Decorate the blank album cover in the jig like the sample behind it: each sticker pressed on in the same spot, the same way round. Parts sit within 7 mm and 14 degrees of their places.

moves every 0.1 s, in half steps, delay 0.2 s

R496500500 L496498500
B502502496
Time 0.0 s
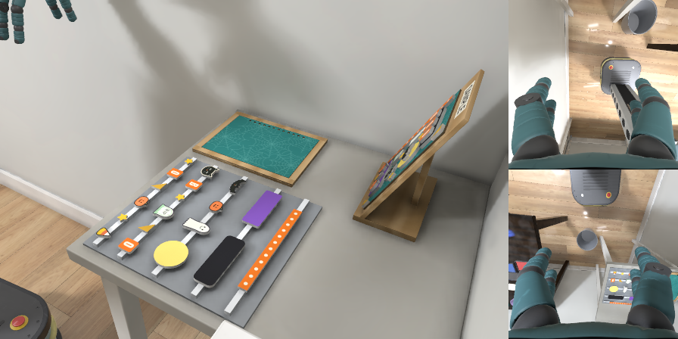C537 R372566376500600500540500592112t519434631i519566631m481566631r481434631e335524311 L397575458500600500460500408112t519566631i519434631m481434631r481566631e367546523

B507506486
B514513471
R504500498 B522519456
B529524443
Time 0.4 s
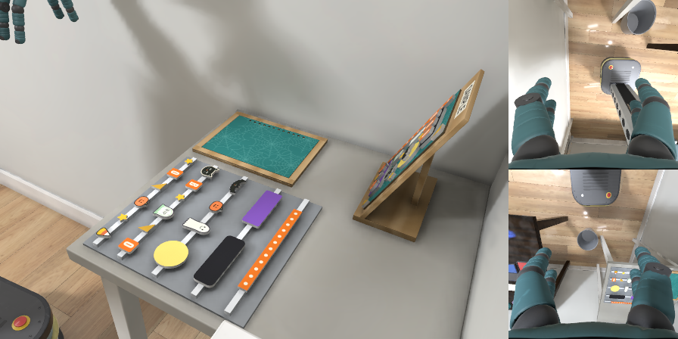C537 R373566375500600500542500591112t519434631i519566631m481566631r481434631e335524311 L399575456500600500458500409112t519566631i519434631m481434631r481566631e370546522

B534527434
B537530427
B539531423
L496498498 B540531423
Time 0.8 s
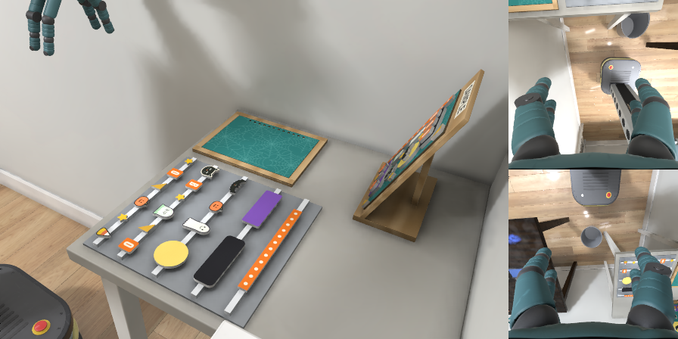C537 R381566367500600500557500582112t519434631i519566631m481566631r481434631e332524309 L421575442500600500444500417112t519566631i519434631m481434631r481566631e399546514

B538530426
B535527432
B530524441
B524519453
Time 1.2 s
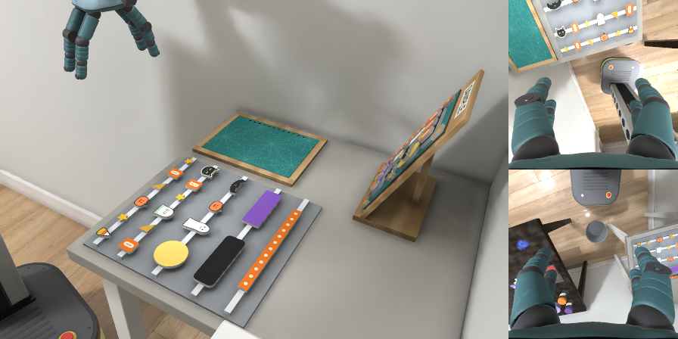C537 R388566353500600500573500568112t519434631i519566631m481566631r481434631e328524308 L444576418499600500427500432112t519566631i519434631m481434631r481566631e438546493

B516514467
B508508482
hold
hold
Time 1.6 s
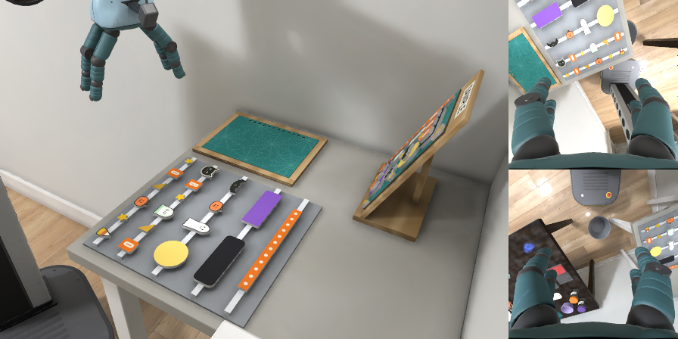C537 R391566345500600500581500559112t519434631i519566631m481566631r481434631e325524308 L454576403499600500419500441112t519566631i519434631m481434631r481566631e460546475

hold
hold
hold
hold
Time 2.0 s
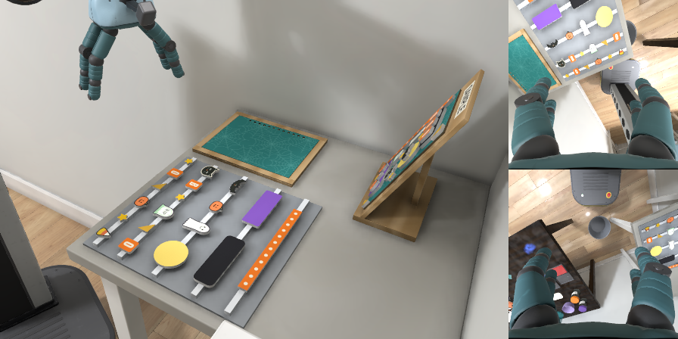C537 R390566346500600500581500558112t519434631i519566631m481566631r481434631e325524308 L453575403500600500419500441112t519566631i519434631m481434631r481566631e462546474

hold
hold
hold
hold
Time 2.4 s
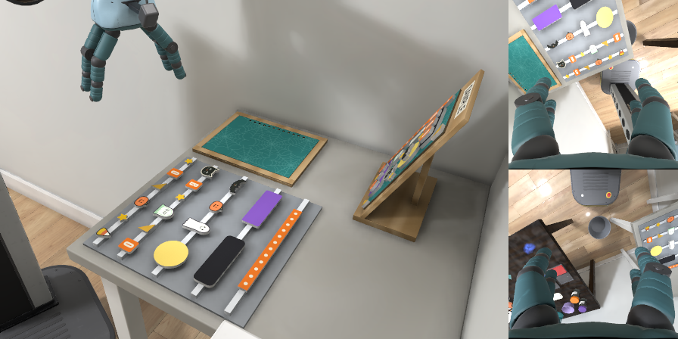C537 R391566345500600500581500559112t519434631i519566631m481566631r481434631e325524308 L454575403500600500419500441112t519566631i519434631m481434631r481566631e462546474

hold
hold
hold
hold
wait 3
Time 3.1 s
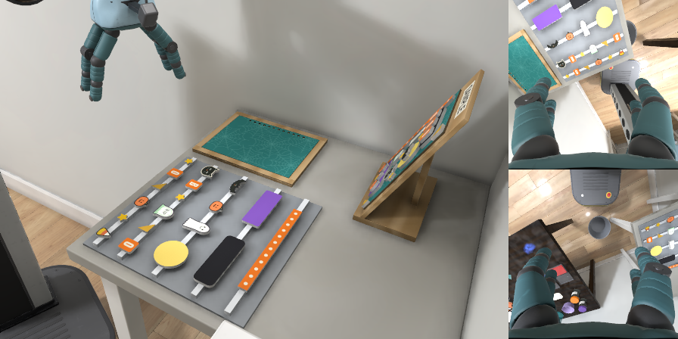C537 R391566345500600500581500558112t519434631i519566631m481566631r481434631e325524308 L454575403500600500419500441112t519566631i519434631m481434631r481566631e462546474

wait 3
L502508500500484500500t500488500i500512500m500512500r500488500
L508518501500468500500
L516530499500456500500t500489500i500511500m500511500r500489500
L522536498500452500500t500489499i500510499m500510499r500490499
L524542498500450500500t500489498i500511500m500511500r500489500
L524544498500450498500t500489493i500511495m500511495r500489495
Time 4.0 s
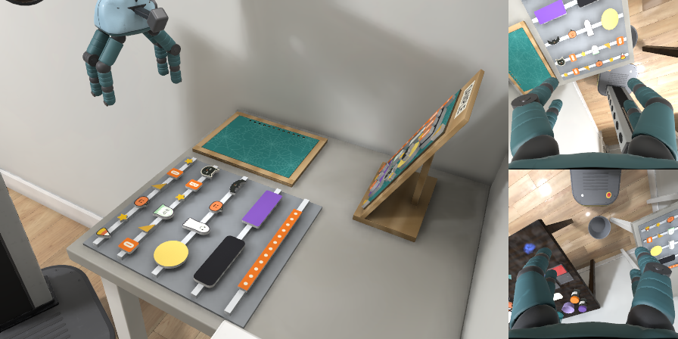C537 R391566345500600500581500558112t519434631i519566631m481566631r481434631e325524308 L455578402499600500428500431093t519554631i519445631m481445631r481555631e462549474

L524544498500450498500t500485485i500512489m500512489r500488489
L524544498500450498500t500485483i500517482m500517482r500483482e493518510
L526544498500450498500t500489487i500515484m500515484r500486484e493512510
L526544498500450498500t500498499i500507497m500507497r500493497e496508506
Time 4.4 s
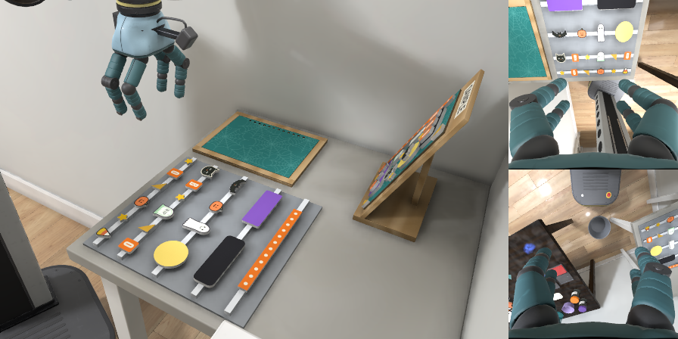C537 R391566345500600500581500558112t519434631i519566631m481566631r481434631e325524308 L460585402499600500450500413065t519539624i519458627m481458627r481542628e461556474

L526544498500450498500t500498498i500503496m500503496r500497496e496512506
L524544498500450500500t500495498i500505498m500505498r500494498e496514504
L526544498500450500500t500489493i500514492m500514492r500485492e496512504
L524544498498450498500t500499500i500501499m500501499r500499499e496510502
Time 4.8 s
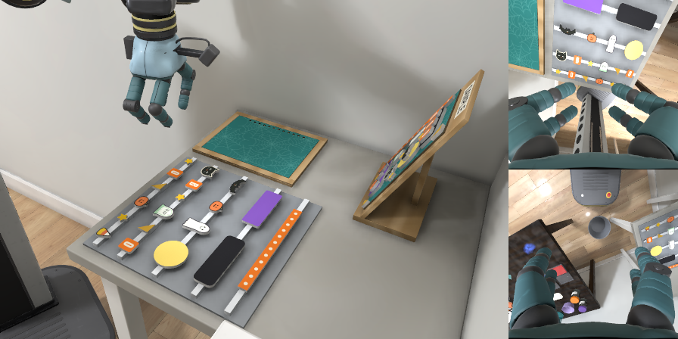C537 R391566345500600500581500558112t519434631i519566631m481566631r481434631e325524308 L465593401499600500476500403043t519530615i519471616m481471616r481530616e460558475

L526544498500450498500t500504501i500497499m500497499r500503499e498506502
L524544498500450498500e500502500
L526542498500452498500
L526544498500452498500
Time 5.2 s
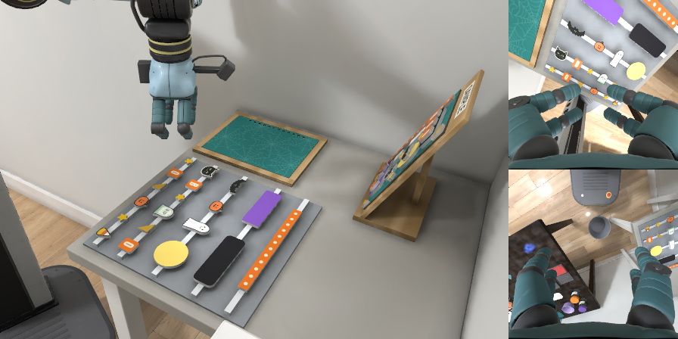C537 R391566345500600500581500558112t519434631i519566631m481566631r481434631e325524308 L469600401499600500505500400033t519525611i519476612m481476612r481524612e460560475

L526544498498450498500r500501500
L524544498498450500500
L524544498498450500500
L526542498500450500500
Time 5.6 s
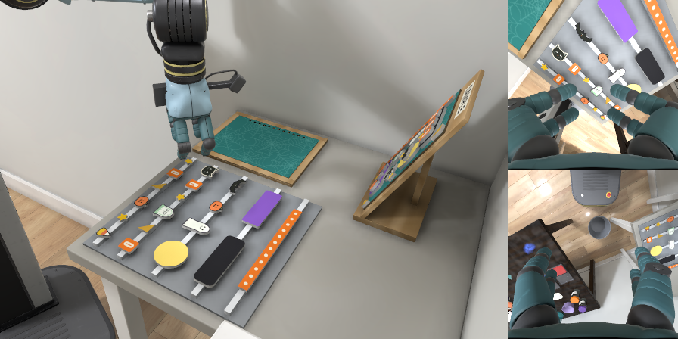C537 R391566345500600500581500558112t519434631i519566631m481566631r481434631e325524308 L474608400500600500533500406039t519528612i519473612m481473612r481527612e460560475

L526542498500450498500
L526542498500450498500
L524542498500450498500
L522538498500452498500
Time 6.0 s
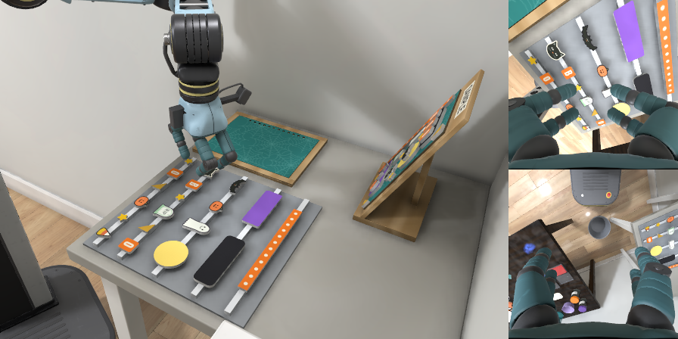C537 R391566345500600500581500558112t519434631i519566631m481566631r481434631e325524308 L479615400499600500558500419039t519528612i519473612m481473612r481527612e461560474

L518532497500452500500
L512524499500454500500
L506514500500466498500
hold
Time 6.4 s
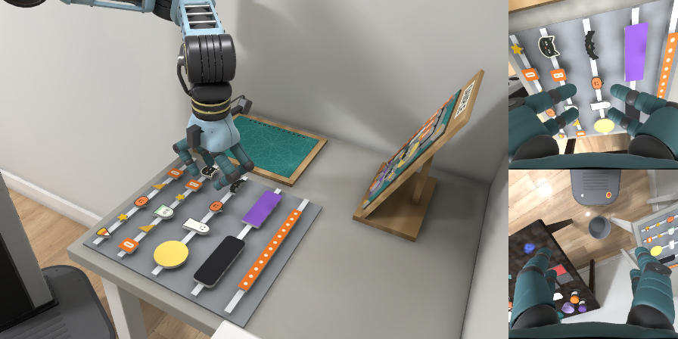C537 R391566345500600500581500558112t519434631i519566631m481566631r481434631e325524308 L483622399500600500579500438039t519528612i519473612m481473612r481527612e460565472

hold
hold
L498498500500500500500
hold
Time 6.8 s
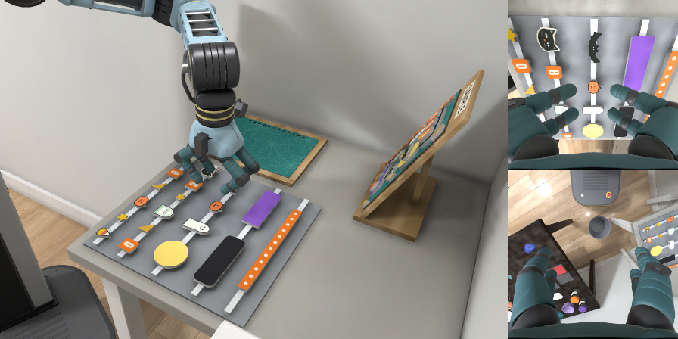C537 R391566345500600500581500558112t519434631i519566631m481566631r481434631e325524308 L484624399500600500587500451039t519528612i519473612m481473612r481527612e460567472

hold
hold
Le504486500
Le510460503
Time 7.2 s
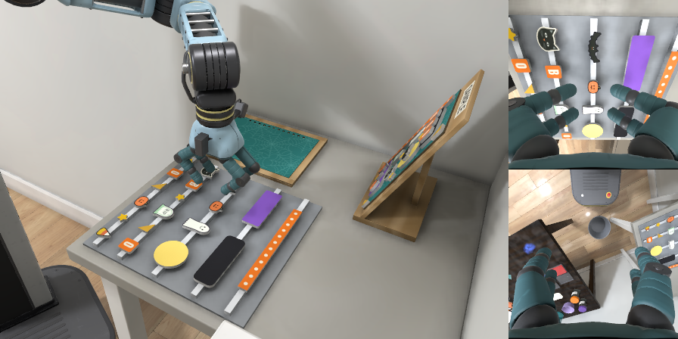C537 R391566345500600500581500558112t519434631i519566631m481566631r481434631e325524308 L484624399500600500587500451039t519528612i519473612m481473612r481527612e460567472

Le516440497
Le514440499
Le512450495
hold
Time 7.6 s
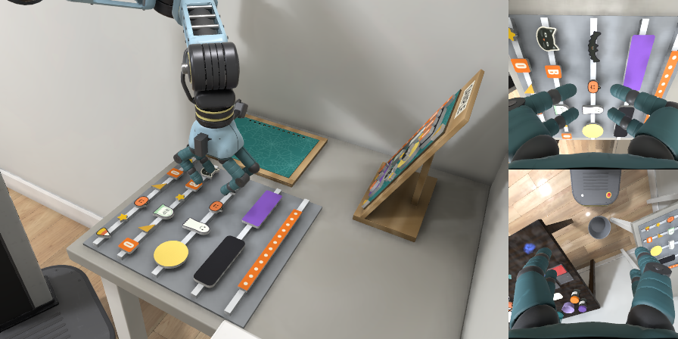C537 R391566345500600500581500559112t519434631i519566631m481566631r481434631e325524308 L484624399500600500587500451039t519528612i519473612m481473612r481527612e461562472

Le506474496
hold
L498498502e504482498
Le504488496
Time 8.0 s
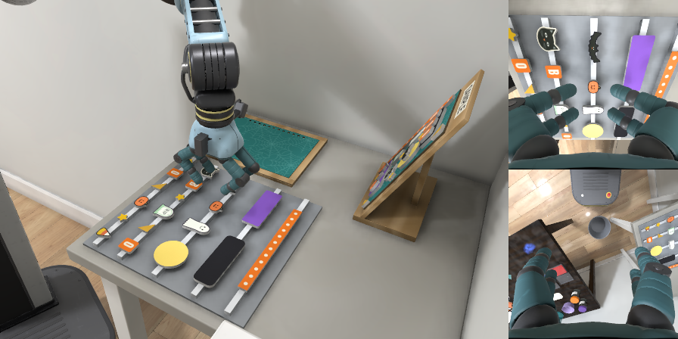C537 R391566345500600500581500558112t519434631i519566631m481566631r481434631e325524308 L484624399500600500587500451039t519528612i519473612m481473612r481527612e463555471

hold
hold
Re502500502 Le502490496
hold
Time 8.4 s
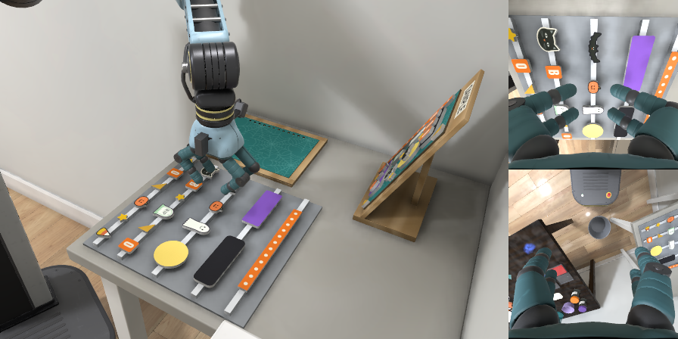C537 R391566345500600500581500559112t519434631i519566631m481566631r481434631e325524308 L484624399500600500587500451039t519528612i519473612m481473612r481527612e463552471

hold
hold
hold
hold
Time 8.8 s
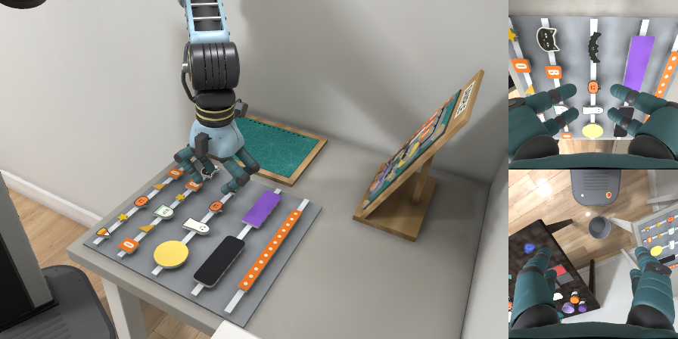C537 R391566345500600500581500558112t519434631i519566631m481566631r481434631e325524308 L484624399500600500587500451039t519528612i519473612m481473612r481527612e463551471

L502500500
L520504497
L544512495
L575530491
L595546491e522524447
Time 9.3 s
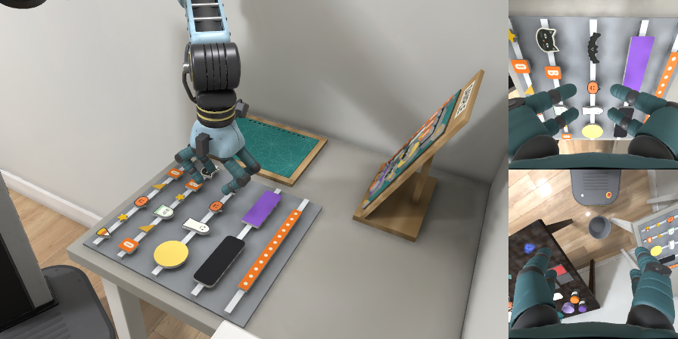C537 R391566345500600500581500559112t519434631i519566631m481566631r481434631e325524308 L485625399500600500587500451039t519528612i519473612m481473612r481527612e464551470

L591554490
L573550493
L544532497
L520516499
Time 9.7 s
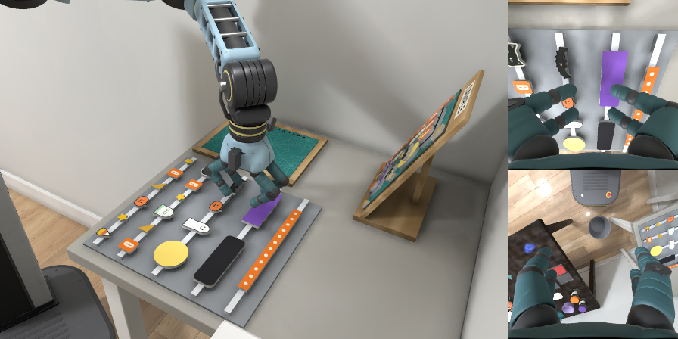C537 R391566345500600500581500558112t519434631i519566631m481566631r481434631e325524308 L499631397499600500587501451039t519528612i519473612m481473612r481527612e466555463

hold
hold
hold
hold
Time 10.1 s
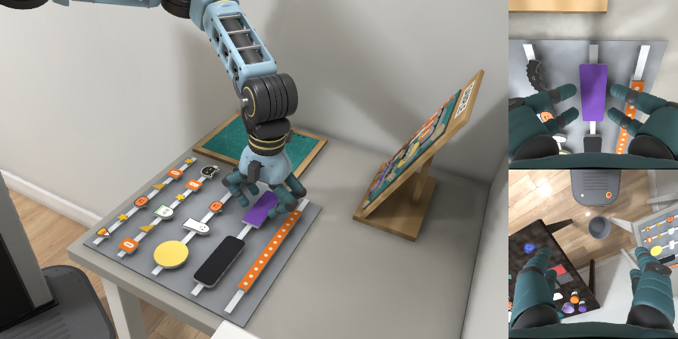C537 R391566345500600500581500559112t519434631i519566631m481566631r481434631e325524308 L504635397500600500587500451039t519528612i519473612m481473612r481527612e467557460

hold
hold
L494496500
hold
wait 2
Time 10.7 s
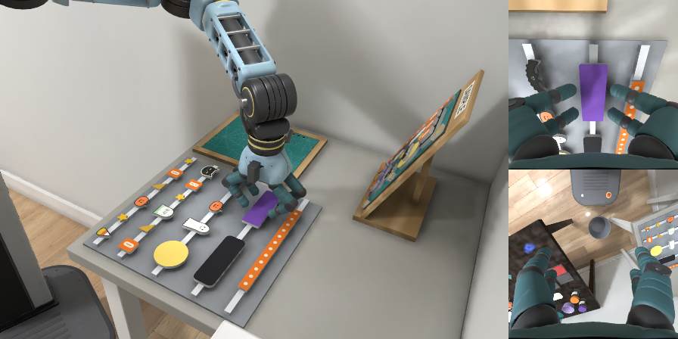C537 R391566345500600500581500558112t519434631i519566631m481566631r481434631e325524308 L504635397500600500587500451039t519528612i519473612m481473612r481527612e467557460

L500506500t500497498i500503498m500503498r500498498
L500512502
L500512502t500497498i500503498r500498498
Lt500497498i500503498m500503498r500497498
L498502500t500497499i500503499m500503499r500497499
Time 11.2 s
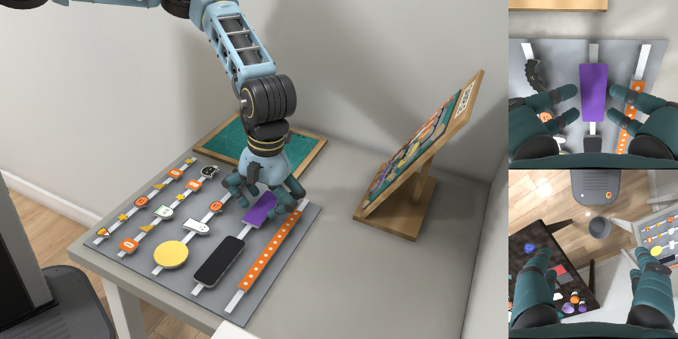C537 R391566345500600500581500558112t519434631i519566631m481566631r481434631e325524308 L504636397500600500587500451035t519526610i519474611m481474611r481526611e467557460

Lt500495499i500504499m500504499r500496499
Lt500495500i500505500m500505500r500495500
Lt500495500i500505500m500505500r500495500
Lt500495500i500505500m500505500r500495500
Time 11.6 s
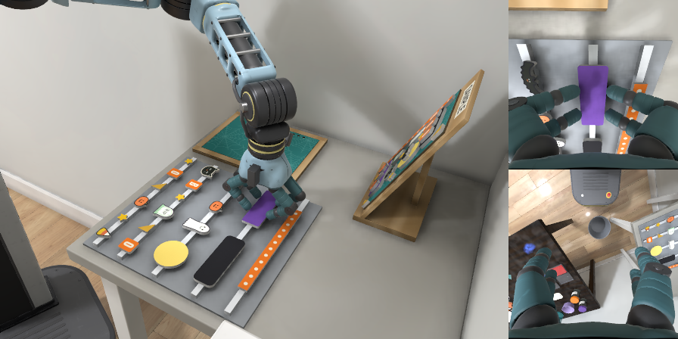C537 R391566345500600500581500559112t519434631i519566631m481566631r481434631e325524308 L505637397500600500587500451028t519522609i519478609m481477609r481523609e467557459

Lt500497500i500501500m500501500r500495500
Lt500500499r500495500
Lt500498498i500504497m500504497r500498498
Lt500497497i500507496m500507496r500495496
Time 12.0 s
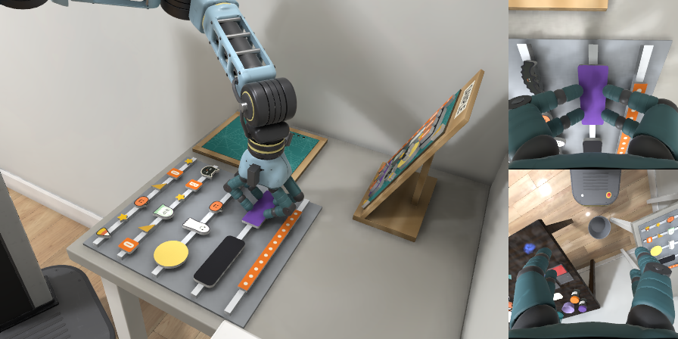C537 R391566345500600500581500558112t519434631i519566631m481566631r481434631e325524308 L505637397500600500587500451022t519518610i519480610m481480610r481518610e468557459

Lt500495497i500509495m500509495r500493495
hold
L498496500
L498494500
L498492500
L496488502
L496484502
L493480514
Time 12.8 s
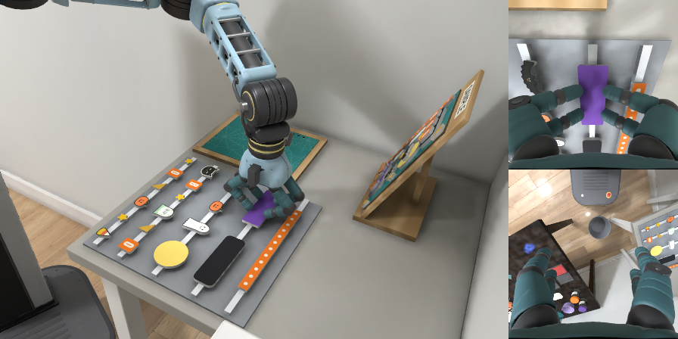C537 R391566345500600500581500558112t519434631i519566631m481566631r481434631e325524308 L505637397500600500587500451022t519518609i519480610m481480610r481518610e468557459

L487476537
L479476569
L469478600
L464484620
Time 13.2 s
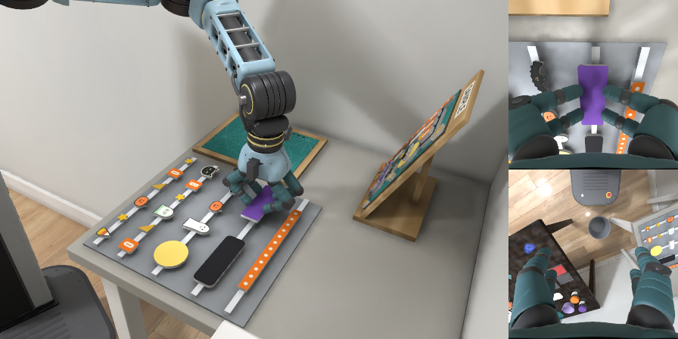C537 R391566345500600500581500558112t519434631i519566631m481566631r481434631e325524308 L504634399500600500587500451022t519518609i519480610m481480610r481518610e467556462

L461488630
L459492631
L459498631
L459502631
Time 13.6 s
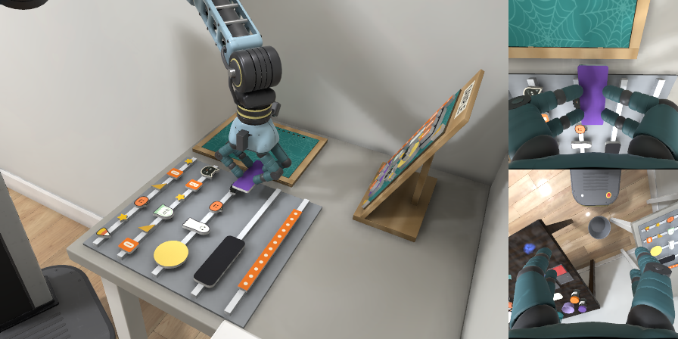C537 R391566345500600500581500559112t519434631i519566631m481566631r481434631e325524308 L499631416501600500587499451022t519518609i519480610m481480610r481518610e460548477

L461506632e432452561
L461510628e432456553
L463512622e437462544
L467516606e447472534
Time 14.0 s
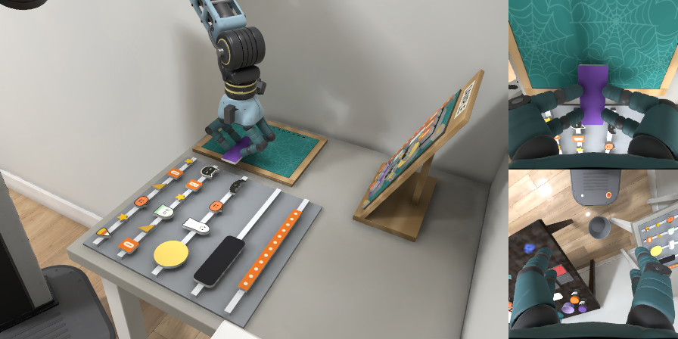C537 R391566345500600500581500558112t519434631i519566631m481566631r481434631e325524308 L493632438501600500587499451022t519518609i519480610m481480610r481518610e449539489

L472518588e460478523
L480518561
L488516535
L495512514
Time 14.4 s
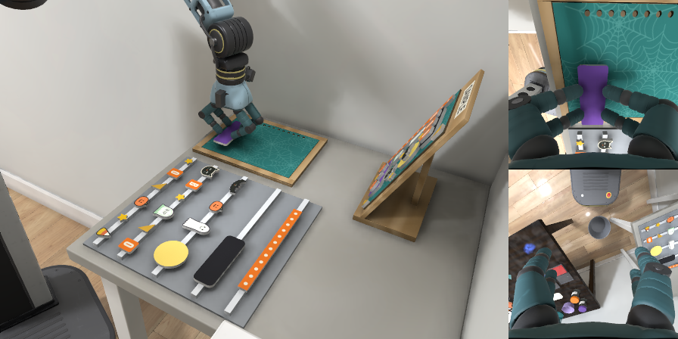C537 R391566345500600500581500558112t519434631i519566631m481566631r481434631e325524308 L488634456500600500587499451022t519518609i519480610m481480610r481518610e440534495

L498510504
L498508500
hold
hold
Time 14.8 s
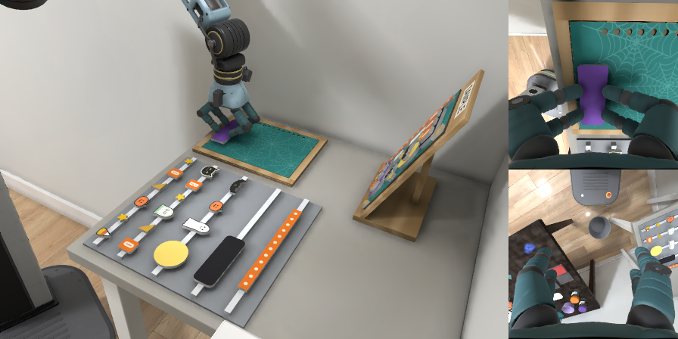C537 R391566345500600500581500558112t519434631i519566631m481566631r481434631e325524308 L486637460500600500587500451022t519518609i519480610m481480610r481518610e439533496

hold
hold
L500498498500498500500
hold
hold
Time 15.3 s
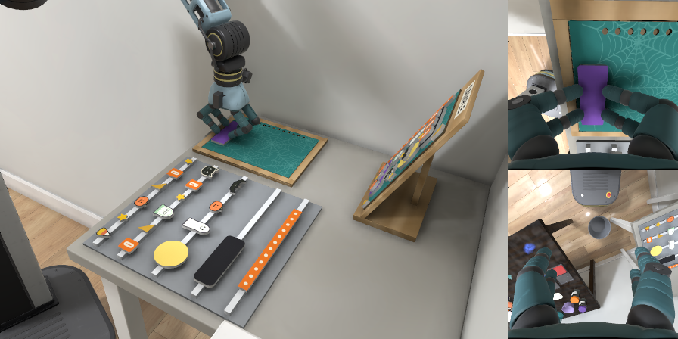C537 R391566345500600500581500558112t519434631i519566631m481566631r481434631e325524308 L486638460500600500587500451022t519518609i519480610m481480610r481518610e439533496

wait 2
Lt500498499i500504498m500504498r500496498
L496498502t500501500i500501500m500501500r500501500
L496494502t500502500i500498500m500498500r500502500
L500492500t500504500i500495500m500495500r500504500
L515492491t500504500i500496500m500496500r500505500
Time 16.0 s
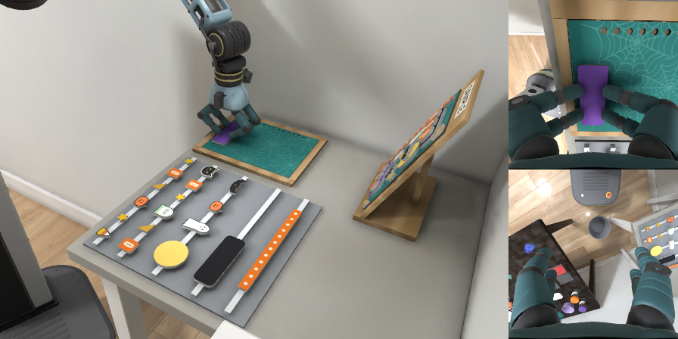C537 R391566345500600500581500558112t519434631i519566631m481566631r481434631e325524308 L487638460500600500587500451022t519518609i519480610m481480610r481518610e440533495

L531498482
L529502484
L519506489
L506506496r500500499
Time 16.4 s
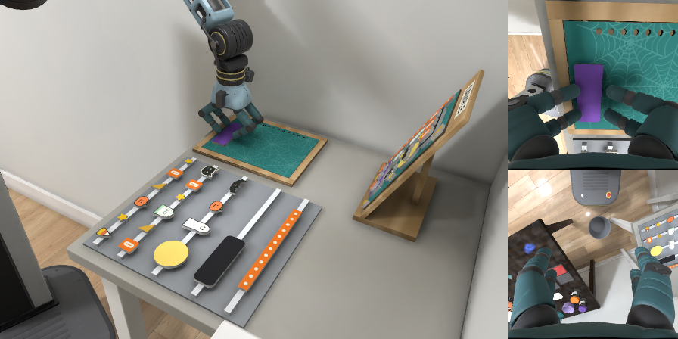C537 R391566345500600500581500558112t519434631i519566631m481566631r481434631e325524308 L489637459500600500587500452030t519523609i519477610m481477610r481523610e441534495

L498504500
L498504502
L498506502
hold
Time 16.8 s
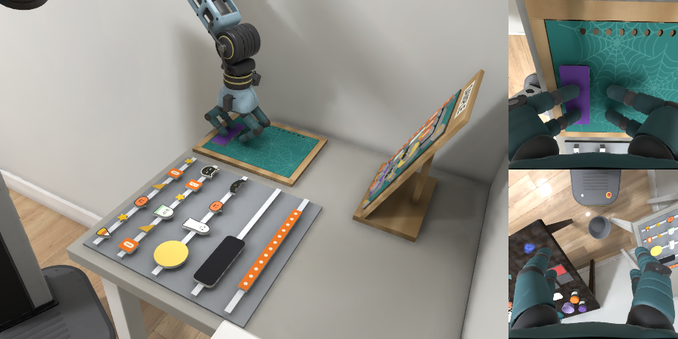C537 R391566345500600500581500559112t519434631i519566631m481566631r481434631e325524308 L491638458500600500587500451030t519523609i519477609m481477609r481524609e443535494

Li500499500
hold
hold
L498492500i500501500m500501500r500499500
L496480498t500498499i500503499m500504499r500496498
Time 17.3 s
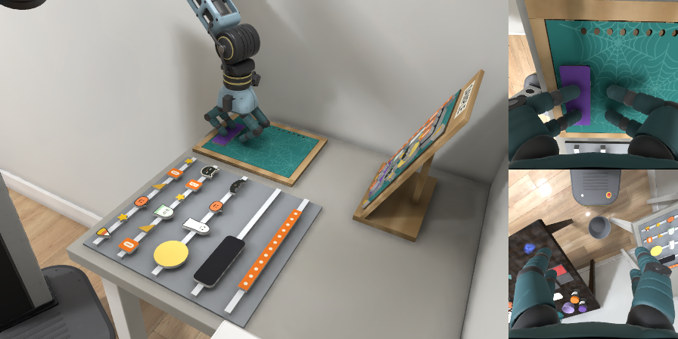C537 R391566345500600500581500558112t519434631i519566631m481566631r481434631e325524308 L491638458500600500587500451030t519523609i519477608m481477608r481523609e443536493

L481470485502492496500t500496498i500506497m500506497r500493497
L460466467508484495500t500495498i500507497m500506497r500493497
L436470445512476495500t500498502i500501502m500501502r500499502e494488502
L421478430514474495500t500500501i500500501m500500501r500500501e504496496
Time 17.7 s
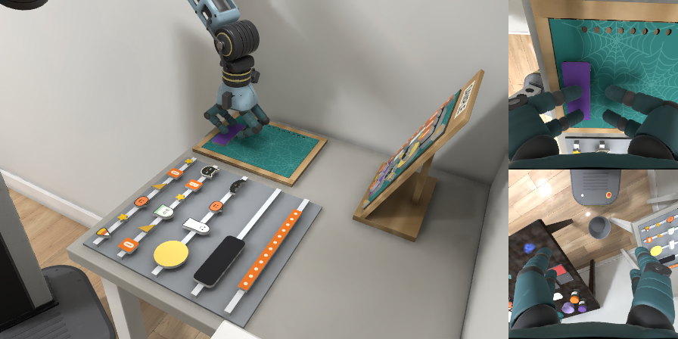C537 R391566345500600500581500558112t519434631i519566631m481566631r481434631e325524308 L490636457501600501588500453024t519520607i519481607m481481607r481519607e442534494

L413488422514472495500t500501502i500498503m500498503r500502503e517508491
L411500422514472495500r500501501
L425508433512472495500m500499501
L439514448512474497500t500499500
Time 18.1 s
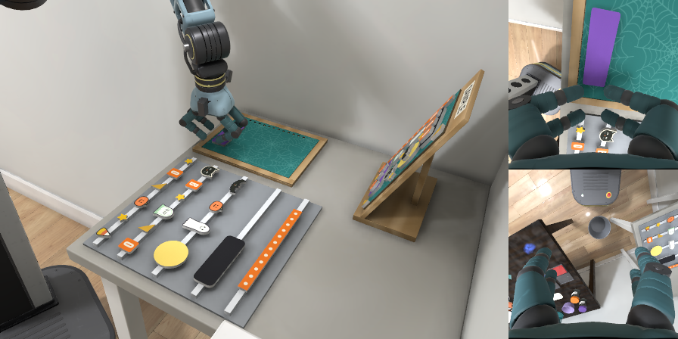C537 R391566345500600500581500558112t519434631i519566631m481566631r481434631e325524308 L478632446503600509594500467022t519520609i519481608m481482608r481518608e442533494

L462510469508482499500
hold
L492500495502496500500
hold
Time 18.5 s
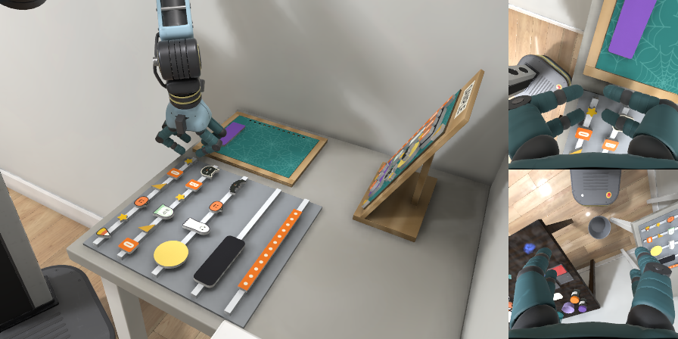C537 R391566345500600500581500559112t519434631i519566631m481566631r481434631e325524308 L469634438504599516598500479022t519519609i519481609m481481609r481519609e448537490

hold
L498500500
L498504500t500495500i500505500m500505500r500495500
L498514502
L498516502t500495500i500505500m500505500r500495500
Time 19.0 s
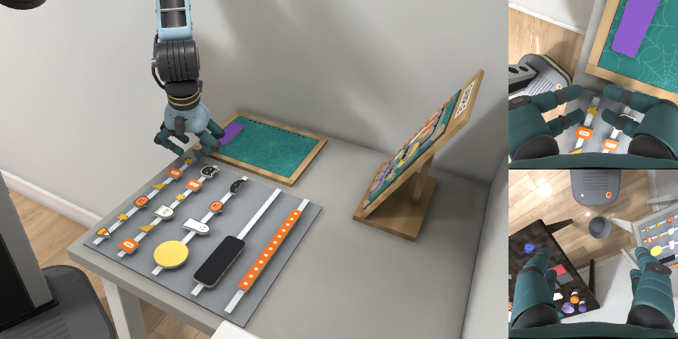C537 R391566345500600500581500559112t519434631i519566631m481566631r481434631e325524308 L469634437503599517598500480022t519519609i519481609m481481609r481519609e449537489

Lt500495500i500505500m500505500r500495500
Lt500495500i500505500m500505500r500495500
L496500500t500495500i500505500m500505500r500495500
Lt500495500i500505500m500505500r500495500
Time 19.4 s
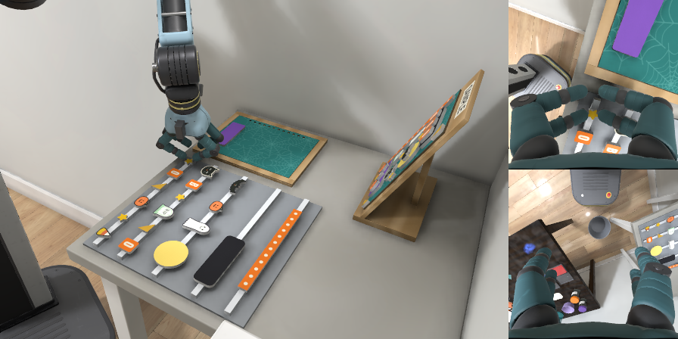C537 R391566345500600500581500558112t519434631i519566631m481566631r481434631e325524308 L469636437503599517598500480011t519513609i519486609m481486609r481513609e450538488

Lt500495500i500505500m500505500r500495500
Lt500496500i500505500m500505500r500495500
Lt500500499i500501499m500501499r500498499
Lt500500498i500501497m500502497r500498497
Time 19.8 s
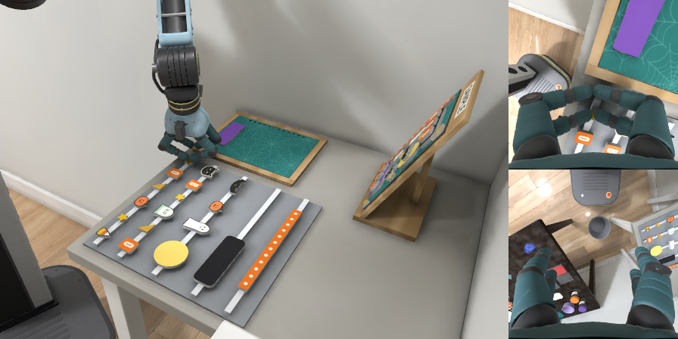C537 R391566345500600500581500558112t519434631i519566631m481566631r481434631e325524308 L468637437503599517598500480000t519507609i519492609m481491609r481509609e450538488

Li500501497m500502497r500498497
hold
L498498500i500501499
L498496500
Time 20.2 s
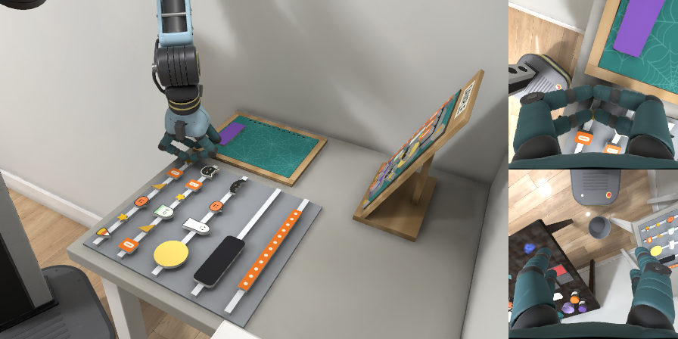C537 R391566345500600500581500558112t519434631i519566631m481566631r481434631e325524308 L468637437503599517598500480000t519506608i519493608m481491609r481509609e450538488

L498492500
L498490500
L498486502
L502482502
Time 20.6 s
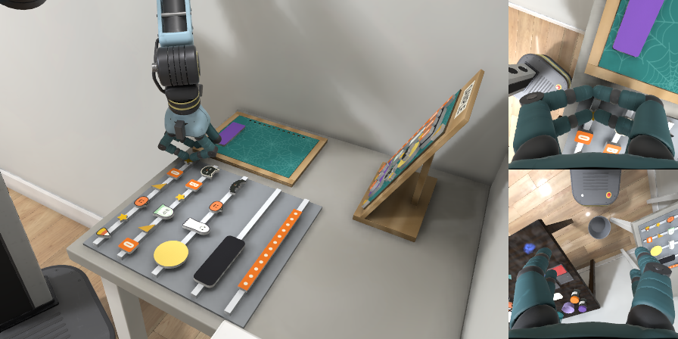C537 R391566345500600500581500558112t519434631i519566631m481566631r481434631e325524308 L468636437503599517598500480000t519506608i519493608m481492609r481509609e450538488

L523478510
L553474520
L586476532
L611480540
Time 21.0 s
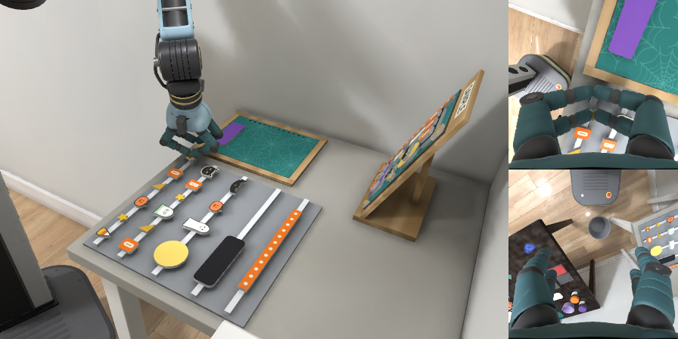C537 R391566345500600500581500558112t519434631i519566631m481566631r481434631e325524308 L470633438503599517598500480000t519506608i519493608m481492609r481509609e449537489

L625490547e513516491
L631498547e519526487
L633506549
L629514547
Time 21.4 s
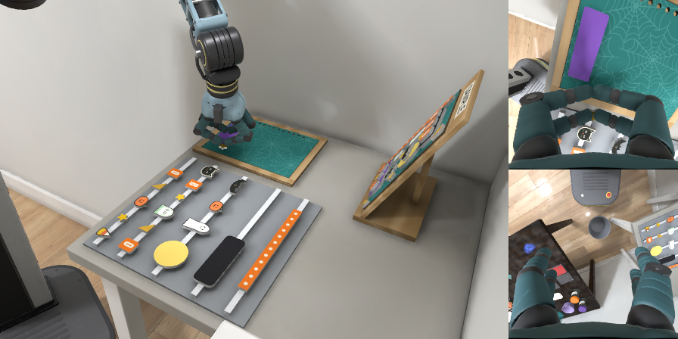C537 R391566345500600500581500558112t519434631i519566631m481566631r481434631e325524308 L488631444502599517598501480000t519506608i519493608m481492609r481509609e448537489

L609520542
L584522532
L549520519
L521516510
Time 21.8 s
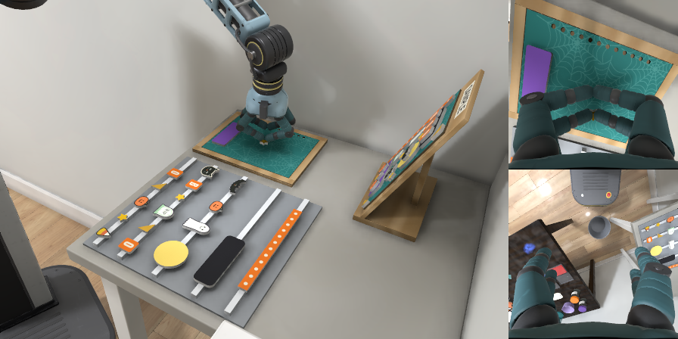C537 R391566345500600500581500558112t519434631i519566631m481566631r481434631e325524308 L509633452502599516598501481000t519506608i519493608m481492609r481509609e454542485

L504514502
L500510500
L498506500
hold
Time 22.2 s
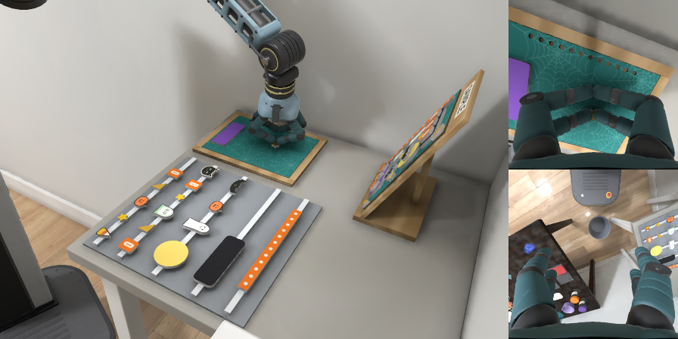C537 R391566345500600500581500559112t519434631i519566631m481566631r481434631e325524308 L513636453503599517598501480000t519506608i519493608m481492609r481509609e456545482

hold
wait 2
Lt500502500i500499500m500500499r500500499
Lt500506501i500494501m500496500r500504500
Lt500509501i500492501m500493500r500507500
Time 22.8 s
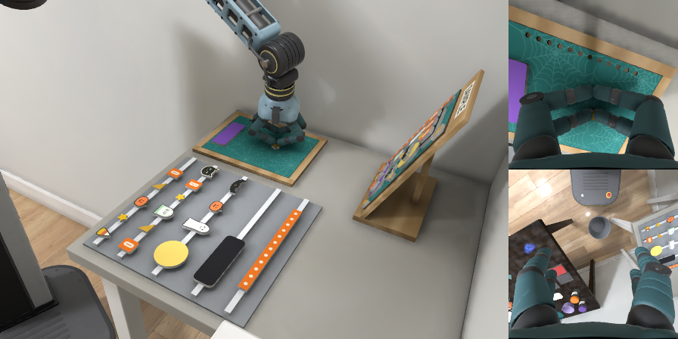C537 R391566345500600500581500558112t519434631i519566631m481566631r481434631e325524308 L514637453503599517598500480000t519506608i519493608m481492609r481509609e456545482

Li500493501m500493501
hold
hold
Li500499500m500499500
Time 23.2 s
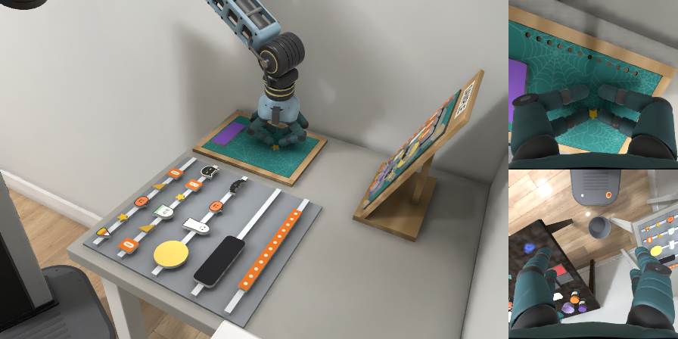C537 R391566345500600500581500558112t519434631i519566631m481566631r481434631e325524308 L514637453503599517598500480012t519514609i519486609m481486609r481514609e456545482

hold
L498494500
L496492500
L484492501
L474496502
L474500502
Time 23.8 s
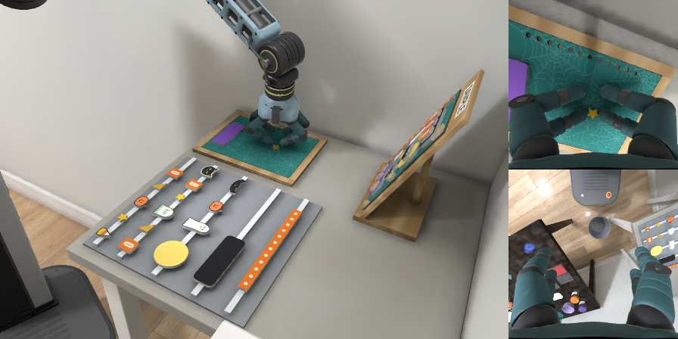C537 R391566345500600500581500558112t519434631i519566631m481566631r481434631e325524308 L514637453503599517598500480016t519516609i519484609m481484609r481516609e456545482

L484504503
L492506501
L498506500
L498504500
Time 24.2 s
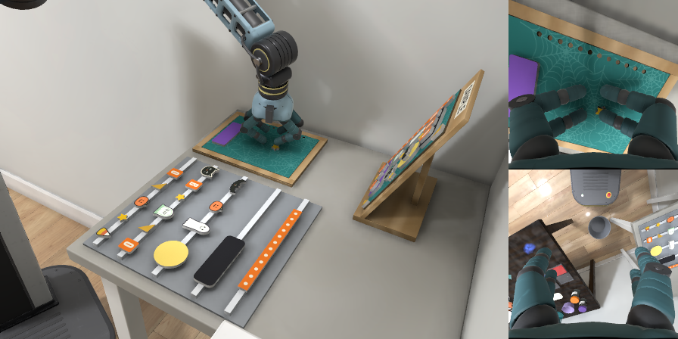C537 R391566345500600500581500558112t519434631i519566631m481566631r481434631e325524308 L510637454503598517598500480016t519516609i519484609m481484609r481516609e455544484

L498504500r500501501
hold
hold
Lr500502502
Lr500502503
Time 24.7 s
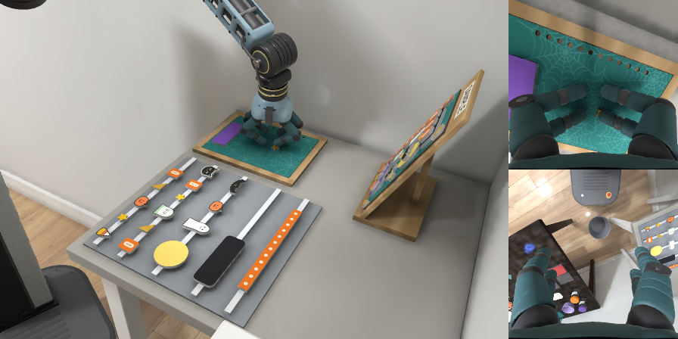C537 R391566345500600500581500558112t519434631i519566631m481566631r481434631e325524308 L510637454503599517598500480016t519516609i519484609m481484609r481515608e455544483

hold
Lr500503503
L496496500t500503500i500497500m500497500r500507504
L496486500
L489476491t500503500r500508504
L474472474
L451472452r500500499
L431474431r500497498
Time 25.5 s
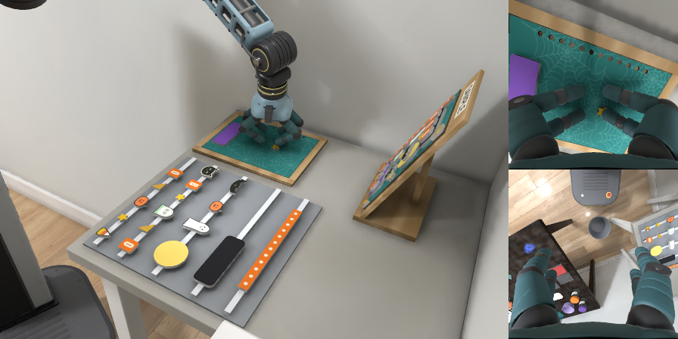C537 R391566345500600500581500558112t519434631i519566631m481566631r481434631e325524308 L510636453503599517598500480021t519519609i519482609m481482609r481520611e455543484

L418480418
L412484412
L410490410
L410494410
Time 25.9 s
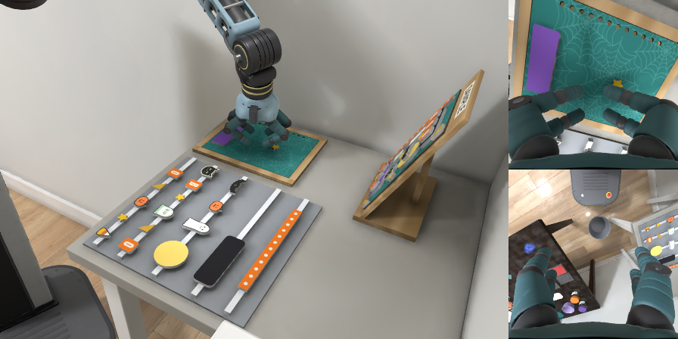C537 R391566345500600500581500558112t519434631i519566631m481566631r481434631e325524308 L501632444504598517598500480022t519519609i519481609m481481609r481520610e454542485

L410498408
L410502410
L412508412
L416512416
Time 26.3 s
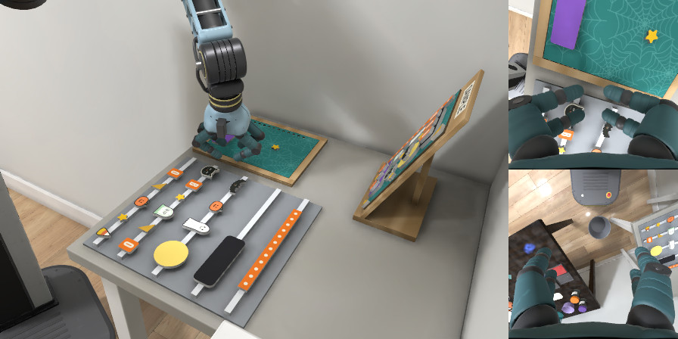C537 R391566345500600500581500558112t519434631i519566631m481566631r481434631e325524308 L487631429504598517598500480022t519519609i519481609m481481609r481519610e456543482

L427514427
L440514440
L457514457
hold
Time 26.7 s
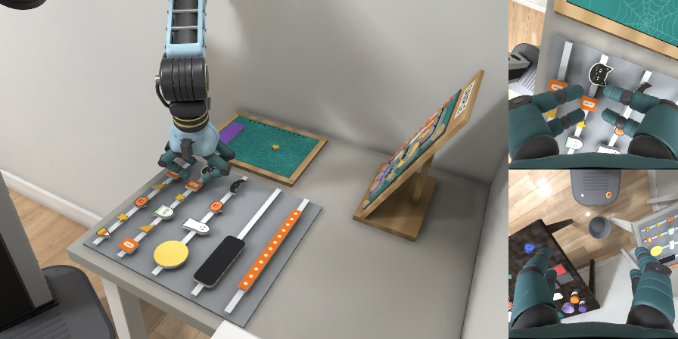C537 R391566345500600500581500558112t519434631i519566631m481566631r481434631e325524308 L473633415504598517598500480022t519519609i519481609m481481609r481519610e461549475

L489504491
hold
hold
L496506502t500495500i500505500m500505500r500495500
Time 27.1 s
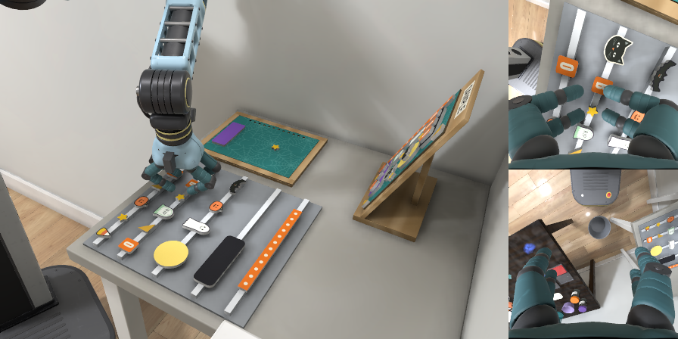C537 R391566345500600500581500558112t519434631i519566631m481566631r481434631e325524308 L468635409503598517598500480022t519519609i519481609m481481609r481519610e463553471

L496514502
Lt500495500i500505500m500505500r500495500
L498508500t500495500i500505500m500505500r500495500
Lt500495500i500505500m500505500r500495500
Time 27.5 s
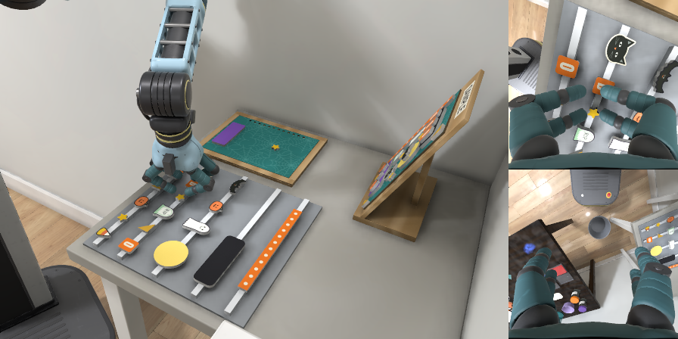C537 R391566345500600500581500559112t519434631i519566631m481566631r481434631e325524308 L468636409503599517598500480014t519515609i519485609m481485609r481516609e463553471

Lt500495500i500505500m500505500r500495500
Lt500495500i500505500m500505500r500495500
Lt500495500i500505500m500505500r500495500
Lt500497500i500503500m500503500r500499500
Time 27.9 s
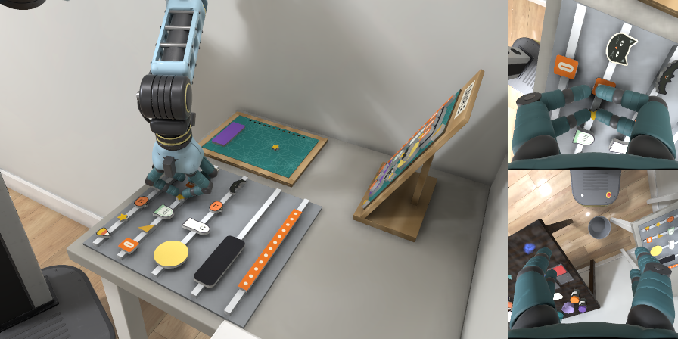C537 R391566345500600500581500558112t519434631i519566631m481566631r481434631e325524308 L468637409503599517598500480003t519509609i519490609m481490609r481510609e463553471

Lt500500499i500502498m500502498r500497498
hold
Lt500498498i500503497m500504497r500495497
Li500503499m500504498r500496498
L498496502
L498494502
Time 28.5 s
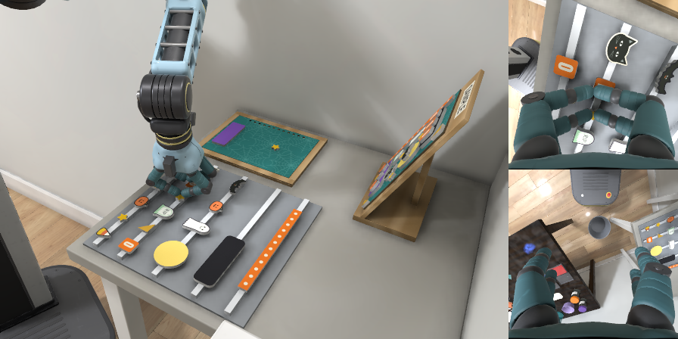C537 R391566345500600500581500558112t519434631i519566631m481566631r481434631e325524308 L468637409503599517598500480000t519507609i519493608m481492609r481509609e463553471

L498492500
L498490500
L496486500
L503480510t500499499i500502498
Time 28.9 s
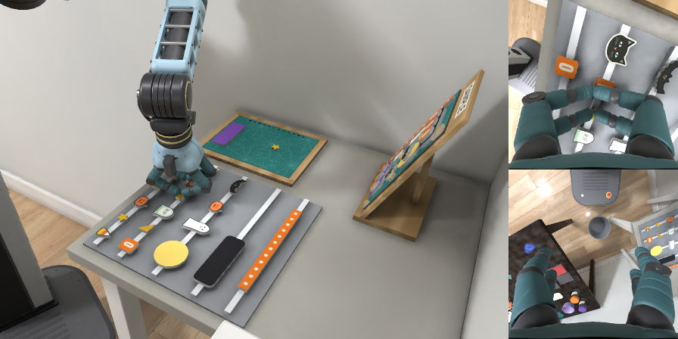C537 R391566345500600500581500558112t519434631i519566631m481566631r481434631e325524308 L468636409503599517598500480000t519506609i519494609m481492610r481509610e463553471

L518478529
L536478555
L551480578i500501499
L562484595e462458557
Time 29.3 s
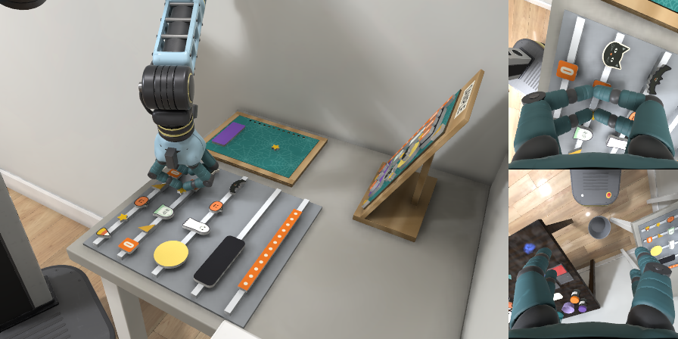C537 R391566345500600500581500558112t519434631i519566631m481566631r481434631e325524308 L469633412503599517598500480000t519506609i519494609m481492610r481509610e462551473

L567488601
L567492603
L567496603
L567502603
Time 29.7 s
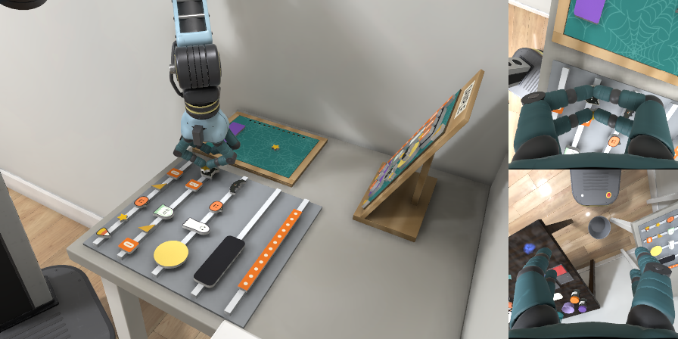C537 R391566345500600500581500558112t519434631i519566631m481566631r481434631e325524308 L480631427503599517598500480000t519506609i519493609m481492610r481509610e456544482

L569506603
L567508601
L564512595
L554514584e491504509
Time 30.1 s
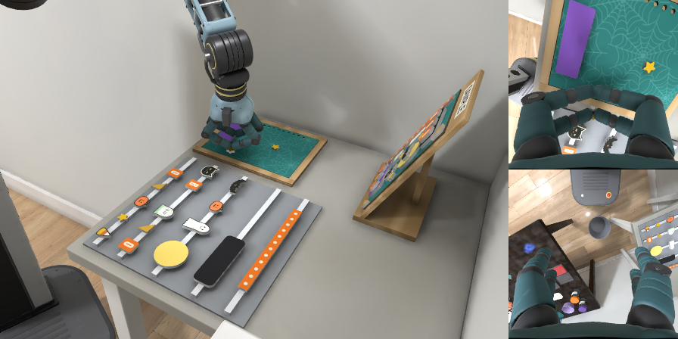C537 R391566345500600500581500558112t519434631i519566631m481566631r481434631e325524308 L491632443503599516598501480000t519506609i519493609m481492610r481509610e451539487

L545518569e498508504
L531516548
L516516527
L505512510
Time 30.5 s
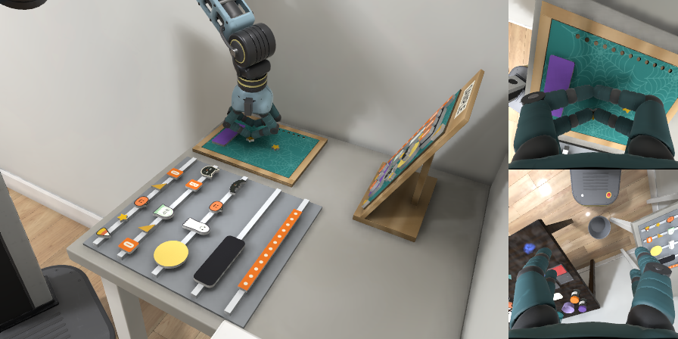C537 R391566345500600500581500559112t519434631i519566631m481566631r481434631e325524308 L501634457503599516598501480000t519506609i519493609m481492610r481509610e449539489

L498510502
L498508500
hold
hold
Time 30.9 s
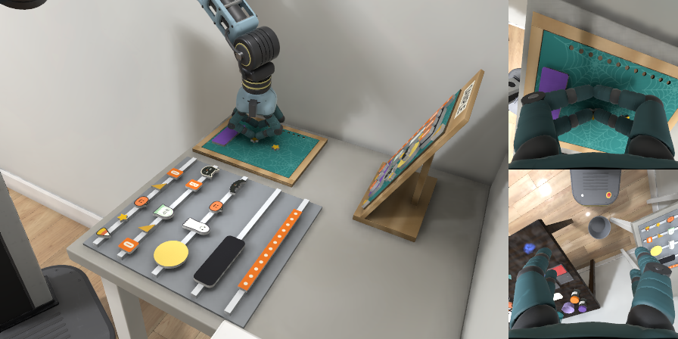C537 R391566345500600500581500558112t519434631i519566631m481566631r481434631e325524308 L502637459503599517598500480000t519506609i519493609m481492610r481509610e450539489

hold
L496498500
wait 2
Lt500502500i500498499m500501498r500499498
Lt500507500i500493500m500496499r500504499
Lt500510500i500490500m500493499r500507499
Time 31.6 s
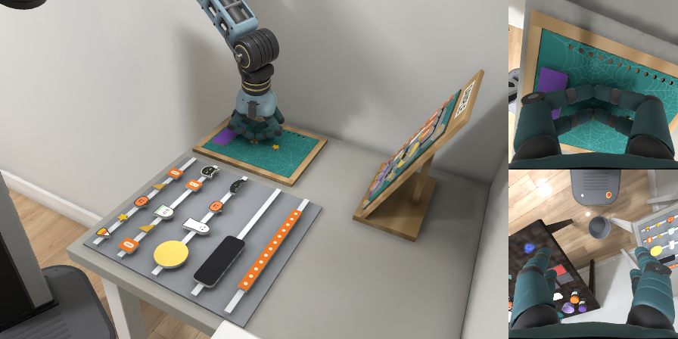C537 R391566345500600500581500558112t519434631i519566631m481566631r481434631e325524308 L502637459503599517598500480000t519506609i519493609m481492610r481509610e450539488

Li500492501m500492500r500507500
Lm500495500
L498496500
L498494500t500500501
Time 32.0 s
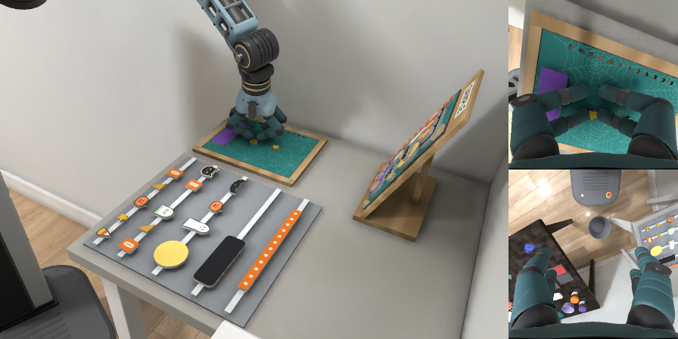C537 R391566345500600500581500558112t519434631i519566631m481566631r481434631e325524308 L502637459503599517598500480014t519515609i519485609m481486609r481514609e450539488

L500492500
L510492497t500499500
L521494493
L521500491
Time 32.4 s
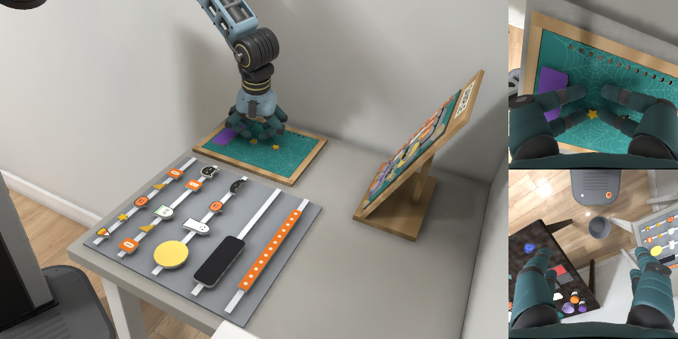C537 R391566345500600500581500558112t519434631i519566631m481566631r481434631e325524308 L502637459503599517598500480017t519517609i519484609m481484609r481516609e450539488

L512504495
L502506498
L498504500
L496504502
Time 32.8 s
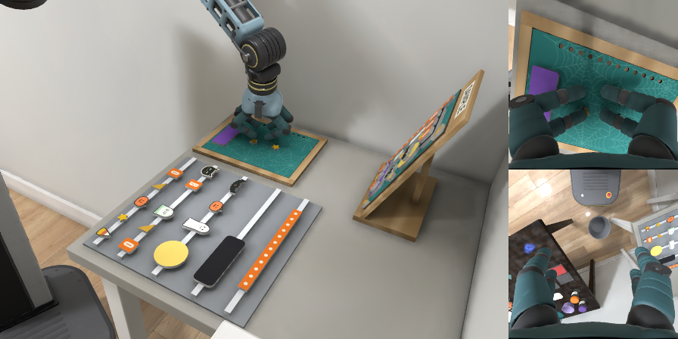C537 R391566345500600500581500558112t519434631i519566631m481566631r481434631e325524308 L505637458503599517598500480016t519516609i519484609m481484609r481516609e452541487

L498504502
L498504502m500499501
hold
hold
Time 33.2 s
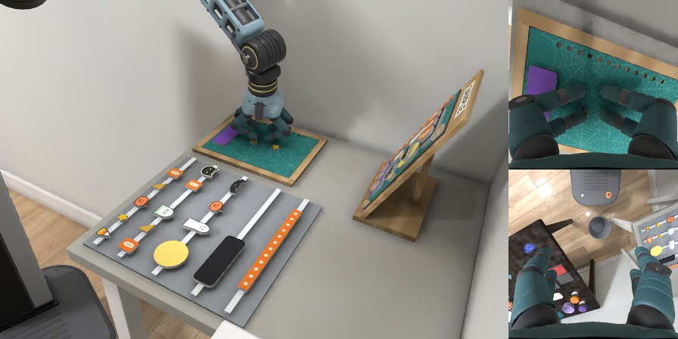C537 R391566345500600500581500558112t519434631i519566631m481566631r481434631e325524308 L505637458503599517598500480016t519516609i519484609m481485608r481516609e452541487

L498490500t500503500i500497500m500494502r500503500
L496480498m500494503
L481474483m500493503
L460472463m500498501
L434476437m500501499
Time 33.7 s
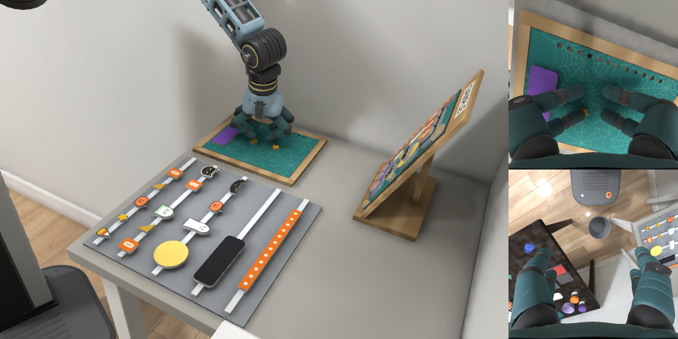C537 R391566345500600500581500558112t519434631i519566631m481566631r481434631e325524308 L505636458503599517598500480021t519518609i519481609m481481609r481518609e452541487

L417480420
L408484409
L406486405
L405490403
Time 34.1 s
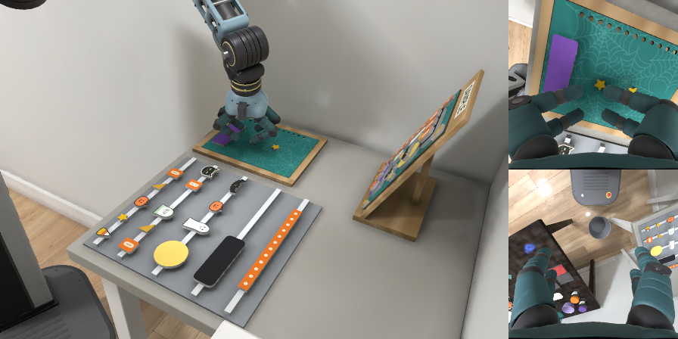C537 R391566345500600500581500558112t519434631i519566631m481566631r481434631e325524308 L495632448504598517598500480022t519519609i519481609m481480609r481519609e450539488

L405492403
L403496403
L402498405
L404500405
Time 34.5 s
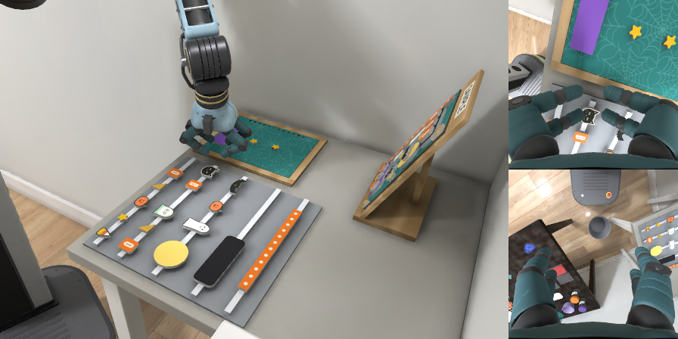C537 R391566345500600500581500558112t519434631i519566631m481566631r481434631e325524308 L480631432504598517598500480022t519519609i519481609m481481609r481519609e453540486

L404502405
L404504405
L404506405
L408508409
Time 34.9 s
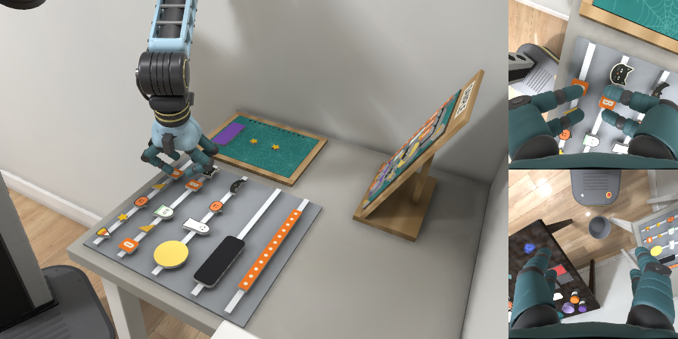C537 R391566345500600500581500558112t519434631i519566631m481566631r481434631e325524308 L465631416504598517598500480022t519519609i519481609m481481609r481519609e459547479

L414510416e532558408
L427514431
L444514444
L464510465
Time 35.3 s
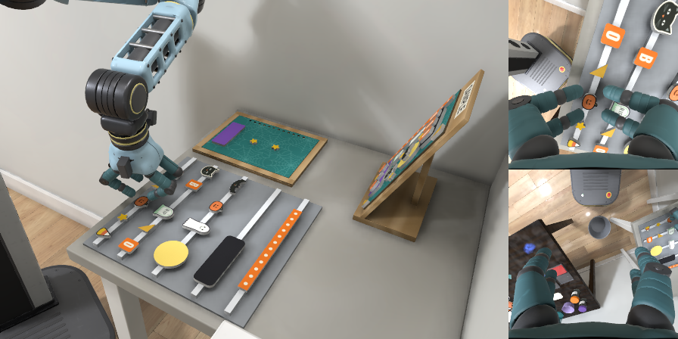C537 R391566345500600500581500558112t519434631i519566631m481566631r481434631e325524308 L450633401504598517598500480022t519519609i519481609m481481609r481519609e465557465

hold
hold
hold
hold
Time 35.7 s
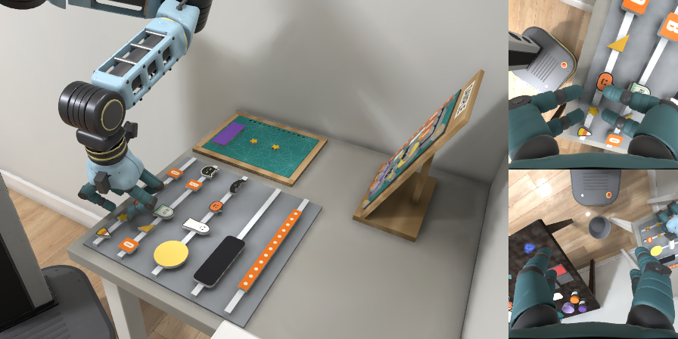C537 R391566345500600500581500559112t519434631i519566631m481566631r481434631e325524308 L444634395503598517598500480022t519519609i519481609m481481609r481519609e467562456

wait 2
L500508502t500495500i500505500m500505500r500495500
L500514502
L500514502t500495500i500505500m500505500r500495500
Lt500495500i500505500m500505500r500495500
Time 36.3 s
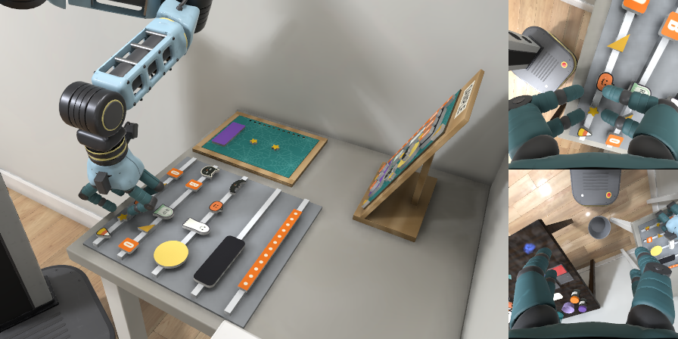C537 R391566345500600500581500558112t519434631i519566631m481566631r481434631e325524308 L445635395503599517598500480018t519517609i519483609m481483609r481517609e467562456

Lt500495500i500505500m500505500r500495500
Lt500495500i500505500m500505500r500495500
Lt500495500i500505500m500505500r500495500
Lt500495500i500505500m500505500r500495500
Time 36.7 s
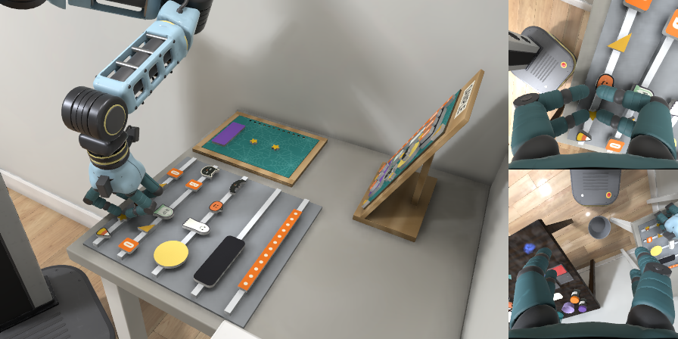C537 R391566345500600500581500558112t519434631i519566631m481566631r481434631e325524308 L445637396503599517598500480006t519510609i519488609m481488609r481511609e467563456

Lt500496500i500505500m500505500r500495500
Lt500500499i500501499m500501499r500499499
Lt500500499i500502498m500502498r500497498
Lr500497497
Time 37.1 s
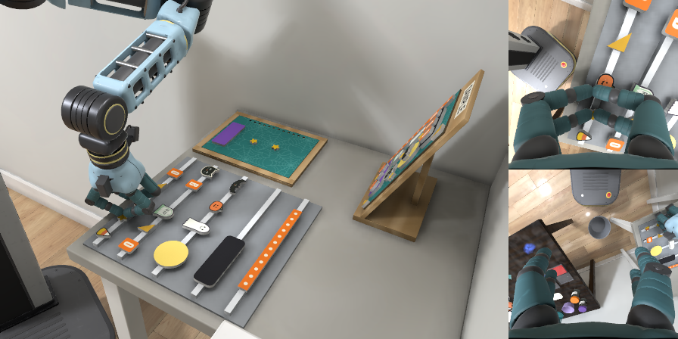C537 R391566345500600500581500558112t519434631i519566631m481566631r481434631e325524308 L445636396503599517598500480000t519506609i519493610m481491610r481508610e467563456

Lt500499499
Lm500503498
L498498500
L498496500
L498494500
L498492500
L498488502
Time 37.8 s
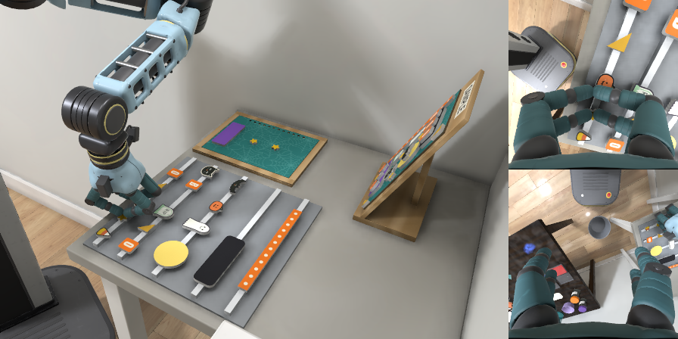C537 R391566345500600500581500558112t519434631i519566631m481566631r481434631e325524308 L445636396503599517598500480000t519506608i519493609m481491609r481508609e467563456

L502482504
L517478521
L537476543
L563480569
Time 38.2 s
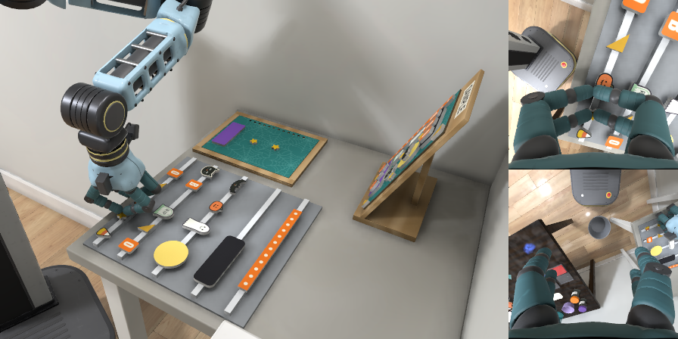C537 R391566345500600500581500558112t519434631i519566631m481566631r481434631e325524308 L445635396503599517598500480000t519506608i519493609m481491609r481508609e467562457

L582482588
L591486599
L595490603
L597494605
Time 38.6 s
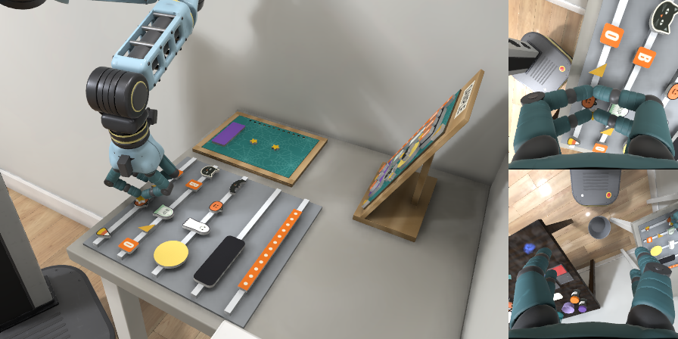C537 R391566345500600500581500559112t519434631i519566631m481566631r481434631e325524308 L454632405503599517598500480000t519506608i519493609m481491609r481508609e465555468

L599498605e454452563
L599502605e456462553
L597508603
L593512599
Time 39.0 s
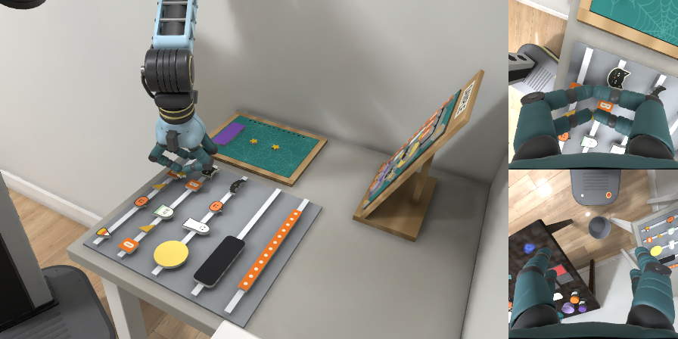C537 R391566345500600500581500558112t519434631i519566631m481566631r481434631e325524308 L470631422503599517598501480000t519506608i519493609m481491609r481508609e457544481

L586514592
L571516579
L554516562
L533516538
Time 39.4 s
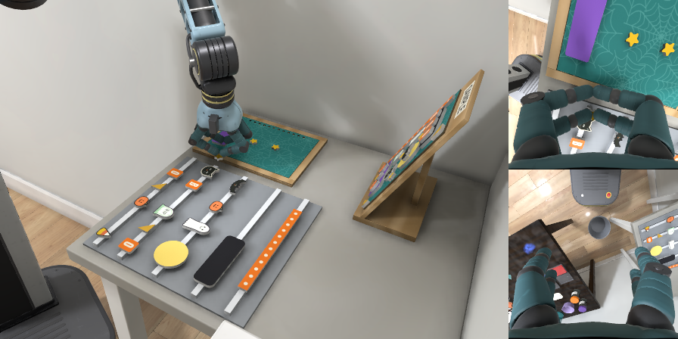C537 R391566345500600500581500558112t519434631i519566631m481566631r481434631e325524308 L486633438502599517598501480000t519506608i519493609m481491609r481508609e452540487

L515514519
L504512504
L498510500
hold
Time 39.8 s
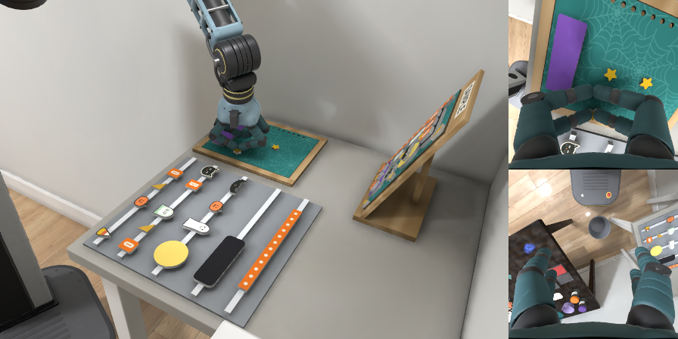C537 R391566345500600500581500558112t519434631i519566631m481566631r481434631e325524308 L493636446503599517598501480000t519506608i519493609m481491609r481508609e451540487

hold
hold
hold
Lt500501500i500500499m500502498r500499498
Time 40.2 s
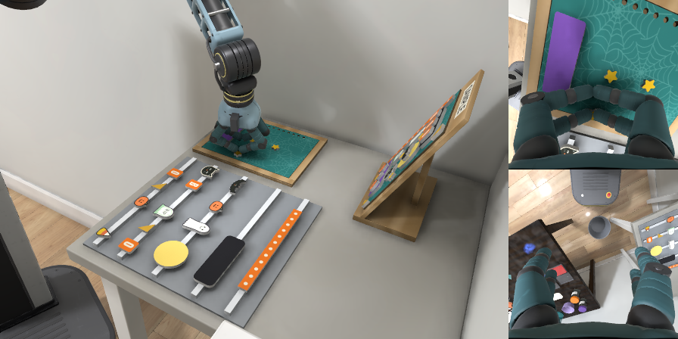C537 R391566345500600500581500558112t519434631i519566631m481566631r481434631e325524308 L493637446503599517598500480000t519506608i519493609m481491609r481508609e452540487

Lt500504500i500497500m500498499r500502499
Lt500508500i500493500m500494499r500507499
Lt500508500i500492500m500493500r500508500
hold
Li500496500
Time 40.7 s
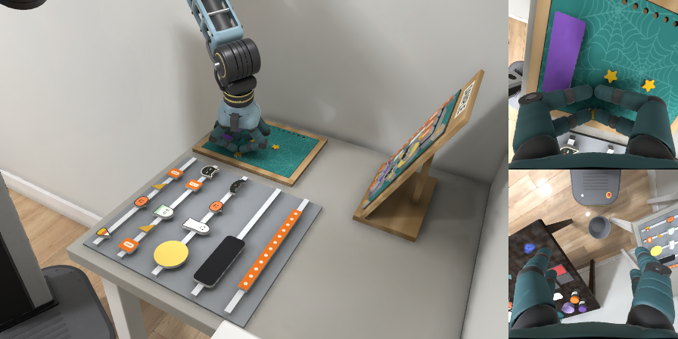C537 R391566345500600500581500558112t519434631i519566631m481566631r481434631e325524308 L493637446503599517598500480004t519510608i519490609m481490609r481510609e452540487

hold
hold
L498496500
L498494500
L504492498
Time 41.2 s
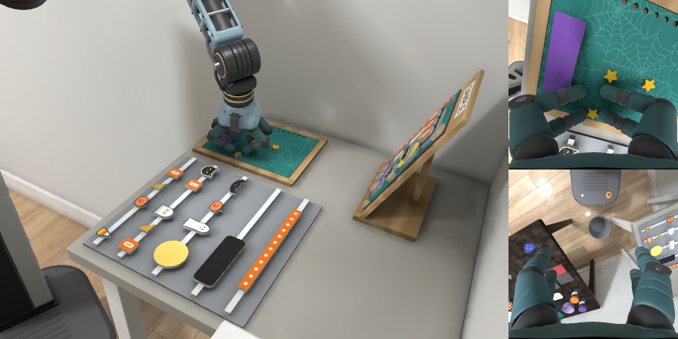C537 R391566345500600500581500558112t519434631i519566631m481566631r481434631e325524308 L493637446503599517598500480016t519516609i519484609m481484609r481516609e452540487

L517494493
L521498491
L517502493
L506504498
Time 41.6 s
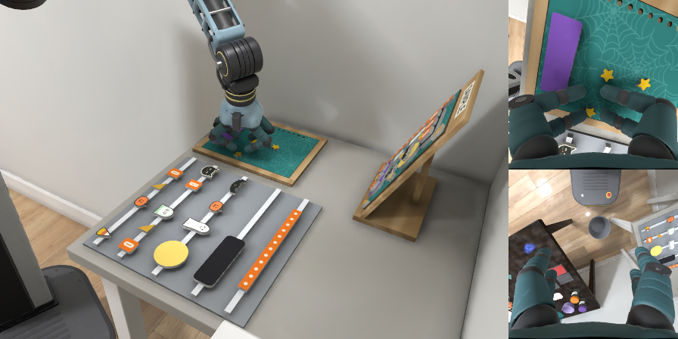C537 R391566345500600500581500558112t519434631i519566631m481566631r481434631e325524308 L495636445503599517598500480016t519516609i519484609m481484609r481516609e452540486

L500506500
L498506502
L498506502
hold
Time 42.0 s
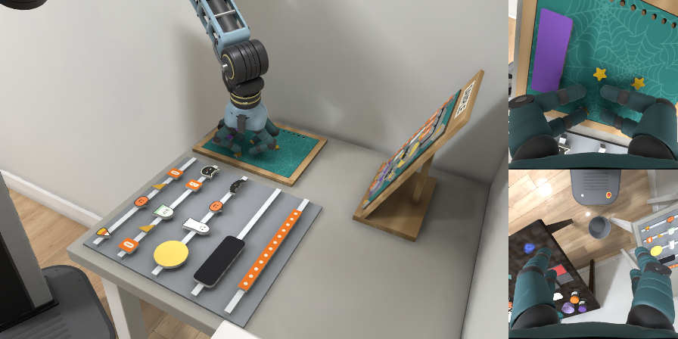C537 R391566345500600500581500559112t519434631i519566631m481566631r481434631e325524308 L497637445503599517598500480016t519516609i519484609m481484609r481516609e453541485

hold
Lm500499502
Lm500498502
Lm500498503
hold
L498498500t500507500i500494500m500491503r500506500
L498476500t500516506i500485506m500479509r500515506
L496456498t500514506m500476509
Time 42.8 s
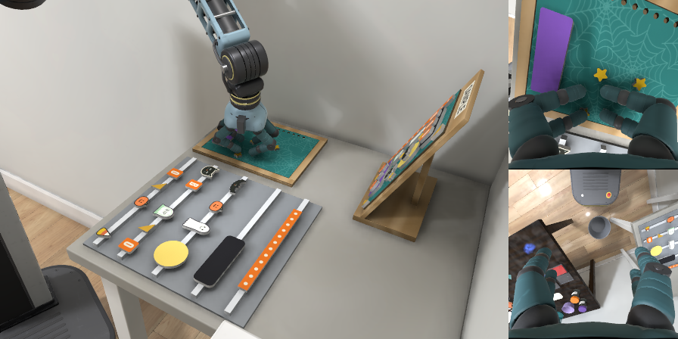C537 R391566345500600500581500558112t519434631i519566631m481566631r481434631e325524308 L497638445503599517598500480016t519516609i519484609m481485607r481516609e454542485

L488450477500504500500m500477508
L476460448496508500500m500494502
L464474413494512500500m500501499
L456484389494514502500m500503497
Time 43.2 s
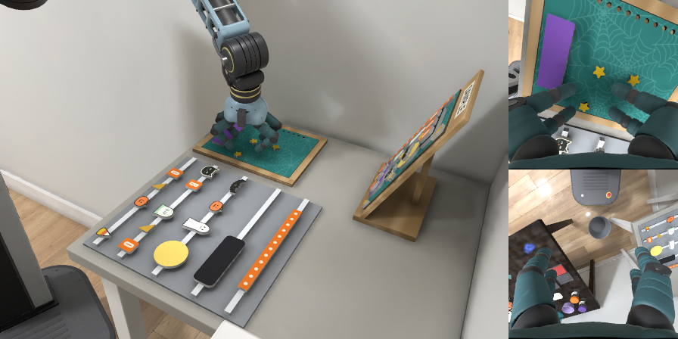C537 R391566345500600500581500559112t519434631i519566631m481566631r481434631e325524308 L496633444503599517598500480044t519530614i519471614m481467617r481529614e452540486

L449490372492514501500m500503498
L445496370492516503500
L445498368490516503500
L445500368490516503500
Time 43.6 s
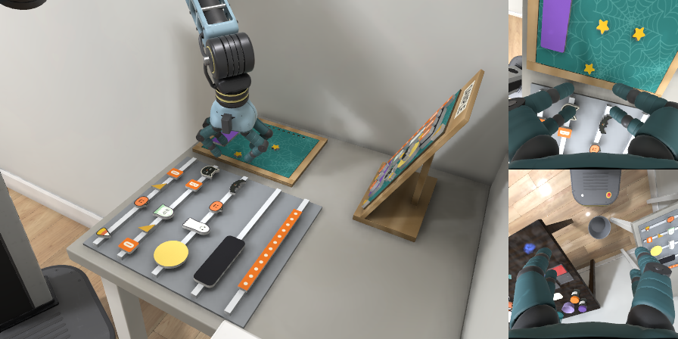C537 R391566345500600500581500558112t519434631i519566631m481566631r481434631e325524308 L490629428504599513596500473046t519531615i519469615m481468615r481531615e456543482

L445504368490516503500
L445508368492516503500
L445512370492516503500e534550408
L447514370492516503500e531544400
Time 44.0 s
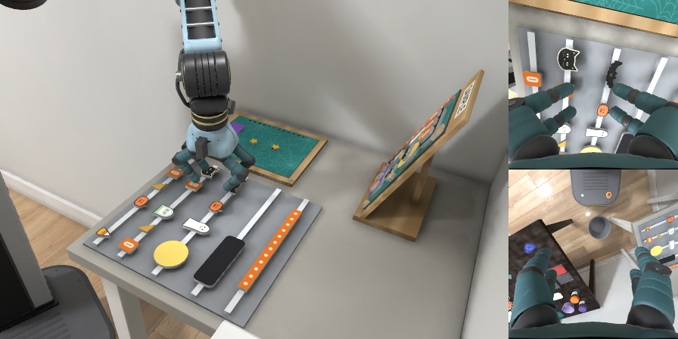C537 R391566345500600500581500559112t519434631i519566631m481566631r481434631e325524308 L482630406503600508593500464046t519531615i519469615m481469615r481531615e463551472

L449514374490514503500e523540401
L452516382492514503500
L459518403492512501500
L467518426494510502500
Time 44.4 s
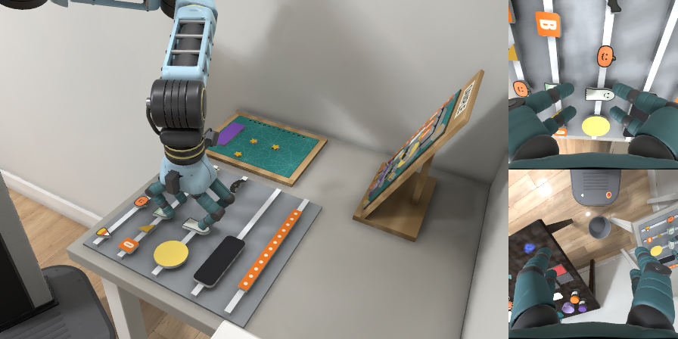C537 R391566345500600500581500558112t519434631i519566631m481566631r481434631e325524308 L473632384501600504590500456046t519531615i519469615m481469615r481531615e468559457

L477514454
hold
L494502494
hold
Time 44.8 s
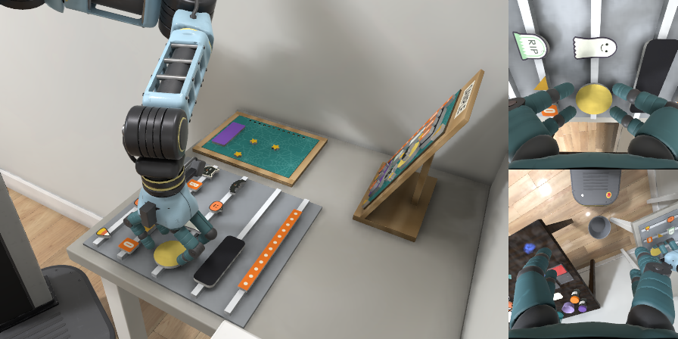C537 R391566345500600500581500558112t519434631i519566631m481566631r481434631e325524308 L468635370500600501587500451046t519531615i519469615m481469615r481531615e469564445

hold
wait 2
L498506500t500496496i500504496m500505496r500496496
L500514500
hold
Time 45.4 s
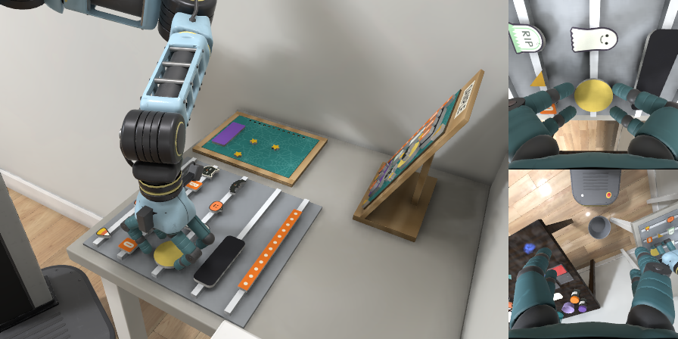C537 R391566345500600500581500558112t519434631i519566631m481566631r481434631e325524308 L467635369500600500587500451045t519531614i519469615m481469615r481531615e469564444

L500508502t500497497i500503497m500503497r500497497
Lt500497498i500503498m500503498r500497498
Lt500496499i500503498m500499500r500497498
Lt500495500i500504499m500499501r500496499
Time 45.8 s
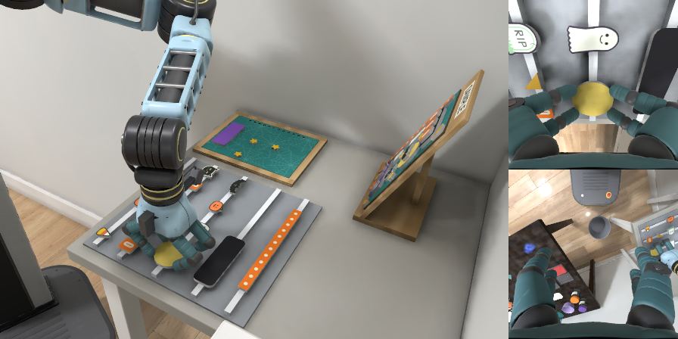C537 R391566345500600500581500558112t519434631i519566631m481566631r481434631e325524308 L467638369500600500587500451036t519525610i519474610m481474611r481526610e469565444

Lt500495500i500504499r500496499
Lt500500499i500500499r500498500
Lt500498498i500503498m500504498r500498498
Lt500496497i500506497m500507497r500495497
Li500508496m500508496r500494496
Li500507497m500506498r500494497
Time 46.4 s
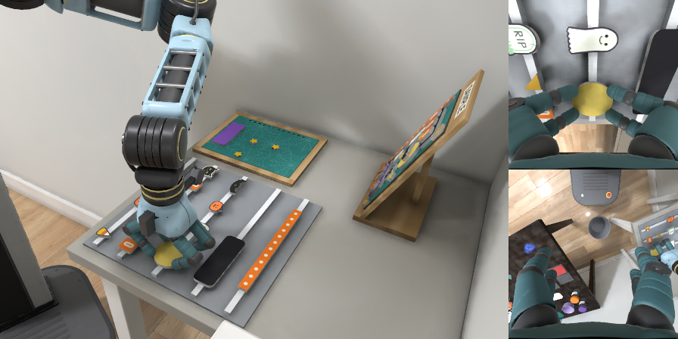C537 R391566345500600500581500558112t519434631i519566631m481566631r481434631e325524308 L468638369500600500587500451031t519523609i519475609m481475610r481524609e469565444

hold
Lt500496498i500506497m500505498r500495497
L496496500r500494497
L496494500t500495498i500507497m500506498r500493497
L498492500t500496498r500494497
L498488500i500506497m500505498r500495497
L498484502
L505480514
L515478537
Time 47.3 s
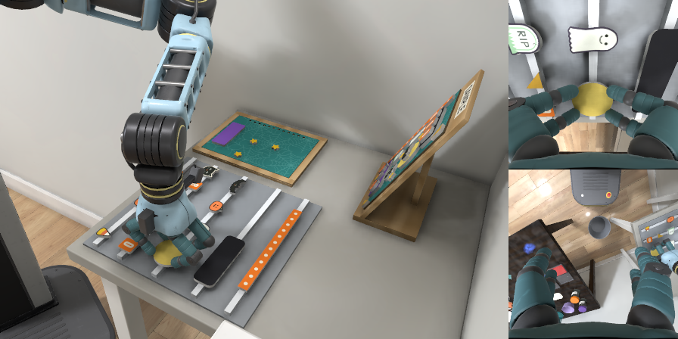C537 R391566345500600500581500558112t519434631i519566631m481566631r481434631e325524308 L467636369500600500587500451031t519523609i519475609m481474610r481524609e469565444

L531480566
L545482595
L556484614
L559488624
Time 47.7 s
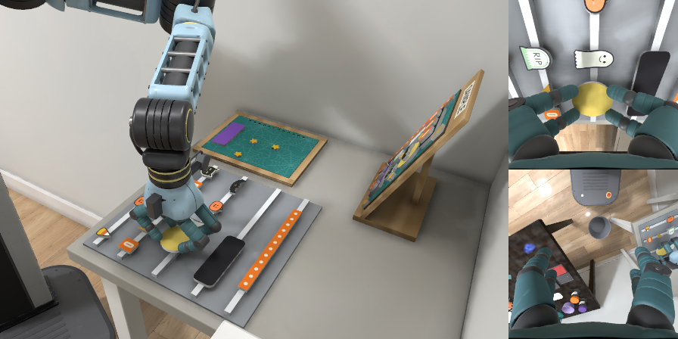C537 R391566345500600500581500558112t519434631i519566631m481566631r481434631e325524308 L471633376500600500587500451031t519523609i519475609m481474610r481524609e469562449

L559492626
L559494626
L561496627
L561500627
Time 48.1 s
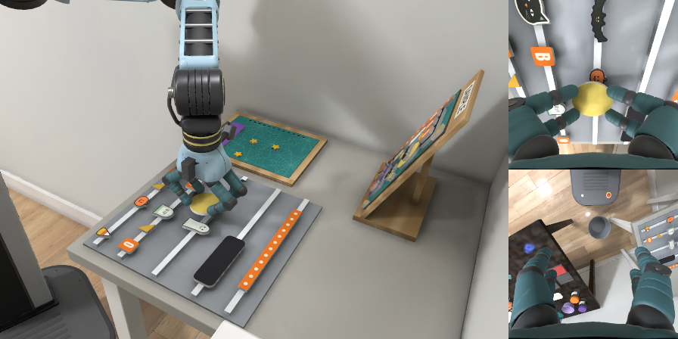C537 R391566345500600500581500558112t519434631i519566631m481566631r481434631e325524308 L481632396500600499587500451031t519523609i519475609m481474610r481524609e466555466

L561504627
L561508627
L560510622
L556512618e474480532
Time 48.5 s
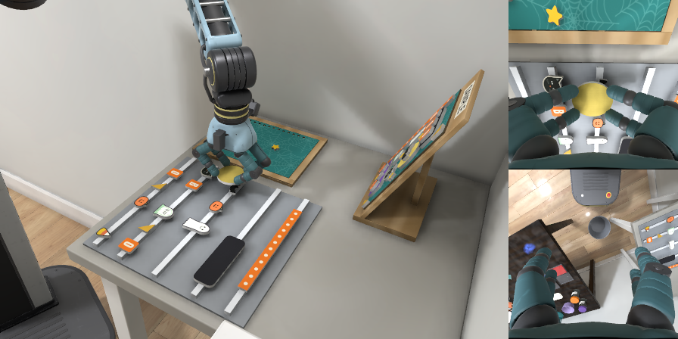C537 R391566345500600500581500558112t519434631i519566631m481566631r481434631e325524308 L491632416500600500587500451031t519523609i519475609m481474610r481524609e459547478

L549514604
L540514585
L528514560
L514514533
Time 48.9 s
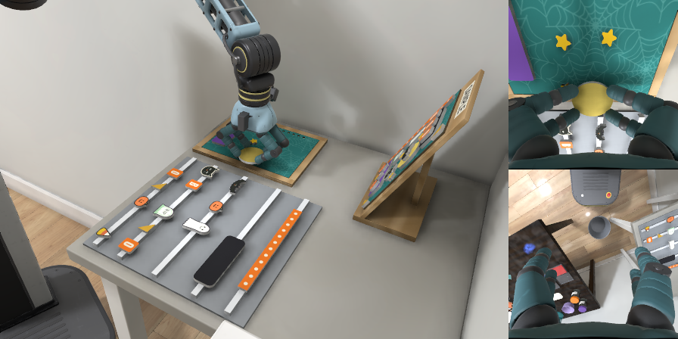C537 R391566345500600500581500558112t519434631i519566631m481566631r481434631e325524308 L501634435500600500587500451031t519523609i519475609m481474610r481524609e455543484

L503512514
L498512504
L498508500
hold
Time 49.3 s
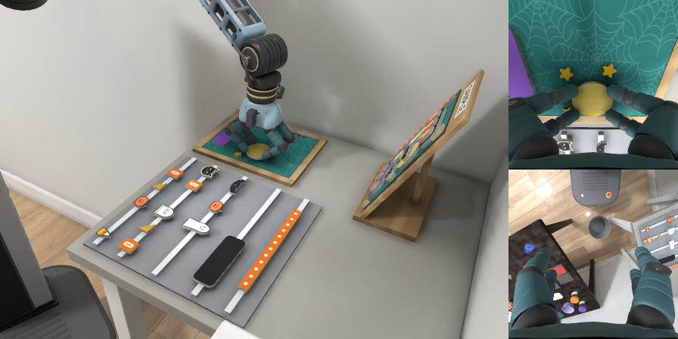C537 R391566345500600500581500558112t519434631i519566631m481566631r481434631e325524308 L503637441500600500587500451031t519523609i519475609m481474610r481524609e454542485

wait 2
L496498500t500498499i500505498m500504499r500496498
L496496500t500499499i500502499m500501499r500499499
L496494502t500501500i500499500m500499500r500501500
L496490502t500503501i500498502m500498502r500502501
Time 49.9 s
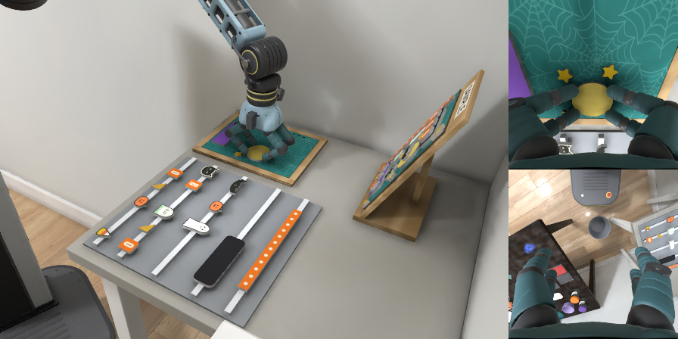C537 R391566345500600500581500558112t519434631i519566631m481566631r481434631e325524308 L503638441500600500587500451031t519523609i519475609m481474610r481524609e454543484

L496488500t500504502i500497503m500496504r500503502
L500488498t500505504i500497503m500497503r500504504
L519492487m500499501r500503503
L538496477
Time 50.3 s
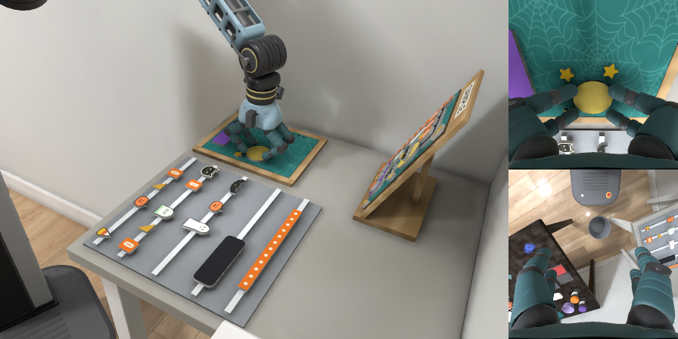C537 R391566345500600500581500558112t519434631i519566631m481566631r481434631e325524308 L503637441500600500587500451035t519525610i519474611m481473612r481525610e454542485

L536500476
L521504485
L506504494
L498506500
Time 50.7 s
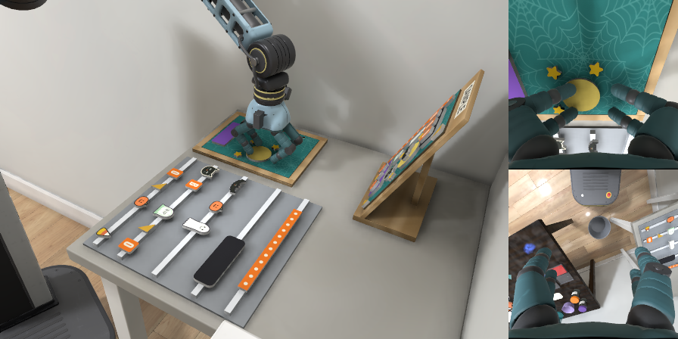C537 R391566345500600500581500558112t519434631i519566631m481566631r481434631e325524308 L508636438500600500587500451041t519529613i519472613m481471613r481528613e456545482

hold
L498506502
hold
Li500499501
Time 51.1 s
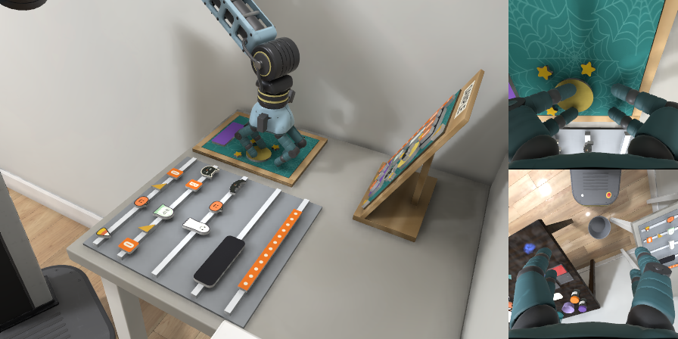C537 R391566345500600500581500559112t519434631i519566631m481566631r481434631e325524308 L509637437500600500587500451040t519529613i519472612m481472612r481528613e457545481

Lm500499501
Li500498501
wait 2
L498492502m500498502
L496482498i500497502
L492474477
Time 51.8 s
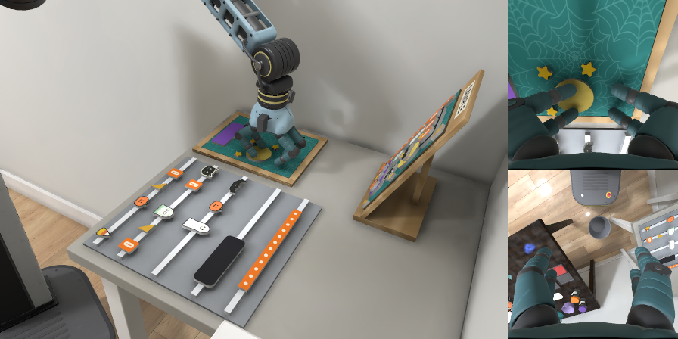C537 R391566345500600500581500558112t519434631i519566631m481566631r481434631e325524308 L509637437500600500587500451040t519529613i519472612m481472612r481528613e457546481

L481472451i500499500m500500499
L472474418i500501499m500501499
L465480395
L462484381
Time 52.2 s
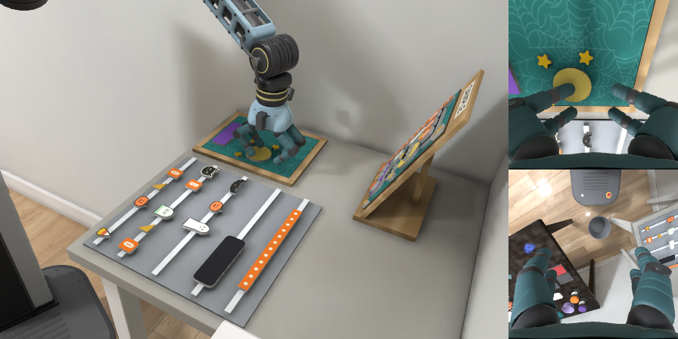C537 R391566345500600500581500558112t519434631i519566631m481566631r481434631e325524308 L507634433500600500587500451042t519529613i519471613m481471613r481528613e457545481

L461488375
L459490375
L459494375
L459498375e531538424
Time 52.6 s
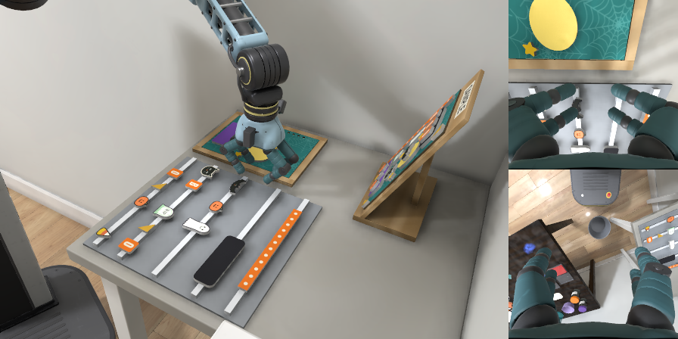C537 R391566345500600500581500558112t519434631i519566631m481566631r481434631e325524308 L502632414500600500587500451041t519529613i519472613m481471613r481528613e461549475

L459500375e530536414
L459504375
L458506377
L460510381
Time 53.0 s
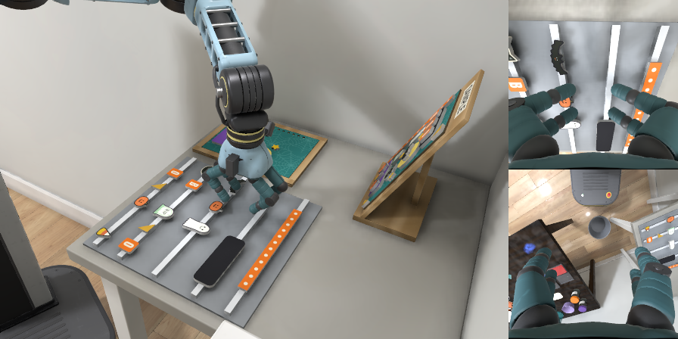C537 R391566345500600500581500559112t519434631i519566631m481566631r481434631e325524308 L495632393500600500587500451041t519529613i519472613m481471613r481528613e466556463

L463512391
L468514408
L475514430
L483510457
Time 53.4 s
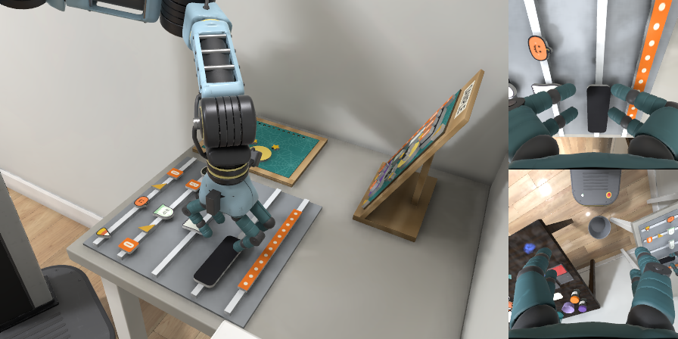C537 R391566345500600500581500559112t519434631i519566631m481566631r481434631e325524308 L489633374500600501587500451041t519529613i519472613m481471613r481528613e469562448

hold
hold
hold
hold
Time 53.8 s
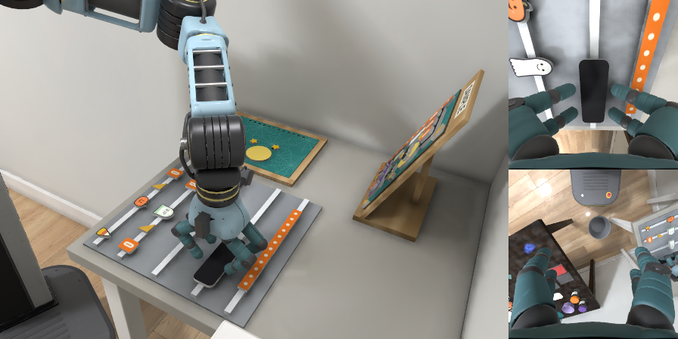C537 R391566345500600500581500558112t519434631i519566631m481566631r481434631e325524308 L487635366500600500587500451041t519529613i519472613m481471613r481528613e469564439

hold
L498508500t500497497i500503497m500503497r500497497
L500514500
L500514500
Lt500497498i500503498m500503498r500497498
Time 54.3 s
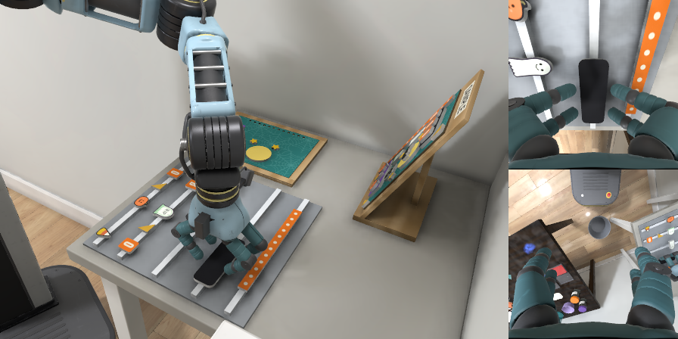C537 R391566345500600500581500558112t519434631i519566631m481566631r481434631e325524308 L487636366500600500587500451038t519527612i519473611m481473612r481527612e469565439

L498502502t500496499i500504499m500504499r500496499
Lt500496499i500504499m500504499
Lt500495500i500505500m500505500r500495500
Lt500495500i500505500m500505500r500495500
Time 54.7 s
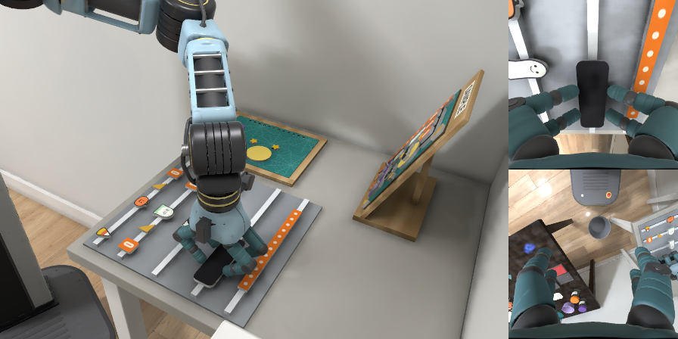C537 R391566345500600500581500558112t519434631i519566631m481566631r481434631e325524308 L487638366500600500587500451031t519523609i519477609m481476609r481523609e469565439

Lt500495500i500505500m500505500r500495500
Li500503500m500505500r500495500
Lt500498499i500502499m500502499r500498499
Lt500497497i500505496m500505496r500495496
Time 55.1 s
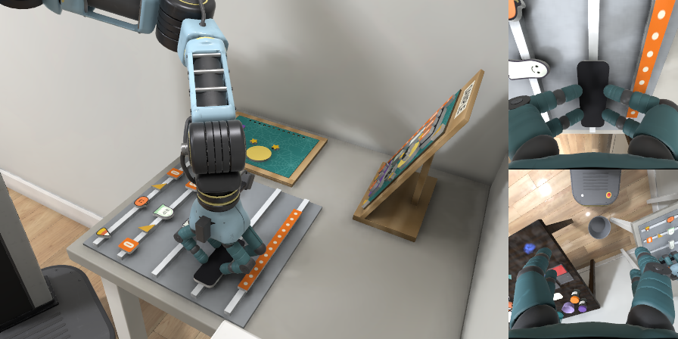C537 R391566345500600500581500558112t519434631i519566631m481566631r481434631e325524308 L487637366500600500587500451024t519519610i519480610m481480610r481519610e469565439

Lt500495496i500508495m500508495r500493495
Lm500508495
hold
L498498500
L498496500
L498494500
L498488500
L498484502
L503480514
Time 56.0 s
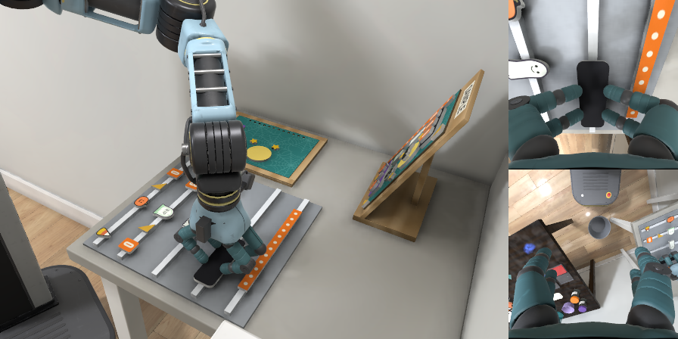C537 R391566345500600500581500558112t519434631i519566631m481566631r481434631e325524308 L487637366500600500587500451024t519519609i519479609m481480609r481519609e469565439

L511478539
L525478570
L539480601
L546484619
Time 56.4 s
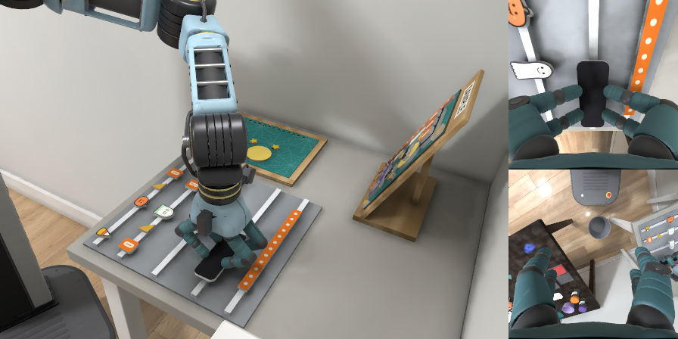C537 R391566345500600500581500558112t519434631i519566631m481566631r481434631e325524308 L488635368500600500587500451024t519519609i519479609m481480609r481519609e469564441

L551486630
L551490630
L551494632
L551496630
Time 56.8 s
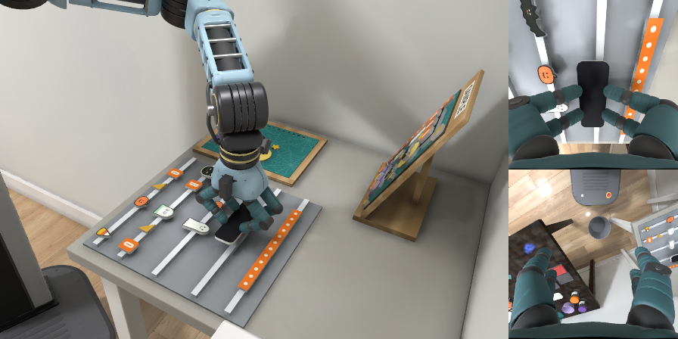C537 R391566345500600500581500559112t519434631i519566631m481566631r481434631e325524308 L495632386500600500587500451024t519519609i519480609m481480609r481519609e468559456

L551500632
L553502632
L553506632
L551510628
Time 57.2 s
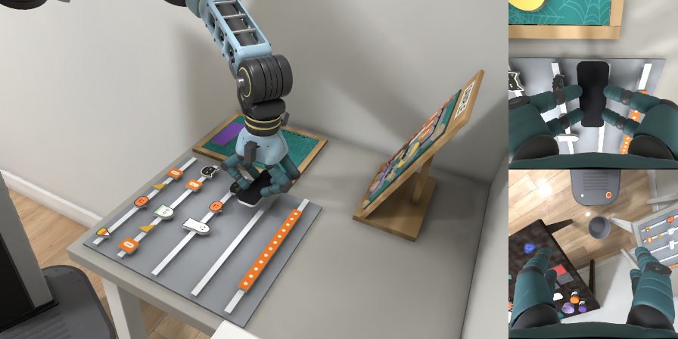C537 R391566345500600500581500558112t519434631i519566631m481566631r481434631e325524308 L504631407500600500587500451024t519519609i519480609m481480609r481519609e464553469

L548512622
L541514609
L534514589
L524516562
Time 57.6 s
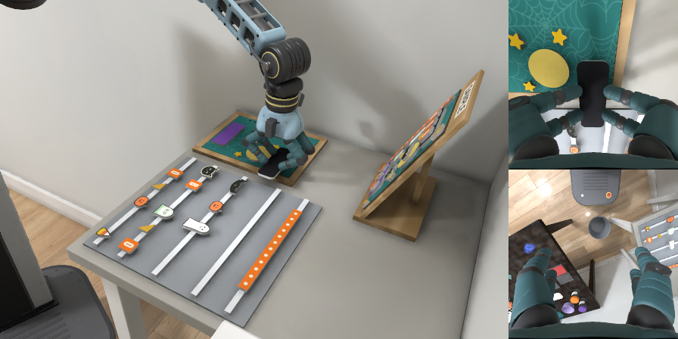C537 R391566345500600500581500558112t519434631i519566631m481566631r481434631e325524308 L513633428500600500587500451024t519519609i519480609m481480609r481519609e461548476

L512514535
L503512514
L498510504
L498508500
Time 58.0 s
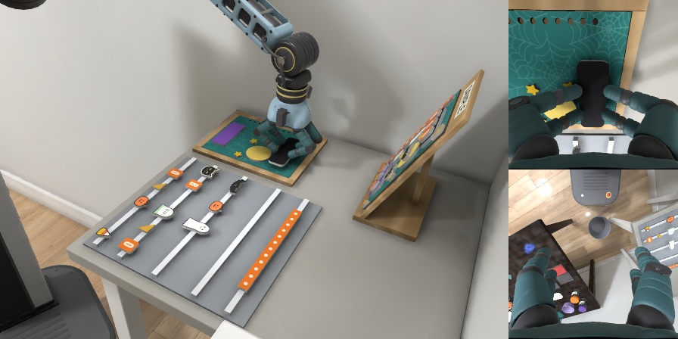C537 R391566345500600500581500558112t519434631i519566631m481566631r481434631e325524308 L518636440500600500587500451024t519519609i519480609m481480609r481519609e460547478

hold
hold
hold
L496498500
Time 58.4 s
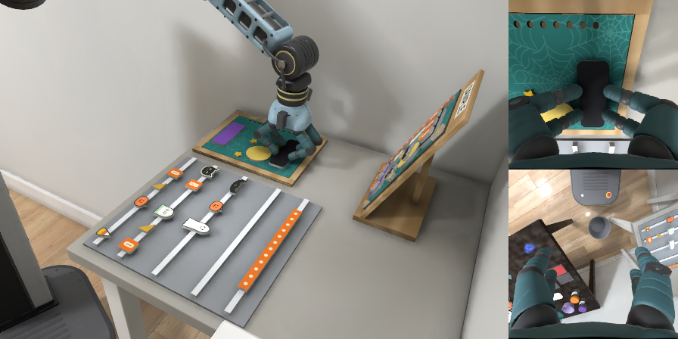C537 R391566345500600500581500558112t519434631i519566631m481566631r481434631e325524308 L518638441500600500587500451024t519519609i519480609m481480609r481519609e460548477

hold
Lt500496498i500506497m500506497r500494497
Lt500499499i500502499m500502499r500498499
Lt500501500i500499500m500499500r500501500
Lt500504500i500496500m500496500r500504500
hold
Li500498500m500498500
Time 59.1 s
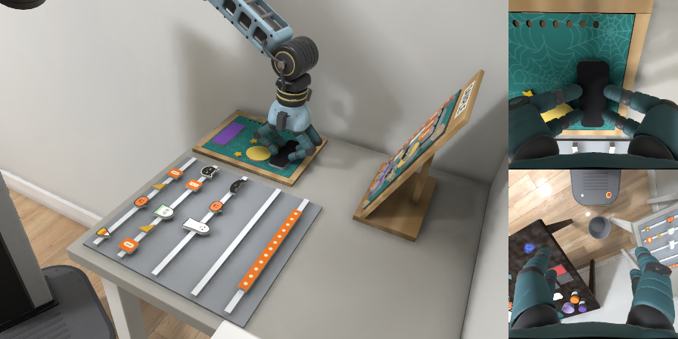C537 R391566345500600500581500558112t519434631i519566631m481566631r481434631e325524308 L518638441500600500587500451025t519520609i519479609m481479609r481520609e460548477

L498496500
L498494500
L500492498
L515492491
L529496482
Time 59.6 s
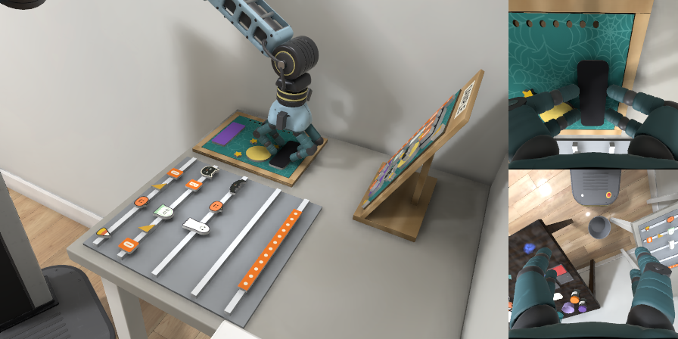C537 R391566345500600500581500558112t519434631i519566631m481566631r481434631e325524308 L518638441500600500587500451031t519523609i519476610m481476610r481523610e460548477

L529502484
L517506489
L504506496
L498504500
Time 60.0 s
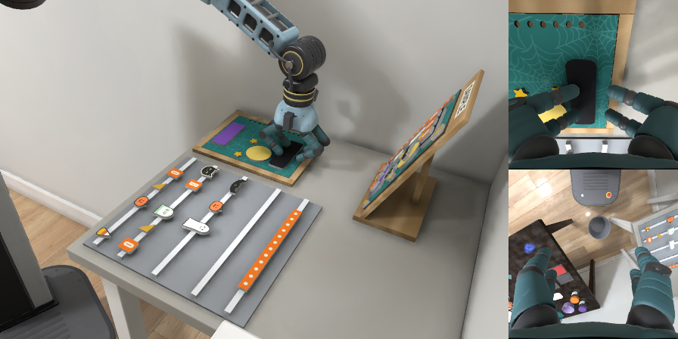C537 R391566345500600500581500558112t519434631i519566631m481566631r481434631e325524308 L522637439500600500587500451031t519523609i519476610m481476610r481523610e462550474

L498504502
L498506502
hold
hold
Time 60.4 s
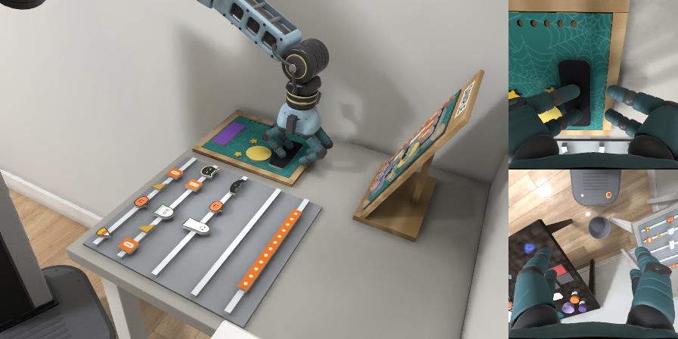C537 R391566345500600500581500559112t519434631i519566631m481566631r481434631e325524308 L523638438500600500587500451030t519523609i519477609m481477609r481523610e462551473

hold
L498494500t500503501i500496502m500496502r500503501
L494482500i500495503m500495503
L474472494502500498500i500495503m500495503
L447464488504500496500i500498501m500498501
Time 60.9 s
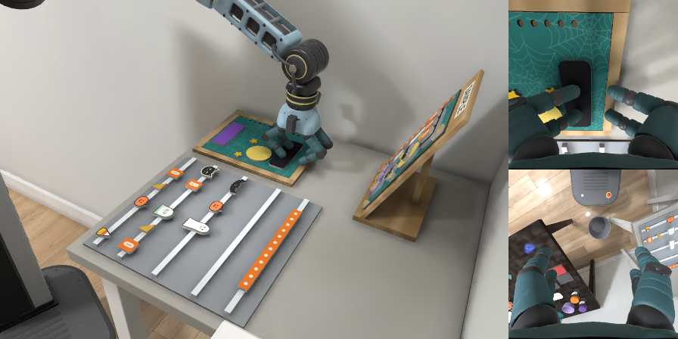C537 R391566345500600500581500558112t519434631i519566631m481566631r481434631e325524308 L523638438500600500587500451031t519524610i519477609m481477609r481524610e462551473

L413466478508500495500
L390470474511500493500i500501499m500501499e471466544
L376480469513500493500e469472540
L372490469512500495500
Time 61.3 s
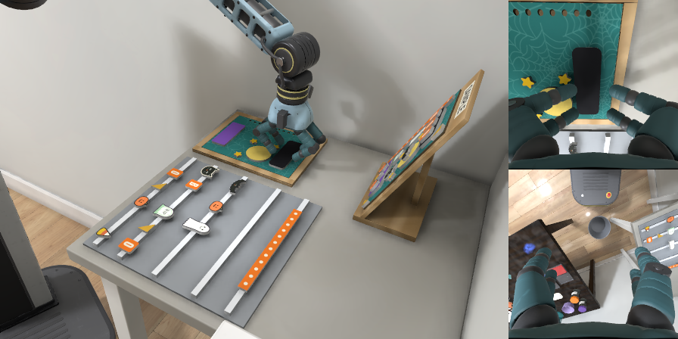C537 R391566345500600500581500559112t519434631i519566631m481566631r481434631e325524308 L516634437502600502587500451037t519526610i519473611m481473611r481526610e459547478

L370500469512500495500
L374508469512500495500
L392514474510500495500
L415518480508500497500
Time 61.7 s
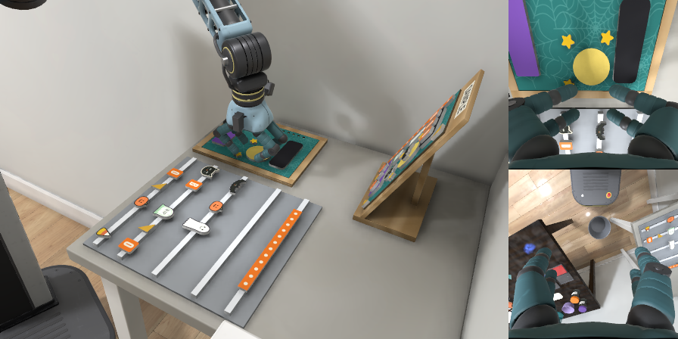C537 R391566345500600500581500558112t519434631i519566631m481566631r481434631e325524308 L496631432506599510587499451036t519526610i519474610m481474610r481526610e455542484

L447514488
hold
hold
hold
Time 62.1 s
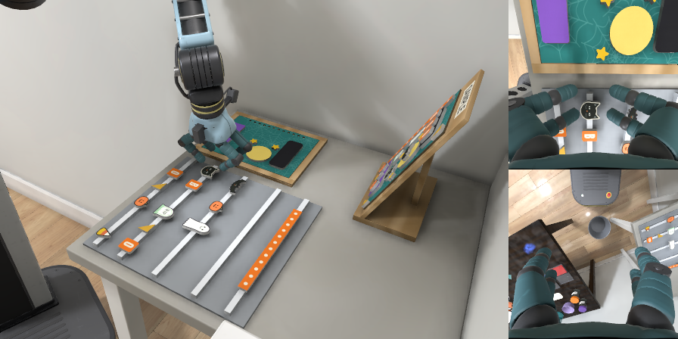C537 R391566345500600500581500558112t519434631i519566631m481566631r481434631e325524308 L482634428509598515587499451036t519526610i519474610m481474610r481526610e455542483

hold
L498508500t500496499i500504499m500504499r500496499
L500514500
L500514500
L500508500t500494499i500506499m500506499r500494499
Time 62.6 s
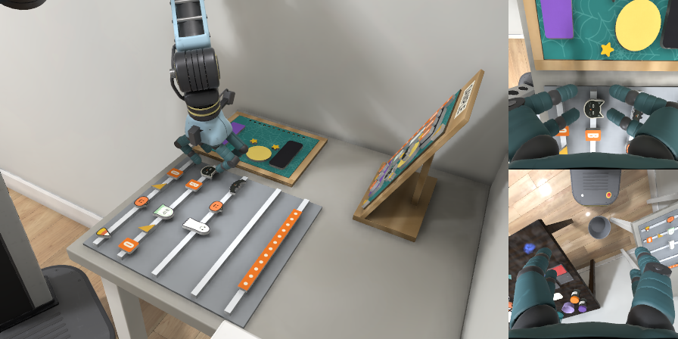C537 R391566345500600500581500559112t519434631i519566631m481566631r481434631e325524308 L481635428509598515587500451035t519525610i519475610m481475610r481526610e455543483

L498502500
Lt500495500i500505500m500505500r500495500
Lt500495500i500505500m500505500r500495500
Lt500495500i500505500m500505500r500495500
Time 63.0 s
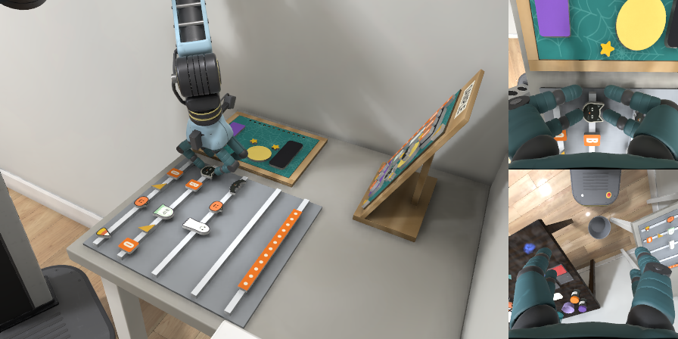C537 R391566345500600500581500558112t519434631i519566631m481566631r481434631e325524308 L481637428509598515587500451023t519519609i519480609m481480609r481520609e456543482

Lt500495500i500505500m500505500r500497500
Lt500495500i500505500m500500499r500500499
Lt500495500i500505500
Lt500495500i500505500m500500499r500499499
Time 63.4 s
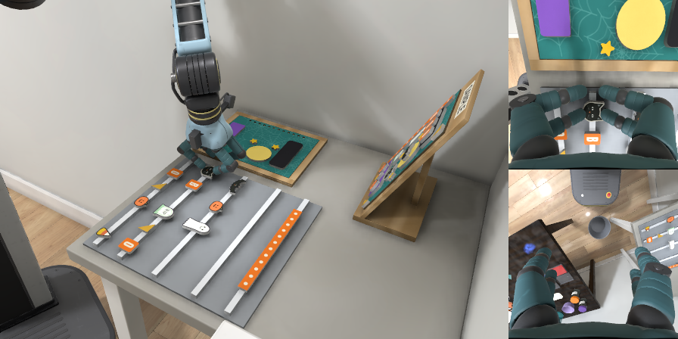C537 R391566345500600500581500558112t519434631i519566631m481566631r481434631e325524308 L481636428509599515587500451011t519513609i519486609m481482610r481518610e456543483

Lt500495500i500505500
Lt500496500i500505500
Lt500500499i500500499
Lt500499498i500502497m500504498r500496498
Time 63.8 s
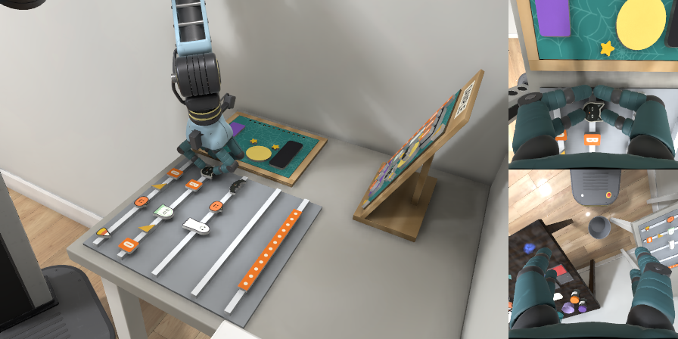C537 R391566345500600500581500558112t519434631i519566631m481566631r481434631e325524308 L481637428509599515587500451000t519507609i519491609m481482609r481518609e456543482

L498498500t500500499i500501498m500503499r500497499
L498494500t500498498i500504497m500505497r500495497
Lt500499499i500502499m500503498r500497498
L498488500i500501500
L498484502
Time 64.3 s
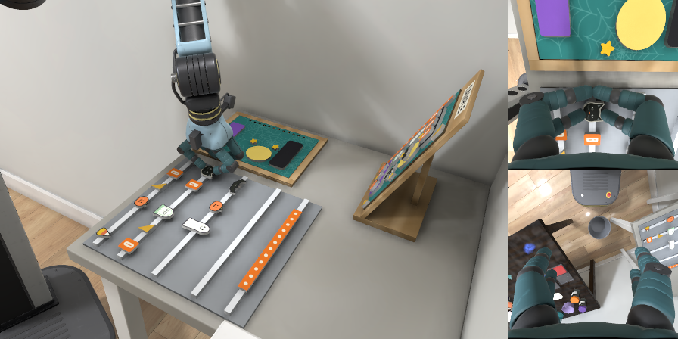C537 R391566345500600500581500558112t519434631i519566631m481566631r481434631e325524308 L481636428509598515587500451000t519506608i519493608m481482609r481518609e456543482

L503480512
L512478529i500501499
L526480554m500503499
L539484577
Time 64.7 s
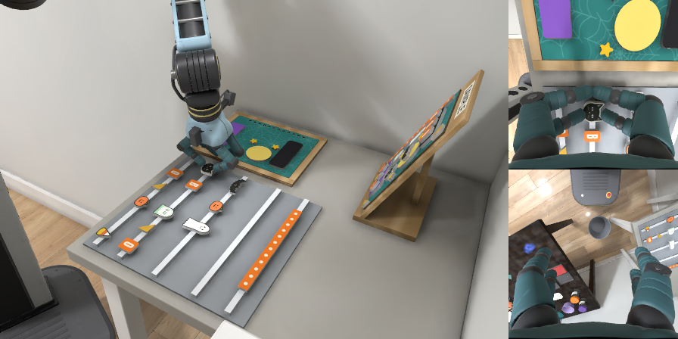C537 R391566345500600500581500558112t519434631i519566631m481566631r481434631e325524308 L481634428509598515587500451000t519506608i519493608m481482609r481518609e455542483

L548492594e464472532
L551502600e470480524
L548512594e479488517
L539518577e489494507
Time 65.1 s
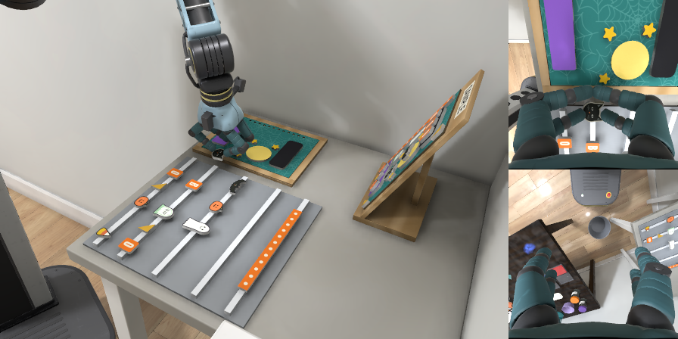C537 R391566345500600500581500558112t519434631i519566631m481566631r481434631e325524308 L487632439509599515587500451000t519506608i519493608m481482609r481518609e450537488

L524518554
L512516527
L503512510
L498510502
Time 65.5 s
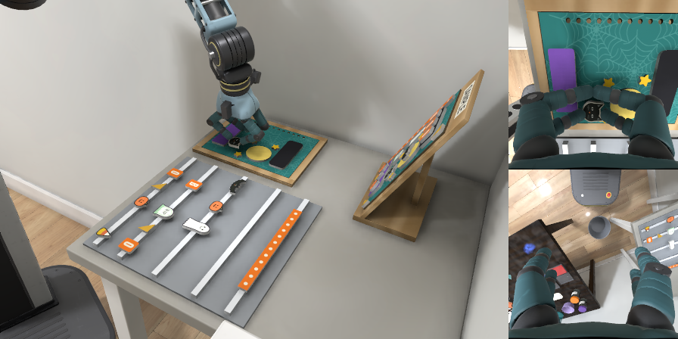C537 R391566345500600500581500558112t519434631i519566631m481566631r481434631e325524308 L494635452508599515587500451000t519506608i519493608m481482609r481518609e447536490

L498508502
L498504500500500500500
hold
hold
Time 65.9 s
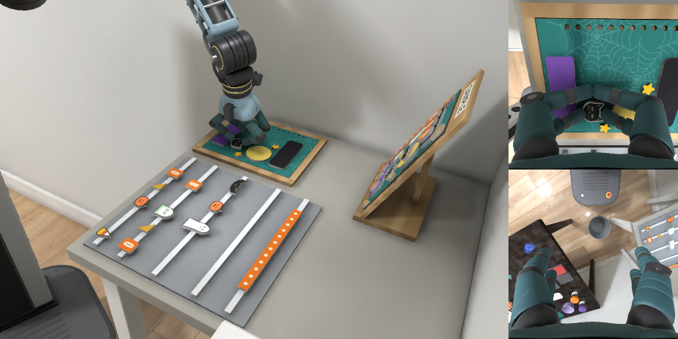C537 R391566345500600500581500558112t519434631i519566631m481566631r481434631e325524308 L495637454509598515587500451000t519506608i519493608m481482609r481518609e448536490

hold
Lt500501501i500499500m500502499r500498499
Lt500507501i500494500m500500499r500500499
Lt500513501i500488501m500497500r500503500
Lt500514500i500487501m500496500r500504500
hold
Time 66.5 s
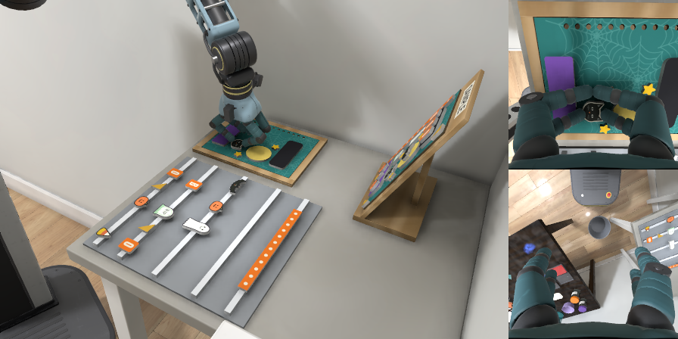C537 R391566345500600500581500558112t519434631i519566631m481566631r481434631e325524308 L495637453509599515587500451001t519508609i519491608m481482609r481518609e448536490

hold
hold
hold
L498496502
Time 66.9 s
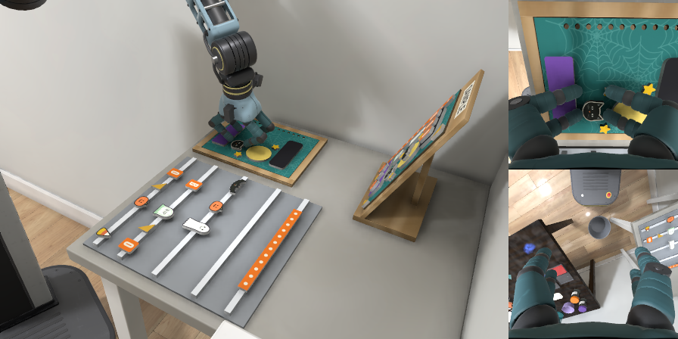C537 R391566345500600500581500558112t519434631i519566631m481566631r481434631e325524308 L495637453509599515587500451027t519522609i519479609m481478609r481521609e448536490

L498492502
L504490498498500496500
L519490491493500487500
L525494488491500483500
L521500491
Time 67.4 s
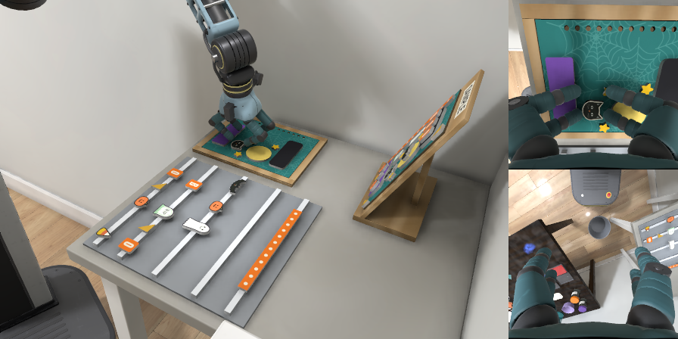C537 R391566345500600500581500558112t519434631i519566631m481566631r481434631e325524308 L495636453509598515587499451028t519522609i519478609m481478609r481522609e448536490

L508504495
L500506498
L498506500
L498506500
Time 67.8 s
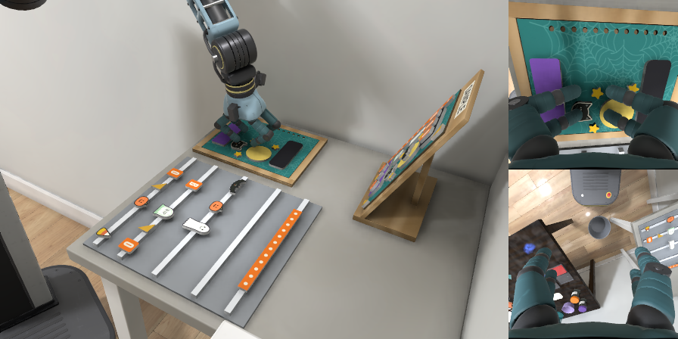C537 R391566345500600500581500558112t519434631i519566631m481566631r481434631e325524308 L499636452516598511587492451028t519522609i519478609m481478609r481522609e447536490

hold
hold
hold
L498492500i500501499
L498480496t500498499i500504498m500502500r500497498
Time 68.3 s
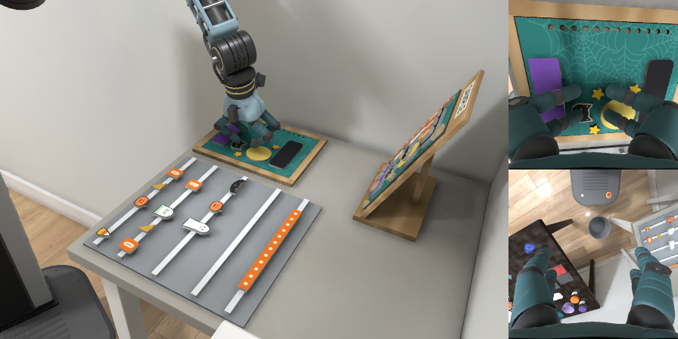C537 R391566345500600500581500558112t519434631i519566631m481566631r481434631e325524308 L498637452516598511587492451028t519522609i519478609m481479608r481522609e448536490

L502474474498500500500t500497498i500506497m500504498r500495497
L506472446498500502500m500505498r500495498
L508476412496500506500t500497500r500496499
L512480387495500508500t500501502i500497502m500498502r500502502
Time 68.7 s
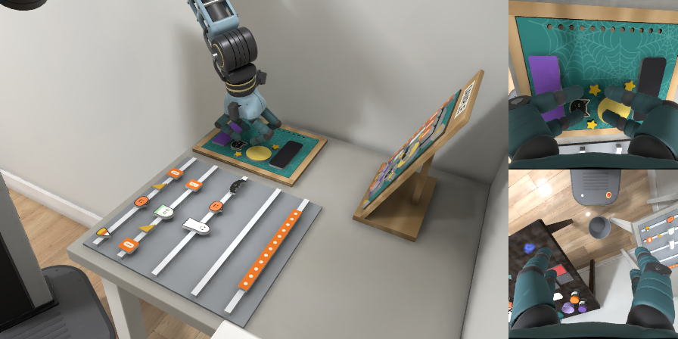C537 R391566345500600500581500558112t519434631i519566631m481566631r481434631e325524308 L499634450516598510587491451022t519520607i519482607m481481607r481519607e447536490

L515486371495500508500t500501502
L513490365495500508500
L514492363493500508500
L514494363493500508500
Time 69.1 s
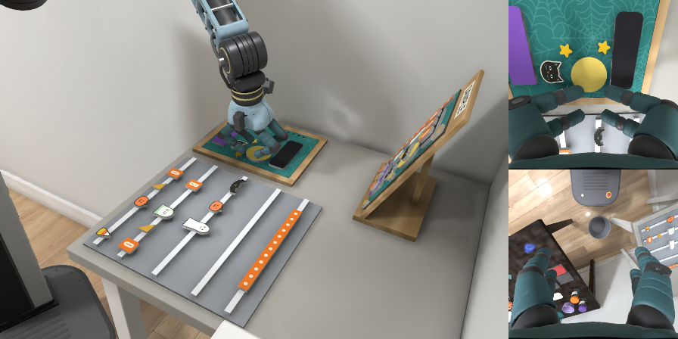C537 R391566345500600500581500558112t519434631i519566631m481566631r481434631e325524308 L501632432511599508587494451023t519520609i519481608m481481608r481519608e454541484

L514498363493500508500
L513502365494500506500e545556399
L514504363494500506500e538550392
L513506365494502506500e530544388
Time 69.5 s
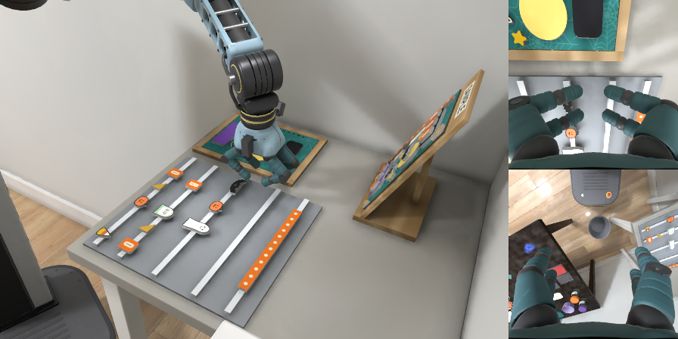C537 R391566345500600500581500558112t519434631i519566631m481566631r481434631e325524308 L504631409506600505587497451024t519520609i519480609m481480609r481520609e463552472

L513510371494502506500e522540385
L512512381494500506500
L511514401496500504500
L507516422496500502500
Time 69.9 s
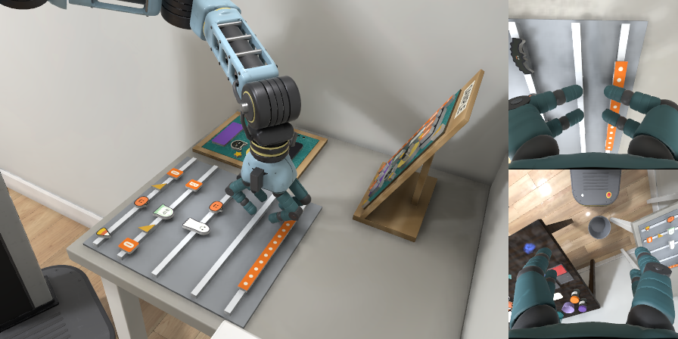C537 R391566345500600500581500559112t519434631i519566631m481566631r481434631e325524308 L506633387502600502587499451024t519520609i519480609m481480609r481520609e469560453

L503512452
L500506478498500500500
L498500494
hold
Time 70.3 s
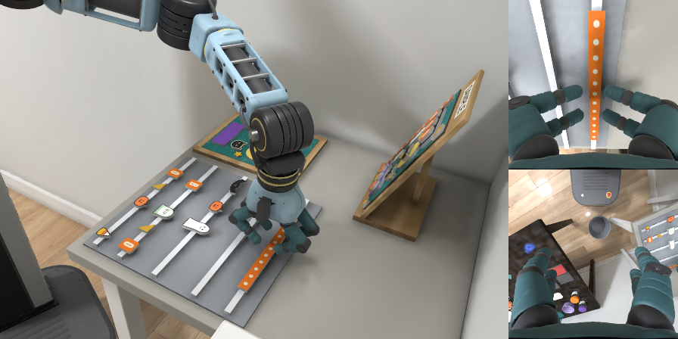C537 R391566345500600500581500558112t519434631i519566631m481566631r481434631e325524308 L508635374500600500587500451024t519520609i519480609m481480609r481520609e469564439

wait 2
L498506502t500495500i500505500m500505500r500495500
L500514502
L498514502t500495500i500505500
Lt500495500i500505500m500505500r500495500
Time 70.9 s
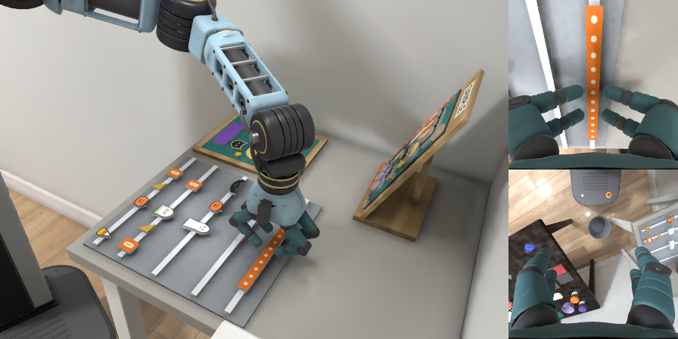C537 R391566345500600500581500558112t519434631i519566631m481566631r481434631e325524308 L508636374500600500587500451019t519518609i519482609m481482609r481518609e469564438

Lt500495500i500505500m500505500r500495500
Lt500495500i500505500m500505500r500495500
Lt500495500i500505500m500505500r500495500
Lt500501500i500503500m500505500r500495500
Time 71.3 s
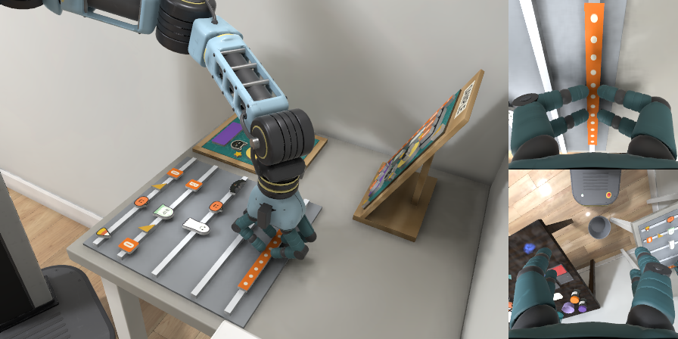C537 R391566345500600500581500558112t519434631i519566631m481566631r481434631e325524308 L508638374500600500587500451008t519511609i519488609m481488609r481512609e469565438

Lt500499499i500502499m500501499r500499499
Lt500497498i500504497m500504497r500497497
Lt500495497i500506495m500506495r500494495
Li500507495
hold
L498498500
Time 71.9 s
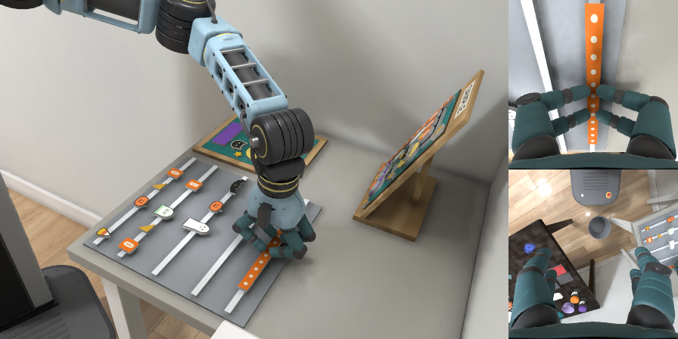C537 R391566345500600500581500558112t519434631i519566631m481566631r481434631e325524308 L508637374500600500587500451006t519511609i519489610m481489609r481511609e469565438

L498496500
L498494500
L498488500
L498482502
L497480512500508500500
L500480532500524500500
L500480560500538500500
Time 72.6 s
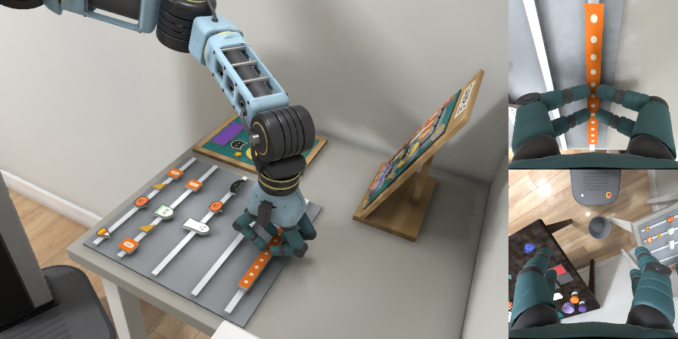C537 R391566345500600500581500559112t519434631i519566631m481566631r481434631e325524308 L508636374500600500587500451006t519511609i519489610m481489609r481511609e469564438

L500482584502546502500
L501484602502550502500
L502488608502550502500
L502490610502550502500
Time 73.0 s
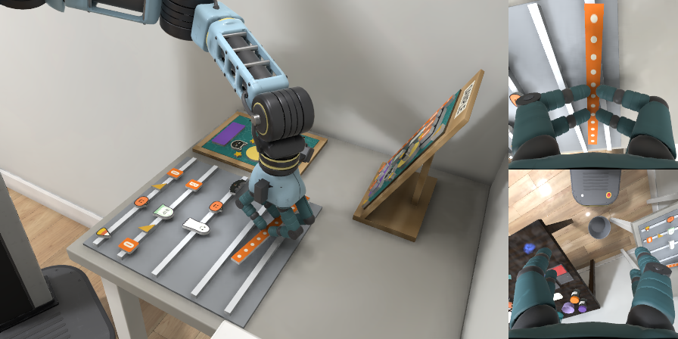C537 R391566345500600500581500559112t519434631i519566631m481566631r481434631e325524308 L509633384500600501575501434006t519511609i519489610m481489609r481511609e469562446

L502492610504550502500
L502494610504550502500
L502494610504550502500
L502496610504550502500
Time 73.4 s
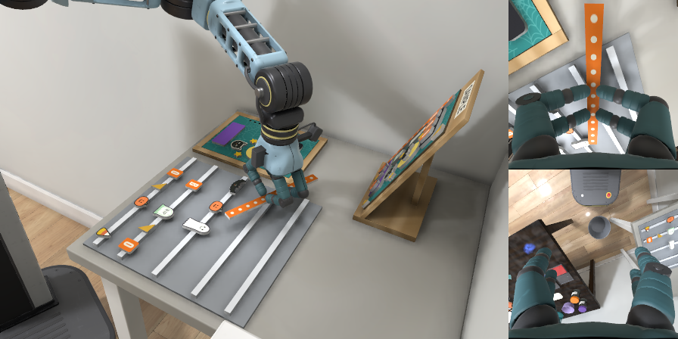C537 R391566345500600500581500558112t519434631i519566631m481566631r481434631e325524308 L509632402499600502553502415006t519511609i519489610m481489609r481511609e467557460

L502498612504550502500
L502500612504550500500
L502500612504550500500
L500502610504550500500
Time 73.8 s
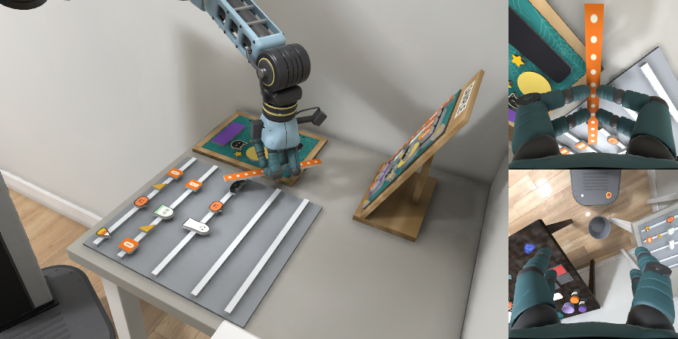C537 R391566345500600500581500558112t519434631i519566631m481566631r481434631e325524308 L510631420499600504527504404006t519511609i519489610m481489609r481511609e463552471

L502504610502550500500
L500506610504550500500
L502506610504550500500
L502508608504548500500e472480532
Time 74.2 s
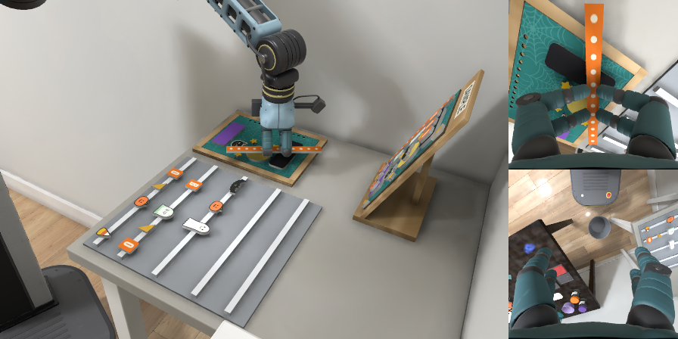C537 R391566345500600500581500558112t519434631i519566631m481566631r481434631e325524308 L511632438500600505499505400006t519511609i519489610m481489609r481511609e458546479

L503510602504548500500
L502512590504550498500
L499512574502550498500
L498512552502542498500
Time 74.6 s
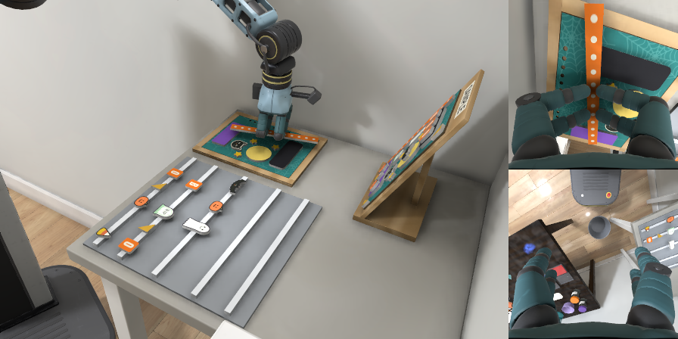C537 R391566345500600500581500558112t519434631i519566631m481566631r481434631e325524308 L512634456502600507472507404006t519511609i519489610m481489609r481511609e453541485

L498512530
L497512512
L498510502500504500500
L498508500t500495496
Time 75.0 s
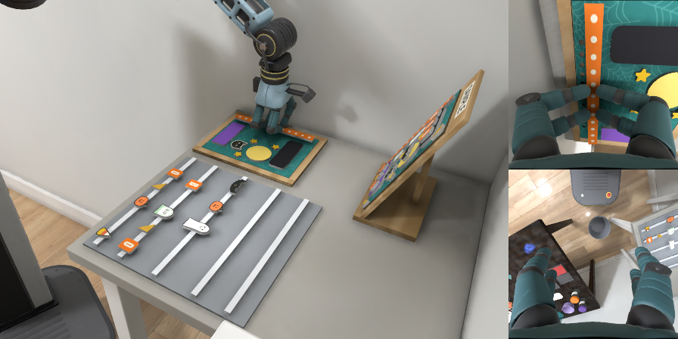C537 R391566345500600500581500558112t519434631i519566631m481566631r481434631e325524308 L512636464504600507452509413006t519511609i519489610m481489609r481511609e451540487

hold
hold
hold
hold
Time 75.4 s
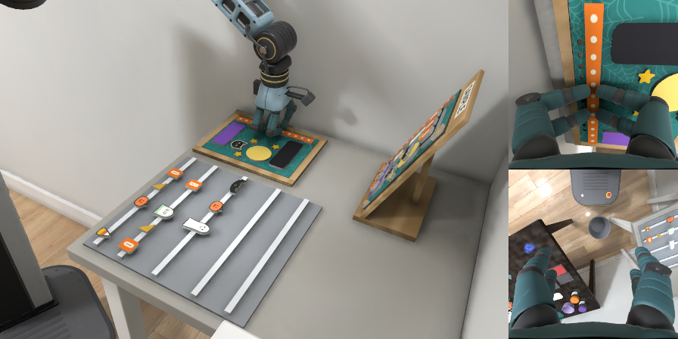C537 R391566345500600500581500558112t519434631i519566631m481566631r481434631e325524308 L512638464504600507451508413006t519511609i519489610m481489609r481511609e452540487

L498498498
hold
L498496498
hold
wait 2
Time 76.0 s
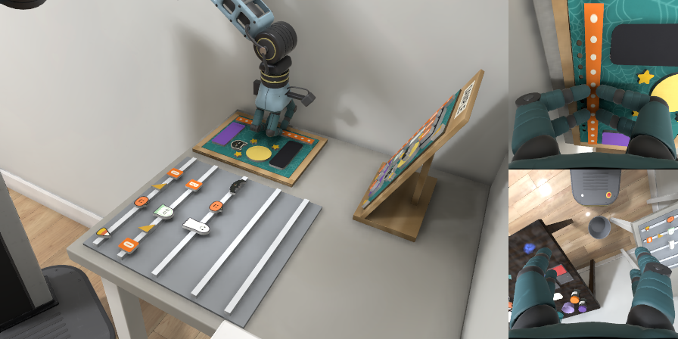C537 R391566345500600500581500558112t519434631i519566631m481566631r481434631e325524308 L512638464504600507451508413006t519511609i519489610m481489610r481511609e452540487

hold
Lt500497498i500504497m500503498r500497498
Lt500499500i500499500m500499500r500500501
Lt500502500i500498500m500498500r500502500
Lt500505500i500495500m500495500r500505500
Lr500505500
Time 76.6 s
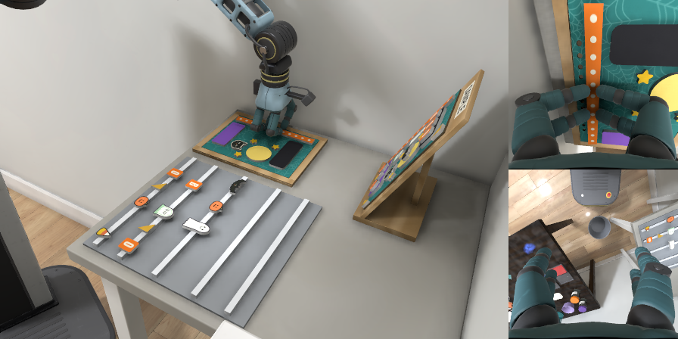C537 R391566345500600500581500558112t519434631i519566631m481566631r481434631e325524308 L512638464504600507451508413006t519510609i519488610m481488610r481511609e452540487

Lt500504500
hold
hold
L498496500
L498494500
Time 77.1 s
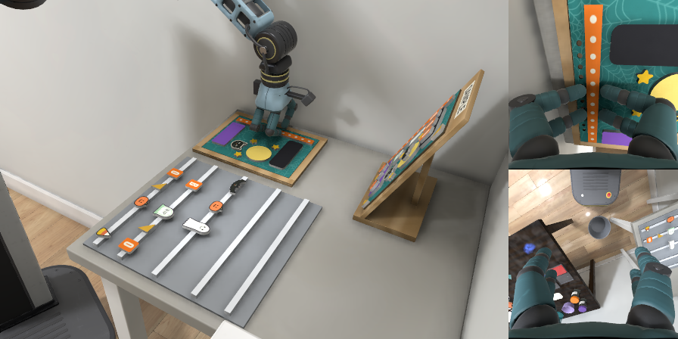C537 R391566345500600500581500558112t519434631i519566631m481566631r481434631e325524308 L512638464504600507451508413016t519516609i519484610m481484610r481516610e452540487

L492494493
L487498483
L483502479
L487506485
L492506493
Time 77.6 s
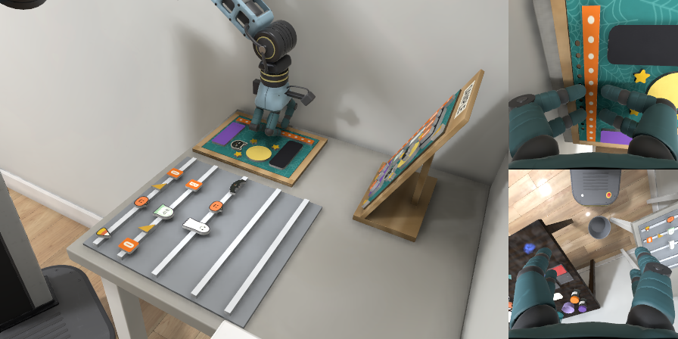C537 R391566345500600500581500558112t519434631i519566631m481566631r481434631e325524308 L512637463504600507451508413017t519516609i519484610m481484610r481516610e452540487

L496506498
L498506500i500500499
L498506500
L498506500
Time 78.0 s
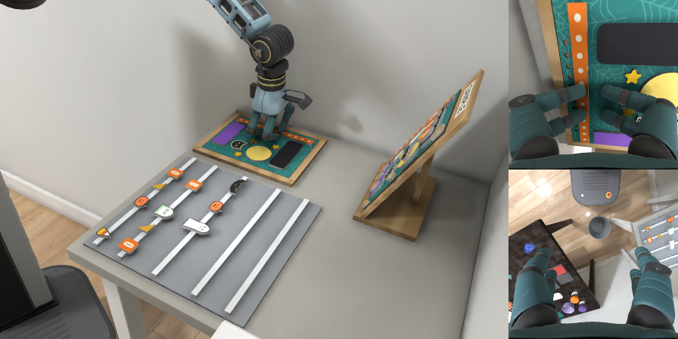C537 R391566345500600500581500558112t519434631i519566631m481566631r481434631e325524308 L510638461504600507451509413017t519516609i519484610m481484610r481516610e452540487

hold
hold
L498492500t500507500i500491501m500491501r500508500
L496482496i500490501m500490501
L490474477498500498500i500490501m500490501
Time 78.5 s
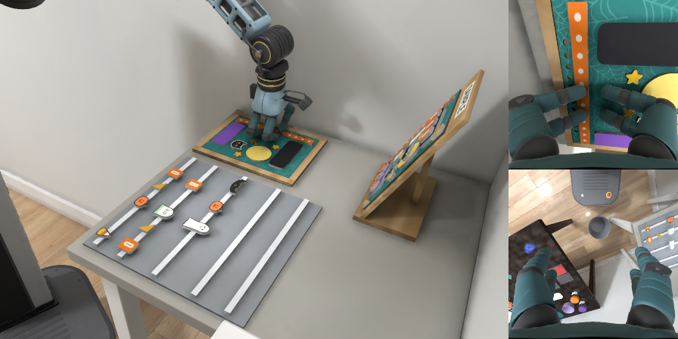C537 R391566345500600500581500559112t519434631i519566631m481566631r481434631e325524308 L510639461504600508451509413016t519516609i519484608m481484608r481516610e452540486

L479472452i500497500m500497500r500503499
L465474421496500496500
L459478401494500496500i500501500m500501500
L454482387492500495500
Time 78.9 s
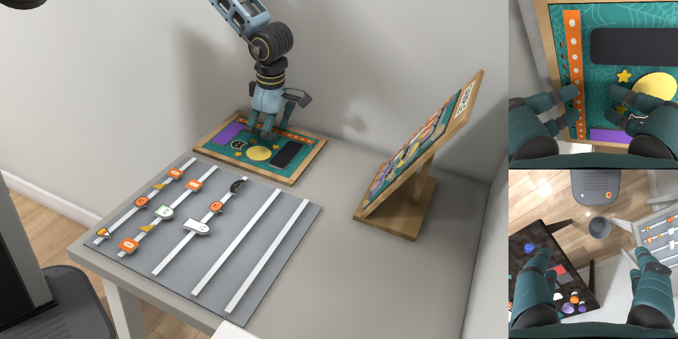C537 R391566345500600500581500558112t519434631i519566631m481566631r481434631e325524308 L509636458505600507451508413032t519523609i519475609m481475609r481523610e451539487

L452484380492500495500i500501500m500501500
L452488378492500495500
L452490378492500495500
L452492380490500495500
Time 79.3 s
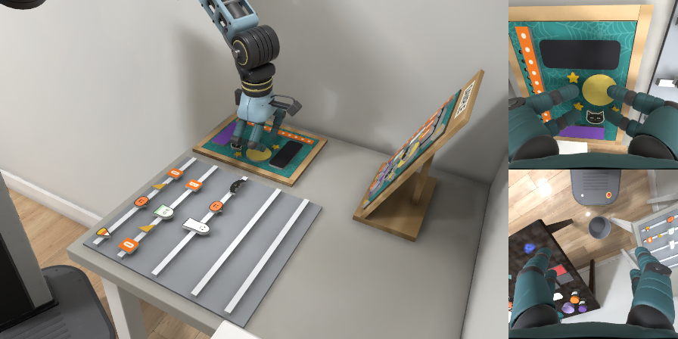C537 R391566345500600500581500558112t519434631i519566631m481566631r481434631e325524308 L503633440507600504451507413031t519523609i519476609m481476609r481524609e452539486

L452494380490500495500
L452498380490502495500
L452500380492502495500
L450502378492502495500
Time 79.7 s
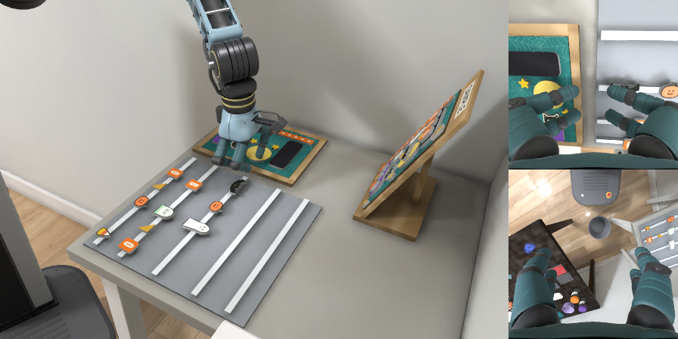C537 R391566345500600500581500558112t519434631i519566631m481566631r481434631e325524308 L495631420510599500451505413031t519523609i519476609m481476609r481524609e457543481

L452504380492500495500
L454506385492500495500
L457510395492500495500
L462510411494500496500e523536435
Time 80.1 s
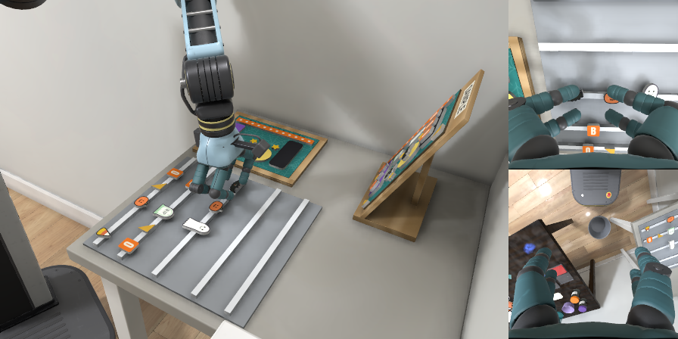C537 R391566345500600500581500558112t519434631i519566631m481566631r481434631e325524308 L488632400513599496451502413031t519523609i519476609m481476609r481524609e463551472

L471512432494500496500
L481508457
hold
hold
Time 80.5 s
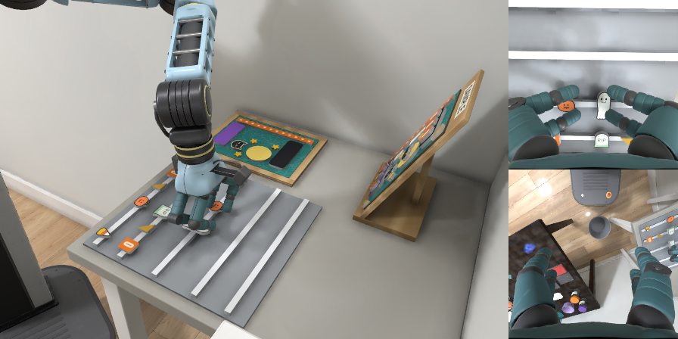C537 R391566345500600500581500558112t519434631i519566631m481566631r481434631e325524308 L482634384515599493451501413031t519523609i519476609m481476609r481524609e467558462

hold
hold
L498506502t500495500i500505500m500505500r500495500
L498512502
L498514502t500495500i500505500m500505500r500495500
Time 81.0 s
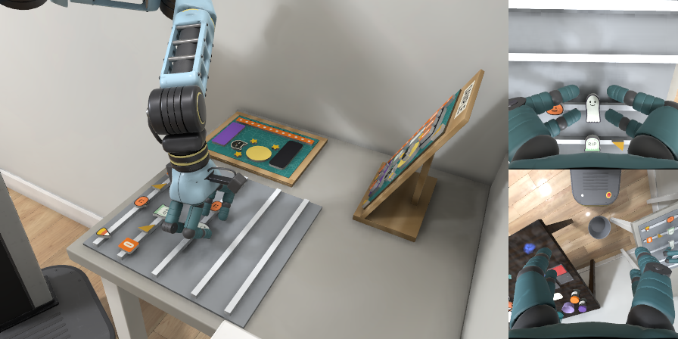C537 R391566345500600500581500559112t519434631i519566631m481566631r481434631e325524308 L481635382515598492451500413031t519523609i519476609m481476609r481524609e467559460

Lt500495500i500505500m500505500r500495500
Lt500495500i500505500m500505500r500495500
L498498500t500495500i500505500m500505500r500495500
Lt500495500i500505500m500505500r500495500
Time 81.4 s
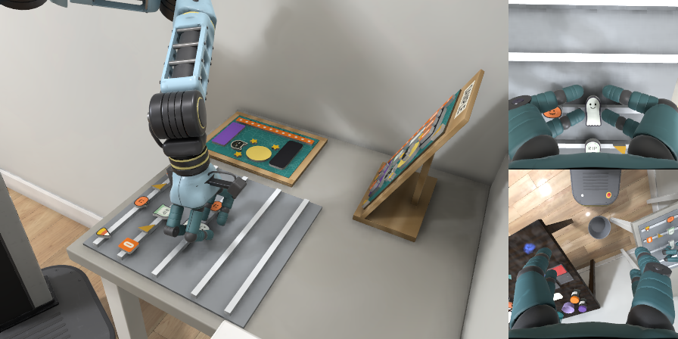C537 R391566345500600500581500558112t519434631i519566631m481566631r481434631e325524308 L481637382515598492451500413020t519517609i519482609m481482609r481518609e467560460

Lt500495500i500505500m500505500r500500501
Lt500495500i500505500m500499500r500501500
Lt500495500i500505500m500499500
Lt500495500i500505500
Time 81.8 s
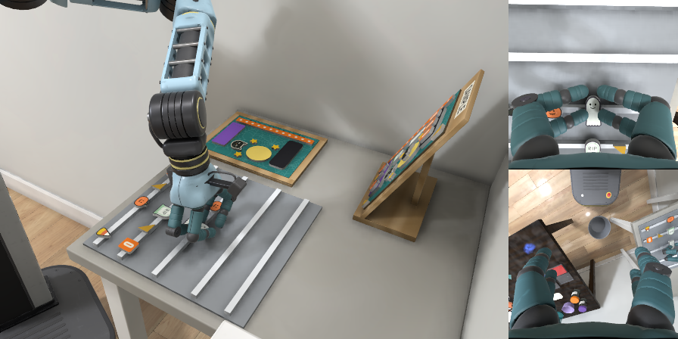C537 R391566345500600500581500558112t519434631i519566631m481566631r481434631e325524308 L481637382515598492451500413008t519511609i519487609m481486609r481514609e467560460

Lt500496500i500505500
Lt500499499i500501499m500501499r500499499
Lt500498498i500502498m500504499r500496499
Li500502498
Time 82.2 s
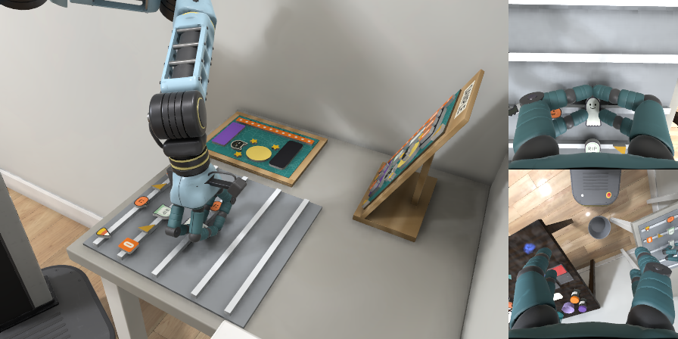C537 R391566345500600500581500558112t519434631i519566631m481566631r481434631e325524308 L481637382515598492451500413000t519506610i519492610m481486609r481515609e467560460

L498496500r500497499
L498494500
L498494500
L498490500
L498484502
L503480514
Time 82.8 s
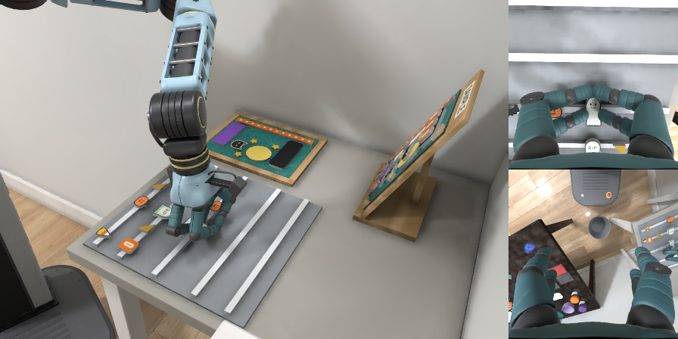C537 R391566345500600500581500558112t519434631i519566631m481566631r481434631e325524308 L481636382515598492451500413000t519505609i519492609m481487610r481514609e467559460

L515478537
L529478566
L545480595
L554484612t500499499
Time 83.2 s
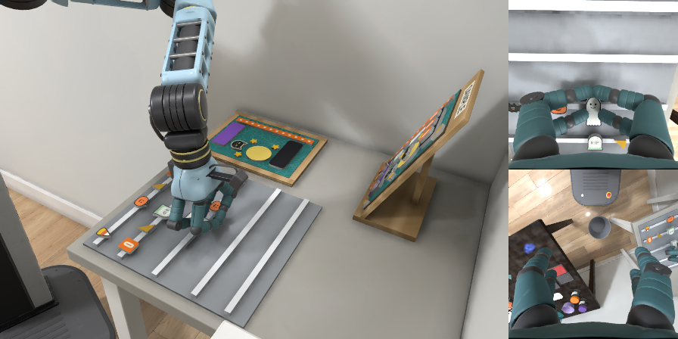C537 R391566345500600500581500558112t519434631i519566631m481566631r481434631e325524308 L482634384515598491451500413000t519505609i519492609m481487610r481514609e467558462

L560488622
L561492625
L561494625
L561498625
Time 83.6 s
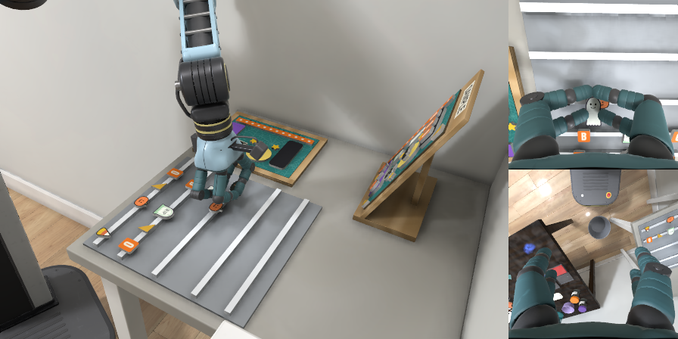C537 R391566345500600500581500559112t519434631i519566631m481566631r481434631e325524308 L490631400515598491451500413000t519505609i519492609m481487610r481514609e462550474

L561500627
L561502627
L559506626e472478528
L558510622e479488521
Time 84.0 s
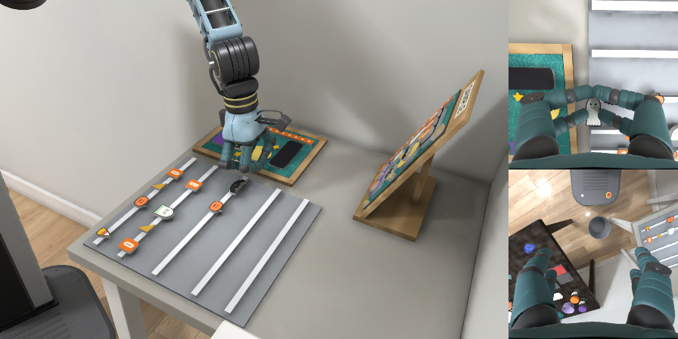C537 R391566345500600500581500558112t519434631i519566631m481566631r481434631e325524308 L501631421515598491451500413000t519505609i519492609m481487610r481514609e455542483

L556512614e487498513
L549514602t500500499
L540514583
L528514560i500501499
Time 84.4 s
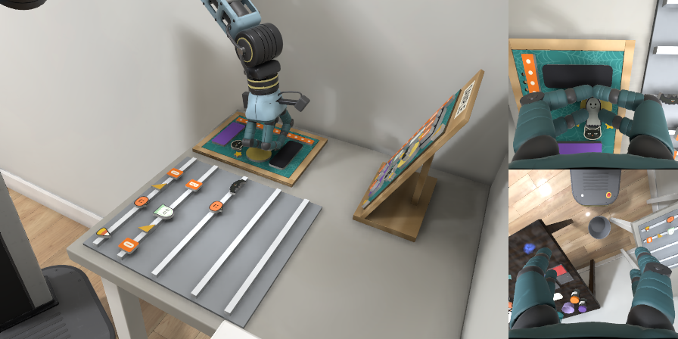C537 R391566345500600500581500558112t519434631i519566631m481566631r481434631e325524308 L511633441515598491451500413000t519505609i519492609m481487610r481514609e451539487

L514514533
L503512514i500501499
L500510502
L498508500t500499500
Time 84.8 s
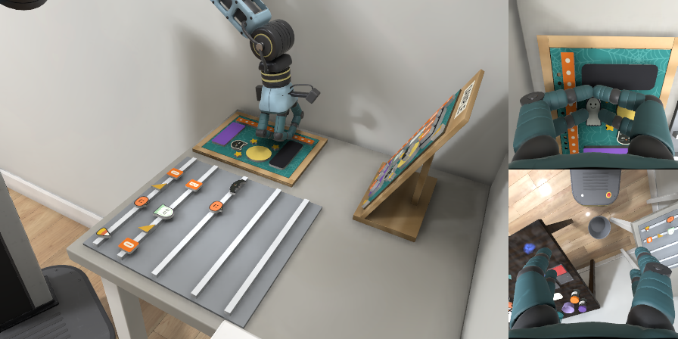C537 R391566345500600500581500558112t519434631i519566631m481566631r481434631e325524308 L517635452515598491451500413000t519506608i519493609m481487610r481514609e451540487

hold
hold
Lt500498499
Li500502499
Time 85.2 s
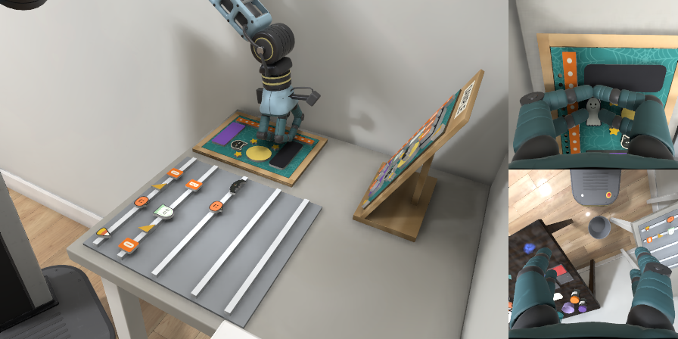C537 R391566345500600500581500558112t519434631i519566631m481566631r481434631e325524308 L517637453515598491451500413000t519506609i519493608m481487610r481514609e452540487

hold
Lt500499499m500503498
Lt500502500i500499500m500502499r500498499
Lt500508500i500493500m500498499r500501499
Lt500511501i500490501m500496500r500503500
Lt500509500r500504500
Li500495500m500497500
Lt500502500r500501500
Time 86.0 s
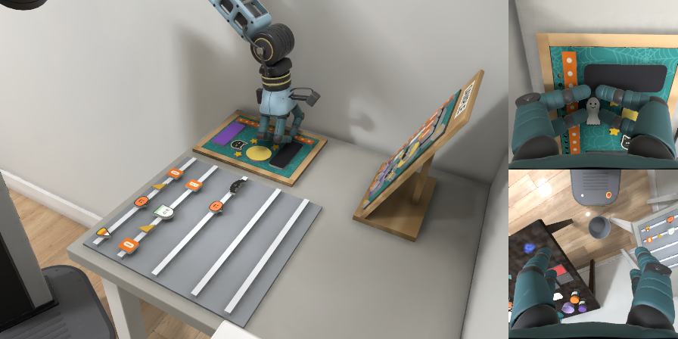C537 R391566345500600500581500558112t519434631i519566631m481566631r481434631e325524308 L517637453515598491451500413009t519512609i519488609m481485609r481515609e452540487

hold
L498496500
L498494500
L496492498
L491492487
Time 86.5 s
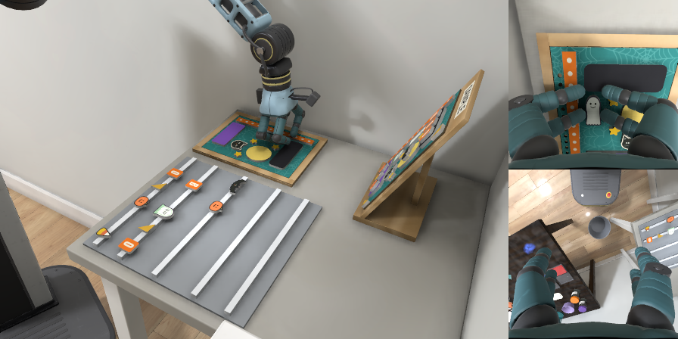C537 R391566345500600500581500558112t519434631i519566631m481566631r481434631e325524308 L517637453515598491451500413018t519517609i519483609m481482609r481517609e452540487

L486494477
L488500477
L491504485
L494506494
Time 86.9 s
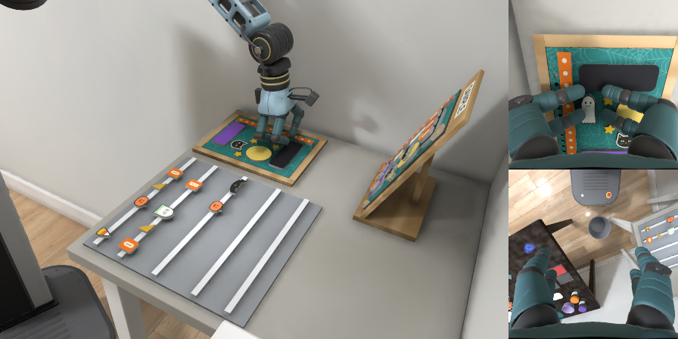C537 R391566345500600500581500558112t519434631i519566631m481566631r481434631e325524308 L516636450515598492451500413019t519517609i519483609m481482609r481517609e451540487

L496506500
L498504500
L498504502
L498504500
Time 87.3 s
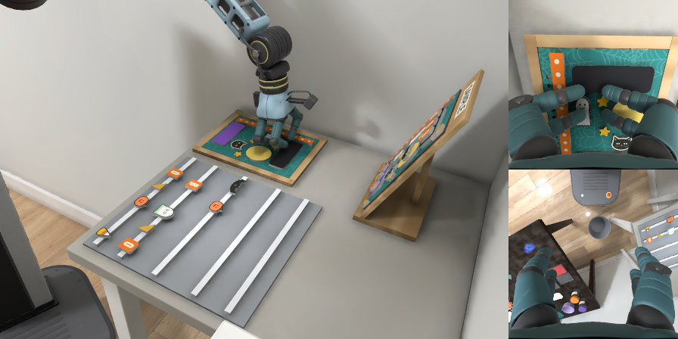C537 R391566345500600500581500558112t519434631i519566631m481566631r481434631e325524308 L515637449515598492451500413019t519517609i519483609m481483609r481517609e452540487

hold
Lm500499502
hold
Lm500499503
hold
L496496500t500502500i500498500m500496503r500502500
L496486500m500496503
L486476493498494500500t500502500m500495503
L465470480500482500500m500497502
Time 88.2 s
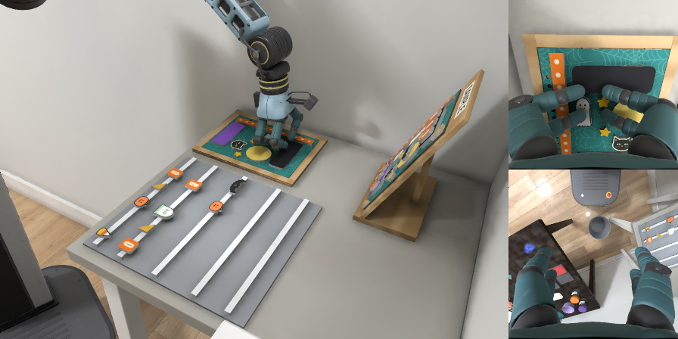C537 R391566345500600500581500558112t519434631i519566631m481566631r481434631e325524308 L515637449515598492451500413019t519518609i519482609m481483608r481518609e452540486

L439470460500470500500m500500499
L412474442500464500500e481480515
L397480429500462500500
L389486424498460500500m500501499
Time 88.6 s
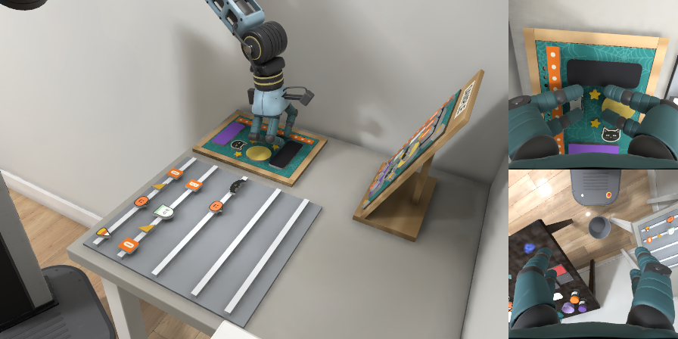C537 R391566345500600500581500558112t519434631i519566631m481566631r481434631e325524308 L511634446516598493458500409023t519520609i519481609m481479611r481519609e450538488

L387490422498460500500
L385494422498460500500
L385498422500460502500
L385504422500460502500
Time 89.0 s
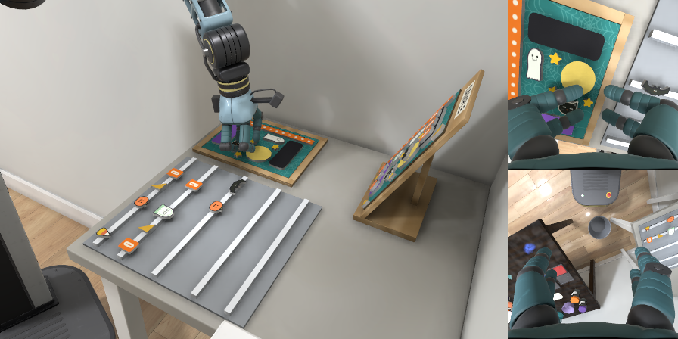C537 R391566345500600500581500558112t519434631i519566631m481566631r481434631e325524308 L494631435518598496479500402023t519520609i519481609m481480609r481519609e448535489

L389508424500460502500
L395510428500460500500
L406512437498460500500
L421516448498460500500
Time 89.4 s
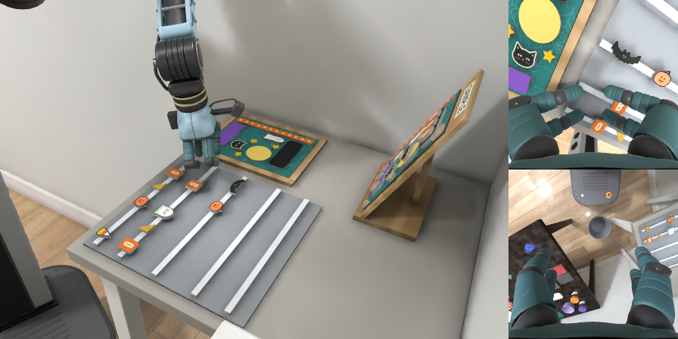C537 R391566345500600500581500558112t519434631i519566631m481566631r481434631e325524308 L476631422518598501501500400023t519520609i519481609m481480609r481519609e452538486

L444514464498468500500
L467510480500480502500
hold
hold
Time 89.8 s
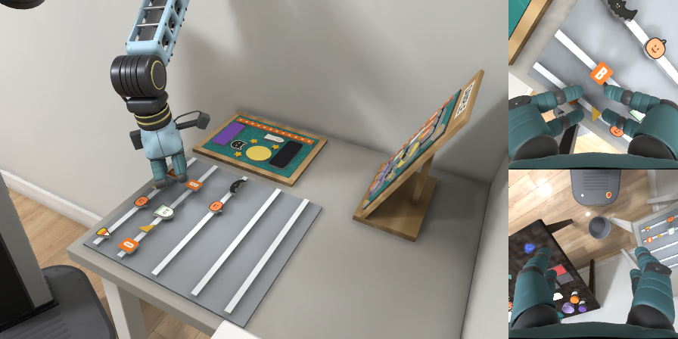C537 R391566345500600500581500558112t519434631i519566631m481566631r481434631e325524308 L462634413518598504523500403023t519520609i519481609m481480609r481519609e459546479

hold
L500506500t500495500i500505500m500505500r500495500
L500514500
L500514502t500495500i500505500m500505500r500495500
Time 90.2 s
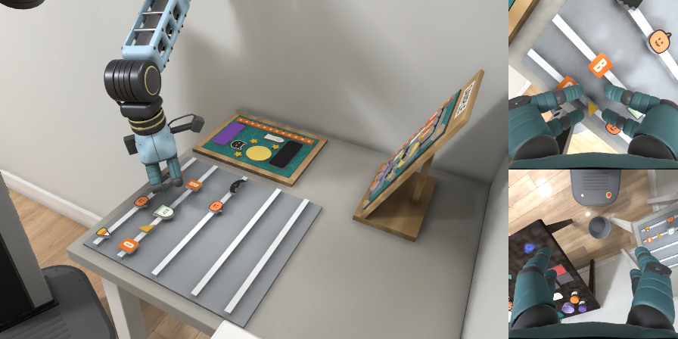C537 R391566345500600500581500559112t519434631i519566631m481566631r481434631e325524308 L461635412517599505526500404023t519519609i519481609m481480609r481519609e459548478

Lt500495500i500505500m500505500r500495500
Lt500495500i500505500m500505500r500495500
Lt500495500i500505500m500505500r500495500
Lt500495500i500505500m500505500r500495500
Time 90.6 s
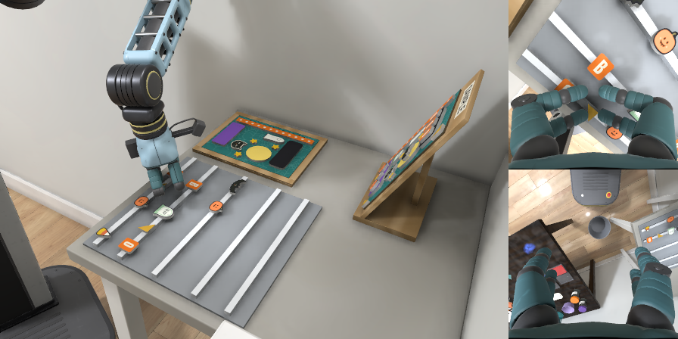C537 R391566345500600500581500558112t519434631i519566631m481566631r481434631e325524308 L461637412516599505526500404010t519513609i519487609m481487609r481513609e460548477

Lt500495500i500505500m500505500r500499500
Lt500495500i500505500m500501500r500500499
Lt500500499i500501499m500502498r500497498
Lt500500498i500501498m500503497r500496497
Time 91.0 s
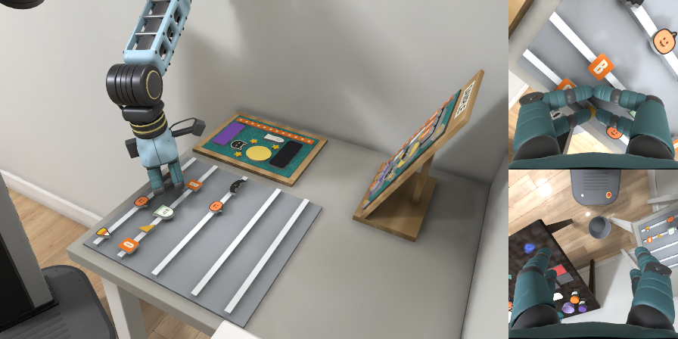C537 R391566345500600500581500558112t519434631i519566631m481566631r481434631e325524308 L461636412516599505526500404000t519507609i519492609m481490610r481511610e460548477

Lm500503498r500496498
Lt500499499i500502498m500504498r500495497
Li500501499m500503498r500496498
L498498500
L498496500
L498494500
L498490500
L498486500
L498482502
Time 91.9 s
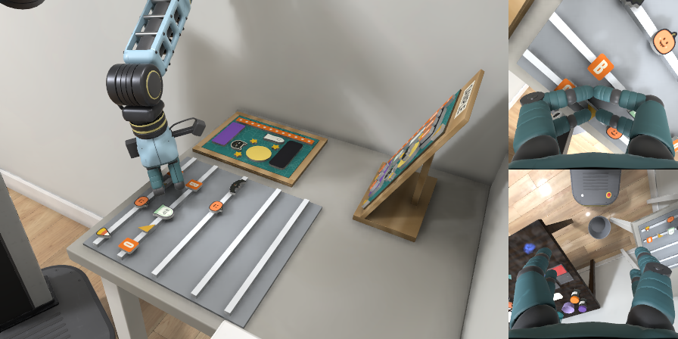C537 R391566345500600500581500558112t519434631i519566631m481566631r481434631e325524308 L461636412516599505526500404000t519507608i519493608m481490609r481511610e460548477

L499482508500514500500
L505482516500530500500
L510484527500544498500
L514486533500548498500e469466536
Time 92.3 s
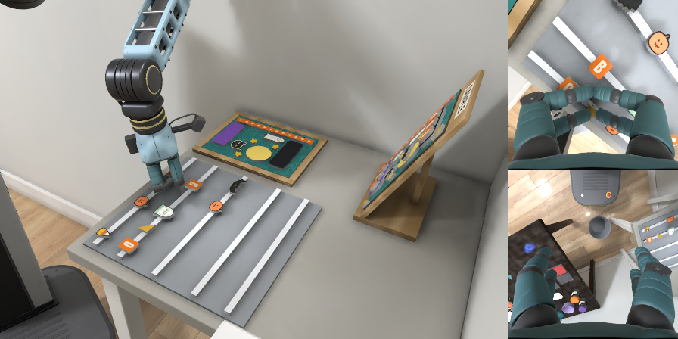C537 R391566345500600500581500558112t519434631i519566631m481566631r481434631e325524308 L461634412517599504525500403000t519507608i519493608m481490609r481511610e459547478

L515490537500550500500e465464538
L515492537500550500500e463466538
L515494539500550500500
L515494539500550500500
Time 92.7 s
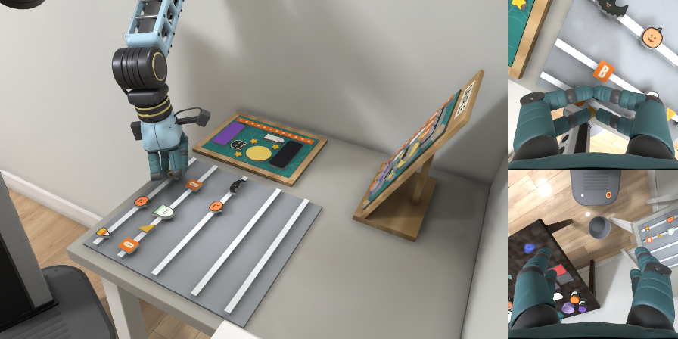C537 R391566345500600500581500558112t519434631i519566631m481566631r481434631e325524308 L463632416518598500500500400000t519507608i519493608m481490609r481511610e455541484

L515494539500550500500
L517496539500550500500
L517498539500550498500
L517500541500550498500
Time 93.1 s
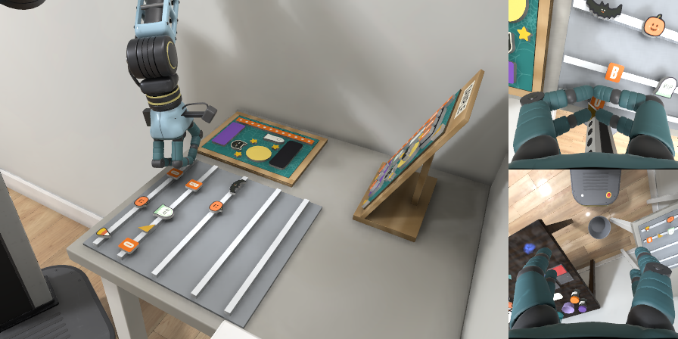C537 R391566345500600500581500558112t519434631i519566631m481566631r481434631e325524308 L466631423516599495471500404000t519507608i519493608m481490609r481511610e448535489

L517500539500550500500
L517502539500550500500
L517502539500550500500
L515504539500550500500
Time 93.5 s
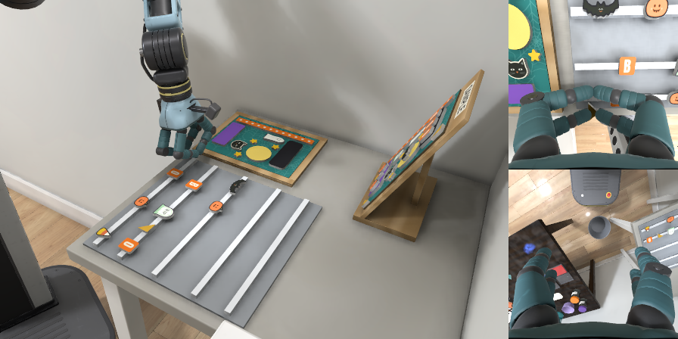C537 R391566345500600500581500558112t519434631i519566631m481566631r481434631e325524308 L469631429515598490445500416000t519507608i519493608m481490609r481511610e443529491

L517506539500550498500
L515508539500550500500
L515508537500550498500e494494500
L516510535500550500500e496500504
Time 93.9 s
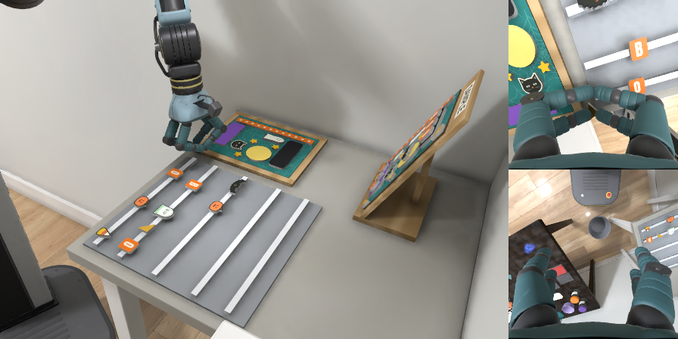C537 R391566345500600500581500558112t519434631i519566631m481566631r481434631e325524308 L472632435511598487424500435000t519507608i519493608m481490609r481511610e441525492

L512510529500550500500
L510512523500548500500
L505512514500534500500
L502512506500520498500
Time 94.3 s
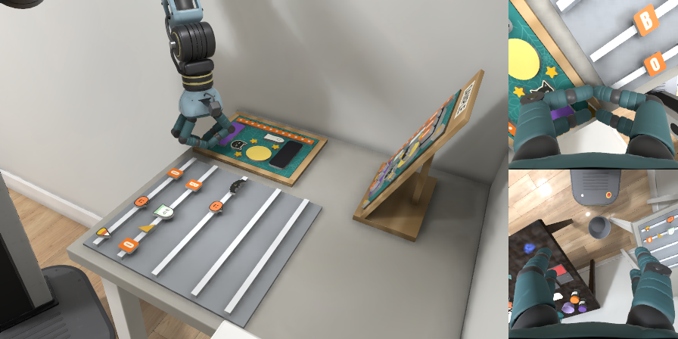C537 R391566345500600500581500558112t519434631i519566631m481566631r481434631e325524308 L475634441507598484409500459000t519507608i519493608m481490609r481511610e440524492

L498510502
L496510500
hold
hold
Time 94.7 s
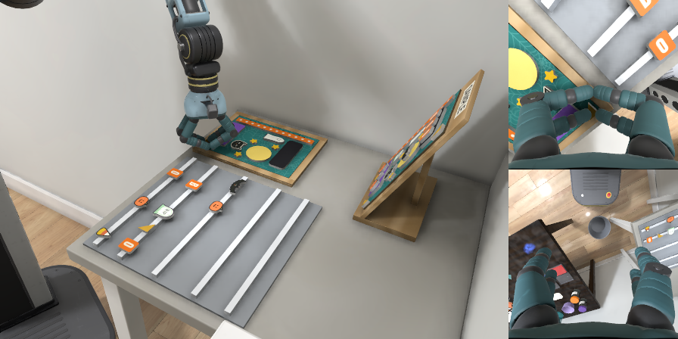C537 R391566345500600500581500558112t519434631i519566631m481566631r481434631e325524308 L476636443505598483404500473000t519507608i519493608m481490609r481511610e441525492

hold
hold
Lt500501500i500500499m500502498r500497498
L498498502t500504501i500496501m500499499r500500499
Lt500508501i500492501m500495500r500504500
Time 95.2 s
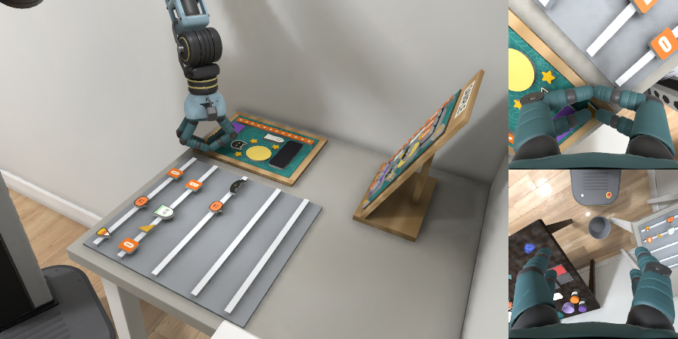C537 R391566345500600500581500558112t519434631i519566631m481566631r481434631e325524308 L476637443505598483404500473000t519507608i519493608m481490609r481511610e441525492

Lt500508501i500492501m500494500r500505500
L498498500r500505500
hold
Lm500499500
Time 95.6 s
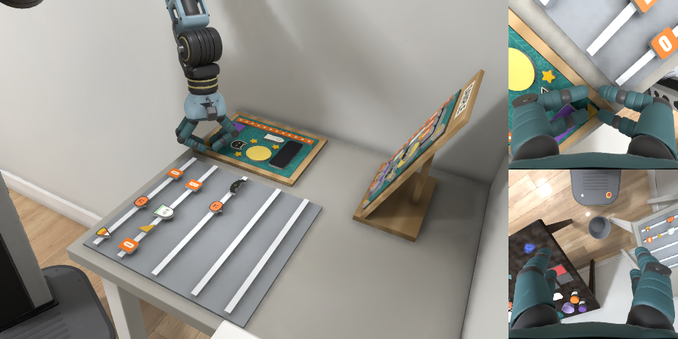C537 R391566345500600500581500558112t519434631i519566631m481566631r481434631e325524308 L476637443505598483404500473012t519515609i519486609m481485609r481514609e441525492

hold
L498496500
L498494500
L492492499
L480494495
L476498494
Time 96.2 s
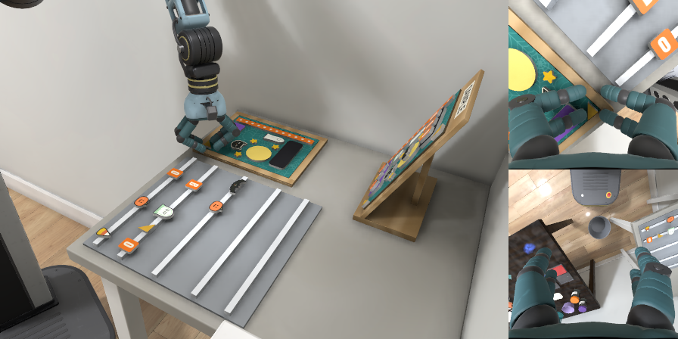C537 R391566345500600500581500558112t519434631i519566631m481566631r481434631e325524308 L476637443505598483404500473016t519516610i519484609m481484609r481516609e441525492

L482502495
L490504497
L496506500
L498506500
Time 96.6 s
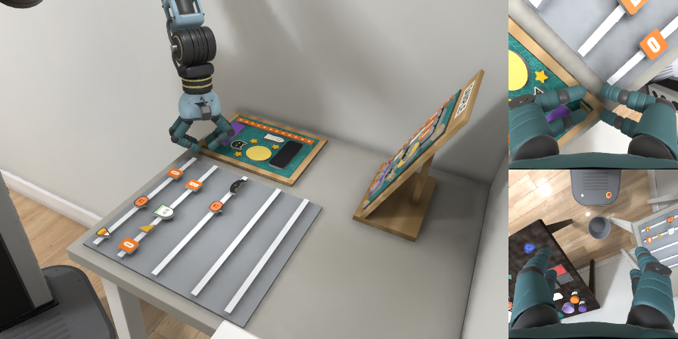C537 R391566345500600500581500558112t519434631i519566631m481566631r481434631e325524308 L473636442505598483404500473016t519516610i519484609m481484609r481516609e441524492

L498506500
hold
hold
hold
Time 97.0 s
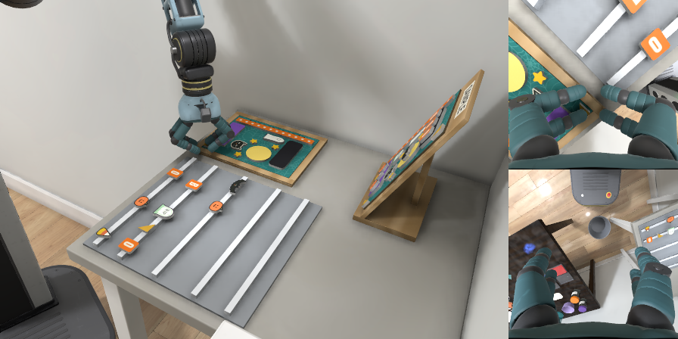C537 R391566345500600500581500558112t519434631i519566631m481566631r481434631e325524308 L473637442505598483404500473016t519516610i519484609m481484608r481516609e441525491

L496492500t500504500i500496500m500495502r500504500
L496480498500496500500m500494502
L493474487500484500500m500494502r500503500
L492474473500468500500m500498501
L485478453500458500500m500501500
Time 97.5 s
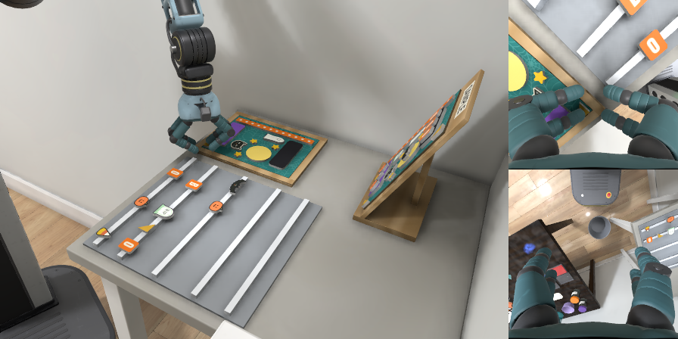C537 R391566345500600500581500558112t519434631i519566631m481566631r481434631e325524308 L473636441505598484404500472022t519519610i519481609m481481609r481519609e441524491

L484482441500452500500
L483486431498450500500
L483488429498450500500
L483490429498450500500
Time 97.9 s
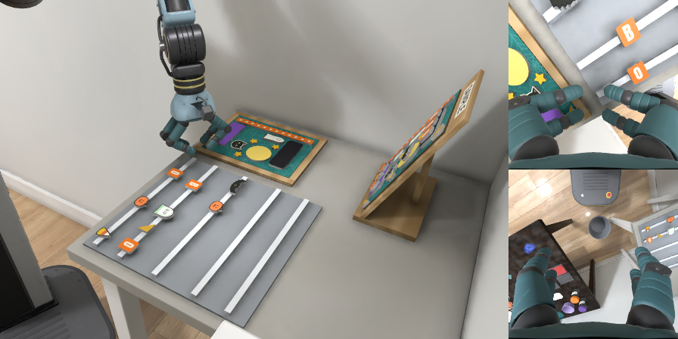C537 R391566345500600500581500558112t519434631i519566631m481566631r481434631e325524308 L471633434508599485413500451023t519520610i519480609m481480610r481520609e441524491

L481490430500450500500
L481492428500450500500
L481494428500448500500
L481496428500448498500
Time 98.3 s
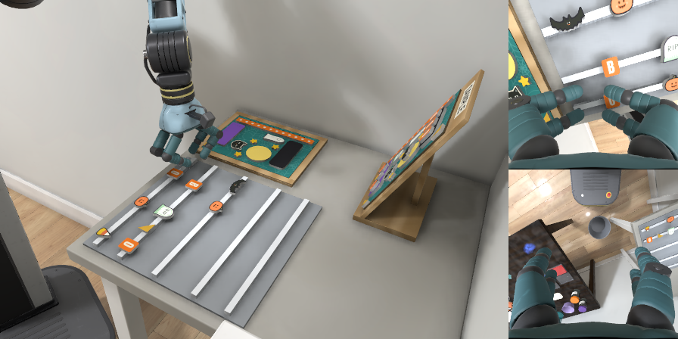C537 R391566345500600500581500559112t519434631i519566631m481566631r481434631e325524308 L469631422512599488430500429024t519520610i519480609m481481610r481520609e447530489

L483498429498450498500
L481500428498450498500
L481500428498450500500
L481502428500450500500
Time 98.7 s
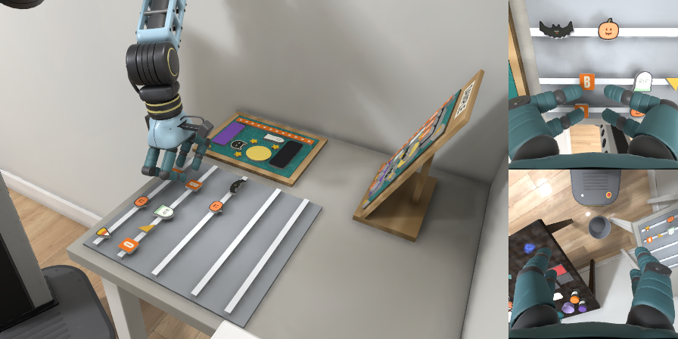C537 R391566345500600500581500558112t519434631i519566631m481566631r481434631e325524308 L467631411515598492453500412024t519520610i519480609m481481610r481520609e454539484

L483502429500450500500
L481504428500450500500
L483506429500450500500
L483508433500450500500
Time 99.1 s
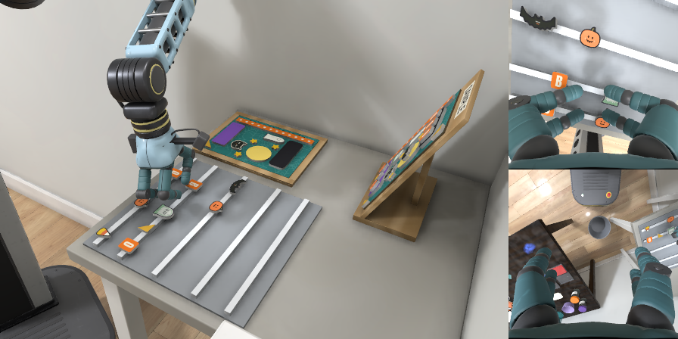C537 R391566345500600500581500558112t519434631i519566631m481566631r481434631e325524308 L464631399517599497480500402024t519520610i519480609m481481610r481520609e462550474

L484510437500450498500
L486512447498450498500e513544433
L487512459498452498500e510530445
L492508475500466500500
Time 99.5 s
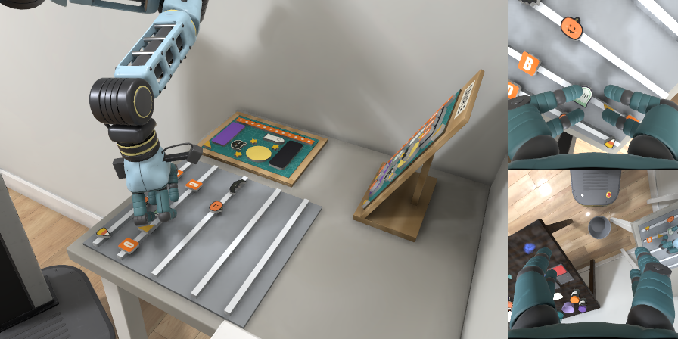C537 R391566345500600500581500558112t519434631i519566631m481566631r481434631e325524308 L462633388517599502509501400024t519520610i519480609m481481610r481520609e466561462

L495504488500482500500
hold
hold
L498498502
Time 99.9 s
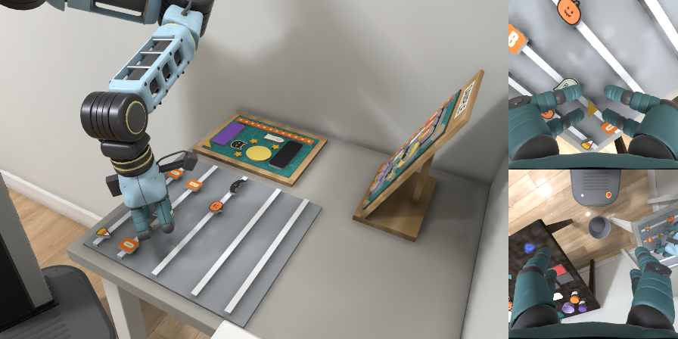C537 R391566345500600500581500558112t519434631i519566631m481566631r481434631e325524308 L461634384517598505527500404024t519520610i519480609m481481610r481520609e467565454

hold
L498502502t500494500i500505500m500506500r500495500
L496510502
L496514502i500505500r500495500
Lt500494500i500505500m500506500r500495500
L498504500t500494500i500505500m500505500r500495500
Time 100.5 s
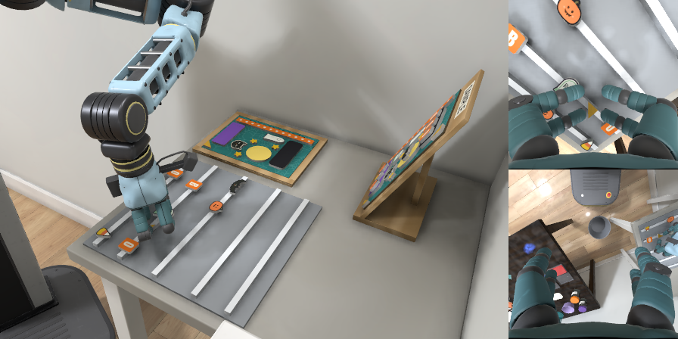C537 R391566345500600500581500558112t519434631i519566631m481566631r481434631e325524308 L461635384517598505527500404016t519516610i519483609m481484610r481517609e467565454

Lt500494500i500505500m500505500r500495500
Lt500494500i500505500m500505500r500495500
Lt500495500i500505500m500505500r500497500
Lt500497499i500505500m500501499r500500499
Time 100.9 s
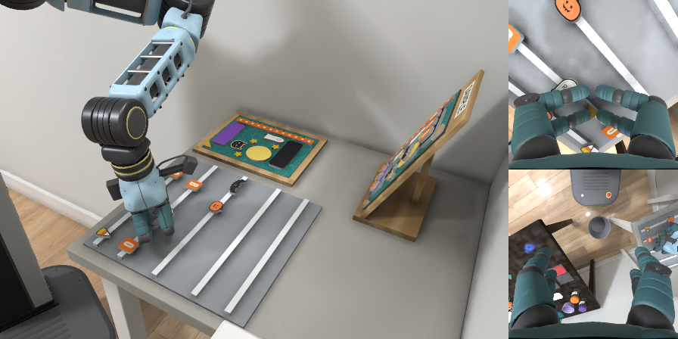C537 R391566345500600500581500558112t519434631i519566631m481566631r481434631e325524308 L461637384517598505527500404004t519509610i519489609m481490610r481511609e467566454

Lt500499499i500501499m500502498r500498498
L498502500t500499498i500502498m500504497r500496497
hold
hold
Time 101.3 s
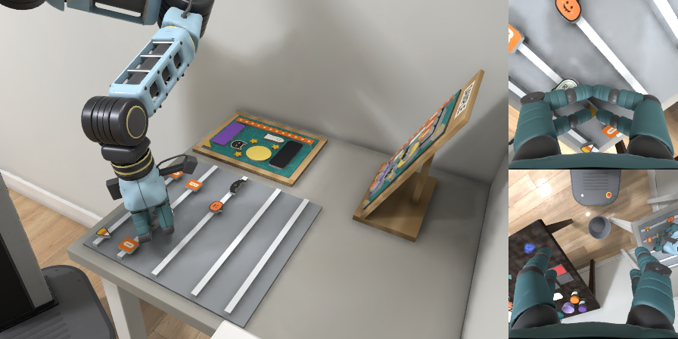C537 R391566345500600500581500558112t519434631i519566631m481566631r481434631e325524308 L460636384516599505527500404000t519506610i519492610m481490610r481511610e467566454

L498498500
L498496500
L498494500
L498492500
L498488500
L502482504
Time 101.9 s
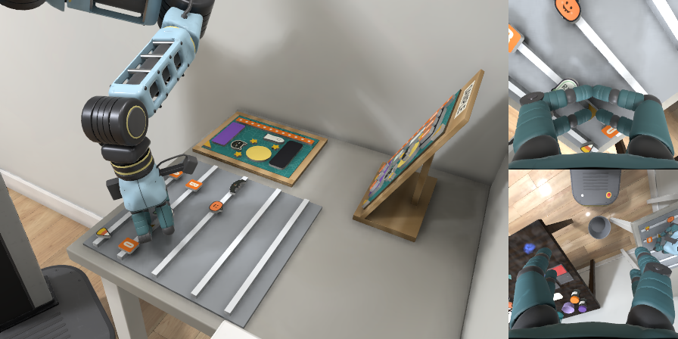C537 R391566345500600500581500558112t519434631i519566631m481566631r481434631e325524308 L461636384517599505527500404000t519505609i519492609m481490610r481511610e467566454

L519478515
L540478531
L569480549
L588482562
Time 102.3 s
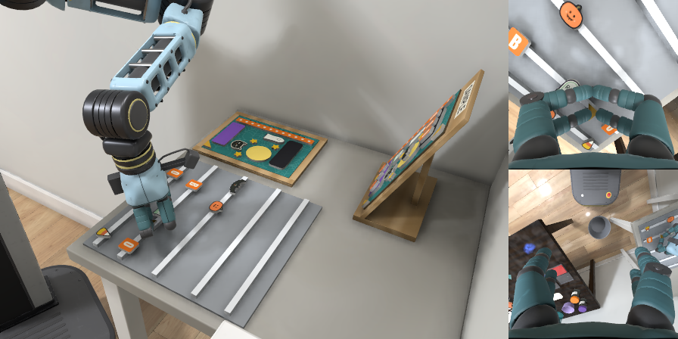C537 R391566345500600500581500558112t519434631i519566631m481566631r481434631e325524308 L462634385517598505527500404000t519505609i519492609m481490610r481511610e467564455

L601486571
L605490573
L607492574
L607494574
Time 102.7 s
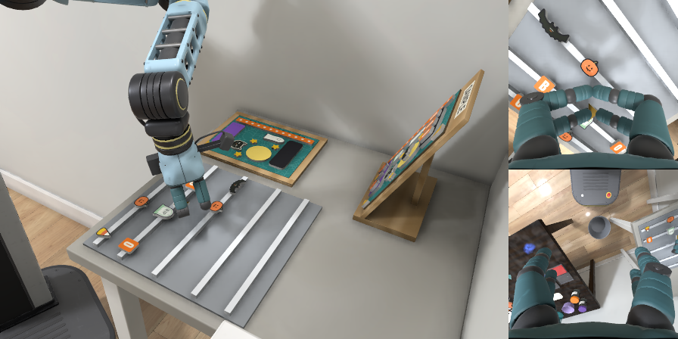C537 R391566345500600500581500559112t519434631i519566631m481566631r481434631e325524308 L477631395516599505527500404000t519505609i519492609m481490610r481511610e466558465

L607498574
L607502574
L605506573
L605508573
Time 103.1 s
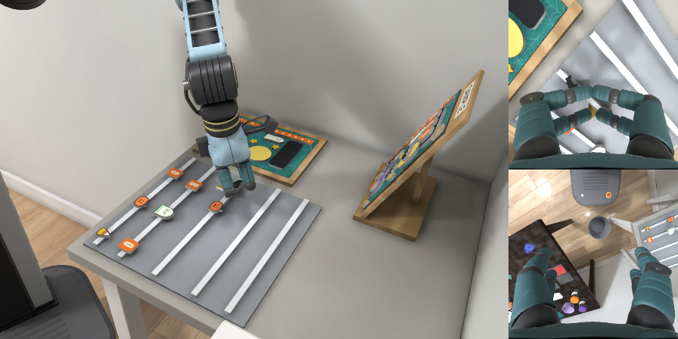C537 R391566345500600500581500558112t519434631i519566631m481566631r481434631e325524308 L495631407516599505527500404000t519505609i519492609m481490610r481511610e463552472

L601510571
L594512567
L576514555
L559516542
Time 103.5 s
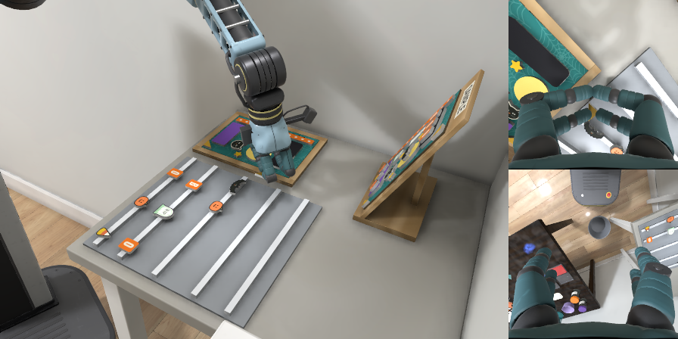C537 R391566345500600500581500558112t519434631i519566631m481566631r481434631e325524308 L512632418516599505527500404000t519505609i519492609m481490610r481511610e462550474

L536514525
L517514513
L502512504i500501499
L496510500
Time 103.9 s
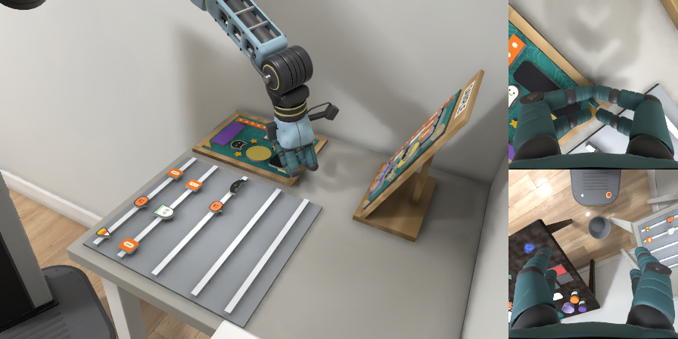C537 R391566345500600500581500559112t519434631i519566631m481566631r481434631e325524308 L522635425516599505527500404000t519505609i519492609m481490610r481511610e462551473

L496506500
hold
hold
hold
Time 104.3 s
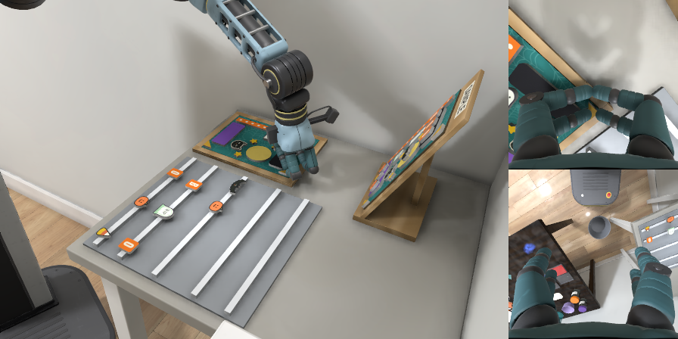C537 R391566345500600500581500558112t519434631i519566631m481566631r481434631e325524308 L522637425516599505527500404000t519505609i519492609m481490610r481511610e463552472

hold
Lt500502500i500499500m500501498r500498498
L498496500t500507500i500495500m500497499r500502499
Lt500510500i500492500m500494499r500505499
Lm500494500
hold
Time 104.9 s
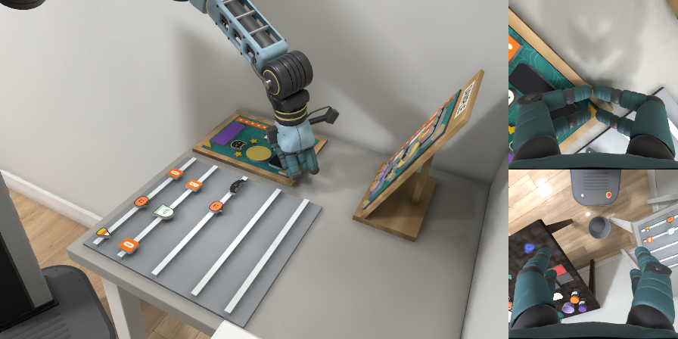C537 R391566345500600500581500558112t519434631i519566631m481566631r481434631e325524308 L522637425517598505527500404004t519509609i519490609m481489609r481512609e463552472

Lm500498500
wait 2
L498494502
L498492500
L503492488
L508494478
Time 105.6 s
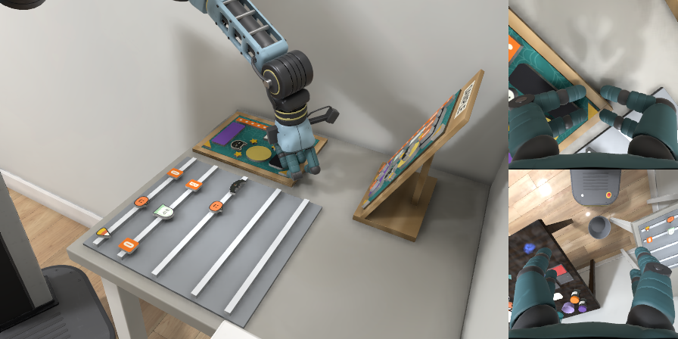C537 R391566345500600500581500558112t519434631i519566631m481566631r481434631e325524308 L522637425517599505527500404016t519516609i519484609m481484609r481516609e463552472

L508500478
L503504486
L498506496
L498504500
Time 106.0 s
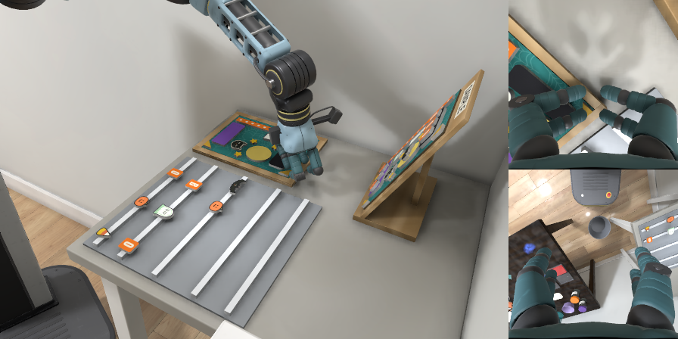C537 R391566345500600500581500558112t519434631i519566631m481566631r481434631e325524308 L524636423516599505527500404016t519516609i519484609m481484609r481516609e463554470

L498504500
L498504500
hold
hold
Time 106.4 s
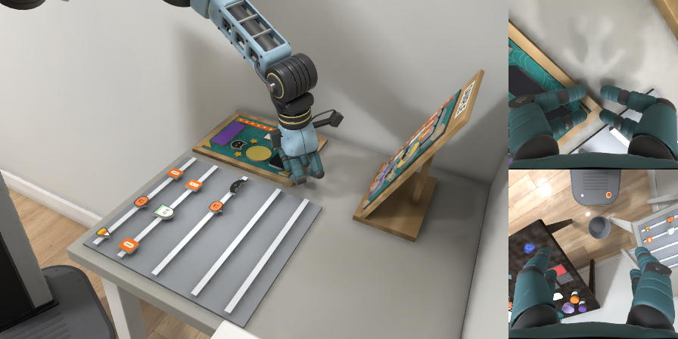C537 R391566345500600500581500559112t519434631i519566631m481566631r481434631e325524308 L524637422517599505527500404016t519516609i519484609m481484609r481516609e464554470

Lm500499501
hold
Lm500499502
hold
L496488500t500511502i500490502m500487504r500510502
L496464500i500489502m500484504r500511502
L484450495500494500500t500509502m500482504
L463452487500482500500i500495501m500493501
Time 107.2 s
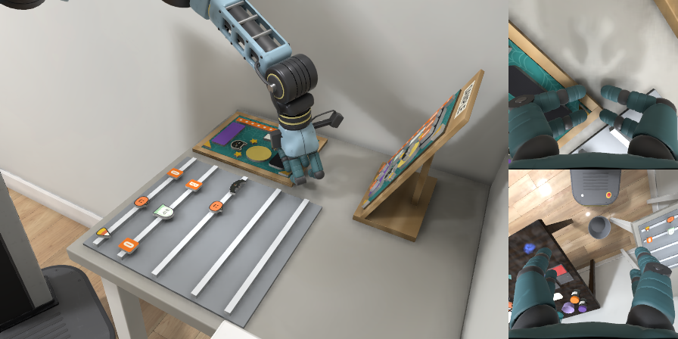C537 R391566345500600500581500558112t519434631i519566631m481566631r481434631e325524308 L524637422516599505527500404019t519518609i519483609m481483609r481518609e464554469

L432466475500470500500m500499500
L404478463500464500500m500501499
L387486454500462500500
L377492451500460500500
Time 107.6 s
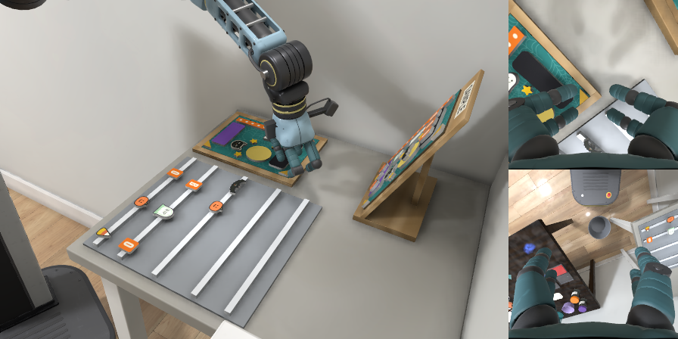C537 R391566345500600500581500558112t519434631i519566631m481566631r481434631e325524308 L519630420516599506534500406037t519527611i519473611m481472612r481526611e463551472

L375498449500460500500
L373502449500460502500
L373506449500460502500
L373510451500460502500
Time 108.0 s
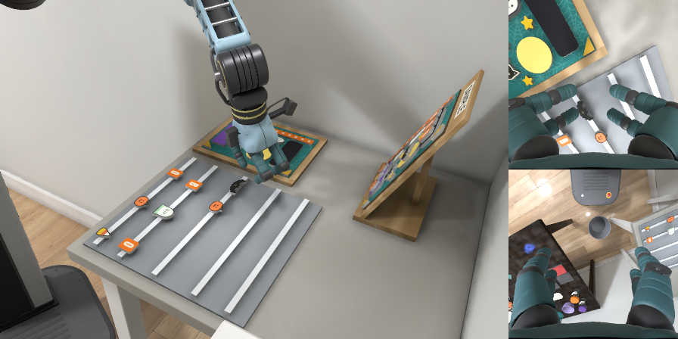C537 R391566345500600500581500558112t519434631i519566631m481566631r481434631e325524308 L501629413515598510554500416037t519527611i519473611m481473611r481526611e462550474

L375514451500460502500
L381518454500460502500e517532459
L395520459500460502500e515536457
L414522466500460500500e513534459
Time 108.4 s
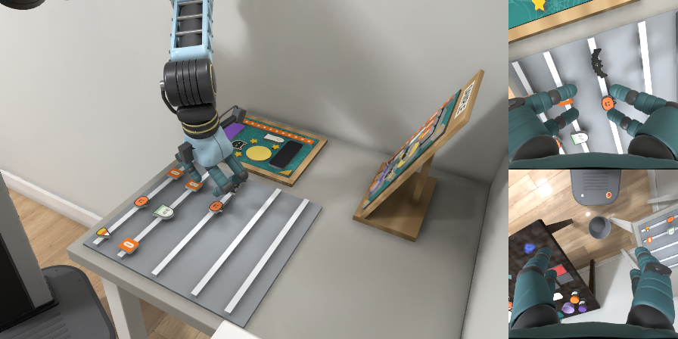C537 R391566345500600500581500558112t519434631i519566631m481566631r481434631e325524308 L480630405513598512572500430037t519527611i519473611m481473611r481526611e463553470

L439518478500468500500e508528468
L467510488500480500500
L484504495
hold
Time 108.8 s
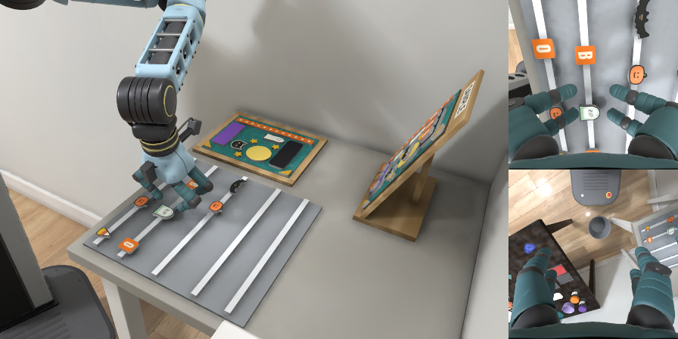C537 R391566345500600500581500558112t519434631i519566631m481566631r481434631e325524308 L465634399510598515585499448037t519527611i519473611m481473611r481526611e466559464

hold
hold
L500506500t500497498i500503498m500503498r500497498
L500514500
L500514500i500503498m500503498r500497498
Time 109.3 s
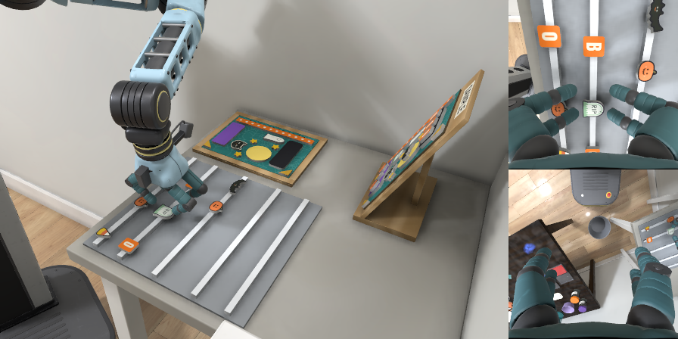C537 R391566345500600500581500559112t519434631i519566631m481566631r481434631e325524308 L464634398509598515587500451037t519527611i519473611m481473611r481526611e466560463

Lt500497499i500504499m500503499r500496499
Lt500495500i500505500m500504500r500495500
Lt500495500i500505500m500505500r500495500
Lt500495500i500505500m500505500r500495500
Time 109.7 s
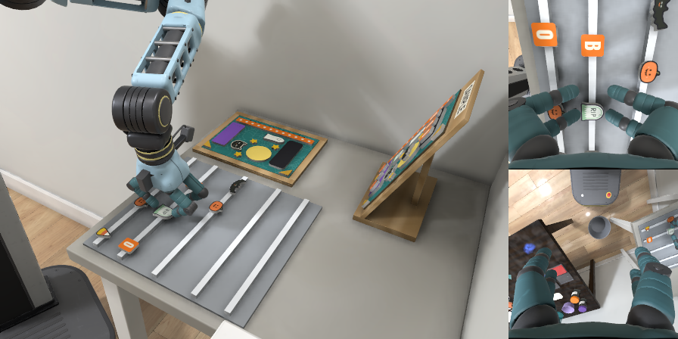C537 R391566345500600500581500558112t519434631i519566631m481566631r481434631e325524308 L464637398509598515587500451031t519523609i519476609m481476609r481523609e466561463

Lt500495500i500505500m500505500r500495500
Lt500495500i500505500m500505500r500495500
L498500502t500495500i500505500m500501500r500501500
Lt500495500i500505500r500500499
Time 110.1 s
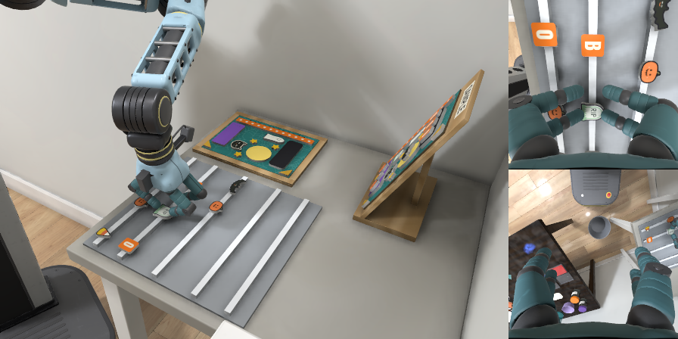C537 R391566345500600500581500558112t519434631i519566631m481566631r481434631e325524308 L464636398509598515587500451019t519517609i519482609m481481609r481518609e466560463

Lt500495500i500505500
L498500500500500500500t500495500i500505500
Lt500495500i500505500
Lt500495500i500505500
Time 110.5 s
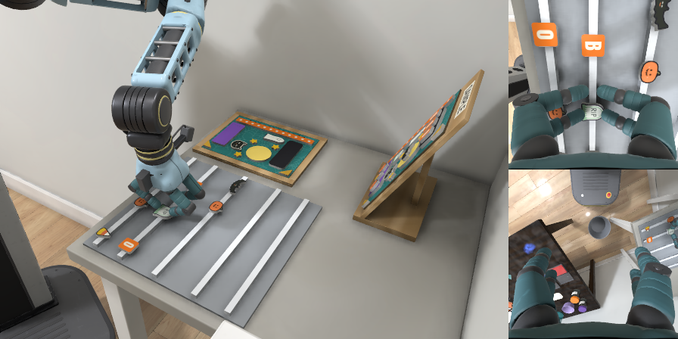C537 R391566345500600500581500558112t519434631i519566631m481566631r481434631e325524308 L464636398509598515587500451007t519511609i519488609m481481609r481519609e466560463

Li500505500
Lt500499499i500501499m500503499r500497499
Lt500500498i500501498m500503498
L498496500
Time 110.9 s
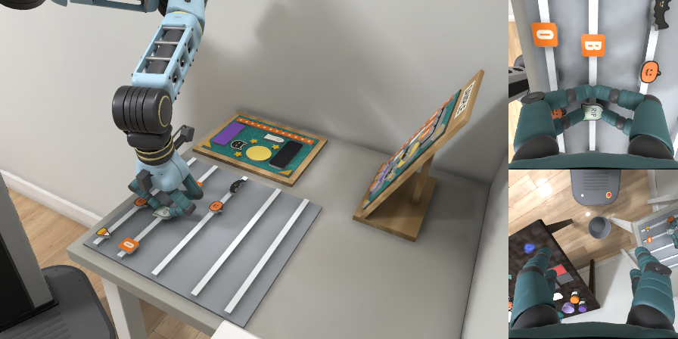C537 R391566345500600500581500559112t519434631i519566631m481566631r481434631e325524308 L464636398509598515587500451000t519506609i519493609m481481609r481518609e466560463

hold
L498492500
L498490502r500497498
L498484502
L505480514
L516478535
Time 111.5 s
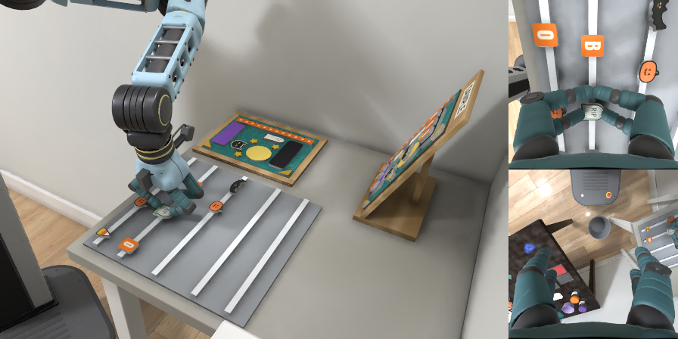C537 R391566345500600500581500558112t519434631i519566631m481566631r481434631e325524308 L464636398509598515587500451000t519506608i519493608m481481609r481519609e466560463

L534478564502500500500
L548480592502500498500
L558484610504500498500
L564488619
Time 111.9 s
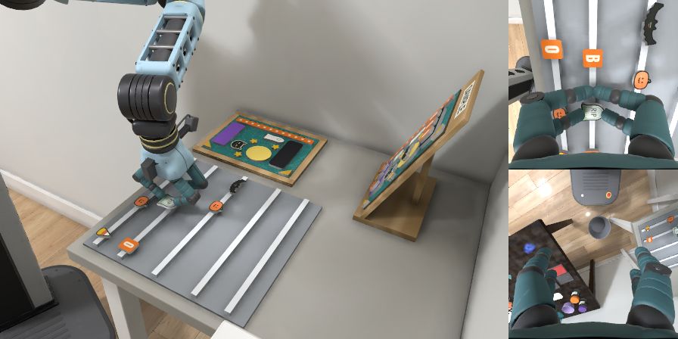C537 R391566345500600500581500558112t519434631i519566631m481566631r481434631e325524308 L466633402509598515587500451000t519506608i519493608m481481609r481519609e465556467

L566490621504500498500
L566492621504500498500
L566496621504500496500
L564498621e457452537
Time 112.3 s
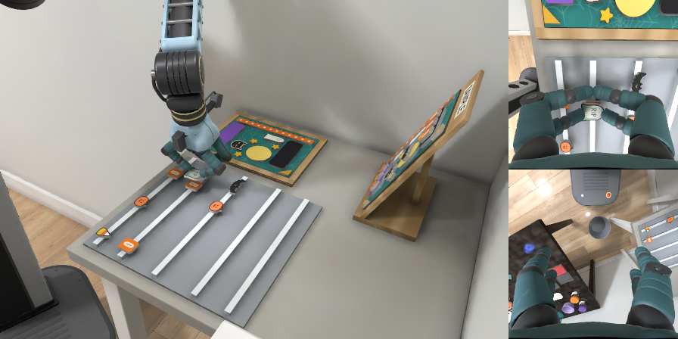C537 R391566345500600500581500558112t519434631i519566631m481566631r481434631e325524308 L477631421509598516587500451000t519506608i519493608m481481609r481519609e458544480

L564502623504500496500e462464531
L564506621
L564508619504500498500
L560512612504500498500
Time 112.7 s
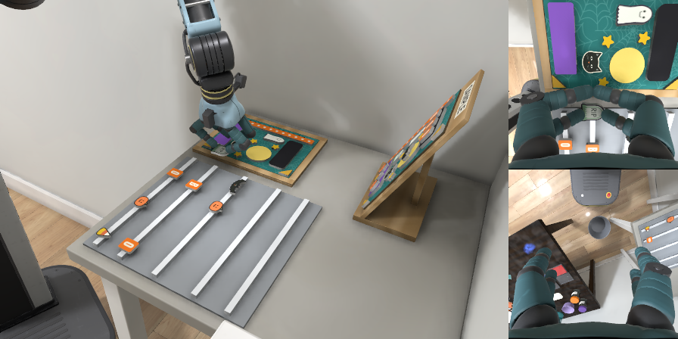C537 R391566345500600500581500558112t519434631i519566631m481566631r481434631e325524308 L488631441510598518587500451000t519506608i519493608m481481609r481519609e451535487

L553512600504500496500
L542514581
L528514556
L516514531
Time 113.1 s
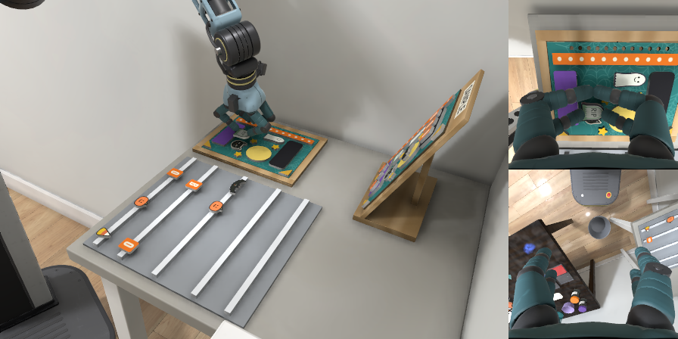C537 R391566345500600500581500558112t519434631i519566631m481566631r481434631e325524308 L498633459511597520587501451000t519506608i519493608m481481609r481519609e447532489

L505512512
L500512502
L498508500
hold
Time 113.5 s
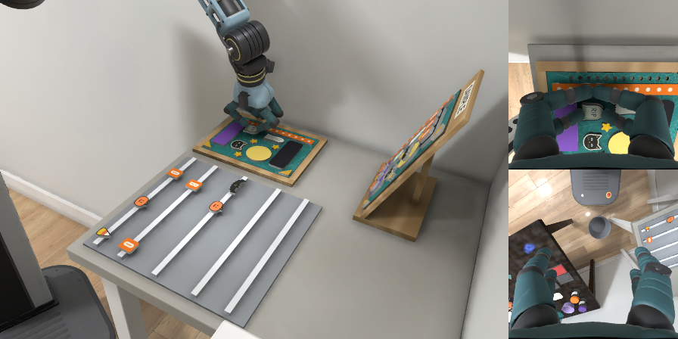C537 R391566345500600500581500559112t519434631i519566631m481566631r481434631e325524308 L502635467512597521587500451000t519506608i519493608m481481609r481519609e448532489

hold
hold
hold
hold
hold
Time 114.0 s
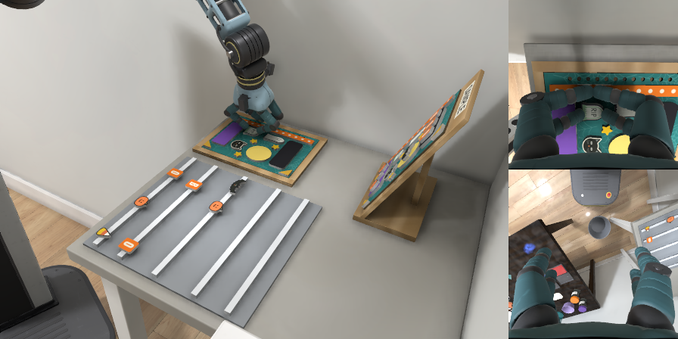C537 R391566345500600500581500558112t519434631i519566631m481566631r481434631e325524308 L502637467512597521587500451000t519506608i519493608m481481609r481519609e448533489

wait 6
Lt500504500i500497500m500501499r500499499
Lt500511501i500490501m500498500r500502500
Lt500512501i500485501m500496500r500504500
Lt500512500r500504500
hold
Lt500504500
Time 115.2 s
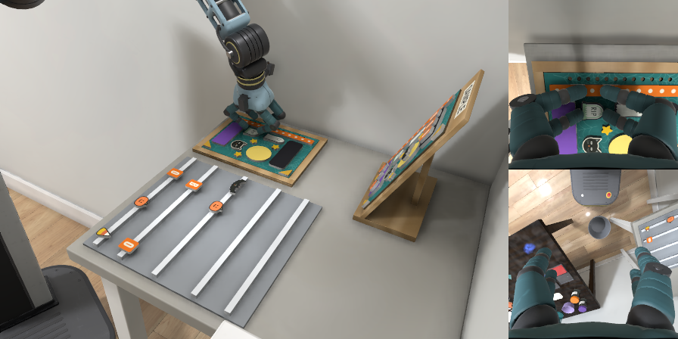C537 R391566345500600500581500558112t519434631i519566631m481566631r481434631e325524308 L502637467512597521587500451018t519517609i519483609m481479609r481521609e448533489

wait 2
L496494500
L500492500
L513490493497500492500
L527492486491500485500
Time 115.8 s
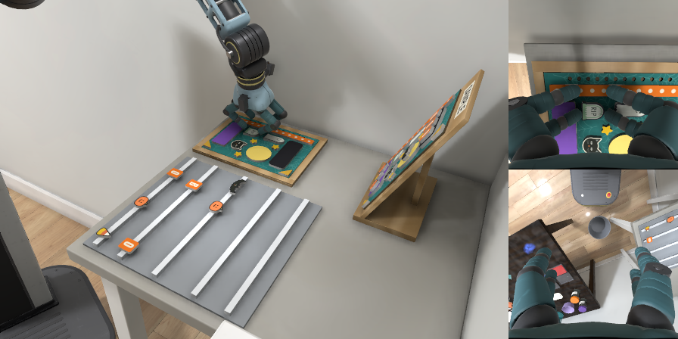C537 R391566345500600500581500558112t519434631i519566631m481566631r481434631e325524308 L502636467512597521587500451029t519522609i519477609m481477609r481523609e448533489

L525496486491500485500
L515502491495500490500
L504504496
L500506500
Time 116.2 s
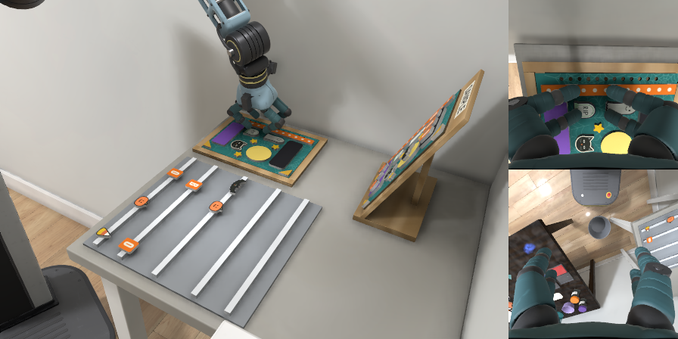C537 R391566345500600500581500558112t519434631i519566631m481566631r481434631e325524308 L506635465517597518587494451029t519522609i519477609m481477609r481523609e448533489

L498506502
hold
L498504500
L498504500
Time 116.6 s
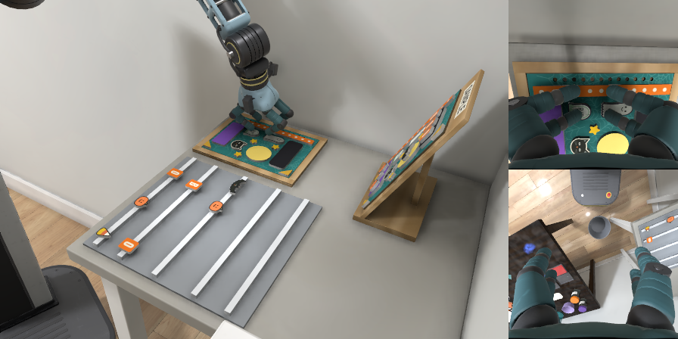C537 R391566345500600500581500558112t519434631i519566631m481566631r481434631e325524308 L507636464519597517587492451029t519522609i519477609m481478608r481523609e448533489

Lm500499502
hold
Lm500498503
hold
L498496500t500499500i500501500m500500502r500499500
L498486500
L495476488500500500500m500500503
L488470467500500502500m500500501e494500506
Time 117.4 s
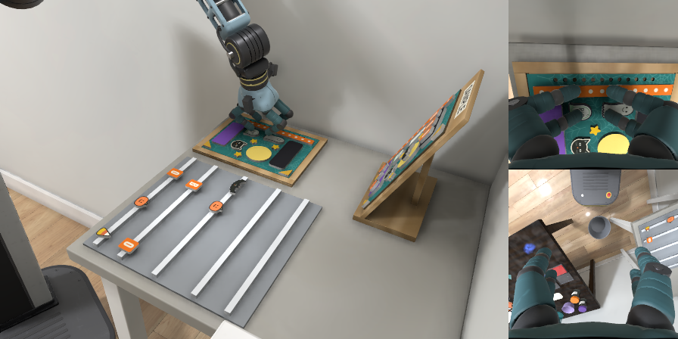C537 R391566345500600500581500558112t519434631i519566631m481566631r481434631e325524308 L507636465519597517587492451029t519522609i519477609m481478608r481523609e448533488

L482470439
L474474412500500506500m500500499
L471482394497500508500
L470488384497500508500
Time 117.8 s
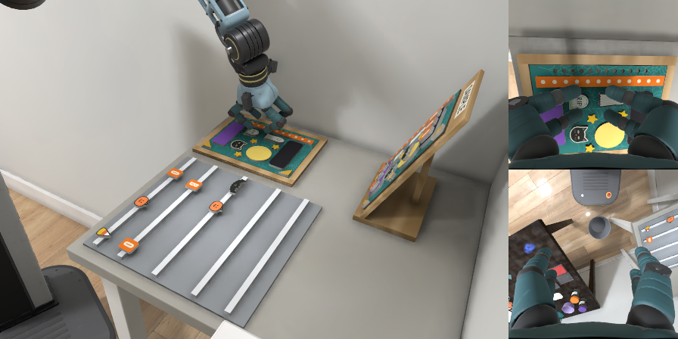C537 R391566345500600500581500558112t519434631i519566631m481566631r481434631e325524308 L505633460518597517587492451027t519522609i519478609m481478610r481522609e448533489

L470496382497500508500
L468500381499500508500
L468506385499500508500
L469510392497500508500
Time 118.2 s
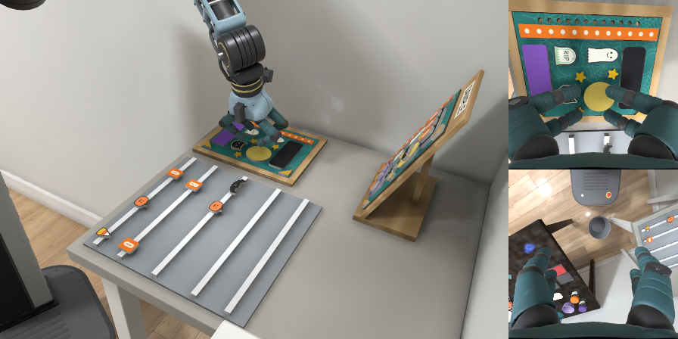C537 R391566345500600500581500558112t519434631i519566631m481566631r481434631e325524308 L501631442514598516587495451027t519522609i519478609m481478609r481522609e452538485

L473516404498500506500
L477518422498500504500
L484516445
L490510471500500502500
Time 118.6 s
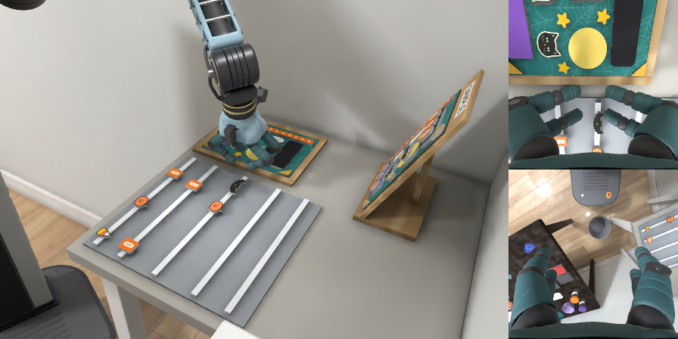C537 R391566345500600500581500558112t519434631i519566631m481566631r481434631e325524308 L496632424510598516587499451027t519522609i519478609m481478609r481522609e459546478

hold
L496500498
hold
hold
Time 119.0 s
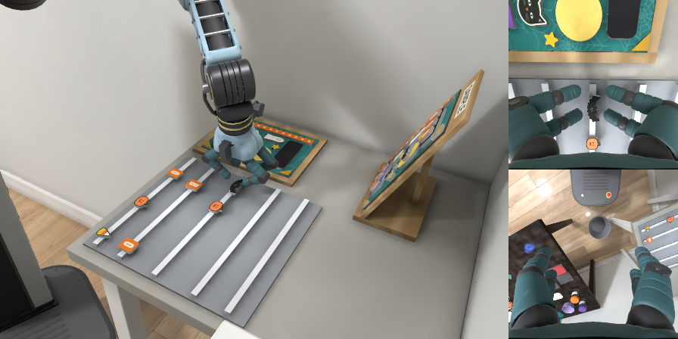C537 R391566345500600500581500559112t519434631i519566631m481566631r481434631e325524308 L495634417508598515587500451027t519522609i519478609m481478609r481522609e462551474

L498506500t500495500i500505500m500505500r500495500
L500514502
L500514502t500495500i500505500m500505500r500495500
Lt500495500i500505500m500505500r500495500
L498502500t500495500i500505500m500505500r500495500
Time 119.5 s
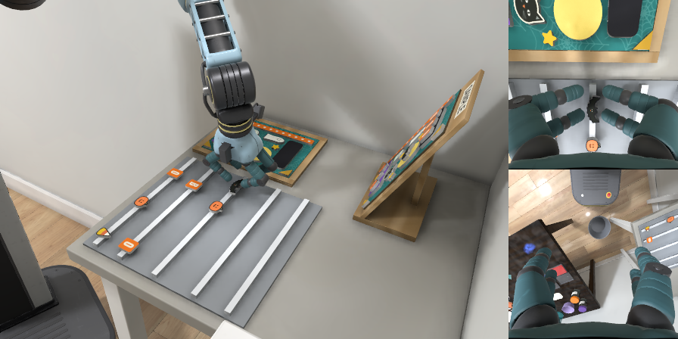C537 R391566345500600500581500558112t519434631i519566631m481566631r481434631e325524308 L495636417508598516587500451019t519517609i519482609m481482609r481518609e462551473

Lt500495500i500505500m500505500r500495500
Lt500495500i500505500m500505500r500495500
Lt500495500i500505500m500501500r500495500
Lt500495500i500505500r500495500
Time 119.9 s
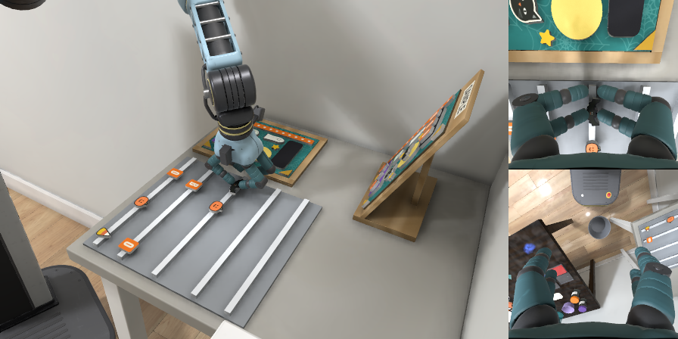C537 R391566345500600500581500559112t519434631i519566631m481566631r481434631e325524308 L495637417508598515587500451008t519512609i519487609m481487609r481513609e462552473

Lt500495500i500505500m500499500r500495500
Lt500499500i500501500m500501500r500499500
Lt500500499i500502498m500504498r500497498
Li500501498r500498498
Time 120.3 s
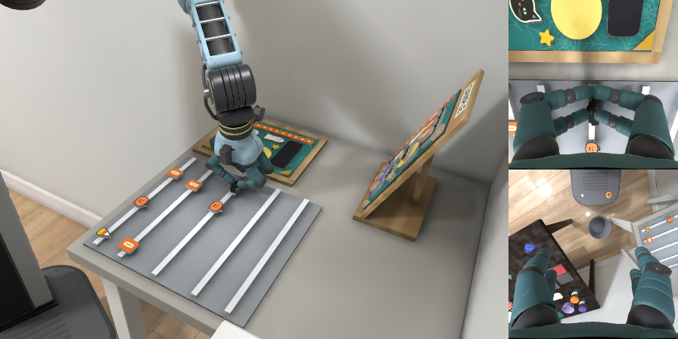C537 R391566345500600500581500558112t519434631i519566631m481566631r481434631e325524308 L495637417508598515587500451000t519506609i519492610m481487610r481509610e462552473

Lt500499498i500502497m500505497r500497497
Li500503498m500505497r500496497
L498496500i500501499m500503498r500497498
L498494500
L498492500
L498488500
L498484502
L501480512
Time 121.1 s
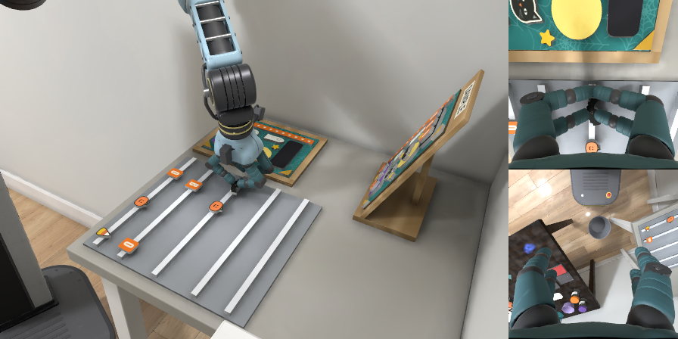C537 R391566345500600500581500558112t519434631i519566631m481566631r481434631e325524308 L495636417508598515587500451000t519506608i519493608m481488609r481509609e462552473

L510476533
L522476562
L532480586
L539488603
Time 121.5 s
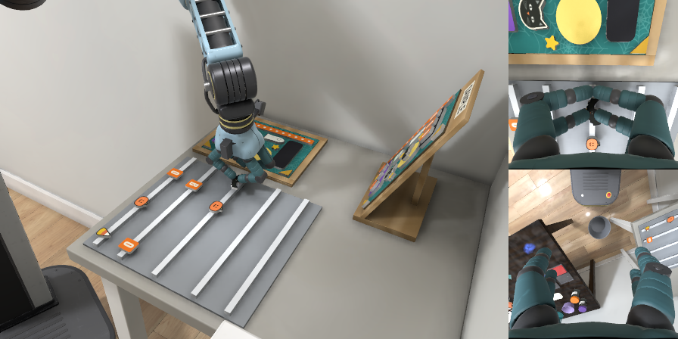C537 R391566345500600500581500558112t519434631i519566631m481566631r481434631e325524308 L495633418509598515587500451000t519506608i519493608m481488609r481509609e461550475

L540496611
L539506603
L530514584
L520516558
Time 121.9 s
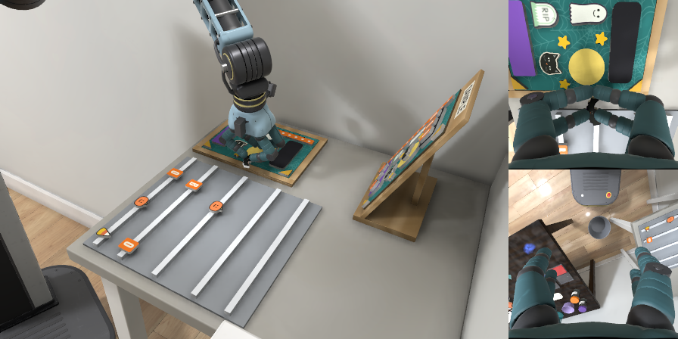C537 R391566345500600500581500559112t519434631i519566631m481566631r481434631e325524308 L501631434508599515587500451000t519506608i519493608m481488609r481509609e457543481

L510514531
L503512512
L500510504
L498508500
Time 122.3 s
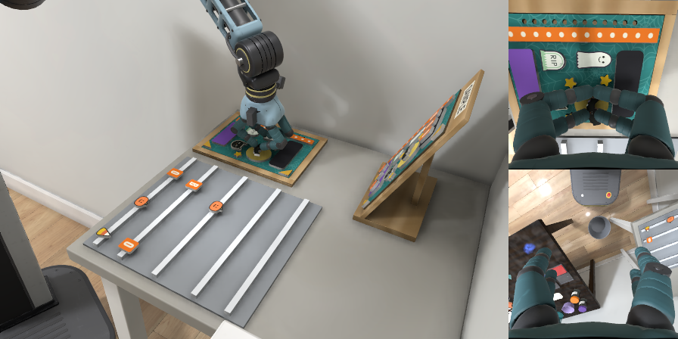C537 R391566345500600500581500558112t519434631i519566631m481566631r481434631e325524308 L506634445508599515587500451000t519506608i519493608m481488609r481509609e455540483

hold
hold
hold
hold
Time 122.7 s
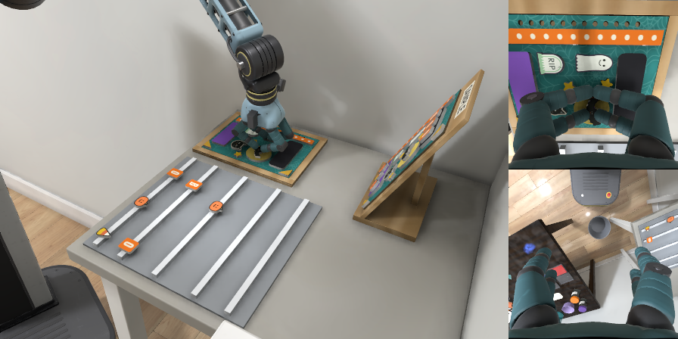C537 R391566345500600500581500558112t519434631i519566631m481566631r481434631e325524308 L506636445508598515587500451000t519506608i519493608m481488609r481509609e455541483

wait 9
L496498502t500501500i500500499r500498498
Lt500504501i500497500m500500499r500501499
L494494502t500508501i500493501m500497500r500505500
L494492504t500508501i500492501m500496500r500507500
L485492509e489498513
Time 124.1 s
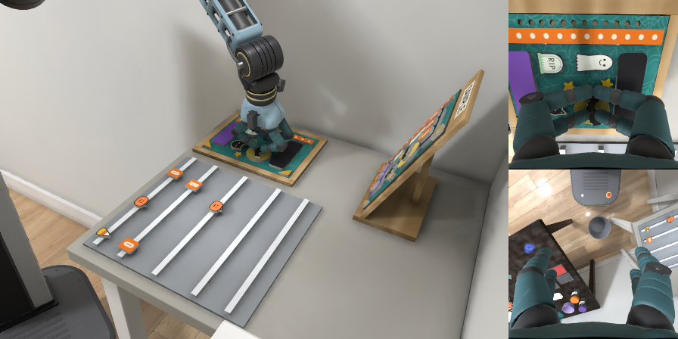C537 R391566345500600500581500558112t519434631i519566631m481566631r481434631e325524308 L506636445508598515587500451000t519508608i519492608m481488609r481510609e455540483

L477496516t500503500r500503500e485494517
L479500517e489492511
L485504511
L494506504
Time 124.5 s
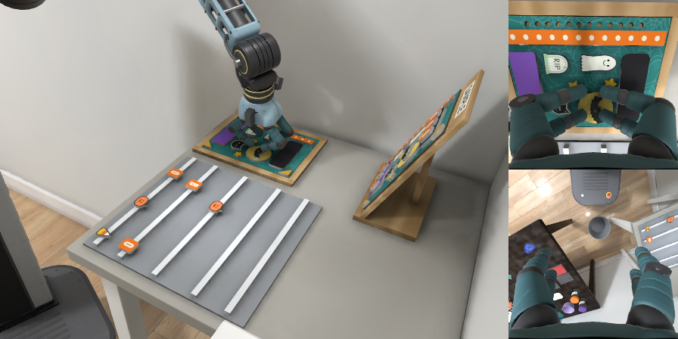C537 R391566345500600500581500559112t519434631i519566631m481566631r481434631e325524308 L504635446509598515587500451015t519515609i519485609m481484609r481516609e454540484

L498506500
L498504500
L496504500
L496504500r500501501
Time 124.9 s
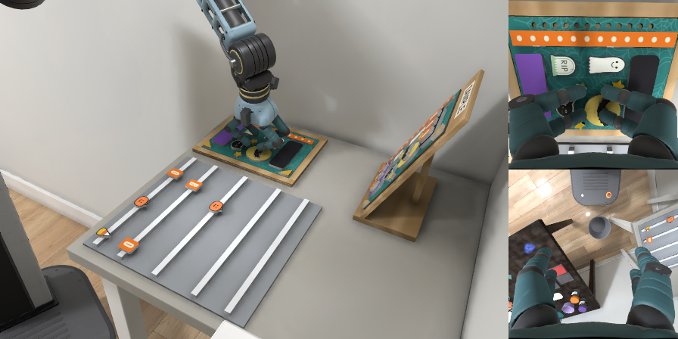C537 R391566345500600500581500558112t519434631i519566631m481566631r481434631e325524308 L503636448508598515587500451016t519516609i519484609m481484609r481515609e453539485

hold
Lr500502502
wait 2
L496490500t500508500i500491500m500492500r500512503
L494480498r500514503
L481470483i500493500r500514503
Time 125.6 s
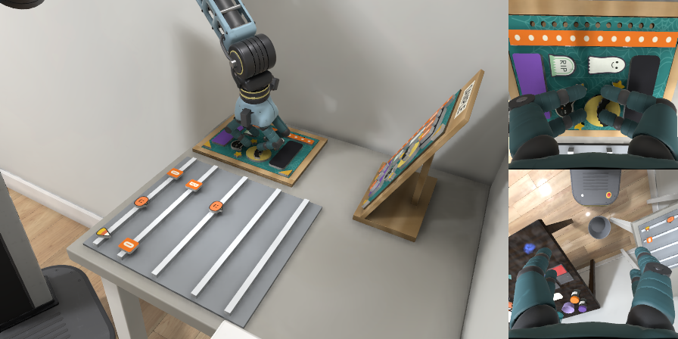C537 R391566345500600500581500558112t519434631i519566631m481566631r481434631e325524308 L503636448508599515587500451016t519516609i519484609m481484609r481515608e454539485

L464468463r500504500
L442472442r500499499
L425478423r500498499
L416488414
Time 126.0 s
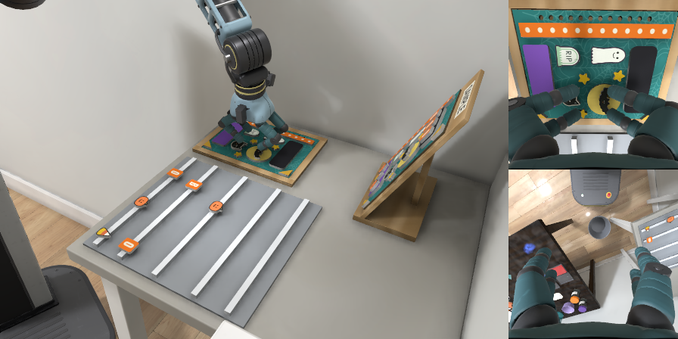C537 R391566345500600500581500558112t519434631i519566631m481566631r481434631e325524308 L500632444509598515587500451032t519524609i519476609m481476609r481526610e453538485

L412496410
L412508410
L414516412
L427520425498500500500
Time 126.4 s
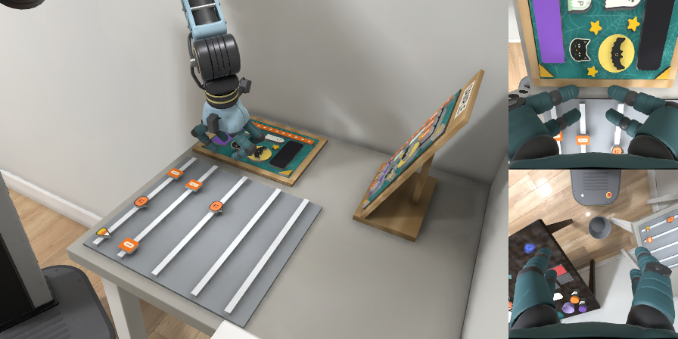C537 R391566345500600500581500558112t519434631i519566631m481566631r481434631e325524308 L487630430509598516587500451032t519524609i519476609m481476609r481525610e454539484

L444522442
L464516465
hold
hold
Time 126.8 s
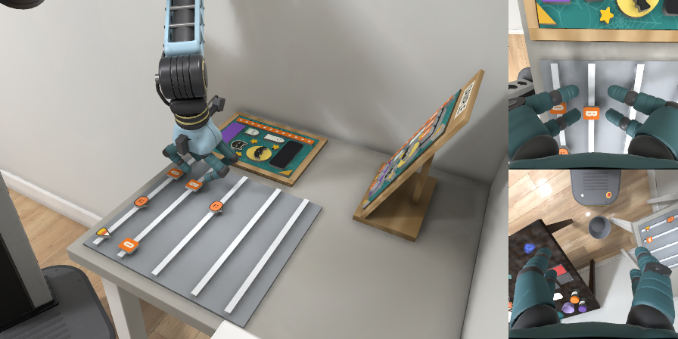C537 R391566345500600500581500558112t519434631i519566631m481566631r481434631e325524308 L476634418509598515587500451032t519524609i519476609m481476609r481525610e459546479

hold
hold
L498506500t500495500i500505500m500505500r500496499
L500514500
L498514502t500495500i500505500m500505500r500495500
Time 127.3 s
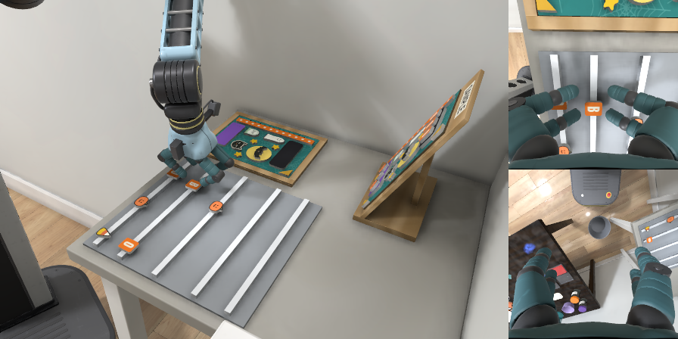C537 R391566345500600500581500559112t519434631i519566631m481566631r481434631e325524308 L474635417509598515587500451032t519524609i519476609m481476609r481524610e460547477

L498508502t500495500i500505500m500505500r500495500
L498502502500500500500t500495500i500505500m500505500r500495500
Lt500495500i500505500m500505500r500495500
Lt500495500i500505500m500505500r500495500
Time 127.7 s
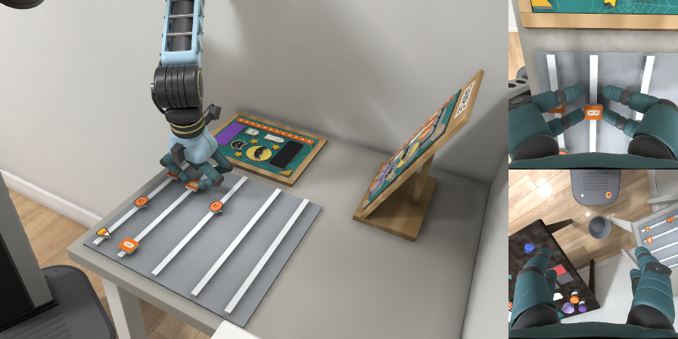C537 R391566345500600500581500558112t519434631i519566631m481566631r481434631e325524308 L474637417509598515587500451019t519517609i519482609m481482609r481519609e460548477

Lt500495500i500505500m500505500r500495500
Lt500495500i500505500m500501500r500499500
Lt500495500i500505500m500500499r500500499
Lt500495500i500505500
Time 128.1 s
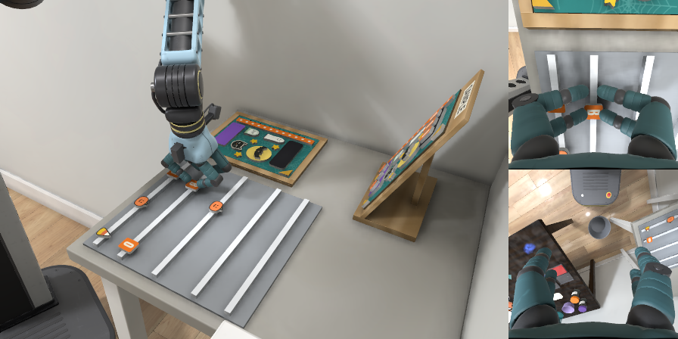C537 R391566345500600500581500558112t519434631i519566631m481566631r481434631e325524308 L474636417509599515587500451007t519511609i519488609m481485610r481516610e460548477

Lt500495500i500505500
Lt500500499i500501500m500501500r500499500
Lt500500499i500502498m500504499r500497499
L498498500i500501498m500503499
L498496500t500498499i500503498m500505498r500495498
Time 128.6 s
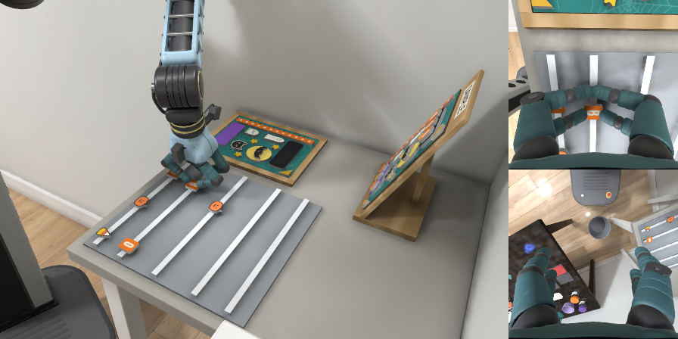C537 R391566345500600500581500558112t519434631i519566631m481566631r481434631e325524308 L474637417509599515587500451000t519506609i519492610m481485609r481516609e460548477

L498494500i500502499m500504498r500496498
Lt500499499i500501499
L498490500i500501499
L498484500
L507480509
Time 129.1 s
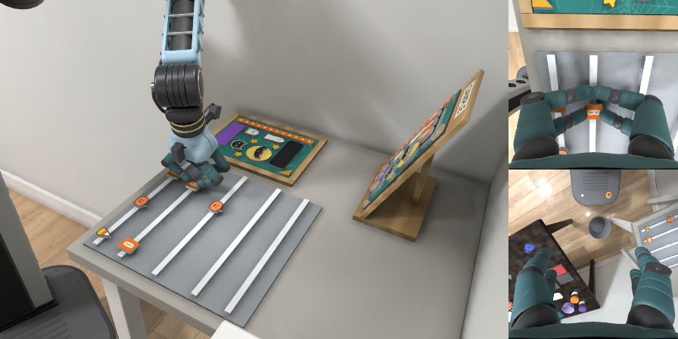C537 R391566345500600500581500558112t519434631i519566631m481566631r481434631e325524308 L474636417509599515587500451000t519506608i519493609m481485609r481516609e460548477

L527476522
L551476540502500498500
L576476555
L592480567504500498500
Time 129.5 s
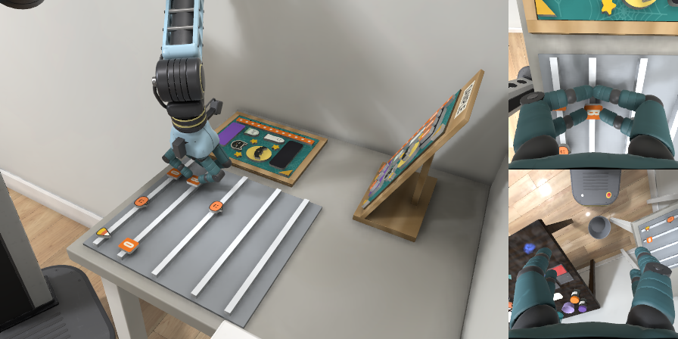C537 R391566345500600500581500558112t519434631i519566631m481566631r481434631e325524308 L476634418509599515587500451000t519506608i519493608m481485609r481516609e459546478

L599484571504500498500e487488517
L601488573504500496500
L601492573504500496500
L601496575504500496500
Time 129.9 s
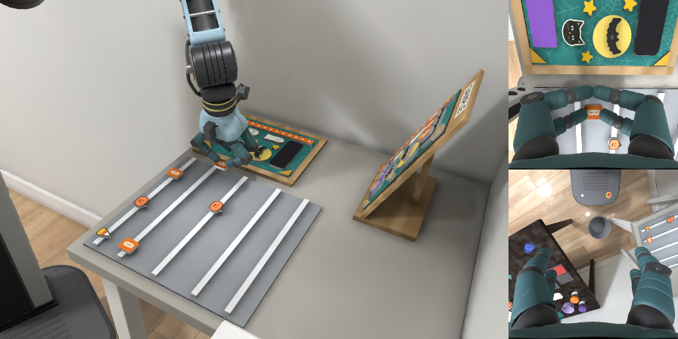C537 R391566345500600500581500558112t519434631i519566631m481566631r481434631e325524308 L490630428509598517587501451000t519506608i519493608m481485609r481516609e457542481

L601500575504500496500
L597506573504500496500
L593510569504500496500
L582512560
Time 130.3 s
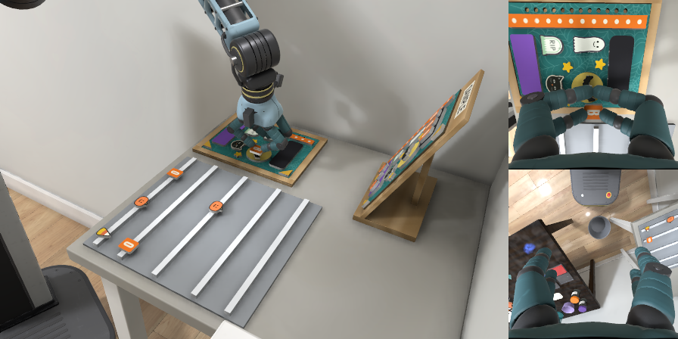C537 R391566345500600500581500558112t519434631i519566631m481566631r481434631e325524308 L507630440510598518587501451000t519506608i519493608m481485609r481516609e456542482

L567516549504500496500
L544516535
L523516520
L508512507
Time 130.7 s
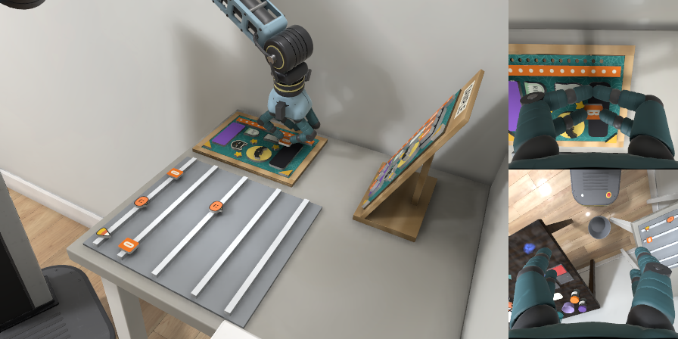C537 R391566345500600500581500559112t519434631i519566631m481566631r481434631e325524308 L521632450510597520587501451000t519506608i519493608m481485609r481516609e459545479

L500510502
L498508500
hold
hold
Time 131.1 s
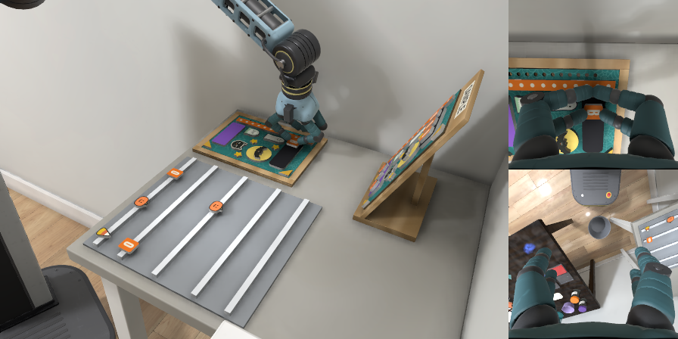C537 R391566345500600500581500558112t519434631i519566631m481566631r481434631e325524308 L525634453511597521587500451000t519506608i519493608m481485609r481516609e460547477

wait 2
Lt500501500i500500499m500503498r500497498
Lt500505501i500495500m500500499r500500499
Lt500511501i500490501m500497500r500502500
Lt500511501i500489501m500496500r500503500
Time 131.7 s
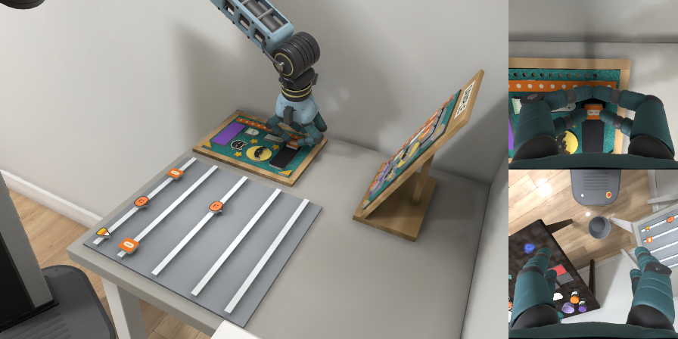C537 R391566345500600500581500558112t519434631i519566631m481566631r481434631e325524308 L525635453512597521587500451000t519506608i519493608m481485609r481516609e460547477

Lt500508500r500503500
hold
hold
hold
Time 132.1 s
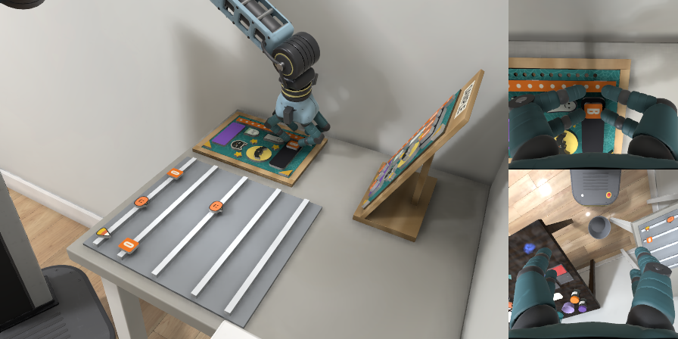C537 R391566345500600500581500558112t519434631i519566631m481566631r481434631e325524308 L525635453512597521587500451019t519518609i519483609m481482609r481518609e460547477

L498496500
L498492500
L490492505
L477494514
L473498518
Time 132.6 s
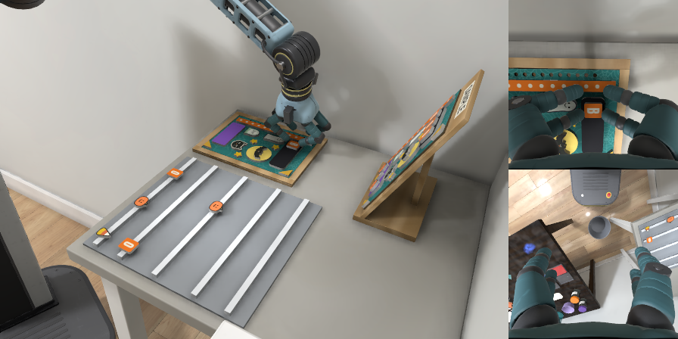C537 R391566345500600500581500558112t519434631i519566631m481566631r481434631e325524308 L525635453512597521587500451022t519519609i519481609m481481609r481519609e460547477

L479502515
L489504507
L496506502
L498506500
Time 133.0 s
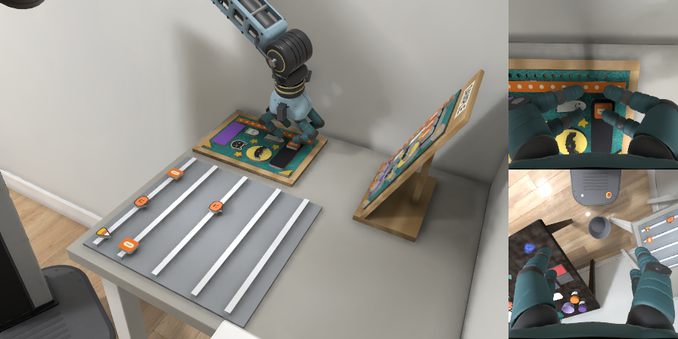C537 R391566345500600500581500558112t519434631i519566631m481566631r481434631e325524308 L521635455512597521587500451022t519519609i519481609m481481609r481519609e458545480

L498506500
hold
hold
Lr500501502
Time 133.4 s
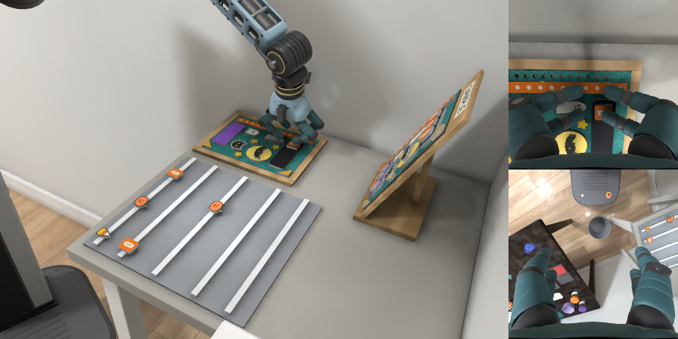C537 R391566345500600500581500558112t519434631i519566631m481566631r481434631e325524308 L522636455512597521587500451022t519519609i519481609m481481609r481518608e458545479

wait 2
L496490500t500505500i500495500m500495500r500508503
L492480499r500509503
L475472488500502500500r500510503
L452472477r500503500
L420474462498500500500r500499499
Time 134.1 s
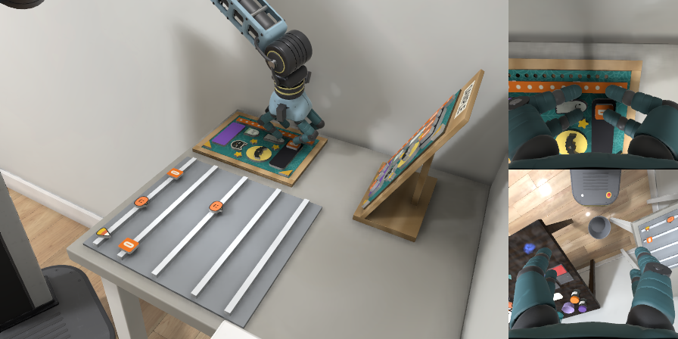C537 R391566345500600500581500558112t519434631i519566631m481566631r481434631e325524308 L521635455512597521587500451029t519523609i519478609m481478610r481523610e458545480

L397480451496500502500e476472524
L384486444e476474522
L380492441496500504500e481482519
L378496441496500504500
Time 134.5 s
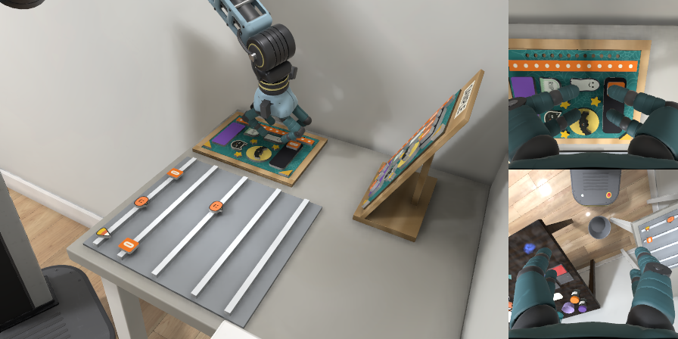C537 R391566345500600500581500558112t519434631i519566631m481566631r481434631e325524308 L511631450512597520587499451032t519524609i519476609m481476610r481525610e455539483

L378500441496500506500
L378504441
L378508441496500504500
L384512444496498504500
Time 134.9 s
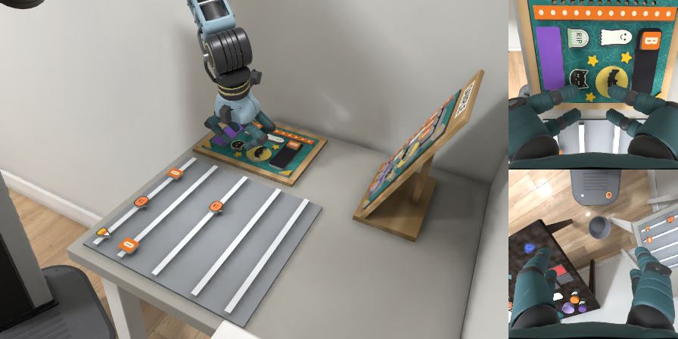C537 R391566345500600500581500558112t519434631i519566631m481566631r481434631e325524308 L492630440511598518587499450032t519524609i519476609m481476610r481525609e452536486

L391516446496498504500
L409518456
L428518465498500504500
L455512479498500502500
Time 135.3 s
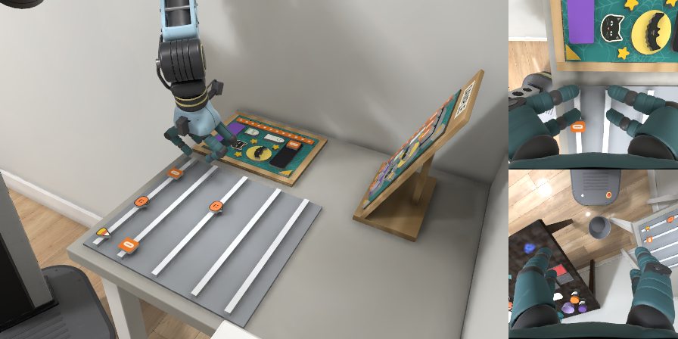C537 R391566345500600500581500558112t519434631i519566631m481566631r481434631e325524308 L473632431510598516587499451032t519524609i519476609m481476610r481525609e453537485

hold
L490502497
hold
hold
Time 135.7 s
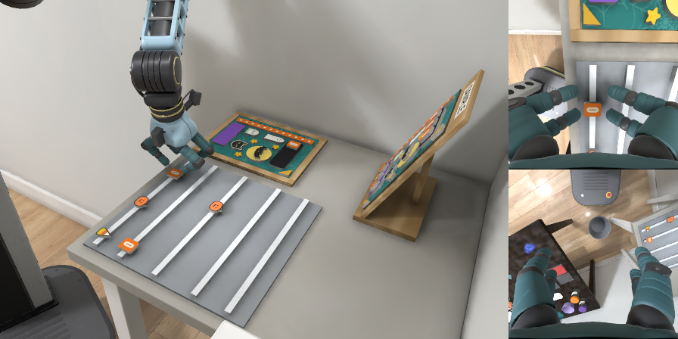C537 R391566345500600500581500558112t519434631i519566631m481566631r481434631e325524308 L464634426509598515587500451032t519524609i519476609m481476610r481525609e455540483

hold
L498508500t500495500i500505500m500506500r500495500
L498514500
L498514500t500495500i500505500
Lt500495500i500505500m500506500r500495500
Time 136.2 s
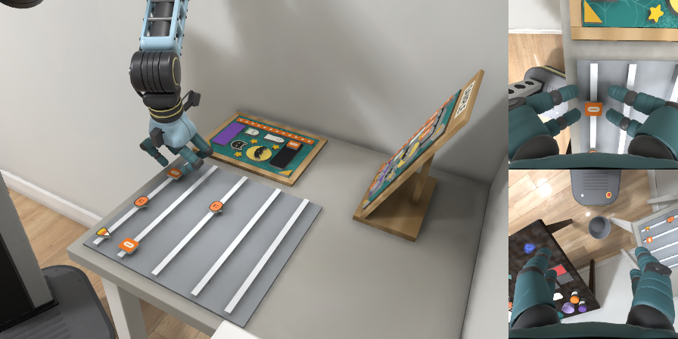C537 R391566345500600500581500558112t519434631i519566631m481566631r481434631e325524308 L464635426509598515587500451030t519523609i519477609m481477610r481524609e455540483

Lt500495500i500505500m500505500r500495500
Lt500495500i500505500m500505500r500495500
Lt500495500i500505500m500500499r500495500
Lt500495500i500505500r500495500
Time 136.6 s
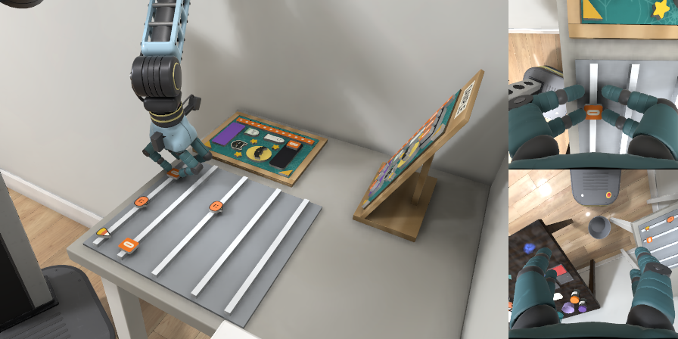C537 R391566345500600500581500558112t519434631i519566631m481566631r481434631e325524308 L464637426509598515587500451017t519516609i519483609m481484610r481518609e456541482

Lt500495500i500505500r500500499
Lt500495500i500505500
Lt500495500i500505500
Lt500495500i500505500
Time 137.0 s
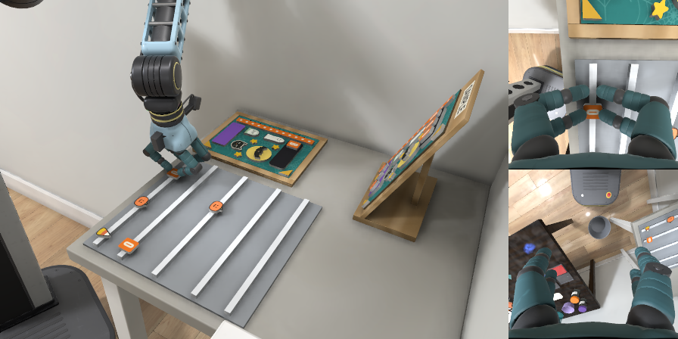C537 R391566345500600500581500558112t519434631i519566631m481566631r481434631e325524308 L464636426509599515587500451006t519510609i519489609m481484609r481515610e456541482

Lt500499499i500501499m500501499r500498499
Lt500498498i500504497m500505498r500495498
Li500503498m500504499r500495499
L498496500r500496499
L498494500t500499499
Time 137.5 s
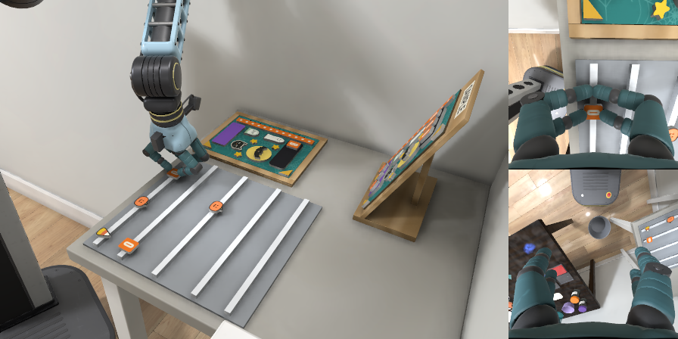C537 R391566345500600500581500558112t519434631i519566631m481566631r481434631e325524308 L464637426509598515587500451000t519506609i519493609m481484608r481516609e456541482

L498494500
L498490500
L498486500
L510480505
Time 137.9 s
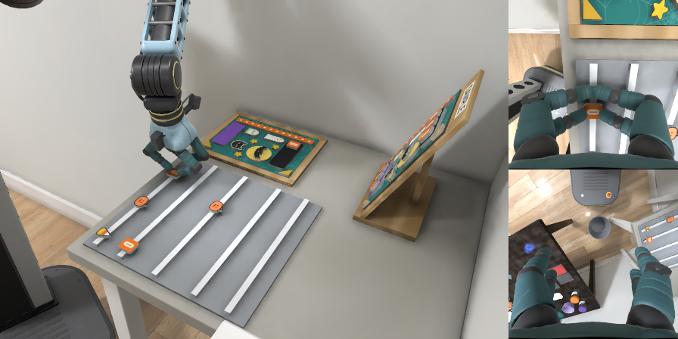C537 R391566345500600500581500558112t519434631i519566631m481566631r481434631e325524308 L464636426509599515587500451000t519506609i519493609m481484609r481515610e456541482

L531476512
L559476522i500501498
L586478532
L604482537t500499499e489494511
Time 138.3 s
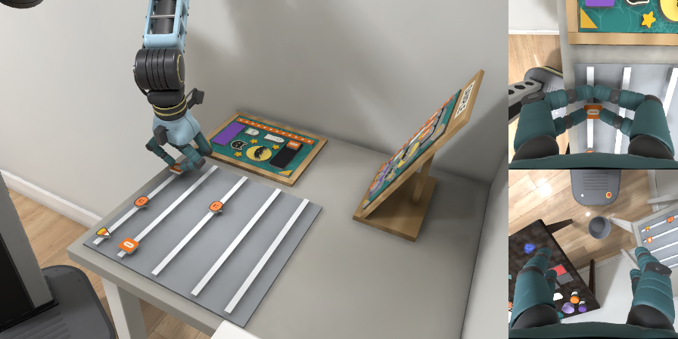C537 R391566345500600500581500558112t519434631i519566631m481566631r481434631e325524308 L467633427509598515587500451000t519506609i519493609m481484609r481515610e455539483

L611484540
L613488540i500502499
L613494542
L613498542
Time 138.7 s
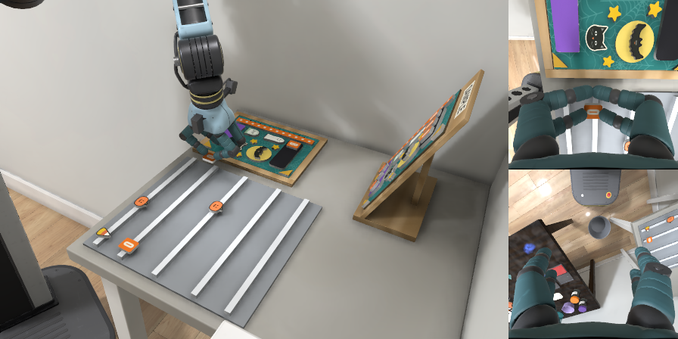C537 R391566345500600500581500558112t519434631i519566631m481566631r481434631e325524308 L484630433508599515587500451000t519506608i519493608m481484609r481515610e453538485

L613502542
L610506540
L606510539
L592514534
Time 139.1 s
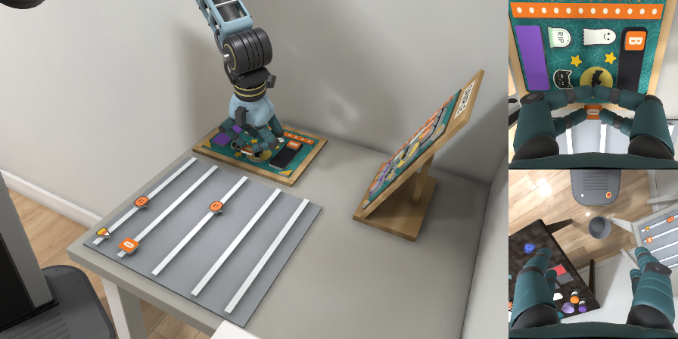C537 R391566345500600500581500558112t519434631i519566631m481566631r481434631e325524308 L503630439508599515587500451000t519506608i519493608m481484609r481515610e454540484

L574516527
L551518520
L527516510
L510514505
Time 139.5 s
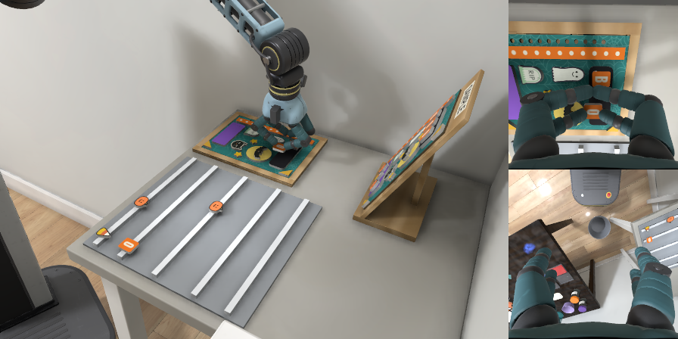C537 R391566345500600500581500559112t519434631i519566631m481566631r481434631e325524308 L518633445508599515587500451000t519506608i519493608m481484609r481515610e458545479

L502510500
L498508500
hold
hold
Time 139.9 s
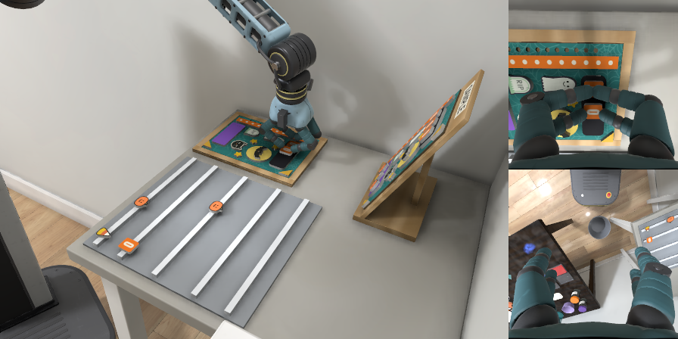C537 R391566345500600500581500558112t519434631i519566631m481566631r481434631e325524308 L521635445508599515587500451000t519506608i519493608m481484609r481515610e460547477

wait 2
Lt500501500i500500499m500503498r500497498
Lt500506501i500495500m500500499r500500499
Lt500512501i500489501m500498500r500503500
Lt500512501i500488501m500497500r500504500
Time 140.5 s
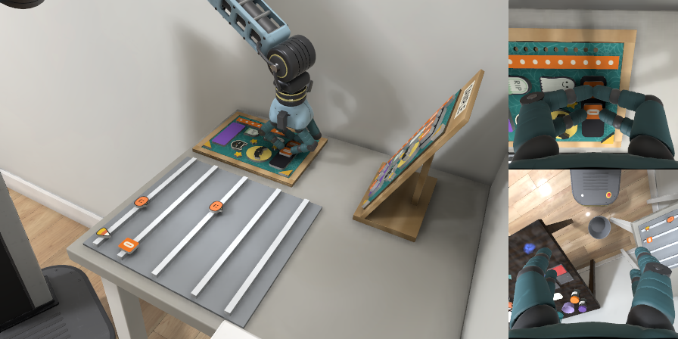C537 R391566345500600500581500558112t519434631i519566631m481566631r481434631e325524308 L521636445509599515587500451000t519507608i519492608m481484609r481515610e460547477

Lt500508500m500497500
Li500496500
hold
hold
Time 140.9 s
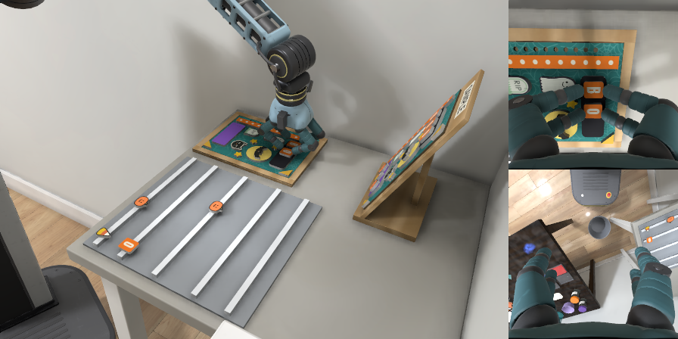C537 R391566345500600500581500558112t519434631i519566631m481566631r481434631e325524308 L521636445509598515587500451022t519519609i519481609m481482609r481519610e460547477

L498494500
L498492500
L492490505
L479494517
L473498520
L479502517
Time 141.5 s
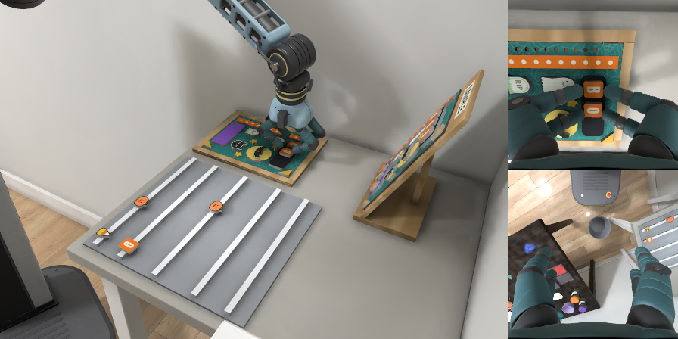C537 R391566345500600500581500558112t519434631i519566631m481566631r481434631e325524308 L521635445509598515587500451023t519519609i519481609m481481609r481519610e460547477

L487504507
L496506502
L498506500
L498506500
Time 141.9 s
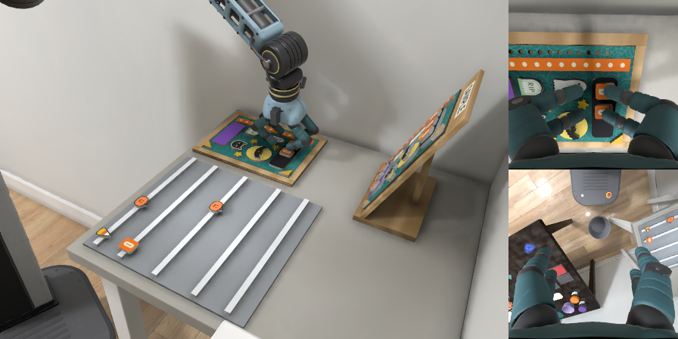C537 R391566345500600500581500558112t519434631i519566631m481566631r481434631e325524308 L517635448509598515587500451023t519519609i519481609m481481609r481519610e458544480

hold
hold
hold
L496492500t500505500i500495500m500494500r500506502
L494480498r500507502
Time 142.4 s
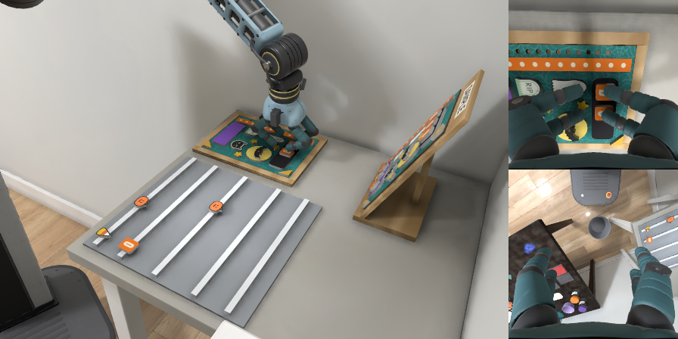C537 R391566345500600500581500558112t519434631i519566631m481566631r481434631e325524308 L518636448509599515587499451023t519519609i519481609m481481609r481519608e458545479

L479474483r500508502
L462474463m500498500r500503500
L438478438
L423482420r500499500
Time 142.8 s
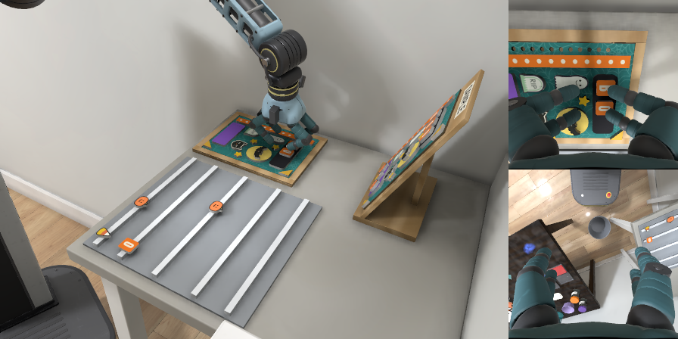C537 R391566345500600500581500558112t519434631i519566631m481566631r481434631e325524308 L516634447509599515587500451032t519524609i519476609m481476609r481525610e458544480

L414486410r500499500
L410488406
L408492405
L408494405
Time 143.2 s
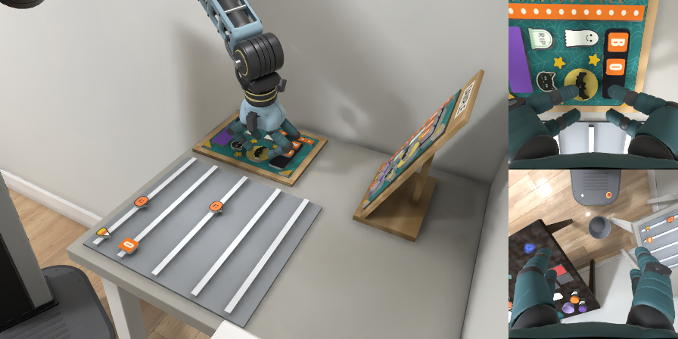C537 R391566345500600500581500558112t519434631i519566631m481566631r481434631e325524308 L504631434509598515587499451033t519524609i519476609m481476609r481525610e457543481

L408496405
L408496405
L409498403
L408500405
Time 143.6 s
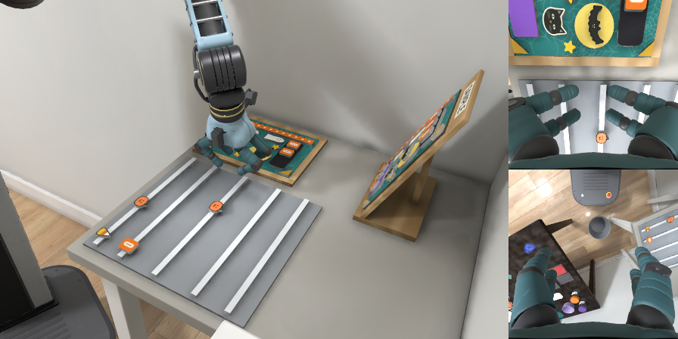C537 R391566345500600500581500558112t519434631i519566631m481566631r481434631e325524308 L490630418509598515587499451033t519524609i519476609m481476609r481524610e460546477

L408504405
L408504405e525558426
L408508405e524556415
L408508405e519558407
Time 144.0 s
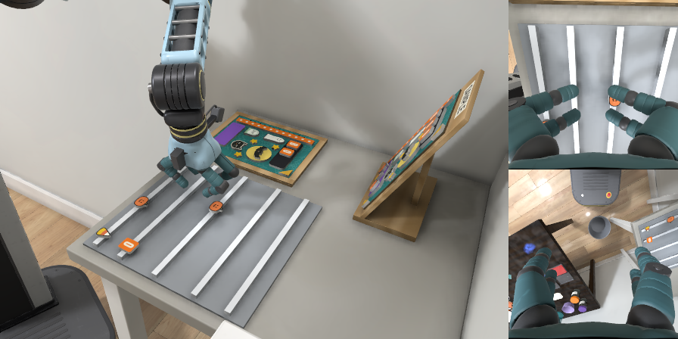C537 R391566345500600500581500558112t519434631i519566631m481566631r481434631e325524308 L475630403509598515587500451033t519524609i519476609m481476609r481524610e464555469

L412510410e513556407
L418512416
L433512429
L446512446
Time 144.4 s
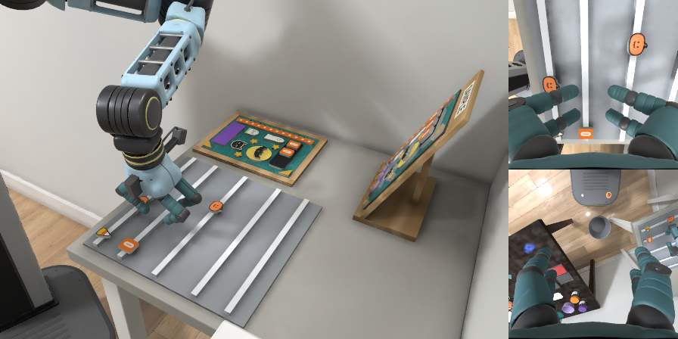C537 R391566345500600500581500558112t519434631i519566631m481566631r481434631e325524308 L461632387509598515587500451033t519524609i519476609m481476609r481524610e467564455

L466510468
hold
hold
hold
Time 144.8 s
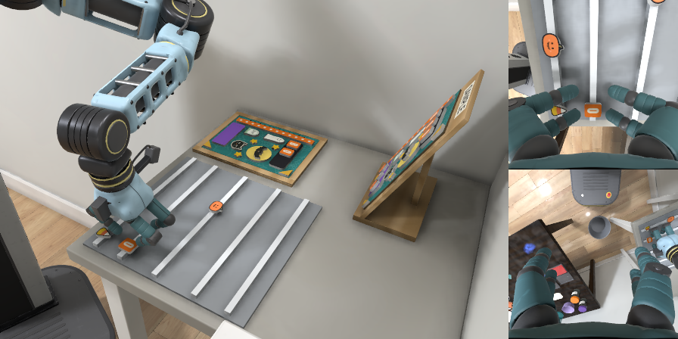C537 R391566345500600500581500559112t519434631i519566631m481566631r481434631e325524308 L452634378509598515587500451033t519524609i519476609m481476609r481524610e467570444

hold
L498498500
L498500500t500495500i500505500m500505500r500495500
L498506500
L500514500t500495500i500505500m500505500r500495500
L500514500t500495500i500505500m500505500r500495500
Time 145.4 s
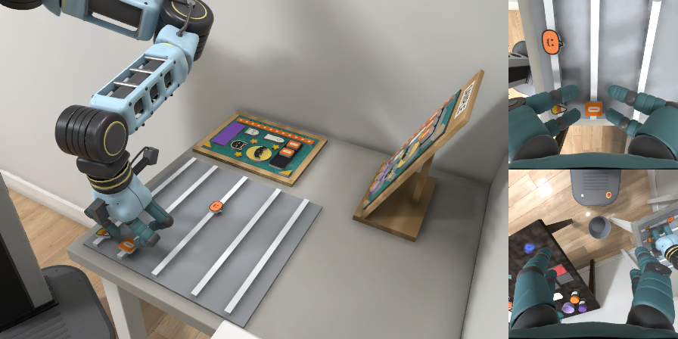C537 R391566345500600500581500558112t519434631i519566631m481566631r481434631e325524308 L452634378509598515587500451031t519524609i519476609m481476609r481524610e467571443

Lt500495500i500505500m500505500r500495500
Lt500495500i500505500m500505500r500495500
Lt500495500i500505500m500505500r500495500
Lt500495500i500505500m500505500r500495500
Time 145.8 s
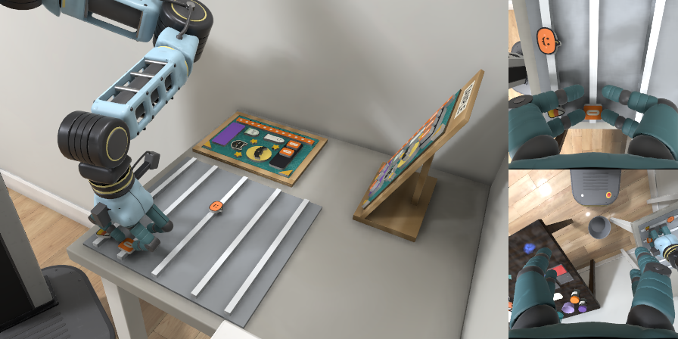C537 R391566345500600500581500558112t519434631i519566631m481566631r481434631e325524308 L452637378509598515587500451018t519517609i519483609m481483609r481517609e467572443

Lt500495500i500505500m500500499r500499500
Lt500495500i500505500m500500499
Lt500495500i500505500
Lt500495500i500505500r500500499
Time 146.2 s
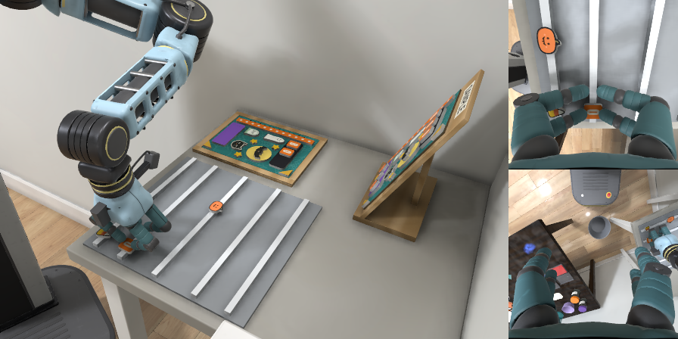C537 R391566345500600500581500558112t519434631i519566631m481566631r481434631e325524308 L452636378509599515587500451006t519511609i519488609m481484610r481515610e467571443

Lt500500499i500501499m500501499r500498499
Lt500499499i500502498m500504498r500496498
Lt500500498m500503498
Lt500498498i500503497m500505497r500494497
L498496500t500499499i500501499m500504498r500496498
L498494500m500503498
L498492500
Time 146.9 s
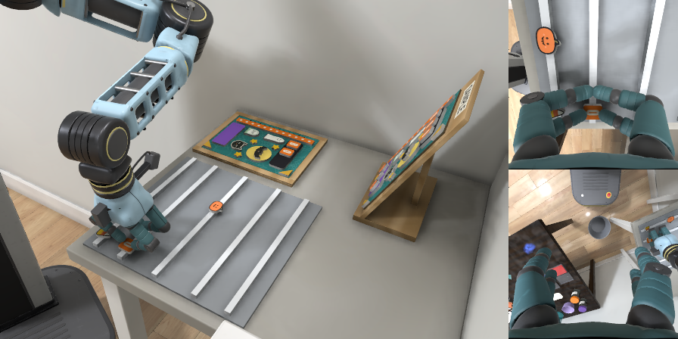C537 R391566345500600500581500558112t519434631i519566631m481566631r481434631e325524308 L452637378509599515587500451000t519506608i519493608m481484609r481515609e467572443

L498490500
L498486502
L507482511
L526478528
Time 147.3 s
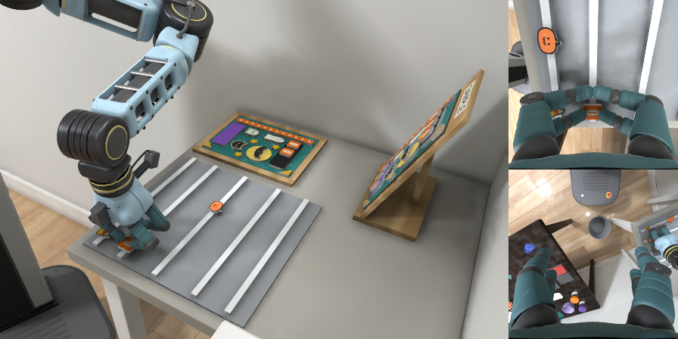C537 R391566345500600500581500558112t519434631i519566631m481566631r481434631e325524308 L452636378509598515587500451000t519506608i519493608m481484609r481515609e467571443

L551478550
L573480571
L586484586
L594486593
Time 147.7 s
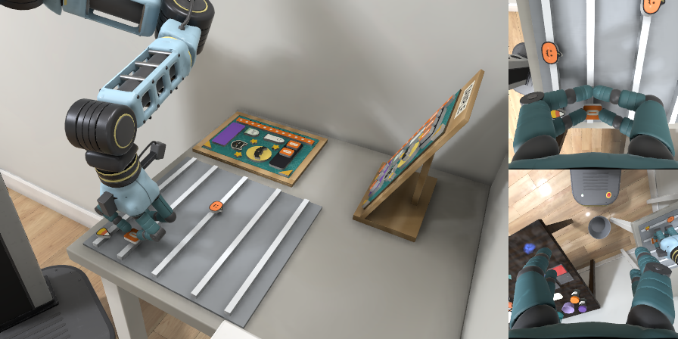C537 R391566345500600500581500558112t519434631i519566631m481566631r481434631e325524308 L456633381509598515587500451000t519506608i519493608m481484609r481515609e467568447

L596488595
L598490593
L598494595
L598496593
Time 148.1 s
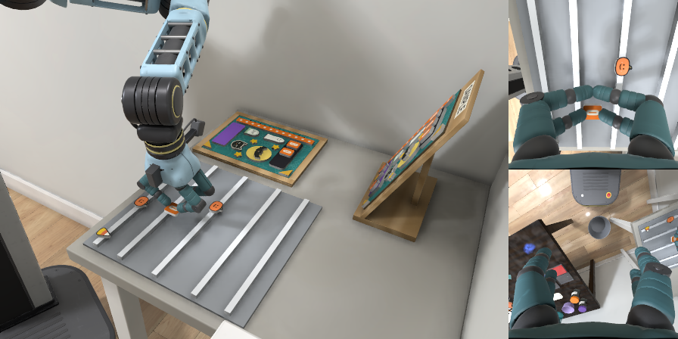C537 R391566345500600500581500559112t519434631i519566631m481566631r481434631e325524308 L471630395508599515587500451000t519506608i519493608m481484609r481515609e466559462

L596498595
L596500595
L596502595
L596504593
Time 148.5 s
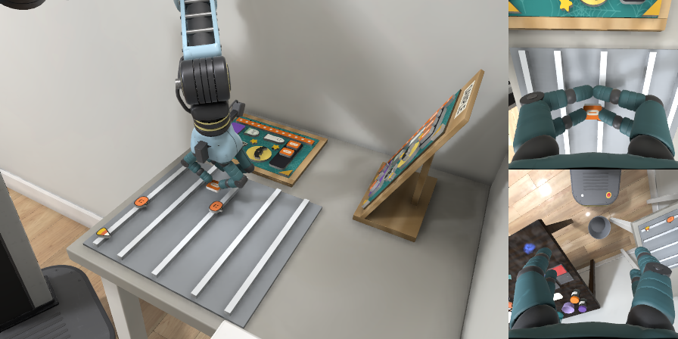C537 R391566345500600500581500558112t519434631i519566631m481566631r481434631e325524308 L487630411508599515587500451000t519506608i519493608m481484609r481515609e463551472

L594506591
L590508586
L579512576
L564514563
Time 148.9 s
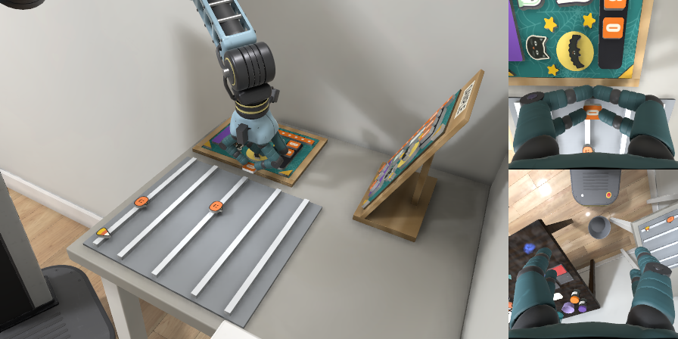C537 R391566345500600500581500558112t519434631i519566631m481566631r481434631e325524308 L504631426508599515587500451000t519506608i519493608m481484609r481515609e460547477

L543514545
L522512524
L507512511
L500510502
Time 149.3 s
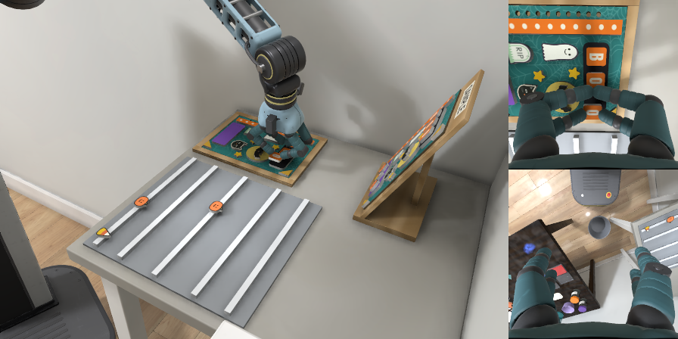C537 R391566345500600500581500558112t519434631i519566631m481566631r481434631e325524308 L516633437508599515587500451000t519506608i519493608m481484609r481515609e460547477

L498508500
hold
hold
hold
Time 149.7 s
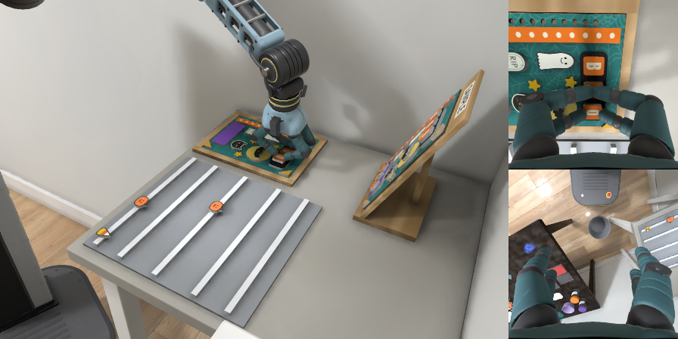C537 R391566345500600500581500558112t519434631i519566631m481566631r481434631e325524308 L517635439508599515587500451000t519506608i519493608m481484609r481515609e460548476

L496498500
hold
Lt500500499r500497498
Lt500503501i500497500m500502499r500499499
Lt500509501i500492501m500499500r500502500
Lt500511501i500488501m500496500r500505500
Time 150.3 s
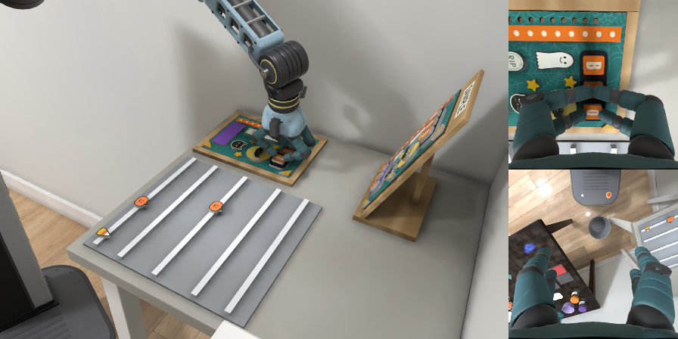C537 R391566345500600500581500558112t519434631i519566631m481566631r481434631e325524308 L517636438509598515587500451000t519507608i519493608m481484609r481515609e460548476

Lt500510501r500505500
Lt500506500
Li500497500
hold
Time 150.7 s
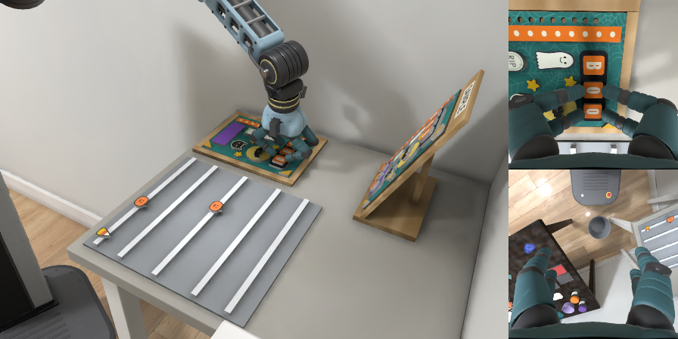C537 R391566345500600500581500558112t519434631i519566631m481566631r481434631e325524308 L517636438509598515587500451020t519518609i519482609m481481609r481519609e460548476

hold
L498494502
L496492502
L483492511
L471496518
L471500518
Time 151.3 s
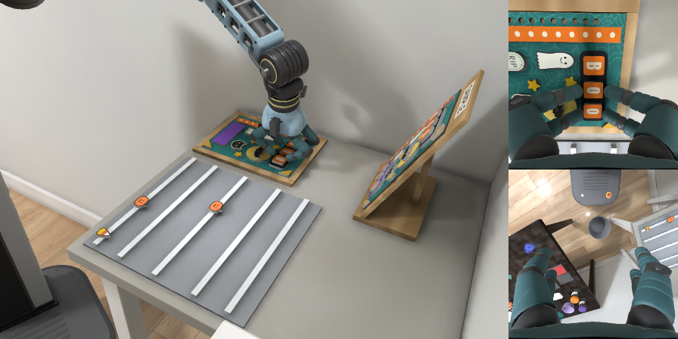C537 R391566345500600500581500558112t519434631i519566631m481566631r481434631e325524308 L517635439509598515587500451024t519520609i519480609m481480609r481520609e460548477

L481502513
L492504503
L498506500
L498506500
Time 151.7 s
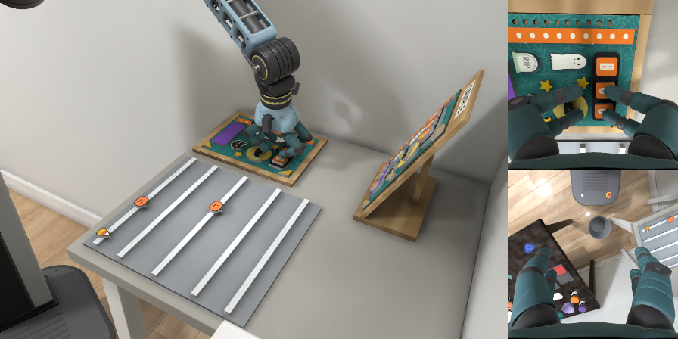C537 R391566345500600500581500558112t519434631i519566631m481566631r481434631e325524308 L513635441509598515587499451024t519520609i519480609m481480609r481520609e459545479

L498506502
hold
hold
hold
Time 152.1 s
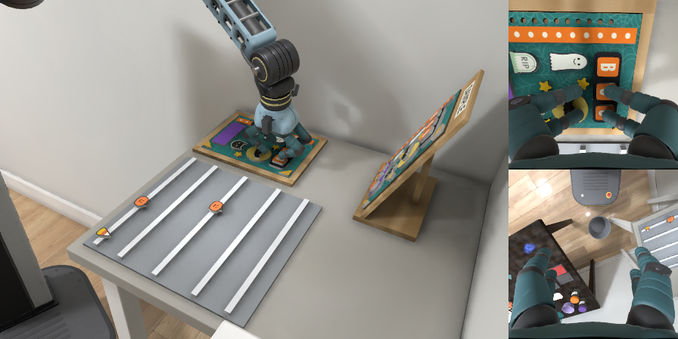C537 R391566345500600500581500558112t519434631i519566631m481566631r481434631e325524308 L513636441509599515587499451024t519520609i519480609m481480609r481519608e459545479

L498490502t500505500i500495500m500495500r500507502
L494480498r500508502
L481470479m500496500r500508502
L465468453r500502501
L445472422
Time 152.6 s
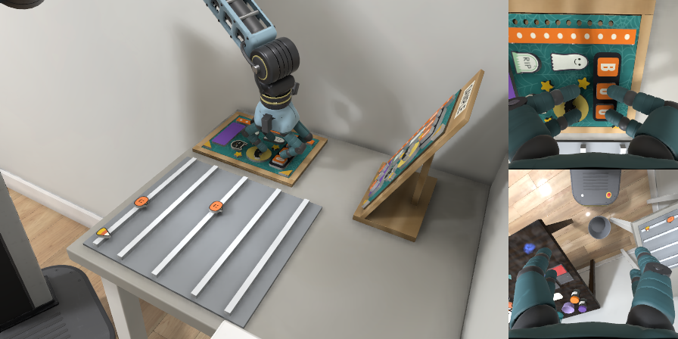C537 R391566345500600500581500558112t519434631i519566631m481566631r481434631e325524308 L513635441509599515587500451032t519524609i519476609m481476609r481525609e459545479

L431478399r500499500
L420488386
L418496382
L416506382
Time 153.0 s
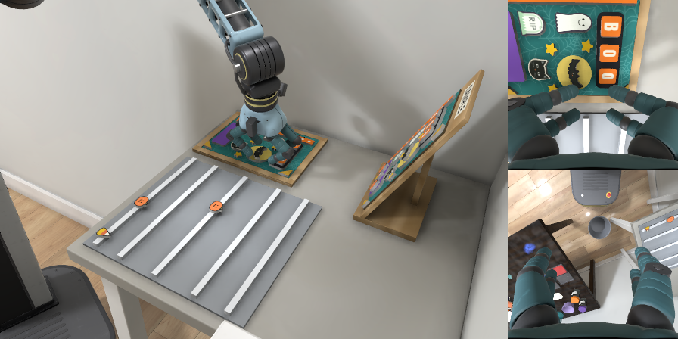C537 R391566345500600500581500558112t519434631i519566631m481566631r481434631e325524308 L504631428509598515587500451033t519525609i519475609m481475609r481525610e459545478

L418514386
L431520403e524550444
L447522426e520538447
L467514456e512520465
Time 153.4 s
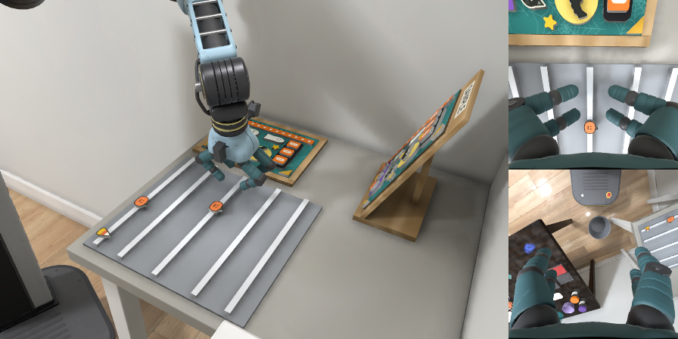C537 R391566345500600500581500558112t519434631i519566631m481566631r481434631e325524308 L491632409509598515587500451034t519525609i519475609m481475609r481525610e463553471

Le505512482
hold
hold
hold
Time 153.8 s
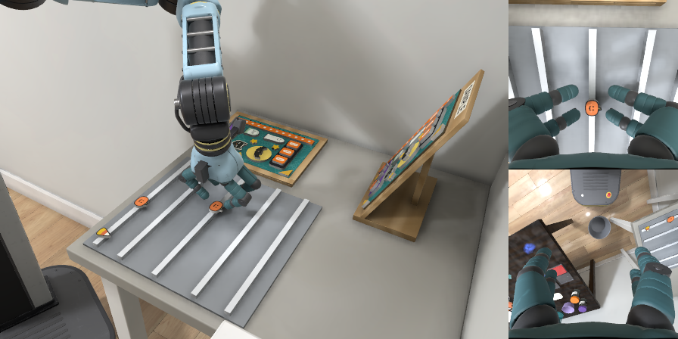C537 R391566345500600500581500559112t519434631i519566631m481566631r481434631e325524308 L486634401509598515587500451034t519525609i519475609m481475609r481525610e466557465

hold
L498508500t500495500i500505500m500505500r500496499
L498516500
L498516500t500495500r500495500
Lt500495500i500505500m500505500r500495500
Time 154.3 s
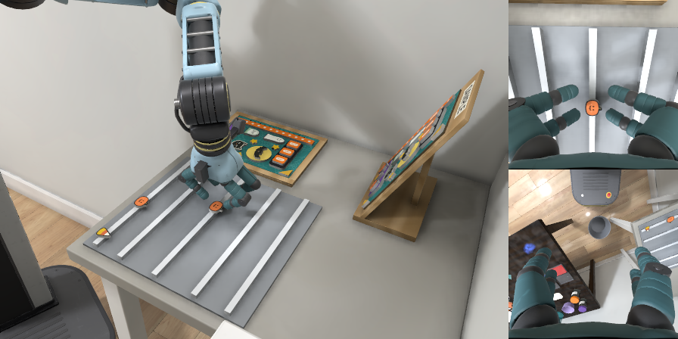C537 R391566345500600500581500558112t519434631i519566631m481566631r481434631e325524308 L486635401509598515587500451032t519524609i519476609m481476609r481524610e465558465

L500502500500500500500t500495500i500505500m500505500r500495500
Lt500495500i500505500m500505500r500495500
Lt500495500i500505500m500505500r500495500
Lt500495500i500505500m500500499r500499500
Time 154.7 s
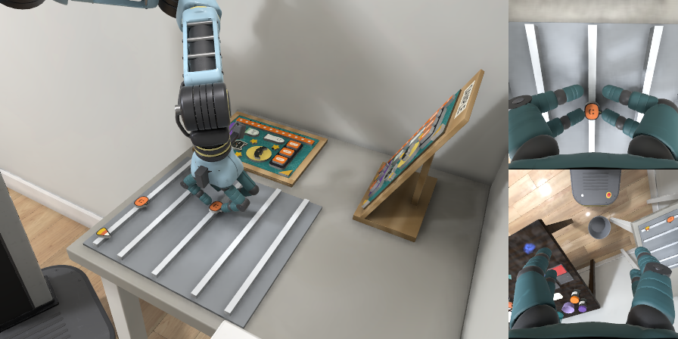C537 R391566345500600500581500558112t519434631i519566631m481566631r481434631e325524308 L486637401509598515587500451019t519517609i519482609m481482609r481518609e466559464

Lt500495500i500505500r500501500
Lt500495500i500505500
Lt500495500i500505500r500501500
L496498502t500495500i500505500
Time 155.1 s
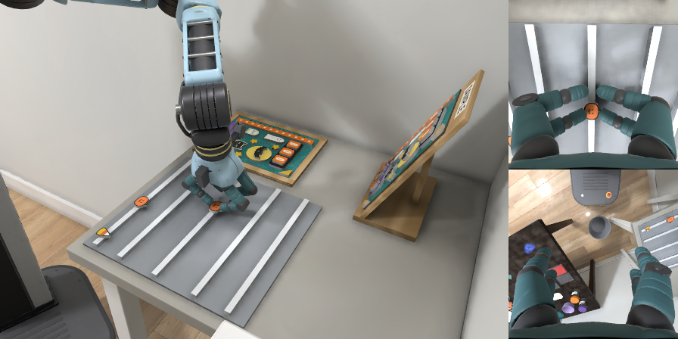C537 R391566345500600500581500558112t519434631i519566631m481566631r481434631e325524308 L486637401508599515587500451007t519511609i519488609m481484609r481516609e466559464

Li500505500m500500501
Lt500500499i500501499m500502500r500498499
Lt500500498i500501497m500502499r500497498
L498496500t500498498i500503497m500504498r500495498
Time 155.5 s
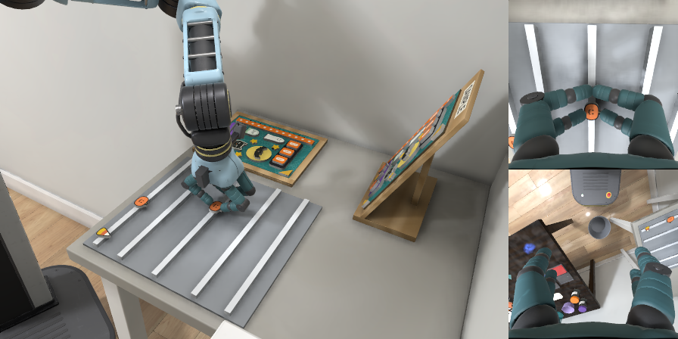C537 R391566345500600500581500559112t519434631i519566631m481566631r481434631e325524308 L486637401508598515587500451000t519506610i519493610m481483609r481517609e466559464

L498494500i500503498m500503499r500496499
L498492500
L498488500
L498484500
L499480516
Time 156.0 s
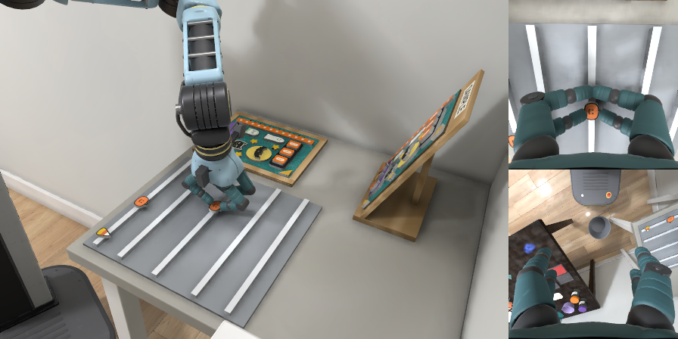C537 R391566345500600500581500558112t519434631i519566631m481566631r481434631e325524308 L486636401508598515587500451000t519505608i519493609m481484609r481515609e466558464

L501476542
L505476577502500498500
L508476609t500499500i500502499
L509480631504500498500
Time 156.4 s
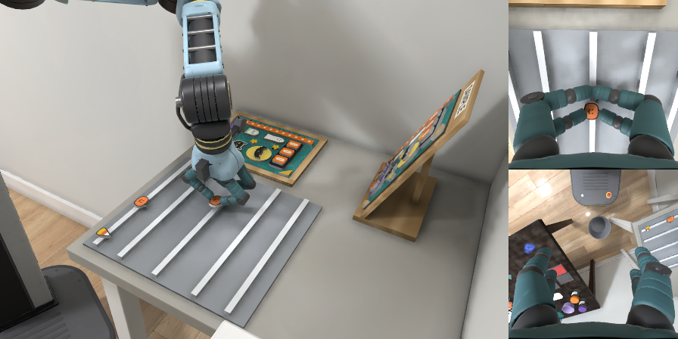C537 R391566345500600500581500558112t519434631i519566631m481566631r481434631e325524308 L486634403509598515587500451000t519505609i519493609m481484609r481515609e465556467

L510484641504500498500
L510490643506500498500t500499499
L512494643e442432558
L512496641504500498500
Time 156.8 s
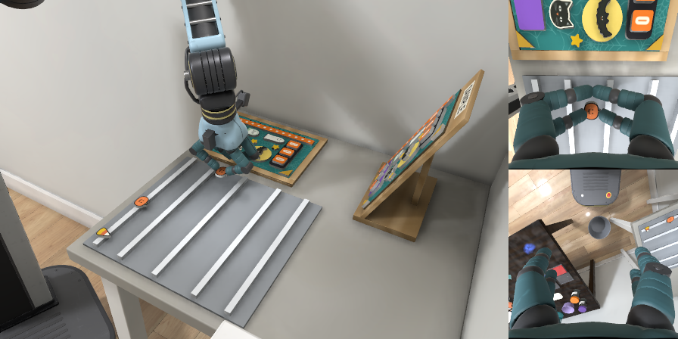C537 R391566345500600500581500559112t519434631i519566631m481566631r481434631e325524308 L488630423510598516587500451000t519506609i519493609m481484609r481515609e459544479

L512500643504500498500
L510504639504500498500i500501498
L511508635504500498500t500500499
L510512617504500498500
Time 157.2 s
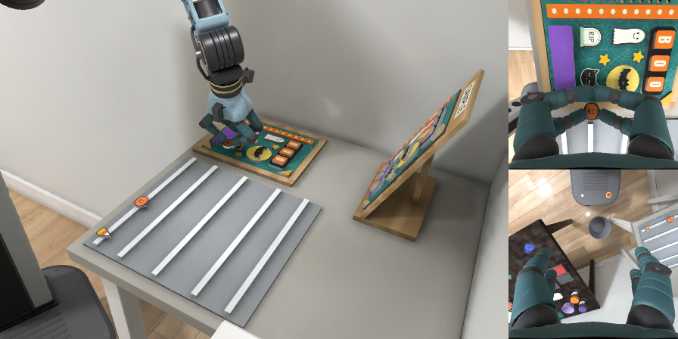C537 R391566345500600500581500558112t519434631i519566631m481566631r481434631e325524308 L491630446511598518587500451000t519506609i519493609m481484609r481515609e449533488

L507514597i500502499
L503516566
L501514538502500498500t500499500
L499512516
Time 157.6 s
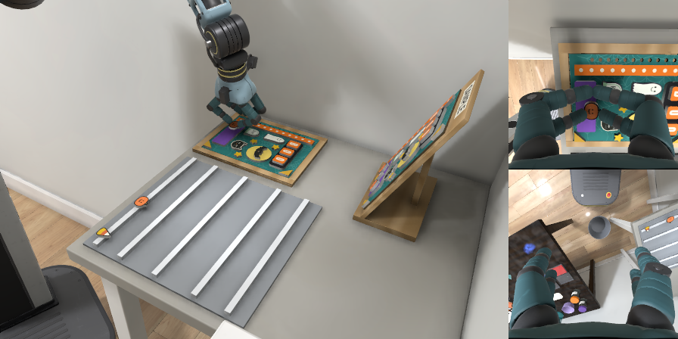C537 R391566345500600500581500558112t519434631i519566631m481566631r481434631e325524308 L493632466511597520587500450000t519506608i519492608m481484609r481515609e443527491

L498510504
L498508500
hold
hold
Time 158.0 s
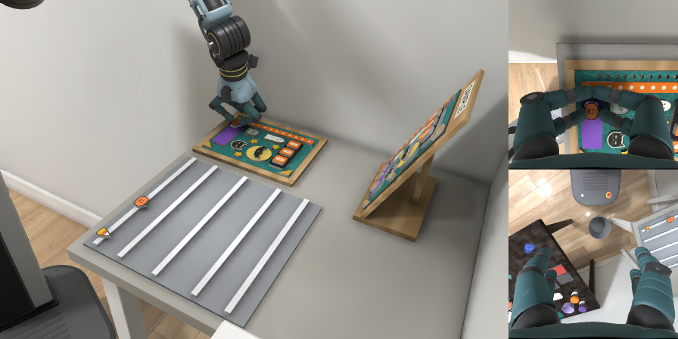C537 R391566345500600500581500558112t519434631i519566631m481566631r481434631e325524308 L493635471512597521587500450000t519506609i519493608m481484609r481515609e443527491

hold
Lt500498499i500502499
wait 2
Lt500503500i500498500m500501499r500499499
Lt500510501i500492501m500498500r500502500
Lt500513501i500489501m500497500r500504500
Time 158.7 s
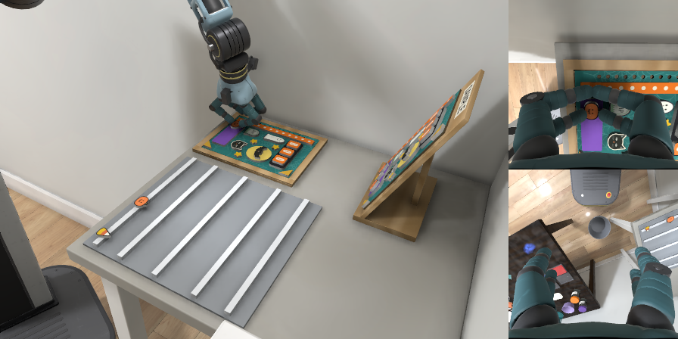C537 R391566345500600500581500558112t519434631i519566631m481566631r481434631e325524308 L493635471512597521587500450000t519505608i519493609m481484609r481515609e443527491

Li500490500m500496500
Lr500503500
Lm500499500
hold
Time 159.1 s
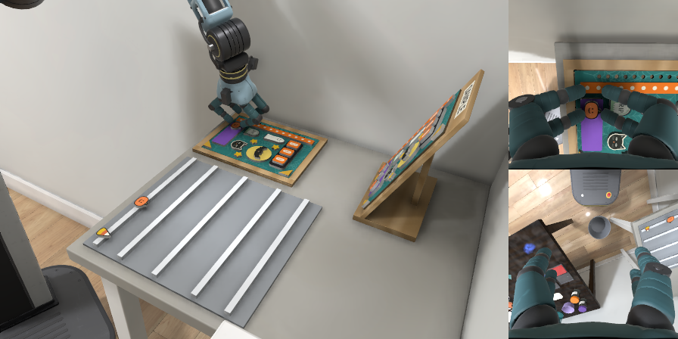C537 R391566345500600500581500558112t519434631i519566631m481566631r481434631e325524308 L493635471512597521587500450020t519518610i519482609m481481609r481518609e443527491

hold
L498494500
L500492500
L510492497
L523496494
L523500494
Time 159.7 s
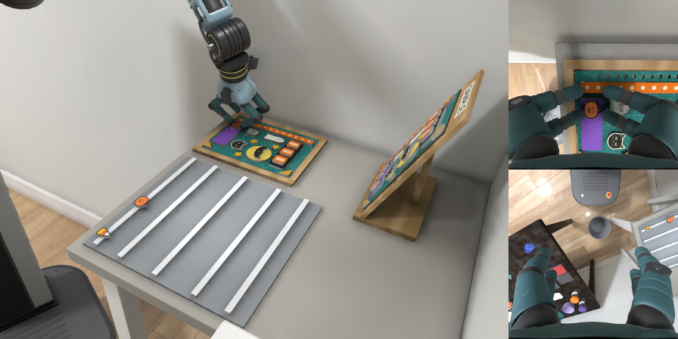C537 R391566345500600500581500558112t519434631i519566631m481566631r481434631e325524308 L493635471512597521587500450022t519519610i519481609m481481609r481519609e443527491

L514504495
L504506498
L498506500
L496506502
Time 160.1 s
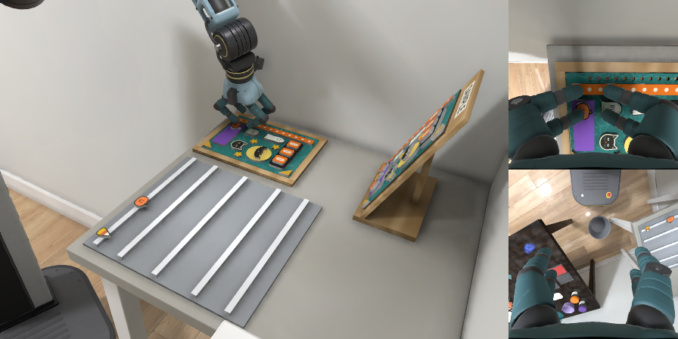C537 R391566345500600500581500558112t519434631i519566631m481566631r481434631e325524308 L497635470512597521587500450022t519519610i519481609m481481609r481519609e444529490

hold
L498504500m500499501
hold
Lm500498502
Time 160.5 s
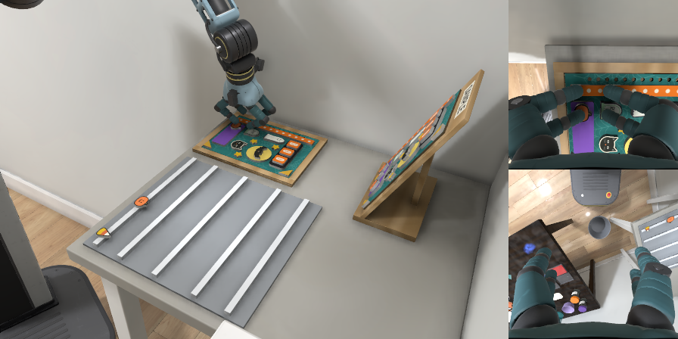C537 R391566345500600500581500558112t519434631i519566631m481566631r481434631e325524308 L497636470512597521587500450022t519519610i519481609m481482608r481519609e445529490

hold
Lm500498503
hold
L498496500t500506500i500495501m500491504r500506501
L498486500m500490504r500506501
L489476487i500495500m500489504r500505500e487496509
L474472468m500491502
L456474441498500500500m500500499
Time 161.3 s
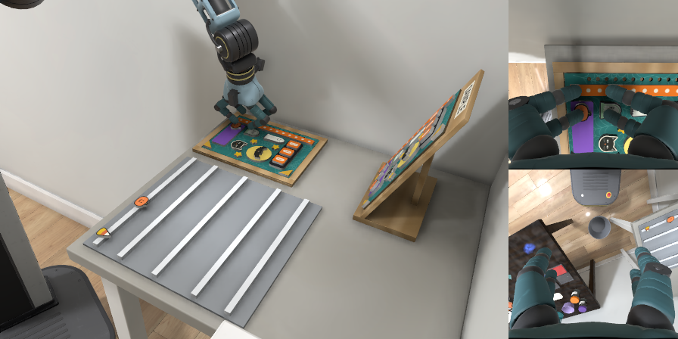C537 R391566345500600500581500558112t519434631i519566631m481566631r481434631e325524308 L497635470511597521587500450029t519523610i519478610m481478609r481523610e445529490

L438480413m500502498
L427486395498500502500m500502498
L422488386498500502500
L420492384496500504500
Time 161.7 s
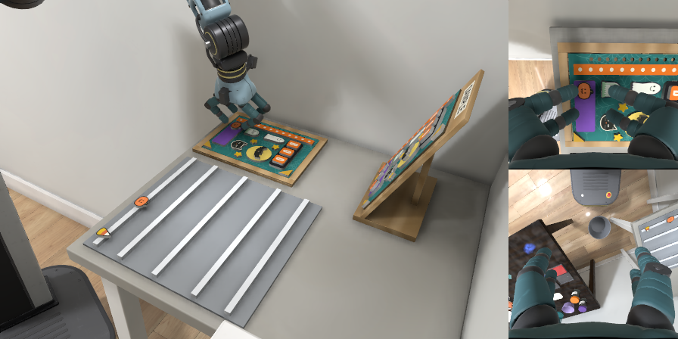C537 R391566345500600500581500558112t519434631i519566631m481566631r481434631e325524308 L491631462512597520587500451034t519525610i519475609m481474610r481525609e443528491

L420494384
L420498386496500504500
L418502386
L418506384496498502500
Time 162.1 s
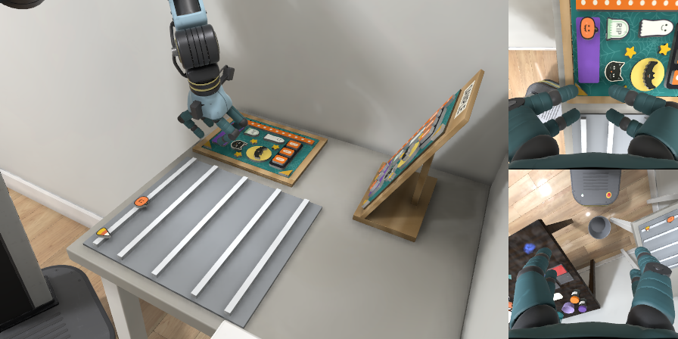C537 R391566345500600500581500558112t519434631i519566631m481566631r481434631e325524308 L479630443511598519587500450034t519525610i519475609m481475609r481525609e447531489

L418508384496500502500
L422510386496500502500
L425512393496500502500
L432516405496500502500
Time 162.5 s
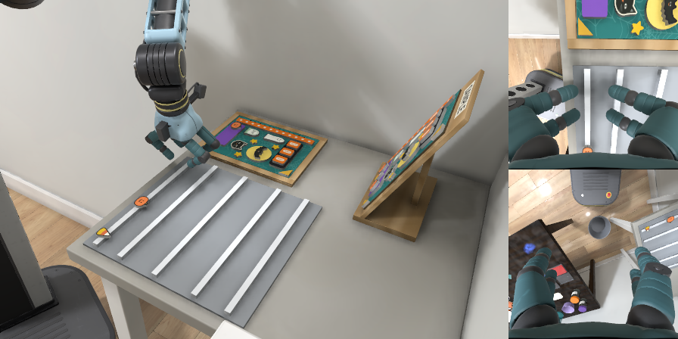C537 R391566345500600500581500558112t519434631i519566631m481566631r481434631e325524308 L466631424510598518587500451034t519525610i519475609m481475609r481525609e456541482

L445516424496500502500
L462514447
L478508470
hold
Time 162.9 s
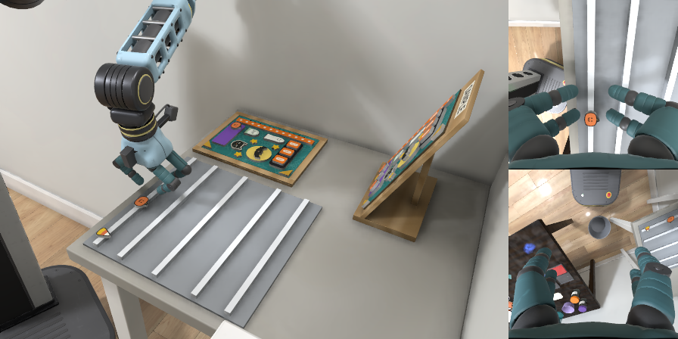C537 R391566345500600500581500558112t519434631i519566631m481566631r481434631e325524308 L455633408509598516587500451034t519525610i519475609m481475609r481525609e463555470

L494500498
hold
hold
hold
L500508502t500496500i500505500m500505500r500495500
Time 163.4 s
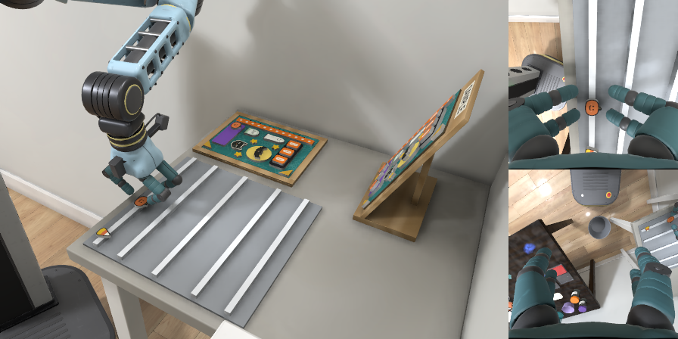C537 R391566345500600500581500559112t519434631i519566631m481566631r481434631e325524308 L452634404509598515587500451034t519525610i519475609m481475609r481525609e464559467

L500514502
L500514502t500495500i500505500
L498508500t500494500i500505500m500505500r500495500
Lt500494500i500505500m500505500r500495500
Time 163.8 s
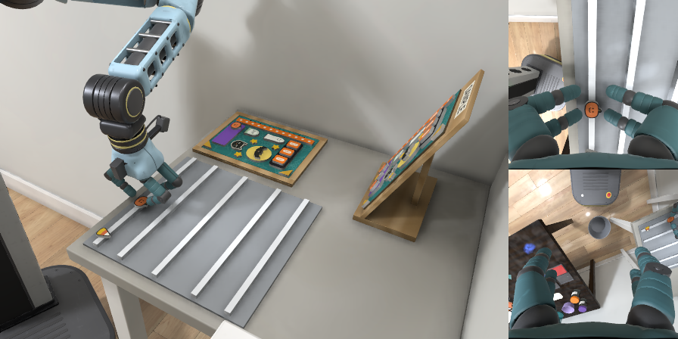C537 R391566345500600500581500558112t519434631i519566631m481566631r481434631e325524308 L452636404509598515587500451027t519522610i519479609m481479609r481521609e464559467

Lt500494500i500505500m500505500r500495500
Lt500494500i500505500m500505500r500495500
Lt500494500i500505500m500505500r500495500
Lt500494500i500505500m500505500r500495500
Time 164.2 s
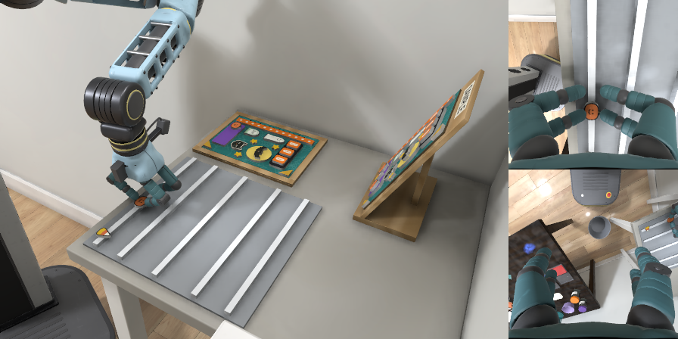C537 R391566345500600500581500558112t519434631i519566631m481566631r481434631e325524308 L452637404508598515587500451014t519514610i519484609m481484609r481516609e464560467

Lt500494499i500505500m500500499r500500499
Lt500494499i500505500
Li500505500
Lt500498500i500505500
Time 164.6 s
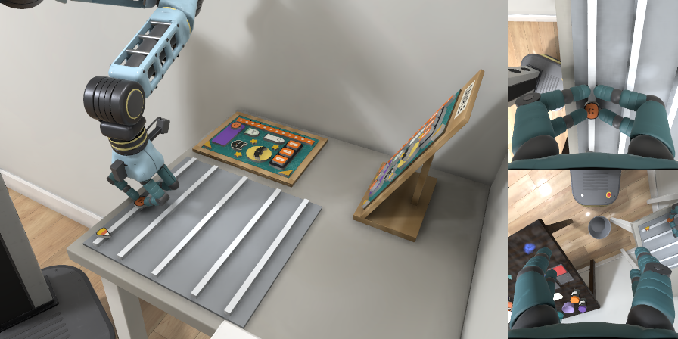C537 R391566345500600500581500558112t519434631i519566631m481566631r481434631e325524308 L452636404508599515587500451001t519507609i519490609m481485610r481515610e464559467

Lt500500499i500501498m500502499r500498499
Lt500499499i500502498m500503499r500497499
L498496502m500504499r500496499
L498494500t500498499
L498494500
L498490500
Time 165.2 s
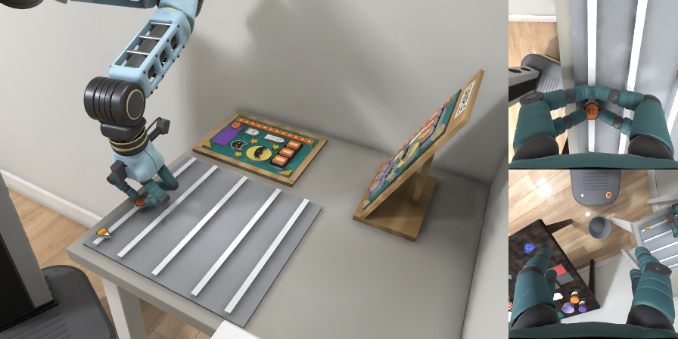C537 R391566345500600500581500558112t519434631i519566631m481566631r481434631e325524308 L452636404508598515587500451000t519505609i519492609m481485609r481515609e464560467

L498486502
L505480512
L516476531
L532476558
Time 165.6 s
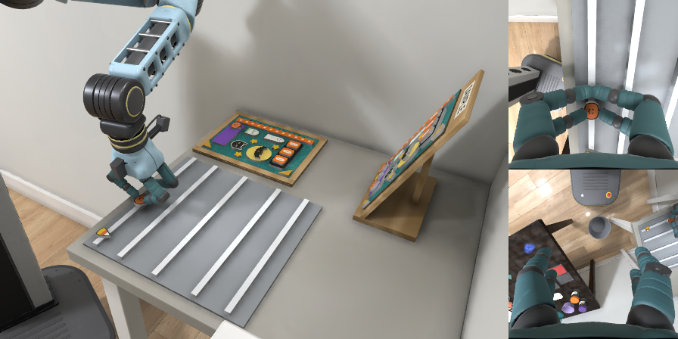C537 R391566345500600500581500559112t519434631i519566631m481566631r481434631e325524308 L452635404508598515587500451000t519505609i519492609m481485610r481515610e464559467

L548478584
L559482600
L565486609e443414576
L566490611t500499499e439420566
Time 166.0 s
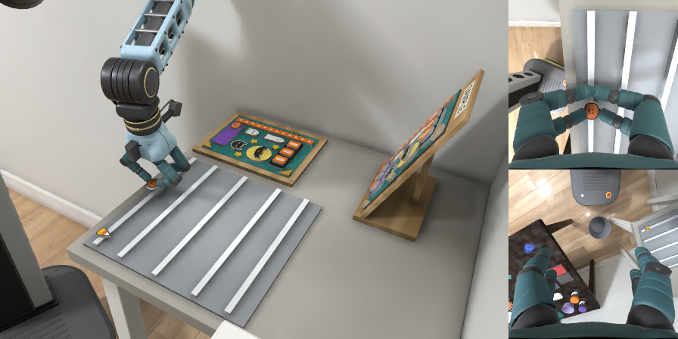C537 R391566345500600500581500559112t519434631i519566631m481566631r481434631e325524308 L458631414508599515587500451000t519505609i519492609m481485610r481515610e462551474

L566494611
L564498613i500501498
L566502613
L565506609
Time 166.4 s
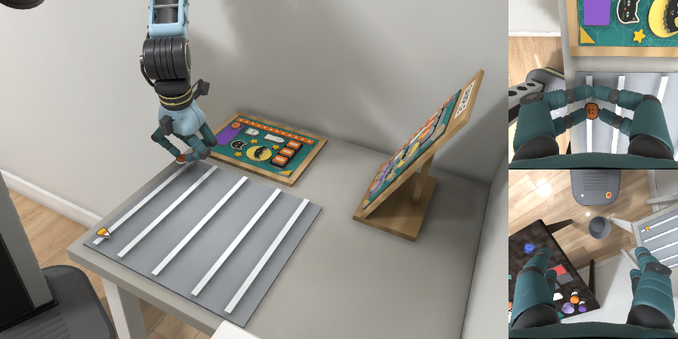C537 R391566345500600500581500558112t519434631i519566631m481566631r481434631e325524308 L469630432508599515587500451000t519505609i519492609m481485610r481515610e452536486

L561508604
L554512592i500502499
L543514575
L530516552
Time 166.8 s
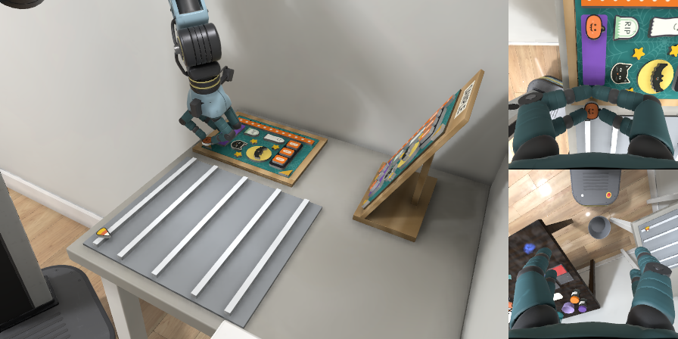C537 R391566345500600500581500558112t519434631i519566631m481566631r481434631e325524308 L480632449508599515587500451000t519505608i519491608m481485610r481515610e445528490

L514516529
L503514512
L500510502
L498508500
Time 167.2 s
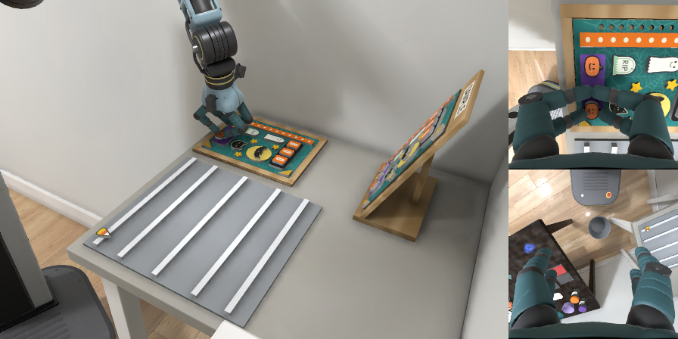C537 R391566345500600500581500558112t519434631i519566631m481566631r481434631e325524308 L485634458508599515587500451000t519505608i519492608m481485610r481515610e444527491

hold
hold
hold
hold
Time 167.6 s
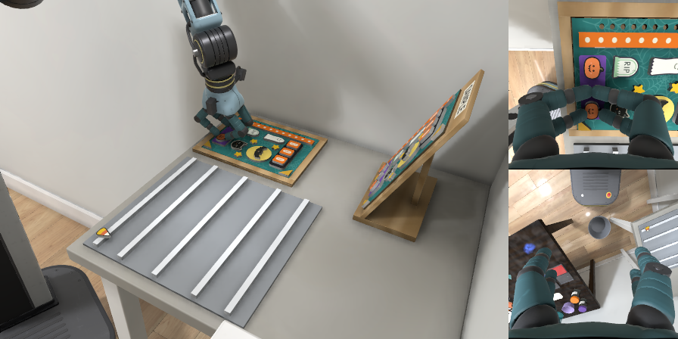C537 R391566345500600500581500558112t519434631i519566631m481566631r481434631e325524308 L486636458508598515587500451000t519505608i519492608m481485610r481515610e444528490

Lt500501500i500501499m500503498r500497498
Lt500507501i500496500m500500499r500500499
L498496500t500512500i500491500m500498499r500503499
Lt500513500i500490500m500497499r500504499
Lt500508500i500493501m500497500
Lr500502500
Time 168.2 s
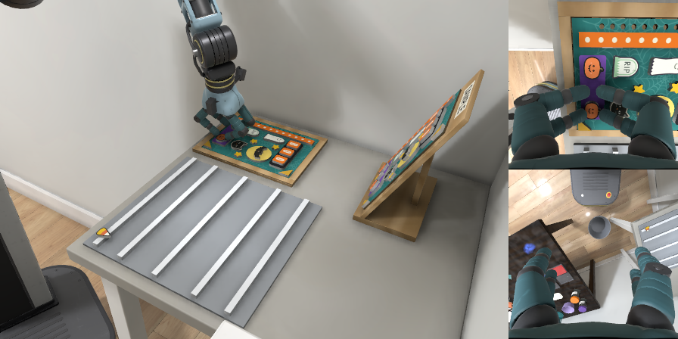C537 R391566345500600500581500558112t519434631i519566631m481566631r481434631e325524308 L486636458508598515587500451011t519513609i519487609m481484609r481516609e444528490

hold
Li500499500
hold
L498494500
L504492498e498506504
L518492495
L523498494
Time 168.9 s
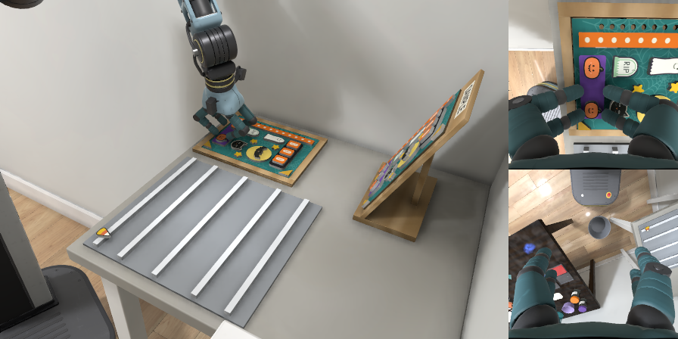C537 R391566345500600500581500558112t519434631i519566631m481566631r481434631e325524308 L486636458508598515587500451021t519519609i519481609m481482609r481519609e444528490

L518502495
L508506497
L500506500
hold
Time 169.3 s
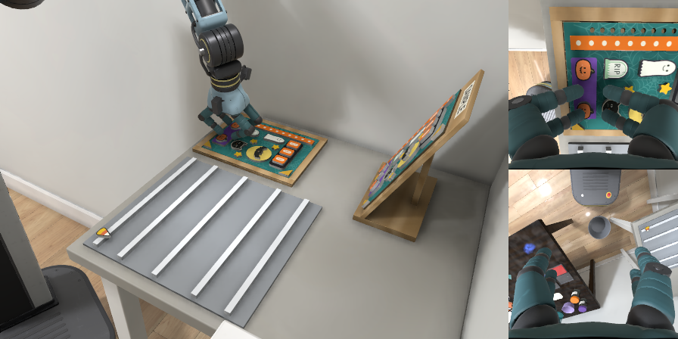C537 R391566345500600500581500558112t519434631i519566631m481566631r481434631e325524308 L489635457508599515587500451022t519519609i519481609m481482609r481519609e445529490

L496504502
L498504500
hold
Lm500498502
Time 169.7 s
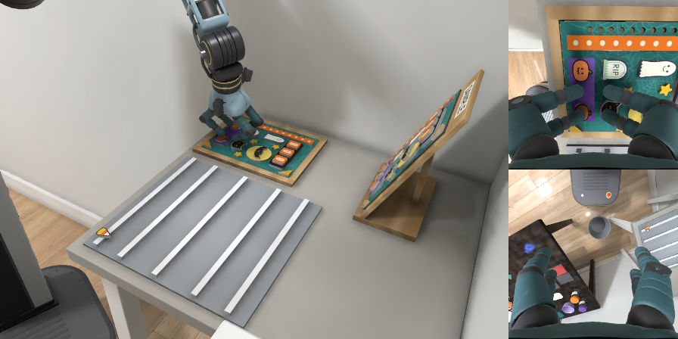C537 R391566345500600500581500558112t519434631i519566631m481566631r481434631e325524308 L489636457508598515587500451022t519519609i519481609m481482608r481519609e446530490

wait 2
L498490500t500505500i500495500m500491502r500505500
L496480498m500490503
L483474479m500490502
L467474458t500502500m500498500
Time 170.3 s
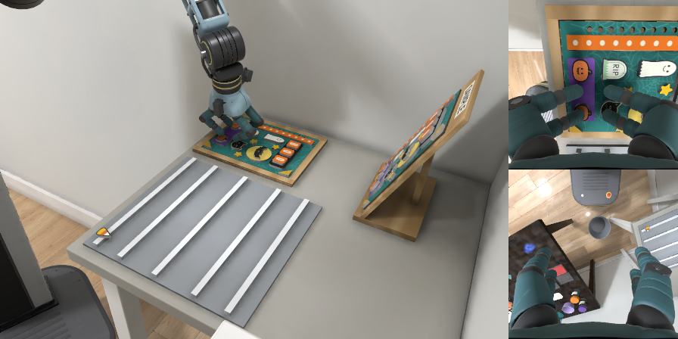C537 R391566345500600500581500558112t519434631i519566631m481566631r481434631e325524308 L489636457508599515587500451026t519521609i519479609m481479609r481521609e446530490

L449478426m500501499r500501500
L434482407m500502499
L427486393
L423490390
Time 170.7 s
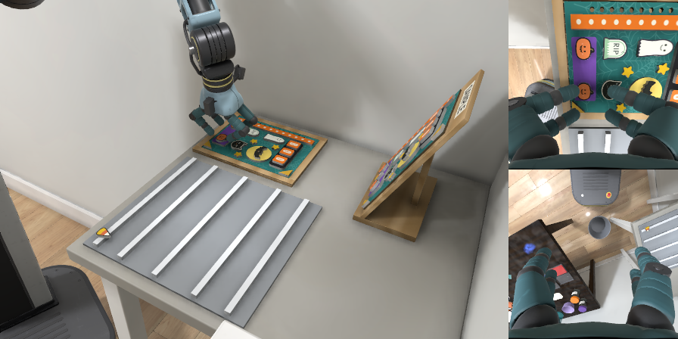C537 R391566345500600500581500558112t519434631i519566631m481566631r481434631e325524308 L484632449509598515587500451032t519524609i519476609m481475609r481524609e445529490

L424492388
L423494390
L424496388
L424500388
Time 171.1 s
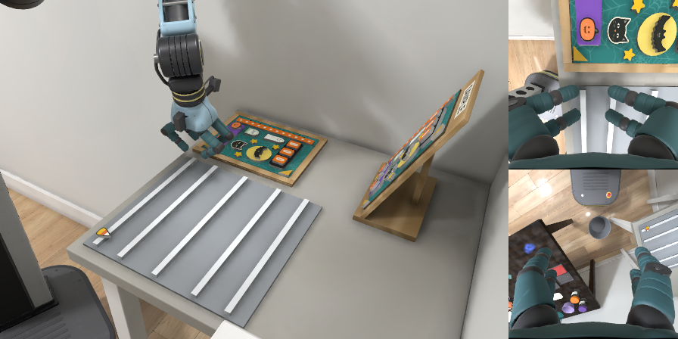C537 R391566345500600500581500558112t519434631i519566631m481566631r481434631e325524308 L472630431509598516587500451032t519524609i519476609m481476609r481524609e451534486

L424502388
L424504388
L424506388e543596401
L421508390
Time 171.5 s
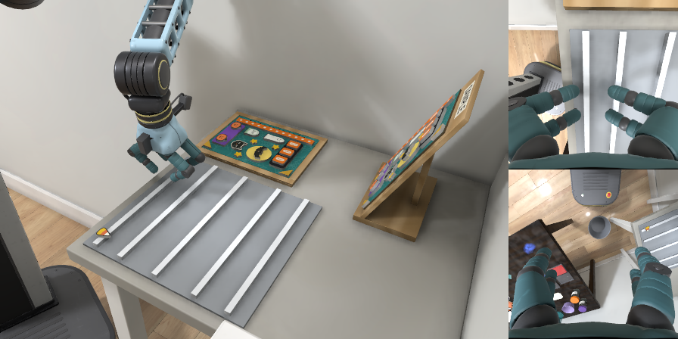C537 R391566345500600500581500558112t519434631i519566631m481566631r481434631e325524308 L460630413509598516587500451032t519524609i519476609m481476609r481524609e460547477

L425510395
L431512403
L442514418
L454514437
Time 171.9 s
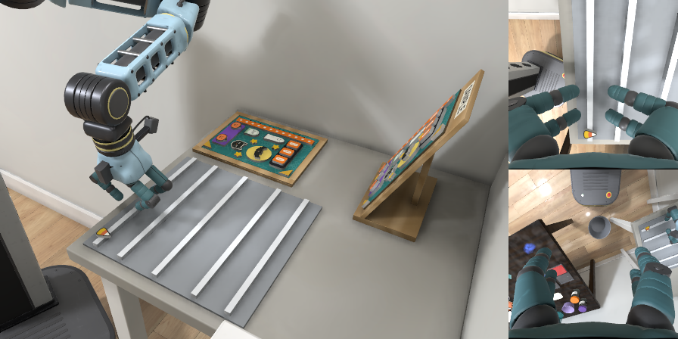C537 R391566345500600500581500559112t519434631i519566631m481566631r481434631e325524308 L448632395509598516587500451032t519524609i519476609m481476609r481524609e466563460

L471510462
L483506481
hold
hold
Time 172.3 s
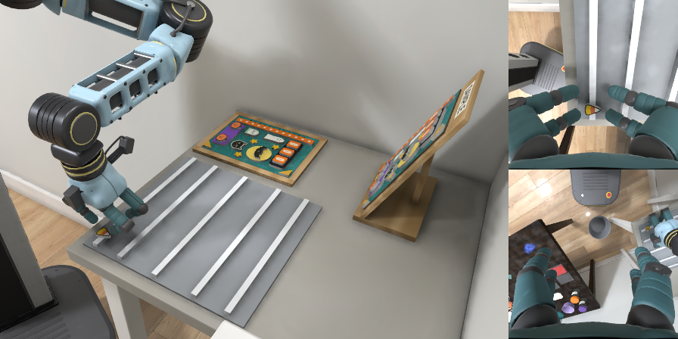C537 R391566345500600500581500559112t519434631i519566631m481566631r481434631e325524308 L441634385509598516587500451032t519524609i519476609m481476609r481524609e466572446

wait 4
L500500502
hold
hold
hold
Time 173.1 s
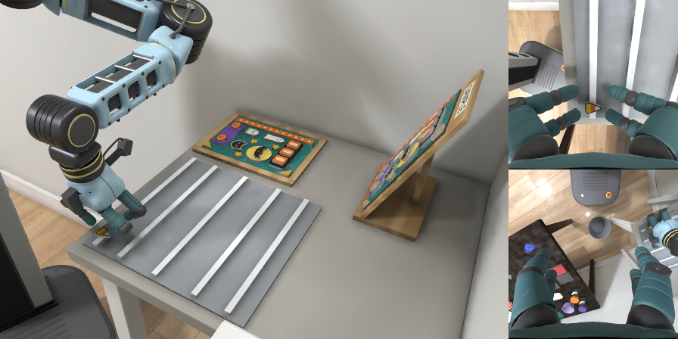C537 R391566345500600500581500558112t519434631i519566631m481566631r481434631e325524308 L441634384509598515587500451032t519524609i519476609m481476609r481524609e466573445

L498506502t500495500i500505500m500505500r500495500
L498514502
L498514502t500495500i500505500m500505500r500495500
Lt500495500i500505500m500505500r500495500
Lt500495500i500505500m500505500r500495500
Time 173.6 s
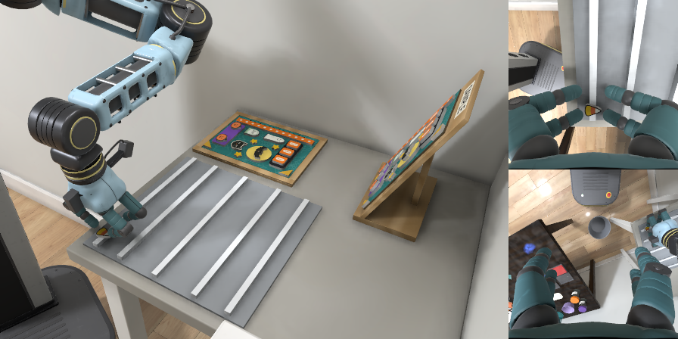C537 R391566345500600500581500558112t519434631i519566631m481566631r481434631e325524308 L441636384509598515587500451024t519520609i519480609m481480609r481520609e466573446

Lt500495500i500505500m500505500r500495500
Lt500495500i500505500m500505500r500495500
Lt500495500i500505500m500505500r500495500
Lt500495500i500505500m500500499r500500499
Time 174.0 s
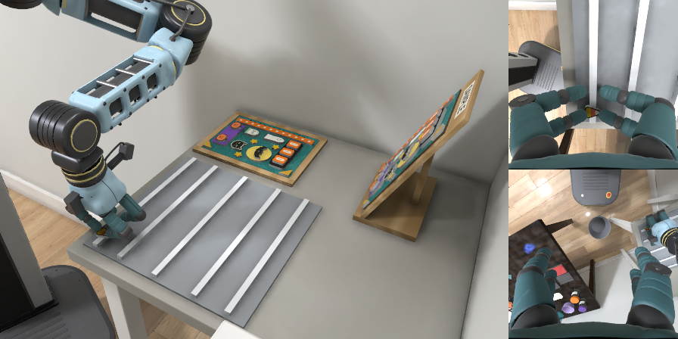C537 R391566345500600500581500558112t519434631i519566631m481566631r481434631e325524308 L441637384509598515587500451013t519514609i519485609m481485609r481515609e466573446

Lt500495500i500505500m500500499r500500499
Lt500495500i500505500
Lt500495500i500505500
Lt500500499i500501499m500502499r500498499
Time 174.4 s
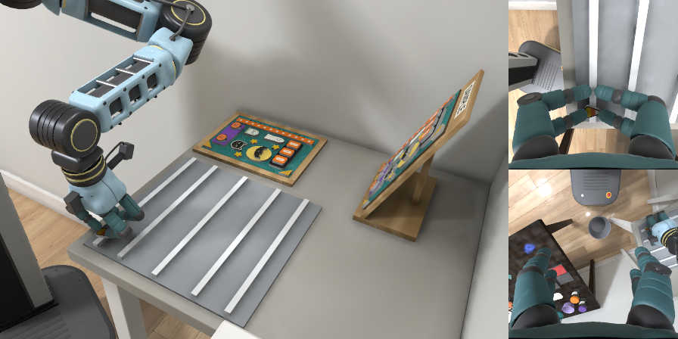C537 R391566345500600500581500558112t519434631i519566631m481566631r481434631e325524308 L441637384508598515587500451001t519508609i519491609m481485609r481515609e466573446

Lt500500499i500501498m500503499r500497499
hold
L498496502t500498499i500503498m500505498r500495498
hold
L498494502i500502499m500504498r500496498
L498490500
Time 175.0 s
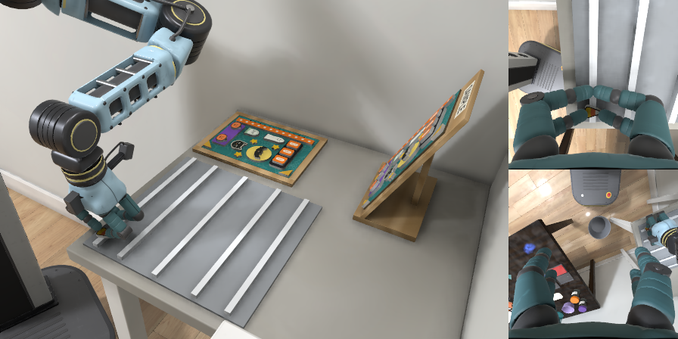C537 R391566345500600500581500558112t519434631i519566631m481566631r481434631e325524308 L441637384508598515587500451000t519507609i519493608m481485609r481515609e466573446

L498484500
L505480512
L518478535
L535480567
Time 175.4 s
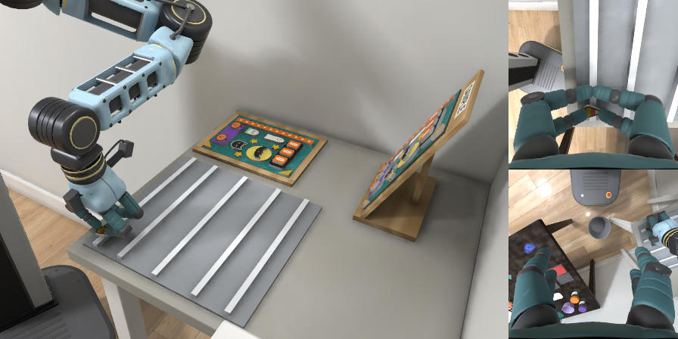C537 R391566345500600500581500558112t519434631i519566631m481566631r481434631e325524308 L441635384508598515587500451000t519506608i519493608m481485610r481515609e466573446

L553482596
L566484613
L572486621
L572488623
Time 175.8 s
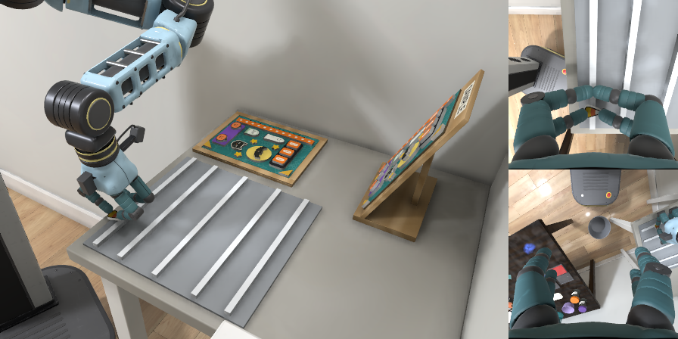C537 R391566345500600500581500559112t519434631i519566631m481566631r481434631e325524308 L446632393508599515587500451000t519506608i519493608m481485610r481515609e466566456

L571490625
L571494625
L571496625e435406576
L571498625
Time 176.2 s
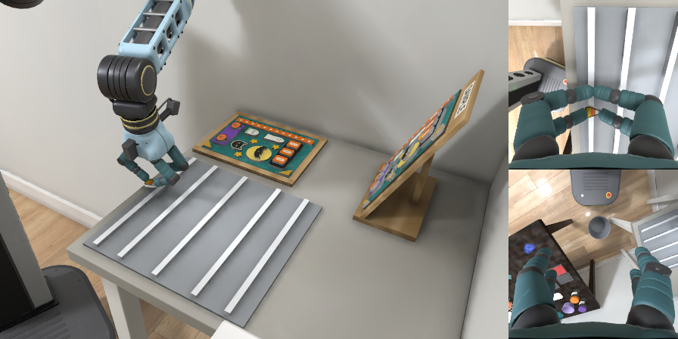C537 R391566345500600500581500558112t519434631i519566631m481566631r481434631e325524308 L458630413508599515587500451000t519506608i519493608m481485610r481515609e461549476

L572500623t500500499i500501499
L572502623
L571504625
L570506621t500499500
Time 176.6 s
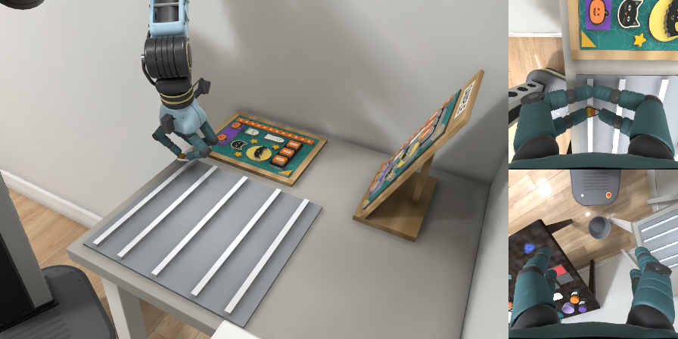C537 R391566345500600500581500558112t519434631i519566631m481566631r481434631e325524308 L470630433508599515587500451000t519506608i519493608m481485609r481515609e450534487

L566510617i500502499
L559512602e481492513
L548512584e489500509
L532512558
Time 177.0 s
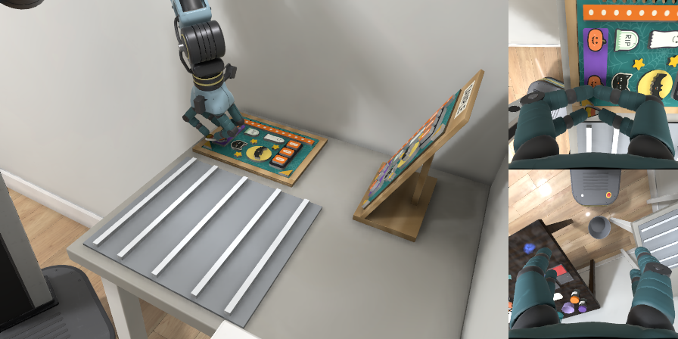C537 R391566345500600500581500558112t519434631i519566631m481566631r481434631e325524308 L482632453508599515587500451000t519507608i519493608m481485609r481515609e443526490

L516514531
L505512512
L500510502
L498508500
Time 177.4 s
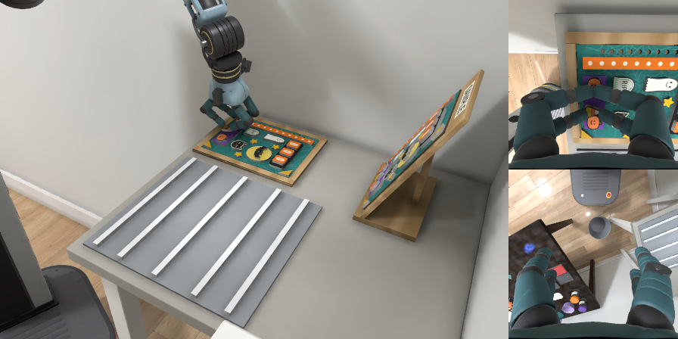C537 R391566345500600500581500558112t519434631i519566631m481566631r481434631e325524308 L489634465508599515587500451000t519507609i519493608m481485609r481515609e442526491

hold
hold
hold
hold
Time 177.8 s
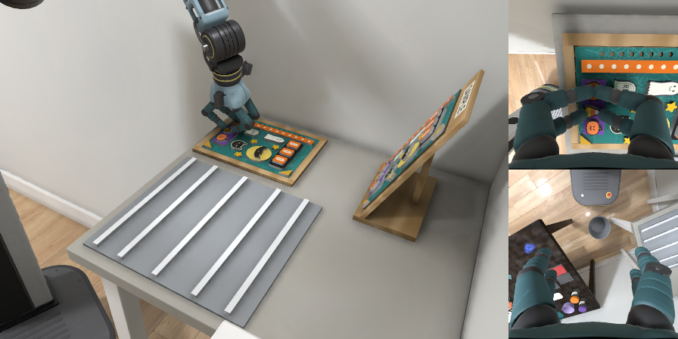C537 R391566345500600500581500558112t519434631i519566631m481566631r481434631e325524308 L489636465508598515587500451000t519507609i519493608m481485609r481515609e443527491

hold
hold
L496498500
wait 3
Lt500500499i500500499m500503498r500497498
Lt500505500i500495500m500500499r500500499
Lt500510501i500490501m500497500r500503500
L498496500t500511501i500489501m500496500r500504500
hold
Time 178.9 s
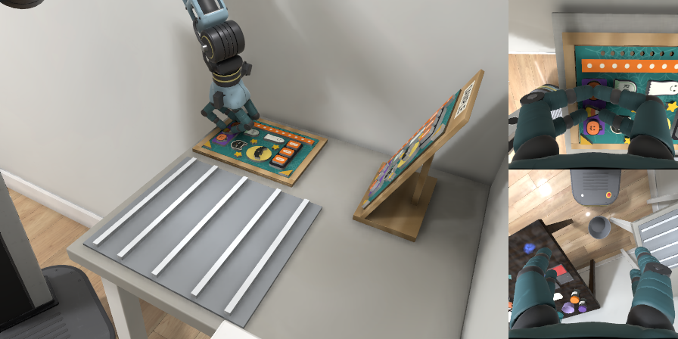C537 R391566345500600500581500558112t519434631i519566631m481566631r481434631e325524308 L489636465508598515587500451000t519508608i519492608m481485609r481515609e443527491

hold
hold
hold
hold
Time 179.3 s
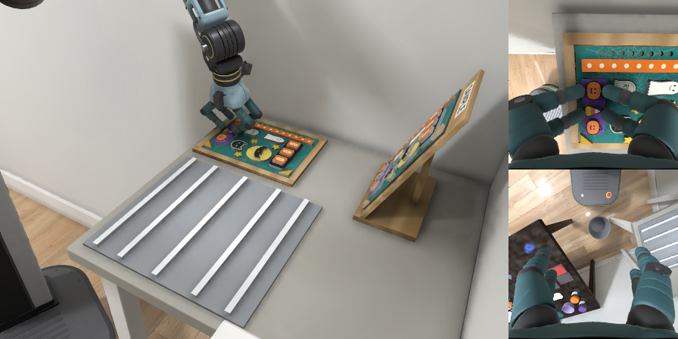C537 R391566345500600500581500558112t519434631i519566631m481566631r481434631e325524308 L489636465508598515587500451021t519519609i519482609m481481609r481519609e443527491

L498494502
L504492498
L514492495
L519496493
L514502495
L506506496
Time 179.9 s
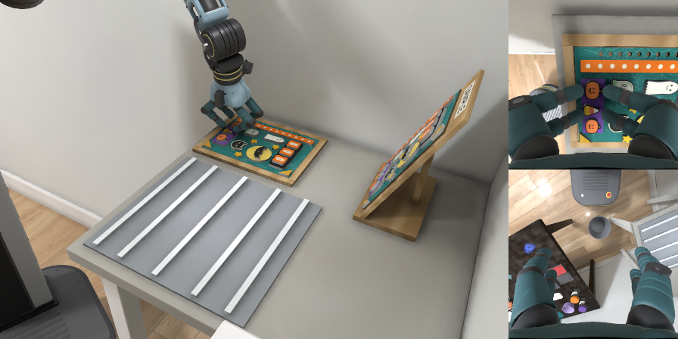C537 R391566345500600500581500558112t519434631i519566631m481566631r481434631e325524308 L490635464508598515587500451021t519519609i519481609m481481609r481519609e443527491

L500506498
L498504500
L498504500
L498506500
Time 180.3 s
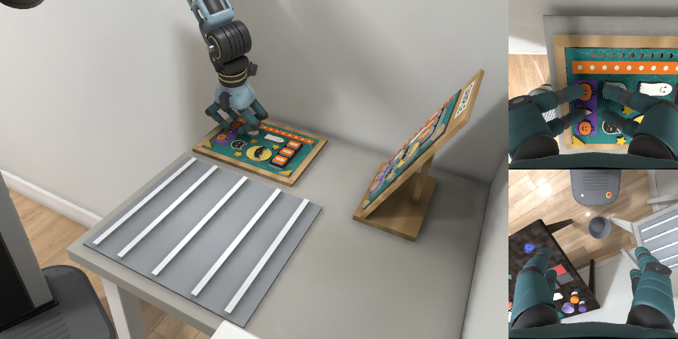C537 R391566345500600500581500558112t519434631i519566631m481566631r481434631e325524308 L492636464508598515587500451021t519519609i519481609m481481609r481519609e444528490

hold
hold
hold
L498478500t500506500i500494500m500493502r500506500
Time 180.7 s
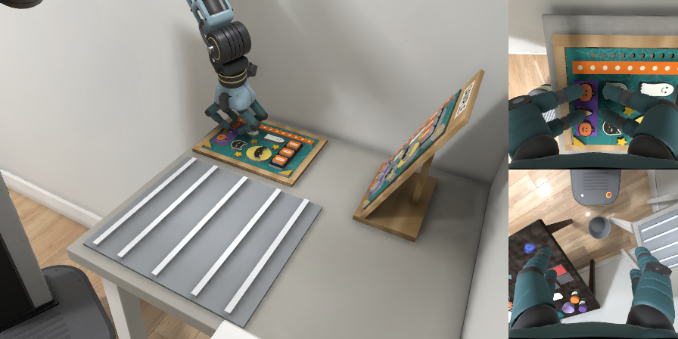C537 R391566345500600500581500558112t519434631i519566631m481566631r481434631e325524308 L492636464508599515587500451021t519519609i519481609m481482608r481519609e445529490

L500452496t500507500i500493500m500491503r500507500
L501430482
L501422462m500497500r500503500
L504416438
L508410420
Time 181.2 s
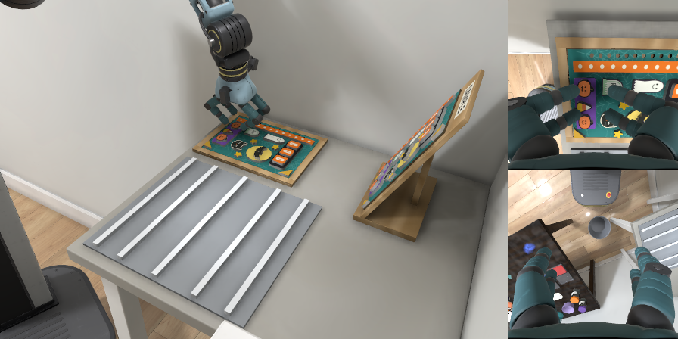C537 R391566345500600500581500558112t519434631i519566631m481566631r481434631e325524308 L492631463508598515587500451033t519525609i519476609m481475610r481524610e442526491

L510408409
L509414406e525522490
L508432420
L504452438
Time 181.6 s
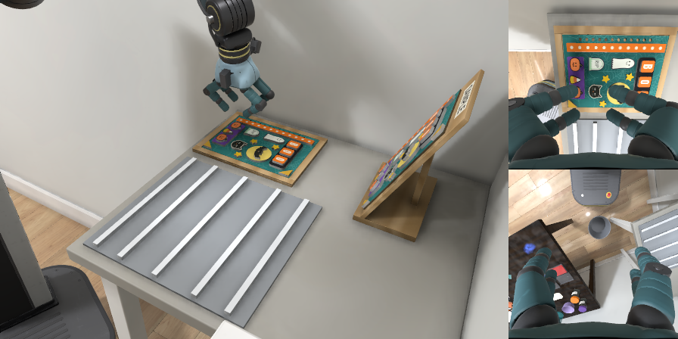C537 R391566345500600500581500558112t519434631i519566631m481566631r481434631e325524308 L493617451509598515587500451034t519525609i519475609m481475609r481525610e442525491

L503474464
L499488482
hold
hold
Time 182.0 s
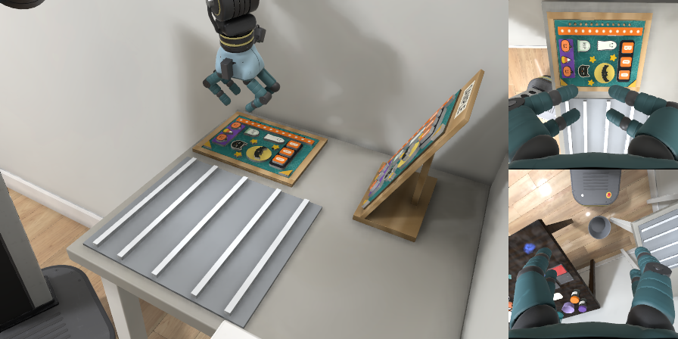C537 R391566345500600500581500559112t519434631i519566631m481566631r481434631e325524308 L495607440509598515587500451034t519525609i519475609m481475609r481525610e446528489

hold
hold
hold
hold
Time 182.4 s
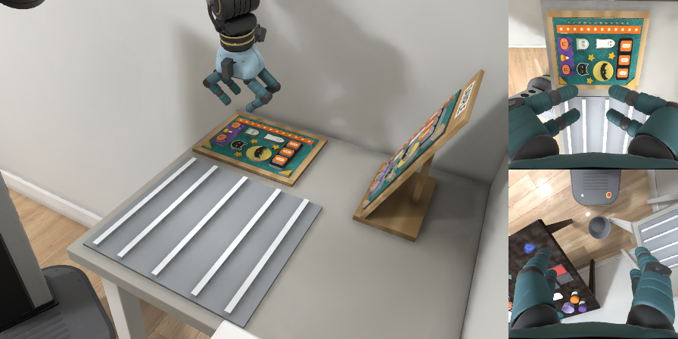C537 R391566345500600500581500559112t519434631i519566631m481566631r481434631e325524308 L495607439508598515587500451034t519525609i519475609m481475609r481525610e446529489

hold
hold
hold
hold
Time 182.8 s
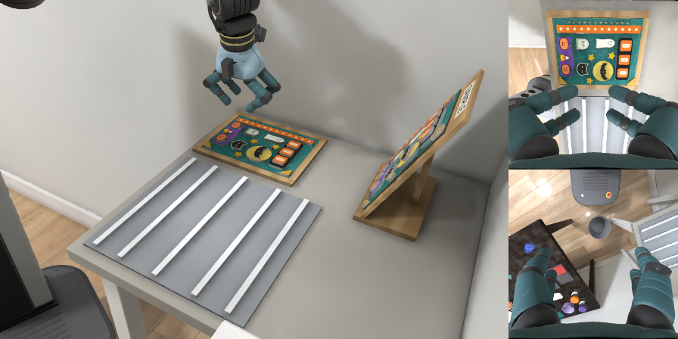C537 R391566345500600500581500558112t519434631i519566631m481566631r481434631e325524308 L495607439508598515587500451034t519525609i519475609m481475609r481525610e446529489

done
